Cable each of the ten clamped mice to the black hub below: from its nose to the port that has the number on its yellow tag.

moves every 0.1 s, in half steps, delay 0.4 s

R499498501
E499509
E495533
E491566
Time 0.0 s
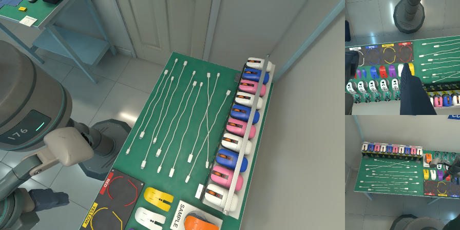C568 R424607238500600500570500571090e379468276

E486600
E483625
E481636
E482633
E484615
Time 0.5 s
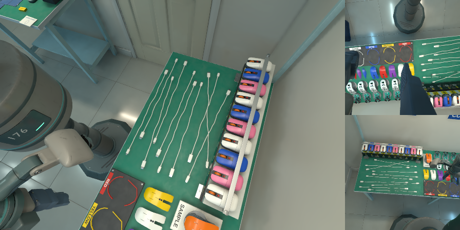C568 R424607238500600500570500571090e380468276

E488583
E493547
hold
hold
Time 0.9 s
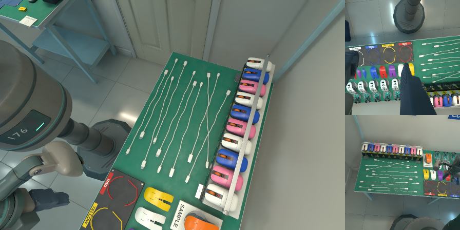C568 R424607238500600500570500571090e379468276

hold
hold
hold
hold
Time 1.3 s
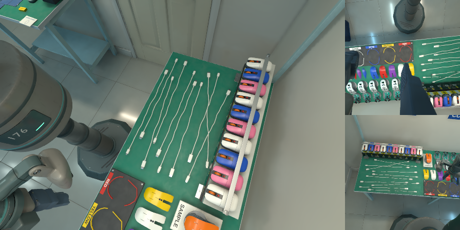C568 R424607238500600500570500571090e379468276

B502498500
B509492500
B521482500
B532473500
B540466500
B543464499
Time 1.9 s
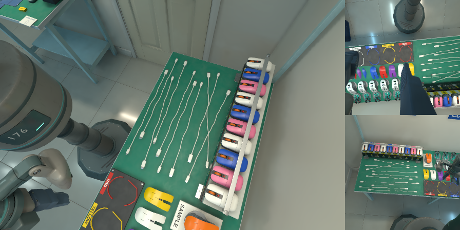C568 R424607238500600500570500571090e379468276

B541465499
B534470500
B524478500
B513489500
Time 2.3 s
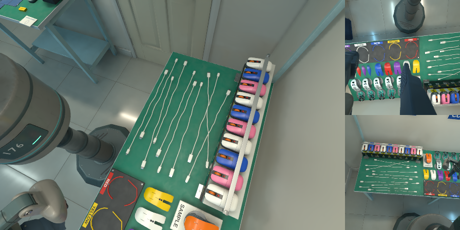C568 R425607221500600500570500571090e381468259

hold
hold
R500498503
hold
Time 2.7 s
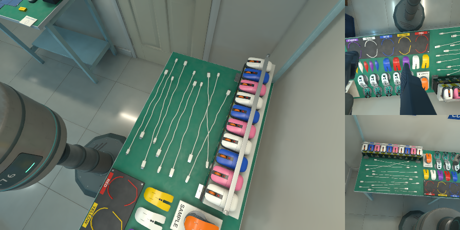C568 R426607201500600501571500571090e382468241

hold
hold
hold
R504492516500500500464
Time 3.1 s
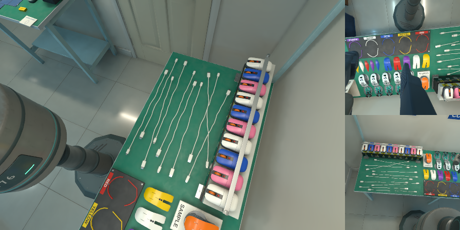C568 R427607201500600500570500571090e382468239

R511486531500498500500
R519478547497490500500
R524474558497476500500
R529468572496458501500
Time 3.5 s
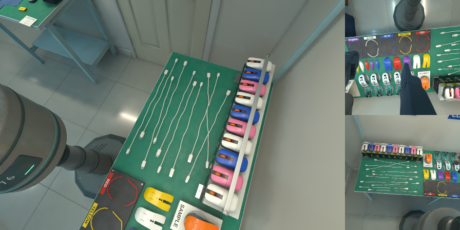C568 R427607201500600500571500571090e382468239

R534464581493444504500
R534464584491434504500
R534466579491432505500
R533466575491432505500
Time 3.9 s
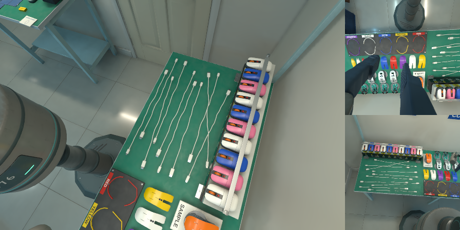C568 R431603209499600499564501577054e382465246

R532466570491432504500
R528468569491432505500
R527470566488434506500
R529470565487434506500
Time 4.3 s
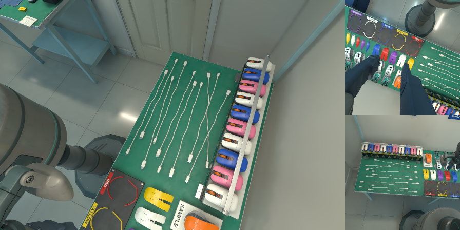C568 R438596226498600491523509597054e381461258

R528470564488434507500
R526470563486434507500
R526470563484434507500
R528470563484434508500
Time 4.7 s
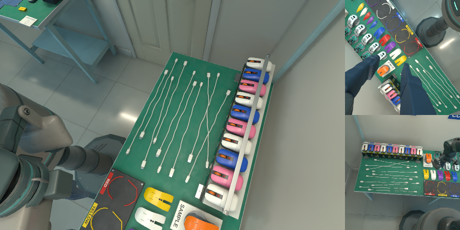C568 R444590240500599484479516596054e379459267

R528470563483434509500
R528470562482434507500
R529470565481436507500
R529470566479436508500
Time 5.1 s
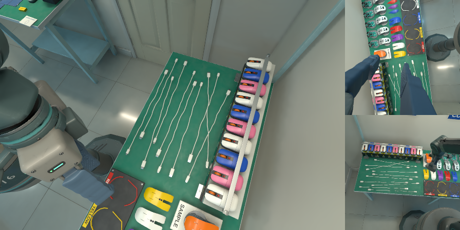C568 R452584255506596473430524568054e377458275

R530468566477436508500
R532466569475436507500
R531466572474438508500
R534466574474438507500
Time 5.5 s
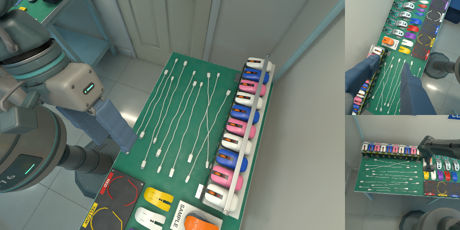C568 R459577269516592465406525523054e376458281

R536464578471438505500
R538460582469438505500
R539458588468440502500
R543456597468440500500
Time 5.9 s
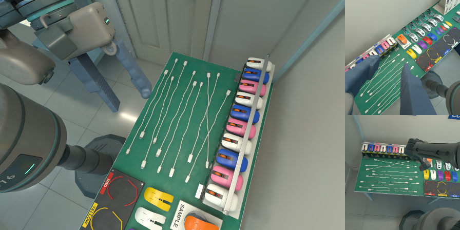C568 R466571284528586459406518472054e375458287

R546454604469444499500
R545454600472452497500
R539458589478462494500
R530466570487476495500
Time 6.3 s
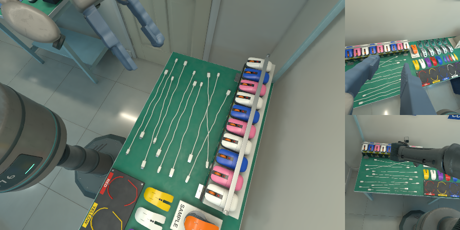C568 R475563302545578456428503431054e376459294

R522474554494486496500
R517480539
R511484528500498498500
R504490516
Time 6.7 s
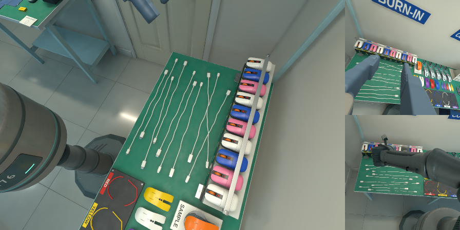C568 R485554323561568460457486411054e378462302

hold
hold
hold
hold
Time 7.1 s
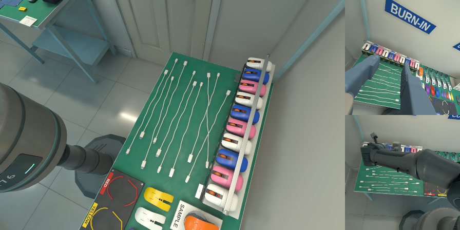C568 R489550331564566462462484409054e380464306

hold
hold
hold
hold
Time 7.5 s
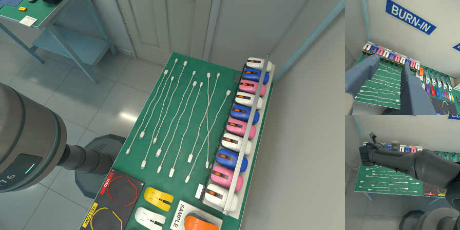C568 R489549333565566462462484409054e380464306

R494494499
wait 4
R496500499
R496506499e503512503
R496514501e503522503
R496524501e503530503
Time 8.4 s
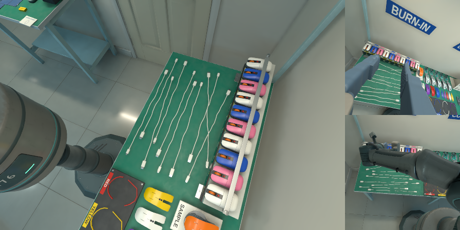C568 R489549333565566462462484409054e380464306

R496530501e502536502
R496536499e502542502
R496542499e505546503
R498548498e507546505
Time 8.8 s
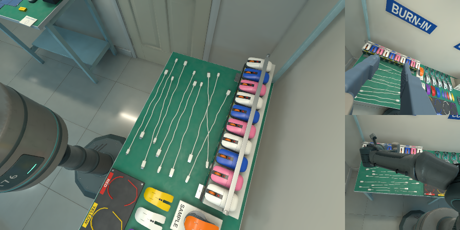C568 R489552333565566462462484409054e380466306

R498548500e507546505
R496544501e505544503
R496536499e502542502
R496534499e502542502
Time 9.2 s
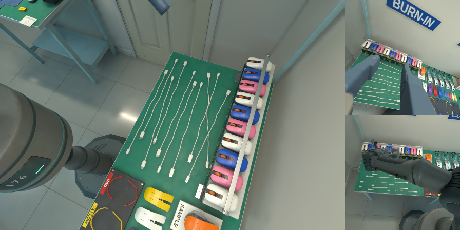C568 R489561333565566462462484409054e380474306

R496538499e503544503
R496542501e505546503
R498538500e503544503
R498534500e502542502
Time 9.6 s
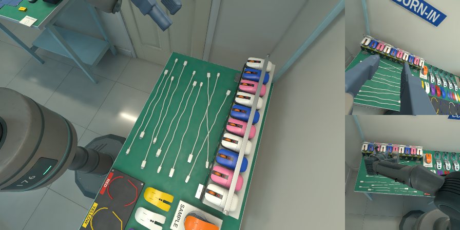C568 R489571333565566462462484409054e380483306

R496538499e502542502
R496540499e503544503
R496538501e502544502
R498538500e503544503
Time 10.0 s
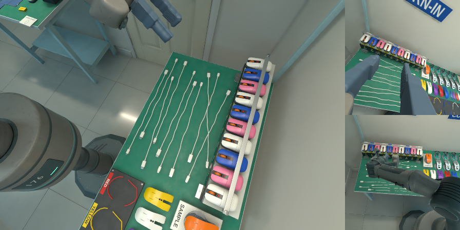C568 R489580333565566462462484409054e380492306

R498538498e502544502
R498540498e503544503
R496540499e503544503
R496538501e502544502
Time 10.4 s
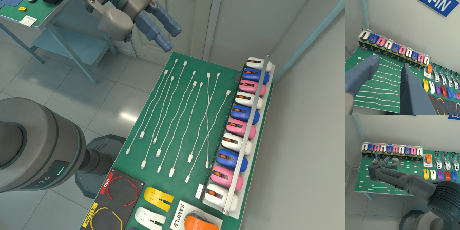C568 R489589333565566462462484409054e380501306

R496538501e502544502
R496536501e502544502
R498538498e502544502
R498542498e503544503
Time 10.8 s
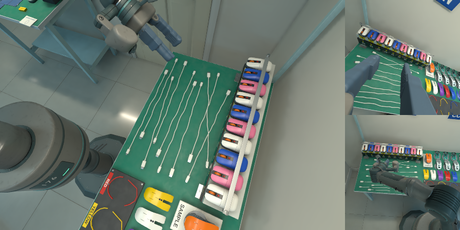C568 R489598333565566462462484409054e380510306

R498538498e502544502
R496538501e502544502
R496538501e502544502
R496538501e503544503
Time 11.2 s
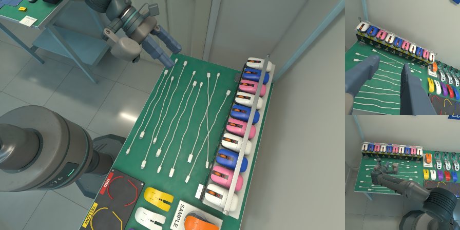C568 R489607333565566462462484409054e380519306

R498538500e502544502
R498540498e502544502
R498540498e502544502
R496534499e500542502
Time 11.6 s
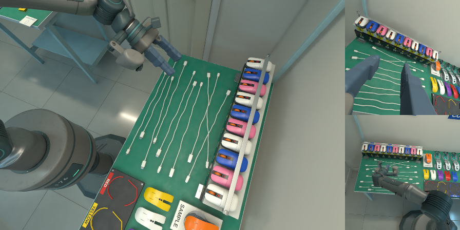C568 R489616333565566462462484409054e380528306

R496528501e500540500
R498520500e500534500
R498512500e502522502
R498504498
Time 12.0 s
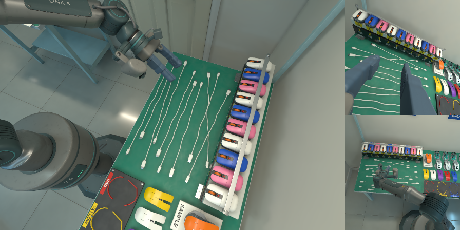C568 R489625333565566462462484409054e380537306

hold
hold
hold
hold
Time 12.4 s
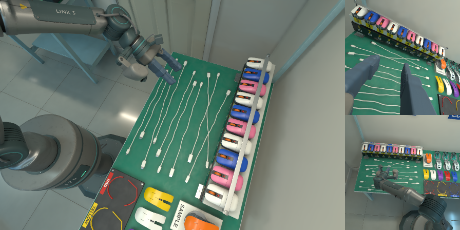C568 R489629333565566462462484409054e380544306

R499506488500500500478
R502514471500502500500
R504522454498510500500
R506530439497520503500
R509542421493532504500
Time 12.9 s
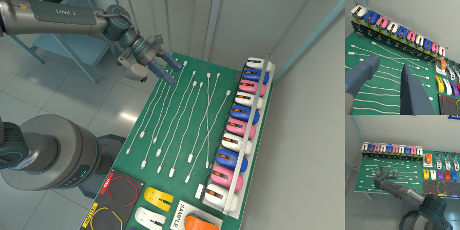C568 R489629333565566462462484409054e380544306

R509550404490544501500
R510556389487556498500
R510560381485564496500
R510560379482566492500
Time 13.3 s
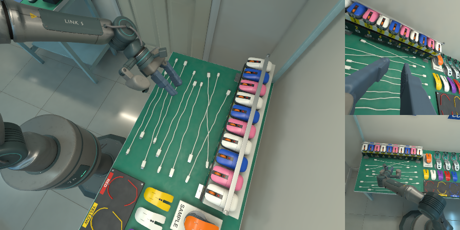C568 R491635322559566454453482413032e383545305

R507556385479566487500
R506554388479566484500
R508554391478564482500
R507556390479562482500
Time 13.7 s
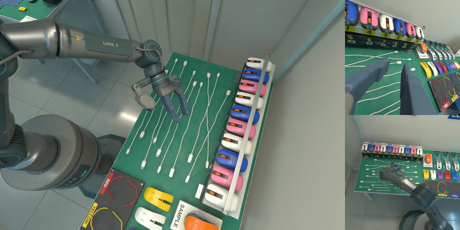C568 R493646301539561431426477437032e398555307

R506556391479560481500
R505556403481552482500
R505554419485540484500
R503550446489526489500
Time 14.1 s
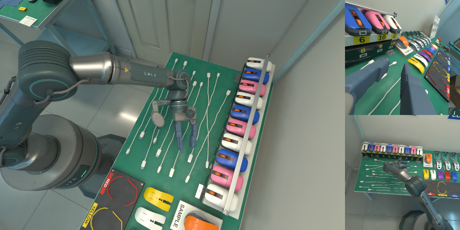C568 R496660274501546411402481489032e419575305

R500546468491516493500
R498538488
R497530497
R498514500
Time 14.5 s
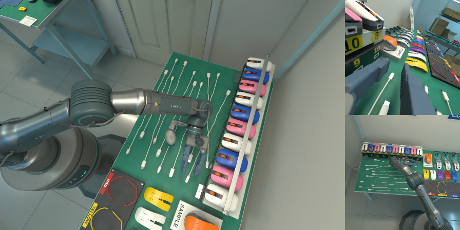C568 R498673254473536411404494526032e434598296

R498504500
R498498500500500500500
hold
hold
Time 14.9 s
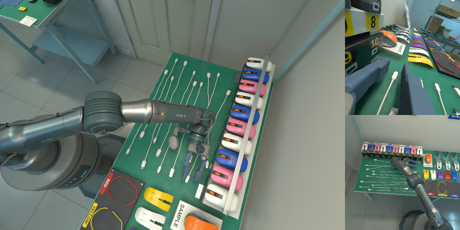C568 R498681252470534411405497531032e438609294

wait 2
R497504497495502497486
R497510495491504496500
R499512496
R499506498
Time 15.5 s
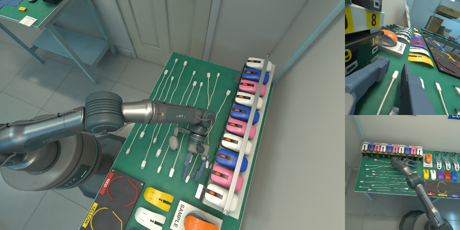C568 R498681252470534411405497531032e438610294

R499504498
R499506498
R500506500
R498504501
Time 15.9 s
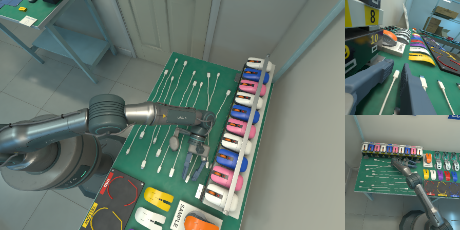C568 R498683251469531410406500533018e439614294

R498502501
hold
hold
R497498499500500500482
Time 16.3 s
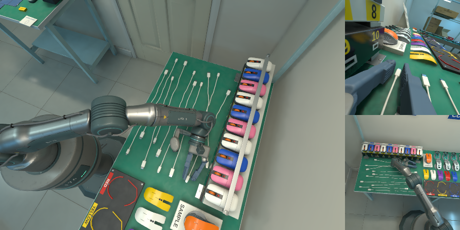C568 R499685251469531410406500533018e439616294

hold
hold
hold
hold
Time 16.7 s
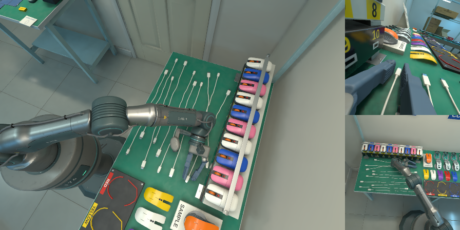C568 R499685251469531410406500533018e439617294

hold
hold
hold
hold
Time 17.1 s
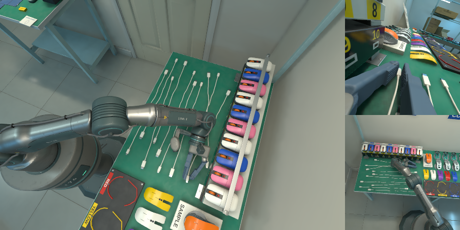C568 R499685251468531410406499533010e439617294

hold
R496484499
R492468501
R475460502
R453462503
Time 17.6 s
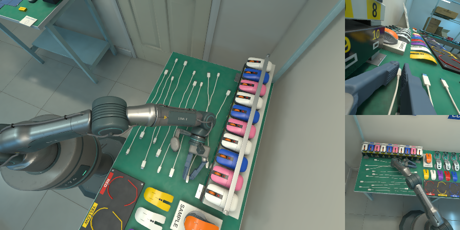C568 R499685251468531410406500533010e439617294

R434466505
R422472505
R411474507
R405474507
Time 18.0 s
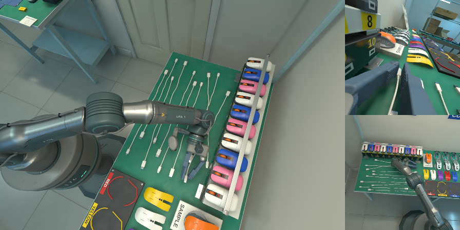C568 R496680251469531410405500533010e438610294

R399470507
R401464506498498501500
R424460500494480506500
R458458495490460509500
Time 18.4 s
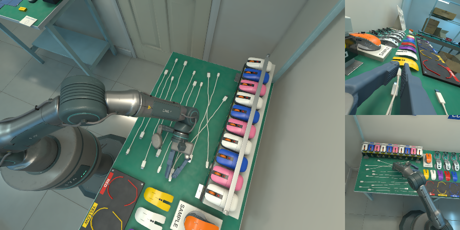C568 R482675252470531410405500532010e432592295

R500456490489444507500
R533456487490436501500
R553464485494434500500
R559472489498432502500
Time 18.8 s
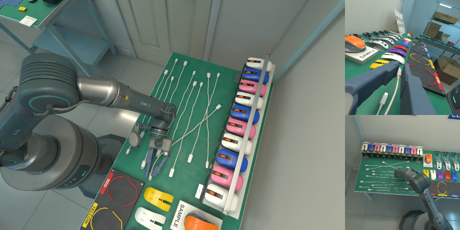C568 R462667253479527406402498521010e422576297

R562478491501432503500
R563480492505434503500
R563480494507440505500
R565478494507444504500
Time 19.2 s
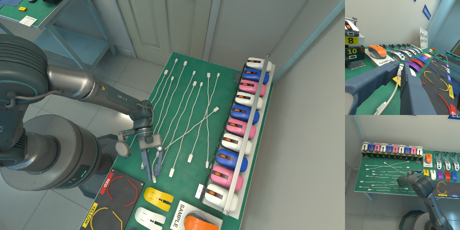C568 R470659250524521405403497475010e412564298

R567478494507446505500
R568480491506450505500
R562486486502462503500
R555494485501474502500
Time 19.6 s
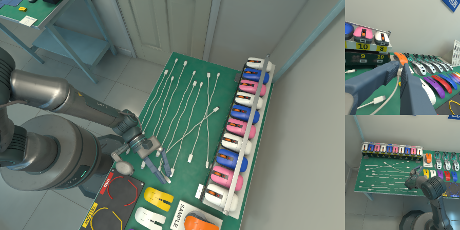C568 R484655248563525426425495434010e404555290

R544500485
R529500486
R514500492
hold
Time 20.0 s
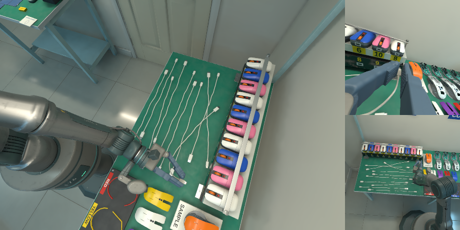C568 R498653246582529450449495414010e399550278

hold
hold
hold
hold
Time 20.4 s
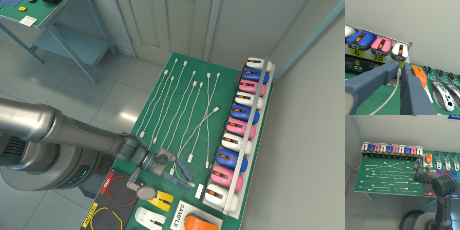C568 R503654244583530453452495412010e402552275

hold
R515494494500498500500
R532492490500496500500
R536494487
R527496488
R517496494
R509496497
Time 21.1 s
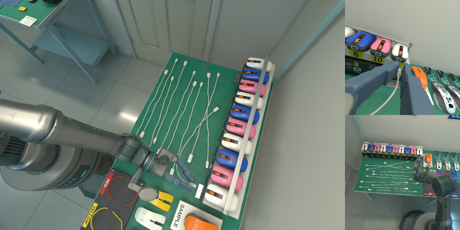C568 R506653243583530454453495412010e403552275

R505496496
R505496496
R509496495
R512496493
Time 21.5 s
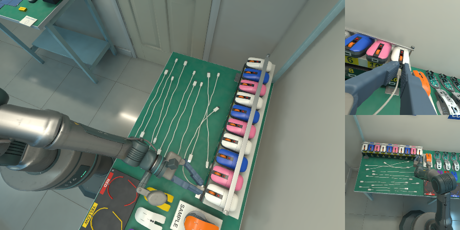C568 R512653241584530454454495412010e405554273

R511496494
hold
hold
hold
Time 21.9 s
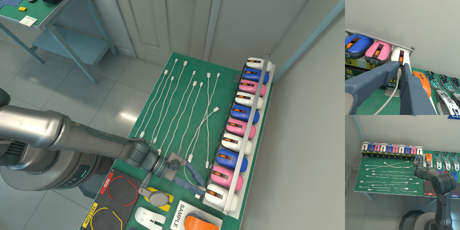C568 R513653241584530455454495411009e406555273

R509496495
R512496493
R514496493
R516496492
hold
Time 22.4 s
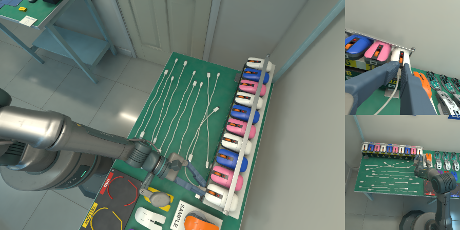C568 R514653241584530455454495412009e406555272

R514496493
R509496495
R501496497
hold
hold
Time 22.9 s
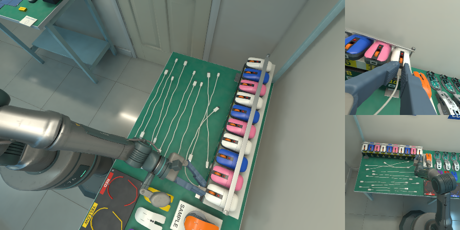C568 R514653241583531455454495411009e406555272

R496496499500500500500
hold
hold
hold
R496496499500500500512
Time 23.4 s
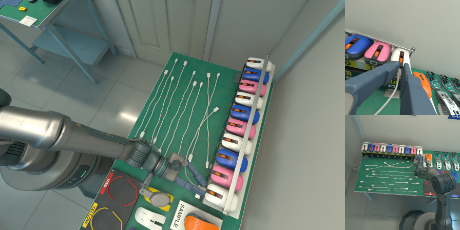C568 R514653241584530455454495411009e406555272

hold
hold
hold
hold
R496494501499500498500
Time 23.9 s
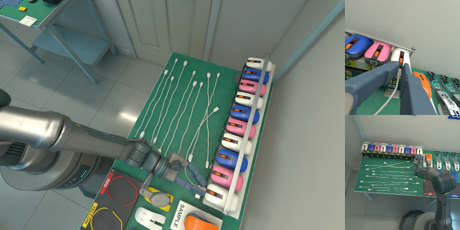C568 R514653241584531455454495411009e406555272

R494488500499500498528
R482482504
R473478514
R475484538497498510500
R488492562495496521500
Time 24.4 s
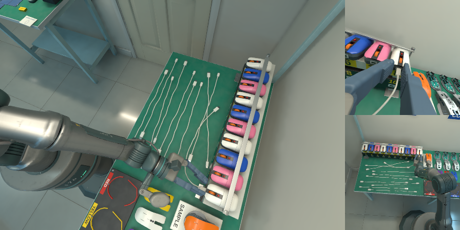C568 R513652241584530455454495411022e405555273

R508504581495492533500
R522516591497488542500
R529524595504482542500
R527526592510476539500
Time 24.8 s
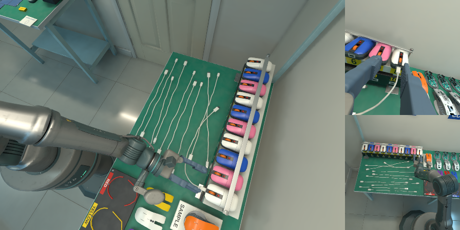C568 R510649244583532455455493411050e401551275

R527522588516470531500
R526520587521464525500
R529520593526456515500
R536520610530446506500
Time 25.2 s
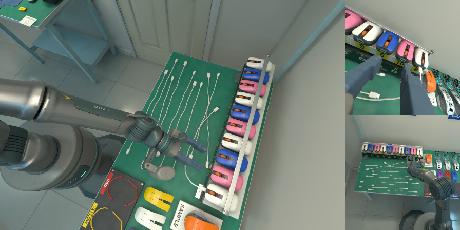C568 R513653263575553461466481408050e399550282

R535520609530446499500
R527514586525458494500
R522506563518470488500
R520502554514474486500
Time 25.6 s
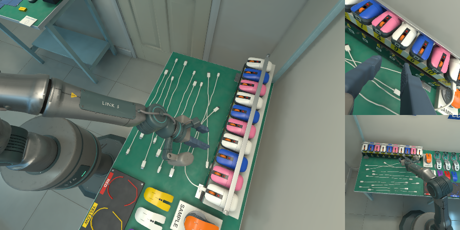C568 R520658283570570488494490401050e402552282

R520506558513474482500
R526510571513474474500
R533512580512478468500
R533514579505484464500
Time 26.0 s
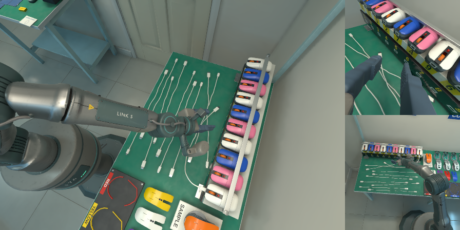C568 R527662302570567523525506403050e409558281

R528520567502490467500
R518532545499496474500
R508538523498498484500
R500534509
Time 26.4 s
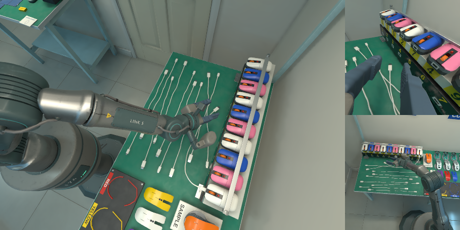C568 R533664317575552541543509410050e416565283

R496524503
R497510501
hold
hold
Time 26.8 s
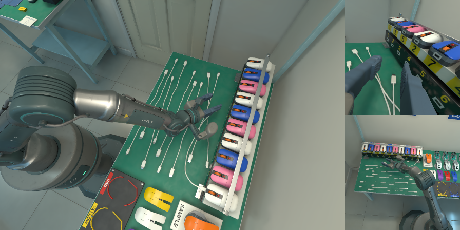C568 R538670328581539545548501412050e423575289

hold
hold
hold
hold
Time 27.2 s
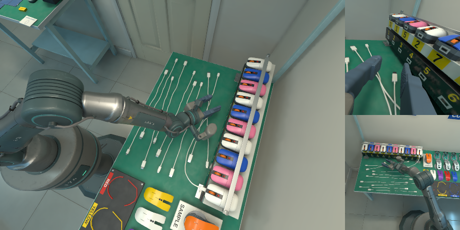C568 R539674328581537545549500413050e425578289

R502512501500502500470
R508530502
R512538504
R512534504
R505526503
R499518502
R495512502500502500500
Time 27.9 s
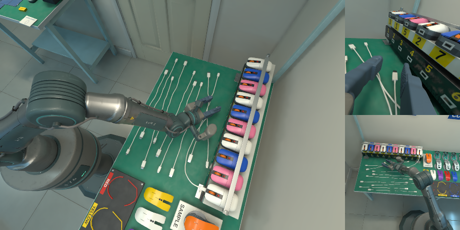C568 R540678328581538545548500412040e427581289

R494508503
R495506504
R497502501
hold
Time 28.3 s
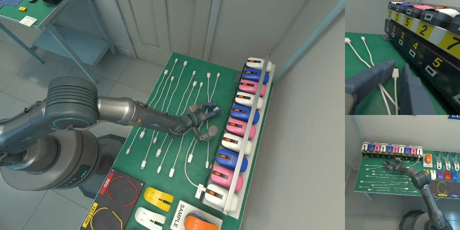C568 R542684329581537545548500412020e430586290

R497502501500500500480
hold
hold
hold
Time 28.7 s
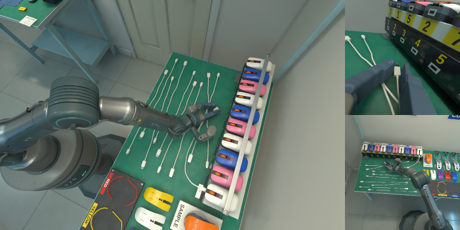C568 R541686330582537544547500412020e430587291

hold
hold
hold
hold
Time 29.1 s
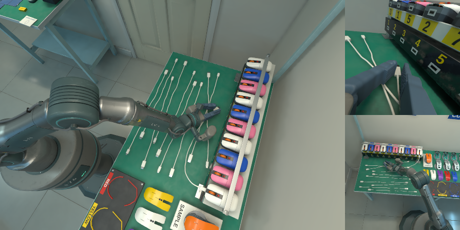C568 R541686330582537544547500412015e430587291

R496486500
R492472498501498503500
R477462492503498515500
R457466487506498528500
R445474482505500537500
R441486481503504544500
R444492477496512543500
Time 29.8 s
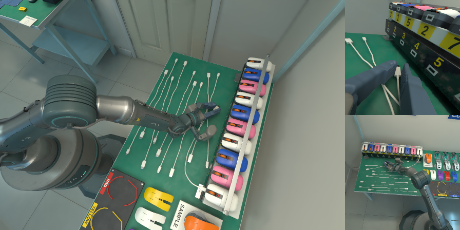C568 R540683329581538545548501412015e429585291

R447494473489518538500
R453494470486522528500
R457496468484526520500
R458500469483526518500
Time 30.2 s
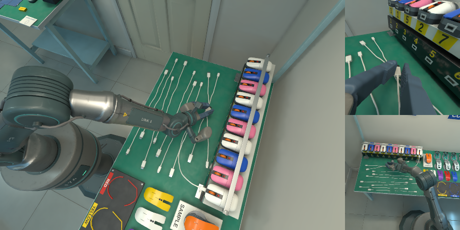C568 R529679325568558545543517411015e422573287

R457498460480534514500
R451496443473548507500
R444498429468556500500
R452494424466556490500
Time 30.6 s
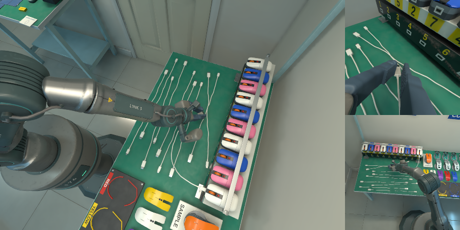C568 R520678319562574527524515404015e414564289

R461490420469552478500
R471486415472548467500
R484478409477544455500
R499472406483538446500
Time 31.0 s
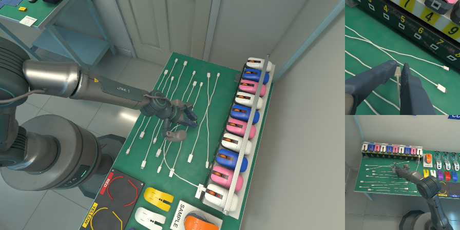C568 R510677306563577491490497401015e408558294

R511476412487530445500
R524492430491522457500
R529508452494514472500
R527516471497506486500
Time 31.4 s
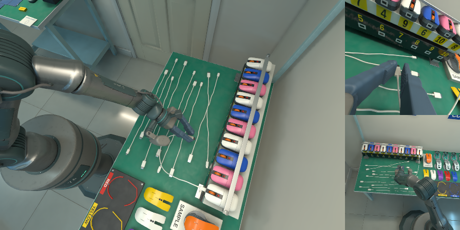C568 R506674288571554456455488412015e408560299

R519514485
R508506494
hold
hold
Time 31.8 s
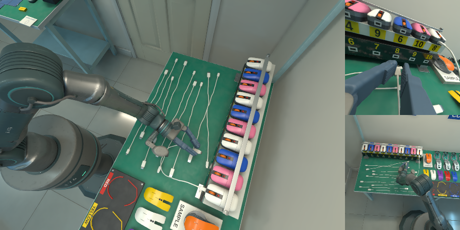C568 R512673275576532443441498419015e416569298

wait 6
R498496501
hold
hold
hold
R513496494
R528494488500498500500
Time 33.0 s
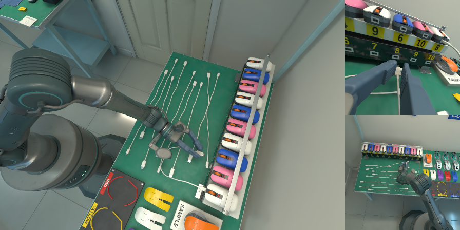C568 R514675274577531443441498419015e419572298

R534496487
R527496490
R517496494
R508496495
R507496496
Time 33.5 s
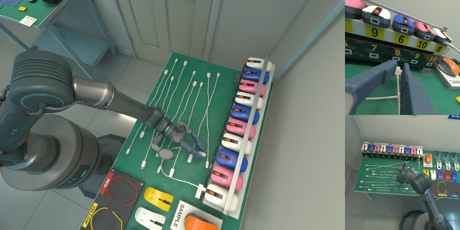C568 R517675272577531444441498419015e420573296

R507496496
R508496495
R512496492
hold
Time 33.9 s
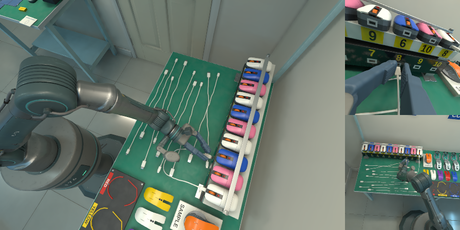C568 R522675271577531444442498419015e422575295

hold
R507498496
hold
R508498495
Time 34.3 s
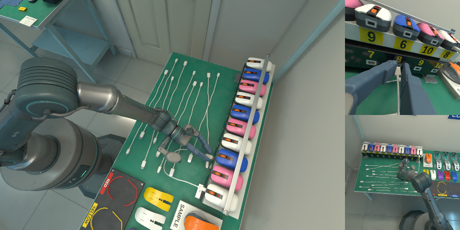C568 R523674270577531444442498419015e422575294

R515496493
R520496490
R518496491
hold
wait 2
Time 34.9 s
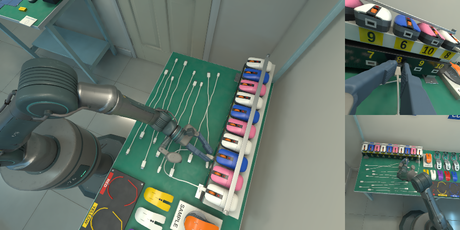C568 R524675270577531444442498419015e423576294

R508496495
R501496497
hold
R501496497
R501496497
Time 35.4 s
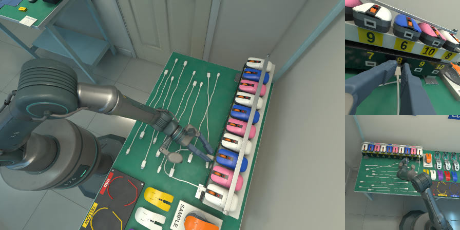C568 R524675270577532444442498419015e423576294

hold
R497496499500500500500
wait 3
R497496499500500500512
hold
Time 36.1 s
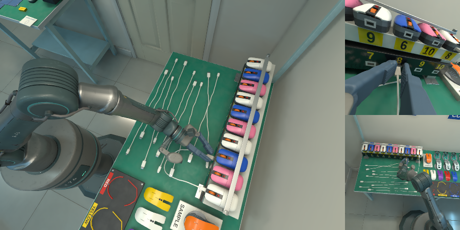C568 R524675270577532445442498418015e423576294

hold
hold
hold
R494494502
R491488501499500498506
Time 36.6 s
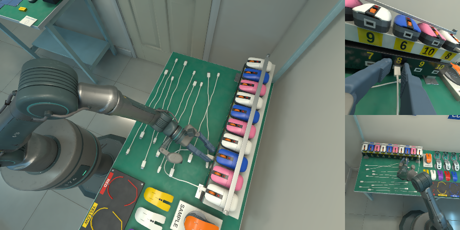C568 R524674270577532445442498418027e422575294

R484484508
R475482513502502499500
R458480512501512497500
R442480502498524497500
R430488489496542495500
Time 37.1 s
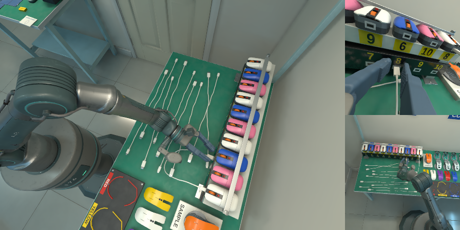C568 R523673270577531444442498418033e422575294

R423492474497560492500
R426498469497570491500
R429500471500572493500
R432504471505572494500
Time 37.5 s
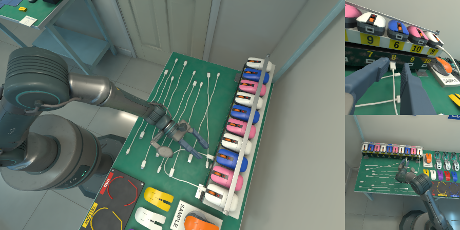C568 R514670271570529435433499426033e419571298

R433504473508572496500
R433508475510572499500
R433512478514570504500
R443524482513558506500
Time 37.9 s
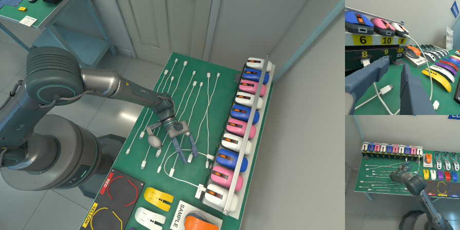C568 R499670265533527409406503467033e421578304

R456534486512544506500
R471538494507526504500
R487530498
R496518499
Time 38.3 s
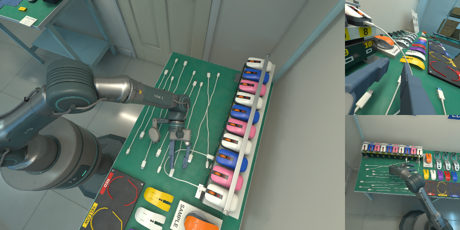C568 R485673261486535407401503517033e427585302

hold
hold
hold
hold
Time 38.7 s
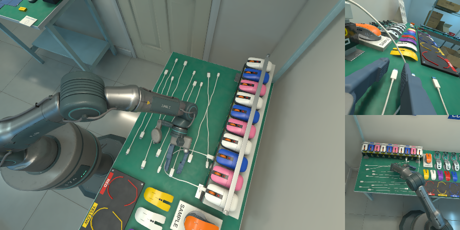C568 R481680259470538412405500532033e431592299

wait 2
R499506496498502501487
R500514494497504499500
R500514494
R499508496
R499508498
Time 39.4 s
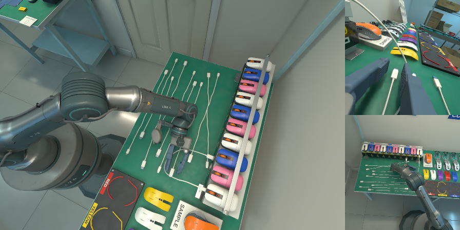C568 R481681259470538412405500532033e431593298

R502508499
R500506500
R497504499
R497500499
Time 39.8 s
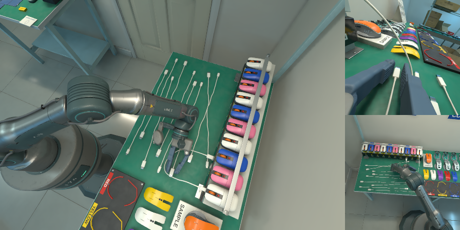C568 R481684258469537413406500534020e433596298

R497500499500500500480
hold
hold
R497500499
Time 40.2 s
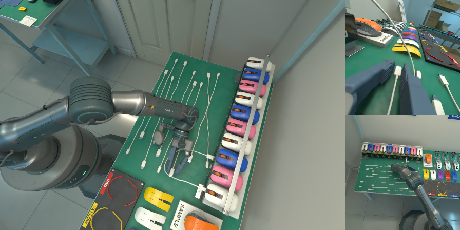C568 R482686258469537412406501534020e433598298

hold
hold
hold
hold
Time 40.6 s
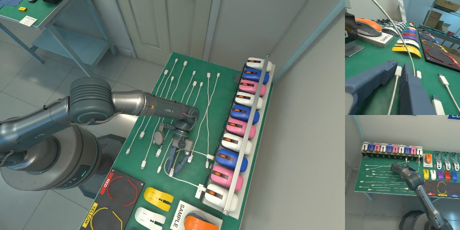C568 R482686258469537412406500534014e434598298

R497484499
R497466499
R497446499
R496432501
R498410501
R497396499498496501500
R498402490487480498500
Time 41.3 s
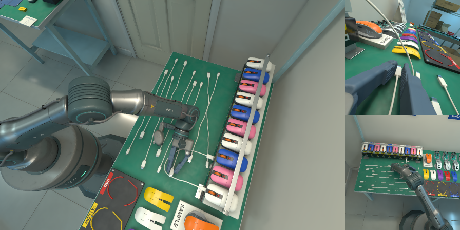C568 R482683258469537412406500533014e433596298

R500420483476462498500
R502444476470450500500
R501464470471446503500
R501486465477446506500
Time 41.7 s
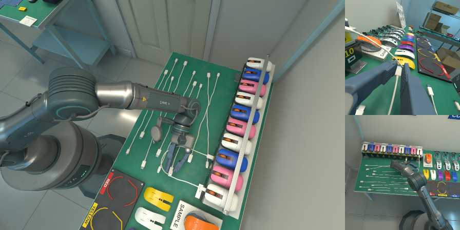C568 R482665258470537412405500532014e427584297

R500500465482444511500
R502512466488442514500
R501520469495440515500
R502526468503440515500
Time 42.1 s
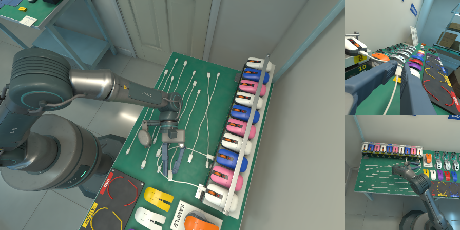C568 R483653253502519402400504499014e419572298

R503528469509442516500
R506530471513448514500
R511532472518454512500
R522534473519458512500
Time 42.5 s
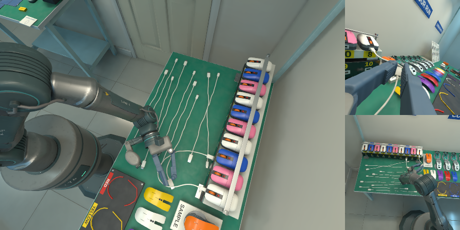C568 R484655245542512410410493457014e413564293

R530534473520460512500
R538530476516466509500
R542524481510476504500
R537516485505486502500
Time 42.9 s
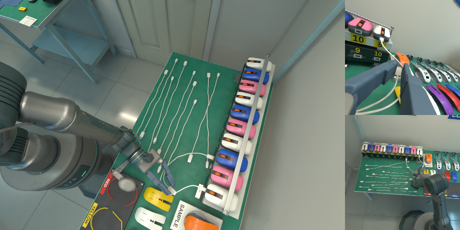C568 R486662239571524434434490425014e408557280

R528510489
R514502492
hold
R500496500
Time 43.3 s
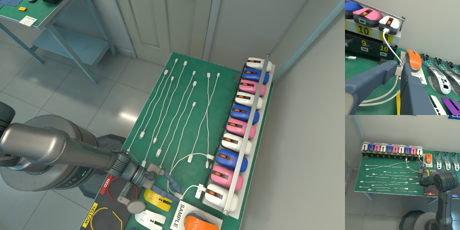C568 R493670234582536456454496411014e408557267

hold
hold
hold
hold
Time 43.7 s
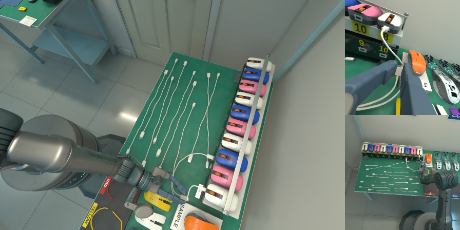C568 R497671232583537458457496410014e410559264

R512496493
R525496488502498499500
R530498495
R528498506
R523498525
R520500540
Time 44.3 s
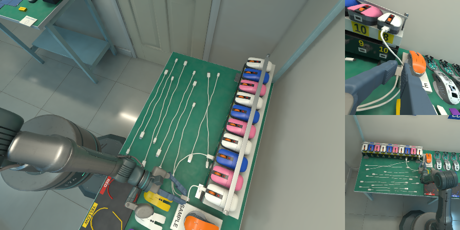C568 R499671232583536458457496410014e410560264

R518506545
R517512543
R511512528
R510504513
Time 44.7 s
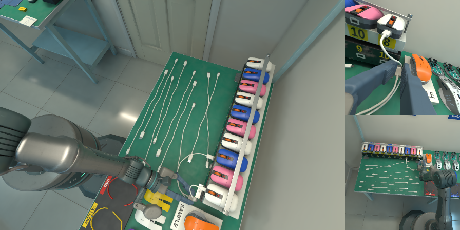C568 R505672233584537459457497410014e412562265

R507500502
R506498498
R506496498
R507496497
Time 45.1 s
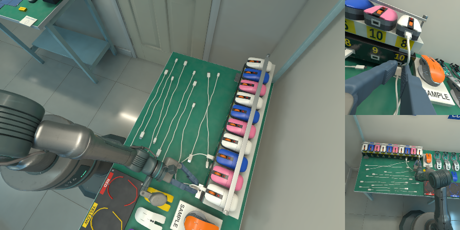C568 R509674241584537459457497410014e415564270

R509496496
R512496493
R512496493
hold
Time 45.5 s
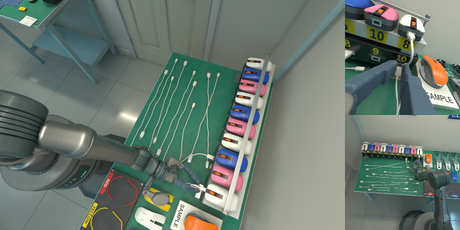C568 R511675241584537459457497410014e416565270

hold
hold
R512496493
R518496491
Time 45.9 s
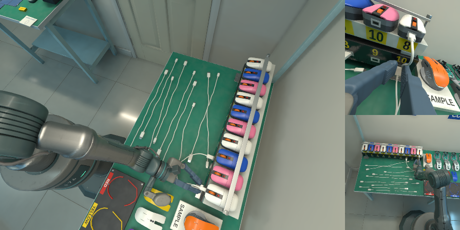C568 R512675241583537460458497409014e416566270

R518496491
R518496491499500496500
hold
hold
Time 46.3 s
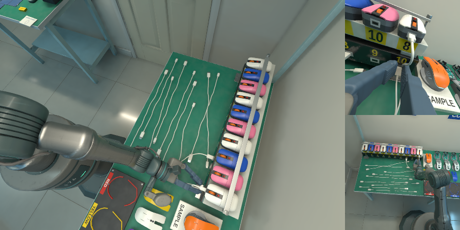C568 R513675241584537460458497409014e417566270

R511496494
R503496497
R501496497
hold
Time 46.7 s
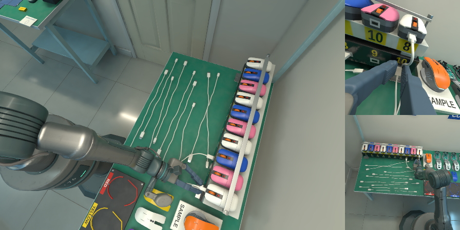C568 R513675241583538460458497409014e417566270

hold
R496496500500500500500
hold
hold
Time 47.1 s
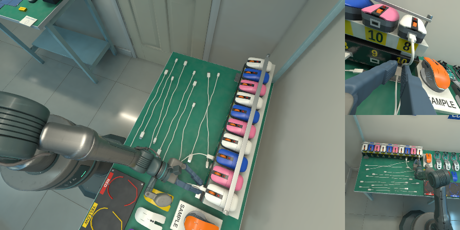C568 R513675241584537460458497409014e417566270

hold
R496496501500500500512
hold
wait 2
R497494499
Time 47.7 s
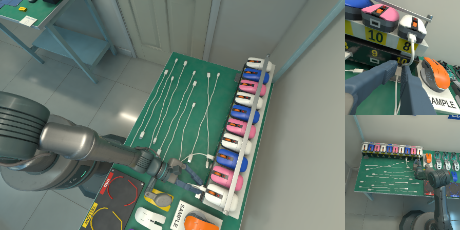C568 R513675241584537460458497409014e417566270

R495490498499500498500
R489488500499502498524
R475490507
R458490518
R441490525
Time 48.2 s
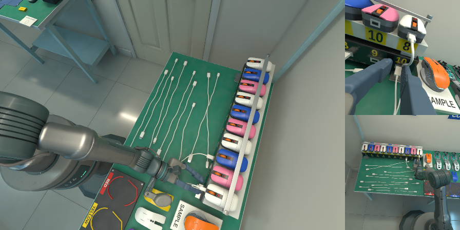C568 R513674241584537460458497409026e416565270

R423488534
R401486544498500505500
R392484554491496516500
R397486564480492539500
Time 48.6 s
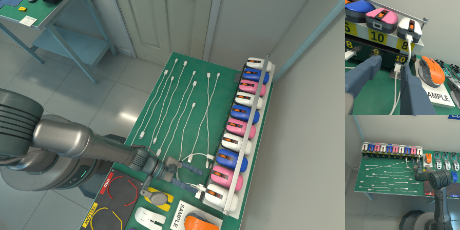C568 R508673242584537459457497410050e414563271

R413492572475488554500
R437494582480480557500
R462498586490474552500
R485498587500470546500
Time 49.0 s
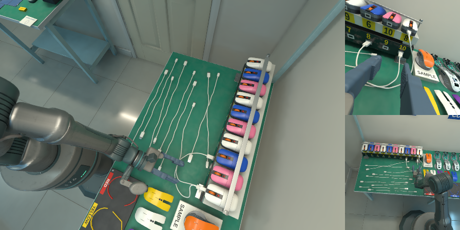C568 R492671250583538459458494409050e406555277

R502498591510466542500
R512498595520458534500
R522498601529450527500
R531496605535444517500
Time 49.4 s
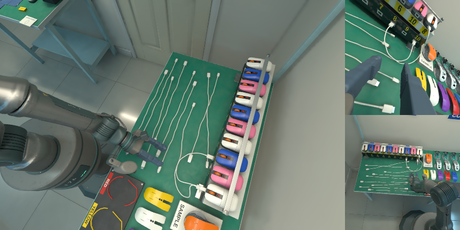C568 R475670267568562461479466408050e390544285

R539494604537440509500
R540494597535442503500
R544488591536444494500
R551486590537446486500
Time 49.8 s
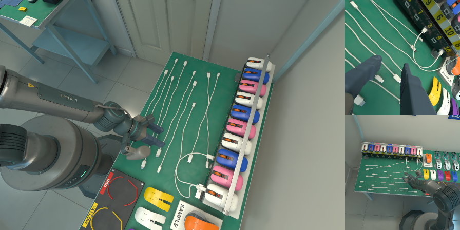C568 R476670284558580483510472404050e384541284

R560484588540446478500
R570482584540448469500
R576480577538452461500
R578484569534460457500
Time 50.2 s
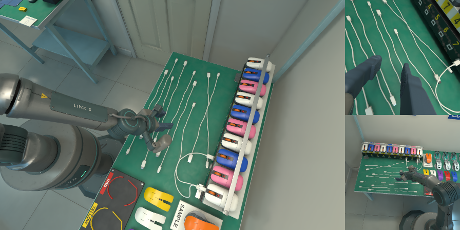C568 R485670308549581531554499416050e392545281

R576492559529470460500
R557506542521480469500
R535520527514488479500
R516526513509494490500
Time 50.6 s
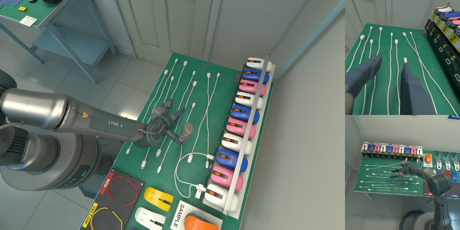C568 R497668324544563563579506439050e409557279

R506528504
R500516500
R497504499
hold
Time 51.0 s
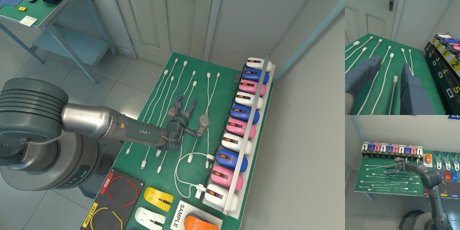C568 R511670336542539582590494457050e422572279

hold
hold
hold
hold
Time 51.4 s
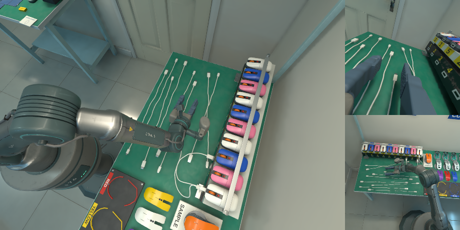C568 R512674336541537583590494458050e425577279

R502512506499498498466
R506530513
R509538516500496500500
R508534514500496500500
R502526508
R497520503
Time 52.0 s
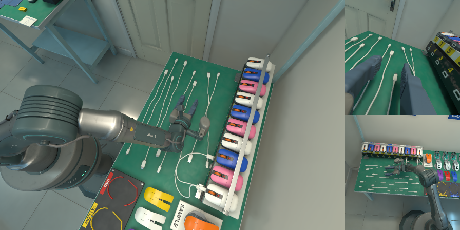C568 R513676337541537583591493458050e426578279

R496510501
R494508502
R494506502
R496504501
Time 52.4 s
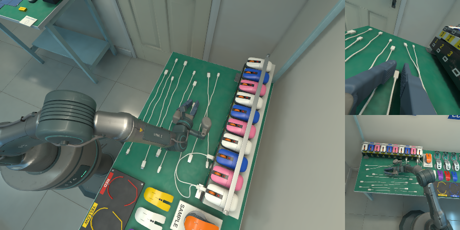C568 R515683339539538584592494460016e430585281

hold
hold
R498502501500500500484
hold
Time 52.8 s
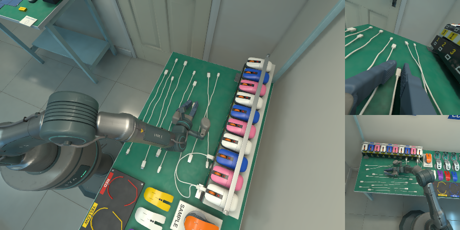C568 R514686339539537584591494460016e431586281

hold
hold
hold
hold
hold
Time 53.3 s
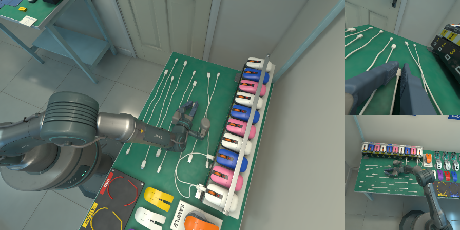C568 R514686339539537584592494460010e431587281

hold
R498486501
R496470495498500501500
R494456477493506506500
R489456453486516516500
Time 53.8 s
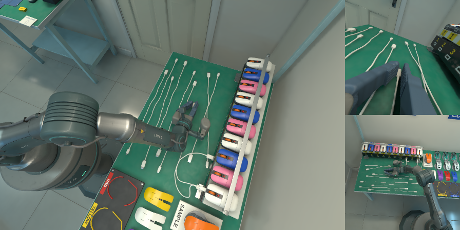C568 R514686339539537584592494460010e431587281

R487460428477530526500
R484466413471542534500
R484470410467550535500
R485472411466556531500
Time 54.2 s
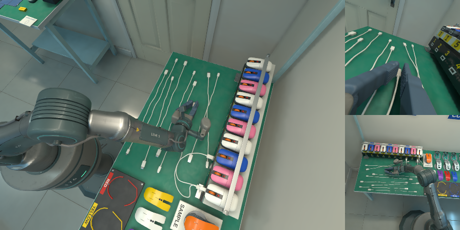C568 R514682338540539583591495459010e428582280

R488472412466562522500
R488472413468566512500
R488468413472568502500
R486470413473568496500
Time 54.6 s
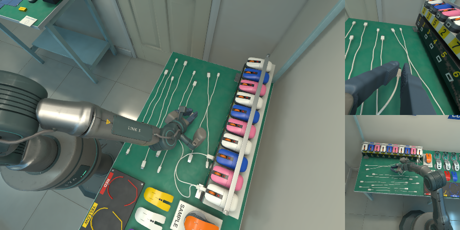C568 R511674320549562561576504435010e415564278

R484472417476562489500
R488470423481556482500
R491466424484554475500
R489464422487552466500
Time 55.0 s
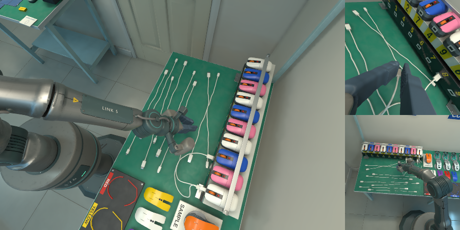C568 R509668302561577519538493408010e402552282

R490460418492546456500
R491458413498538450500
R498462418503528452500
R509472431504518462500
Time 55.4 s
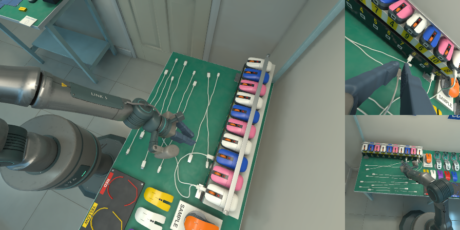C568 R506661282571567477489478403009e397549286

R520488451503512477500
R525500471500506490500
R521502487
hold
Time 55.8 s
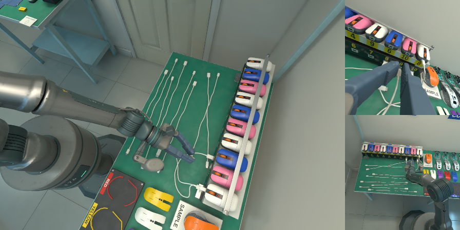C568 R506654267580544459461485409009e398549285

hold
hold
hold
hold
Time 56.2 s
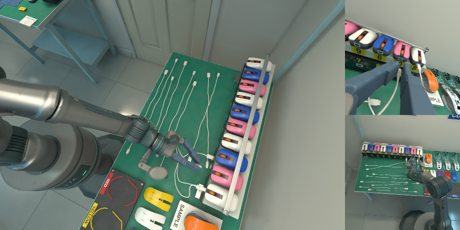C568 R511653259582536455455491411009e403553283

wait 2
R513498493
R527496485
R531498484
R524498488500500500500
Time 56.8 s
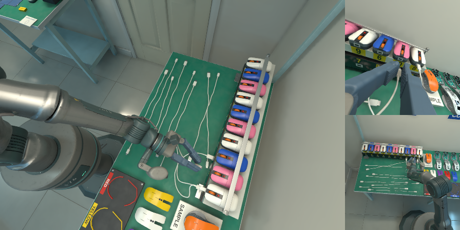C568 R511653259582536455455491411009e403553282

R515496492
R509496496
R505496497
R507496496
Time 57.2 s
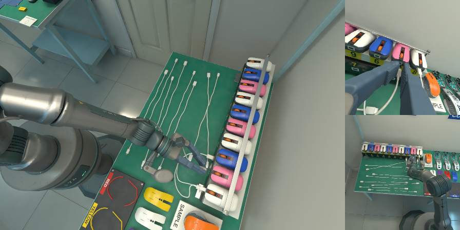C568 R516653257582536455455491411009e405554281

R509496496
R513496493
hold
hold
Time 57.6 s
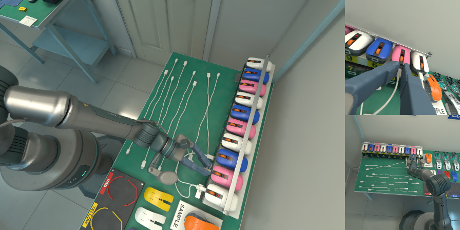C568 R519653256582536455455490411009e406556281

hold
hold
R511496493500502498500
R515496492
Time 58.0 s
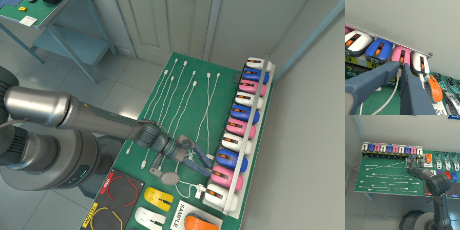C568 R520653256581537455456490411009e407556280

R517496492
R515496492
hold
hold
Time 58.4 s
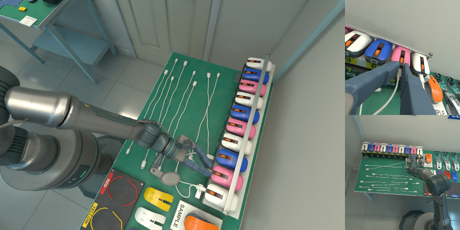C568 R520653255581537455455490411009e407556280

R507496494
R501496498
R500496498
hold
hold
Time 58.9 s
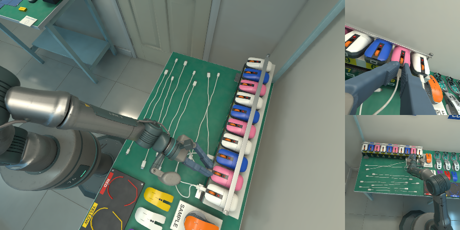C568 R521653255581538455455490411009e408557280

R496496501500500500500
hold
hold
hold
R496496501500500500513
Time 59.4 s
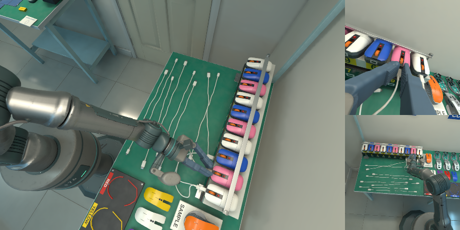C568 R521653255581537455455490411009e407556280

hold
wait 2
R496494501
R494492499500500498500
R488486501
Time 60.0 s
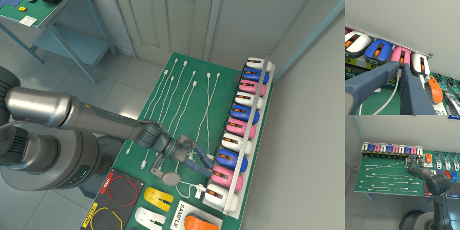C568 R521653255581537455455490411014e407556280

R481484507
R470478513
R459474518
R444472524
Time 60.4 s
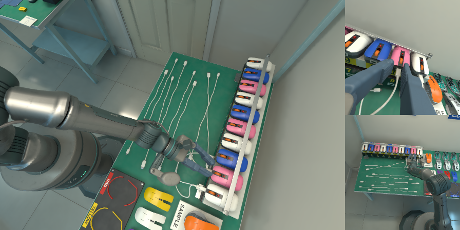C568 R520652255581536455455490411022e407556280

R429470530
R420468534500502500500
R419470532
R427476528
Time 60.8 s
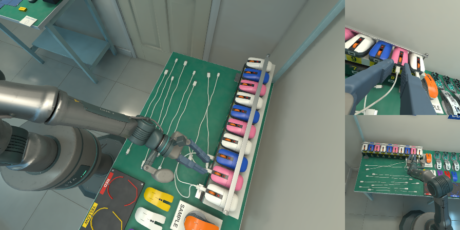C568 R516649257582536455455490411022e402552281

R440480523500500500500
R453484518
R464486513
R475490508
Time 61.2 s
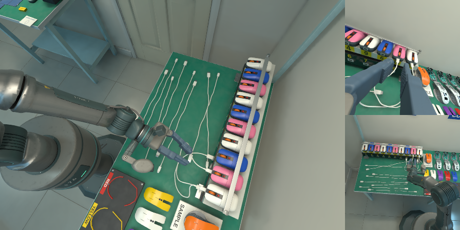C568 R499643265581536455455491411022e389544284

R487494505
hold
hold
hold
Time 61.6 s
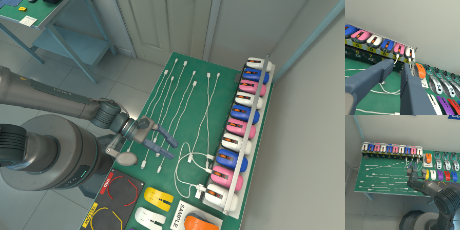C568 R488639269582536455455491411022e381540285

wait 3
B499502500
B496509500
R498498500 B492520500
B487533501
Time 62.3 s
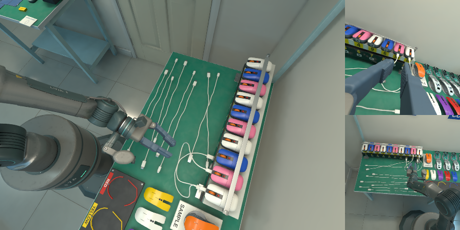C568 R487639269581536455455491411022e380539285

B482543502
B478551502
B476556501
B475559501
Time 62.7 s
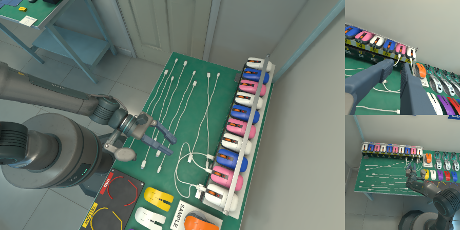C568 R488639271581536455455491411022e381539289

B476559502
B477556502
B479550502
B482541501
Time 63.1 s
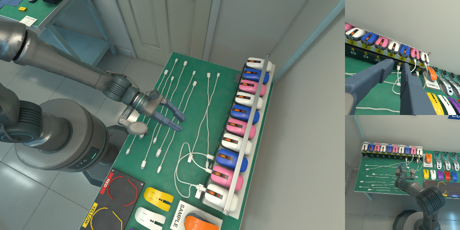C568 R496639292582536455455491411022e390539311

B487531501
B492519501
hold
hold
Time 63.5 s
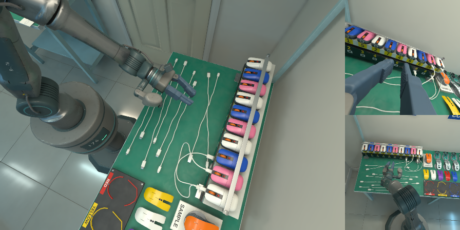C568 R507639320582536455456490411022e400539335

hold
hold
hold
hold
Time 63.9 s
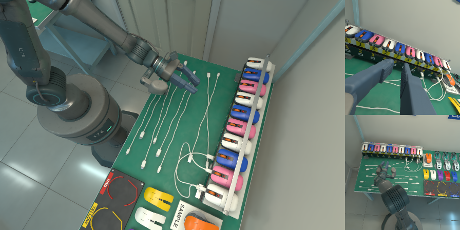C568 R511639329582536455456490411022e403539344

hold
R505506511500500500510
R512516524500498502500
R521528538498492517500
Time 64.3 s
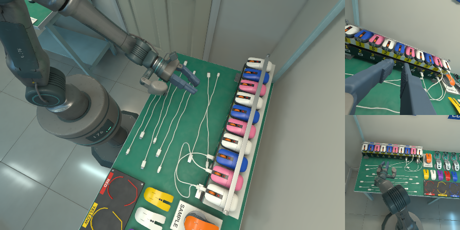C568 R511639329582536456456490411022e403540344

R525534546497486533500
R525538551502476544500
R524540554507464547500
R525538555512452541500
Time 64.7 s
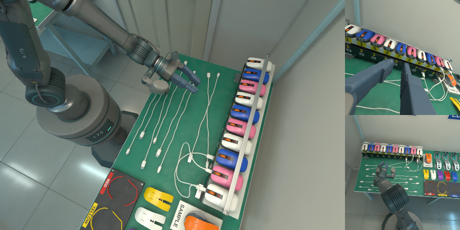C568 R512641331582537456456490411023e406541345

R524536556516444534500
R525532556518438525500
R523530556522436517500
R519528553524436511500
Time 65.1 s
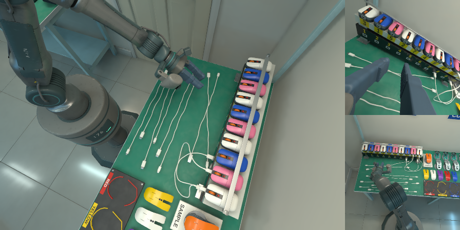C568 R517649340575556466472481406032e408542345

R522524552526434504500
R523522552529434496500
R521524553531434491500
R521524552533436483500
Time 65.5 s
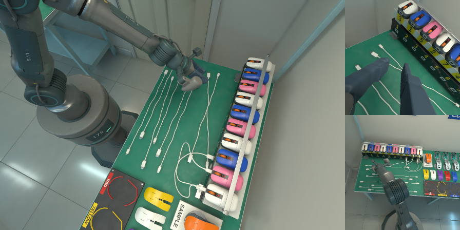C568 R524657352566575503516489402032e413544340

R520524551535438476500
R520528551536440473500
R519532548536444471500
R514540540533454471500
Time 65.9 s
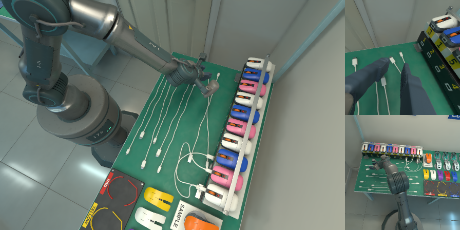C568 R530664365551570551565508424032e428554333

R508546528527464474500
R500544515516480486500
R497534505506494494500
R496516501
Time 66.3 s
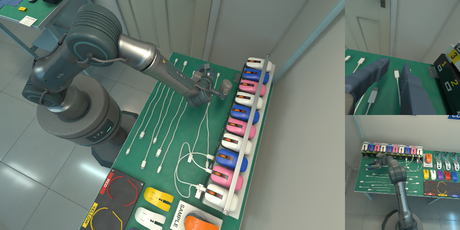C568 R535670377531545584592507462032e447574327

hold
R498500500
hold
hold
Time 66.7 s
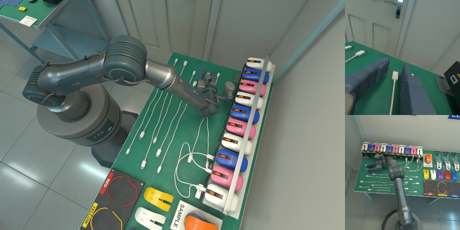C568 R536679380520531593598500479032e456591326

hold
hold
R500506508500498502487
R504514516
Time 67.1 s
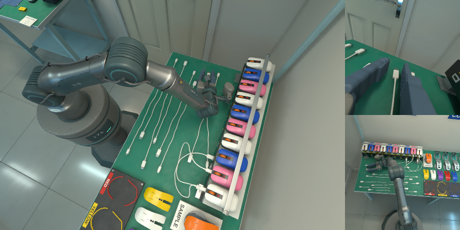C568 R536680381521531593598499479032e457592325

R501518512
R497514503
R496510499
R496508499
R494506501
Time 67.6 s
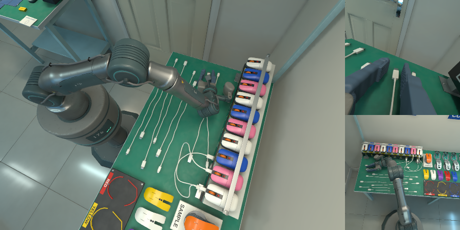C568 R537683383519531593598501480026e458594326

R494502501
R496500501
hold
R496500501500498500481
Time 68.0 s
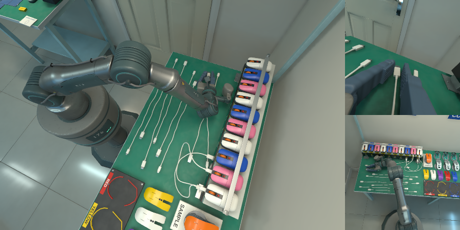C568 R537686383519531593598501479019e459597327

hold
hold
hold
hold
hold
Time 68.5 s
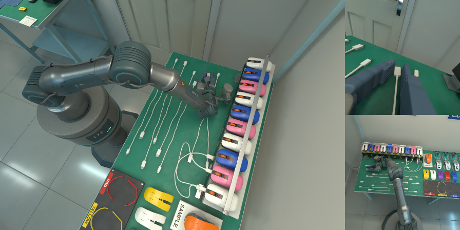C568 R537686383520531593598500479019e459597327

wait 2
R496484501
R495470503497504503500
R492462508485516514500
R487466514470528529500
R485476517462538534500
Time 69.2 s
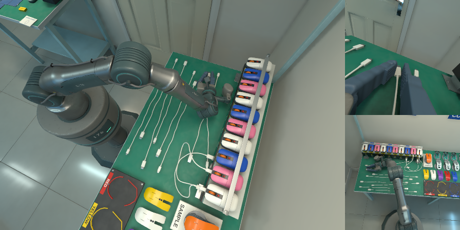C568 R537686383519531593598500480014e459597327

R488484516458546532500
R495486511460552526500
R505482506460556518500
R517482500466560508500
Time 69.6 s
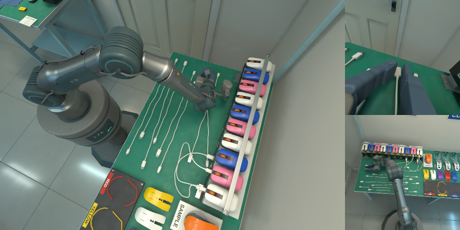C568 R535680384525542587595508469014e453584330

R526484494470564501500
R532486491475566494500
R531488488479566489500
R527490487482564482500
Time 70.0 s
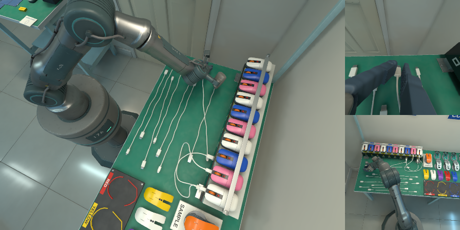C568 R534678387539567563577513438014e440566342

R528490485485564479500
R529488486488562471500
R530490486489562465500
R532490486493558457500
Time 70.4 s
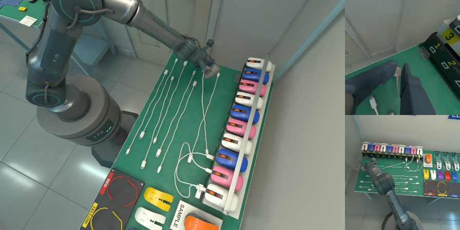C568 R541674385563575519534495406014e433561353

R533492485496552452500
R533498484497544450500
R534506485499534456500
R531514485498520471500
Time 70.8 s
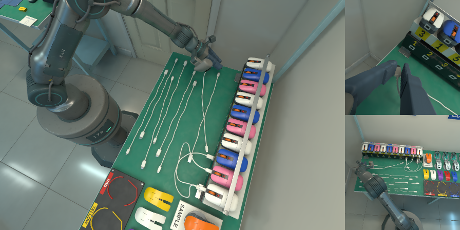C568 R547672382576562481487485402014e435567366

R525518486
R512510492
hold
R498498501
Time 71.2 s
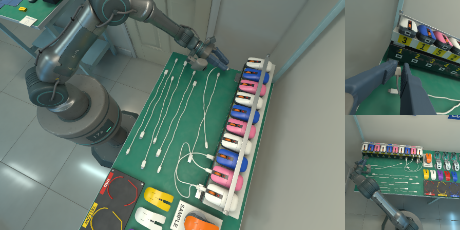C568 R554672379581535453452495412014e442583376

hold
hold
hold
hold
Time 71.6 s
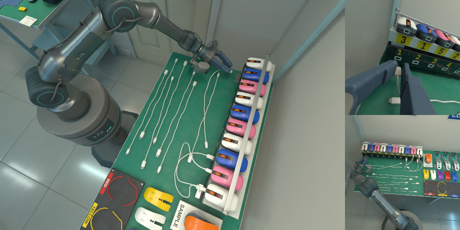C568 R558674377582530451449497414014e445589377

R512498492
R527498487501500497500
R531498485
R523496488
R516496492
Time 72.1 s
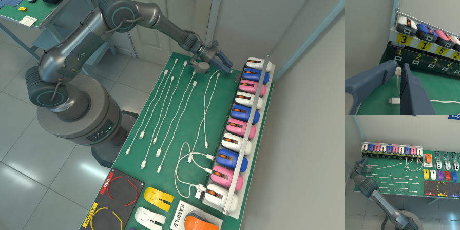C568 R558674377582530451449497414014e445589377

R509496495
R505494497
R505496497
R509496495
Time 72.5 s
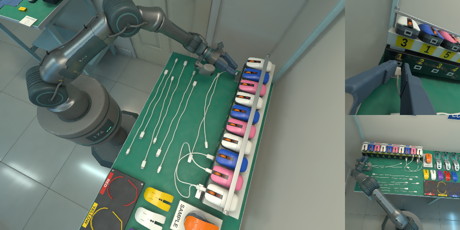C568 R564675375582530451449498414014e448592375

R512496494
R512496492
hold
hold
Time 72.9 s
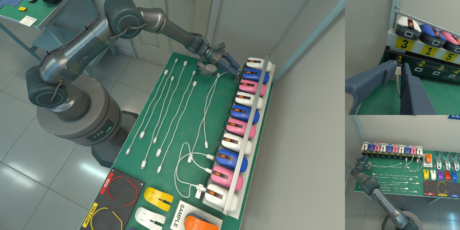C568 R566675374582530451449498414014e448593374

hold
R513498491
R519498488
R519498488
R517498489
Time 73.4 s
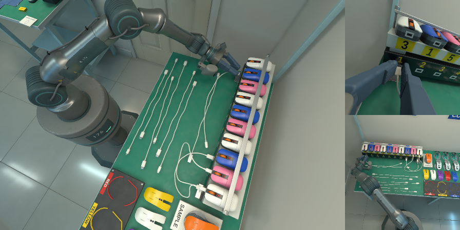C568 R567675374582530451449498414014e449594374

hold
hold
R510498493
R502498495
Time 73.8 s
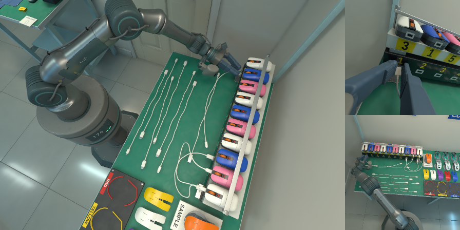C568 R568675373582531451449497414014e449594374

R500498496
hold
hold
R497496499500500500500
hold
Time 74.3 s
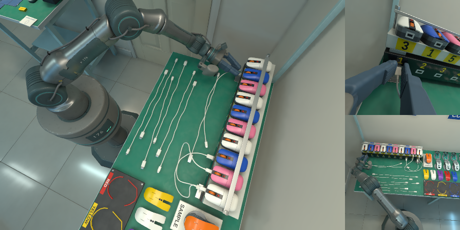C568 R568675373582530451450498414014e449594374

hold
hold
R497496499500500500512
hold
hold
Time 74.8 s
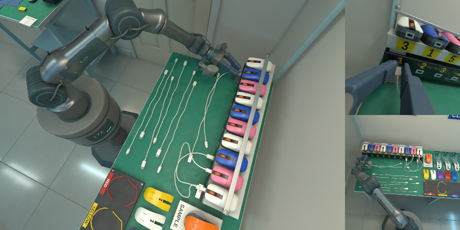C568 R568675373582530452450498414014e449594373

hold
hold
hold
R496494500
R494490501499502498500
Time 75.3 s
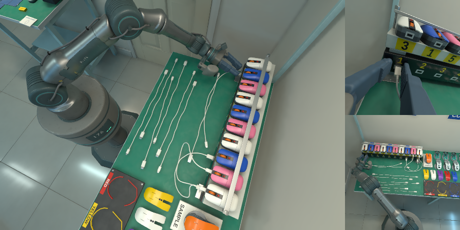C568 R568675373582531452450498413026e449593373

R487486502499502498506
R479482508
R470478506500502500500
R456478488499504503500
R449482456499510507500
R447490419499520507500
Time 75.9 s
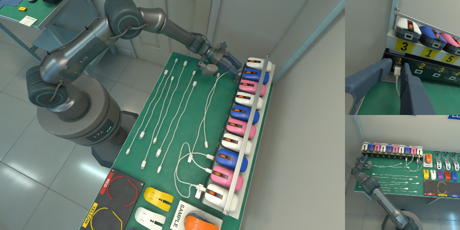C568 R567673373582530451449498414026e448593374

R447498390499530507500
R444502371501538506500
R439502360500544504500
R436502355501548502500
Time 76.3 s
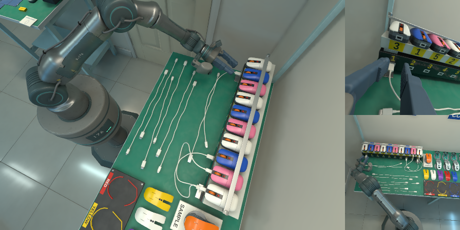C568 R559670370579531448446496416032e445585373

R434502356501552502500
R436502357501554501500
R435502359503554500500
R435502361503554500500
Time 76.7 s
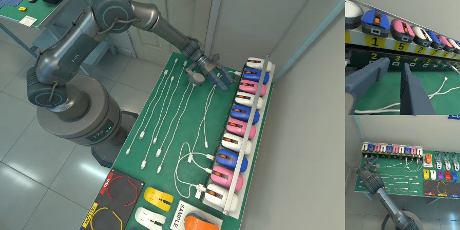C568 R548670345563535430427494432032e445580365

R437504368501550498500
R446508385500542500500
R454512407500534500500
R468524438500524502500
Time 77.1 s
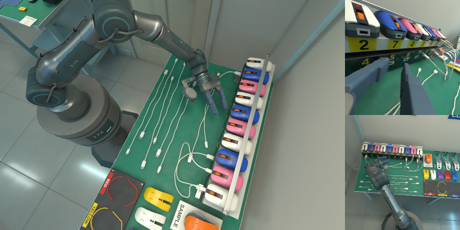C568 R536671318537536414409494458032e448580355

R480534464500514502500
R490534484
R495526495
hold
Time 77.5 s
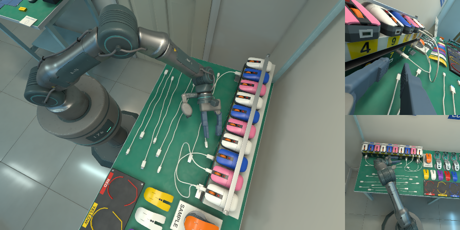C568 R523673290505538407400495493032e452583343

R498500502
R498496502
hold
hold
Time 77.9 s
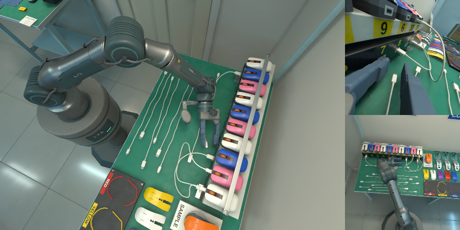C568 R521681285498537407400494499032e455589340

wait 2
R499504504502496500483
R501512506502494500500
R501512506500496500500
R500510502
R500508500
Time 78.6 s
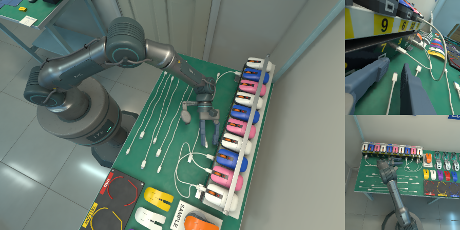C568 R521681285499537407400494499032e456589340

R500506500
R500506500
R500504500
hold
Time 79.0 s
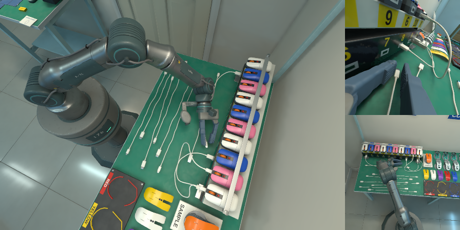C568 R522684286501538407400494496015e456590341

hold
R500502500500500500484
hold
hold
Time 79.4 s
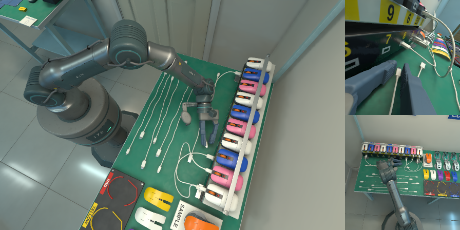C568 R522686286501538407400494496015e457592341

hold
hold
hold
hold
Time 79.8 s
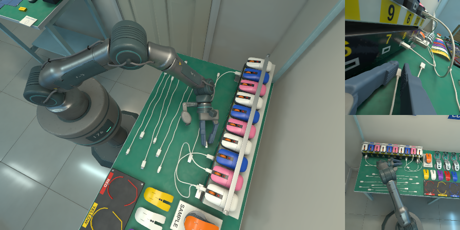C568 R522686286501537407400493497010e457593341

hold
R498488500
R497472504502498498500
R494454519502492500500
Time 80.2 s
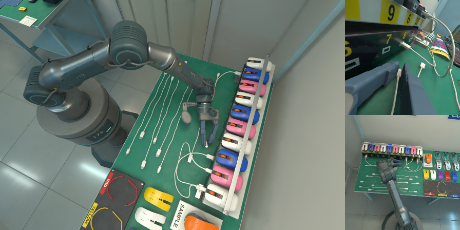C568 R522686286500537407400493497009e457593341

R490448541501484504500
R487446567499474506500
R487446588500466508500
R492448610500456511500
R501452626501448512500
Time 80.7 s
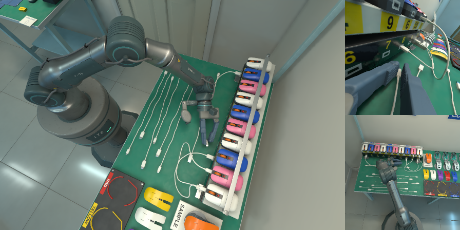C568 R522681288503538408400493494009e455587342

R515466637500444510500
R529478639502442507500
R543484639502444506500
R553480633504446502500
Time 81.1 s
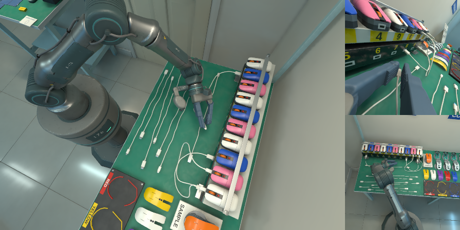C568 R520671303520538410404488474009e444573351

R564466622505452497500
R573452607505458491500
R574446583504470488500
R569450562505478488500
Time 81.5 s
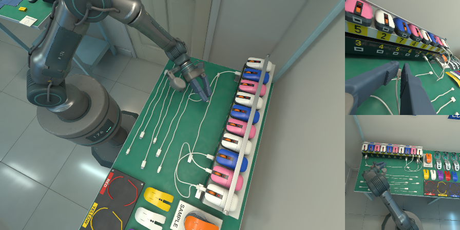C568 R526665336556541428427482434009e434564361

R563464536504486491500
R555480513502492491500
R542494496
R529502491
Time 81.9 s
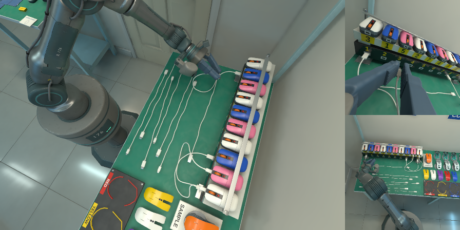C568 R539658357574541447448486416009e431563364

R515500492501500498500
hold
hold
hold
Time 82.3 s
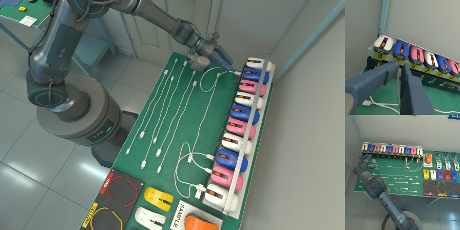C568 R552652363581537454454490411009e434566364

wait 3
R511496493
R525496487498500501500
R529498484
R524496490500498500500
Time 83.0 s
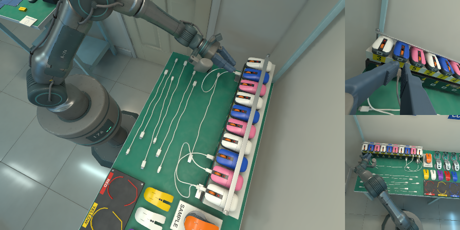C568 R555653362581537455454491411009e435567364

R515496492
R509496494
R505496497
R506496499
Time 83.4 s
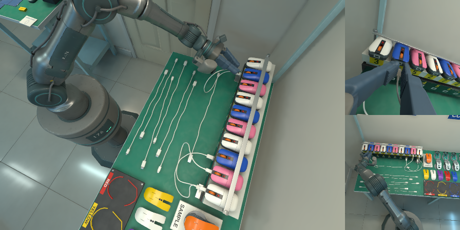C568 R559653360581537454454490412009e438569363

R509496496
R513496493500500498500
hold
hold
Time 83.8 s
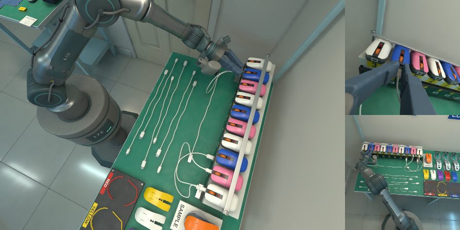C568 R562653359581537455455490411010e439570362

hold
R513496493
R517496492
R518496489
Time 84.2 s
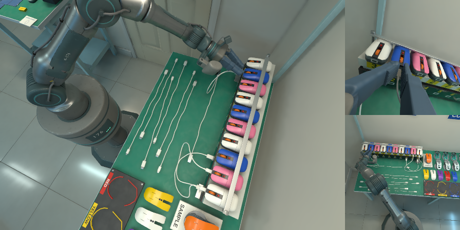C568 R563653359581537455455490411009e440571362

R518498489
hold
hold
R505498495
R499498496
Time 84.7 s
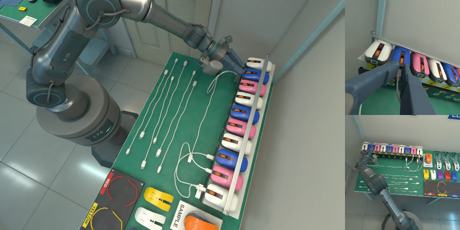C568 R564653359581538455455490411009e440572361

R497498497
hold
hold
R496496499500500500500
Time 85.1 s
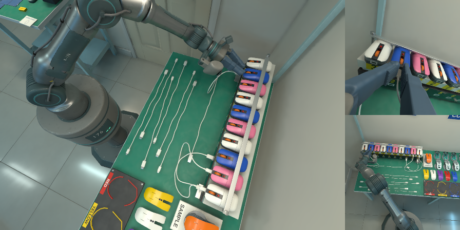C568 R564653359581537455455490411009e440572361

hold
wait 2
R496496501
hold
hold
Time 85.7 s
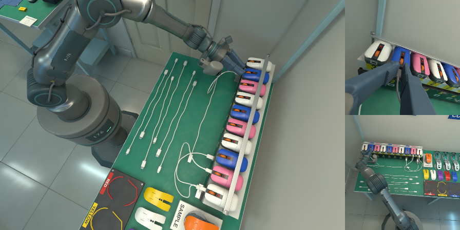C568 R564653359582537455455491411009e440571361

hold
R496496501500500500513
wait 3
R496496501
R494492499
R489488498
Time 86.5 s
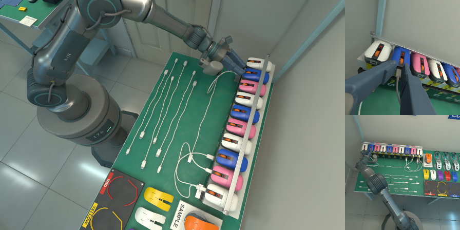C568 R564653358582537455455491411023e440571361

R478482503
R470478511501498504500
R457480517503484520500
R448484516506470536540
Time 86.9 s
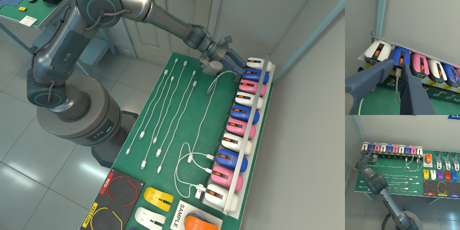C568 R564652359582537455455490411022e440571361

R445488512511456541500
R449494512513448539500
R456496508513452527500
R464496509514458516500
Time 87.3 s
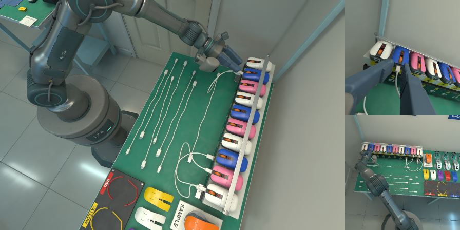C568 R558649361581542459460488409022e434564360

R465496508513460509500
R463492506516458502500
R457492505516456499500
R460494506512466492500
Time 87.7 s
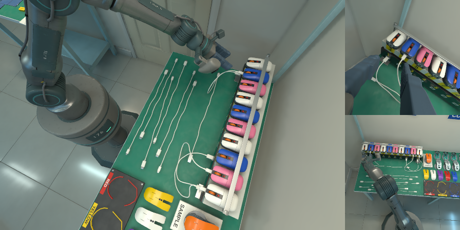C568 R548648363576564490496490401063e423552350

R466494503508478486500
R468490503505486485500
R466490499502492488500
R469490497500498494500
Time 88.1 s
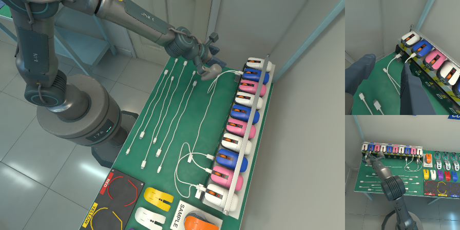C568 R540647365572566520527500404062e418547341

R474494496499500497500
R484496498
hold
hold
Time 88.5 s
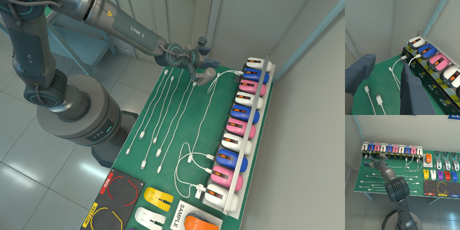C568 R534646365575559531538501407062e414545338

hold
R497496501
hold
hold
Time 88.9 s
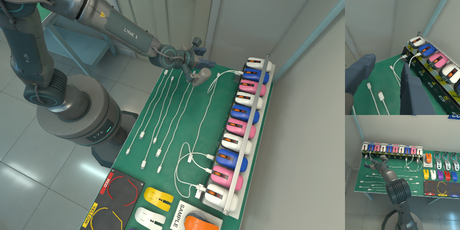C568 R530645365576558531538500408062e412543338

hold
B502496500
B506486500
B511472500
B516459500
B520450500
B521446500
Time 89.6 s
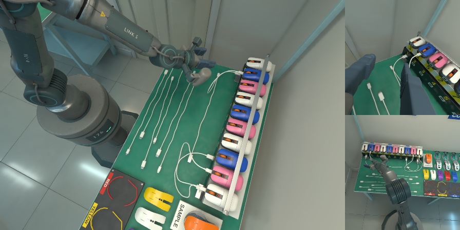C568 R530645365575558531538500408062e412543338

B521445500
B520449500
B518456501
B513468500
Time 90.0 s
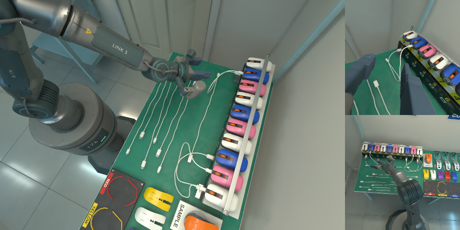C568 R523645349576558531538500407062e405543322

B507481500
hold
hold
hold
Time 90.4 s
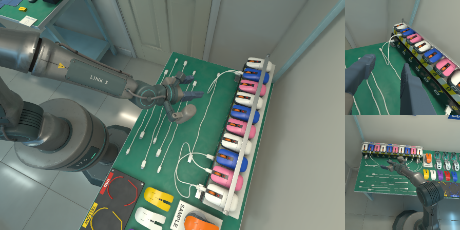C568 R514645327575558531538500408062e396543301

hold
hold
hold
hold
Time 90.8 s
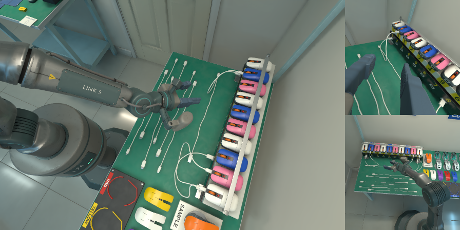C568 R512645323575558531538500408062e394543296

R509498488500500500473
R520500476
R528504468501508509500
R528504468500518515500
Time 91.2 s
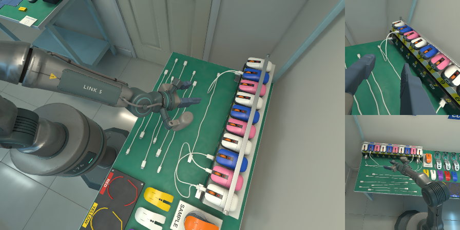C568 R512645323575558531538500408062e394543296

R525502466498526516500
R522502467498532514500
R522500458496544509500
R522500445493560505500
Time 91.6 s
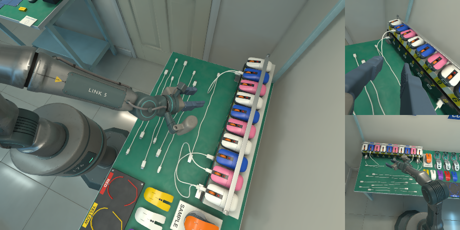C568 R517646319575560530536502407035e397545295

R512502439492570501500
R497506440490574498500
R481518450488574498500
R472530462485572498500
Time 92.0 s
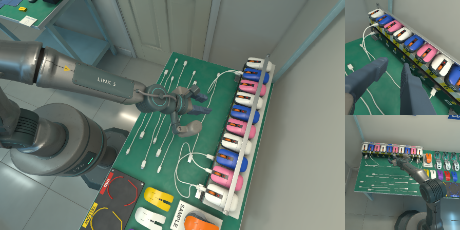C568 R523647311573567511513503401035e400546296

R469538473483570494500
R465540479480570492500
R463540486479568490500
R463540489477566487500
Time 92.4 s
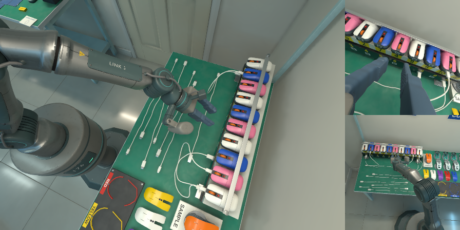C568 R523649299568567469461496408035e404550303

R462540490476566487500
R462542492477564487500
R461544494478562486500
R461546497478560485500
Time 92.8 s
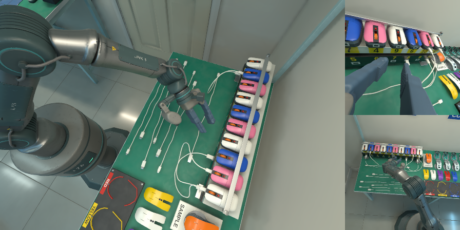C568 R518656294549558435425490434035e416563315

R467548498483550488500
R476548496487536492500
R484542496492520496500
R492534499498508498500
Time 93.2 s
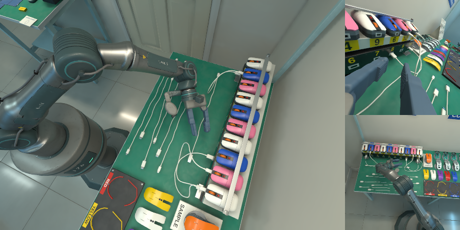C568 R510666292513540409402493483035e430585323

R496520500
R498508500
hold
hold
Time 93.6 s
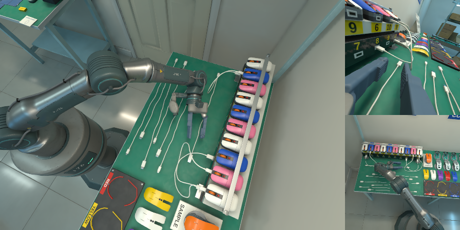C568 R505677292489531406401500512035e438605325

hold
hold
hold
hold
R498502486500510500489
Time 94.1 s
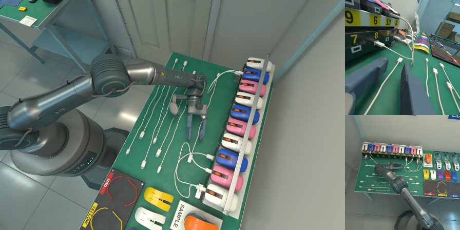C568 R505680292488531406401500512035e439607325

R498506472498520500500
R499510464498526500500
R495508466500524500500
R491504463500514498500
R486500458
R484498457
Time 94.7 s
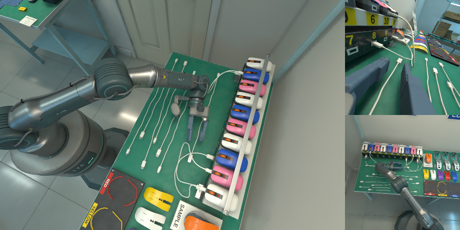C568 R505681289481531407402500520025e440612323

R485498461500500500497
R487500468
R490498476
R493502485
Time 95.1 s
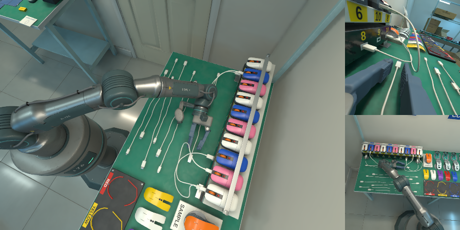C568 R504683281471531409405500531024e443617318

R495506491
R499508496
R499508498
R499506498
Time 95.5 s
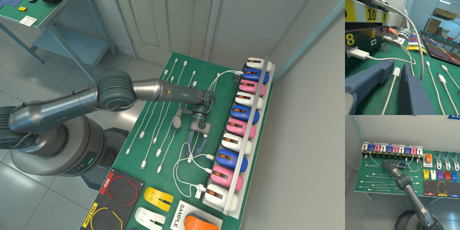C568 R502683274471530409405500530021e443612314

R499502498
hold
hold
hold
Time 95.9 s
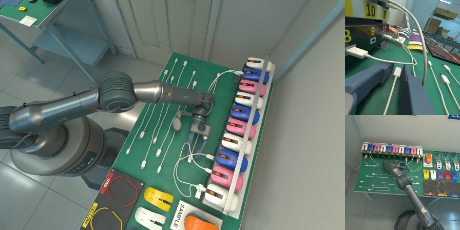C568 R502685273471530409405500531021e443614314

R499502498500500500478
hold
hold
hold
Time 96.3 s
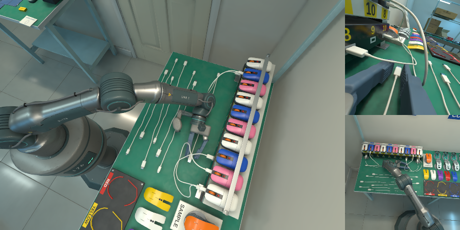C568 R502685273471530409405500531021e444614314

hold
hold
hold
hold
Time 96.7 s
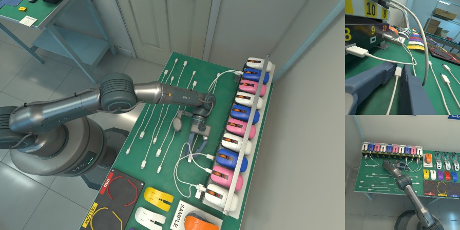C568 R502685273470530409405500531015e444615314

R499498503
R501494508
R507490521502496499500
R509486533502490499500
R513486544499482498500
R516488551499476498500
R517490558500470500500
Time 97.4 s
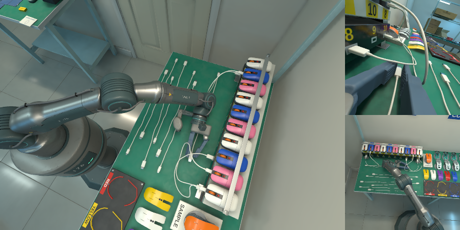C568 R503685274471530409405500531014e444615314

R510490559500468500500
R498488557502472500500
R486488549502478500500
R473488531500486500500
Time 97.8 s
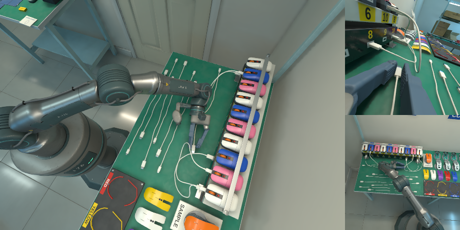C568 R507683284484530406401500517014e442612320

R462488514
R448484504
R434482500
R419480479
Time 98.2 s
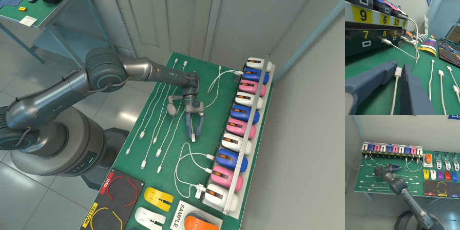C568 R506681295503531405400500497014e436603328

R414478453
R414476427496498504500
R419478413492492510500
R427480408487482515500
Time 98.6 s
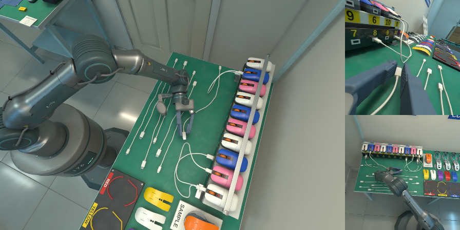C568 R494679296505530405400500495014e432593330

R437482409483474517500
R444482414482468519500
R446484416487464520500
R445484415495464518500
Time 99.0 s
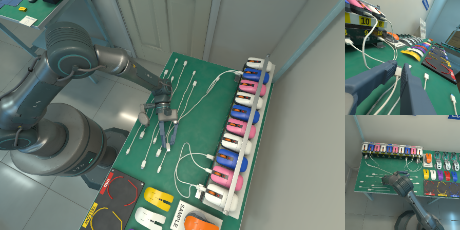C568 R477675280508527404401496490014e426578324

R449484414500464516500
R474484426508462509500
R509484451515458501500
R557488508519450494500
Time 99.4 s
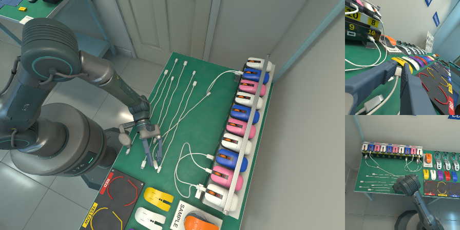C568 R466672261530519407408480467014e422569316

R597496561520440491500
R623502584520440489500
R631506573517448488500
R621510540511464490500
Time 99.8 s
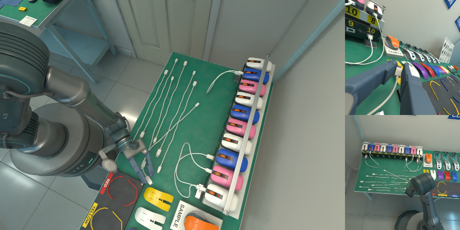C568 R464669248555528421423480439014e415559299

R605512511506478492500
R581512491502488495500
R562512482
R545508482
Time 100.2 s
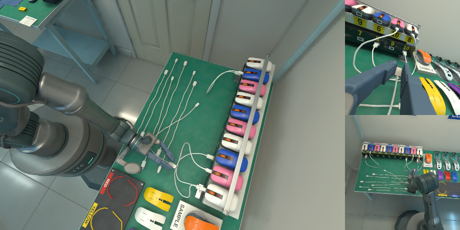C568 R489670263582531452451494413014e414557294

R533504486
R516500492
hold
R498496501
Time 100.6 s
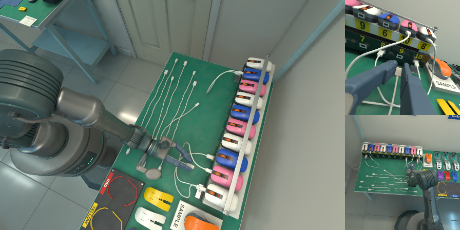C568 R506673261586529458457496410014e421564289

hold
hold
hold
hold
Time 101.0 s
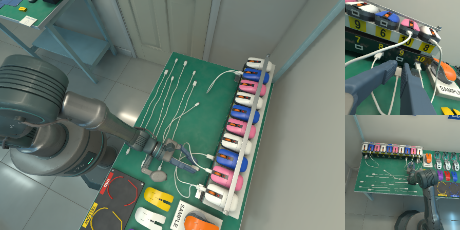C568 R509674259586529458458496410014e422566288

R513498494
R528498488502498499500
R531498487
R524498489
R516496492
R509496495
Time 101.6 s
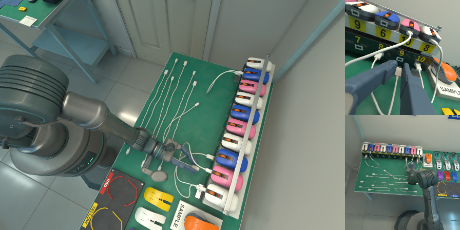C568 R510674259586529458457496410014e423566287

R505496496
R505496496
R509496495
R512496493
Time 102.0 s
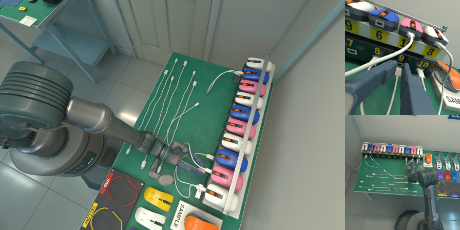C568 R516674257586530459458497409014e424568285

R511496494
hold
hold
R514496493
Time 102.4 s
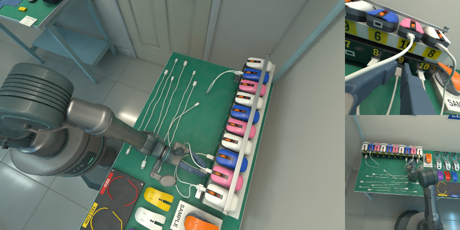C568 R518674256586530460458497409014e424568285

R520496491
R520498491
R516496492
R516496492
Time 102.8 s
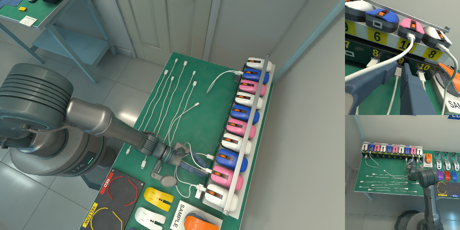C568 R518674256586530460459497409014e424568285

R514496493
R507496495
R499496498
hold
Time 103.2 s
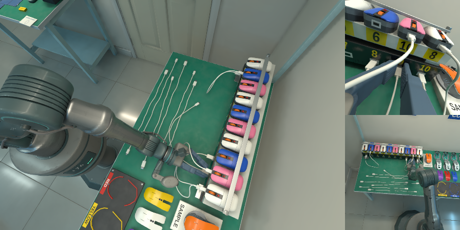C568 R520674255586531460459497409014e425569284

R499496498
hold
hold
R498496501500500500500
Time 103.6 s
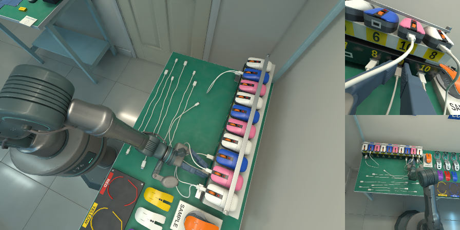C568 R520674255587530460459497409014e425569284

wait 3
R496496499500500500512
hold
hold
R498496501
R496496501499500498500
R494490500
R486488503499500498523
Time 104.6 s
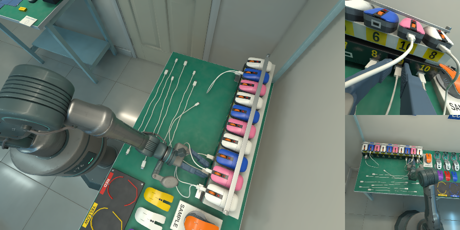C568 R519674255586530460459497409026e424568284

R475488507
R461490516
R446488521
R432486530498502505500
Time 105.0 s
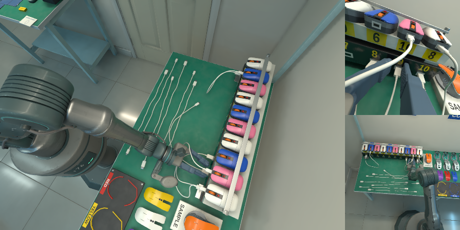C568 R519673255587529460459497409031e424568285

R417484542488502521500
R413484556483498537500
R423488565480494551500
R440494571483490558500
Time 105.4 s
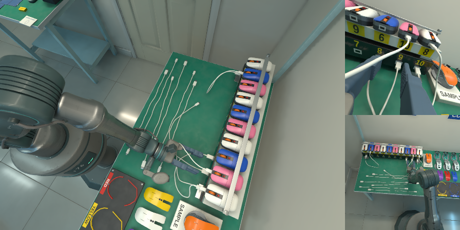C568 R510672259587530460459497409049e421564286

R459498577493484556500
R474498582504478550500
R485500583514470544500
R495498588524464537500
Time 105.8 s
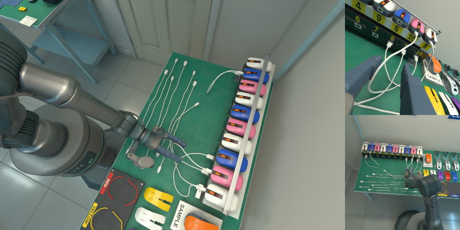C568 R493669271576548456465474410049e409553295

R505496590532458527500
R510496593537452519500
R517496595541448510500
R525494599545446503500
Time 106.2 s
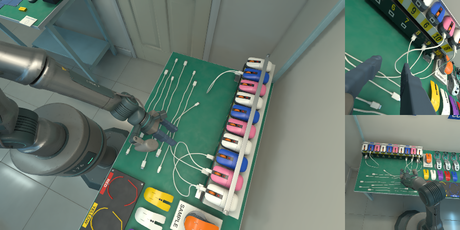C568 R488670286563570467488467406049e396545299

R530490596546446493500
R538486592545448480500
R547482588541454467500
R558480581539462454500
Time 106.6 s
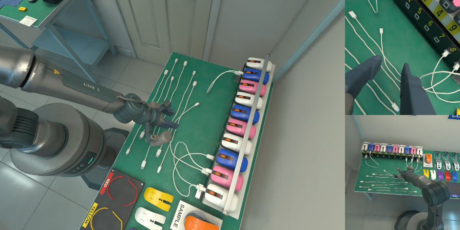C568 R490670305555583505523491403049e394543296

R567480575534470446500
R572486564528480442500
R558504546518488452500
R537520530511494468500
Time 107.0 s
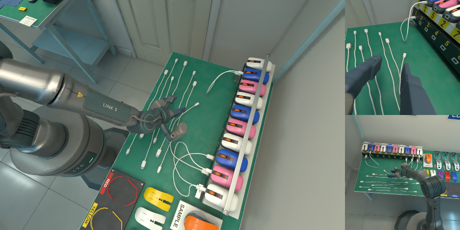C568 R499669327554565553561514422049e405550292

R519528514506498484500
R504526504
R500514500
R497504500
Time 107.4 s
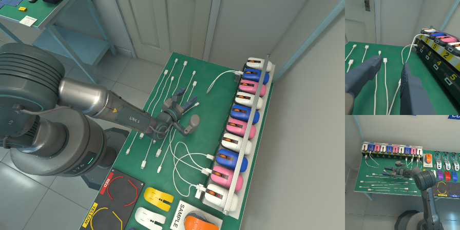C568 R511668338562537569573504432049e421564292

hold
hold
hold
hold
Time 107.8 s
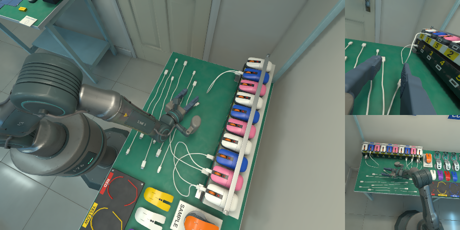C568 R514674340564531571574501433049e427571293

hold
R503504497500504497468
R506510497500506497500
R507514496500506500500
R507512496500506500500
R506512494500508500500
R506512497500508500500
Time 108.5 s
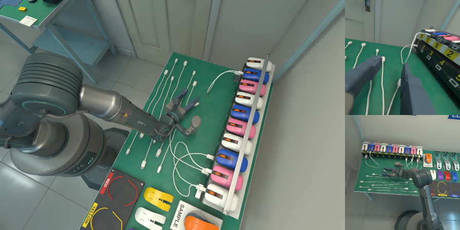C568 R514674340565531570574500432049e427571293

R506514497500506500500
R507514495499506499500
R507512495499506499500
R506512497500506500500
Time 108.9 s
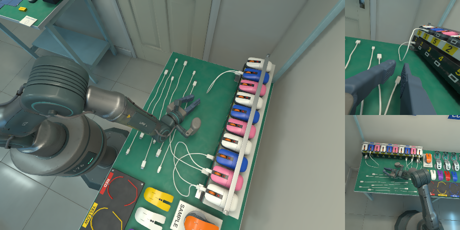C568 R516678339568530567570500429017e429574294

R501514499500504500500
R499516502
R496512502
R496508502
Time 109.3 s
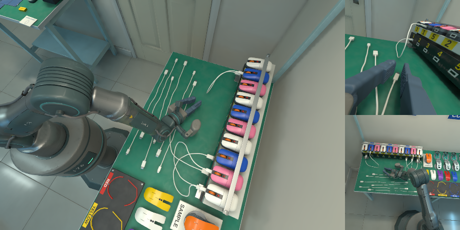C568 R518681338571531563567500426017e431576295

R496504502
R496504502
hold
hold
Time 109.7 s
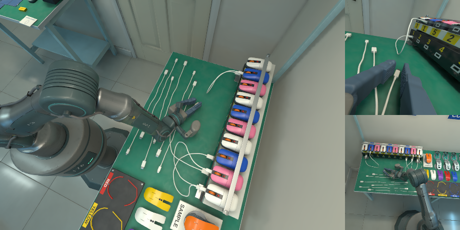C568 R519685339572531562566500424017e432579296

R497502500500500500482
hold
hold
hold
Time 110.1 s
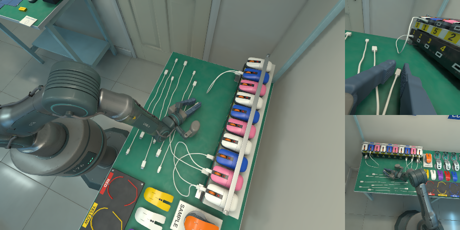C568 R518686339572531562566499424017e433580296

hold
hold
hold
hold
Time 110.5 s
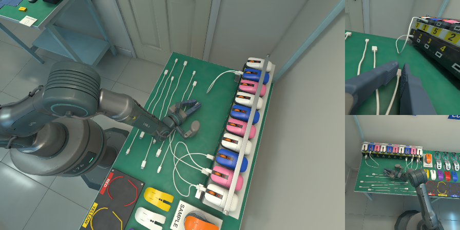C568 R518686339572530562565499424010e433580296

R497486500
R497472497500500503500
R496456483501502514500
R493454468500504528500
R490458459496506541500
R491468456489512547500
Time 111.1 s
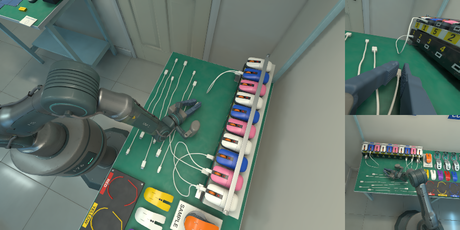C568 R518686339572531562565500424010e432579296

R492474452483520545500
R491476453477528540500
R491476454474536531500
R492478455471542524500
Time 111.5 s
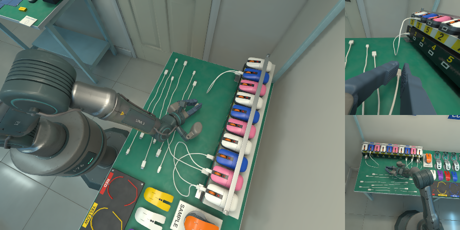C568 R517676332565547559561513422010e424568293

R493476452471548514500
R496470448468554503500
R493472452472552497500
R494474459477544491500
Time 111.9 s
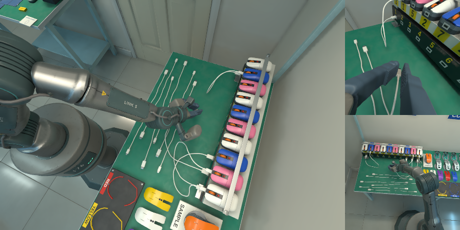C568 R516672323560569539542514410010e413557294

R497476462479538486500
R500472460481538477500
R498468456482540468500
R499460450485538456500
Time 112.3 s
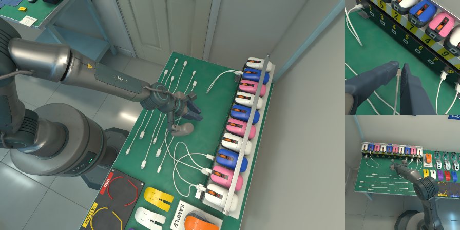C568 R516666311565576497502494400010e406551301

R500458448490532447500
R510462446496524448500
R520472452500516455500
R525486461501508471500
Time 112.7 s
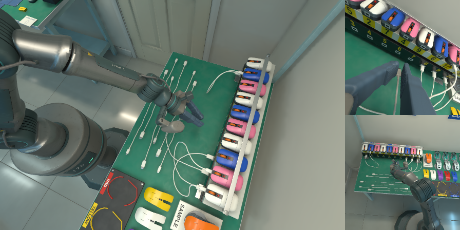C568 R516660303572563471475484404010e405551306

R525498475
R517502489
hold
hold
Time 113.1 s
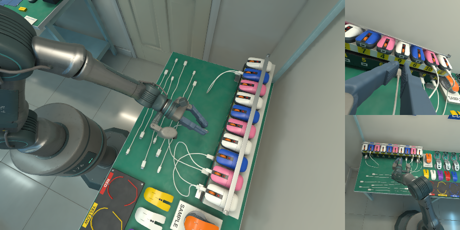C568 R520652291583532455454496412010e409555307

hold
R497498499
hold
hold
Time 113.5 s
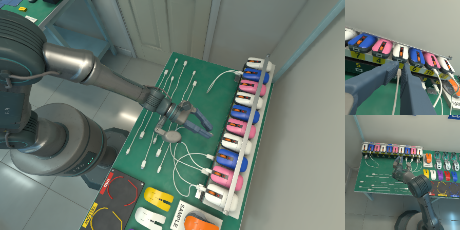C568 R523652289584530454453497412010e413558306

R499498498
R512498493500502500500
R525498487
R527498487498502501500
R523496488
R515494494499500498500
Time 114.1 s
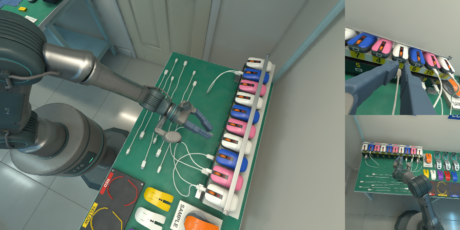C568 R524653288584530454453497412010e413558306

R509496496
R505496496
R505496496
R509496494
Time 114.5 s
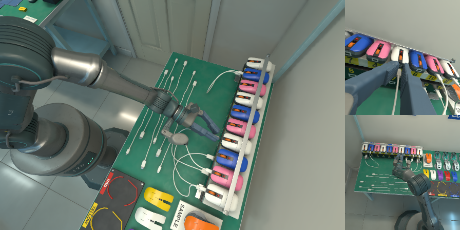C568 R530653286583530453452496413010e416560305

R512496493
hold
hold
hold
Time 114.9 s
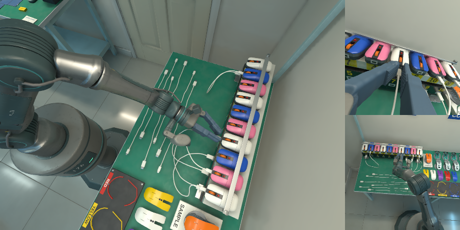C568 R531653285583529453452496412010e417561304

R512496493
R515496490
R515496490
R515496490
hold
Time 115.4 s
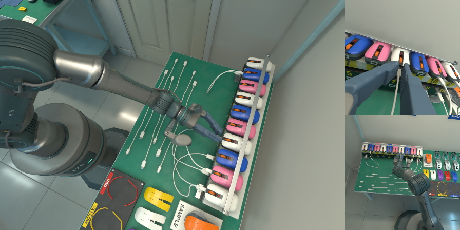C568 R532653285583530453452496412010e417561304

R512496491
R504496494
R499496496
R497496497
hold
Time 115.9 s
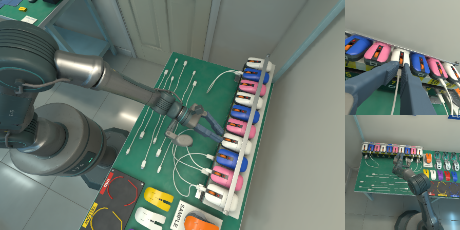C568 R533653285583530453452496412010e418562304

hold
R496496500500500500500
hold
hold
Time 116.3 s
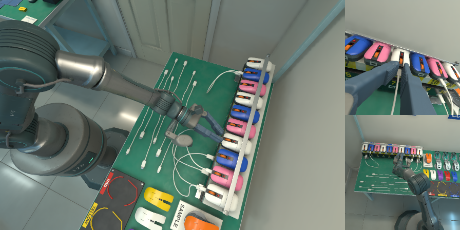C568 R533653285583529453452496412010e418562304

hold
hold
hold
hold
R496496501
R496496501500500500512
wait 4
R493492498
R489486498
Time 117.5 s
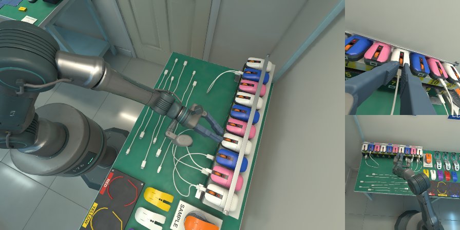C568 R533653285584529454453496412010e418562304

R480482503
R473480513500502500500
R462476519
R449472524
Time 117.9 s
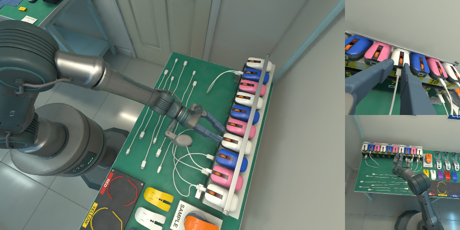C568 R532652285584530454453496412022e417561304

R432470531
R421470533
R420470531
R425474529
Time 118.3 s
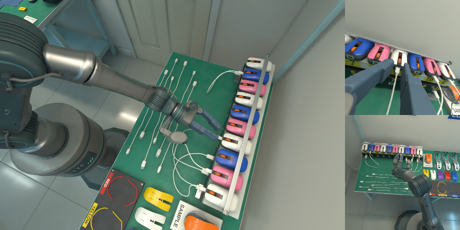C568 R527649287583530453452496412022e413557305

R439480524
R450484520
R463486515
R471488509
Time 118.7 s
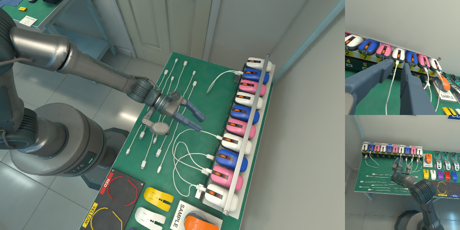C568 R514644293583530453452496412022e402549308

R484494504
hold
hold
hold
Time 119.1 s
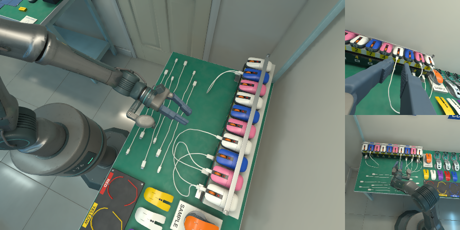C568 R502640298583530453452496412022e394545309

hold
hold
hold
B500502500
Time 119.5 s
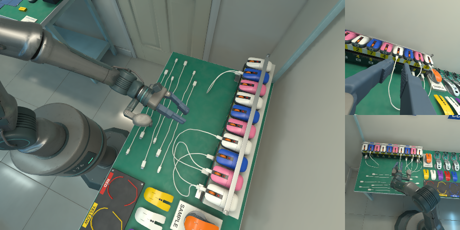C568 R499639299583530453452496412022e392544309

B496510500
B490524500
B485537500
B484542500
B486536500
B491523500
hold
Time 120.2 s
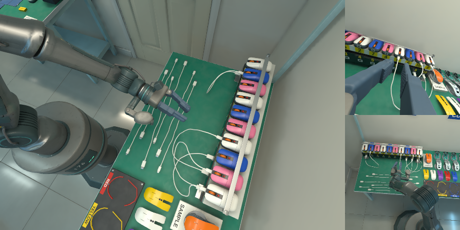C568 R500639301583530453452496412022e394544314

hold
hold
hold
hold
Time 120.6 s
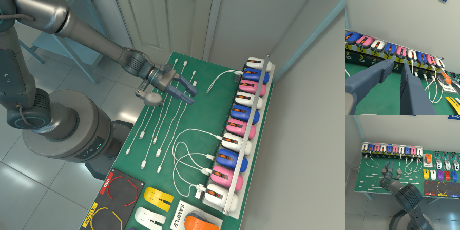C568 R508639319583530453452495412022e400544328

hold
hold
R489504487500500500510
R481514473500502500500
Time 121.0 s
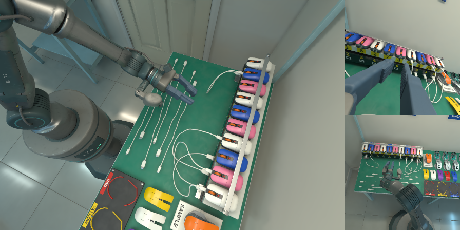C568 R507639317583530453452496412022e401544328

R471522458501510502500
R463528444501522502500
R451540425501538502500
R441548411501552502500
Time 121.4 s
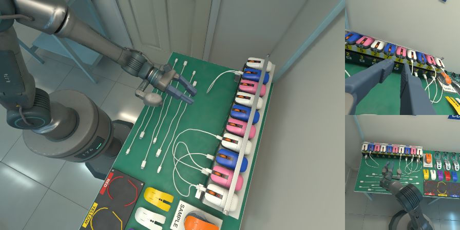C568 R507640317583530453452496412023e401544328

R435550406502564499500
R433548405500572497500
R434546410499574496500
R436544419499574494500
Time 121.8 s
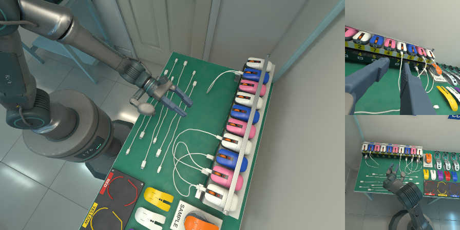C568 R499647305574531441439496421032e404546327

R436544424500576496500
R439544426499574496500
R439546427501570496500
R443548433502564498500
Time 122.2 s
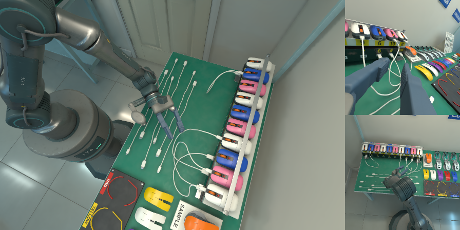C568 R486657285538531413409497459032e417555329

R457550451502550500500
R474550472501532502500
R485542488
R494530496500504500500
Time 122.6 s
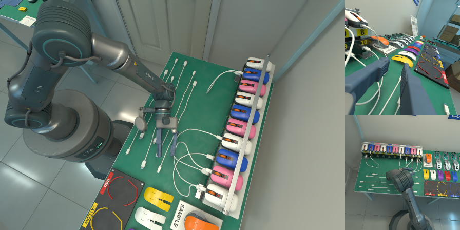C568 R474667269489530405401501511032e431567323

R496514500
R498504501
hold
hold
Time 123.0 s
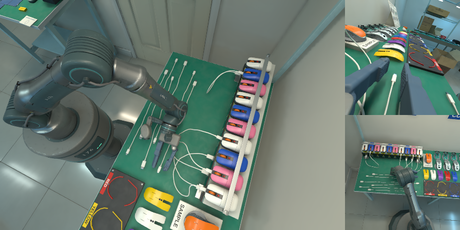C568 R468678262465531412407500537032e440578316

hold
hold
hold
R500506494500500500484
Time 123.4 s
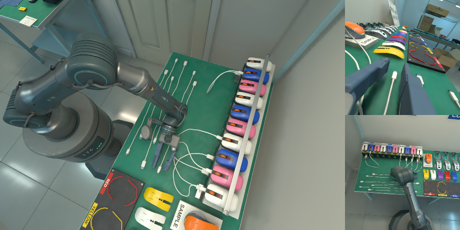C568 R467681262465531412407500537032e441580316

R503516490
R503516492
R501510497
R500506500
R502506499
R501506497
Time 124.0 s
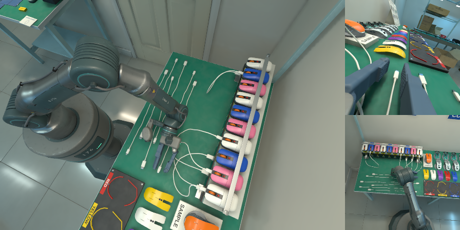C568 R468683261464531412407500537028e442581315

R499504498
hold
R498500501499500498484
hold
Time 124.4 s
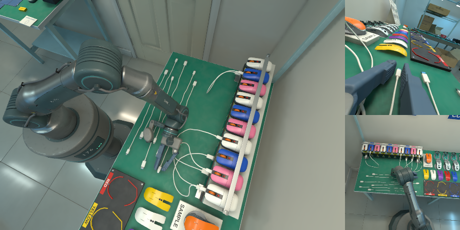C568 R469685260464531412407500537016e443584315

hold
hold
hold
hold
hold
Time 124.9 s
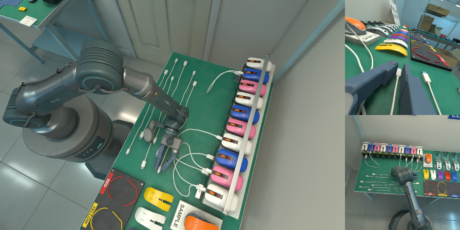C568 R469685260464530412407500537012e444584315

hold
R496484502
R493468503
R477452507
R463444515500498500500
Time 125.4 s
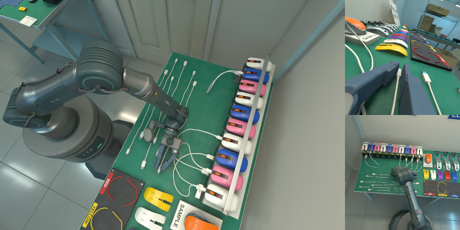C568 R469685260464530412407500537010e444584315

R463434526498490501500
R475430534496478502500
R508438531494456500500
R541452525492438501500
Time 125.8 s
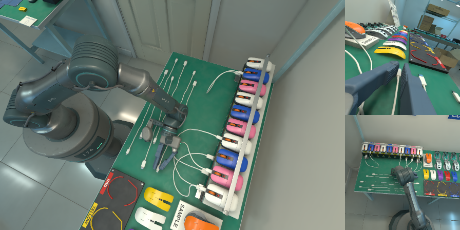C568 R467680261465531412407500537010e440579315

R558464522494430501500
R562468520496428502500
R561470519500428504500
R563472522501428504500
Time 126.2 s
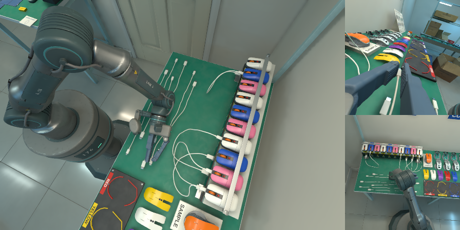C568 R463668266477529407403501525010e430565321

R566474524503432503500
R567476524505434503500
R570476522505438504500
R572474518503442503500
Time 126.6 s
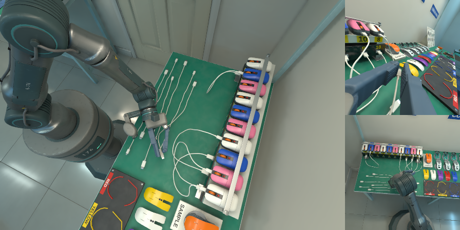C568 R477660271531526409405499467010e420556323

R583476511501450502500
R587482501500458500500
R578490489500476500500
R563498480
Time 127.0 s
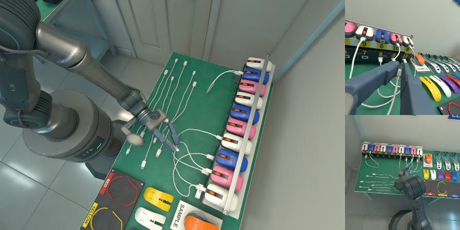C568 R492655277569529434432497427010e411549316

R546500480499498498500
R530498484
R515498488
hold
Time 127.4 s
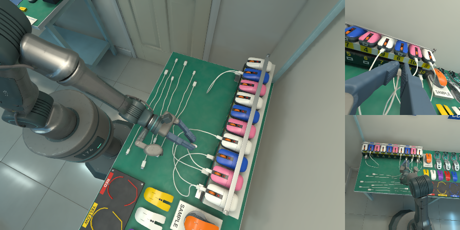C568 R509652278585530457456497410010e411548308

hold
hold
hold
hold
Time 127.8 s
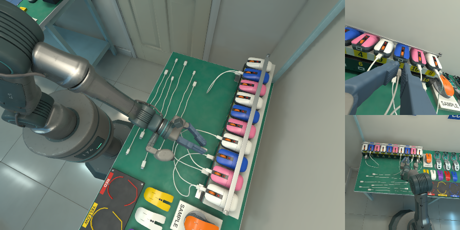C568 R517653274586530458457497410010e415551306

hold
R512496493
R527496488498502501500
R530498484
R523496487
R514496491
R509496495
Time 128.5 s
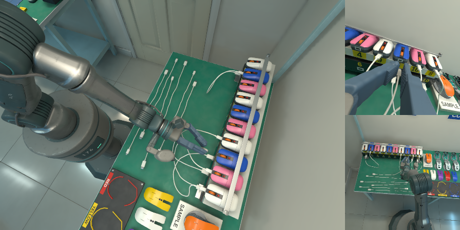C568 R518653274586530458456497410010e415552305

R508496497
R507496495
R509496495
R511498494
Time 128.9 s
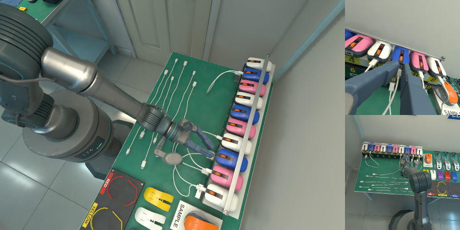C568 R524653271585530457456496410010e418554304

R511498494500500500500
hold
hold
hold
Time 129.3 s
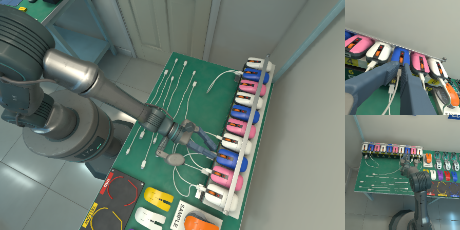C568 R526653270585530457456496410010e418554304

R509496495
R513496493
R513496493
R514496493
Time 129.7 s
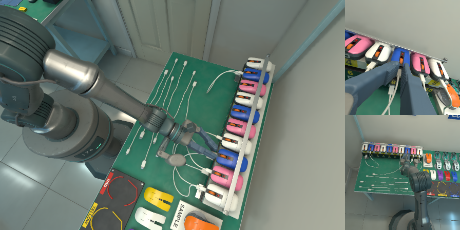C568 R526653270585531457456496410010e419555304

hold
hold
R507496495
R501496497
R499496498
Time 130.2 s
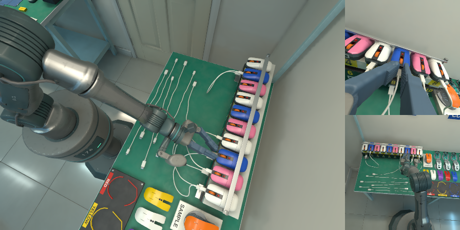C568 R527653270585532457456496410009e419555303

hold
R499496498
hold
R496496501500500500500
hold
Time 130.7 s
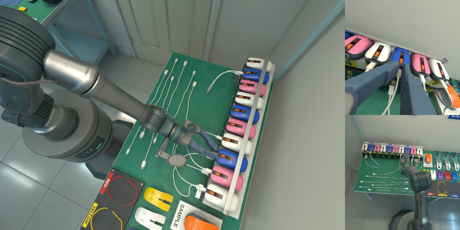C568 R527653270585531457456496410009e419554303

hold
hold
R496496499500500500513
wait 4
R496494499
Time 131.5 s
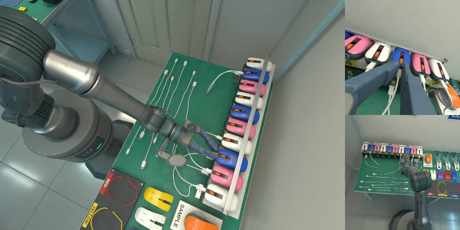C568 R527653270585531457456496410010e418554303

R494488500499500498510
R484482503
R474480511
R469480528496500508500
R470480542491498518500
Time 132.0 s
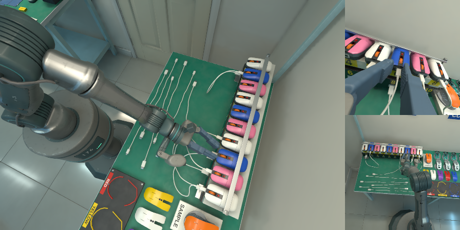C568 R526653270585531457456496410023e418554303

R476486561488494529500
R484492573487490535500
R492498579492486539500
R496500580497480538500
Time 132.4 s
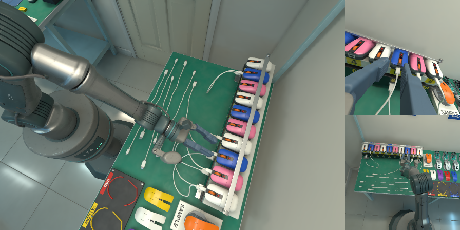C568 R522649273585532457456494410033e414551305

R496502580501472536500
R497502582506466532500
R499498584511458525500
R497498589515450519500
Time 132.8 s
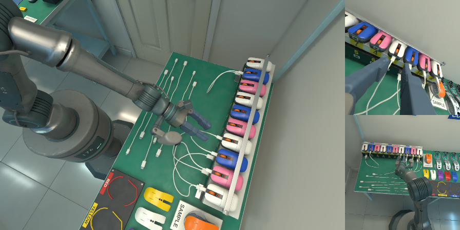C568 R519648287578548459466476409033e406545312

R497500593518444514500
R498498601521438508500
R496504604522436503500
R495510602522434499500
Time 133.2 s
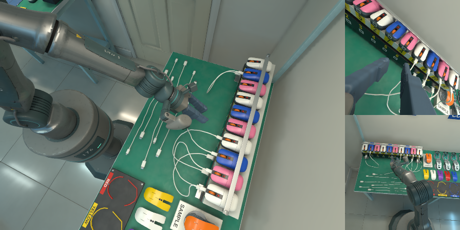C568 R519649303572565475490473404033e401543314

R493522601526434494500
R491532600529436488500
R491546598534440483500
R492560592536446479500
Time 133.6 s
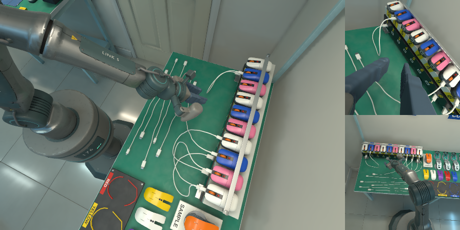C568 R519649327567572519538488408033e402543312

R493568582535452479500
R490572573533460480500
R489568557526472485500
R491562537518482490500
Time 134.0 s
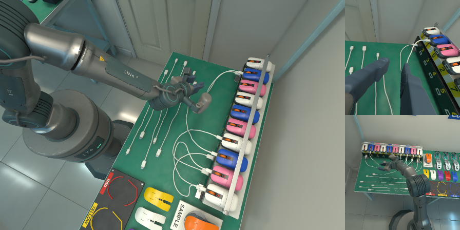C568 R518656349553559561575500434033e415552310

R493552517511490495500
R495542504
R497526499
R497510499
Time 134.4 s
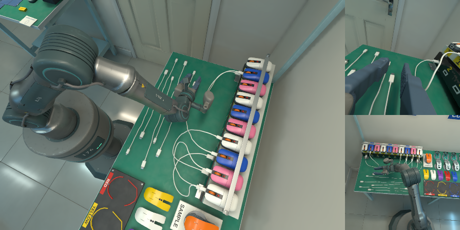C568 R517669363540538584590501457033e435571310

hold
hold
hold
hold
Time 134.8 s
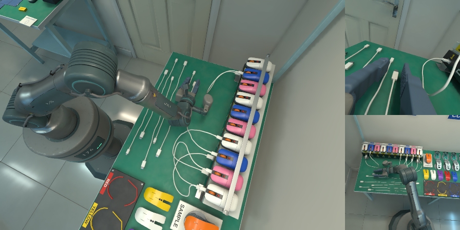C568 R517680367535531588593500463033e441580310

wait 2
R499508507502500499487
R499518513
R500518511
R498512505
R496508502
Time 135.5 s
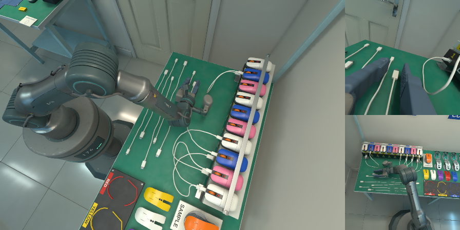C568 R517680367535531588593500463033e442581310

R494506501
R494504501
R496504500
R496502502
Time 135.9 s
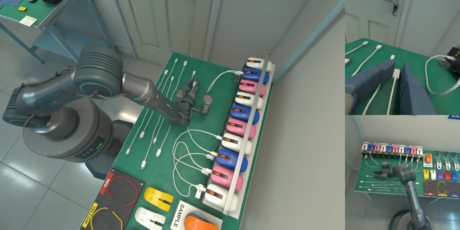C568 R517684369535530588593501463020e444584311

hold
R496498502500500500480
hold
hold
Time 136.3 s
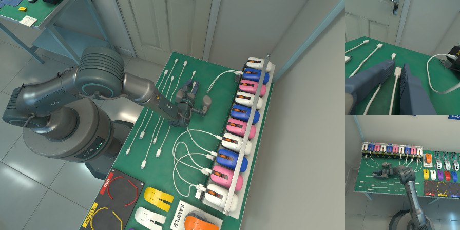C568 R517686369536530588593500463020e444585311

hold
hold
hold
hold
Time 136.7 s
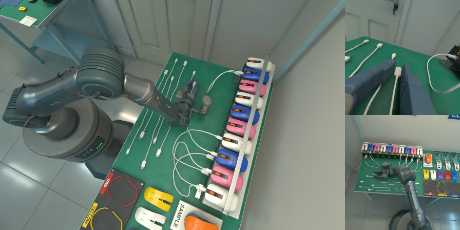C568 R516686369536530588593500462019e444585311

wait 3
R497482499
R499466494496502502500
R500462470488510512500
R499470445477520526500
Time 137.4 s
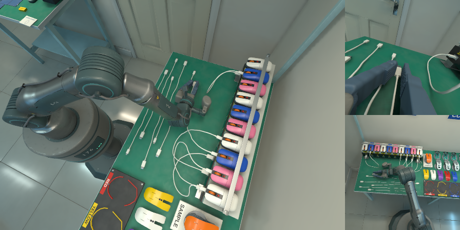C568 R516686369536530588593500463014e444585311

R499480432467532536500
R500488430460540540500
R500494432459548538500
R503494432458554531500
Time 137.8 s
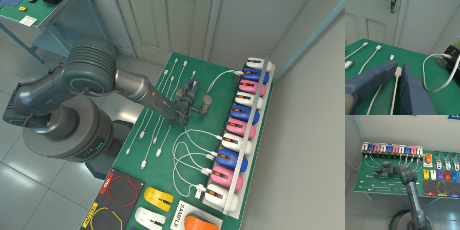C568 R517681367537535586591502460014e441579310

R503494434459560521500
R501492434462562512500
R502490436466564502500
R502488436469564495500
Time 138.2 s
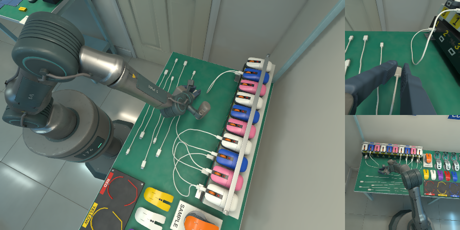C568 R517679350546568557570511430014e428563311

R498490443472556488500
R499488451478548484500
R502486453481544478500
R501488449483544472500
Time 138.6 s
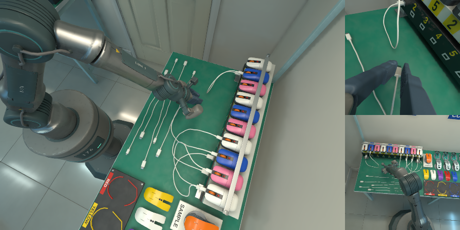C568 R518677338556581519537497407014e419555318

R502486448486542463500
R504484448493536455500
R505484448499528450500
R510484444506520448500
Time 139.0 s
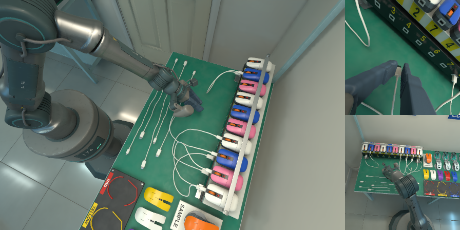C568 R519675325566573480495478403014e417554324

R516490445512514449500
R521502455511508460500
R523512468507504476500
R523516482503502490500
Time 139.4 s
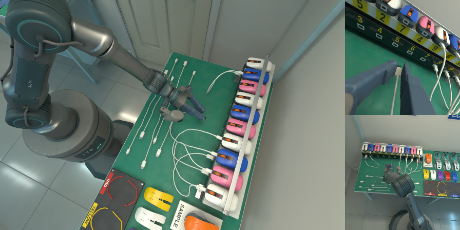C568 R520672313578548460464482408014e421558327

R517512489501502497500
R507506495
hold
hold
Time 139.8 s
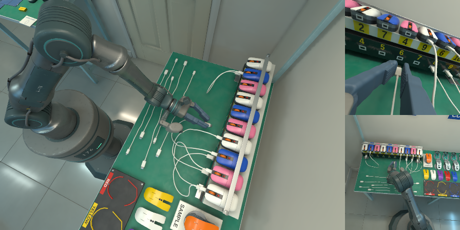C568 R525672305586531459457498410014e430566324

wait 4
R515496493499500498500
R529496487498498496500
R531496486
R524496489
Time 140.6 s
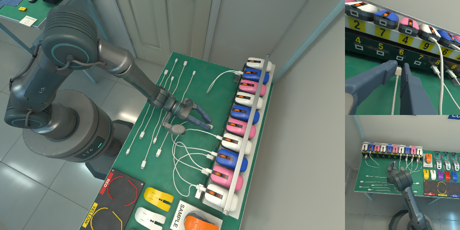C568 R527675304586531458456499410014e432569324

R517494493
R508496494
R507496495
R507496497
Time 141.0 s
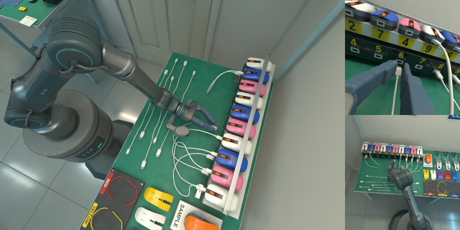C568 R532675302586529459457499410014e434571322

R509496496
R511496495
R510498493501500497500
hold
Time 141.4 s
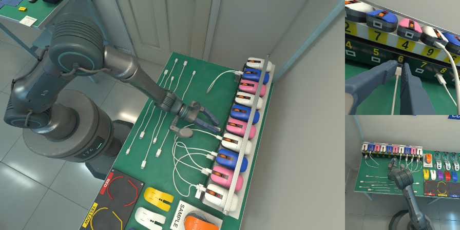C568 R535674300586529459457499410014e435572321

hold
R515496493
R520496491
R522496490
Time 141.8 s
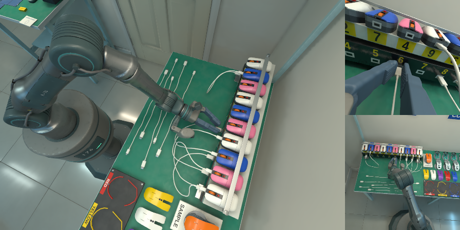C568 R536674300586530459457499409014e435572321

R516496491
hold
R514496492
R506496495
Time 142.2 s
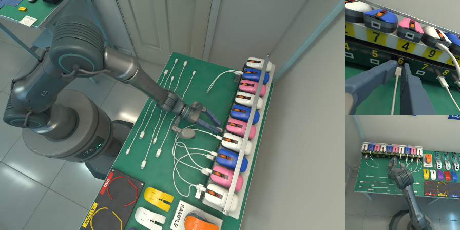C568 R538674300586530459457499410014e436573320

R499496498
hold
R499496498
hold
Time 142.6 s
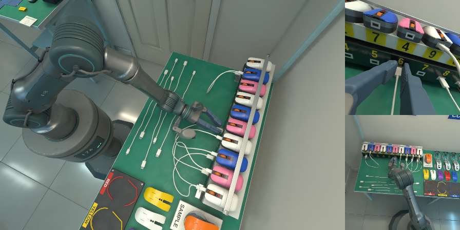C568 R538674300586530459458499409014e436573320

hold
R497496499500500500500
hold
hold
hold
R496496500500500500512
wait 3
R498496501
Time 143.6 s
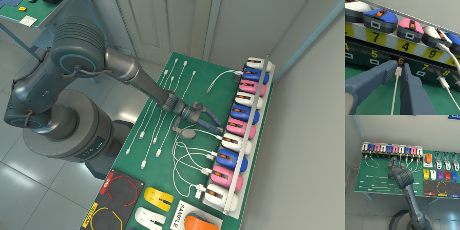C568 R538674300587530460458500409014e435572320

hold
R498496501
R494490501499502498500
R487484501499502498506
R477480506
R469478519498498505500
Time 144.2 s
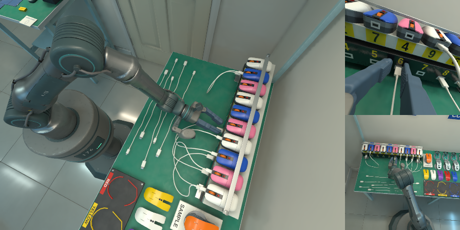C568 R537674300586530459458499409026e435572320

R464470536493496519500
R466464553489492531500
R472460569489486541500
R478464579494478546500
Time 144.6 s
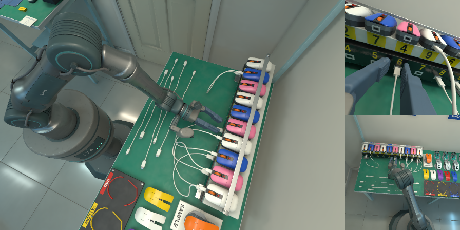C568 R535672300586529459457499410032e434570321

R481470584500470544500
R483478586505460540500
R484484589511450536500
R484488593517442530500
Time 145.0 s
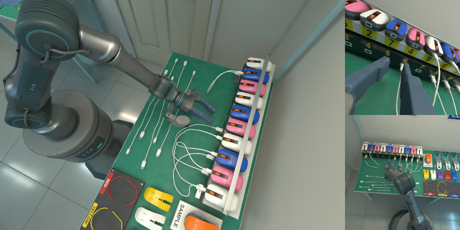C568 R529666311581543461464485408032e423559325

R484490597521436520500
R482496594521434513500
R483500587523438507500
R485502583523440501500
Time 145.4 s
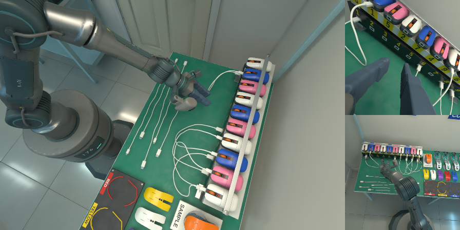C568 R525661329572567484496480402032e413551324

R484506584526440493500
R484512588532440486500
R483522591535442479500
R483534591536448473500
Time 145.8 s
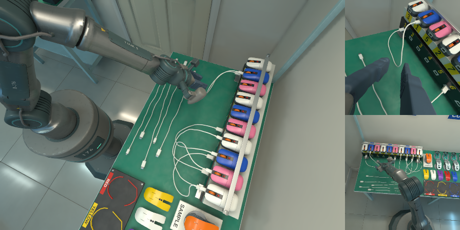C568 R522661349562574526542496410032e412550321

R486542582534458469500
R485550570532468470500
R487552548526478477500
R491550528517488486500
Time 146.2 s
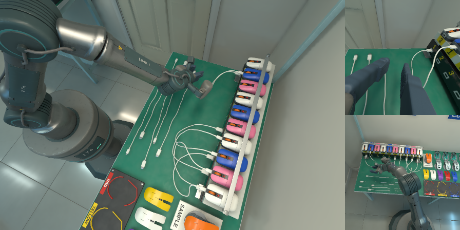C568 R519663369548560564577506437032e422557319

R493542512508494494500
R493534503
R497516499
R497504499
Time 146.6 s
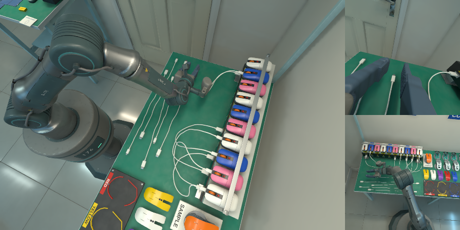C568 R517672383539537584590501457032e436574321

hold
hold
hold
hold
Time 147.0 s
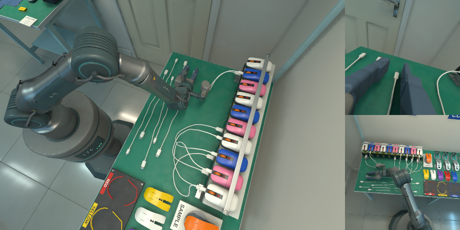C568 R516680386537531588592499461032e441581322

hold
R503508507500500500484
R506520515
R503520512501498502500
R498512505
R496506500
R494506501
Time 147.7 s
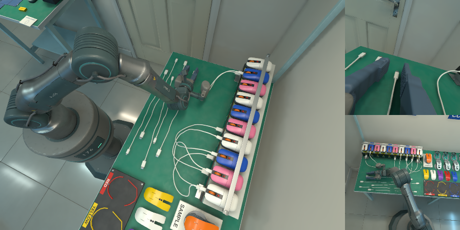C568 R516681386537531587592500461032e441582322

R494506501
R494506501
hold
hold
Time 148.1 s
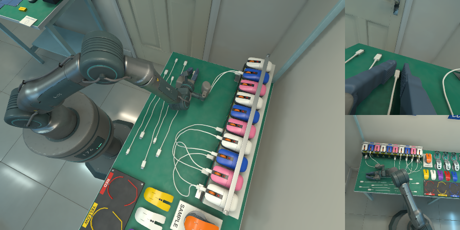C568 R517685388536531588592501462016e443585323

R496502502500500500484
hold
hold
hold
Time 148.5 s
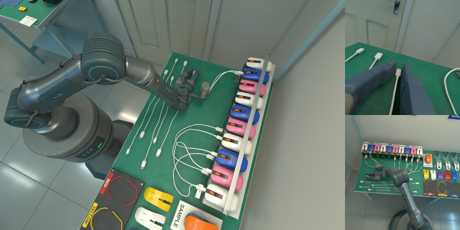C568 R517686388536531588592500462016e443586323

hold
hold
hold
hold
hold
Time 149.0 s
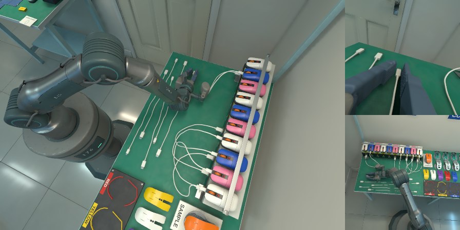C568 R517686388537530588592500462016e444586323

hold
hold
hold
R498486501
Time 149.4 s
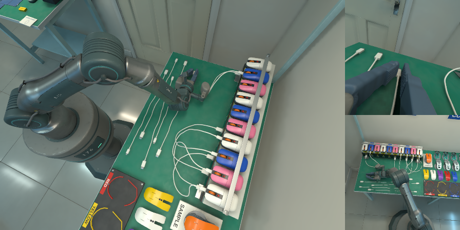C568 R517686388537530588592500462010e444586323

R500470500496502502500
R513456499486508509500
R528450498477516517500
R540454495467526524500
R544462492463538524500
R545466491463546521500
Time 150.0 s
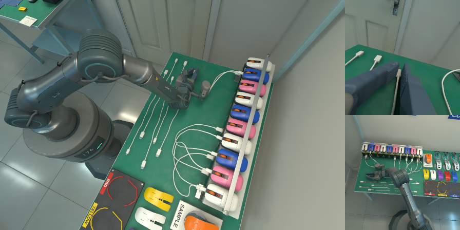C568 R517683388537533587592501460010e442583323

R542468492466552515500
R542468489471556507500
R538470489476558499500
R537468489480560493500
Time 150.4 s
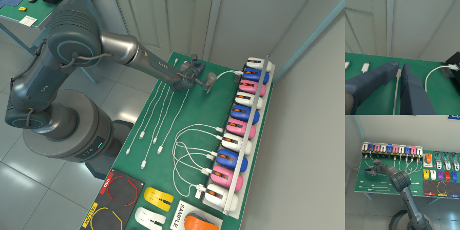C568 R526674387547557567580504441010e433570327

R537468490483562490500
R537464490488562485500
R539464489491562478500
R539464490495560470500
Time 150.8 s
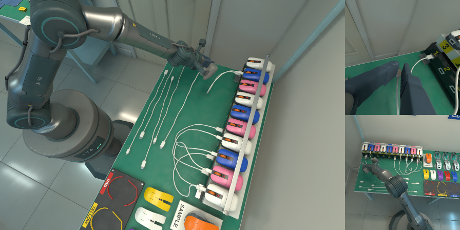C568 R534668385562569537555495417010e425564336

R538462491499558464500
R539462490503554460500
R542466489506548456500
R544476487505538460500
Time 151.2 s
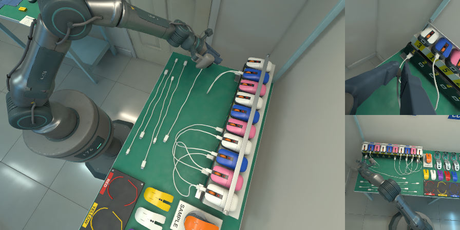C568 R544660382579562494506483402010e423567347

R543486484505528469500
R534496485503514483500
R524502488500504494500
R512502491
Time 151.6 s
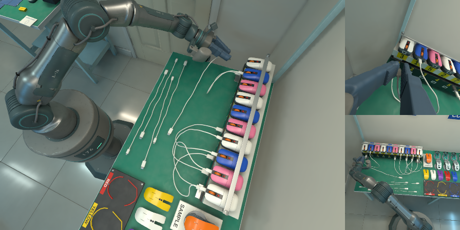C568 R553653380585539464465491407010e427579357

hold
hold
R496498501
hold
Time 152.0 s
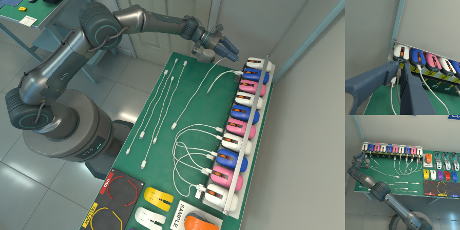C568 R560652377585530457456497410010e433590360

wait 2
R512496491
R525496487
R528498483
R521496488499500498500
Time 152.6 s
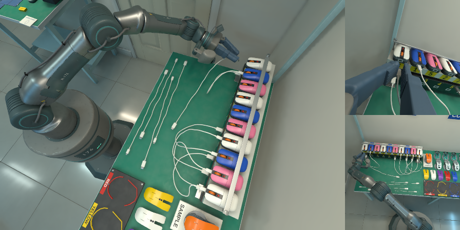C568 R561653377585530457456497410010e433591360

R514496493
R509496495
R505496496
R505496496
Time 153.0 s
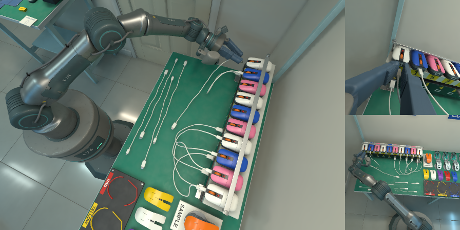C568 R565653375585531457456496410010e435594359

R509496495
R512496493
R512496491
hold
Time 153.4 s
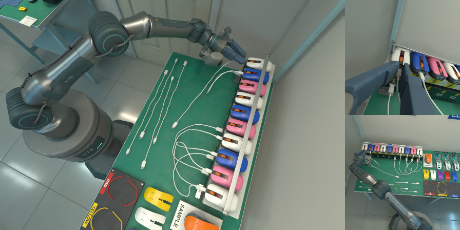C568 R568653374585530457456496410010e437597358

hold
R501496497
R494496500
R489496500
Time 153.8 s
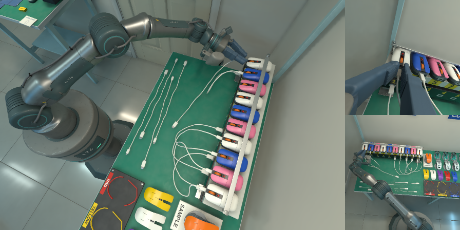C568 R569653374585531457456496410010e437598358

R487496500
hold
R489496498
R492496496
R499496496
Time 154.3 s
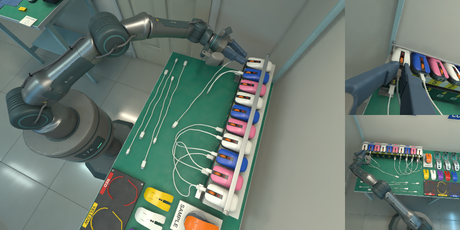C568 R569653374585530457456497410010e437597358

R504496494
R508496493
R508496493
hold
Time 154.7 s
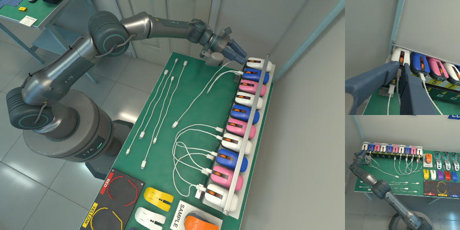C568 R568653374585529457456497410010e437596358

hold
R499498496
R493498498
R489498500
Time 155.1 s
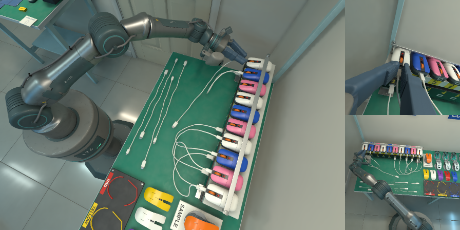C568 R569653374585531457456496410010e437597358

R487498500
hold
hold
R493498498
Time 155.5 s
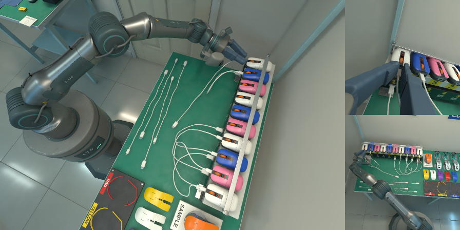C568 R569653374585530457456497410010e437597358

R499496496
R504496494
R509498495
hold
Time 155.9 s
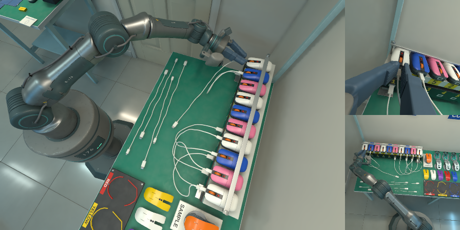C568 R568653373585529457456497410010e437596358

hold
hold
R499498498
R494498500
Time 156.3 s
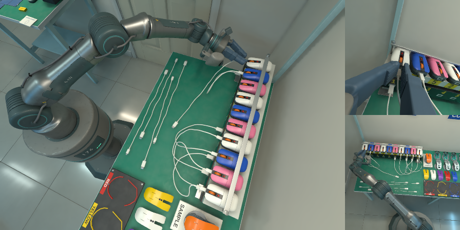C568 R569653373585530457456496410010e437597358

R490496502
R490494502
R490492502
hold
R494494500
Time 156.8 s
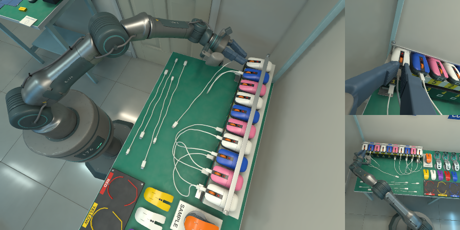C568 R569653373585530457456496410010e437597358

R499494498
R505494496
R509494495
hold
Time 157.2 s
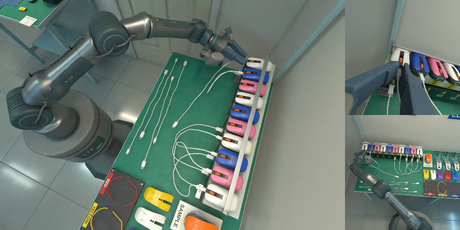C568 R569653373585530457456496410010e437596358

hold
R507498495
hold
hold
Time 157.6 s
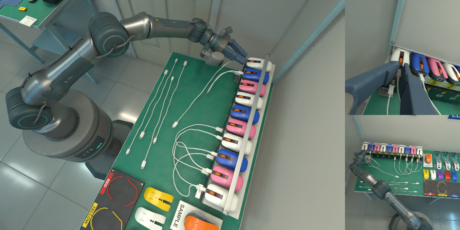C568 R569652374585530457456496410010e437597358

R510498492
R516498490
R519498489
R519500487
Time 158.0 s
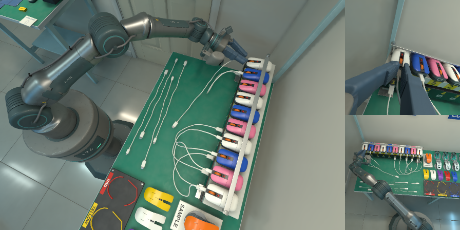C568 R569652374585530457456496410010e437598358

hold
hold
hold
hold
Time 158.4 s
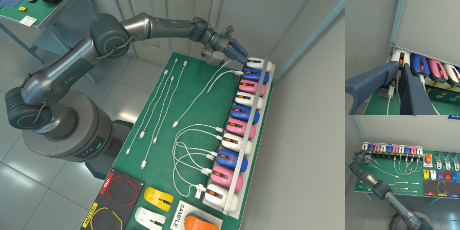C568 R570652373585530456455496411000e438598358

R499498498
hold
hold
hold
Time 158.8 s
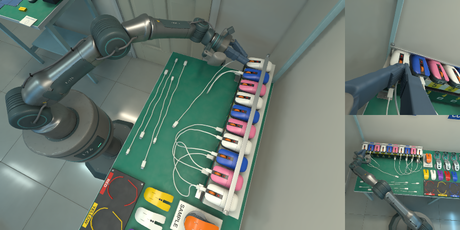C568 R570652373585530456455496411000e438599357

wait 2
R497494499
R496492499500500500525
R492490501
R485488501
R477494506499496492500
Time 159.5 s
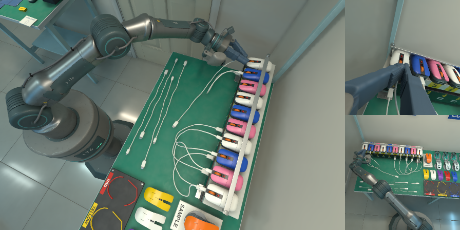C568 R570652373585530457456496410000e438599357

R472500512497494486500
R471504515496492482500
R473504512496492482500
R481502505
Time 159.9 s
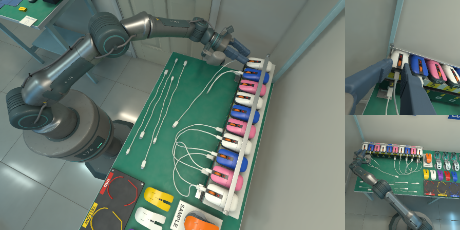C568 R570651373585530457456496410025e437597357

R492498503500498496500
R498496501
hold
hold
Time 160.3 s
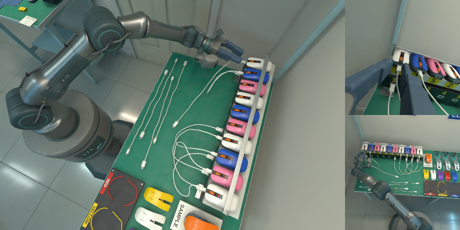C568 R564652375590519461460499408025e435593358

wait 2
R499498503
R502502504501500502500
R503504503
R504502499
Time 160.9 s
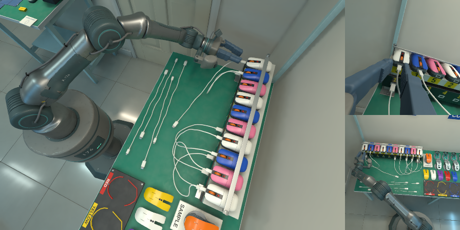C568 R564652376591517462461500408025e435593358

R506500498
R505498496
R503498497
R507496495
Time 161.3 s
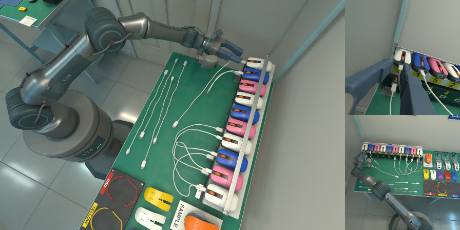C568 R565653376591518462461500408025e435594359

R510496494
R512496493
R516496491
R518496491
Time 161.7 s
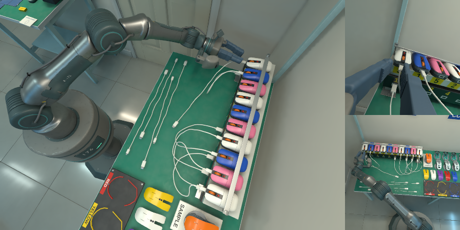C568 R565653376591518462461500408025e436595359

R517498489
R513498489
R505498491
R500498494
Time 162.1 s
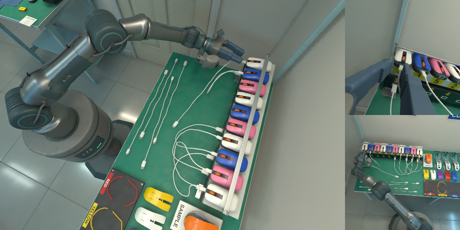C568 R566653376591519462461499408025e436596359

R498498494
hold
R500496496
hold
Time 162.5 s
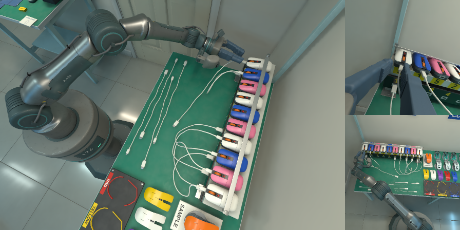C568 R566653376590519462461499408025e436596359

R498496496
R493496499
R486494503499500498524
R478486509
R468480511500500500500
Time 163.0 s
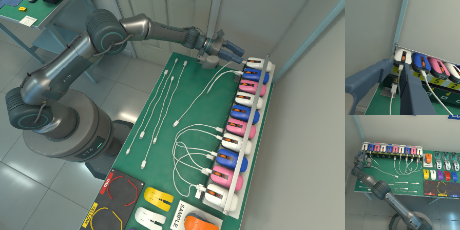C568 R566654376591518462461500408025e436595358

R450480505501504502500
R431486495502510506500
R411500478505522507500
R393514459508534508500
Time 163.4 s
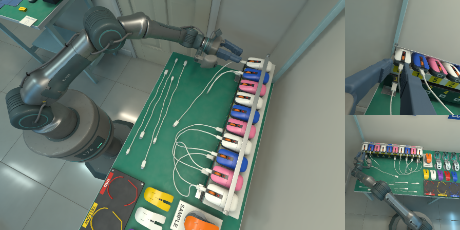C568 R563652377591517462461500408029e435593359

R378524440510548506500
R369522427513560501500
R375518420511570498500
R384512418511574499500
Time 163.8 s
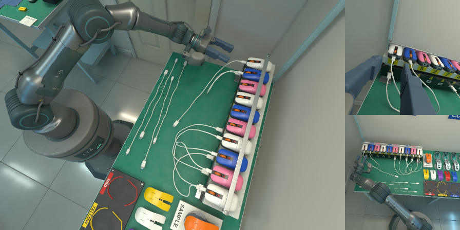C568 R547652375586522453452501412049e428584360

R392508417510574498500
R399502416509574499500
R406504414506574501500
R412506412504576504500
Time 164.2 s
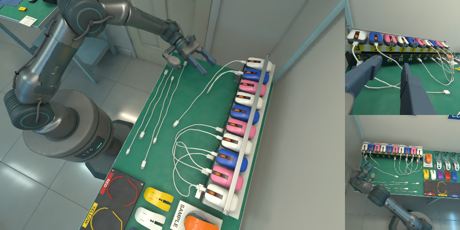C568 R525656361563527428424506436049e424580363

R420512410503576506500
R429520409502574508500
R443530409501568510500
R455536417500558511500
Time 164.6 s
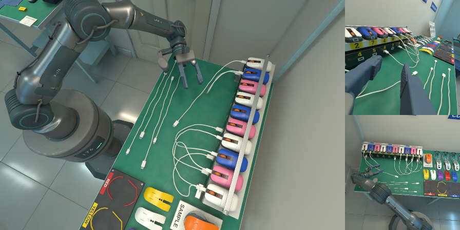C568 R501658342513533406401510489049e427582360

R469540439498544510500
R479544464498528508500
R488540484499514503500
R494530494500504500500
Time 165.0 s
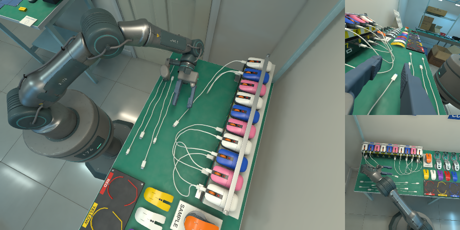C568 R488663323464533413408503539049e437588349

R497516499
hold
hold
hold
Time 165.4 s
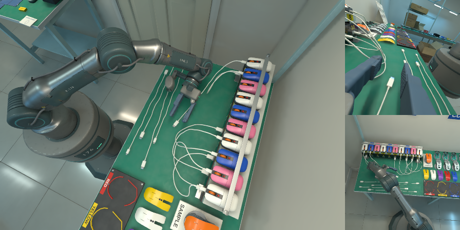C568 R485672316448531421417500555049e445598342

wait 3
R501514497500496500473
R501532494500494500500
R503542493500492500500
R503538493500492500500
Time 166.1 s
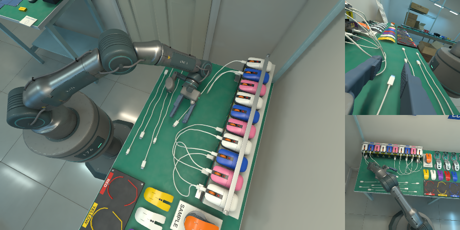C568 R485674316448531420416500555049e445599342

R501526497
R499514498
R499508498
R501508497
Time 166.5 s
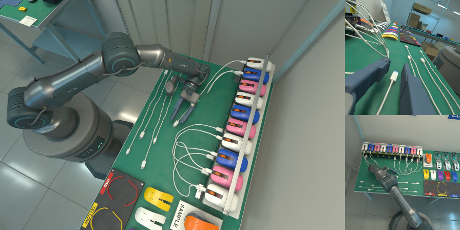C568 R486681315451530418414500551022e446603342

R501506497
R499504498
hold
hold
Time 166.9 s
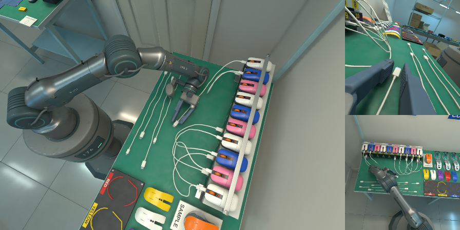C568 R487685314452530417413500550022e447606343

R497500499502500499478
hold
hold
hold
hold
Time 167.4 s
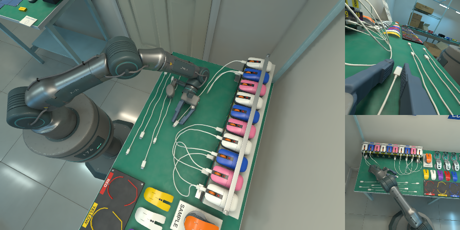C568 R487685314452530417413500550022e447607343

hold
hold
hold
R498484501
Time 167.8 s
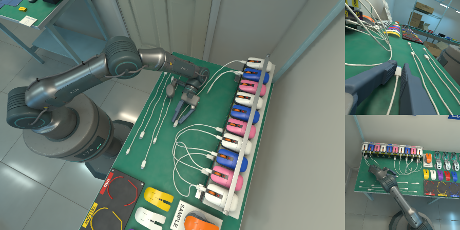C568 R487685314452531418413500550014e447607343

R501464502499498498500
R510444510499488494500
R524434521498474489500
R543426533498456485500
R558422543495440484500
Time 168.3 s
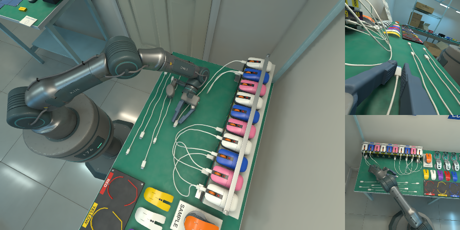C568 R487685314452531418413499550014e447606343

R567426549495430487500
R572434550494426489500
R578444549494426492500
R583452552494426496500
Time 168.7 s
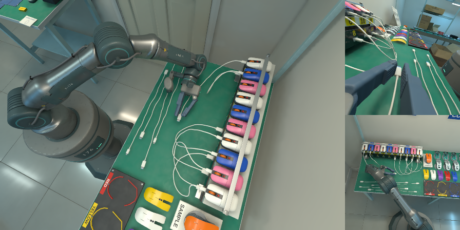C568 R493672318471533410406506533014e441594347

R590462556496426499500
R596470558494426501500
R605486561492426504500
R607508564491428509500
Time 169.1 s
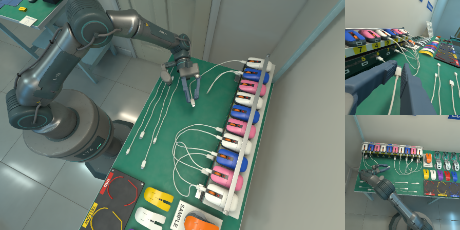C568 R508658328523529407403515481014e430579353

R584548549488438515500
R555580530488452519500
R534584509491470514500
R521570499495484508500
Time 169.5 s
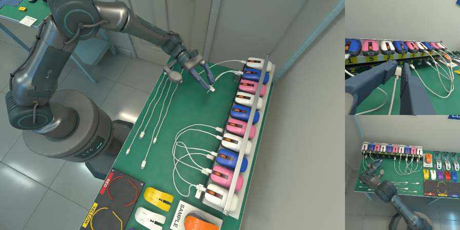C568 R526652339562526426422513439014e425572351

R513552494
R509534494
R503516497
R499504498
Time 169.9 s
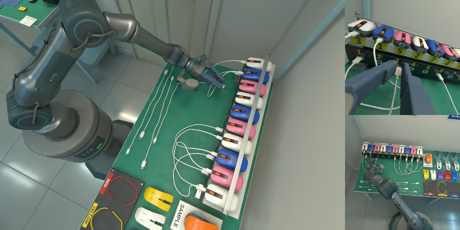C568 R543664349584529454452499412014e431577349

hold
hold
hold
hold
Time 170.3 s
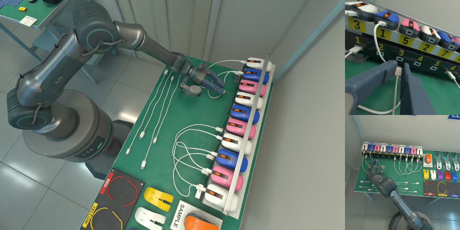C568 R546674348585530457456497410014e434583349

hold
R512496493
R527496485
R530496484
R524494489
R515496494500498500500
R509496495
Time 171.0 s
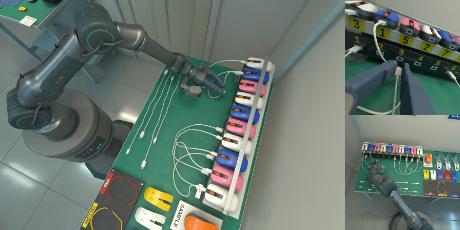C568 R547674348585530457456497410014e435584348

R507496495
R507496495
R509496495
R511496494
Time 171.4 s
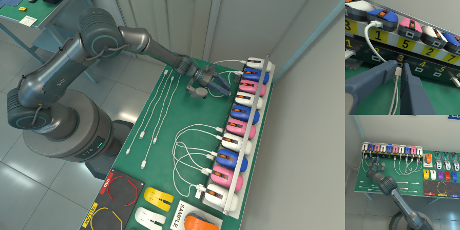C568 R553674345585531457456497410014e437586346

R511496494
hold
hold
R512496491
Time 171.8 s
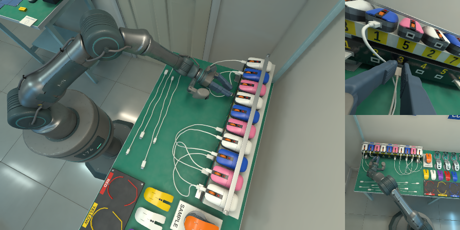C568 R555674344585531458456497410014e438587346

R519496489
R519496489
R514496491
hold
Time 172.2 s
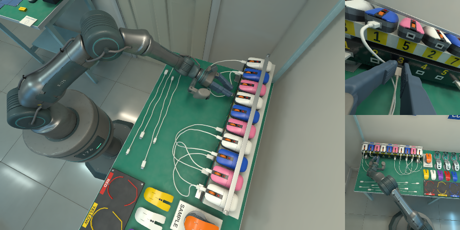C568 R555674344585531458457497410014e438587345

hold
R506496494
R499496498
R497496497
hold
R499496496
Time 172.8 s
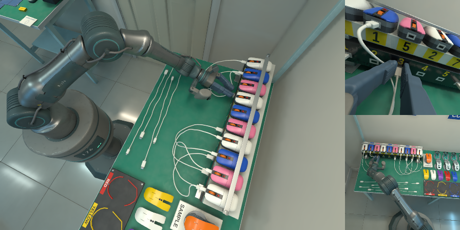C568 R556674344585532458457497410014e439588345

hold
R497496499500500500500
hold
hold
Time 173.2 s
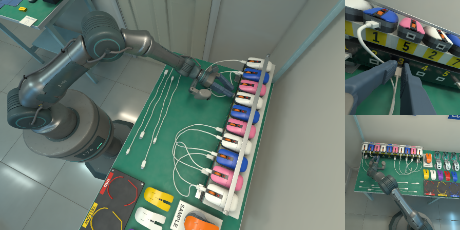C568 R556674344585531458457497410014e439587345

hold
R496496500500500500512
hold
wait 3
R496492500
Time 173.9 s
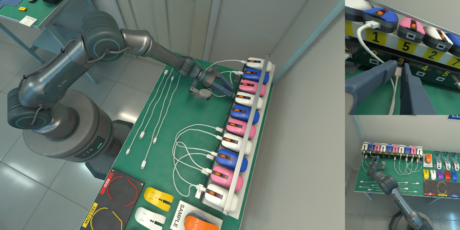C568 R556674344585531458457497410014e438587345

R491488499499502498506
R481484505
R468486512
R451484519
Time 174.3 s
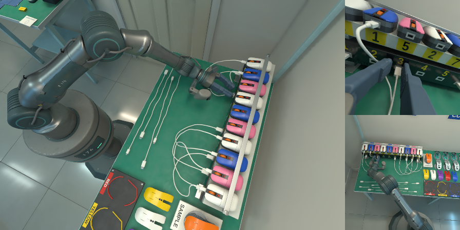C568 R556674344585531458457497410026e438587345

R438482522501502502500
R414482512501504504500
R391486491501508508500
R374492464503516512500
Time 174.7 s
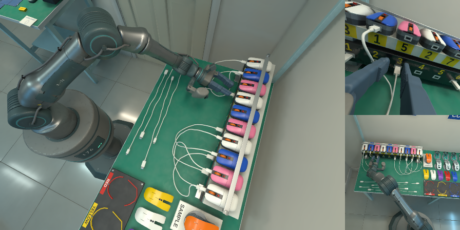C568 R552672345585530458456497410032e436584346

R364498444503526512500
R363502429502534510500
R367502417503540507500
R372502408502544504500
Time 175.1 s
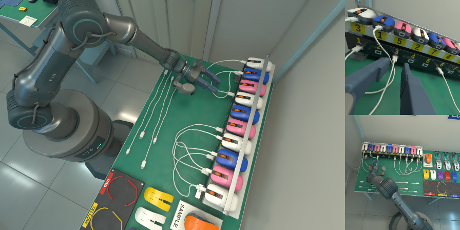C568 R535669347583533456454496411032e428574348

R373500402501548502500
R376500396500554500500
R381498392499558499500
R383498388496562499500
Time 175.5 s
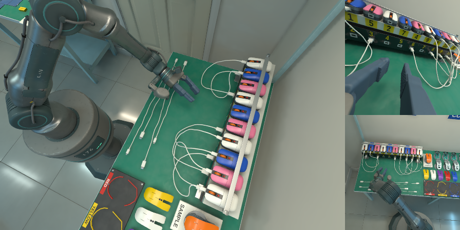C568 R507670333570540440437495423032e419563347

R386498384495564497500
R395500379495566497500
R405502376495568496500
R418504384495564495500
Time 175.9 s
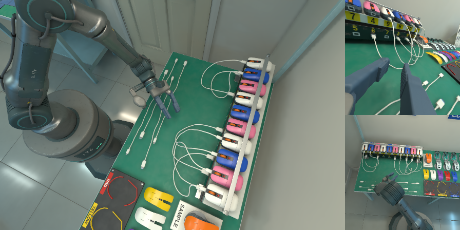C568 R484670314548540422416496446032e416559344

R435508398494556495500
R454520423496542498500
R470532448498526500500
R482536475498514500500
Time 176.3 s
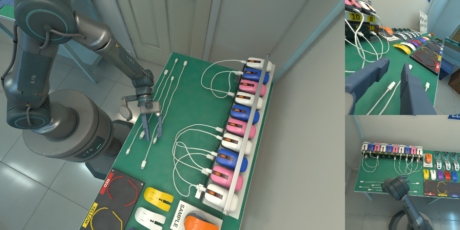C568 R460670286504537407400498494032e421560334

R492534492
R498522499
hold
hold
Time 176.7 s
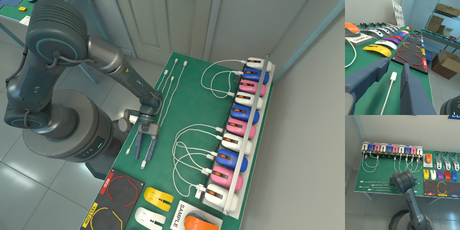C568 R450675269476535409403500525032e429565322

hold
hold
hold
hold
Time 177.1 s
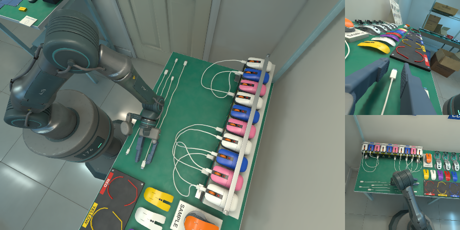C568 R449680268474534410404500528032e433570322

R500508494500500500487
R505518488
R504518491
R501512498
R500510500
R500508500502498499500
R499506498
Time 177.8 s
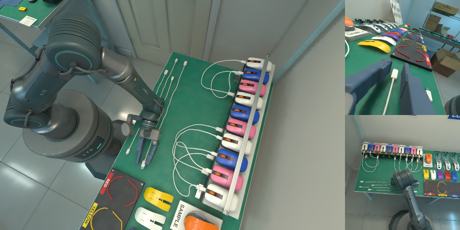C568 R449682267474534410404500527026e435571321

R499504498
hold
hold
R500500500500500500480
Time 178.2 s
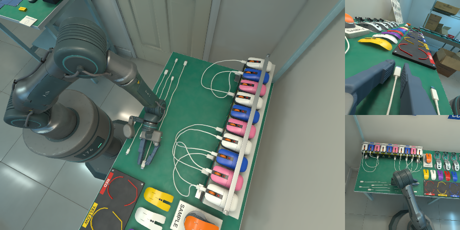C568 R451685266474534410404500527019e436574321

hold
hold
hold
hold
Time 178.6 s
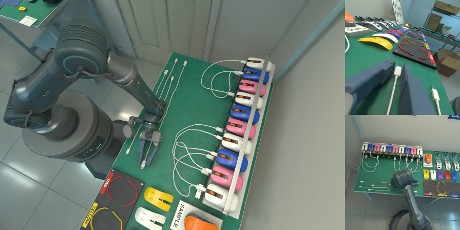C568 R451686266475534410404499527019e437574321

hold
hold
hold
R498484501
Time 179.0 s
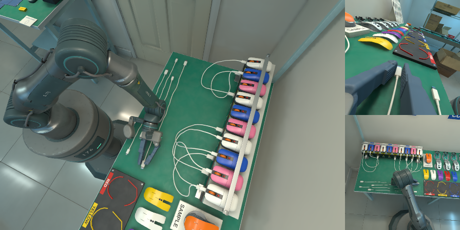C568 R451686266474534410404499527014e437574321

R498468501
R499448502
R500438508499496498500
R515438535500480500500
R533448564500460500500
R552468585500444502500
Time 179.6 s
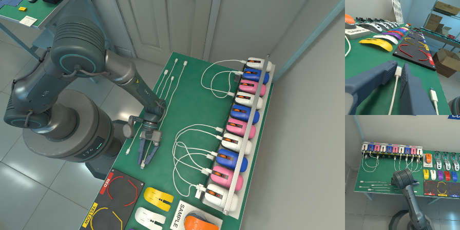C568 R451683266475535410404499527014e435572320

R566486591500434504500
R585496591502432506500
R598498590503432505500
R609500588506432502500
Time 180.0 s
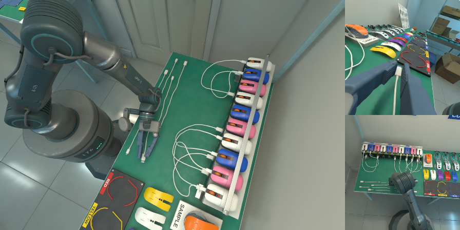C568 R455671273489535407401500512014e425561326

R618500586504432500500
R624498580504436501500
R629498573503440500500
R631498563501448499500
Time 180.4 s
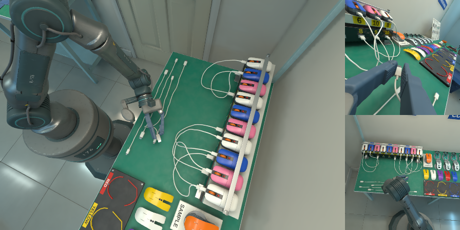C568 R470669290527536411405496470014e418558336

R629498552499454496500
R615498538498464494500
R597502525499474494500
R575510509500486496500
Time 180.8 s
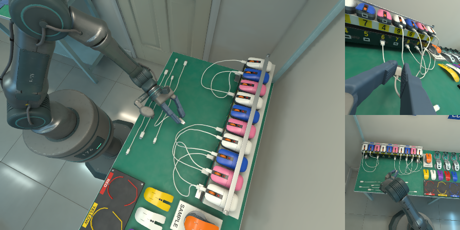C568 R499669310567538437433496426014e419559337

R555518496498492496500
R539518489
R525516488
R512508491
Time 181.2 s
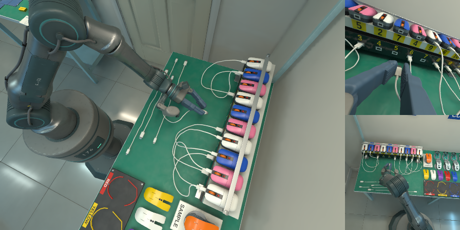C568 R521670319581536454452497412014e426564334

hold
hold
hold
hold
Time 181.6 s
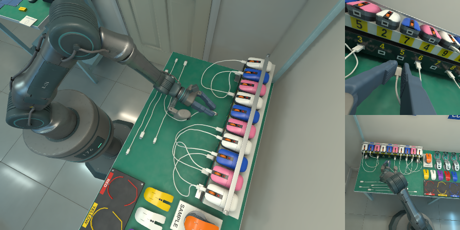C568 R533674319584534459457497410014e432571333

hold
hold
R512496493
R527496486502498499500
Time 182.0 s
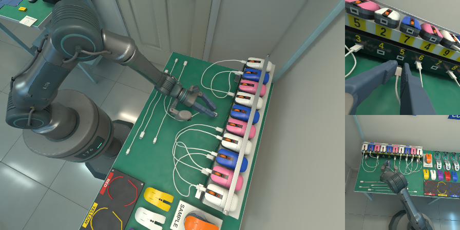C568 R534675319584534459457497410014e432571332

R532496484
R525496488
R516496492
R509496494
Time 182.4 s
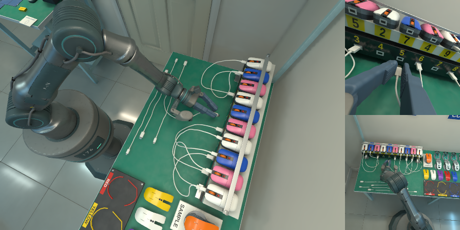C568 R536674318584534459457497410014e432571332

R507496497
R507496497
R509496496
R512496493
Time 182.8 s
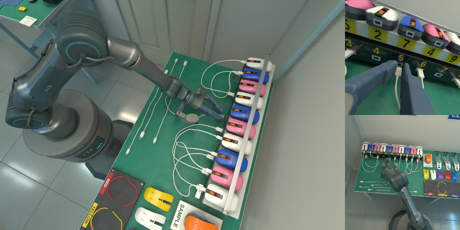C568 R541675315585534460458497409014e435573329

hold
R509496495499500498500
hold
hold
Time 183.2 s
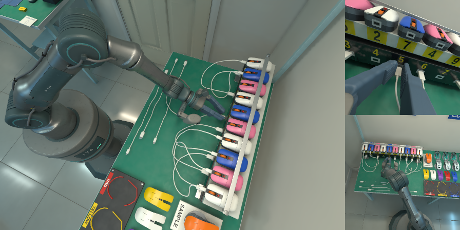C568 R543674315585535460458497409014e435574329

R514496492
R522496490
R521496488
R515496490
hold
R514496491
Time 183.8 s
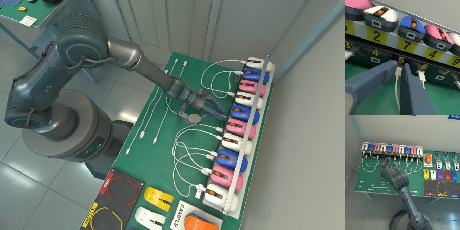C568 R543674315585535460458497409014e435574328

R506496493
R499496496
hold
R499496496
hold
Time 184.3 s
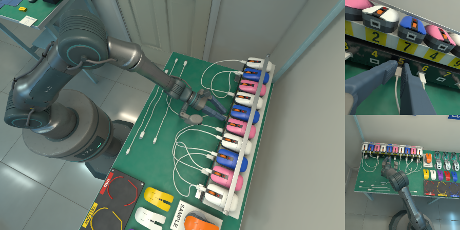C568 R544674314585536460459497409014e436575328

hold
R497496499500500500500
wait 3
R496496500500500500512
hold
hold
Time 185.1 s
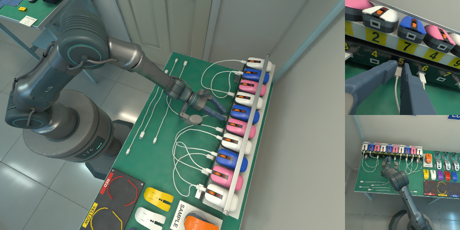C568 R544674314585535460459497409014e435574328

hold
R498494501
R495490498499502498500
R487484501499502498523
R475480508
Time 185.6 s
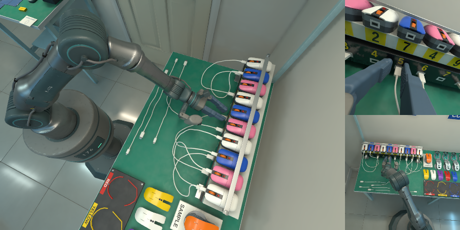C568 R544674314585535461459497409026e435574328

R464478518498498505500
R451480534493492522500
R443484548490484537500
R440490556492474549500
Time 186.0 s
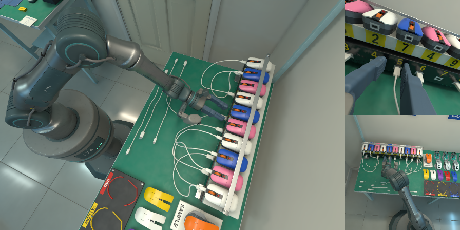C568 R542673314585534460458497409049e435573328

R442496562495464553500
R447498564500456550500
R449500564506450542500
R455498559512446532500
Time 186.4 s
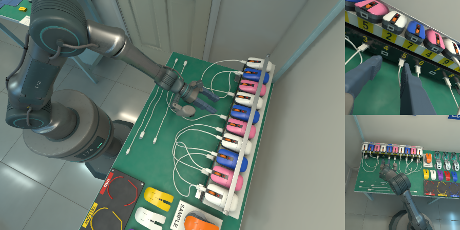C568 R534670321581545463464488407049e427564330

R455496557516446523500
R454496558518442517500
R450496561523436512500
R447496562525434507500
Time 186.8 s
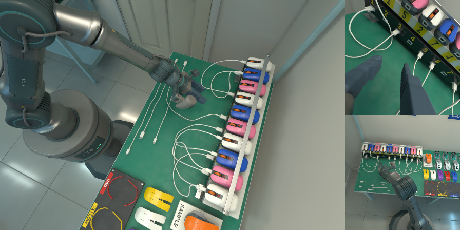C568 R521670336567573489505480402049e416554327

R448492563530434500500
R447492563532436492500
R448490563537440485500
R447488566539446479500
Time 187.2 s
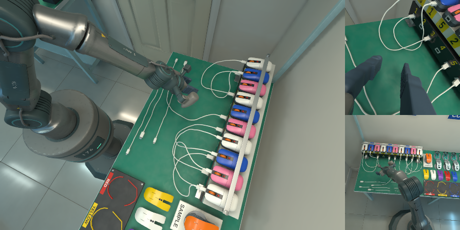C568 R512669348555579526548496413049e411549321

R445486567541452474500
R442490568541458471500
R443496566541464471500
R454510549532474479500
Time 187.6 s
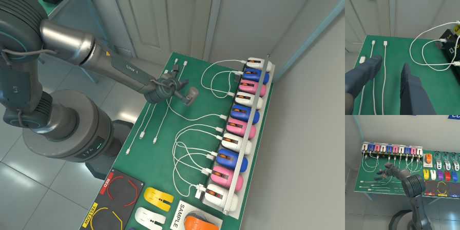C568 R501668362539565565582507443049e415551316

R469524530521486489500
R484530516511492496500
R492528507
R496518501
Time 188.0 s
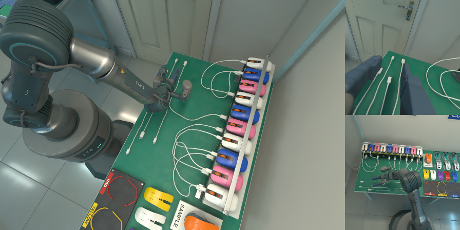C568 R489667376527537589595501470049e424559315

hold
hold
hold
hold
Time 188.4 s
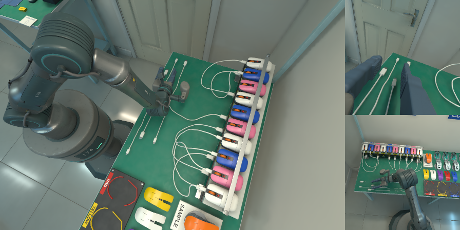C568 R487673379524531592597500475049e432567316

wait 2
R499516502499502498467
R500534506499504498500
R500544508500504500500
R500540506
R499528502500502500500
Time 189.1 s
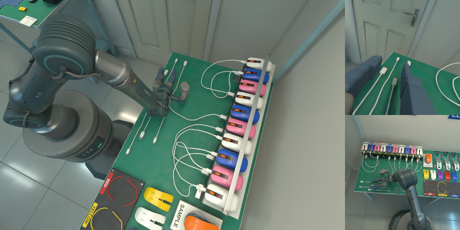C568 R487674379523531592597500475049e432568316

R498514501
R496508501
R496508501
R496506501
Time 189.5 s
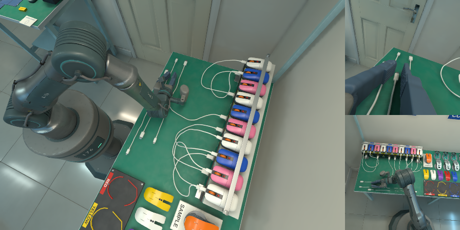C568 R487682380525531592596500473016e437574318

R496504499
hold
R496500499
R496500499498500501484
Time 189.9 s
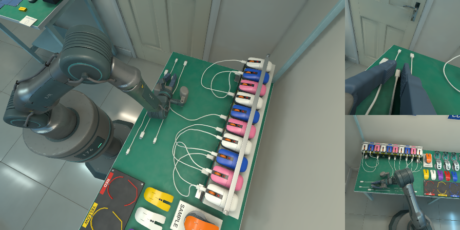C568 R487685381526531592596500473016e439577318

hold
hold
hold
hold
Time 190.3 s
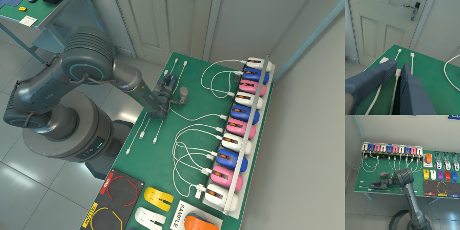C568 R487686381526530592596500473016e439577318

hold
hold
hold
hold
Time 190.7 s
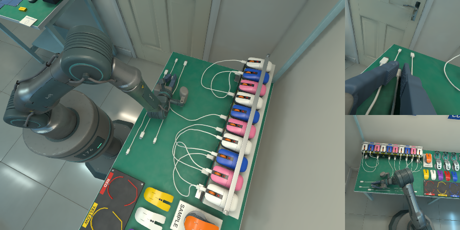C568 R487686381526531591596500473010e439577318

hold
R496486499
R501470498498500501500
R518456490489504505500
R536456481477510513500
R552460473464522523500
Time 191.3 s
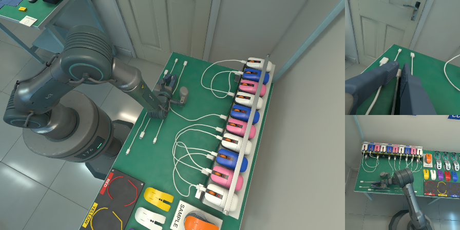C568 R487686381526531591596500473010e439577318

R562464466456534529500
R564466463453544526500
R562470464456552520500
R559472465462560512500
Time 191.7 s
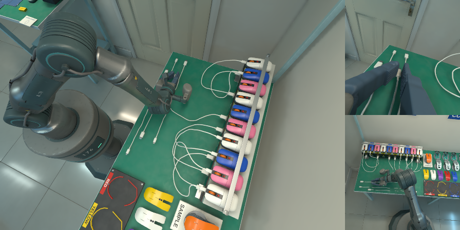C568 R493678378528543586594503467010e432568318

R557472465467566504500
R557468466472568494500
R555466465477570486500
R553466466484570481500
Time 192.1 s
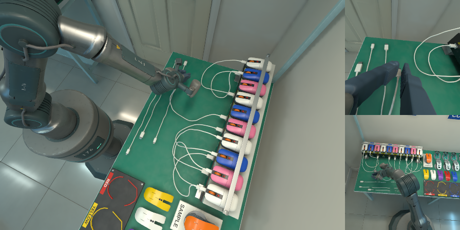C568 R505672371540569560580505441010e419555322

R554466466486570476500
R558462469491566467500
R557462469497564459500
R559460467502558451500
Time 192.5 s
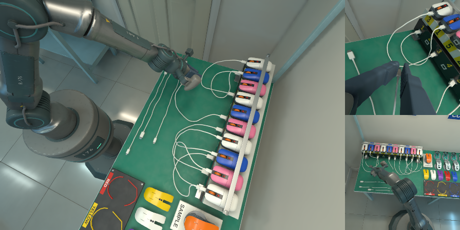C568 R519665363564576515536488408010e412551329

R559462466503552446500
R559470468504540450500
R556482472505528460500
R545494478504516475500
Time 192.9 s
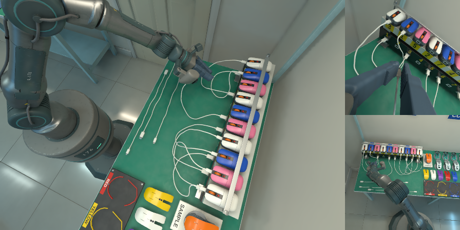C568 R532657356579557478485482403010e415556338

R531502484
R514502492
hold
hold
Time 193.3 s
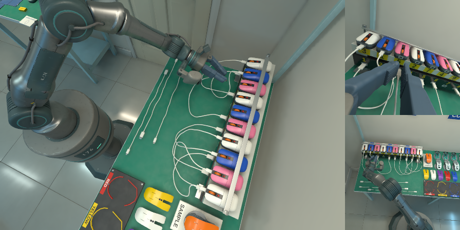C568 R545652349585532457456496410010e424567345

hold
hold
hold
hold
R512498493
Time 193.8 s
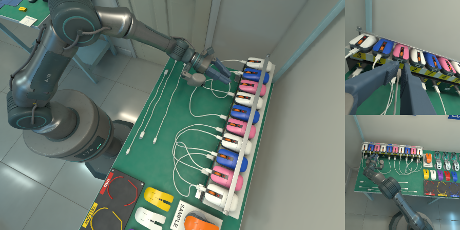C568 R548652348585530457455497411010e427571345

R525500486
R530500484
R524498489499500498500
R514496492
R509496495
R505496496
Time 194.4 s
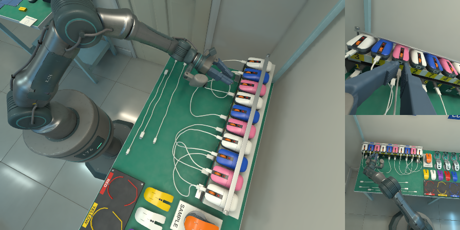C568 R550652347585530456455497411010e429573344

R506496498
R509496496
R512496493
hold
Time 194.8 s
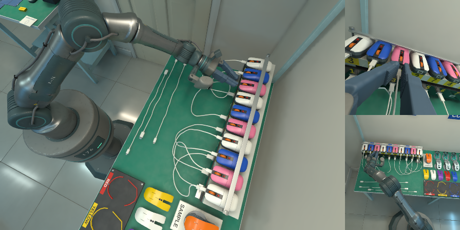C568 R555653345585530456455497411010e431575343

hold
hold
R509496495
R512496493
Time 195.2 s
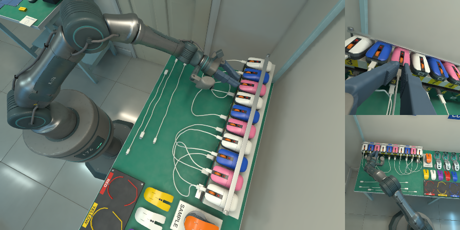C568 R557653344585530456455497411010e432576343

R512496491
R514496491
hold
R512496491
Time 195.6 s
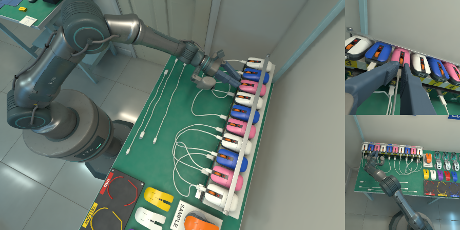C568 R557653344585531457455497411010e432576343

R507498495
R499498498
hold
R499498496
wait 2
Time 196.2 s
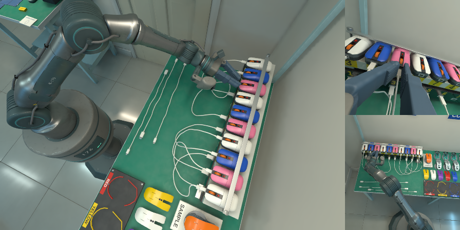C568 R557653344585531457456497410010e432576343

R497496499500500500500
hold
hold
hold
hold
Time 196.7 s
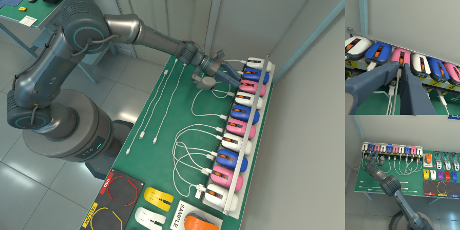C568 R557653344585530457456497410010e432576343

hold
hold
hold
R496496500500500500513
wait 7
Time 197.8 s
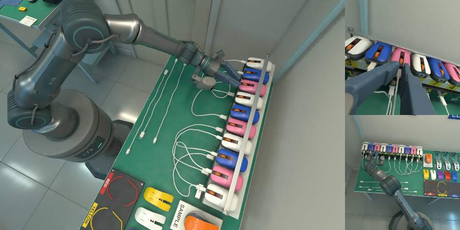C568 R557653344585530457456497410010e432576343

R498496501
R496492500
R489488500499502498510
R479480506
R466480511500502500500
R449482507501504504500
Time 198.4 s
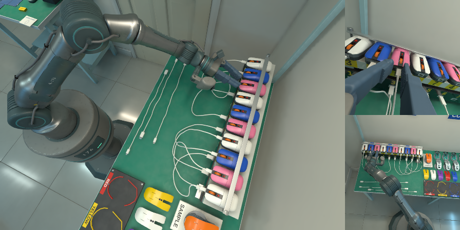C568 R557653344585530457456497410023e432576343

R431490495504510505500
R411504475509518505500
R392518458511528506500
R375526444514540506500
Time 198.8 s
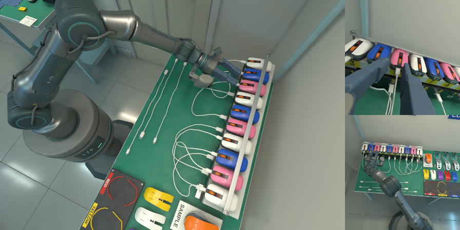C568 R553650345585530456455497411033e429572343

R364532439517550503500
R359532437516556500500
R358532437514562499500
R358532437510568499500
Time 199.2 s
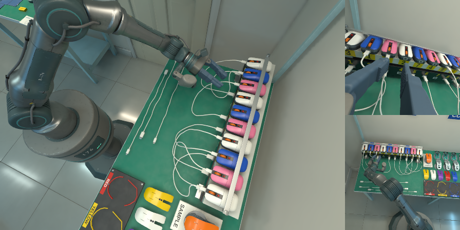C568 R536651340578536448445500417033e422564343

R355534436507572499500
R354534436502572499500
R353530438498572502500
R354530439492570506500
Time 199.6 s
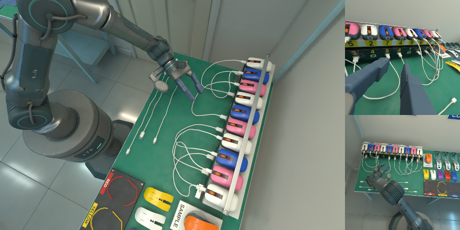C568 R507658327554543428418508444033e416559344

R359530443487564510500
R375528452487554513500
R396528461486542515500
R426534472488528515500
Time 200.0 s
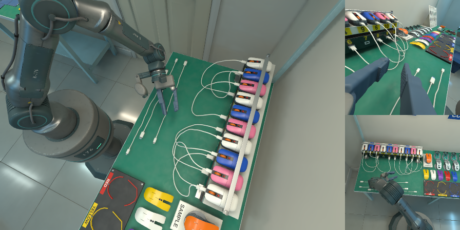C568 R477665314513545412401510491033e418561344

R455540484492518512500
R478538494
R493530498
R496516500
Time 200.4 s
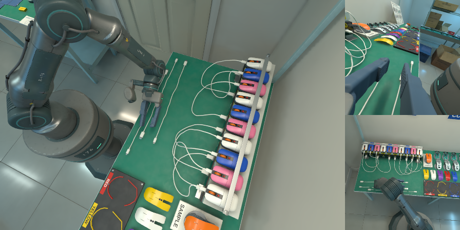C568 R451672304475536410404504528033e424566343

hold
hold
hold
hold
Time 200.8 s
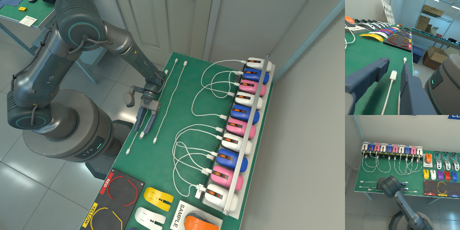C568 R445680302466531411406500535033e431574343

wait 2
R502508495499500498487
R505516490
R503516490
R500510496500500500500
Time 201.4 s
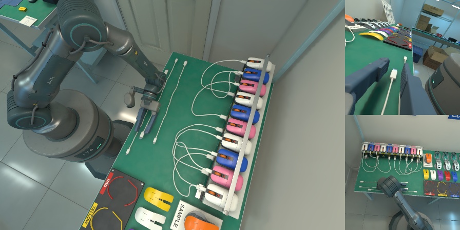C568 R445681302466531411406500535033e431575343

R500508500
R502508499
R502506499
R500504500
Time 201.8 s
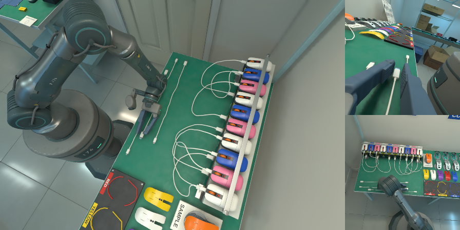C568 R446684300466531411407500536020e433577343

hold
hold
R498500501500500500480
hold
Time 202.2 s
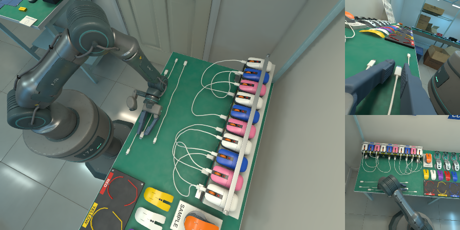C568 R447686300466531411407500536020e434579343

hold
hold
hold
hold
hold
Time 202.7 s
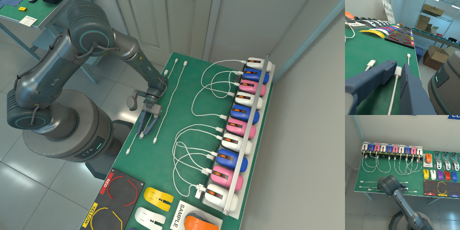C568 R447686300466530411407500536015e434579343

hold
R500486500
R504470500502498499500
R520460503500484496500
R541458508497468493500
R562460511495452493500
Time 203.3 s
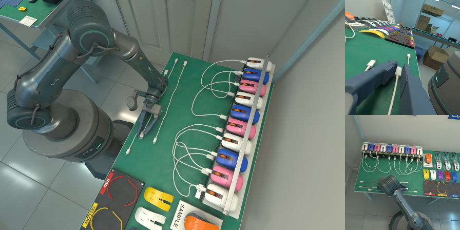C568 R447686300466530411407500536014e434579343

R572466513494440496500
R575470514494432500500
R574470515492430503500
R573472515494430504500
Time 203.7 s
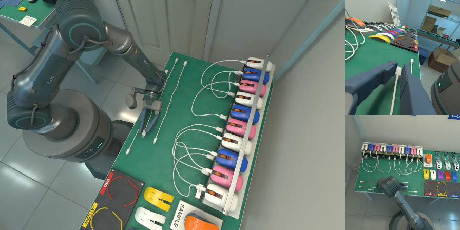C568 R452679301477531408403503525014e430573344

R575474515498432504500
R577478514498434506500
R580480513499436506500
R584484509501440506500
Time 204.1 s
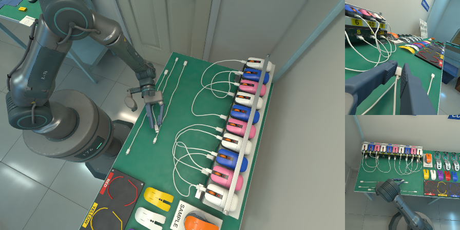C568 R466673303516527405401504484014e423567347

R586488502502444504500
R593496490501450504500
R599504480499458503500
R596512472501472502500
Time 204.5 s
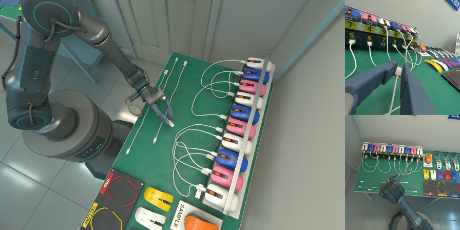C568 R485668307562527426424499435014e418560342

R584514468
R568512470500496500500
R552510474
R537508480
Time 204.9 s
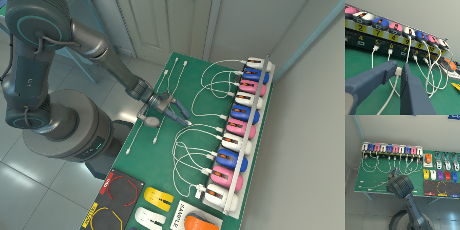C568 R503667306581530450449497414014e422559328

R526504484
R514500493
R503498497
hold
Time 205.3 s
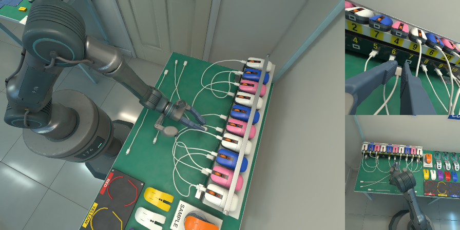C568 R521670300586530458457496410014e428564321

hold
hold
hold
hold
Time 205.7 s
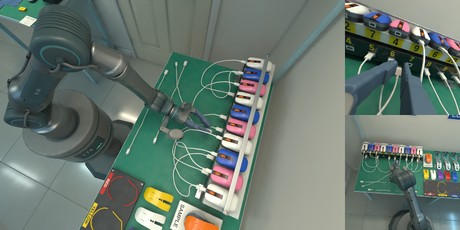C568 R525671298586530458457497410014e430566320

R511496494499498498500
R524496489501498497500
R524498483502498499500
R514498480
R501498474
R491500469
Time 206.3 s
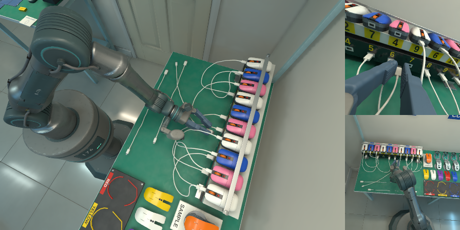C568 R527671297586529458457497410014e431566319

R484506470
R485510471
R492510479
R498506488
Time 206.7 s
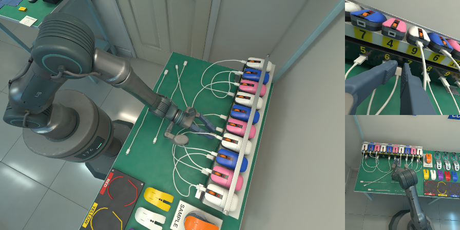C568 R530672292586530459458497409014e432567316

R502500493
R504496494
R507496495
R507496495
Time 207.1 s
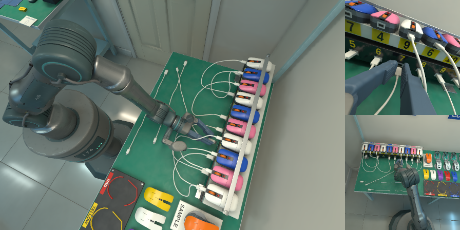C568 R528674287586530459458497409014e433568312

R509496497
R512496493
hold
hold
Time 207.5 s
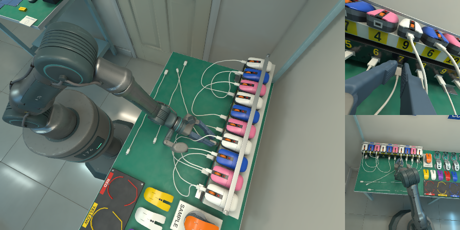C568 R529674286586530459458497409014e433569311

R512496493
R520496491
R520498491
R514496493
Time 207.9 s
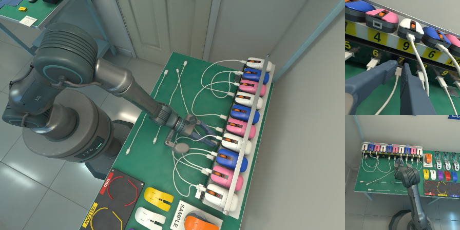C568 R531674285586530460458497409014e434569311

hold
hold
R507496495
R499496498
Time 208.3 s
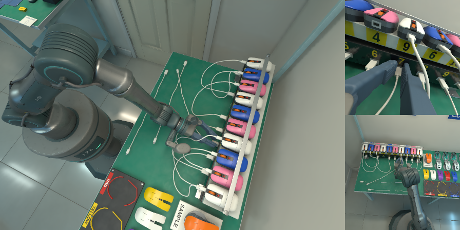C568 R532674285586531459458497409014e434570311

R497496499
hold
hold
R497496499499500498512
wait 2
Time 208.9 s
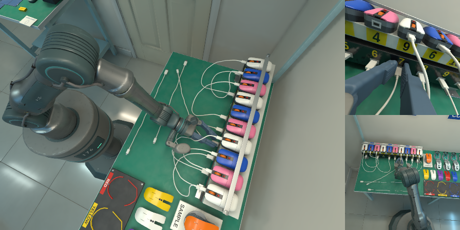C568 R532674285586530459458497409014e434570311

hold
hold
R498496501
R496494500
R492488501
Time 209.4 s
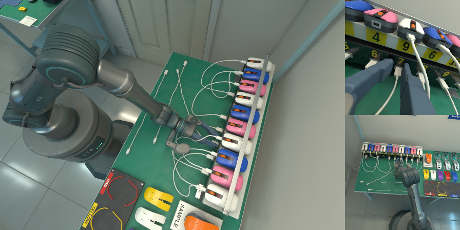C568 R532674285587529459458497409026e434570311

R482486504500500500523
R471490508
R457492516
R443490525
R425488534
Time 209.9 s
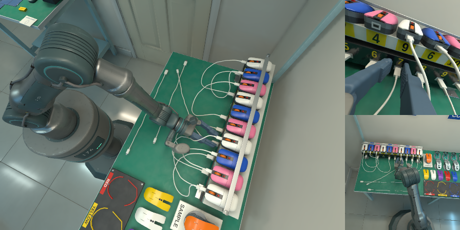C568 R531673285587529459458497409026e433569311

R406486540
R398488548492500513500
R403490550480496537500
R415492555473492555500
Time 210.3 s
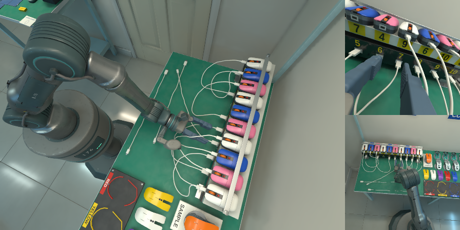C568 R523672288587530460458497409049e430565313

R427496557477488558500
R441498564486482557500
R452500567496476556500
R460500573506468550500
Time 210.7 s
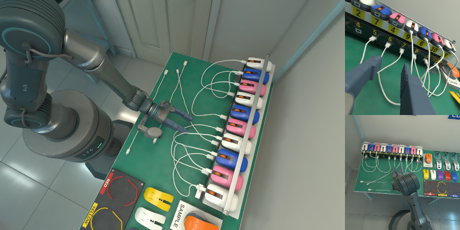C568 R501670299581540458462481409049e420556321

R468500579516458544500
R474498586522450536500
R479496590529446529500
R486496592533442522500
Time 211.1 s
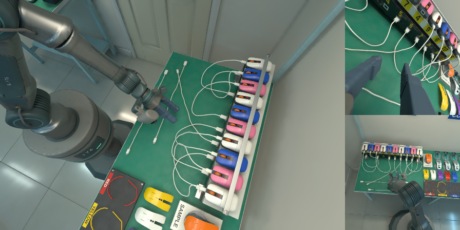C568 R489670312565566463487462408049e404545324

R492494594535440514500
R492494594538438509500
R497490593539438504500
R500490592542438499500
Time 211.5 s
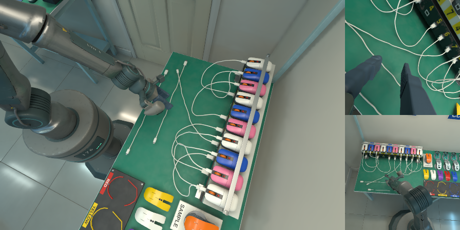C568 R483671330554584497529479407049e394540320

R504488591544438497500
R508488589545440493500
R510486587546442487500
R514486584544442485500
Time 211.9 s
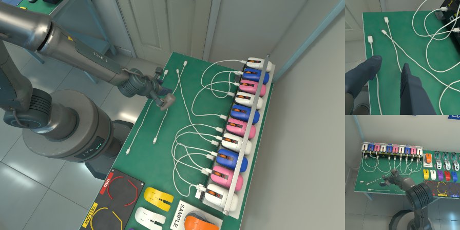C568 R482670350540583540568503426049e398541317

R522484585544442482500
R528486581542444481500
R533490575540450478500
R535500562533458479500
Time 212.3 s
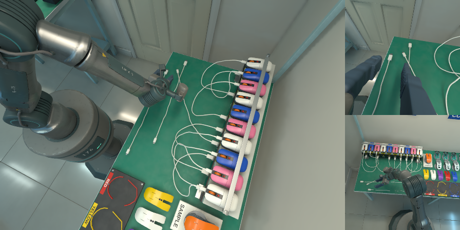C568 R484669369518563576592516465049e414550315

R526516546524468484500
R515528530516480491500
R507530513
R502524502
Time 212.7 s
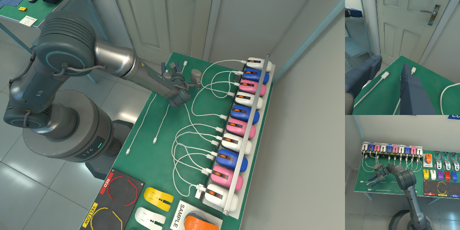C568 R490667385491539592600507507049e432568318

hold
hold
R498496500500500498500
hold
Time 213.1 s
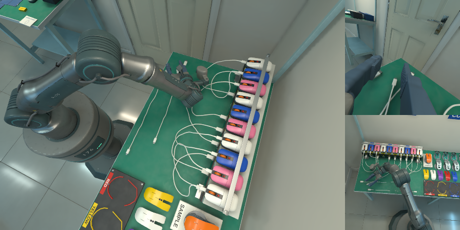C568 R494673391481531593598500520049e442583322

hold
hold
hold
R497514504500504500467
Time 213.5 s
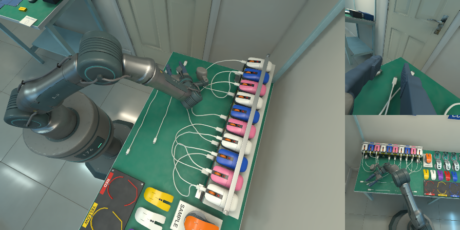C568 R494674391482531593598500520049e443584322

R497532507500506500500
R497540508500506500500
R499536506500506500500
R497526504500506500500
R496514501
R494510501500500500500
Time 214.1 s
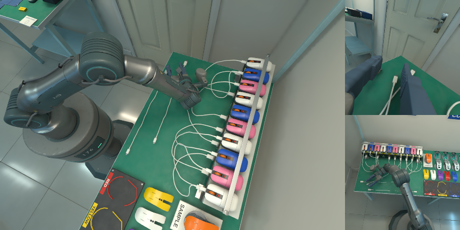C568 R494677391483531594598500518048e443585322

R494508499
R496506500
R496504500
hold
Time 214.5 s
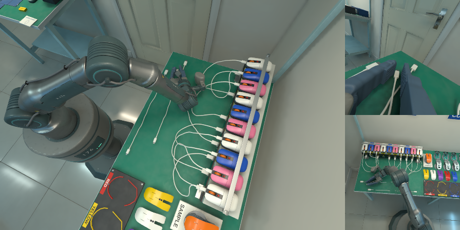C568 R494684392487531594599500514016e445589323

hold
R496500500500500500484
hold
hold
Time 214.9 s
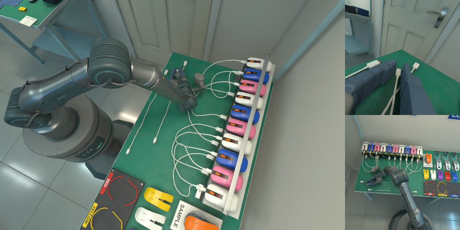C568 R493686392487531594599500514016e446590323

hold
hold
hold
hold
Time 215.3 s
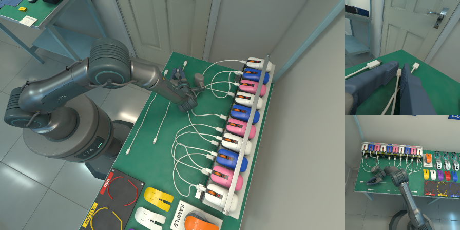C568 R493686392487530594599500514011e446590323

hold
R496484499
R499470496496502501500
R508458481490510503500
R518460462481522506500
R527464445470536509500
R533470436460548512500
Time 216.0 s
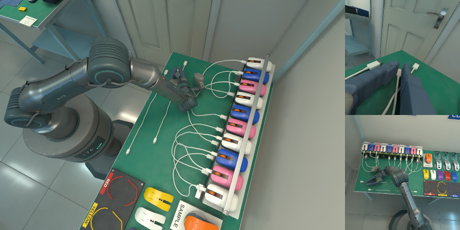C568 R493684392487531594599500514010e445590323

R533476436459554512500
R531478438460556513500
R530480439461558511500
R530478440462558508500
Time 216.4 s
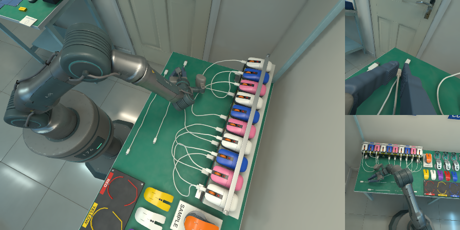C568 R498677383504546589600506493010e438576319

R529478440465562505500
R529478439468564501500
R528476438473566494500
R528476438474566489500
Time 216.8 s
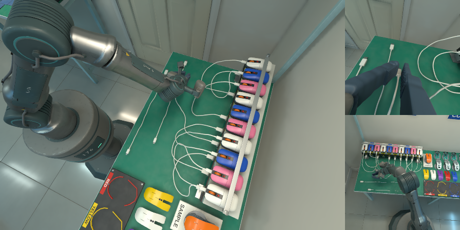C568 R505673371528567569589508456010e424559319

R527474437478568485500
R528474437481568482500
R528472436484566475500
R528468436488562467500
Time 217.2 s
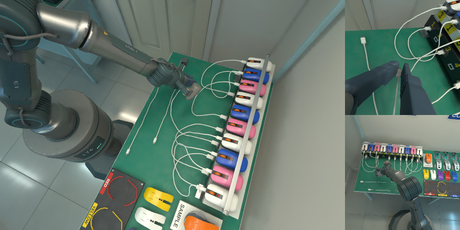C568 R512668356555578529555493417010e412550322

R530464434494556456500
R531462433496550448500
R534462433502544441500
R537464433508534439500
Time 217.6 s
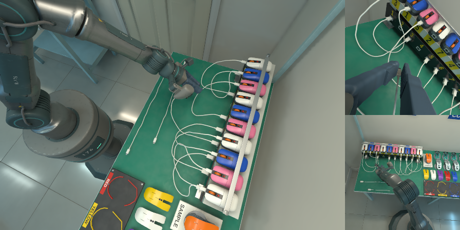C568 R518662342570570489507477403010e409549328

R541472443509522448500
R540484454507514463500
R535496471504506481500
R528504483
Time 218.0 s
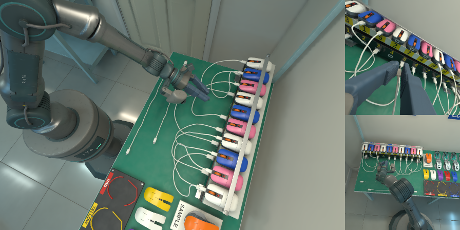C568 R525655328583541462465484408010e414553332

R514502493499500498500
hold
R498496501
hold
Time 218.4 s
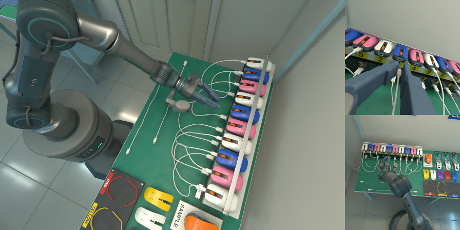C568 R534652319587524456456497410010e423560331

hold
hold
hold
R512496493
R527496488
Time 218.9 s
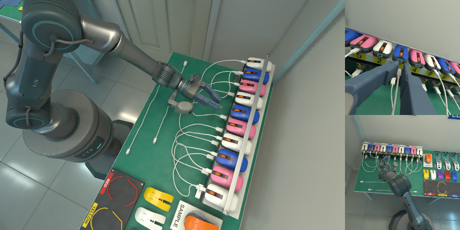C568 R535653318587524456455497411010e424562331

R531498486
R524496489499500498500
R514494493
R509496495
R505498496
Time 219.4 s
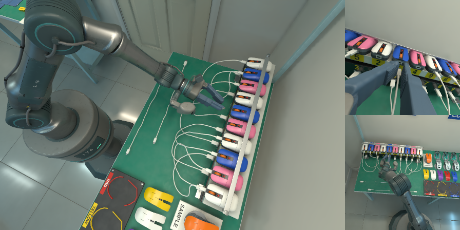C568 R538653317587524456455497411010e426563330

R505498496
R509496495
R512496493
R511496494
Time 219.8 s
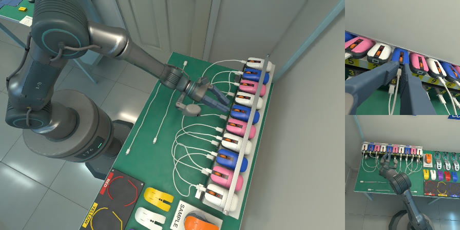C568 R543653315587523456455497411010e428565329

hold
hold
R511496494
R514496493
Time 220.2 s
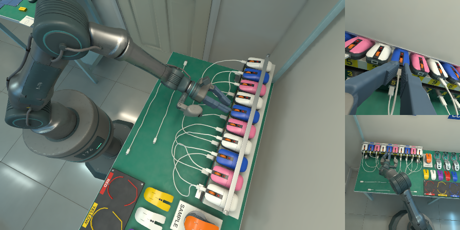C568 R544653315587523456455497411010e428566329

R514496493
R514496493
hold
R513496493
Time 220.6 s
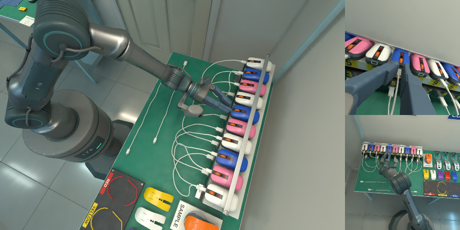C568 R545653315587523456455497411010e429566328

R507496495
R499496498
hold
R499496498
hold
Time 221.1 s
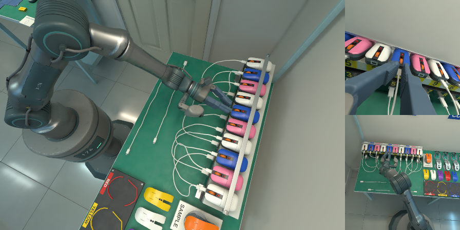C568 R545653314587524456456497410010e429566328

hold
R496496499500500500500
hold
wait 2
R496496501500500500513
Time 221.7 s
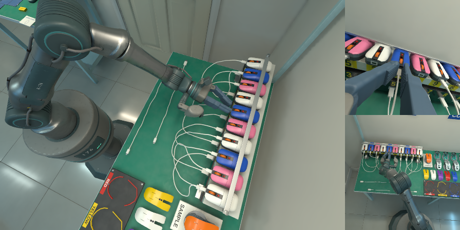C568 R545653315587523456456497410010e429566328

hold
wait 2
R496496499
R494490500
R488486502499502498509
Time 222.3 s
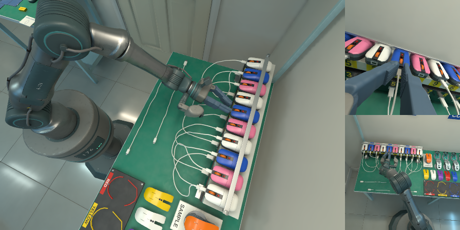C568 R545653314587524456456497410016e428565328

R477482508
R470484517499498504500
R462488531499492515500
R457498550496486527500
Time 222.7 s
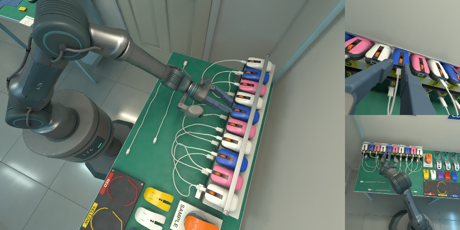C568 R544652315587524456456497410023e428565328

R456510571495478538500
R460522585497470547500
R461528588499462552500
R463530589503454548500
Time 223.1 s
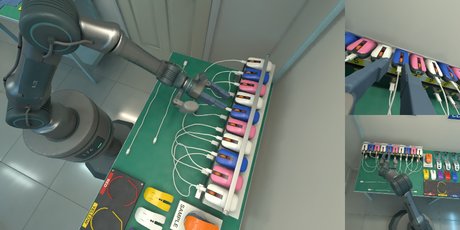C568 R539650318587527458458494410032e423560329

R464528591509446541500
R464526590511440532500
R466524587515438526500
R463524585519436520500
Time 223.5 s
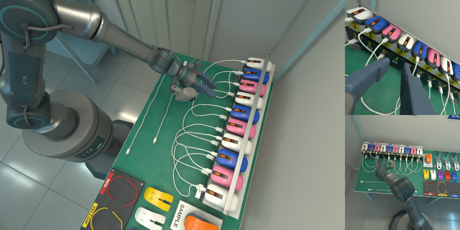C568 R530655335581553474481481404032e414553330

R464520587523434513500
R462520586526434506500
R464518588530436497500
R464518589534440490500
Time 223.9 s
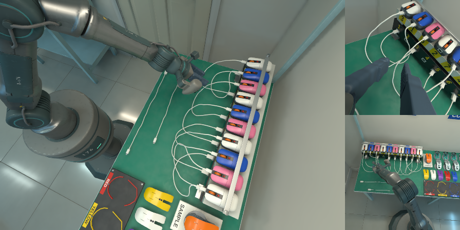C568 R524660352570571505521486403032e411550328

R463518594538444480500
R462518594541450472500
R463522591539460468500
R469528578533470471500
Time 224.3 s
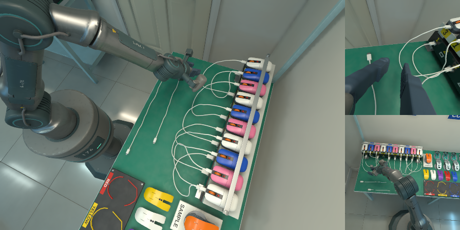C568 R517665371552572545564503423032e417554325

R477536554524482478500
R484540530516490487500
R492538512508496494500
R497528503
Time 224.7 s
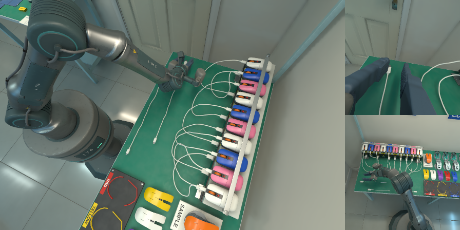C568 R508670393535545582590505458032e429566327

R497512499
hold
hold
hold
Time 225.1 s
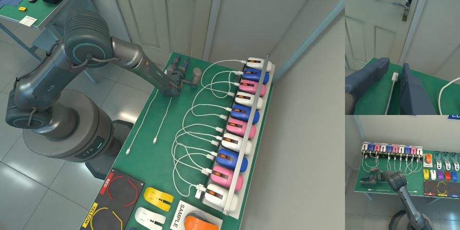C568 R505679402532531590594500467032e437577331

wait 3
R501508508500500500488
R504518516
R502518512
R497512503
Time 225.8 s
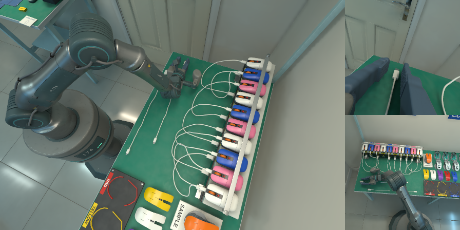C568 R505680401532531590594500467032e438579331

R494508500
R494508502
R496506501
R496504501
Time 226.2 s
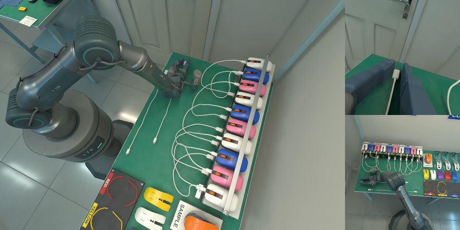C568 R506684404531531590594500467020e439582333

hold
hold
R496500500500498500480
hold
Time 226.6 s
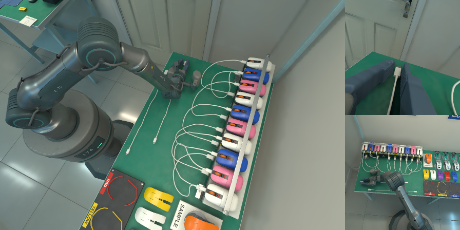C568 R505686404532531590594500467020e440583333

hold
hold
hold
hold
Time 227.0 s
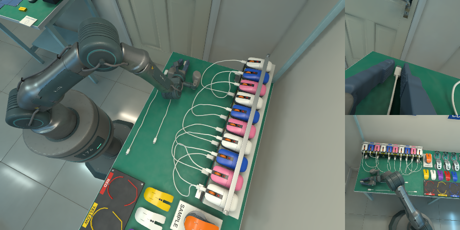C568 R505686404531531590594500467020e440584333

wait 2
R496484499
R497468497498502501500
R503452486494504507500
R510446471487508516500
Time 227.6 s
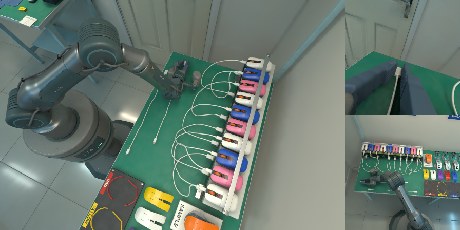C568 R505686404531530590595500467014e440584333

R516442452474518526500
R522442439465528532500
R525450432458540531500
R527460427460550527500
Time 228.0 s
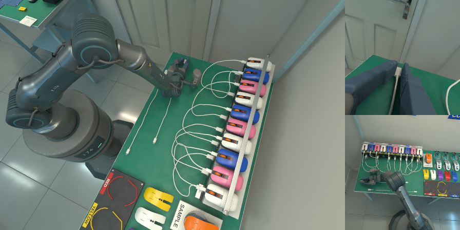C568 R506681403532533589594501466014e437578332

R529470424463560519500
R531480422466566509500
R532488423472568500500
R531494422476570493500
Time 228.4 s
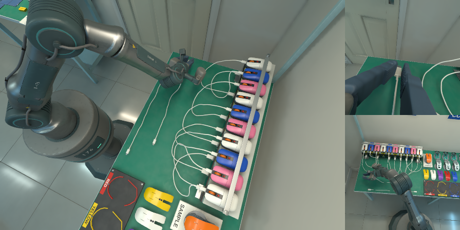C568 R511670390538558572584511447014e424561328

R528500422479568488500
R525500428483562484500
R528502425488560475500
R530508417489562464500
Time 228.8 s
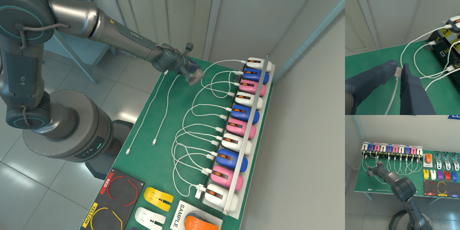C568 R518665374557574534550501414014e414553330

R536516413492558454500
R538522409497552446500
R540528420502538448500
R541532440504524457500
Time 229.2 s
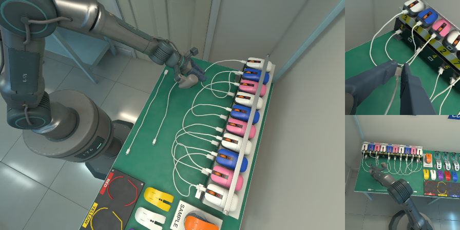C568 R524664357573568494505487401014e414554335

R537530460503514473500
R528526477
R517516489
hold
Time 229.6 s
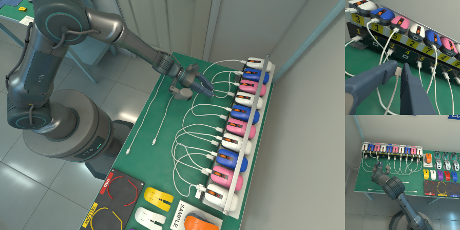C568 R533669339584540464464492407014e426567340

hold
hold
hold
R497498499
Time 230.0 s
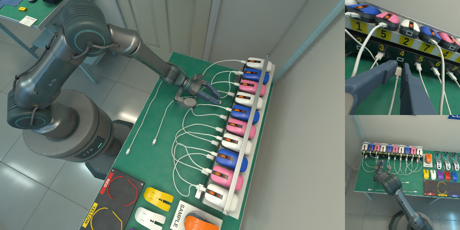C568 R540674333586530460458498409014e433576340

hold
hold
R500498500
R512496493
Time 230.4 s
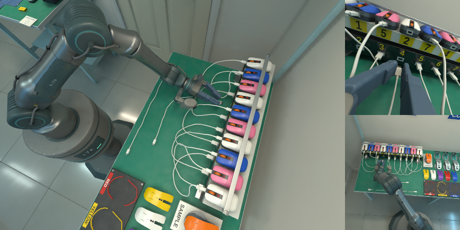C568 R540674334586530460458498409014e434577340

R525496486500502500500
R527496485
R523498487
R516496492
R509496494
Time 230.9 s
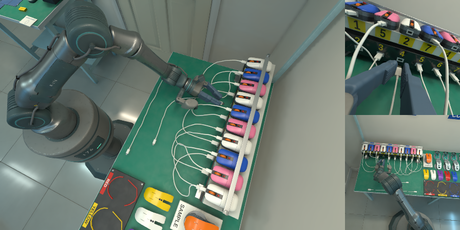C568 R542674332586530459458498409014e434577340

R506496498
R506496498
R509496494
R512496493499500498500
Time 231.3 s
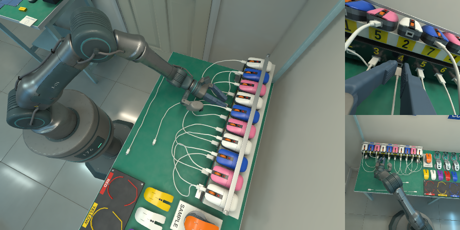C568 R547674330586531459457498410014e436580338

hold
hold
hold
R514496492
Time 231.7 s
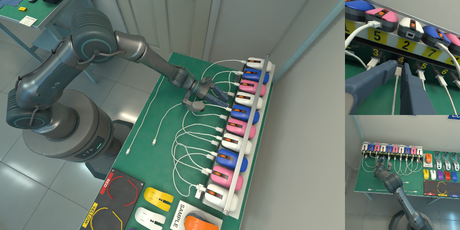C568 R549674330586531459458498409014e437580338

R520496490
R519496488
R515496490
hold
R514496491
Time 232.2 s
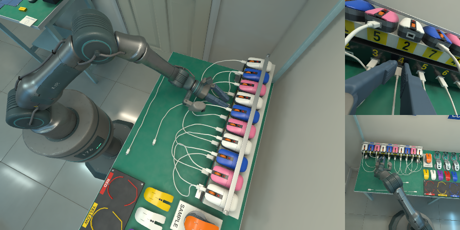C568 R550674329586531459458498409014e437581337

R507496495
R499496498
hold
R499496496
hold
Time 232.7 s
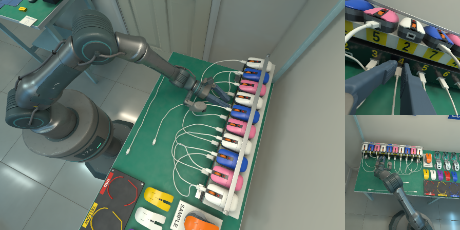C568 R550674329586531459458497409014e438581337

hold
R496496500500500500500
hold
hold
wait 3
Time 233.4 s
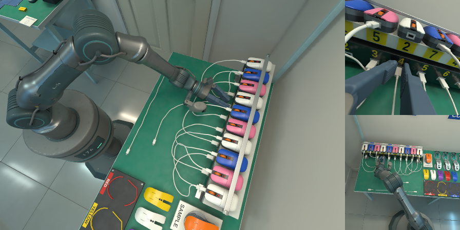C568 R550674329586530459458498409014e437581337

hold
hold
R496496501500500500512
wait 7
R497496499
R495492498
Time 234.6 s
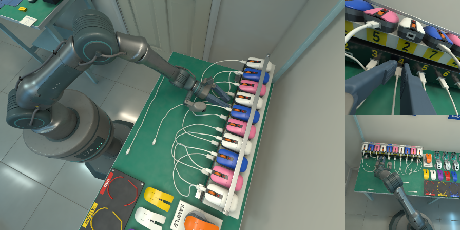C568 R550674329586530459458498409015e437581337

R489488498500502500523
R478486504
R466488513
R452488521
R439486526
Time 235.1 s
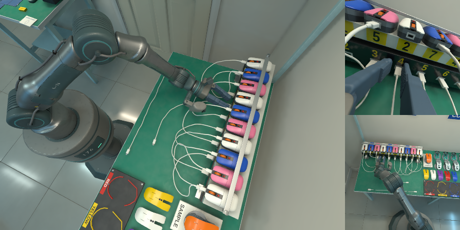C568 R550674329586530459458498409026e437580337

R421480529500502500500
R406466528500506500500
R393446517504514499500
R386426501507524495500
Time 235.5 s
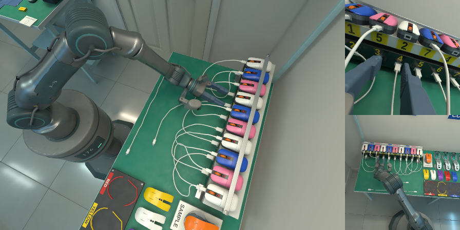C568 R543672332586531459457498410049e434576339

R388412481510534488500
R393408465512542485500
R391418449514550488500
R386432435513556490500
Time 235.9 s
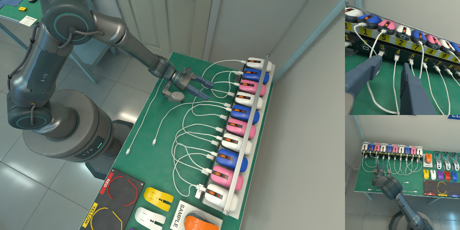C568 R524666337584531456454499411049e423566343

R380458422510562494500
R379484414508568500500
R390512411503570505500
R404538413500570510500
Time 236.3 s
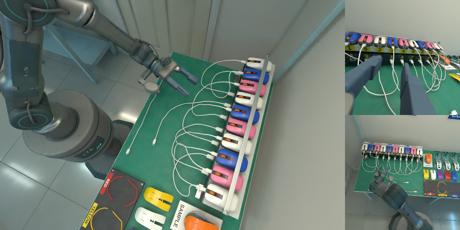C568 R504650332574529439435510425049e407552343

R422564417499570514500
R439578426498566514500
R455582437497558515500
R468576452497546513500
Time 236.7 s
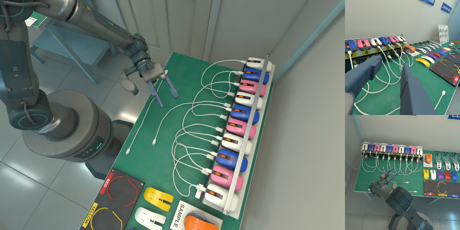C568 R477644313537533413407516467049e403548340

R477564469499530511500
R485552484500516506500
R492540494
R496530499500502500500
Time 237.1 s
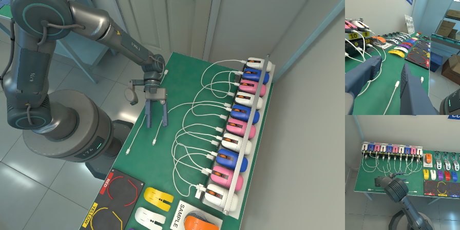C568 R464660297490533406401505512049e421561338

R498516501
hold
hold
hold
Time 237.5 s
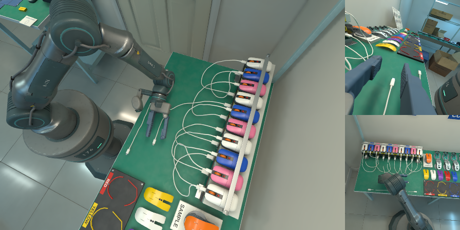C568 R461671293474531408404500527049e431571336

hold
hold
hold
R499514496500500500467
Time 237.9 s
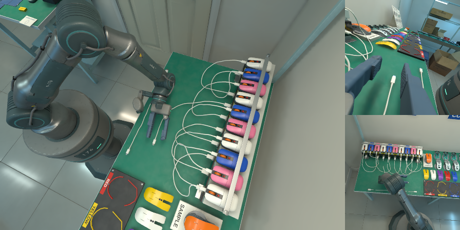C568 R461674293474531409404500528049e432573337

R500530492500502500500
R499538490
R497536490500502500500
R498526494
R499516498
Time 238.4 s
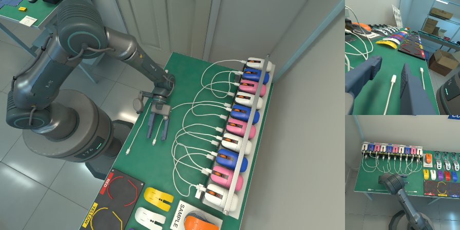C568 R461677292474531409404500528046e433574337

R500508500
R499506498
R499506498
R500506500
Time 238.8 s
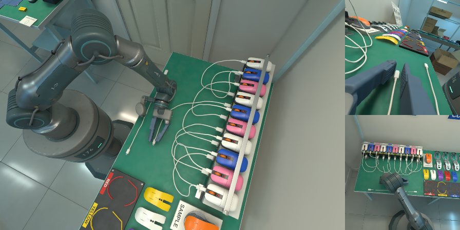C568 R461683291472530409404500529016e437580336

hold
hold
R498500501502500499484
hold
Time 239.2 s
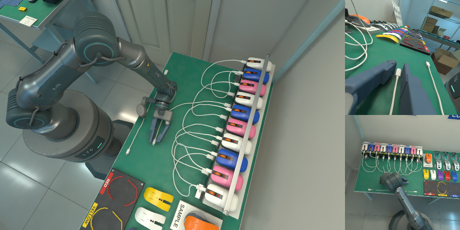C568 R462686290472530409404500529016e438582336

hold
hold
hold
hold
hold
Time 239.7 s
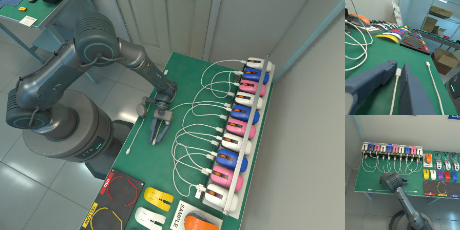C568 R462686290472530409404500529011e438582336

hold
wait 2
R500484500
R504466499501498498500
R518450499501488496500
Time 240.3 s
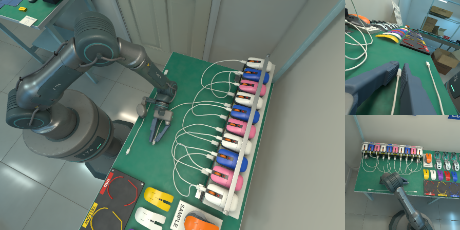C568 R462686290472530409404500529010e438582336

R539442497500476492500
R563432496501458489500
R582426495501440489500
R590424496500430492500
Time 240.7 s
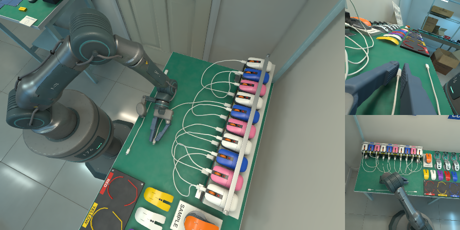C568 R463681290474532409404500528010e437579336

R593428500499428494500
R599436504498426498500
R606444513496426502500
R614460523493426505500
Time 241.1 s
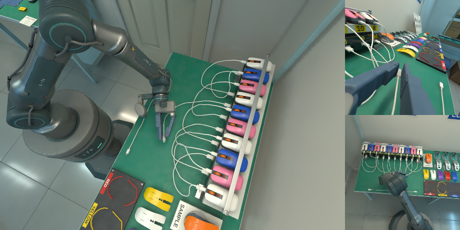C568 R478667289508533406400507494010e427567335

R619474534492428506500
R610486549492434507500
R589490561492444506500
R565492555493460504500
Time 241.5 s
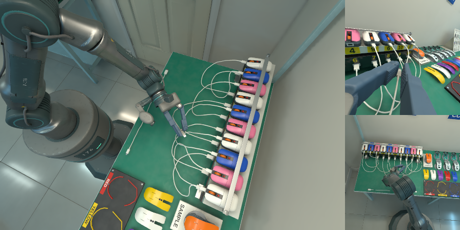C568 R500654291555531422417506444010e417555329

R548496536496474500500
R535502514498486501500
R527506498
R514502493
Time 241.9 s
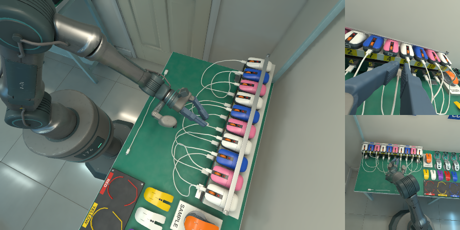C568 R520652300580531448445499416010e416553323

hold
hold
R496498501
hold
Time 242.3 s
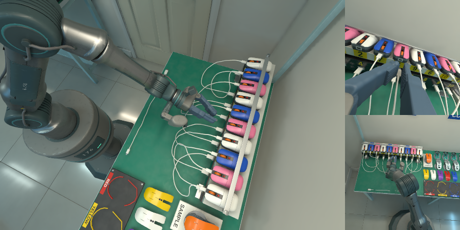C568 R529653304585530457456496410010e419556322

hold
hold
R512496493499498498500
R527496486
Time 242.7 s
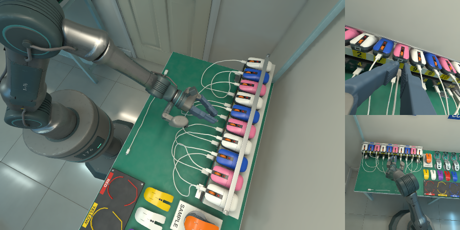C568 R529653304585530457456496410010e420556322

R530498483
R525496487
R516496492
R509496497500498500500
R506496498
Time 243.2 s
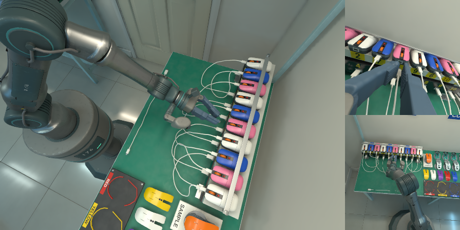C568 R532653303585530458457496410010e421557321

R505496496
R509496495
R513496494
R513496494
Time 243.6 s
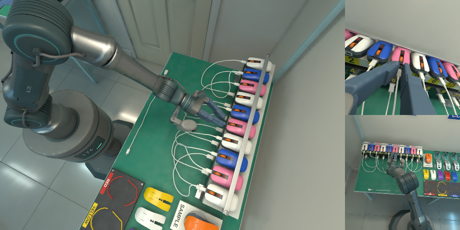C568 R537653300586530458457496410010e423559320

hold
hold
hold
R512496492
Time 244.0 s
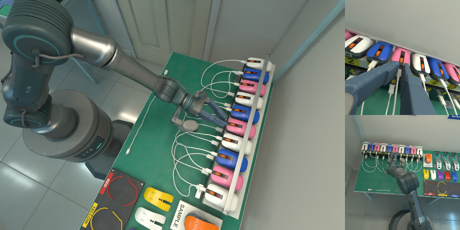C568 R538653300586531459458496410010e424559319

R516496490
R518496490
R516496490
hold
hold
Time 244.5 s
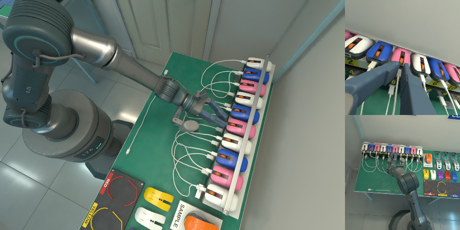C568 R539653300586531459458496409010e424559319

R506496494
R501496497
R499496498
hold
hold
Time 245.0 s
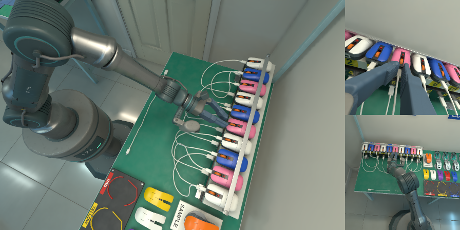C568 R539653300586531459458496409010e424560319

R496496501500500500500
hold
hold
hold
R496496499500500500513
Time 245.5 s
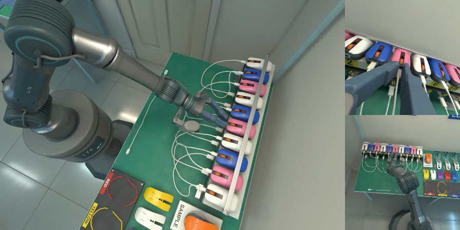C568 R539653300586530459458496409010e424559319

hold
hold
hold
R496494501
R496490499499500498500
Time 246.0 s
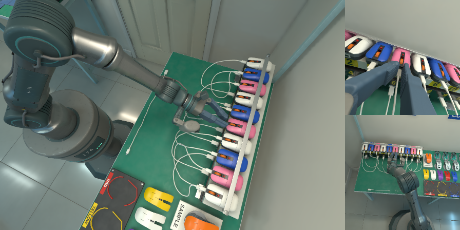C568 R539653300586531459458496409010e424559319

R489486499501502497510
R478482505501502497500
R466480518499498503500
R457486533495494515500
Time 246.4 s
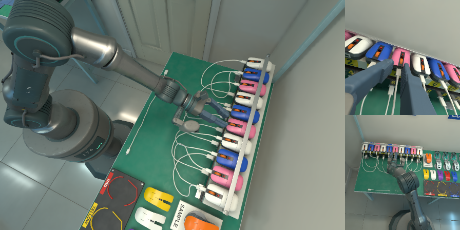C568 R539652300586531459458496409023e424559319

R451494548491488528500
R446510563490482542500
R446520574491474550500
R449524576494464550500
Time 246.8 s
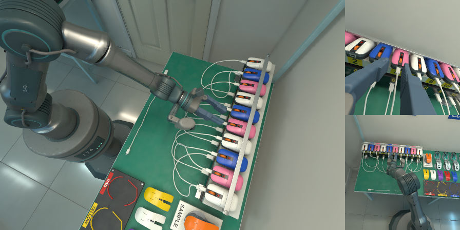C568 R534649302586531459458495409033e420556320

R449526578500456546500
R449528579505448541500
R448526582508442532500
R449524584514438524500
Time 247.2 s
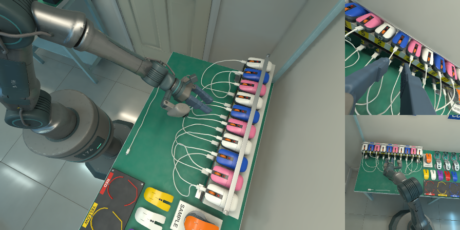C568 R523652316578554468477478405033e410549322

R447522583517434519500
R448522582519432515500
R449520582523434508500
R449520581528434502500
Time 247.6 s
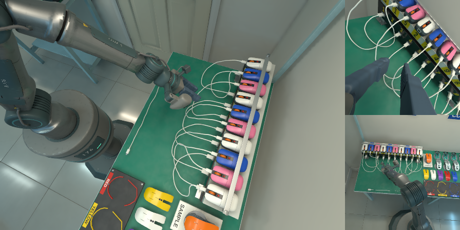C568 R514658331568573494515478404033e403544321

R448516581531436497500
R448516584534438491500
R444516586538442486500
R441518590543446482500
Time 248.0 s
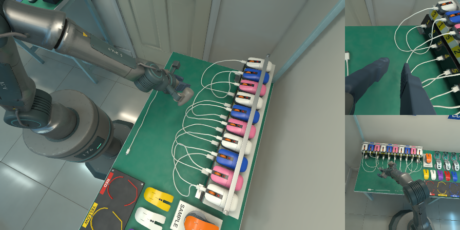C568 R504663349553578533560493420033e404544318

R440520588545450481500
R442522584541458483500
R449528571534468488500
R463536551525478492500
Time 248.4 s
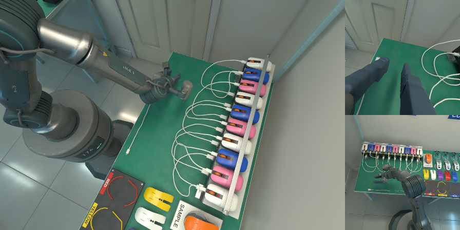C568 R491667369531560574591504459033e414551316

R478540526516488497500
R489536509508494499500
R494526503
R498512500
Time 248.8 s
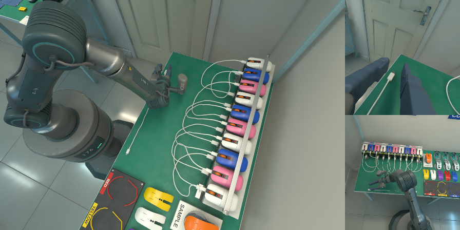C568 R480673386512536593599500487033e428564320

hold
hold
hold
hold
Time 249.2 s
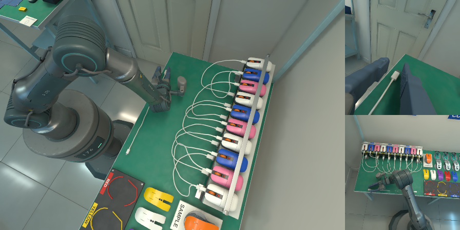C568 R479680388509531595600500491033e436573321

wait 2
R499510506500516500489
R499520510500528500500
R495520507500520500500
R496514501500508500500
R496510499
R494508501
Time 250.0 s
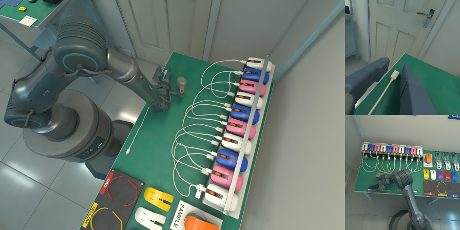C568 R479681389513531594599500487032e436573322

R494506501
R496504501
hold
hold
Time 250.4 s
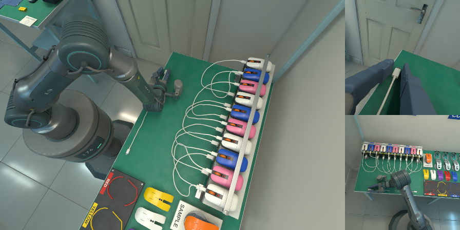C568 R479685390522531593597500477022e437575324

R496500501500500500478
hold
hold
hold
hold
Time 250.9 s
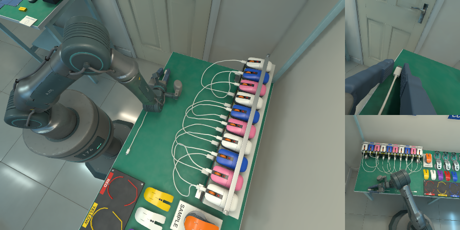C568 R478686390522530593597500477022e437576325

hold
hold
hold
R498486500
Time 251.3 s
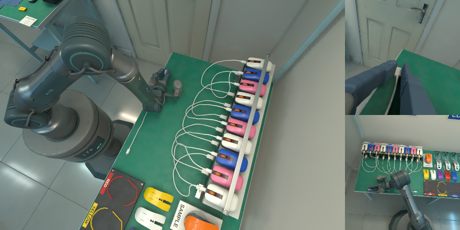C568 R478686390522530593597500477014e437576325

R500472498498500500500
R515460494491502504500
R534460489484506510500
R558468484470514519500
R573480478460524524500
R576484475454536524500
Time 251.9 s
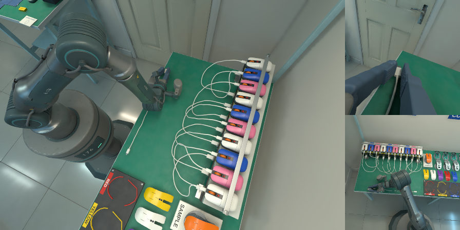C568 R478684390522531593597500477014e436574324

R573486472454546521500
R570488473458554515500
R568488475462558509500
R561488476470558501500
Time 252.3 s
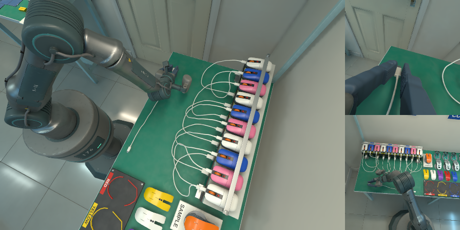C568 R490678387525551582594507467014e427563324

R553488477476556495500
R553490477481556491500
R560488478484560485500
R563490474486564481500
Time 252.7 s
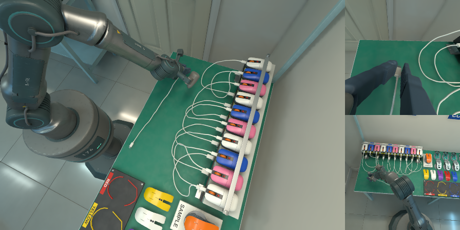C568 R506675381542575551575503434014e418556330

R564488476489566474500
R563488475493562466500
R565490475499558458500
R566494473503554451500
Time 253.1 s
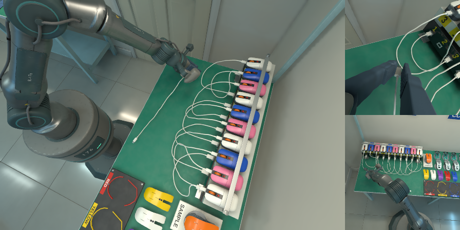C568 R518673376561577518540489409014e416557337

R569500471505548448500
R565508474506540450500
R556516474505528460500
R543518478503516475500
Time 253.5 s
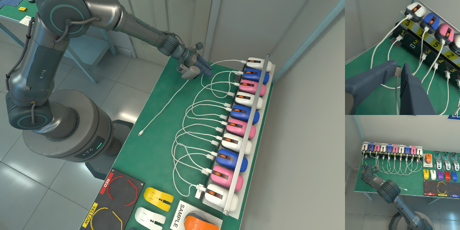C568 R535670370579557479487483402014e422566348

R532518482501506489500
R517512489
R505506496
hold
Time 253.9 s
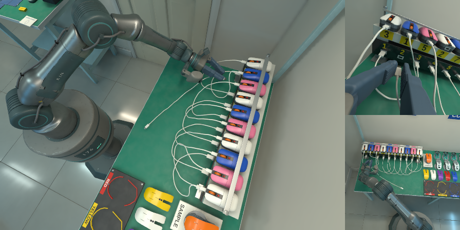C568 R549672364585533459458497409014e432584355

R498498501500500500500
hold
hold
hold
hold
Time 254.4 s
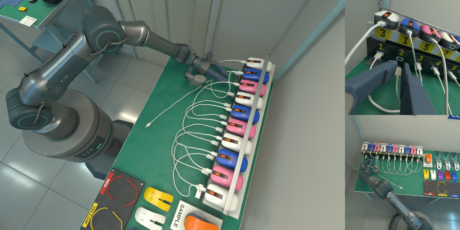C568 R552674363586530458457498410014e435591355

R512496493
R525496486
R528498484499500498500
R523496488499500498500
R517494493
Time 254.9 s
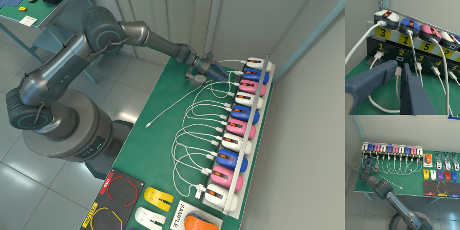C568 R552674363586531458457498410014e435591355

R509496494
R505496496
R507496495
R509496494
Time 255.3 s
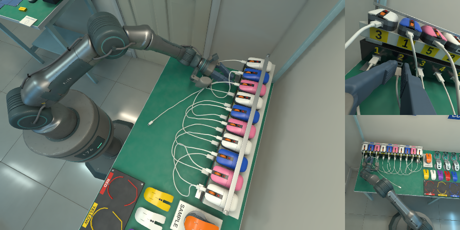C568 R558675360586530458457498410014e438594354

R510496494
R510496494
hold
hold
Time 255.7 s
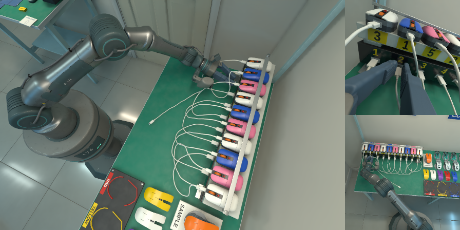C568 R561674359586530458457498410014e439595353

R512496491
R517496489
R519496488
R515496490
hold
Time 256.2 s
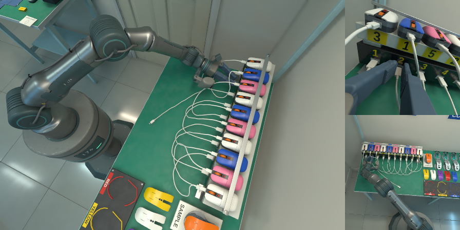C568 R561674359586530458457497410014e439596353

R514496491
R506496493
R499496496
R499496496
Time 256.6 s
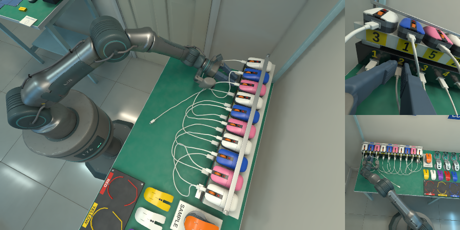C568 R562674359586531458457497410014e440597352

R499496496
hold
hold
R496496500500500500500
hold
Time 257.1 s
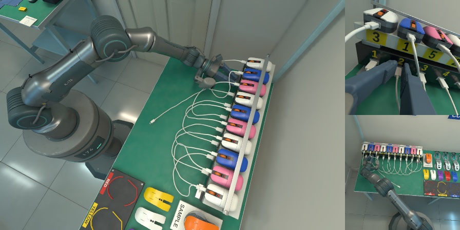C568 R562674359586530459457498410014e440596352

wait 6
R496496500500500500512
hold
hold
hold
hold
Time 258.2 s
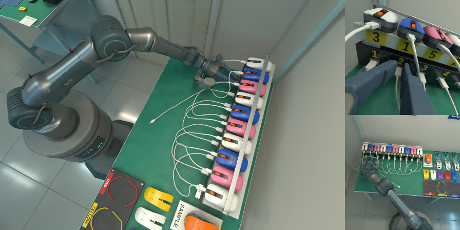C568 R562674359586530459457498410014e439596352

R496490500
R489486500499502498523
R476486505
R464492512
R452490519
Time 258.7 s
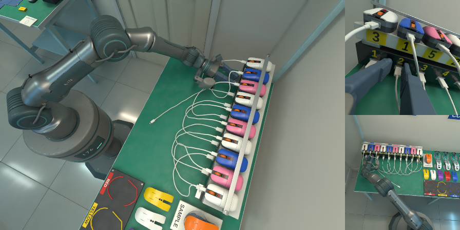C568 R562674359586530459457498410026e439596352

R437486525
R415484530503504501500
R396480526504512500500
R375482512509528501500
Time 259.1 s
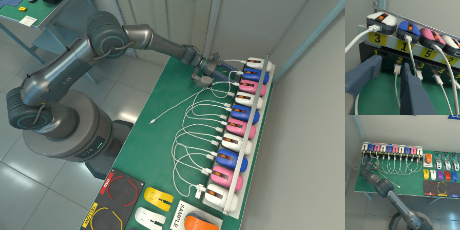C568 R558673360586530458457498410049e437593353

R363486494513544498500
R363488472516558495500
R369492456516566494500
R382494451513570492500
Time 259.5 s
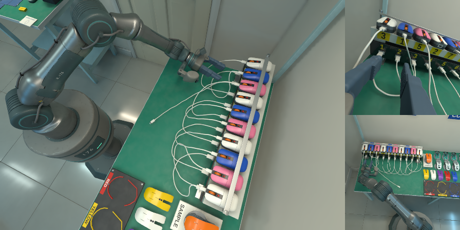C568 R541670365584530456454499411049e429583358

R391498450512570494500
R400500448509572496500
R405498445508572497500
R410498445506572500500
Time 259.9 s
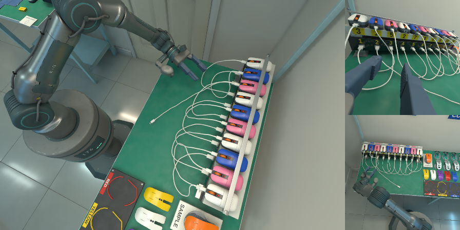C568 R516668362568534435429509430049e420577364

R413498444505572503500
R416498444504572507500
R420498441502572510500
R424496437501572513500
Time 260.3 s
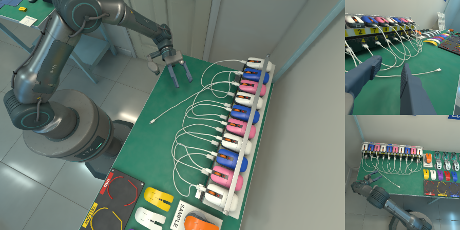C568 R492668350525538411404517480049e421578364

R431494433500570517500
R441494430499568518500
R450500432499562517500
R466516446498546514500
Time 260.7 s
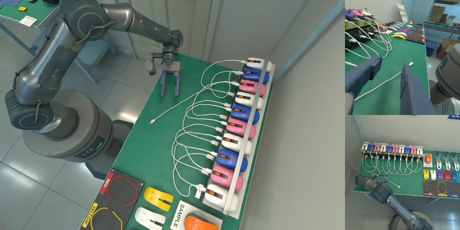C568 R476668340484541410404514524049e428580357

R478528466498528512500
R488532486500514507500
R494528495
R497516500
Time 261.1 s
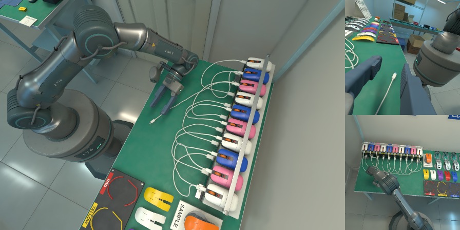C568 R463667325438536430426504567049e437582341

hold
hold
hold
hold
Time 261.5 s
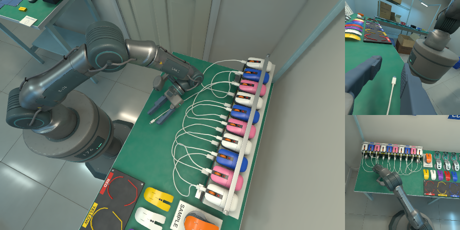C568 R459674319424531443440500580049e442589336

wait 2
R495512496498496499467
R490530493498494499500
R489538492500494500500
R490534493501494498500
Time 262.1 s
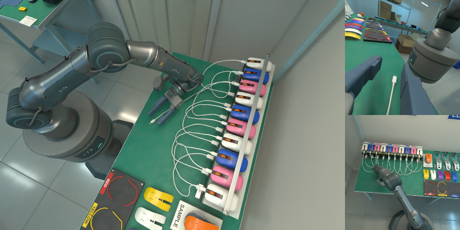C568 R459675319424531443440500580049e443589337

R494524495
R497512497
R500508497
R500508497
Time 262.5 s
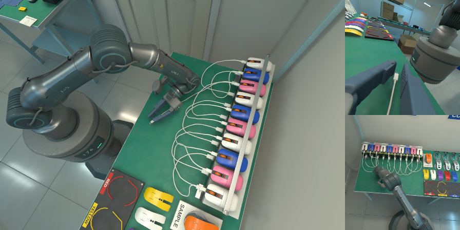C568 R458681318426531440437500577016e443592338

R498508499500500500500
R498504499
hold
R498500499
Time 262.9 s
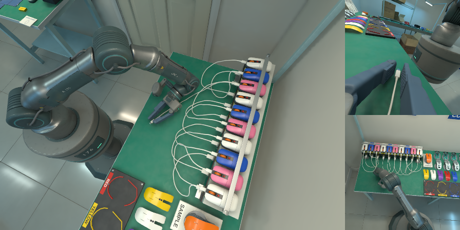C568 R458684317427531439436500577016e444594338

R498500499500500500483
hold
hold
hold
R497500500
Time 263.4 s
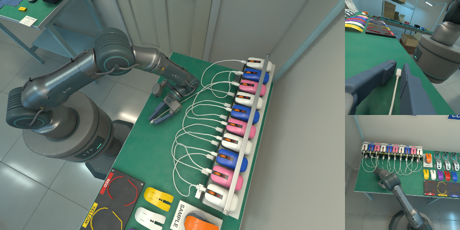C568 R458685317427531439436500577016e445595338

hold
hold
hold
hold
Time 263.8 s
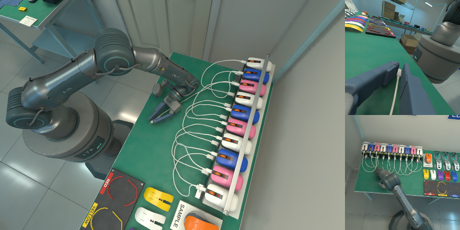C568 R458685317427531439436500577010e445595338

hold
R499484502
R504466501500498497500
R525456505500484490500
R549456509501470483500
R571460513500452477500
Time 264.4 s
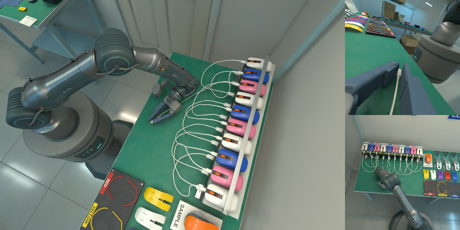C568 R458685317427531439436500577010e445595338

R584462514499438476500
R585466515497428482500
R582466515495426487500
R580468515493426493500
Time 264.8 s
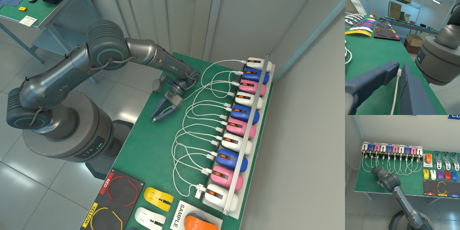C568 R464678318436536432428504569010e441589340

R579468516493426498500
R578468519492424502500
R579466520491424504500
R579466522491426506500
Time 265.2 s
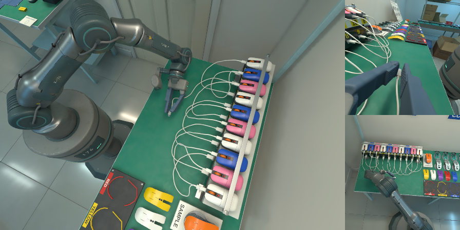C568 R480672321474541412407515534010e432580349

R581466525491428509500
R589464528487428511500
R594462530487428511500
R596460530487434509500
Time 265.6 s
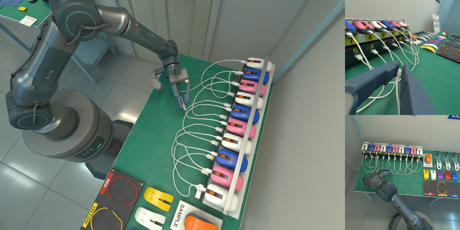C568 R500664325530535411405516474010e425571351

R596462527488444506500
R583472516490460501500
R566486504493476500500
R548498494
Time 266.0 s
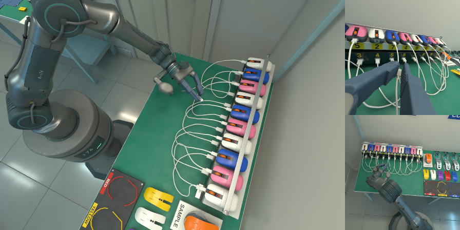C568 R519657331568532435430505429010e420564345

R532504489
R514502491
R502498495
hold
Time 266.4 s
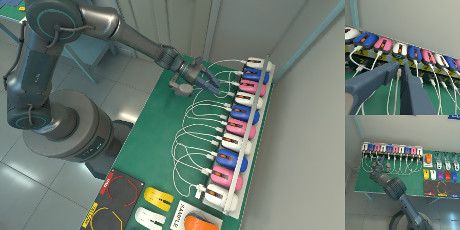C568 R537652335584530455454497411010e422563339

hold
hold
hold
hold
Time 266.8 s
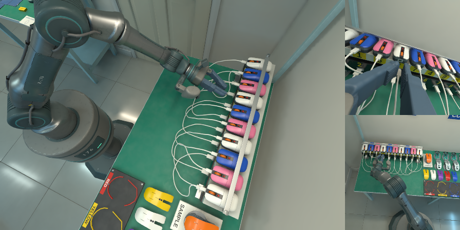C568 R542652333585530456455497411010e425565338

R512498493500498500500
R525498486
R528498483500498500500
R523496487
R516496492499498498500
R509496497
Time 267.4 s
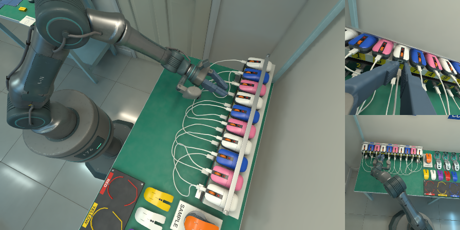C568 R543652333585530456455496411010e426565337

R506496498
R505496496
R509496495
R513496493
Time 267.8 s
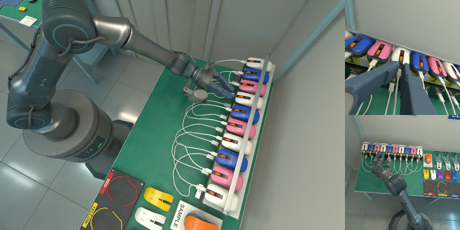C568 R549653330585530457456496410010e428568335

R511496494
hold
hold
hold
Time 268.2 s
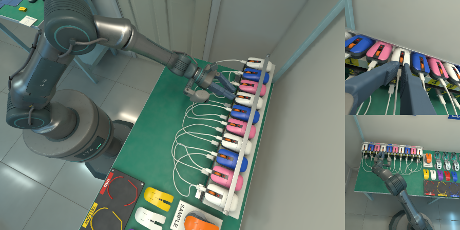C568 R550653329585530458457496410010e429568335

R510496492
R514496491
R514496491
hold
R514498491
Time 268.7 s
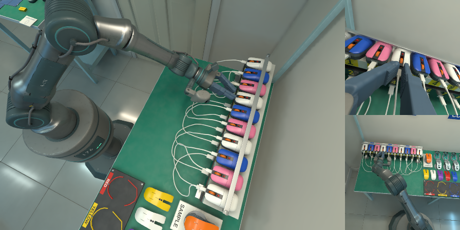C568 R551653329585530458457496410010e429569335

R512498492
R506498494
R499498496
hold
R499498496
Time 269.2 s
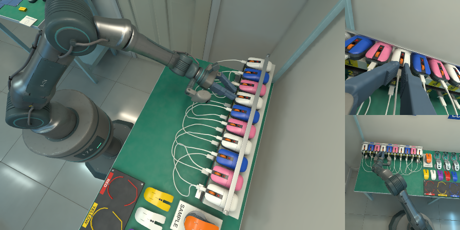C568 R551653329585531458457496410010e430569335

hold
hold
R496496499500500500500
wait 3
R496496499500500500513
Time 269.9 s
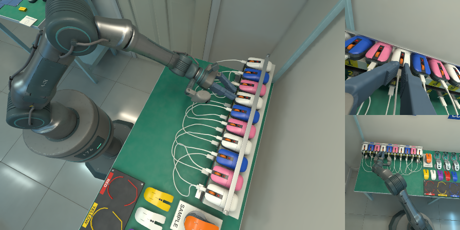C568 R551653329586530458457496410010e430569335

hold
hold
R498496501
R498496501
R493492498
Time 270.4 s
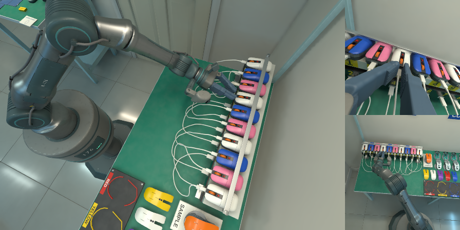C568 R551653329586530458457496410011e429569335

R487486500
R479480505
R469478513
R453476517501500504500
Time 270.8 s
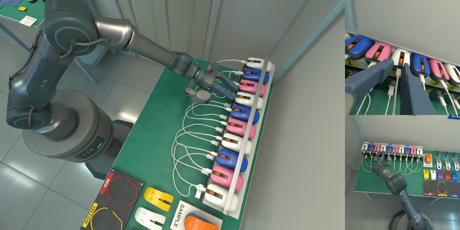C568 R551653329586530458457496410023e429568335

R436474516503500509531
R415472511506498517500
R397472508509498520500
R380470507514498523500
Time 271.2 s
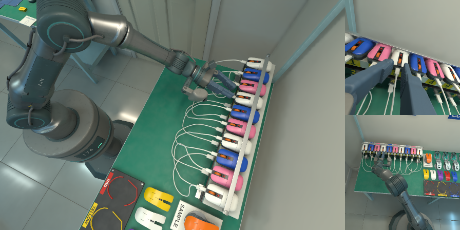C568 R547650330586530458457496410023e426565335

R376474508517498524500
R387476506514498520500
R407480505510498515500
R428484504506498510500
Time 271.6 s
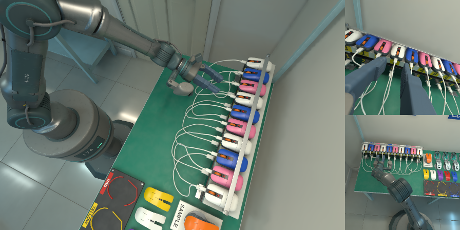C568 R530645333583540461459496409052e413553333

R444488502
R458490502
R470492502501500502500
R485494500
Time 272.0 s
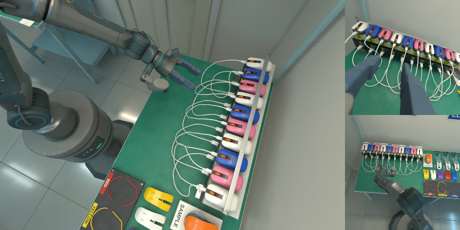C568 R507640334577555467461499408054e393540328

hold
hold
hold
hold
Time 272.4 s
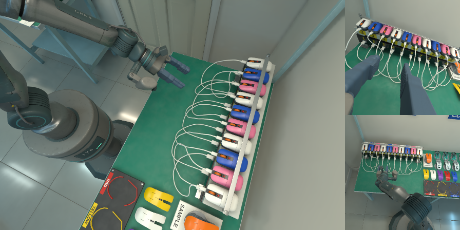C568 R498638335576557469462500408054e385537325

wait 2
R508498510500500500471
R521500519
R536504530499500498500
R546504537498498494500
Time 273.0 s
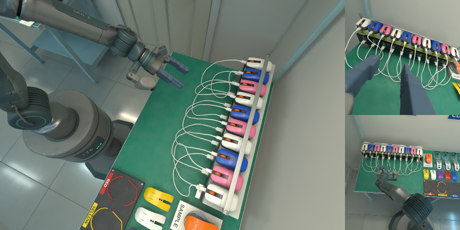C568 R497638335576557469462500408054e385537325

R561504548494496492500
R575504558491496489500
R591508570490496485500
R601508580487496481500
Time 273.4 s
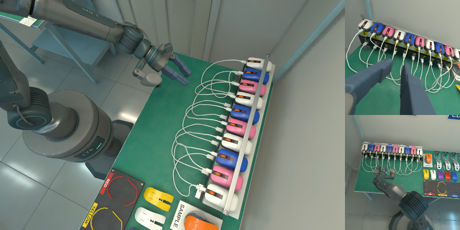C568 R502639338576557468462500408025e389539328

R606508583486496477500
R605506583488498472500
R601504577492498471500
R594506572495498472500
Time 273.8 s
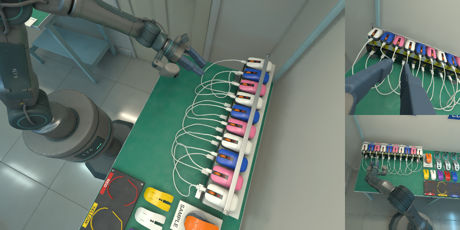C568 R519640351580550467464497407025e403547337

R584510558498500474500
R573514543498502478500
R559520522499502484500
R544524504501500489500
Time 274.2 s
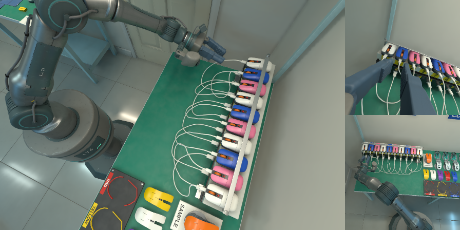C568 R544643370588530464463496407025e419566351

R529522493
R519516490
R508508494
hold
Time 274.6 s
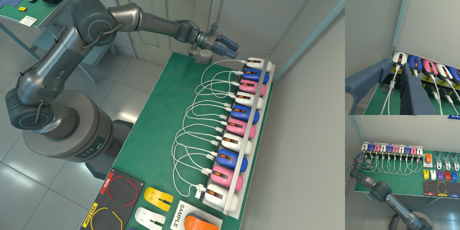C568 R559648378590519461461500408025e430585359

hold
hold
hold
hold
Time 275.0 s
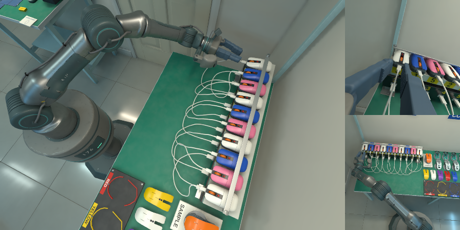C568 R563651376591517462461500408025e434591358

hold
R503504501
R509510500498500501500
R511510500
R507502497
R503498497
R503496497
R503496497
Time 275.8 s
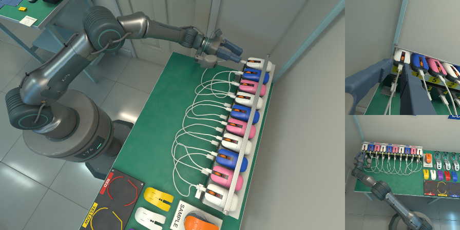C568 R564653376591517462461500408025e435593359

R507496495
R508498493
R510498492
R512498491
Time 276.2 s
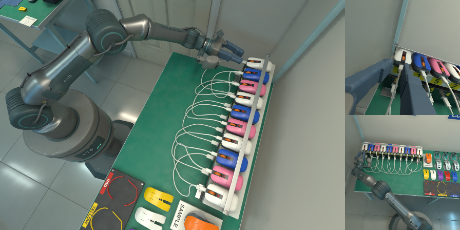C568 R566654376591517462462499408025e436595359

R515496490
R517496489
R518498487
R519500487
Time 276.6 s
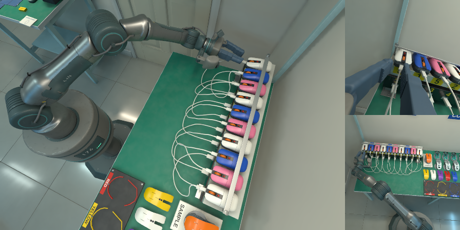C568 R566654376591518462462499408025e436596359

hold
R510500492
R500500496
R495498498
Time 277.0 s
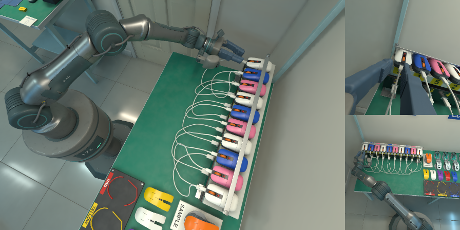C568 R566653376591518462461499408025e436596359

R489494500
R484488504
R481486505
R487488505
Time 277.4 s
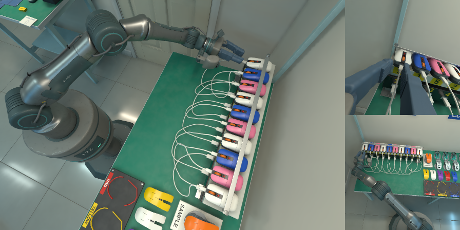C568 R566653376591518462461499408025e436596359

hold
hold
hold
hold
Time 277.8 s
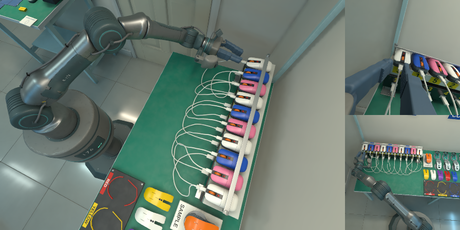C568 R564652377591517462461500408025e435593359

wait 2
R486484503
R475470507
R457460506502500506500
R442462494503500514540
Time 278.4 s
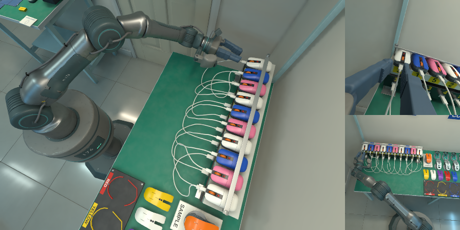C568 R563652377591517462462499408025e434593359

R419462479506500521540
R399468466508500529540
R383470455512502534540
R378474449516504535519
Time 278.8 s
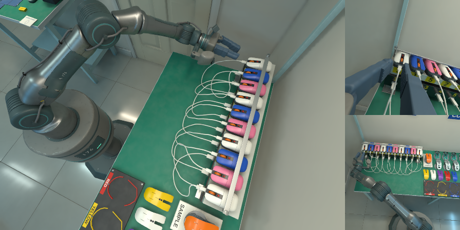C568 R560649378591518462462499408025e431586359

R385476452517504530500
R398478459515502524500
R416482466511502517500
R435486473506502510500
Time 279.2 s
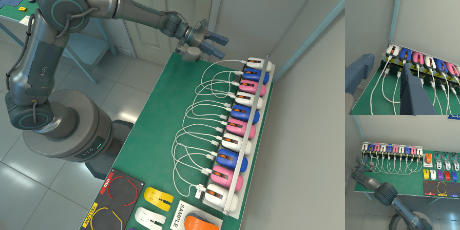C568 R539641371585538464462497407065e417564351

R453488481502502506500
R466490486
R481494491
hold
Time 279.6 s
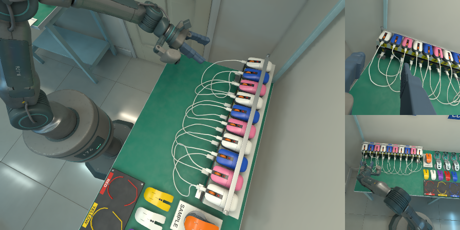C568 R517637362577555469462501408081e401548341

hold
hold
hold
hold
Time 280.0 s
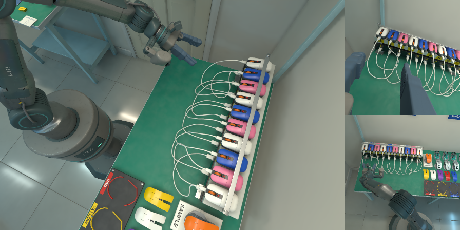C568 R510635359576557469462501408081e396544337

hold
hold
hold
hold
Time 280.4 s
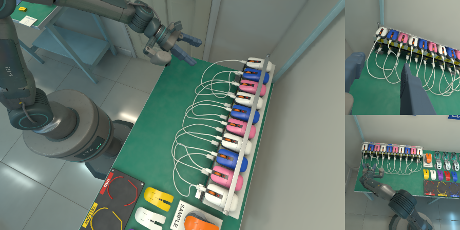C568 R510635359576557468461501408081e396544337

hold
hold
hold
hold
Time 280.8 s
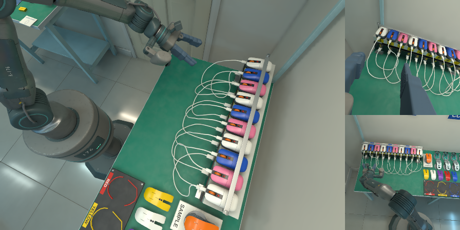C568 R510635359576557468461501408081e396544337

done
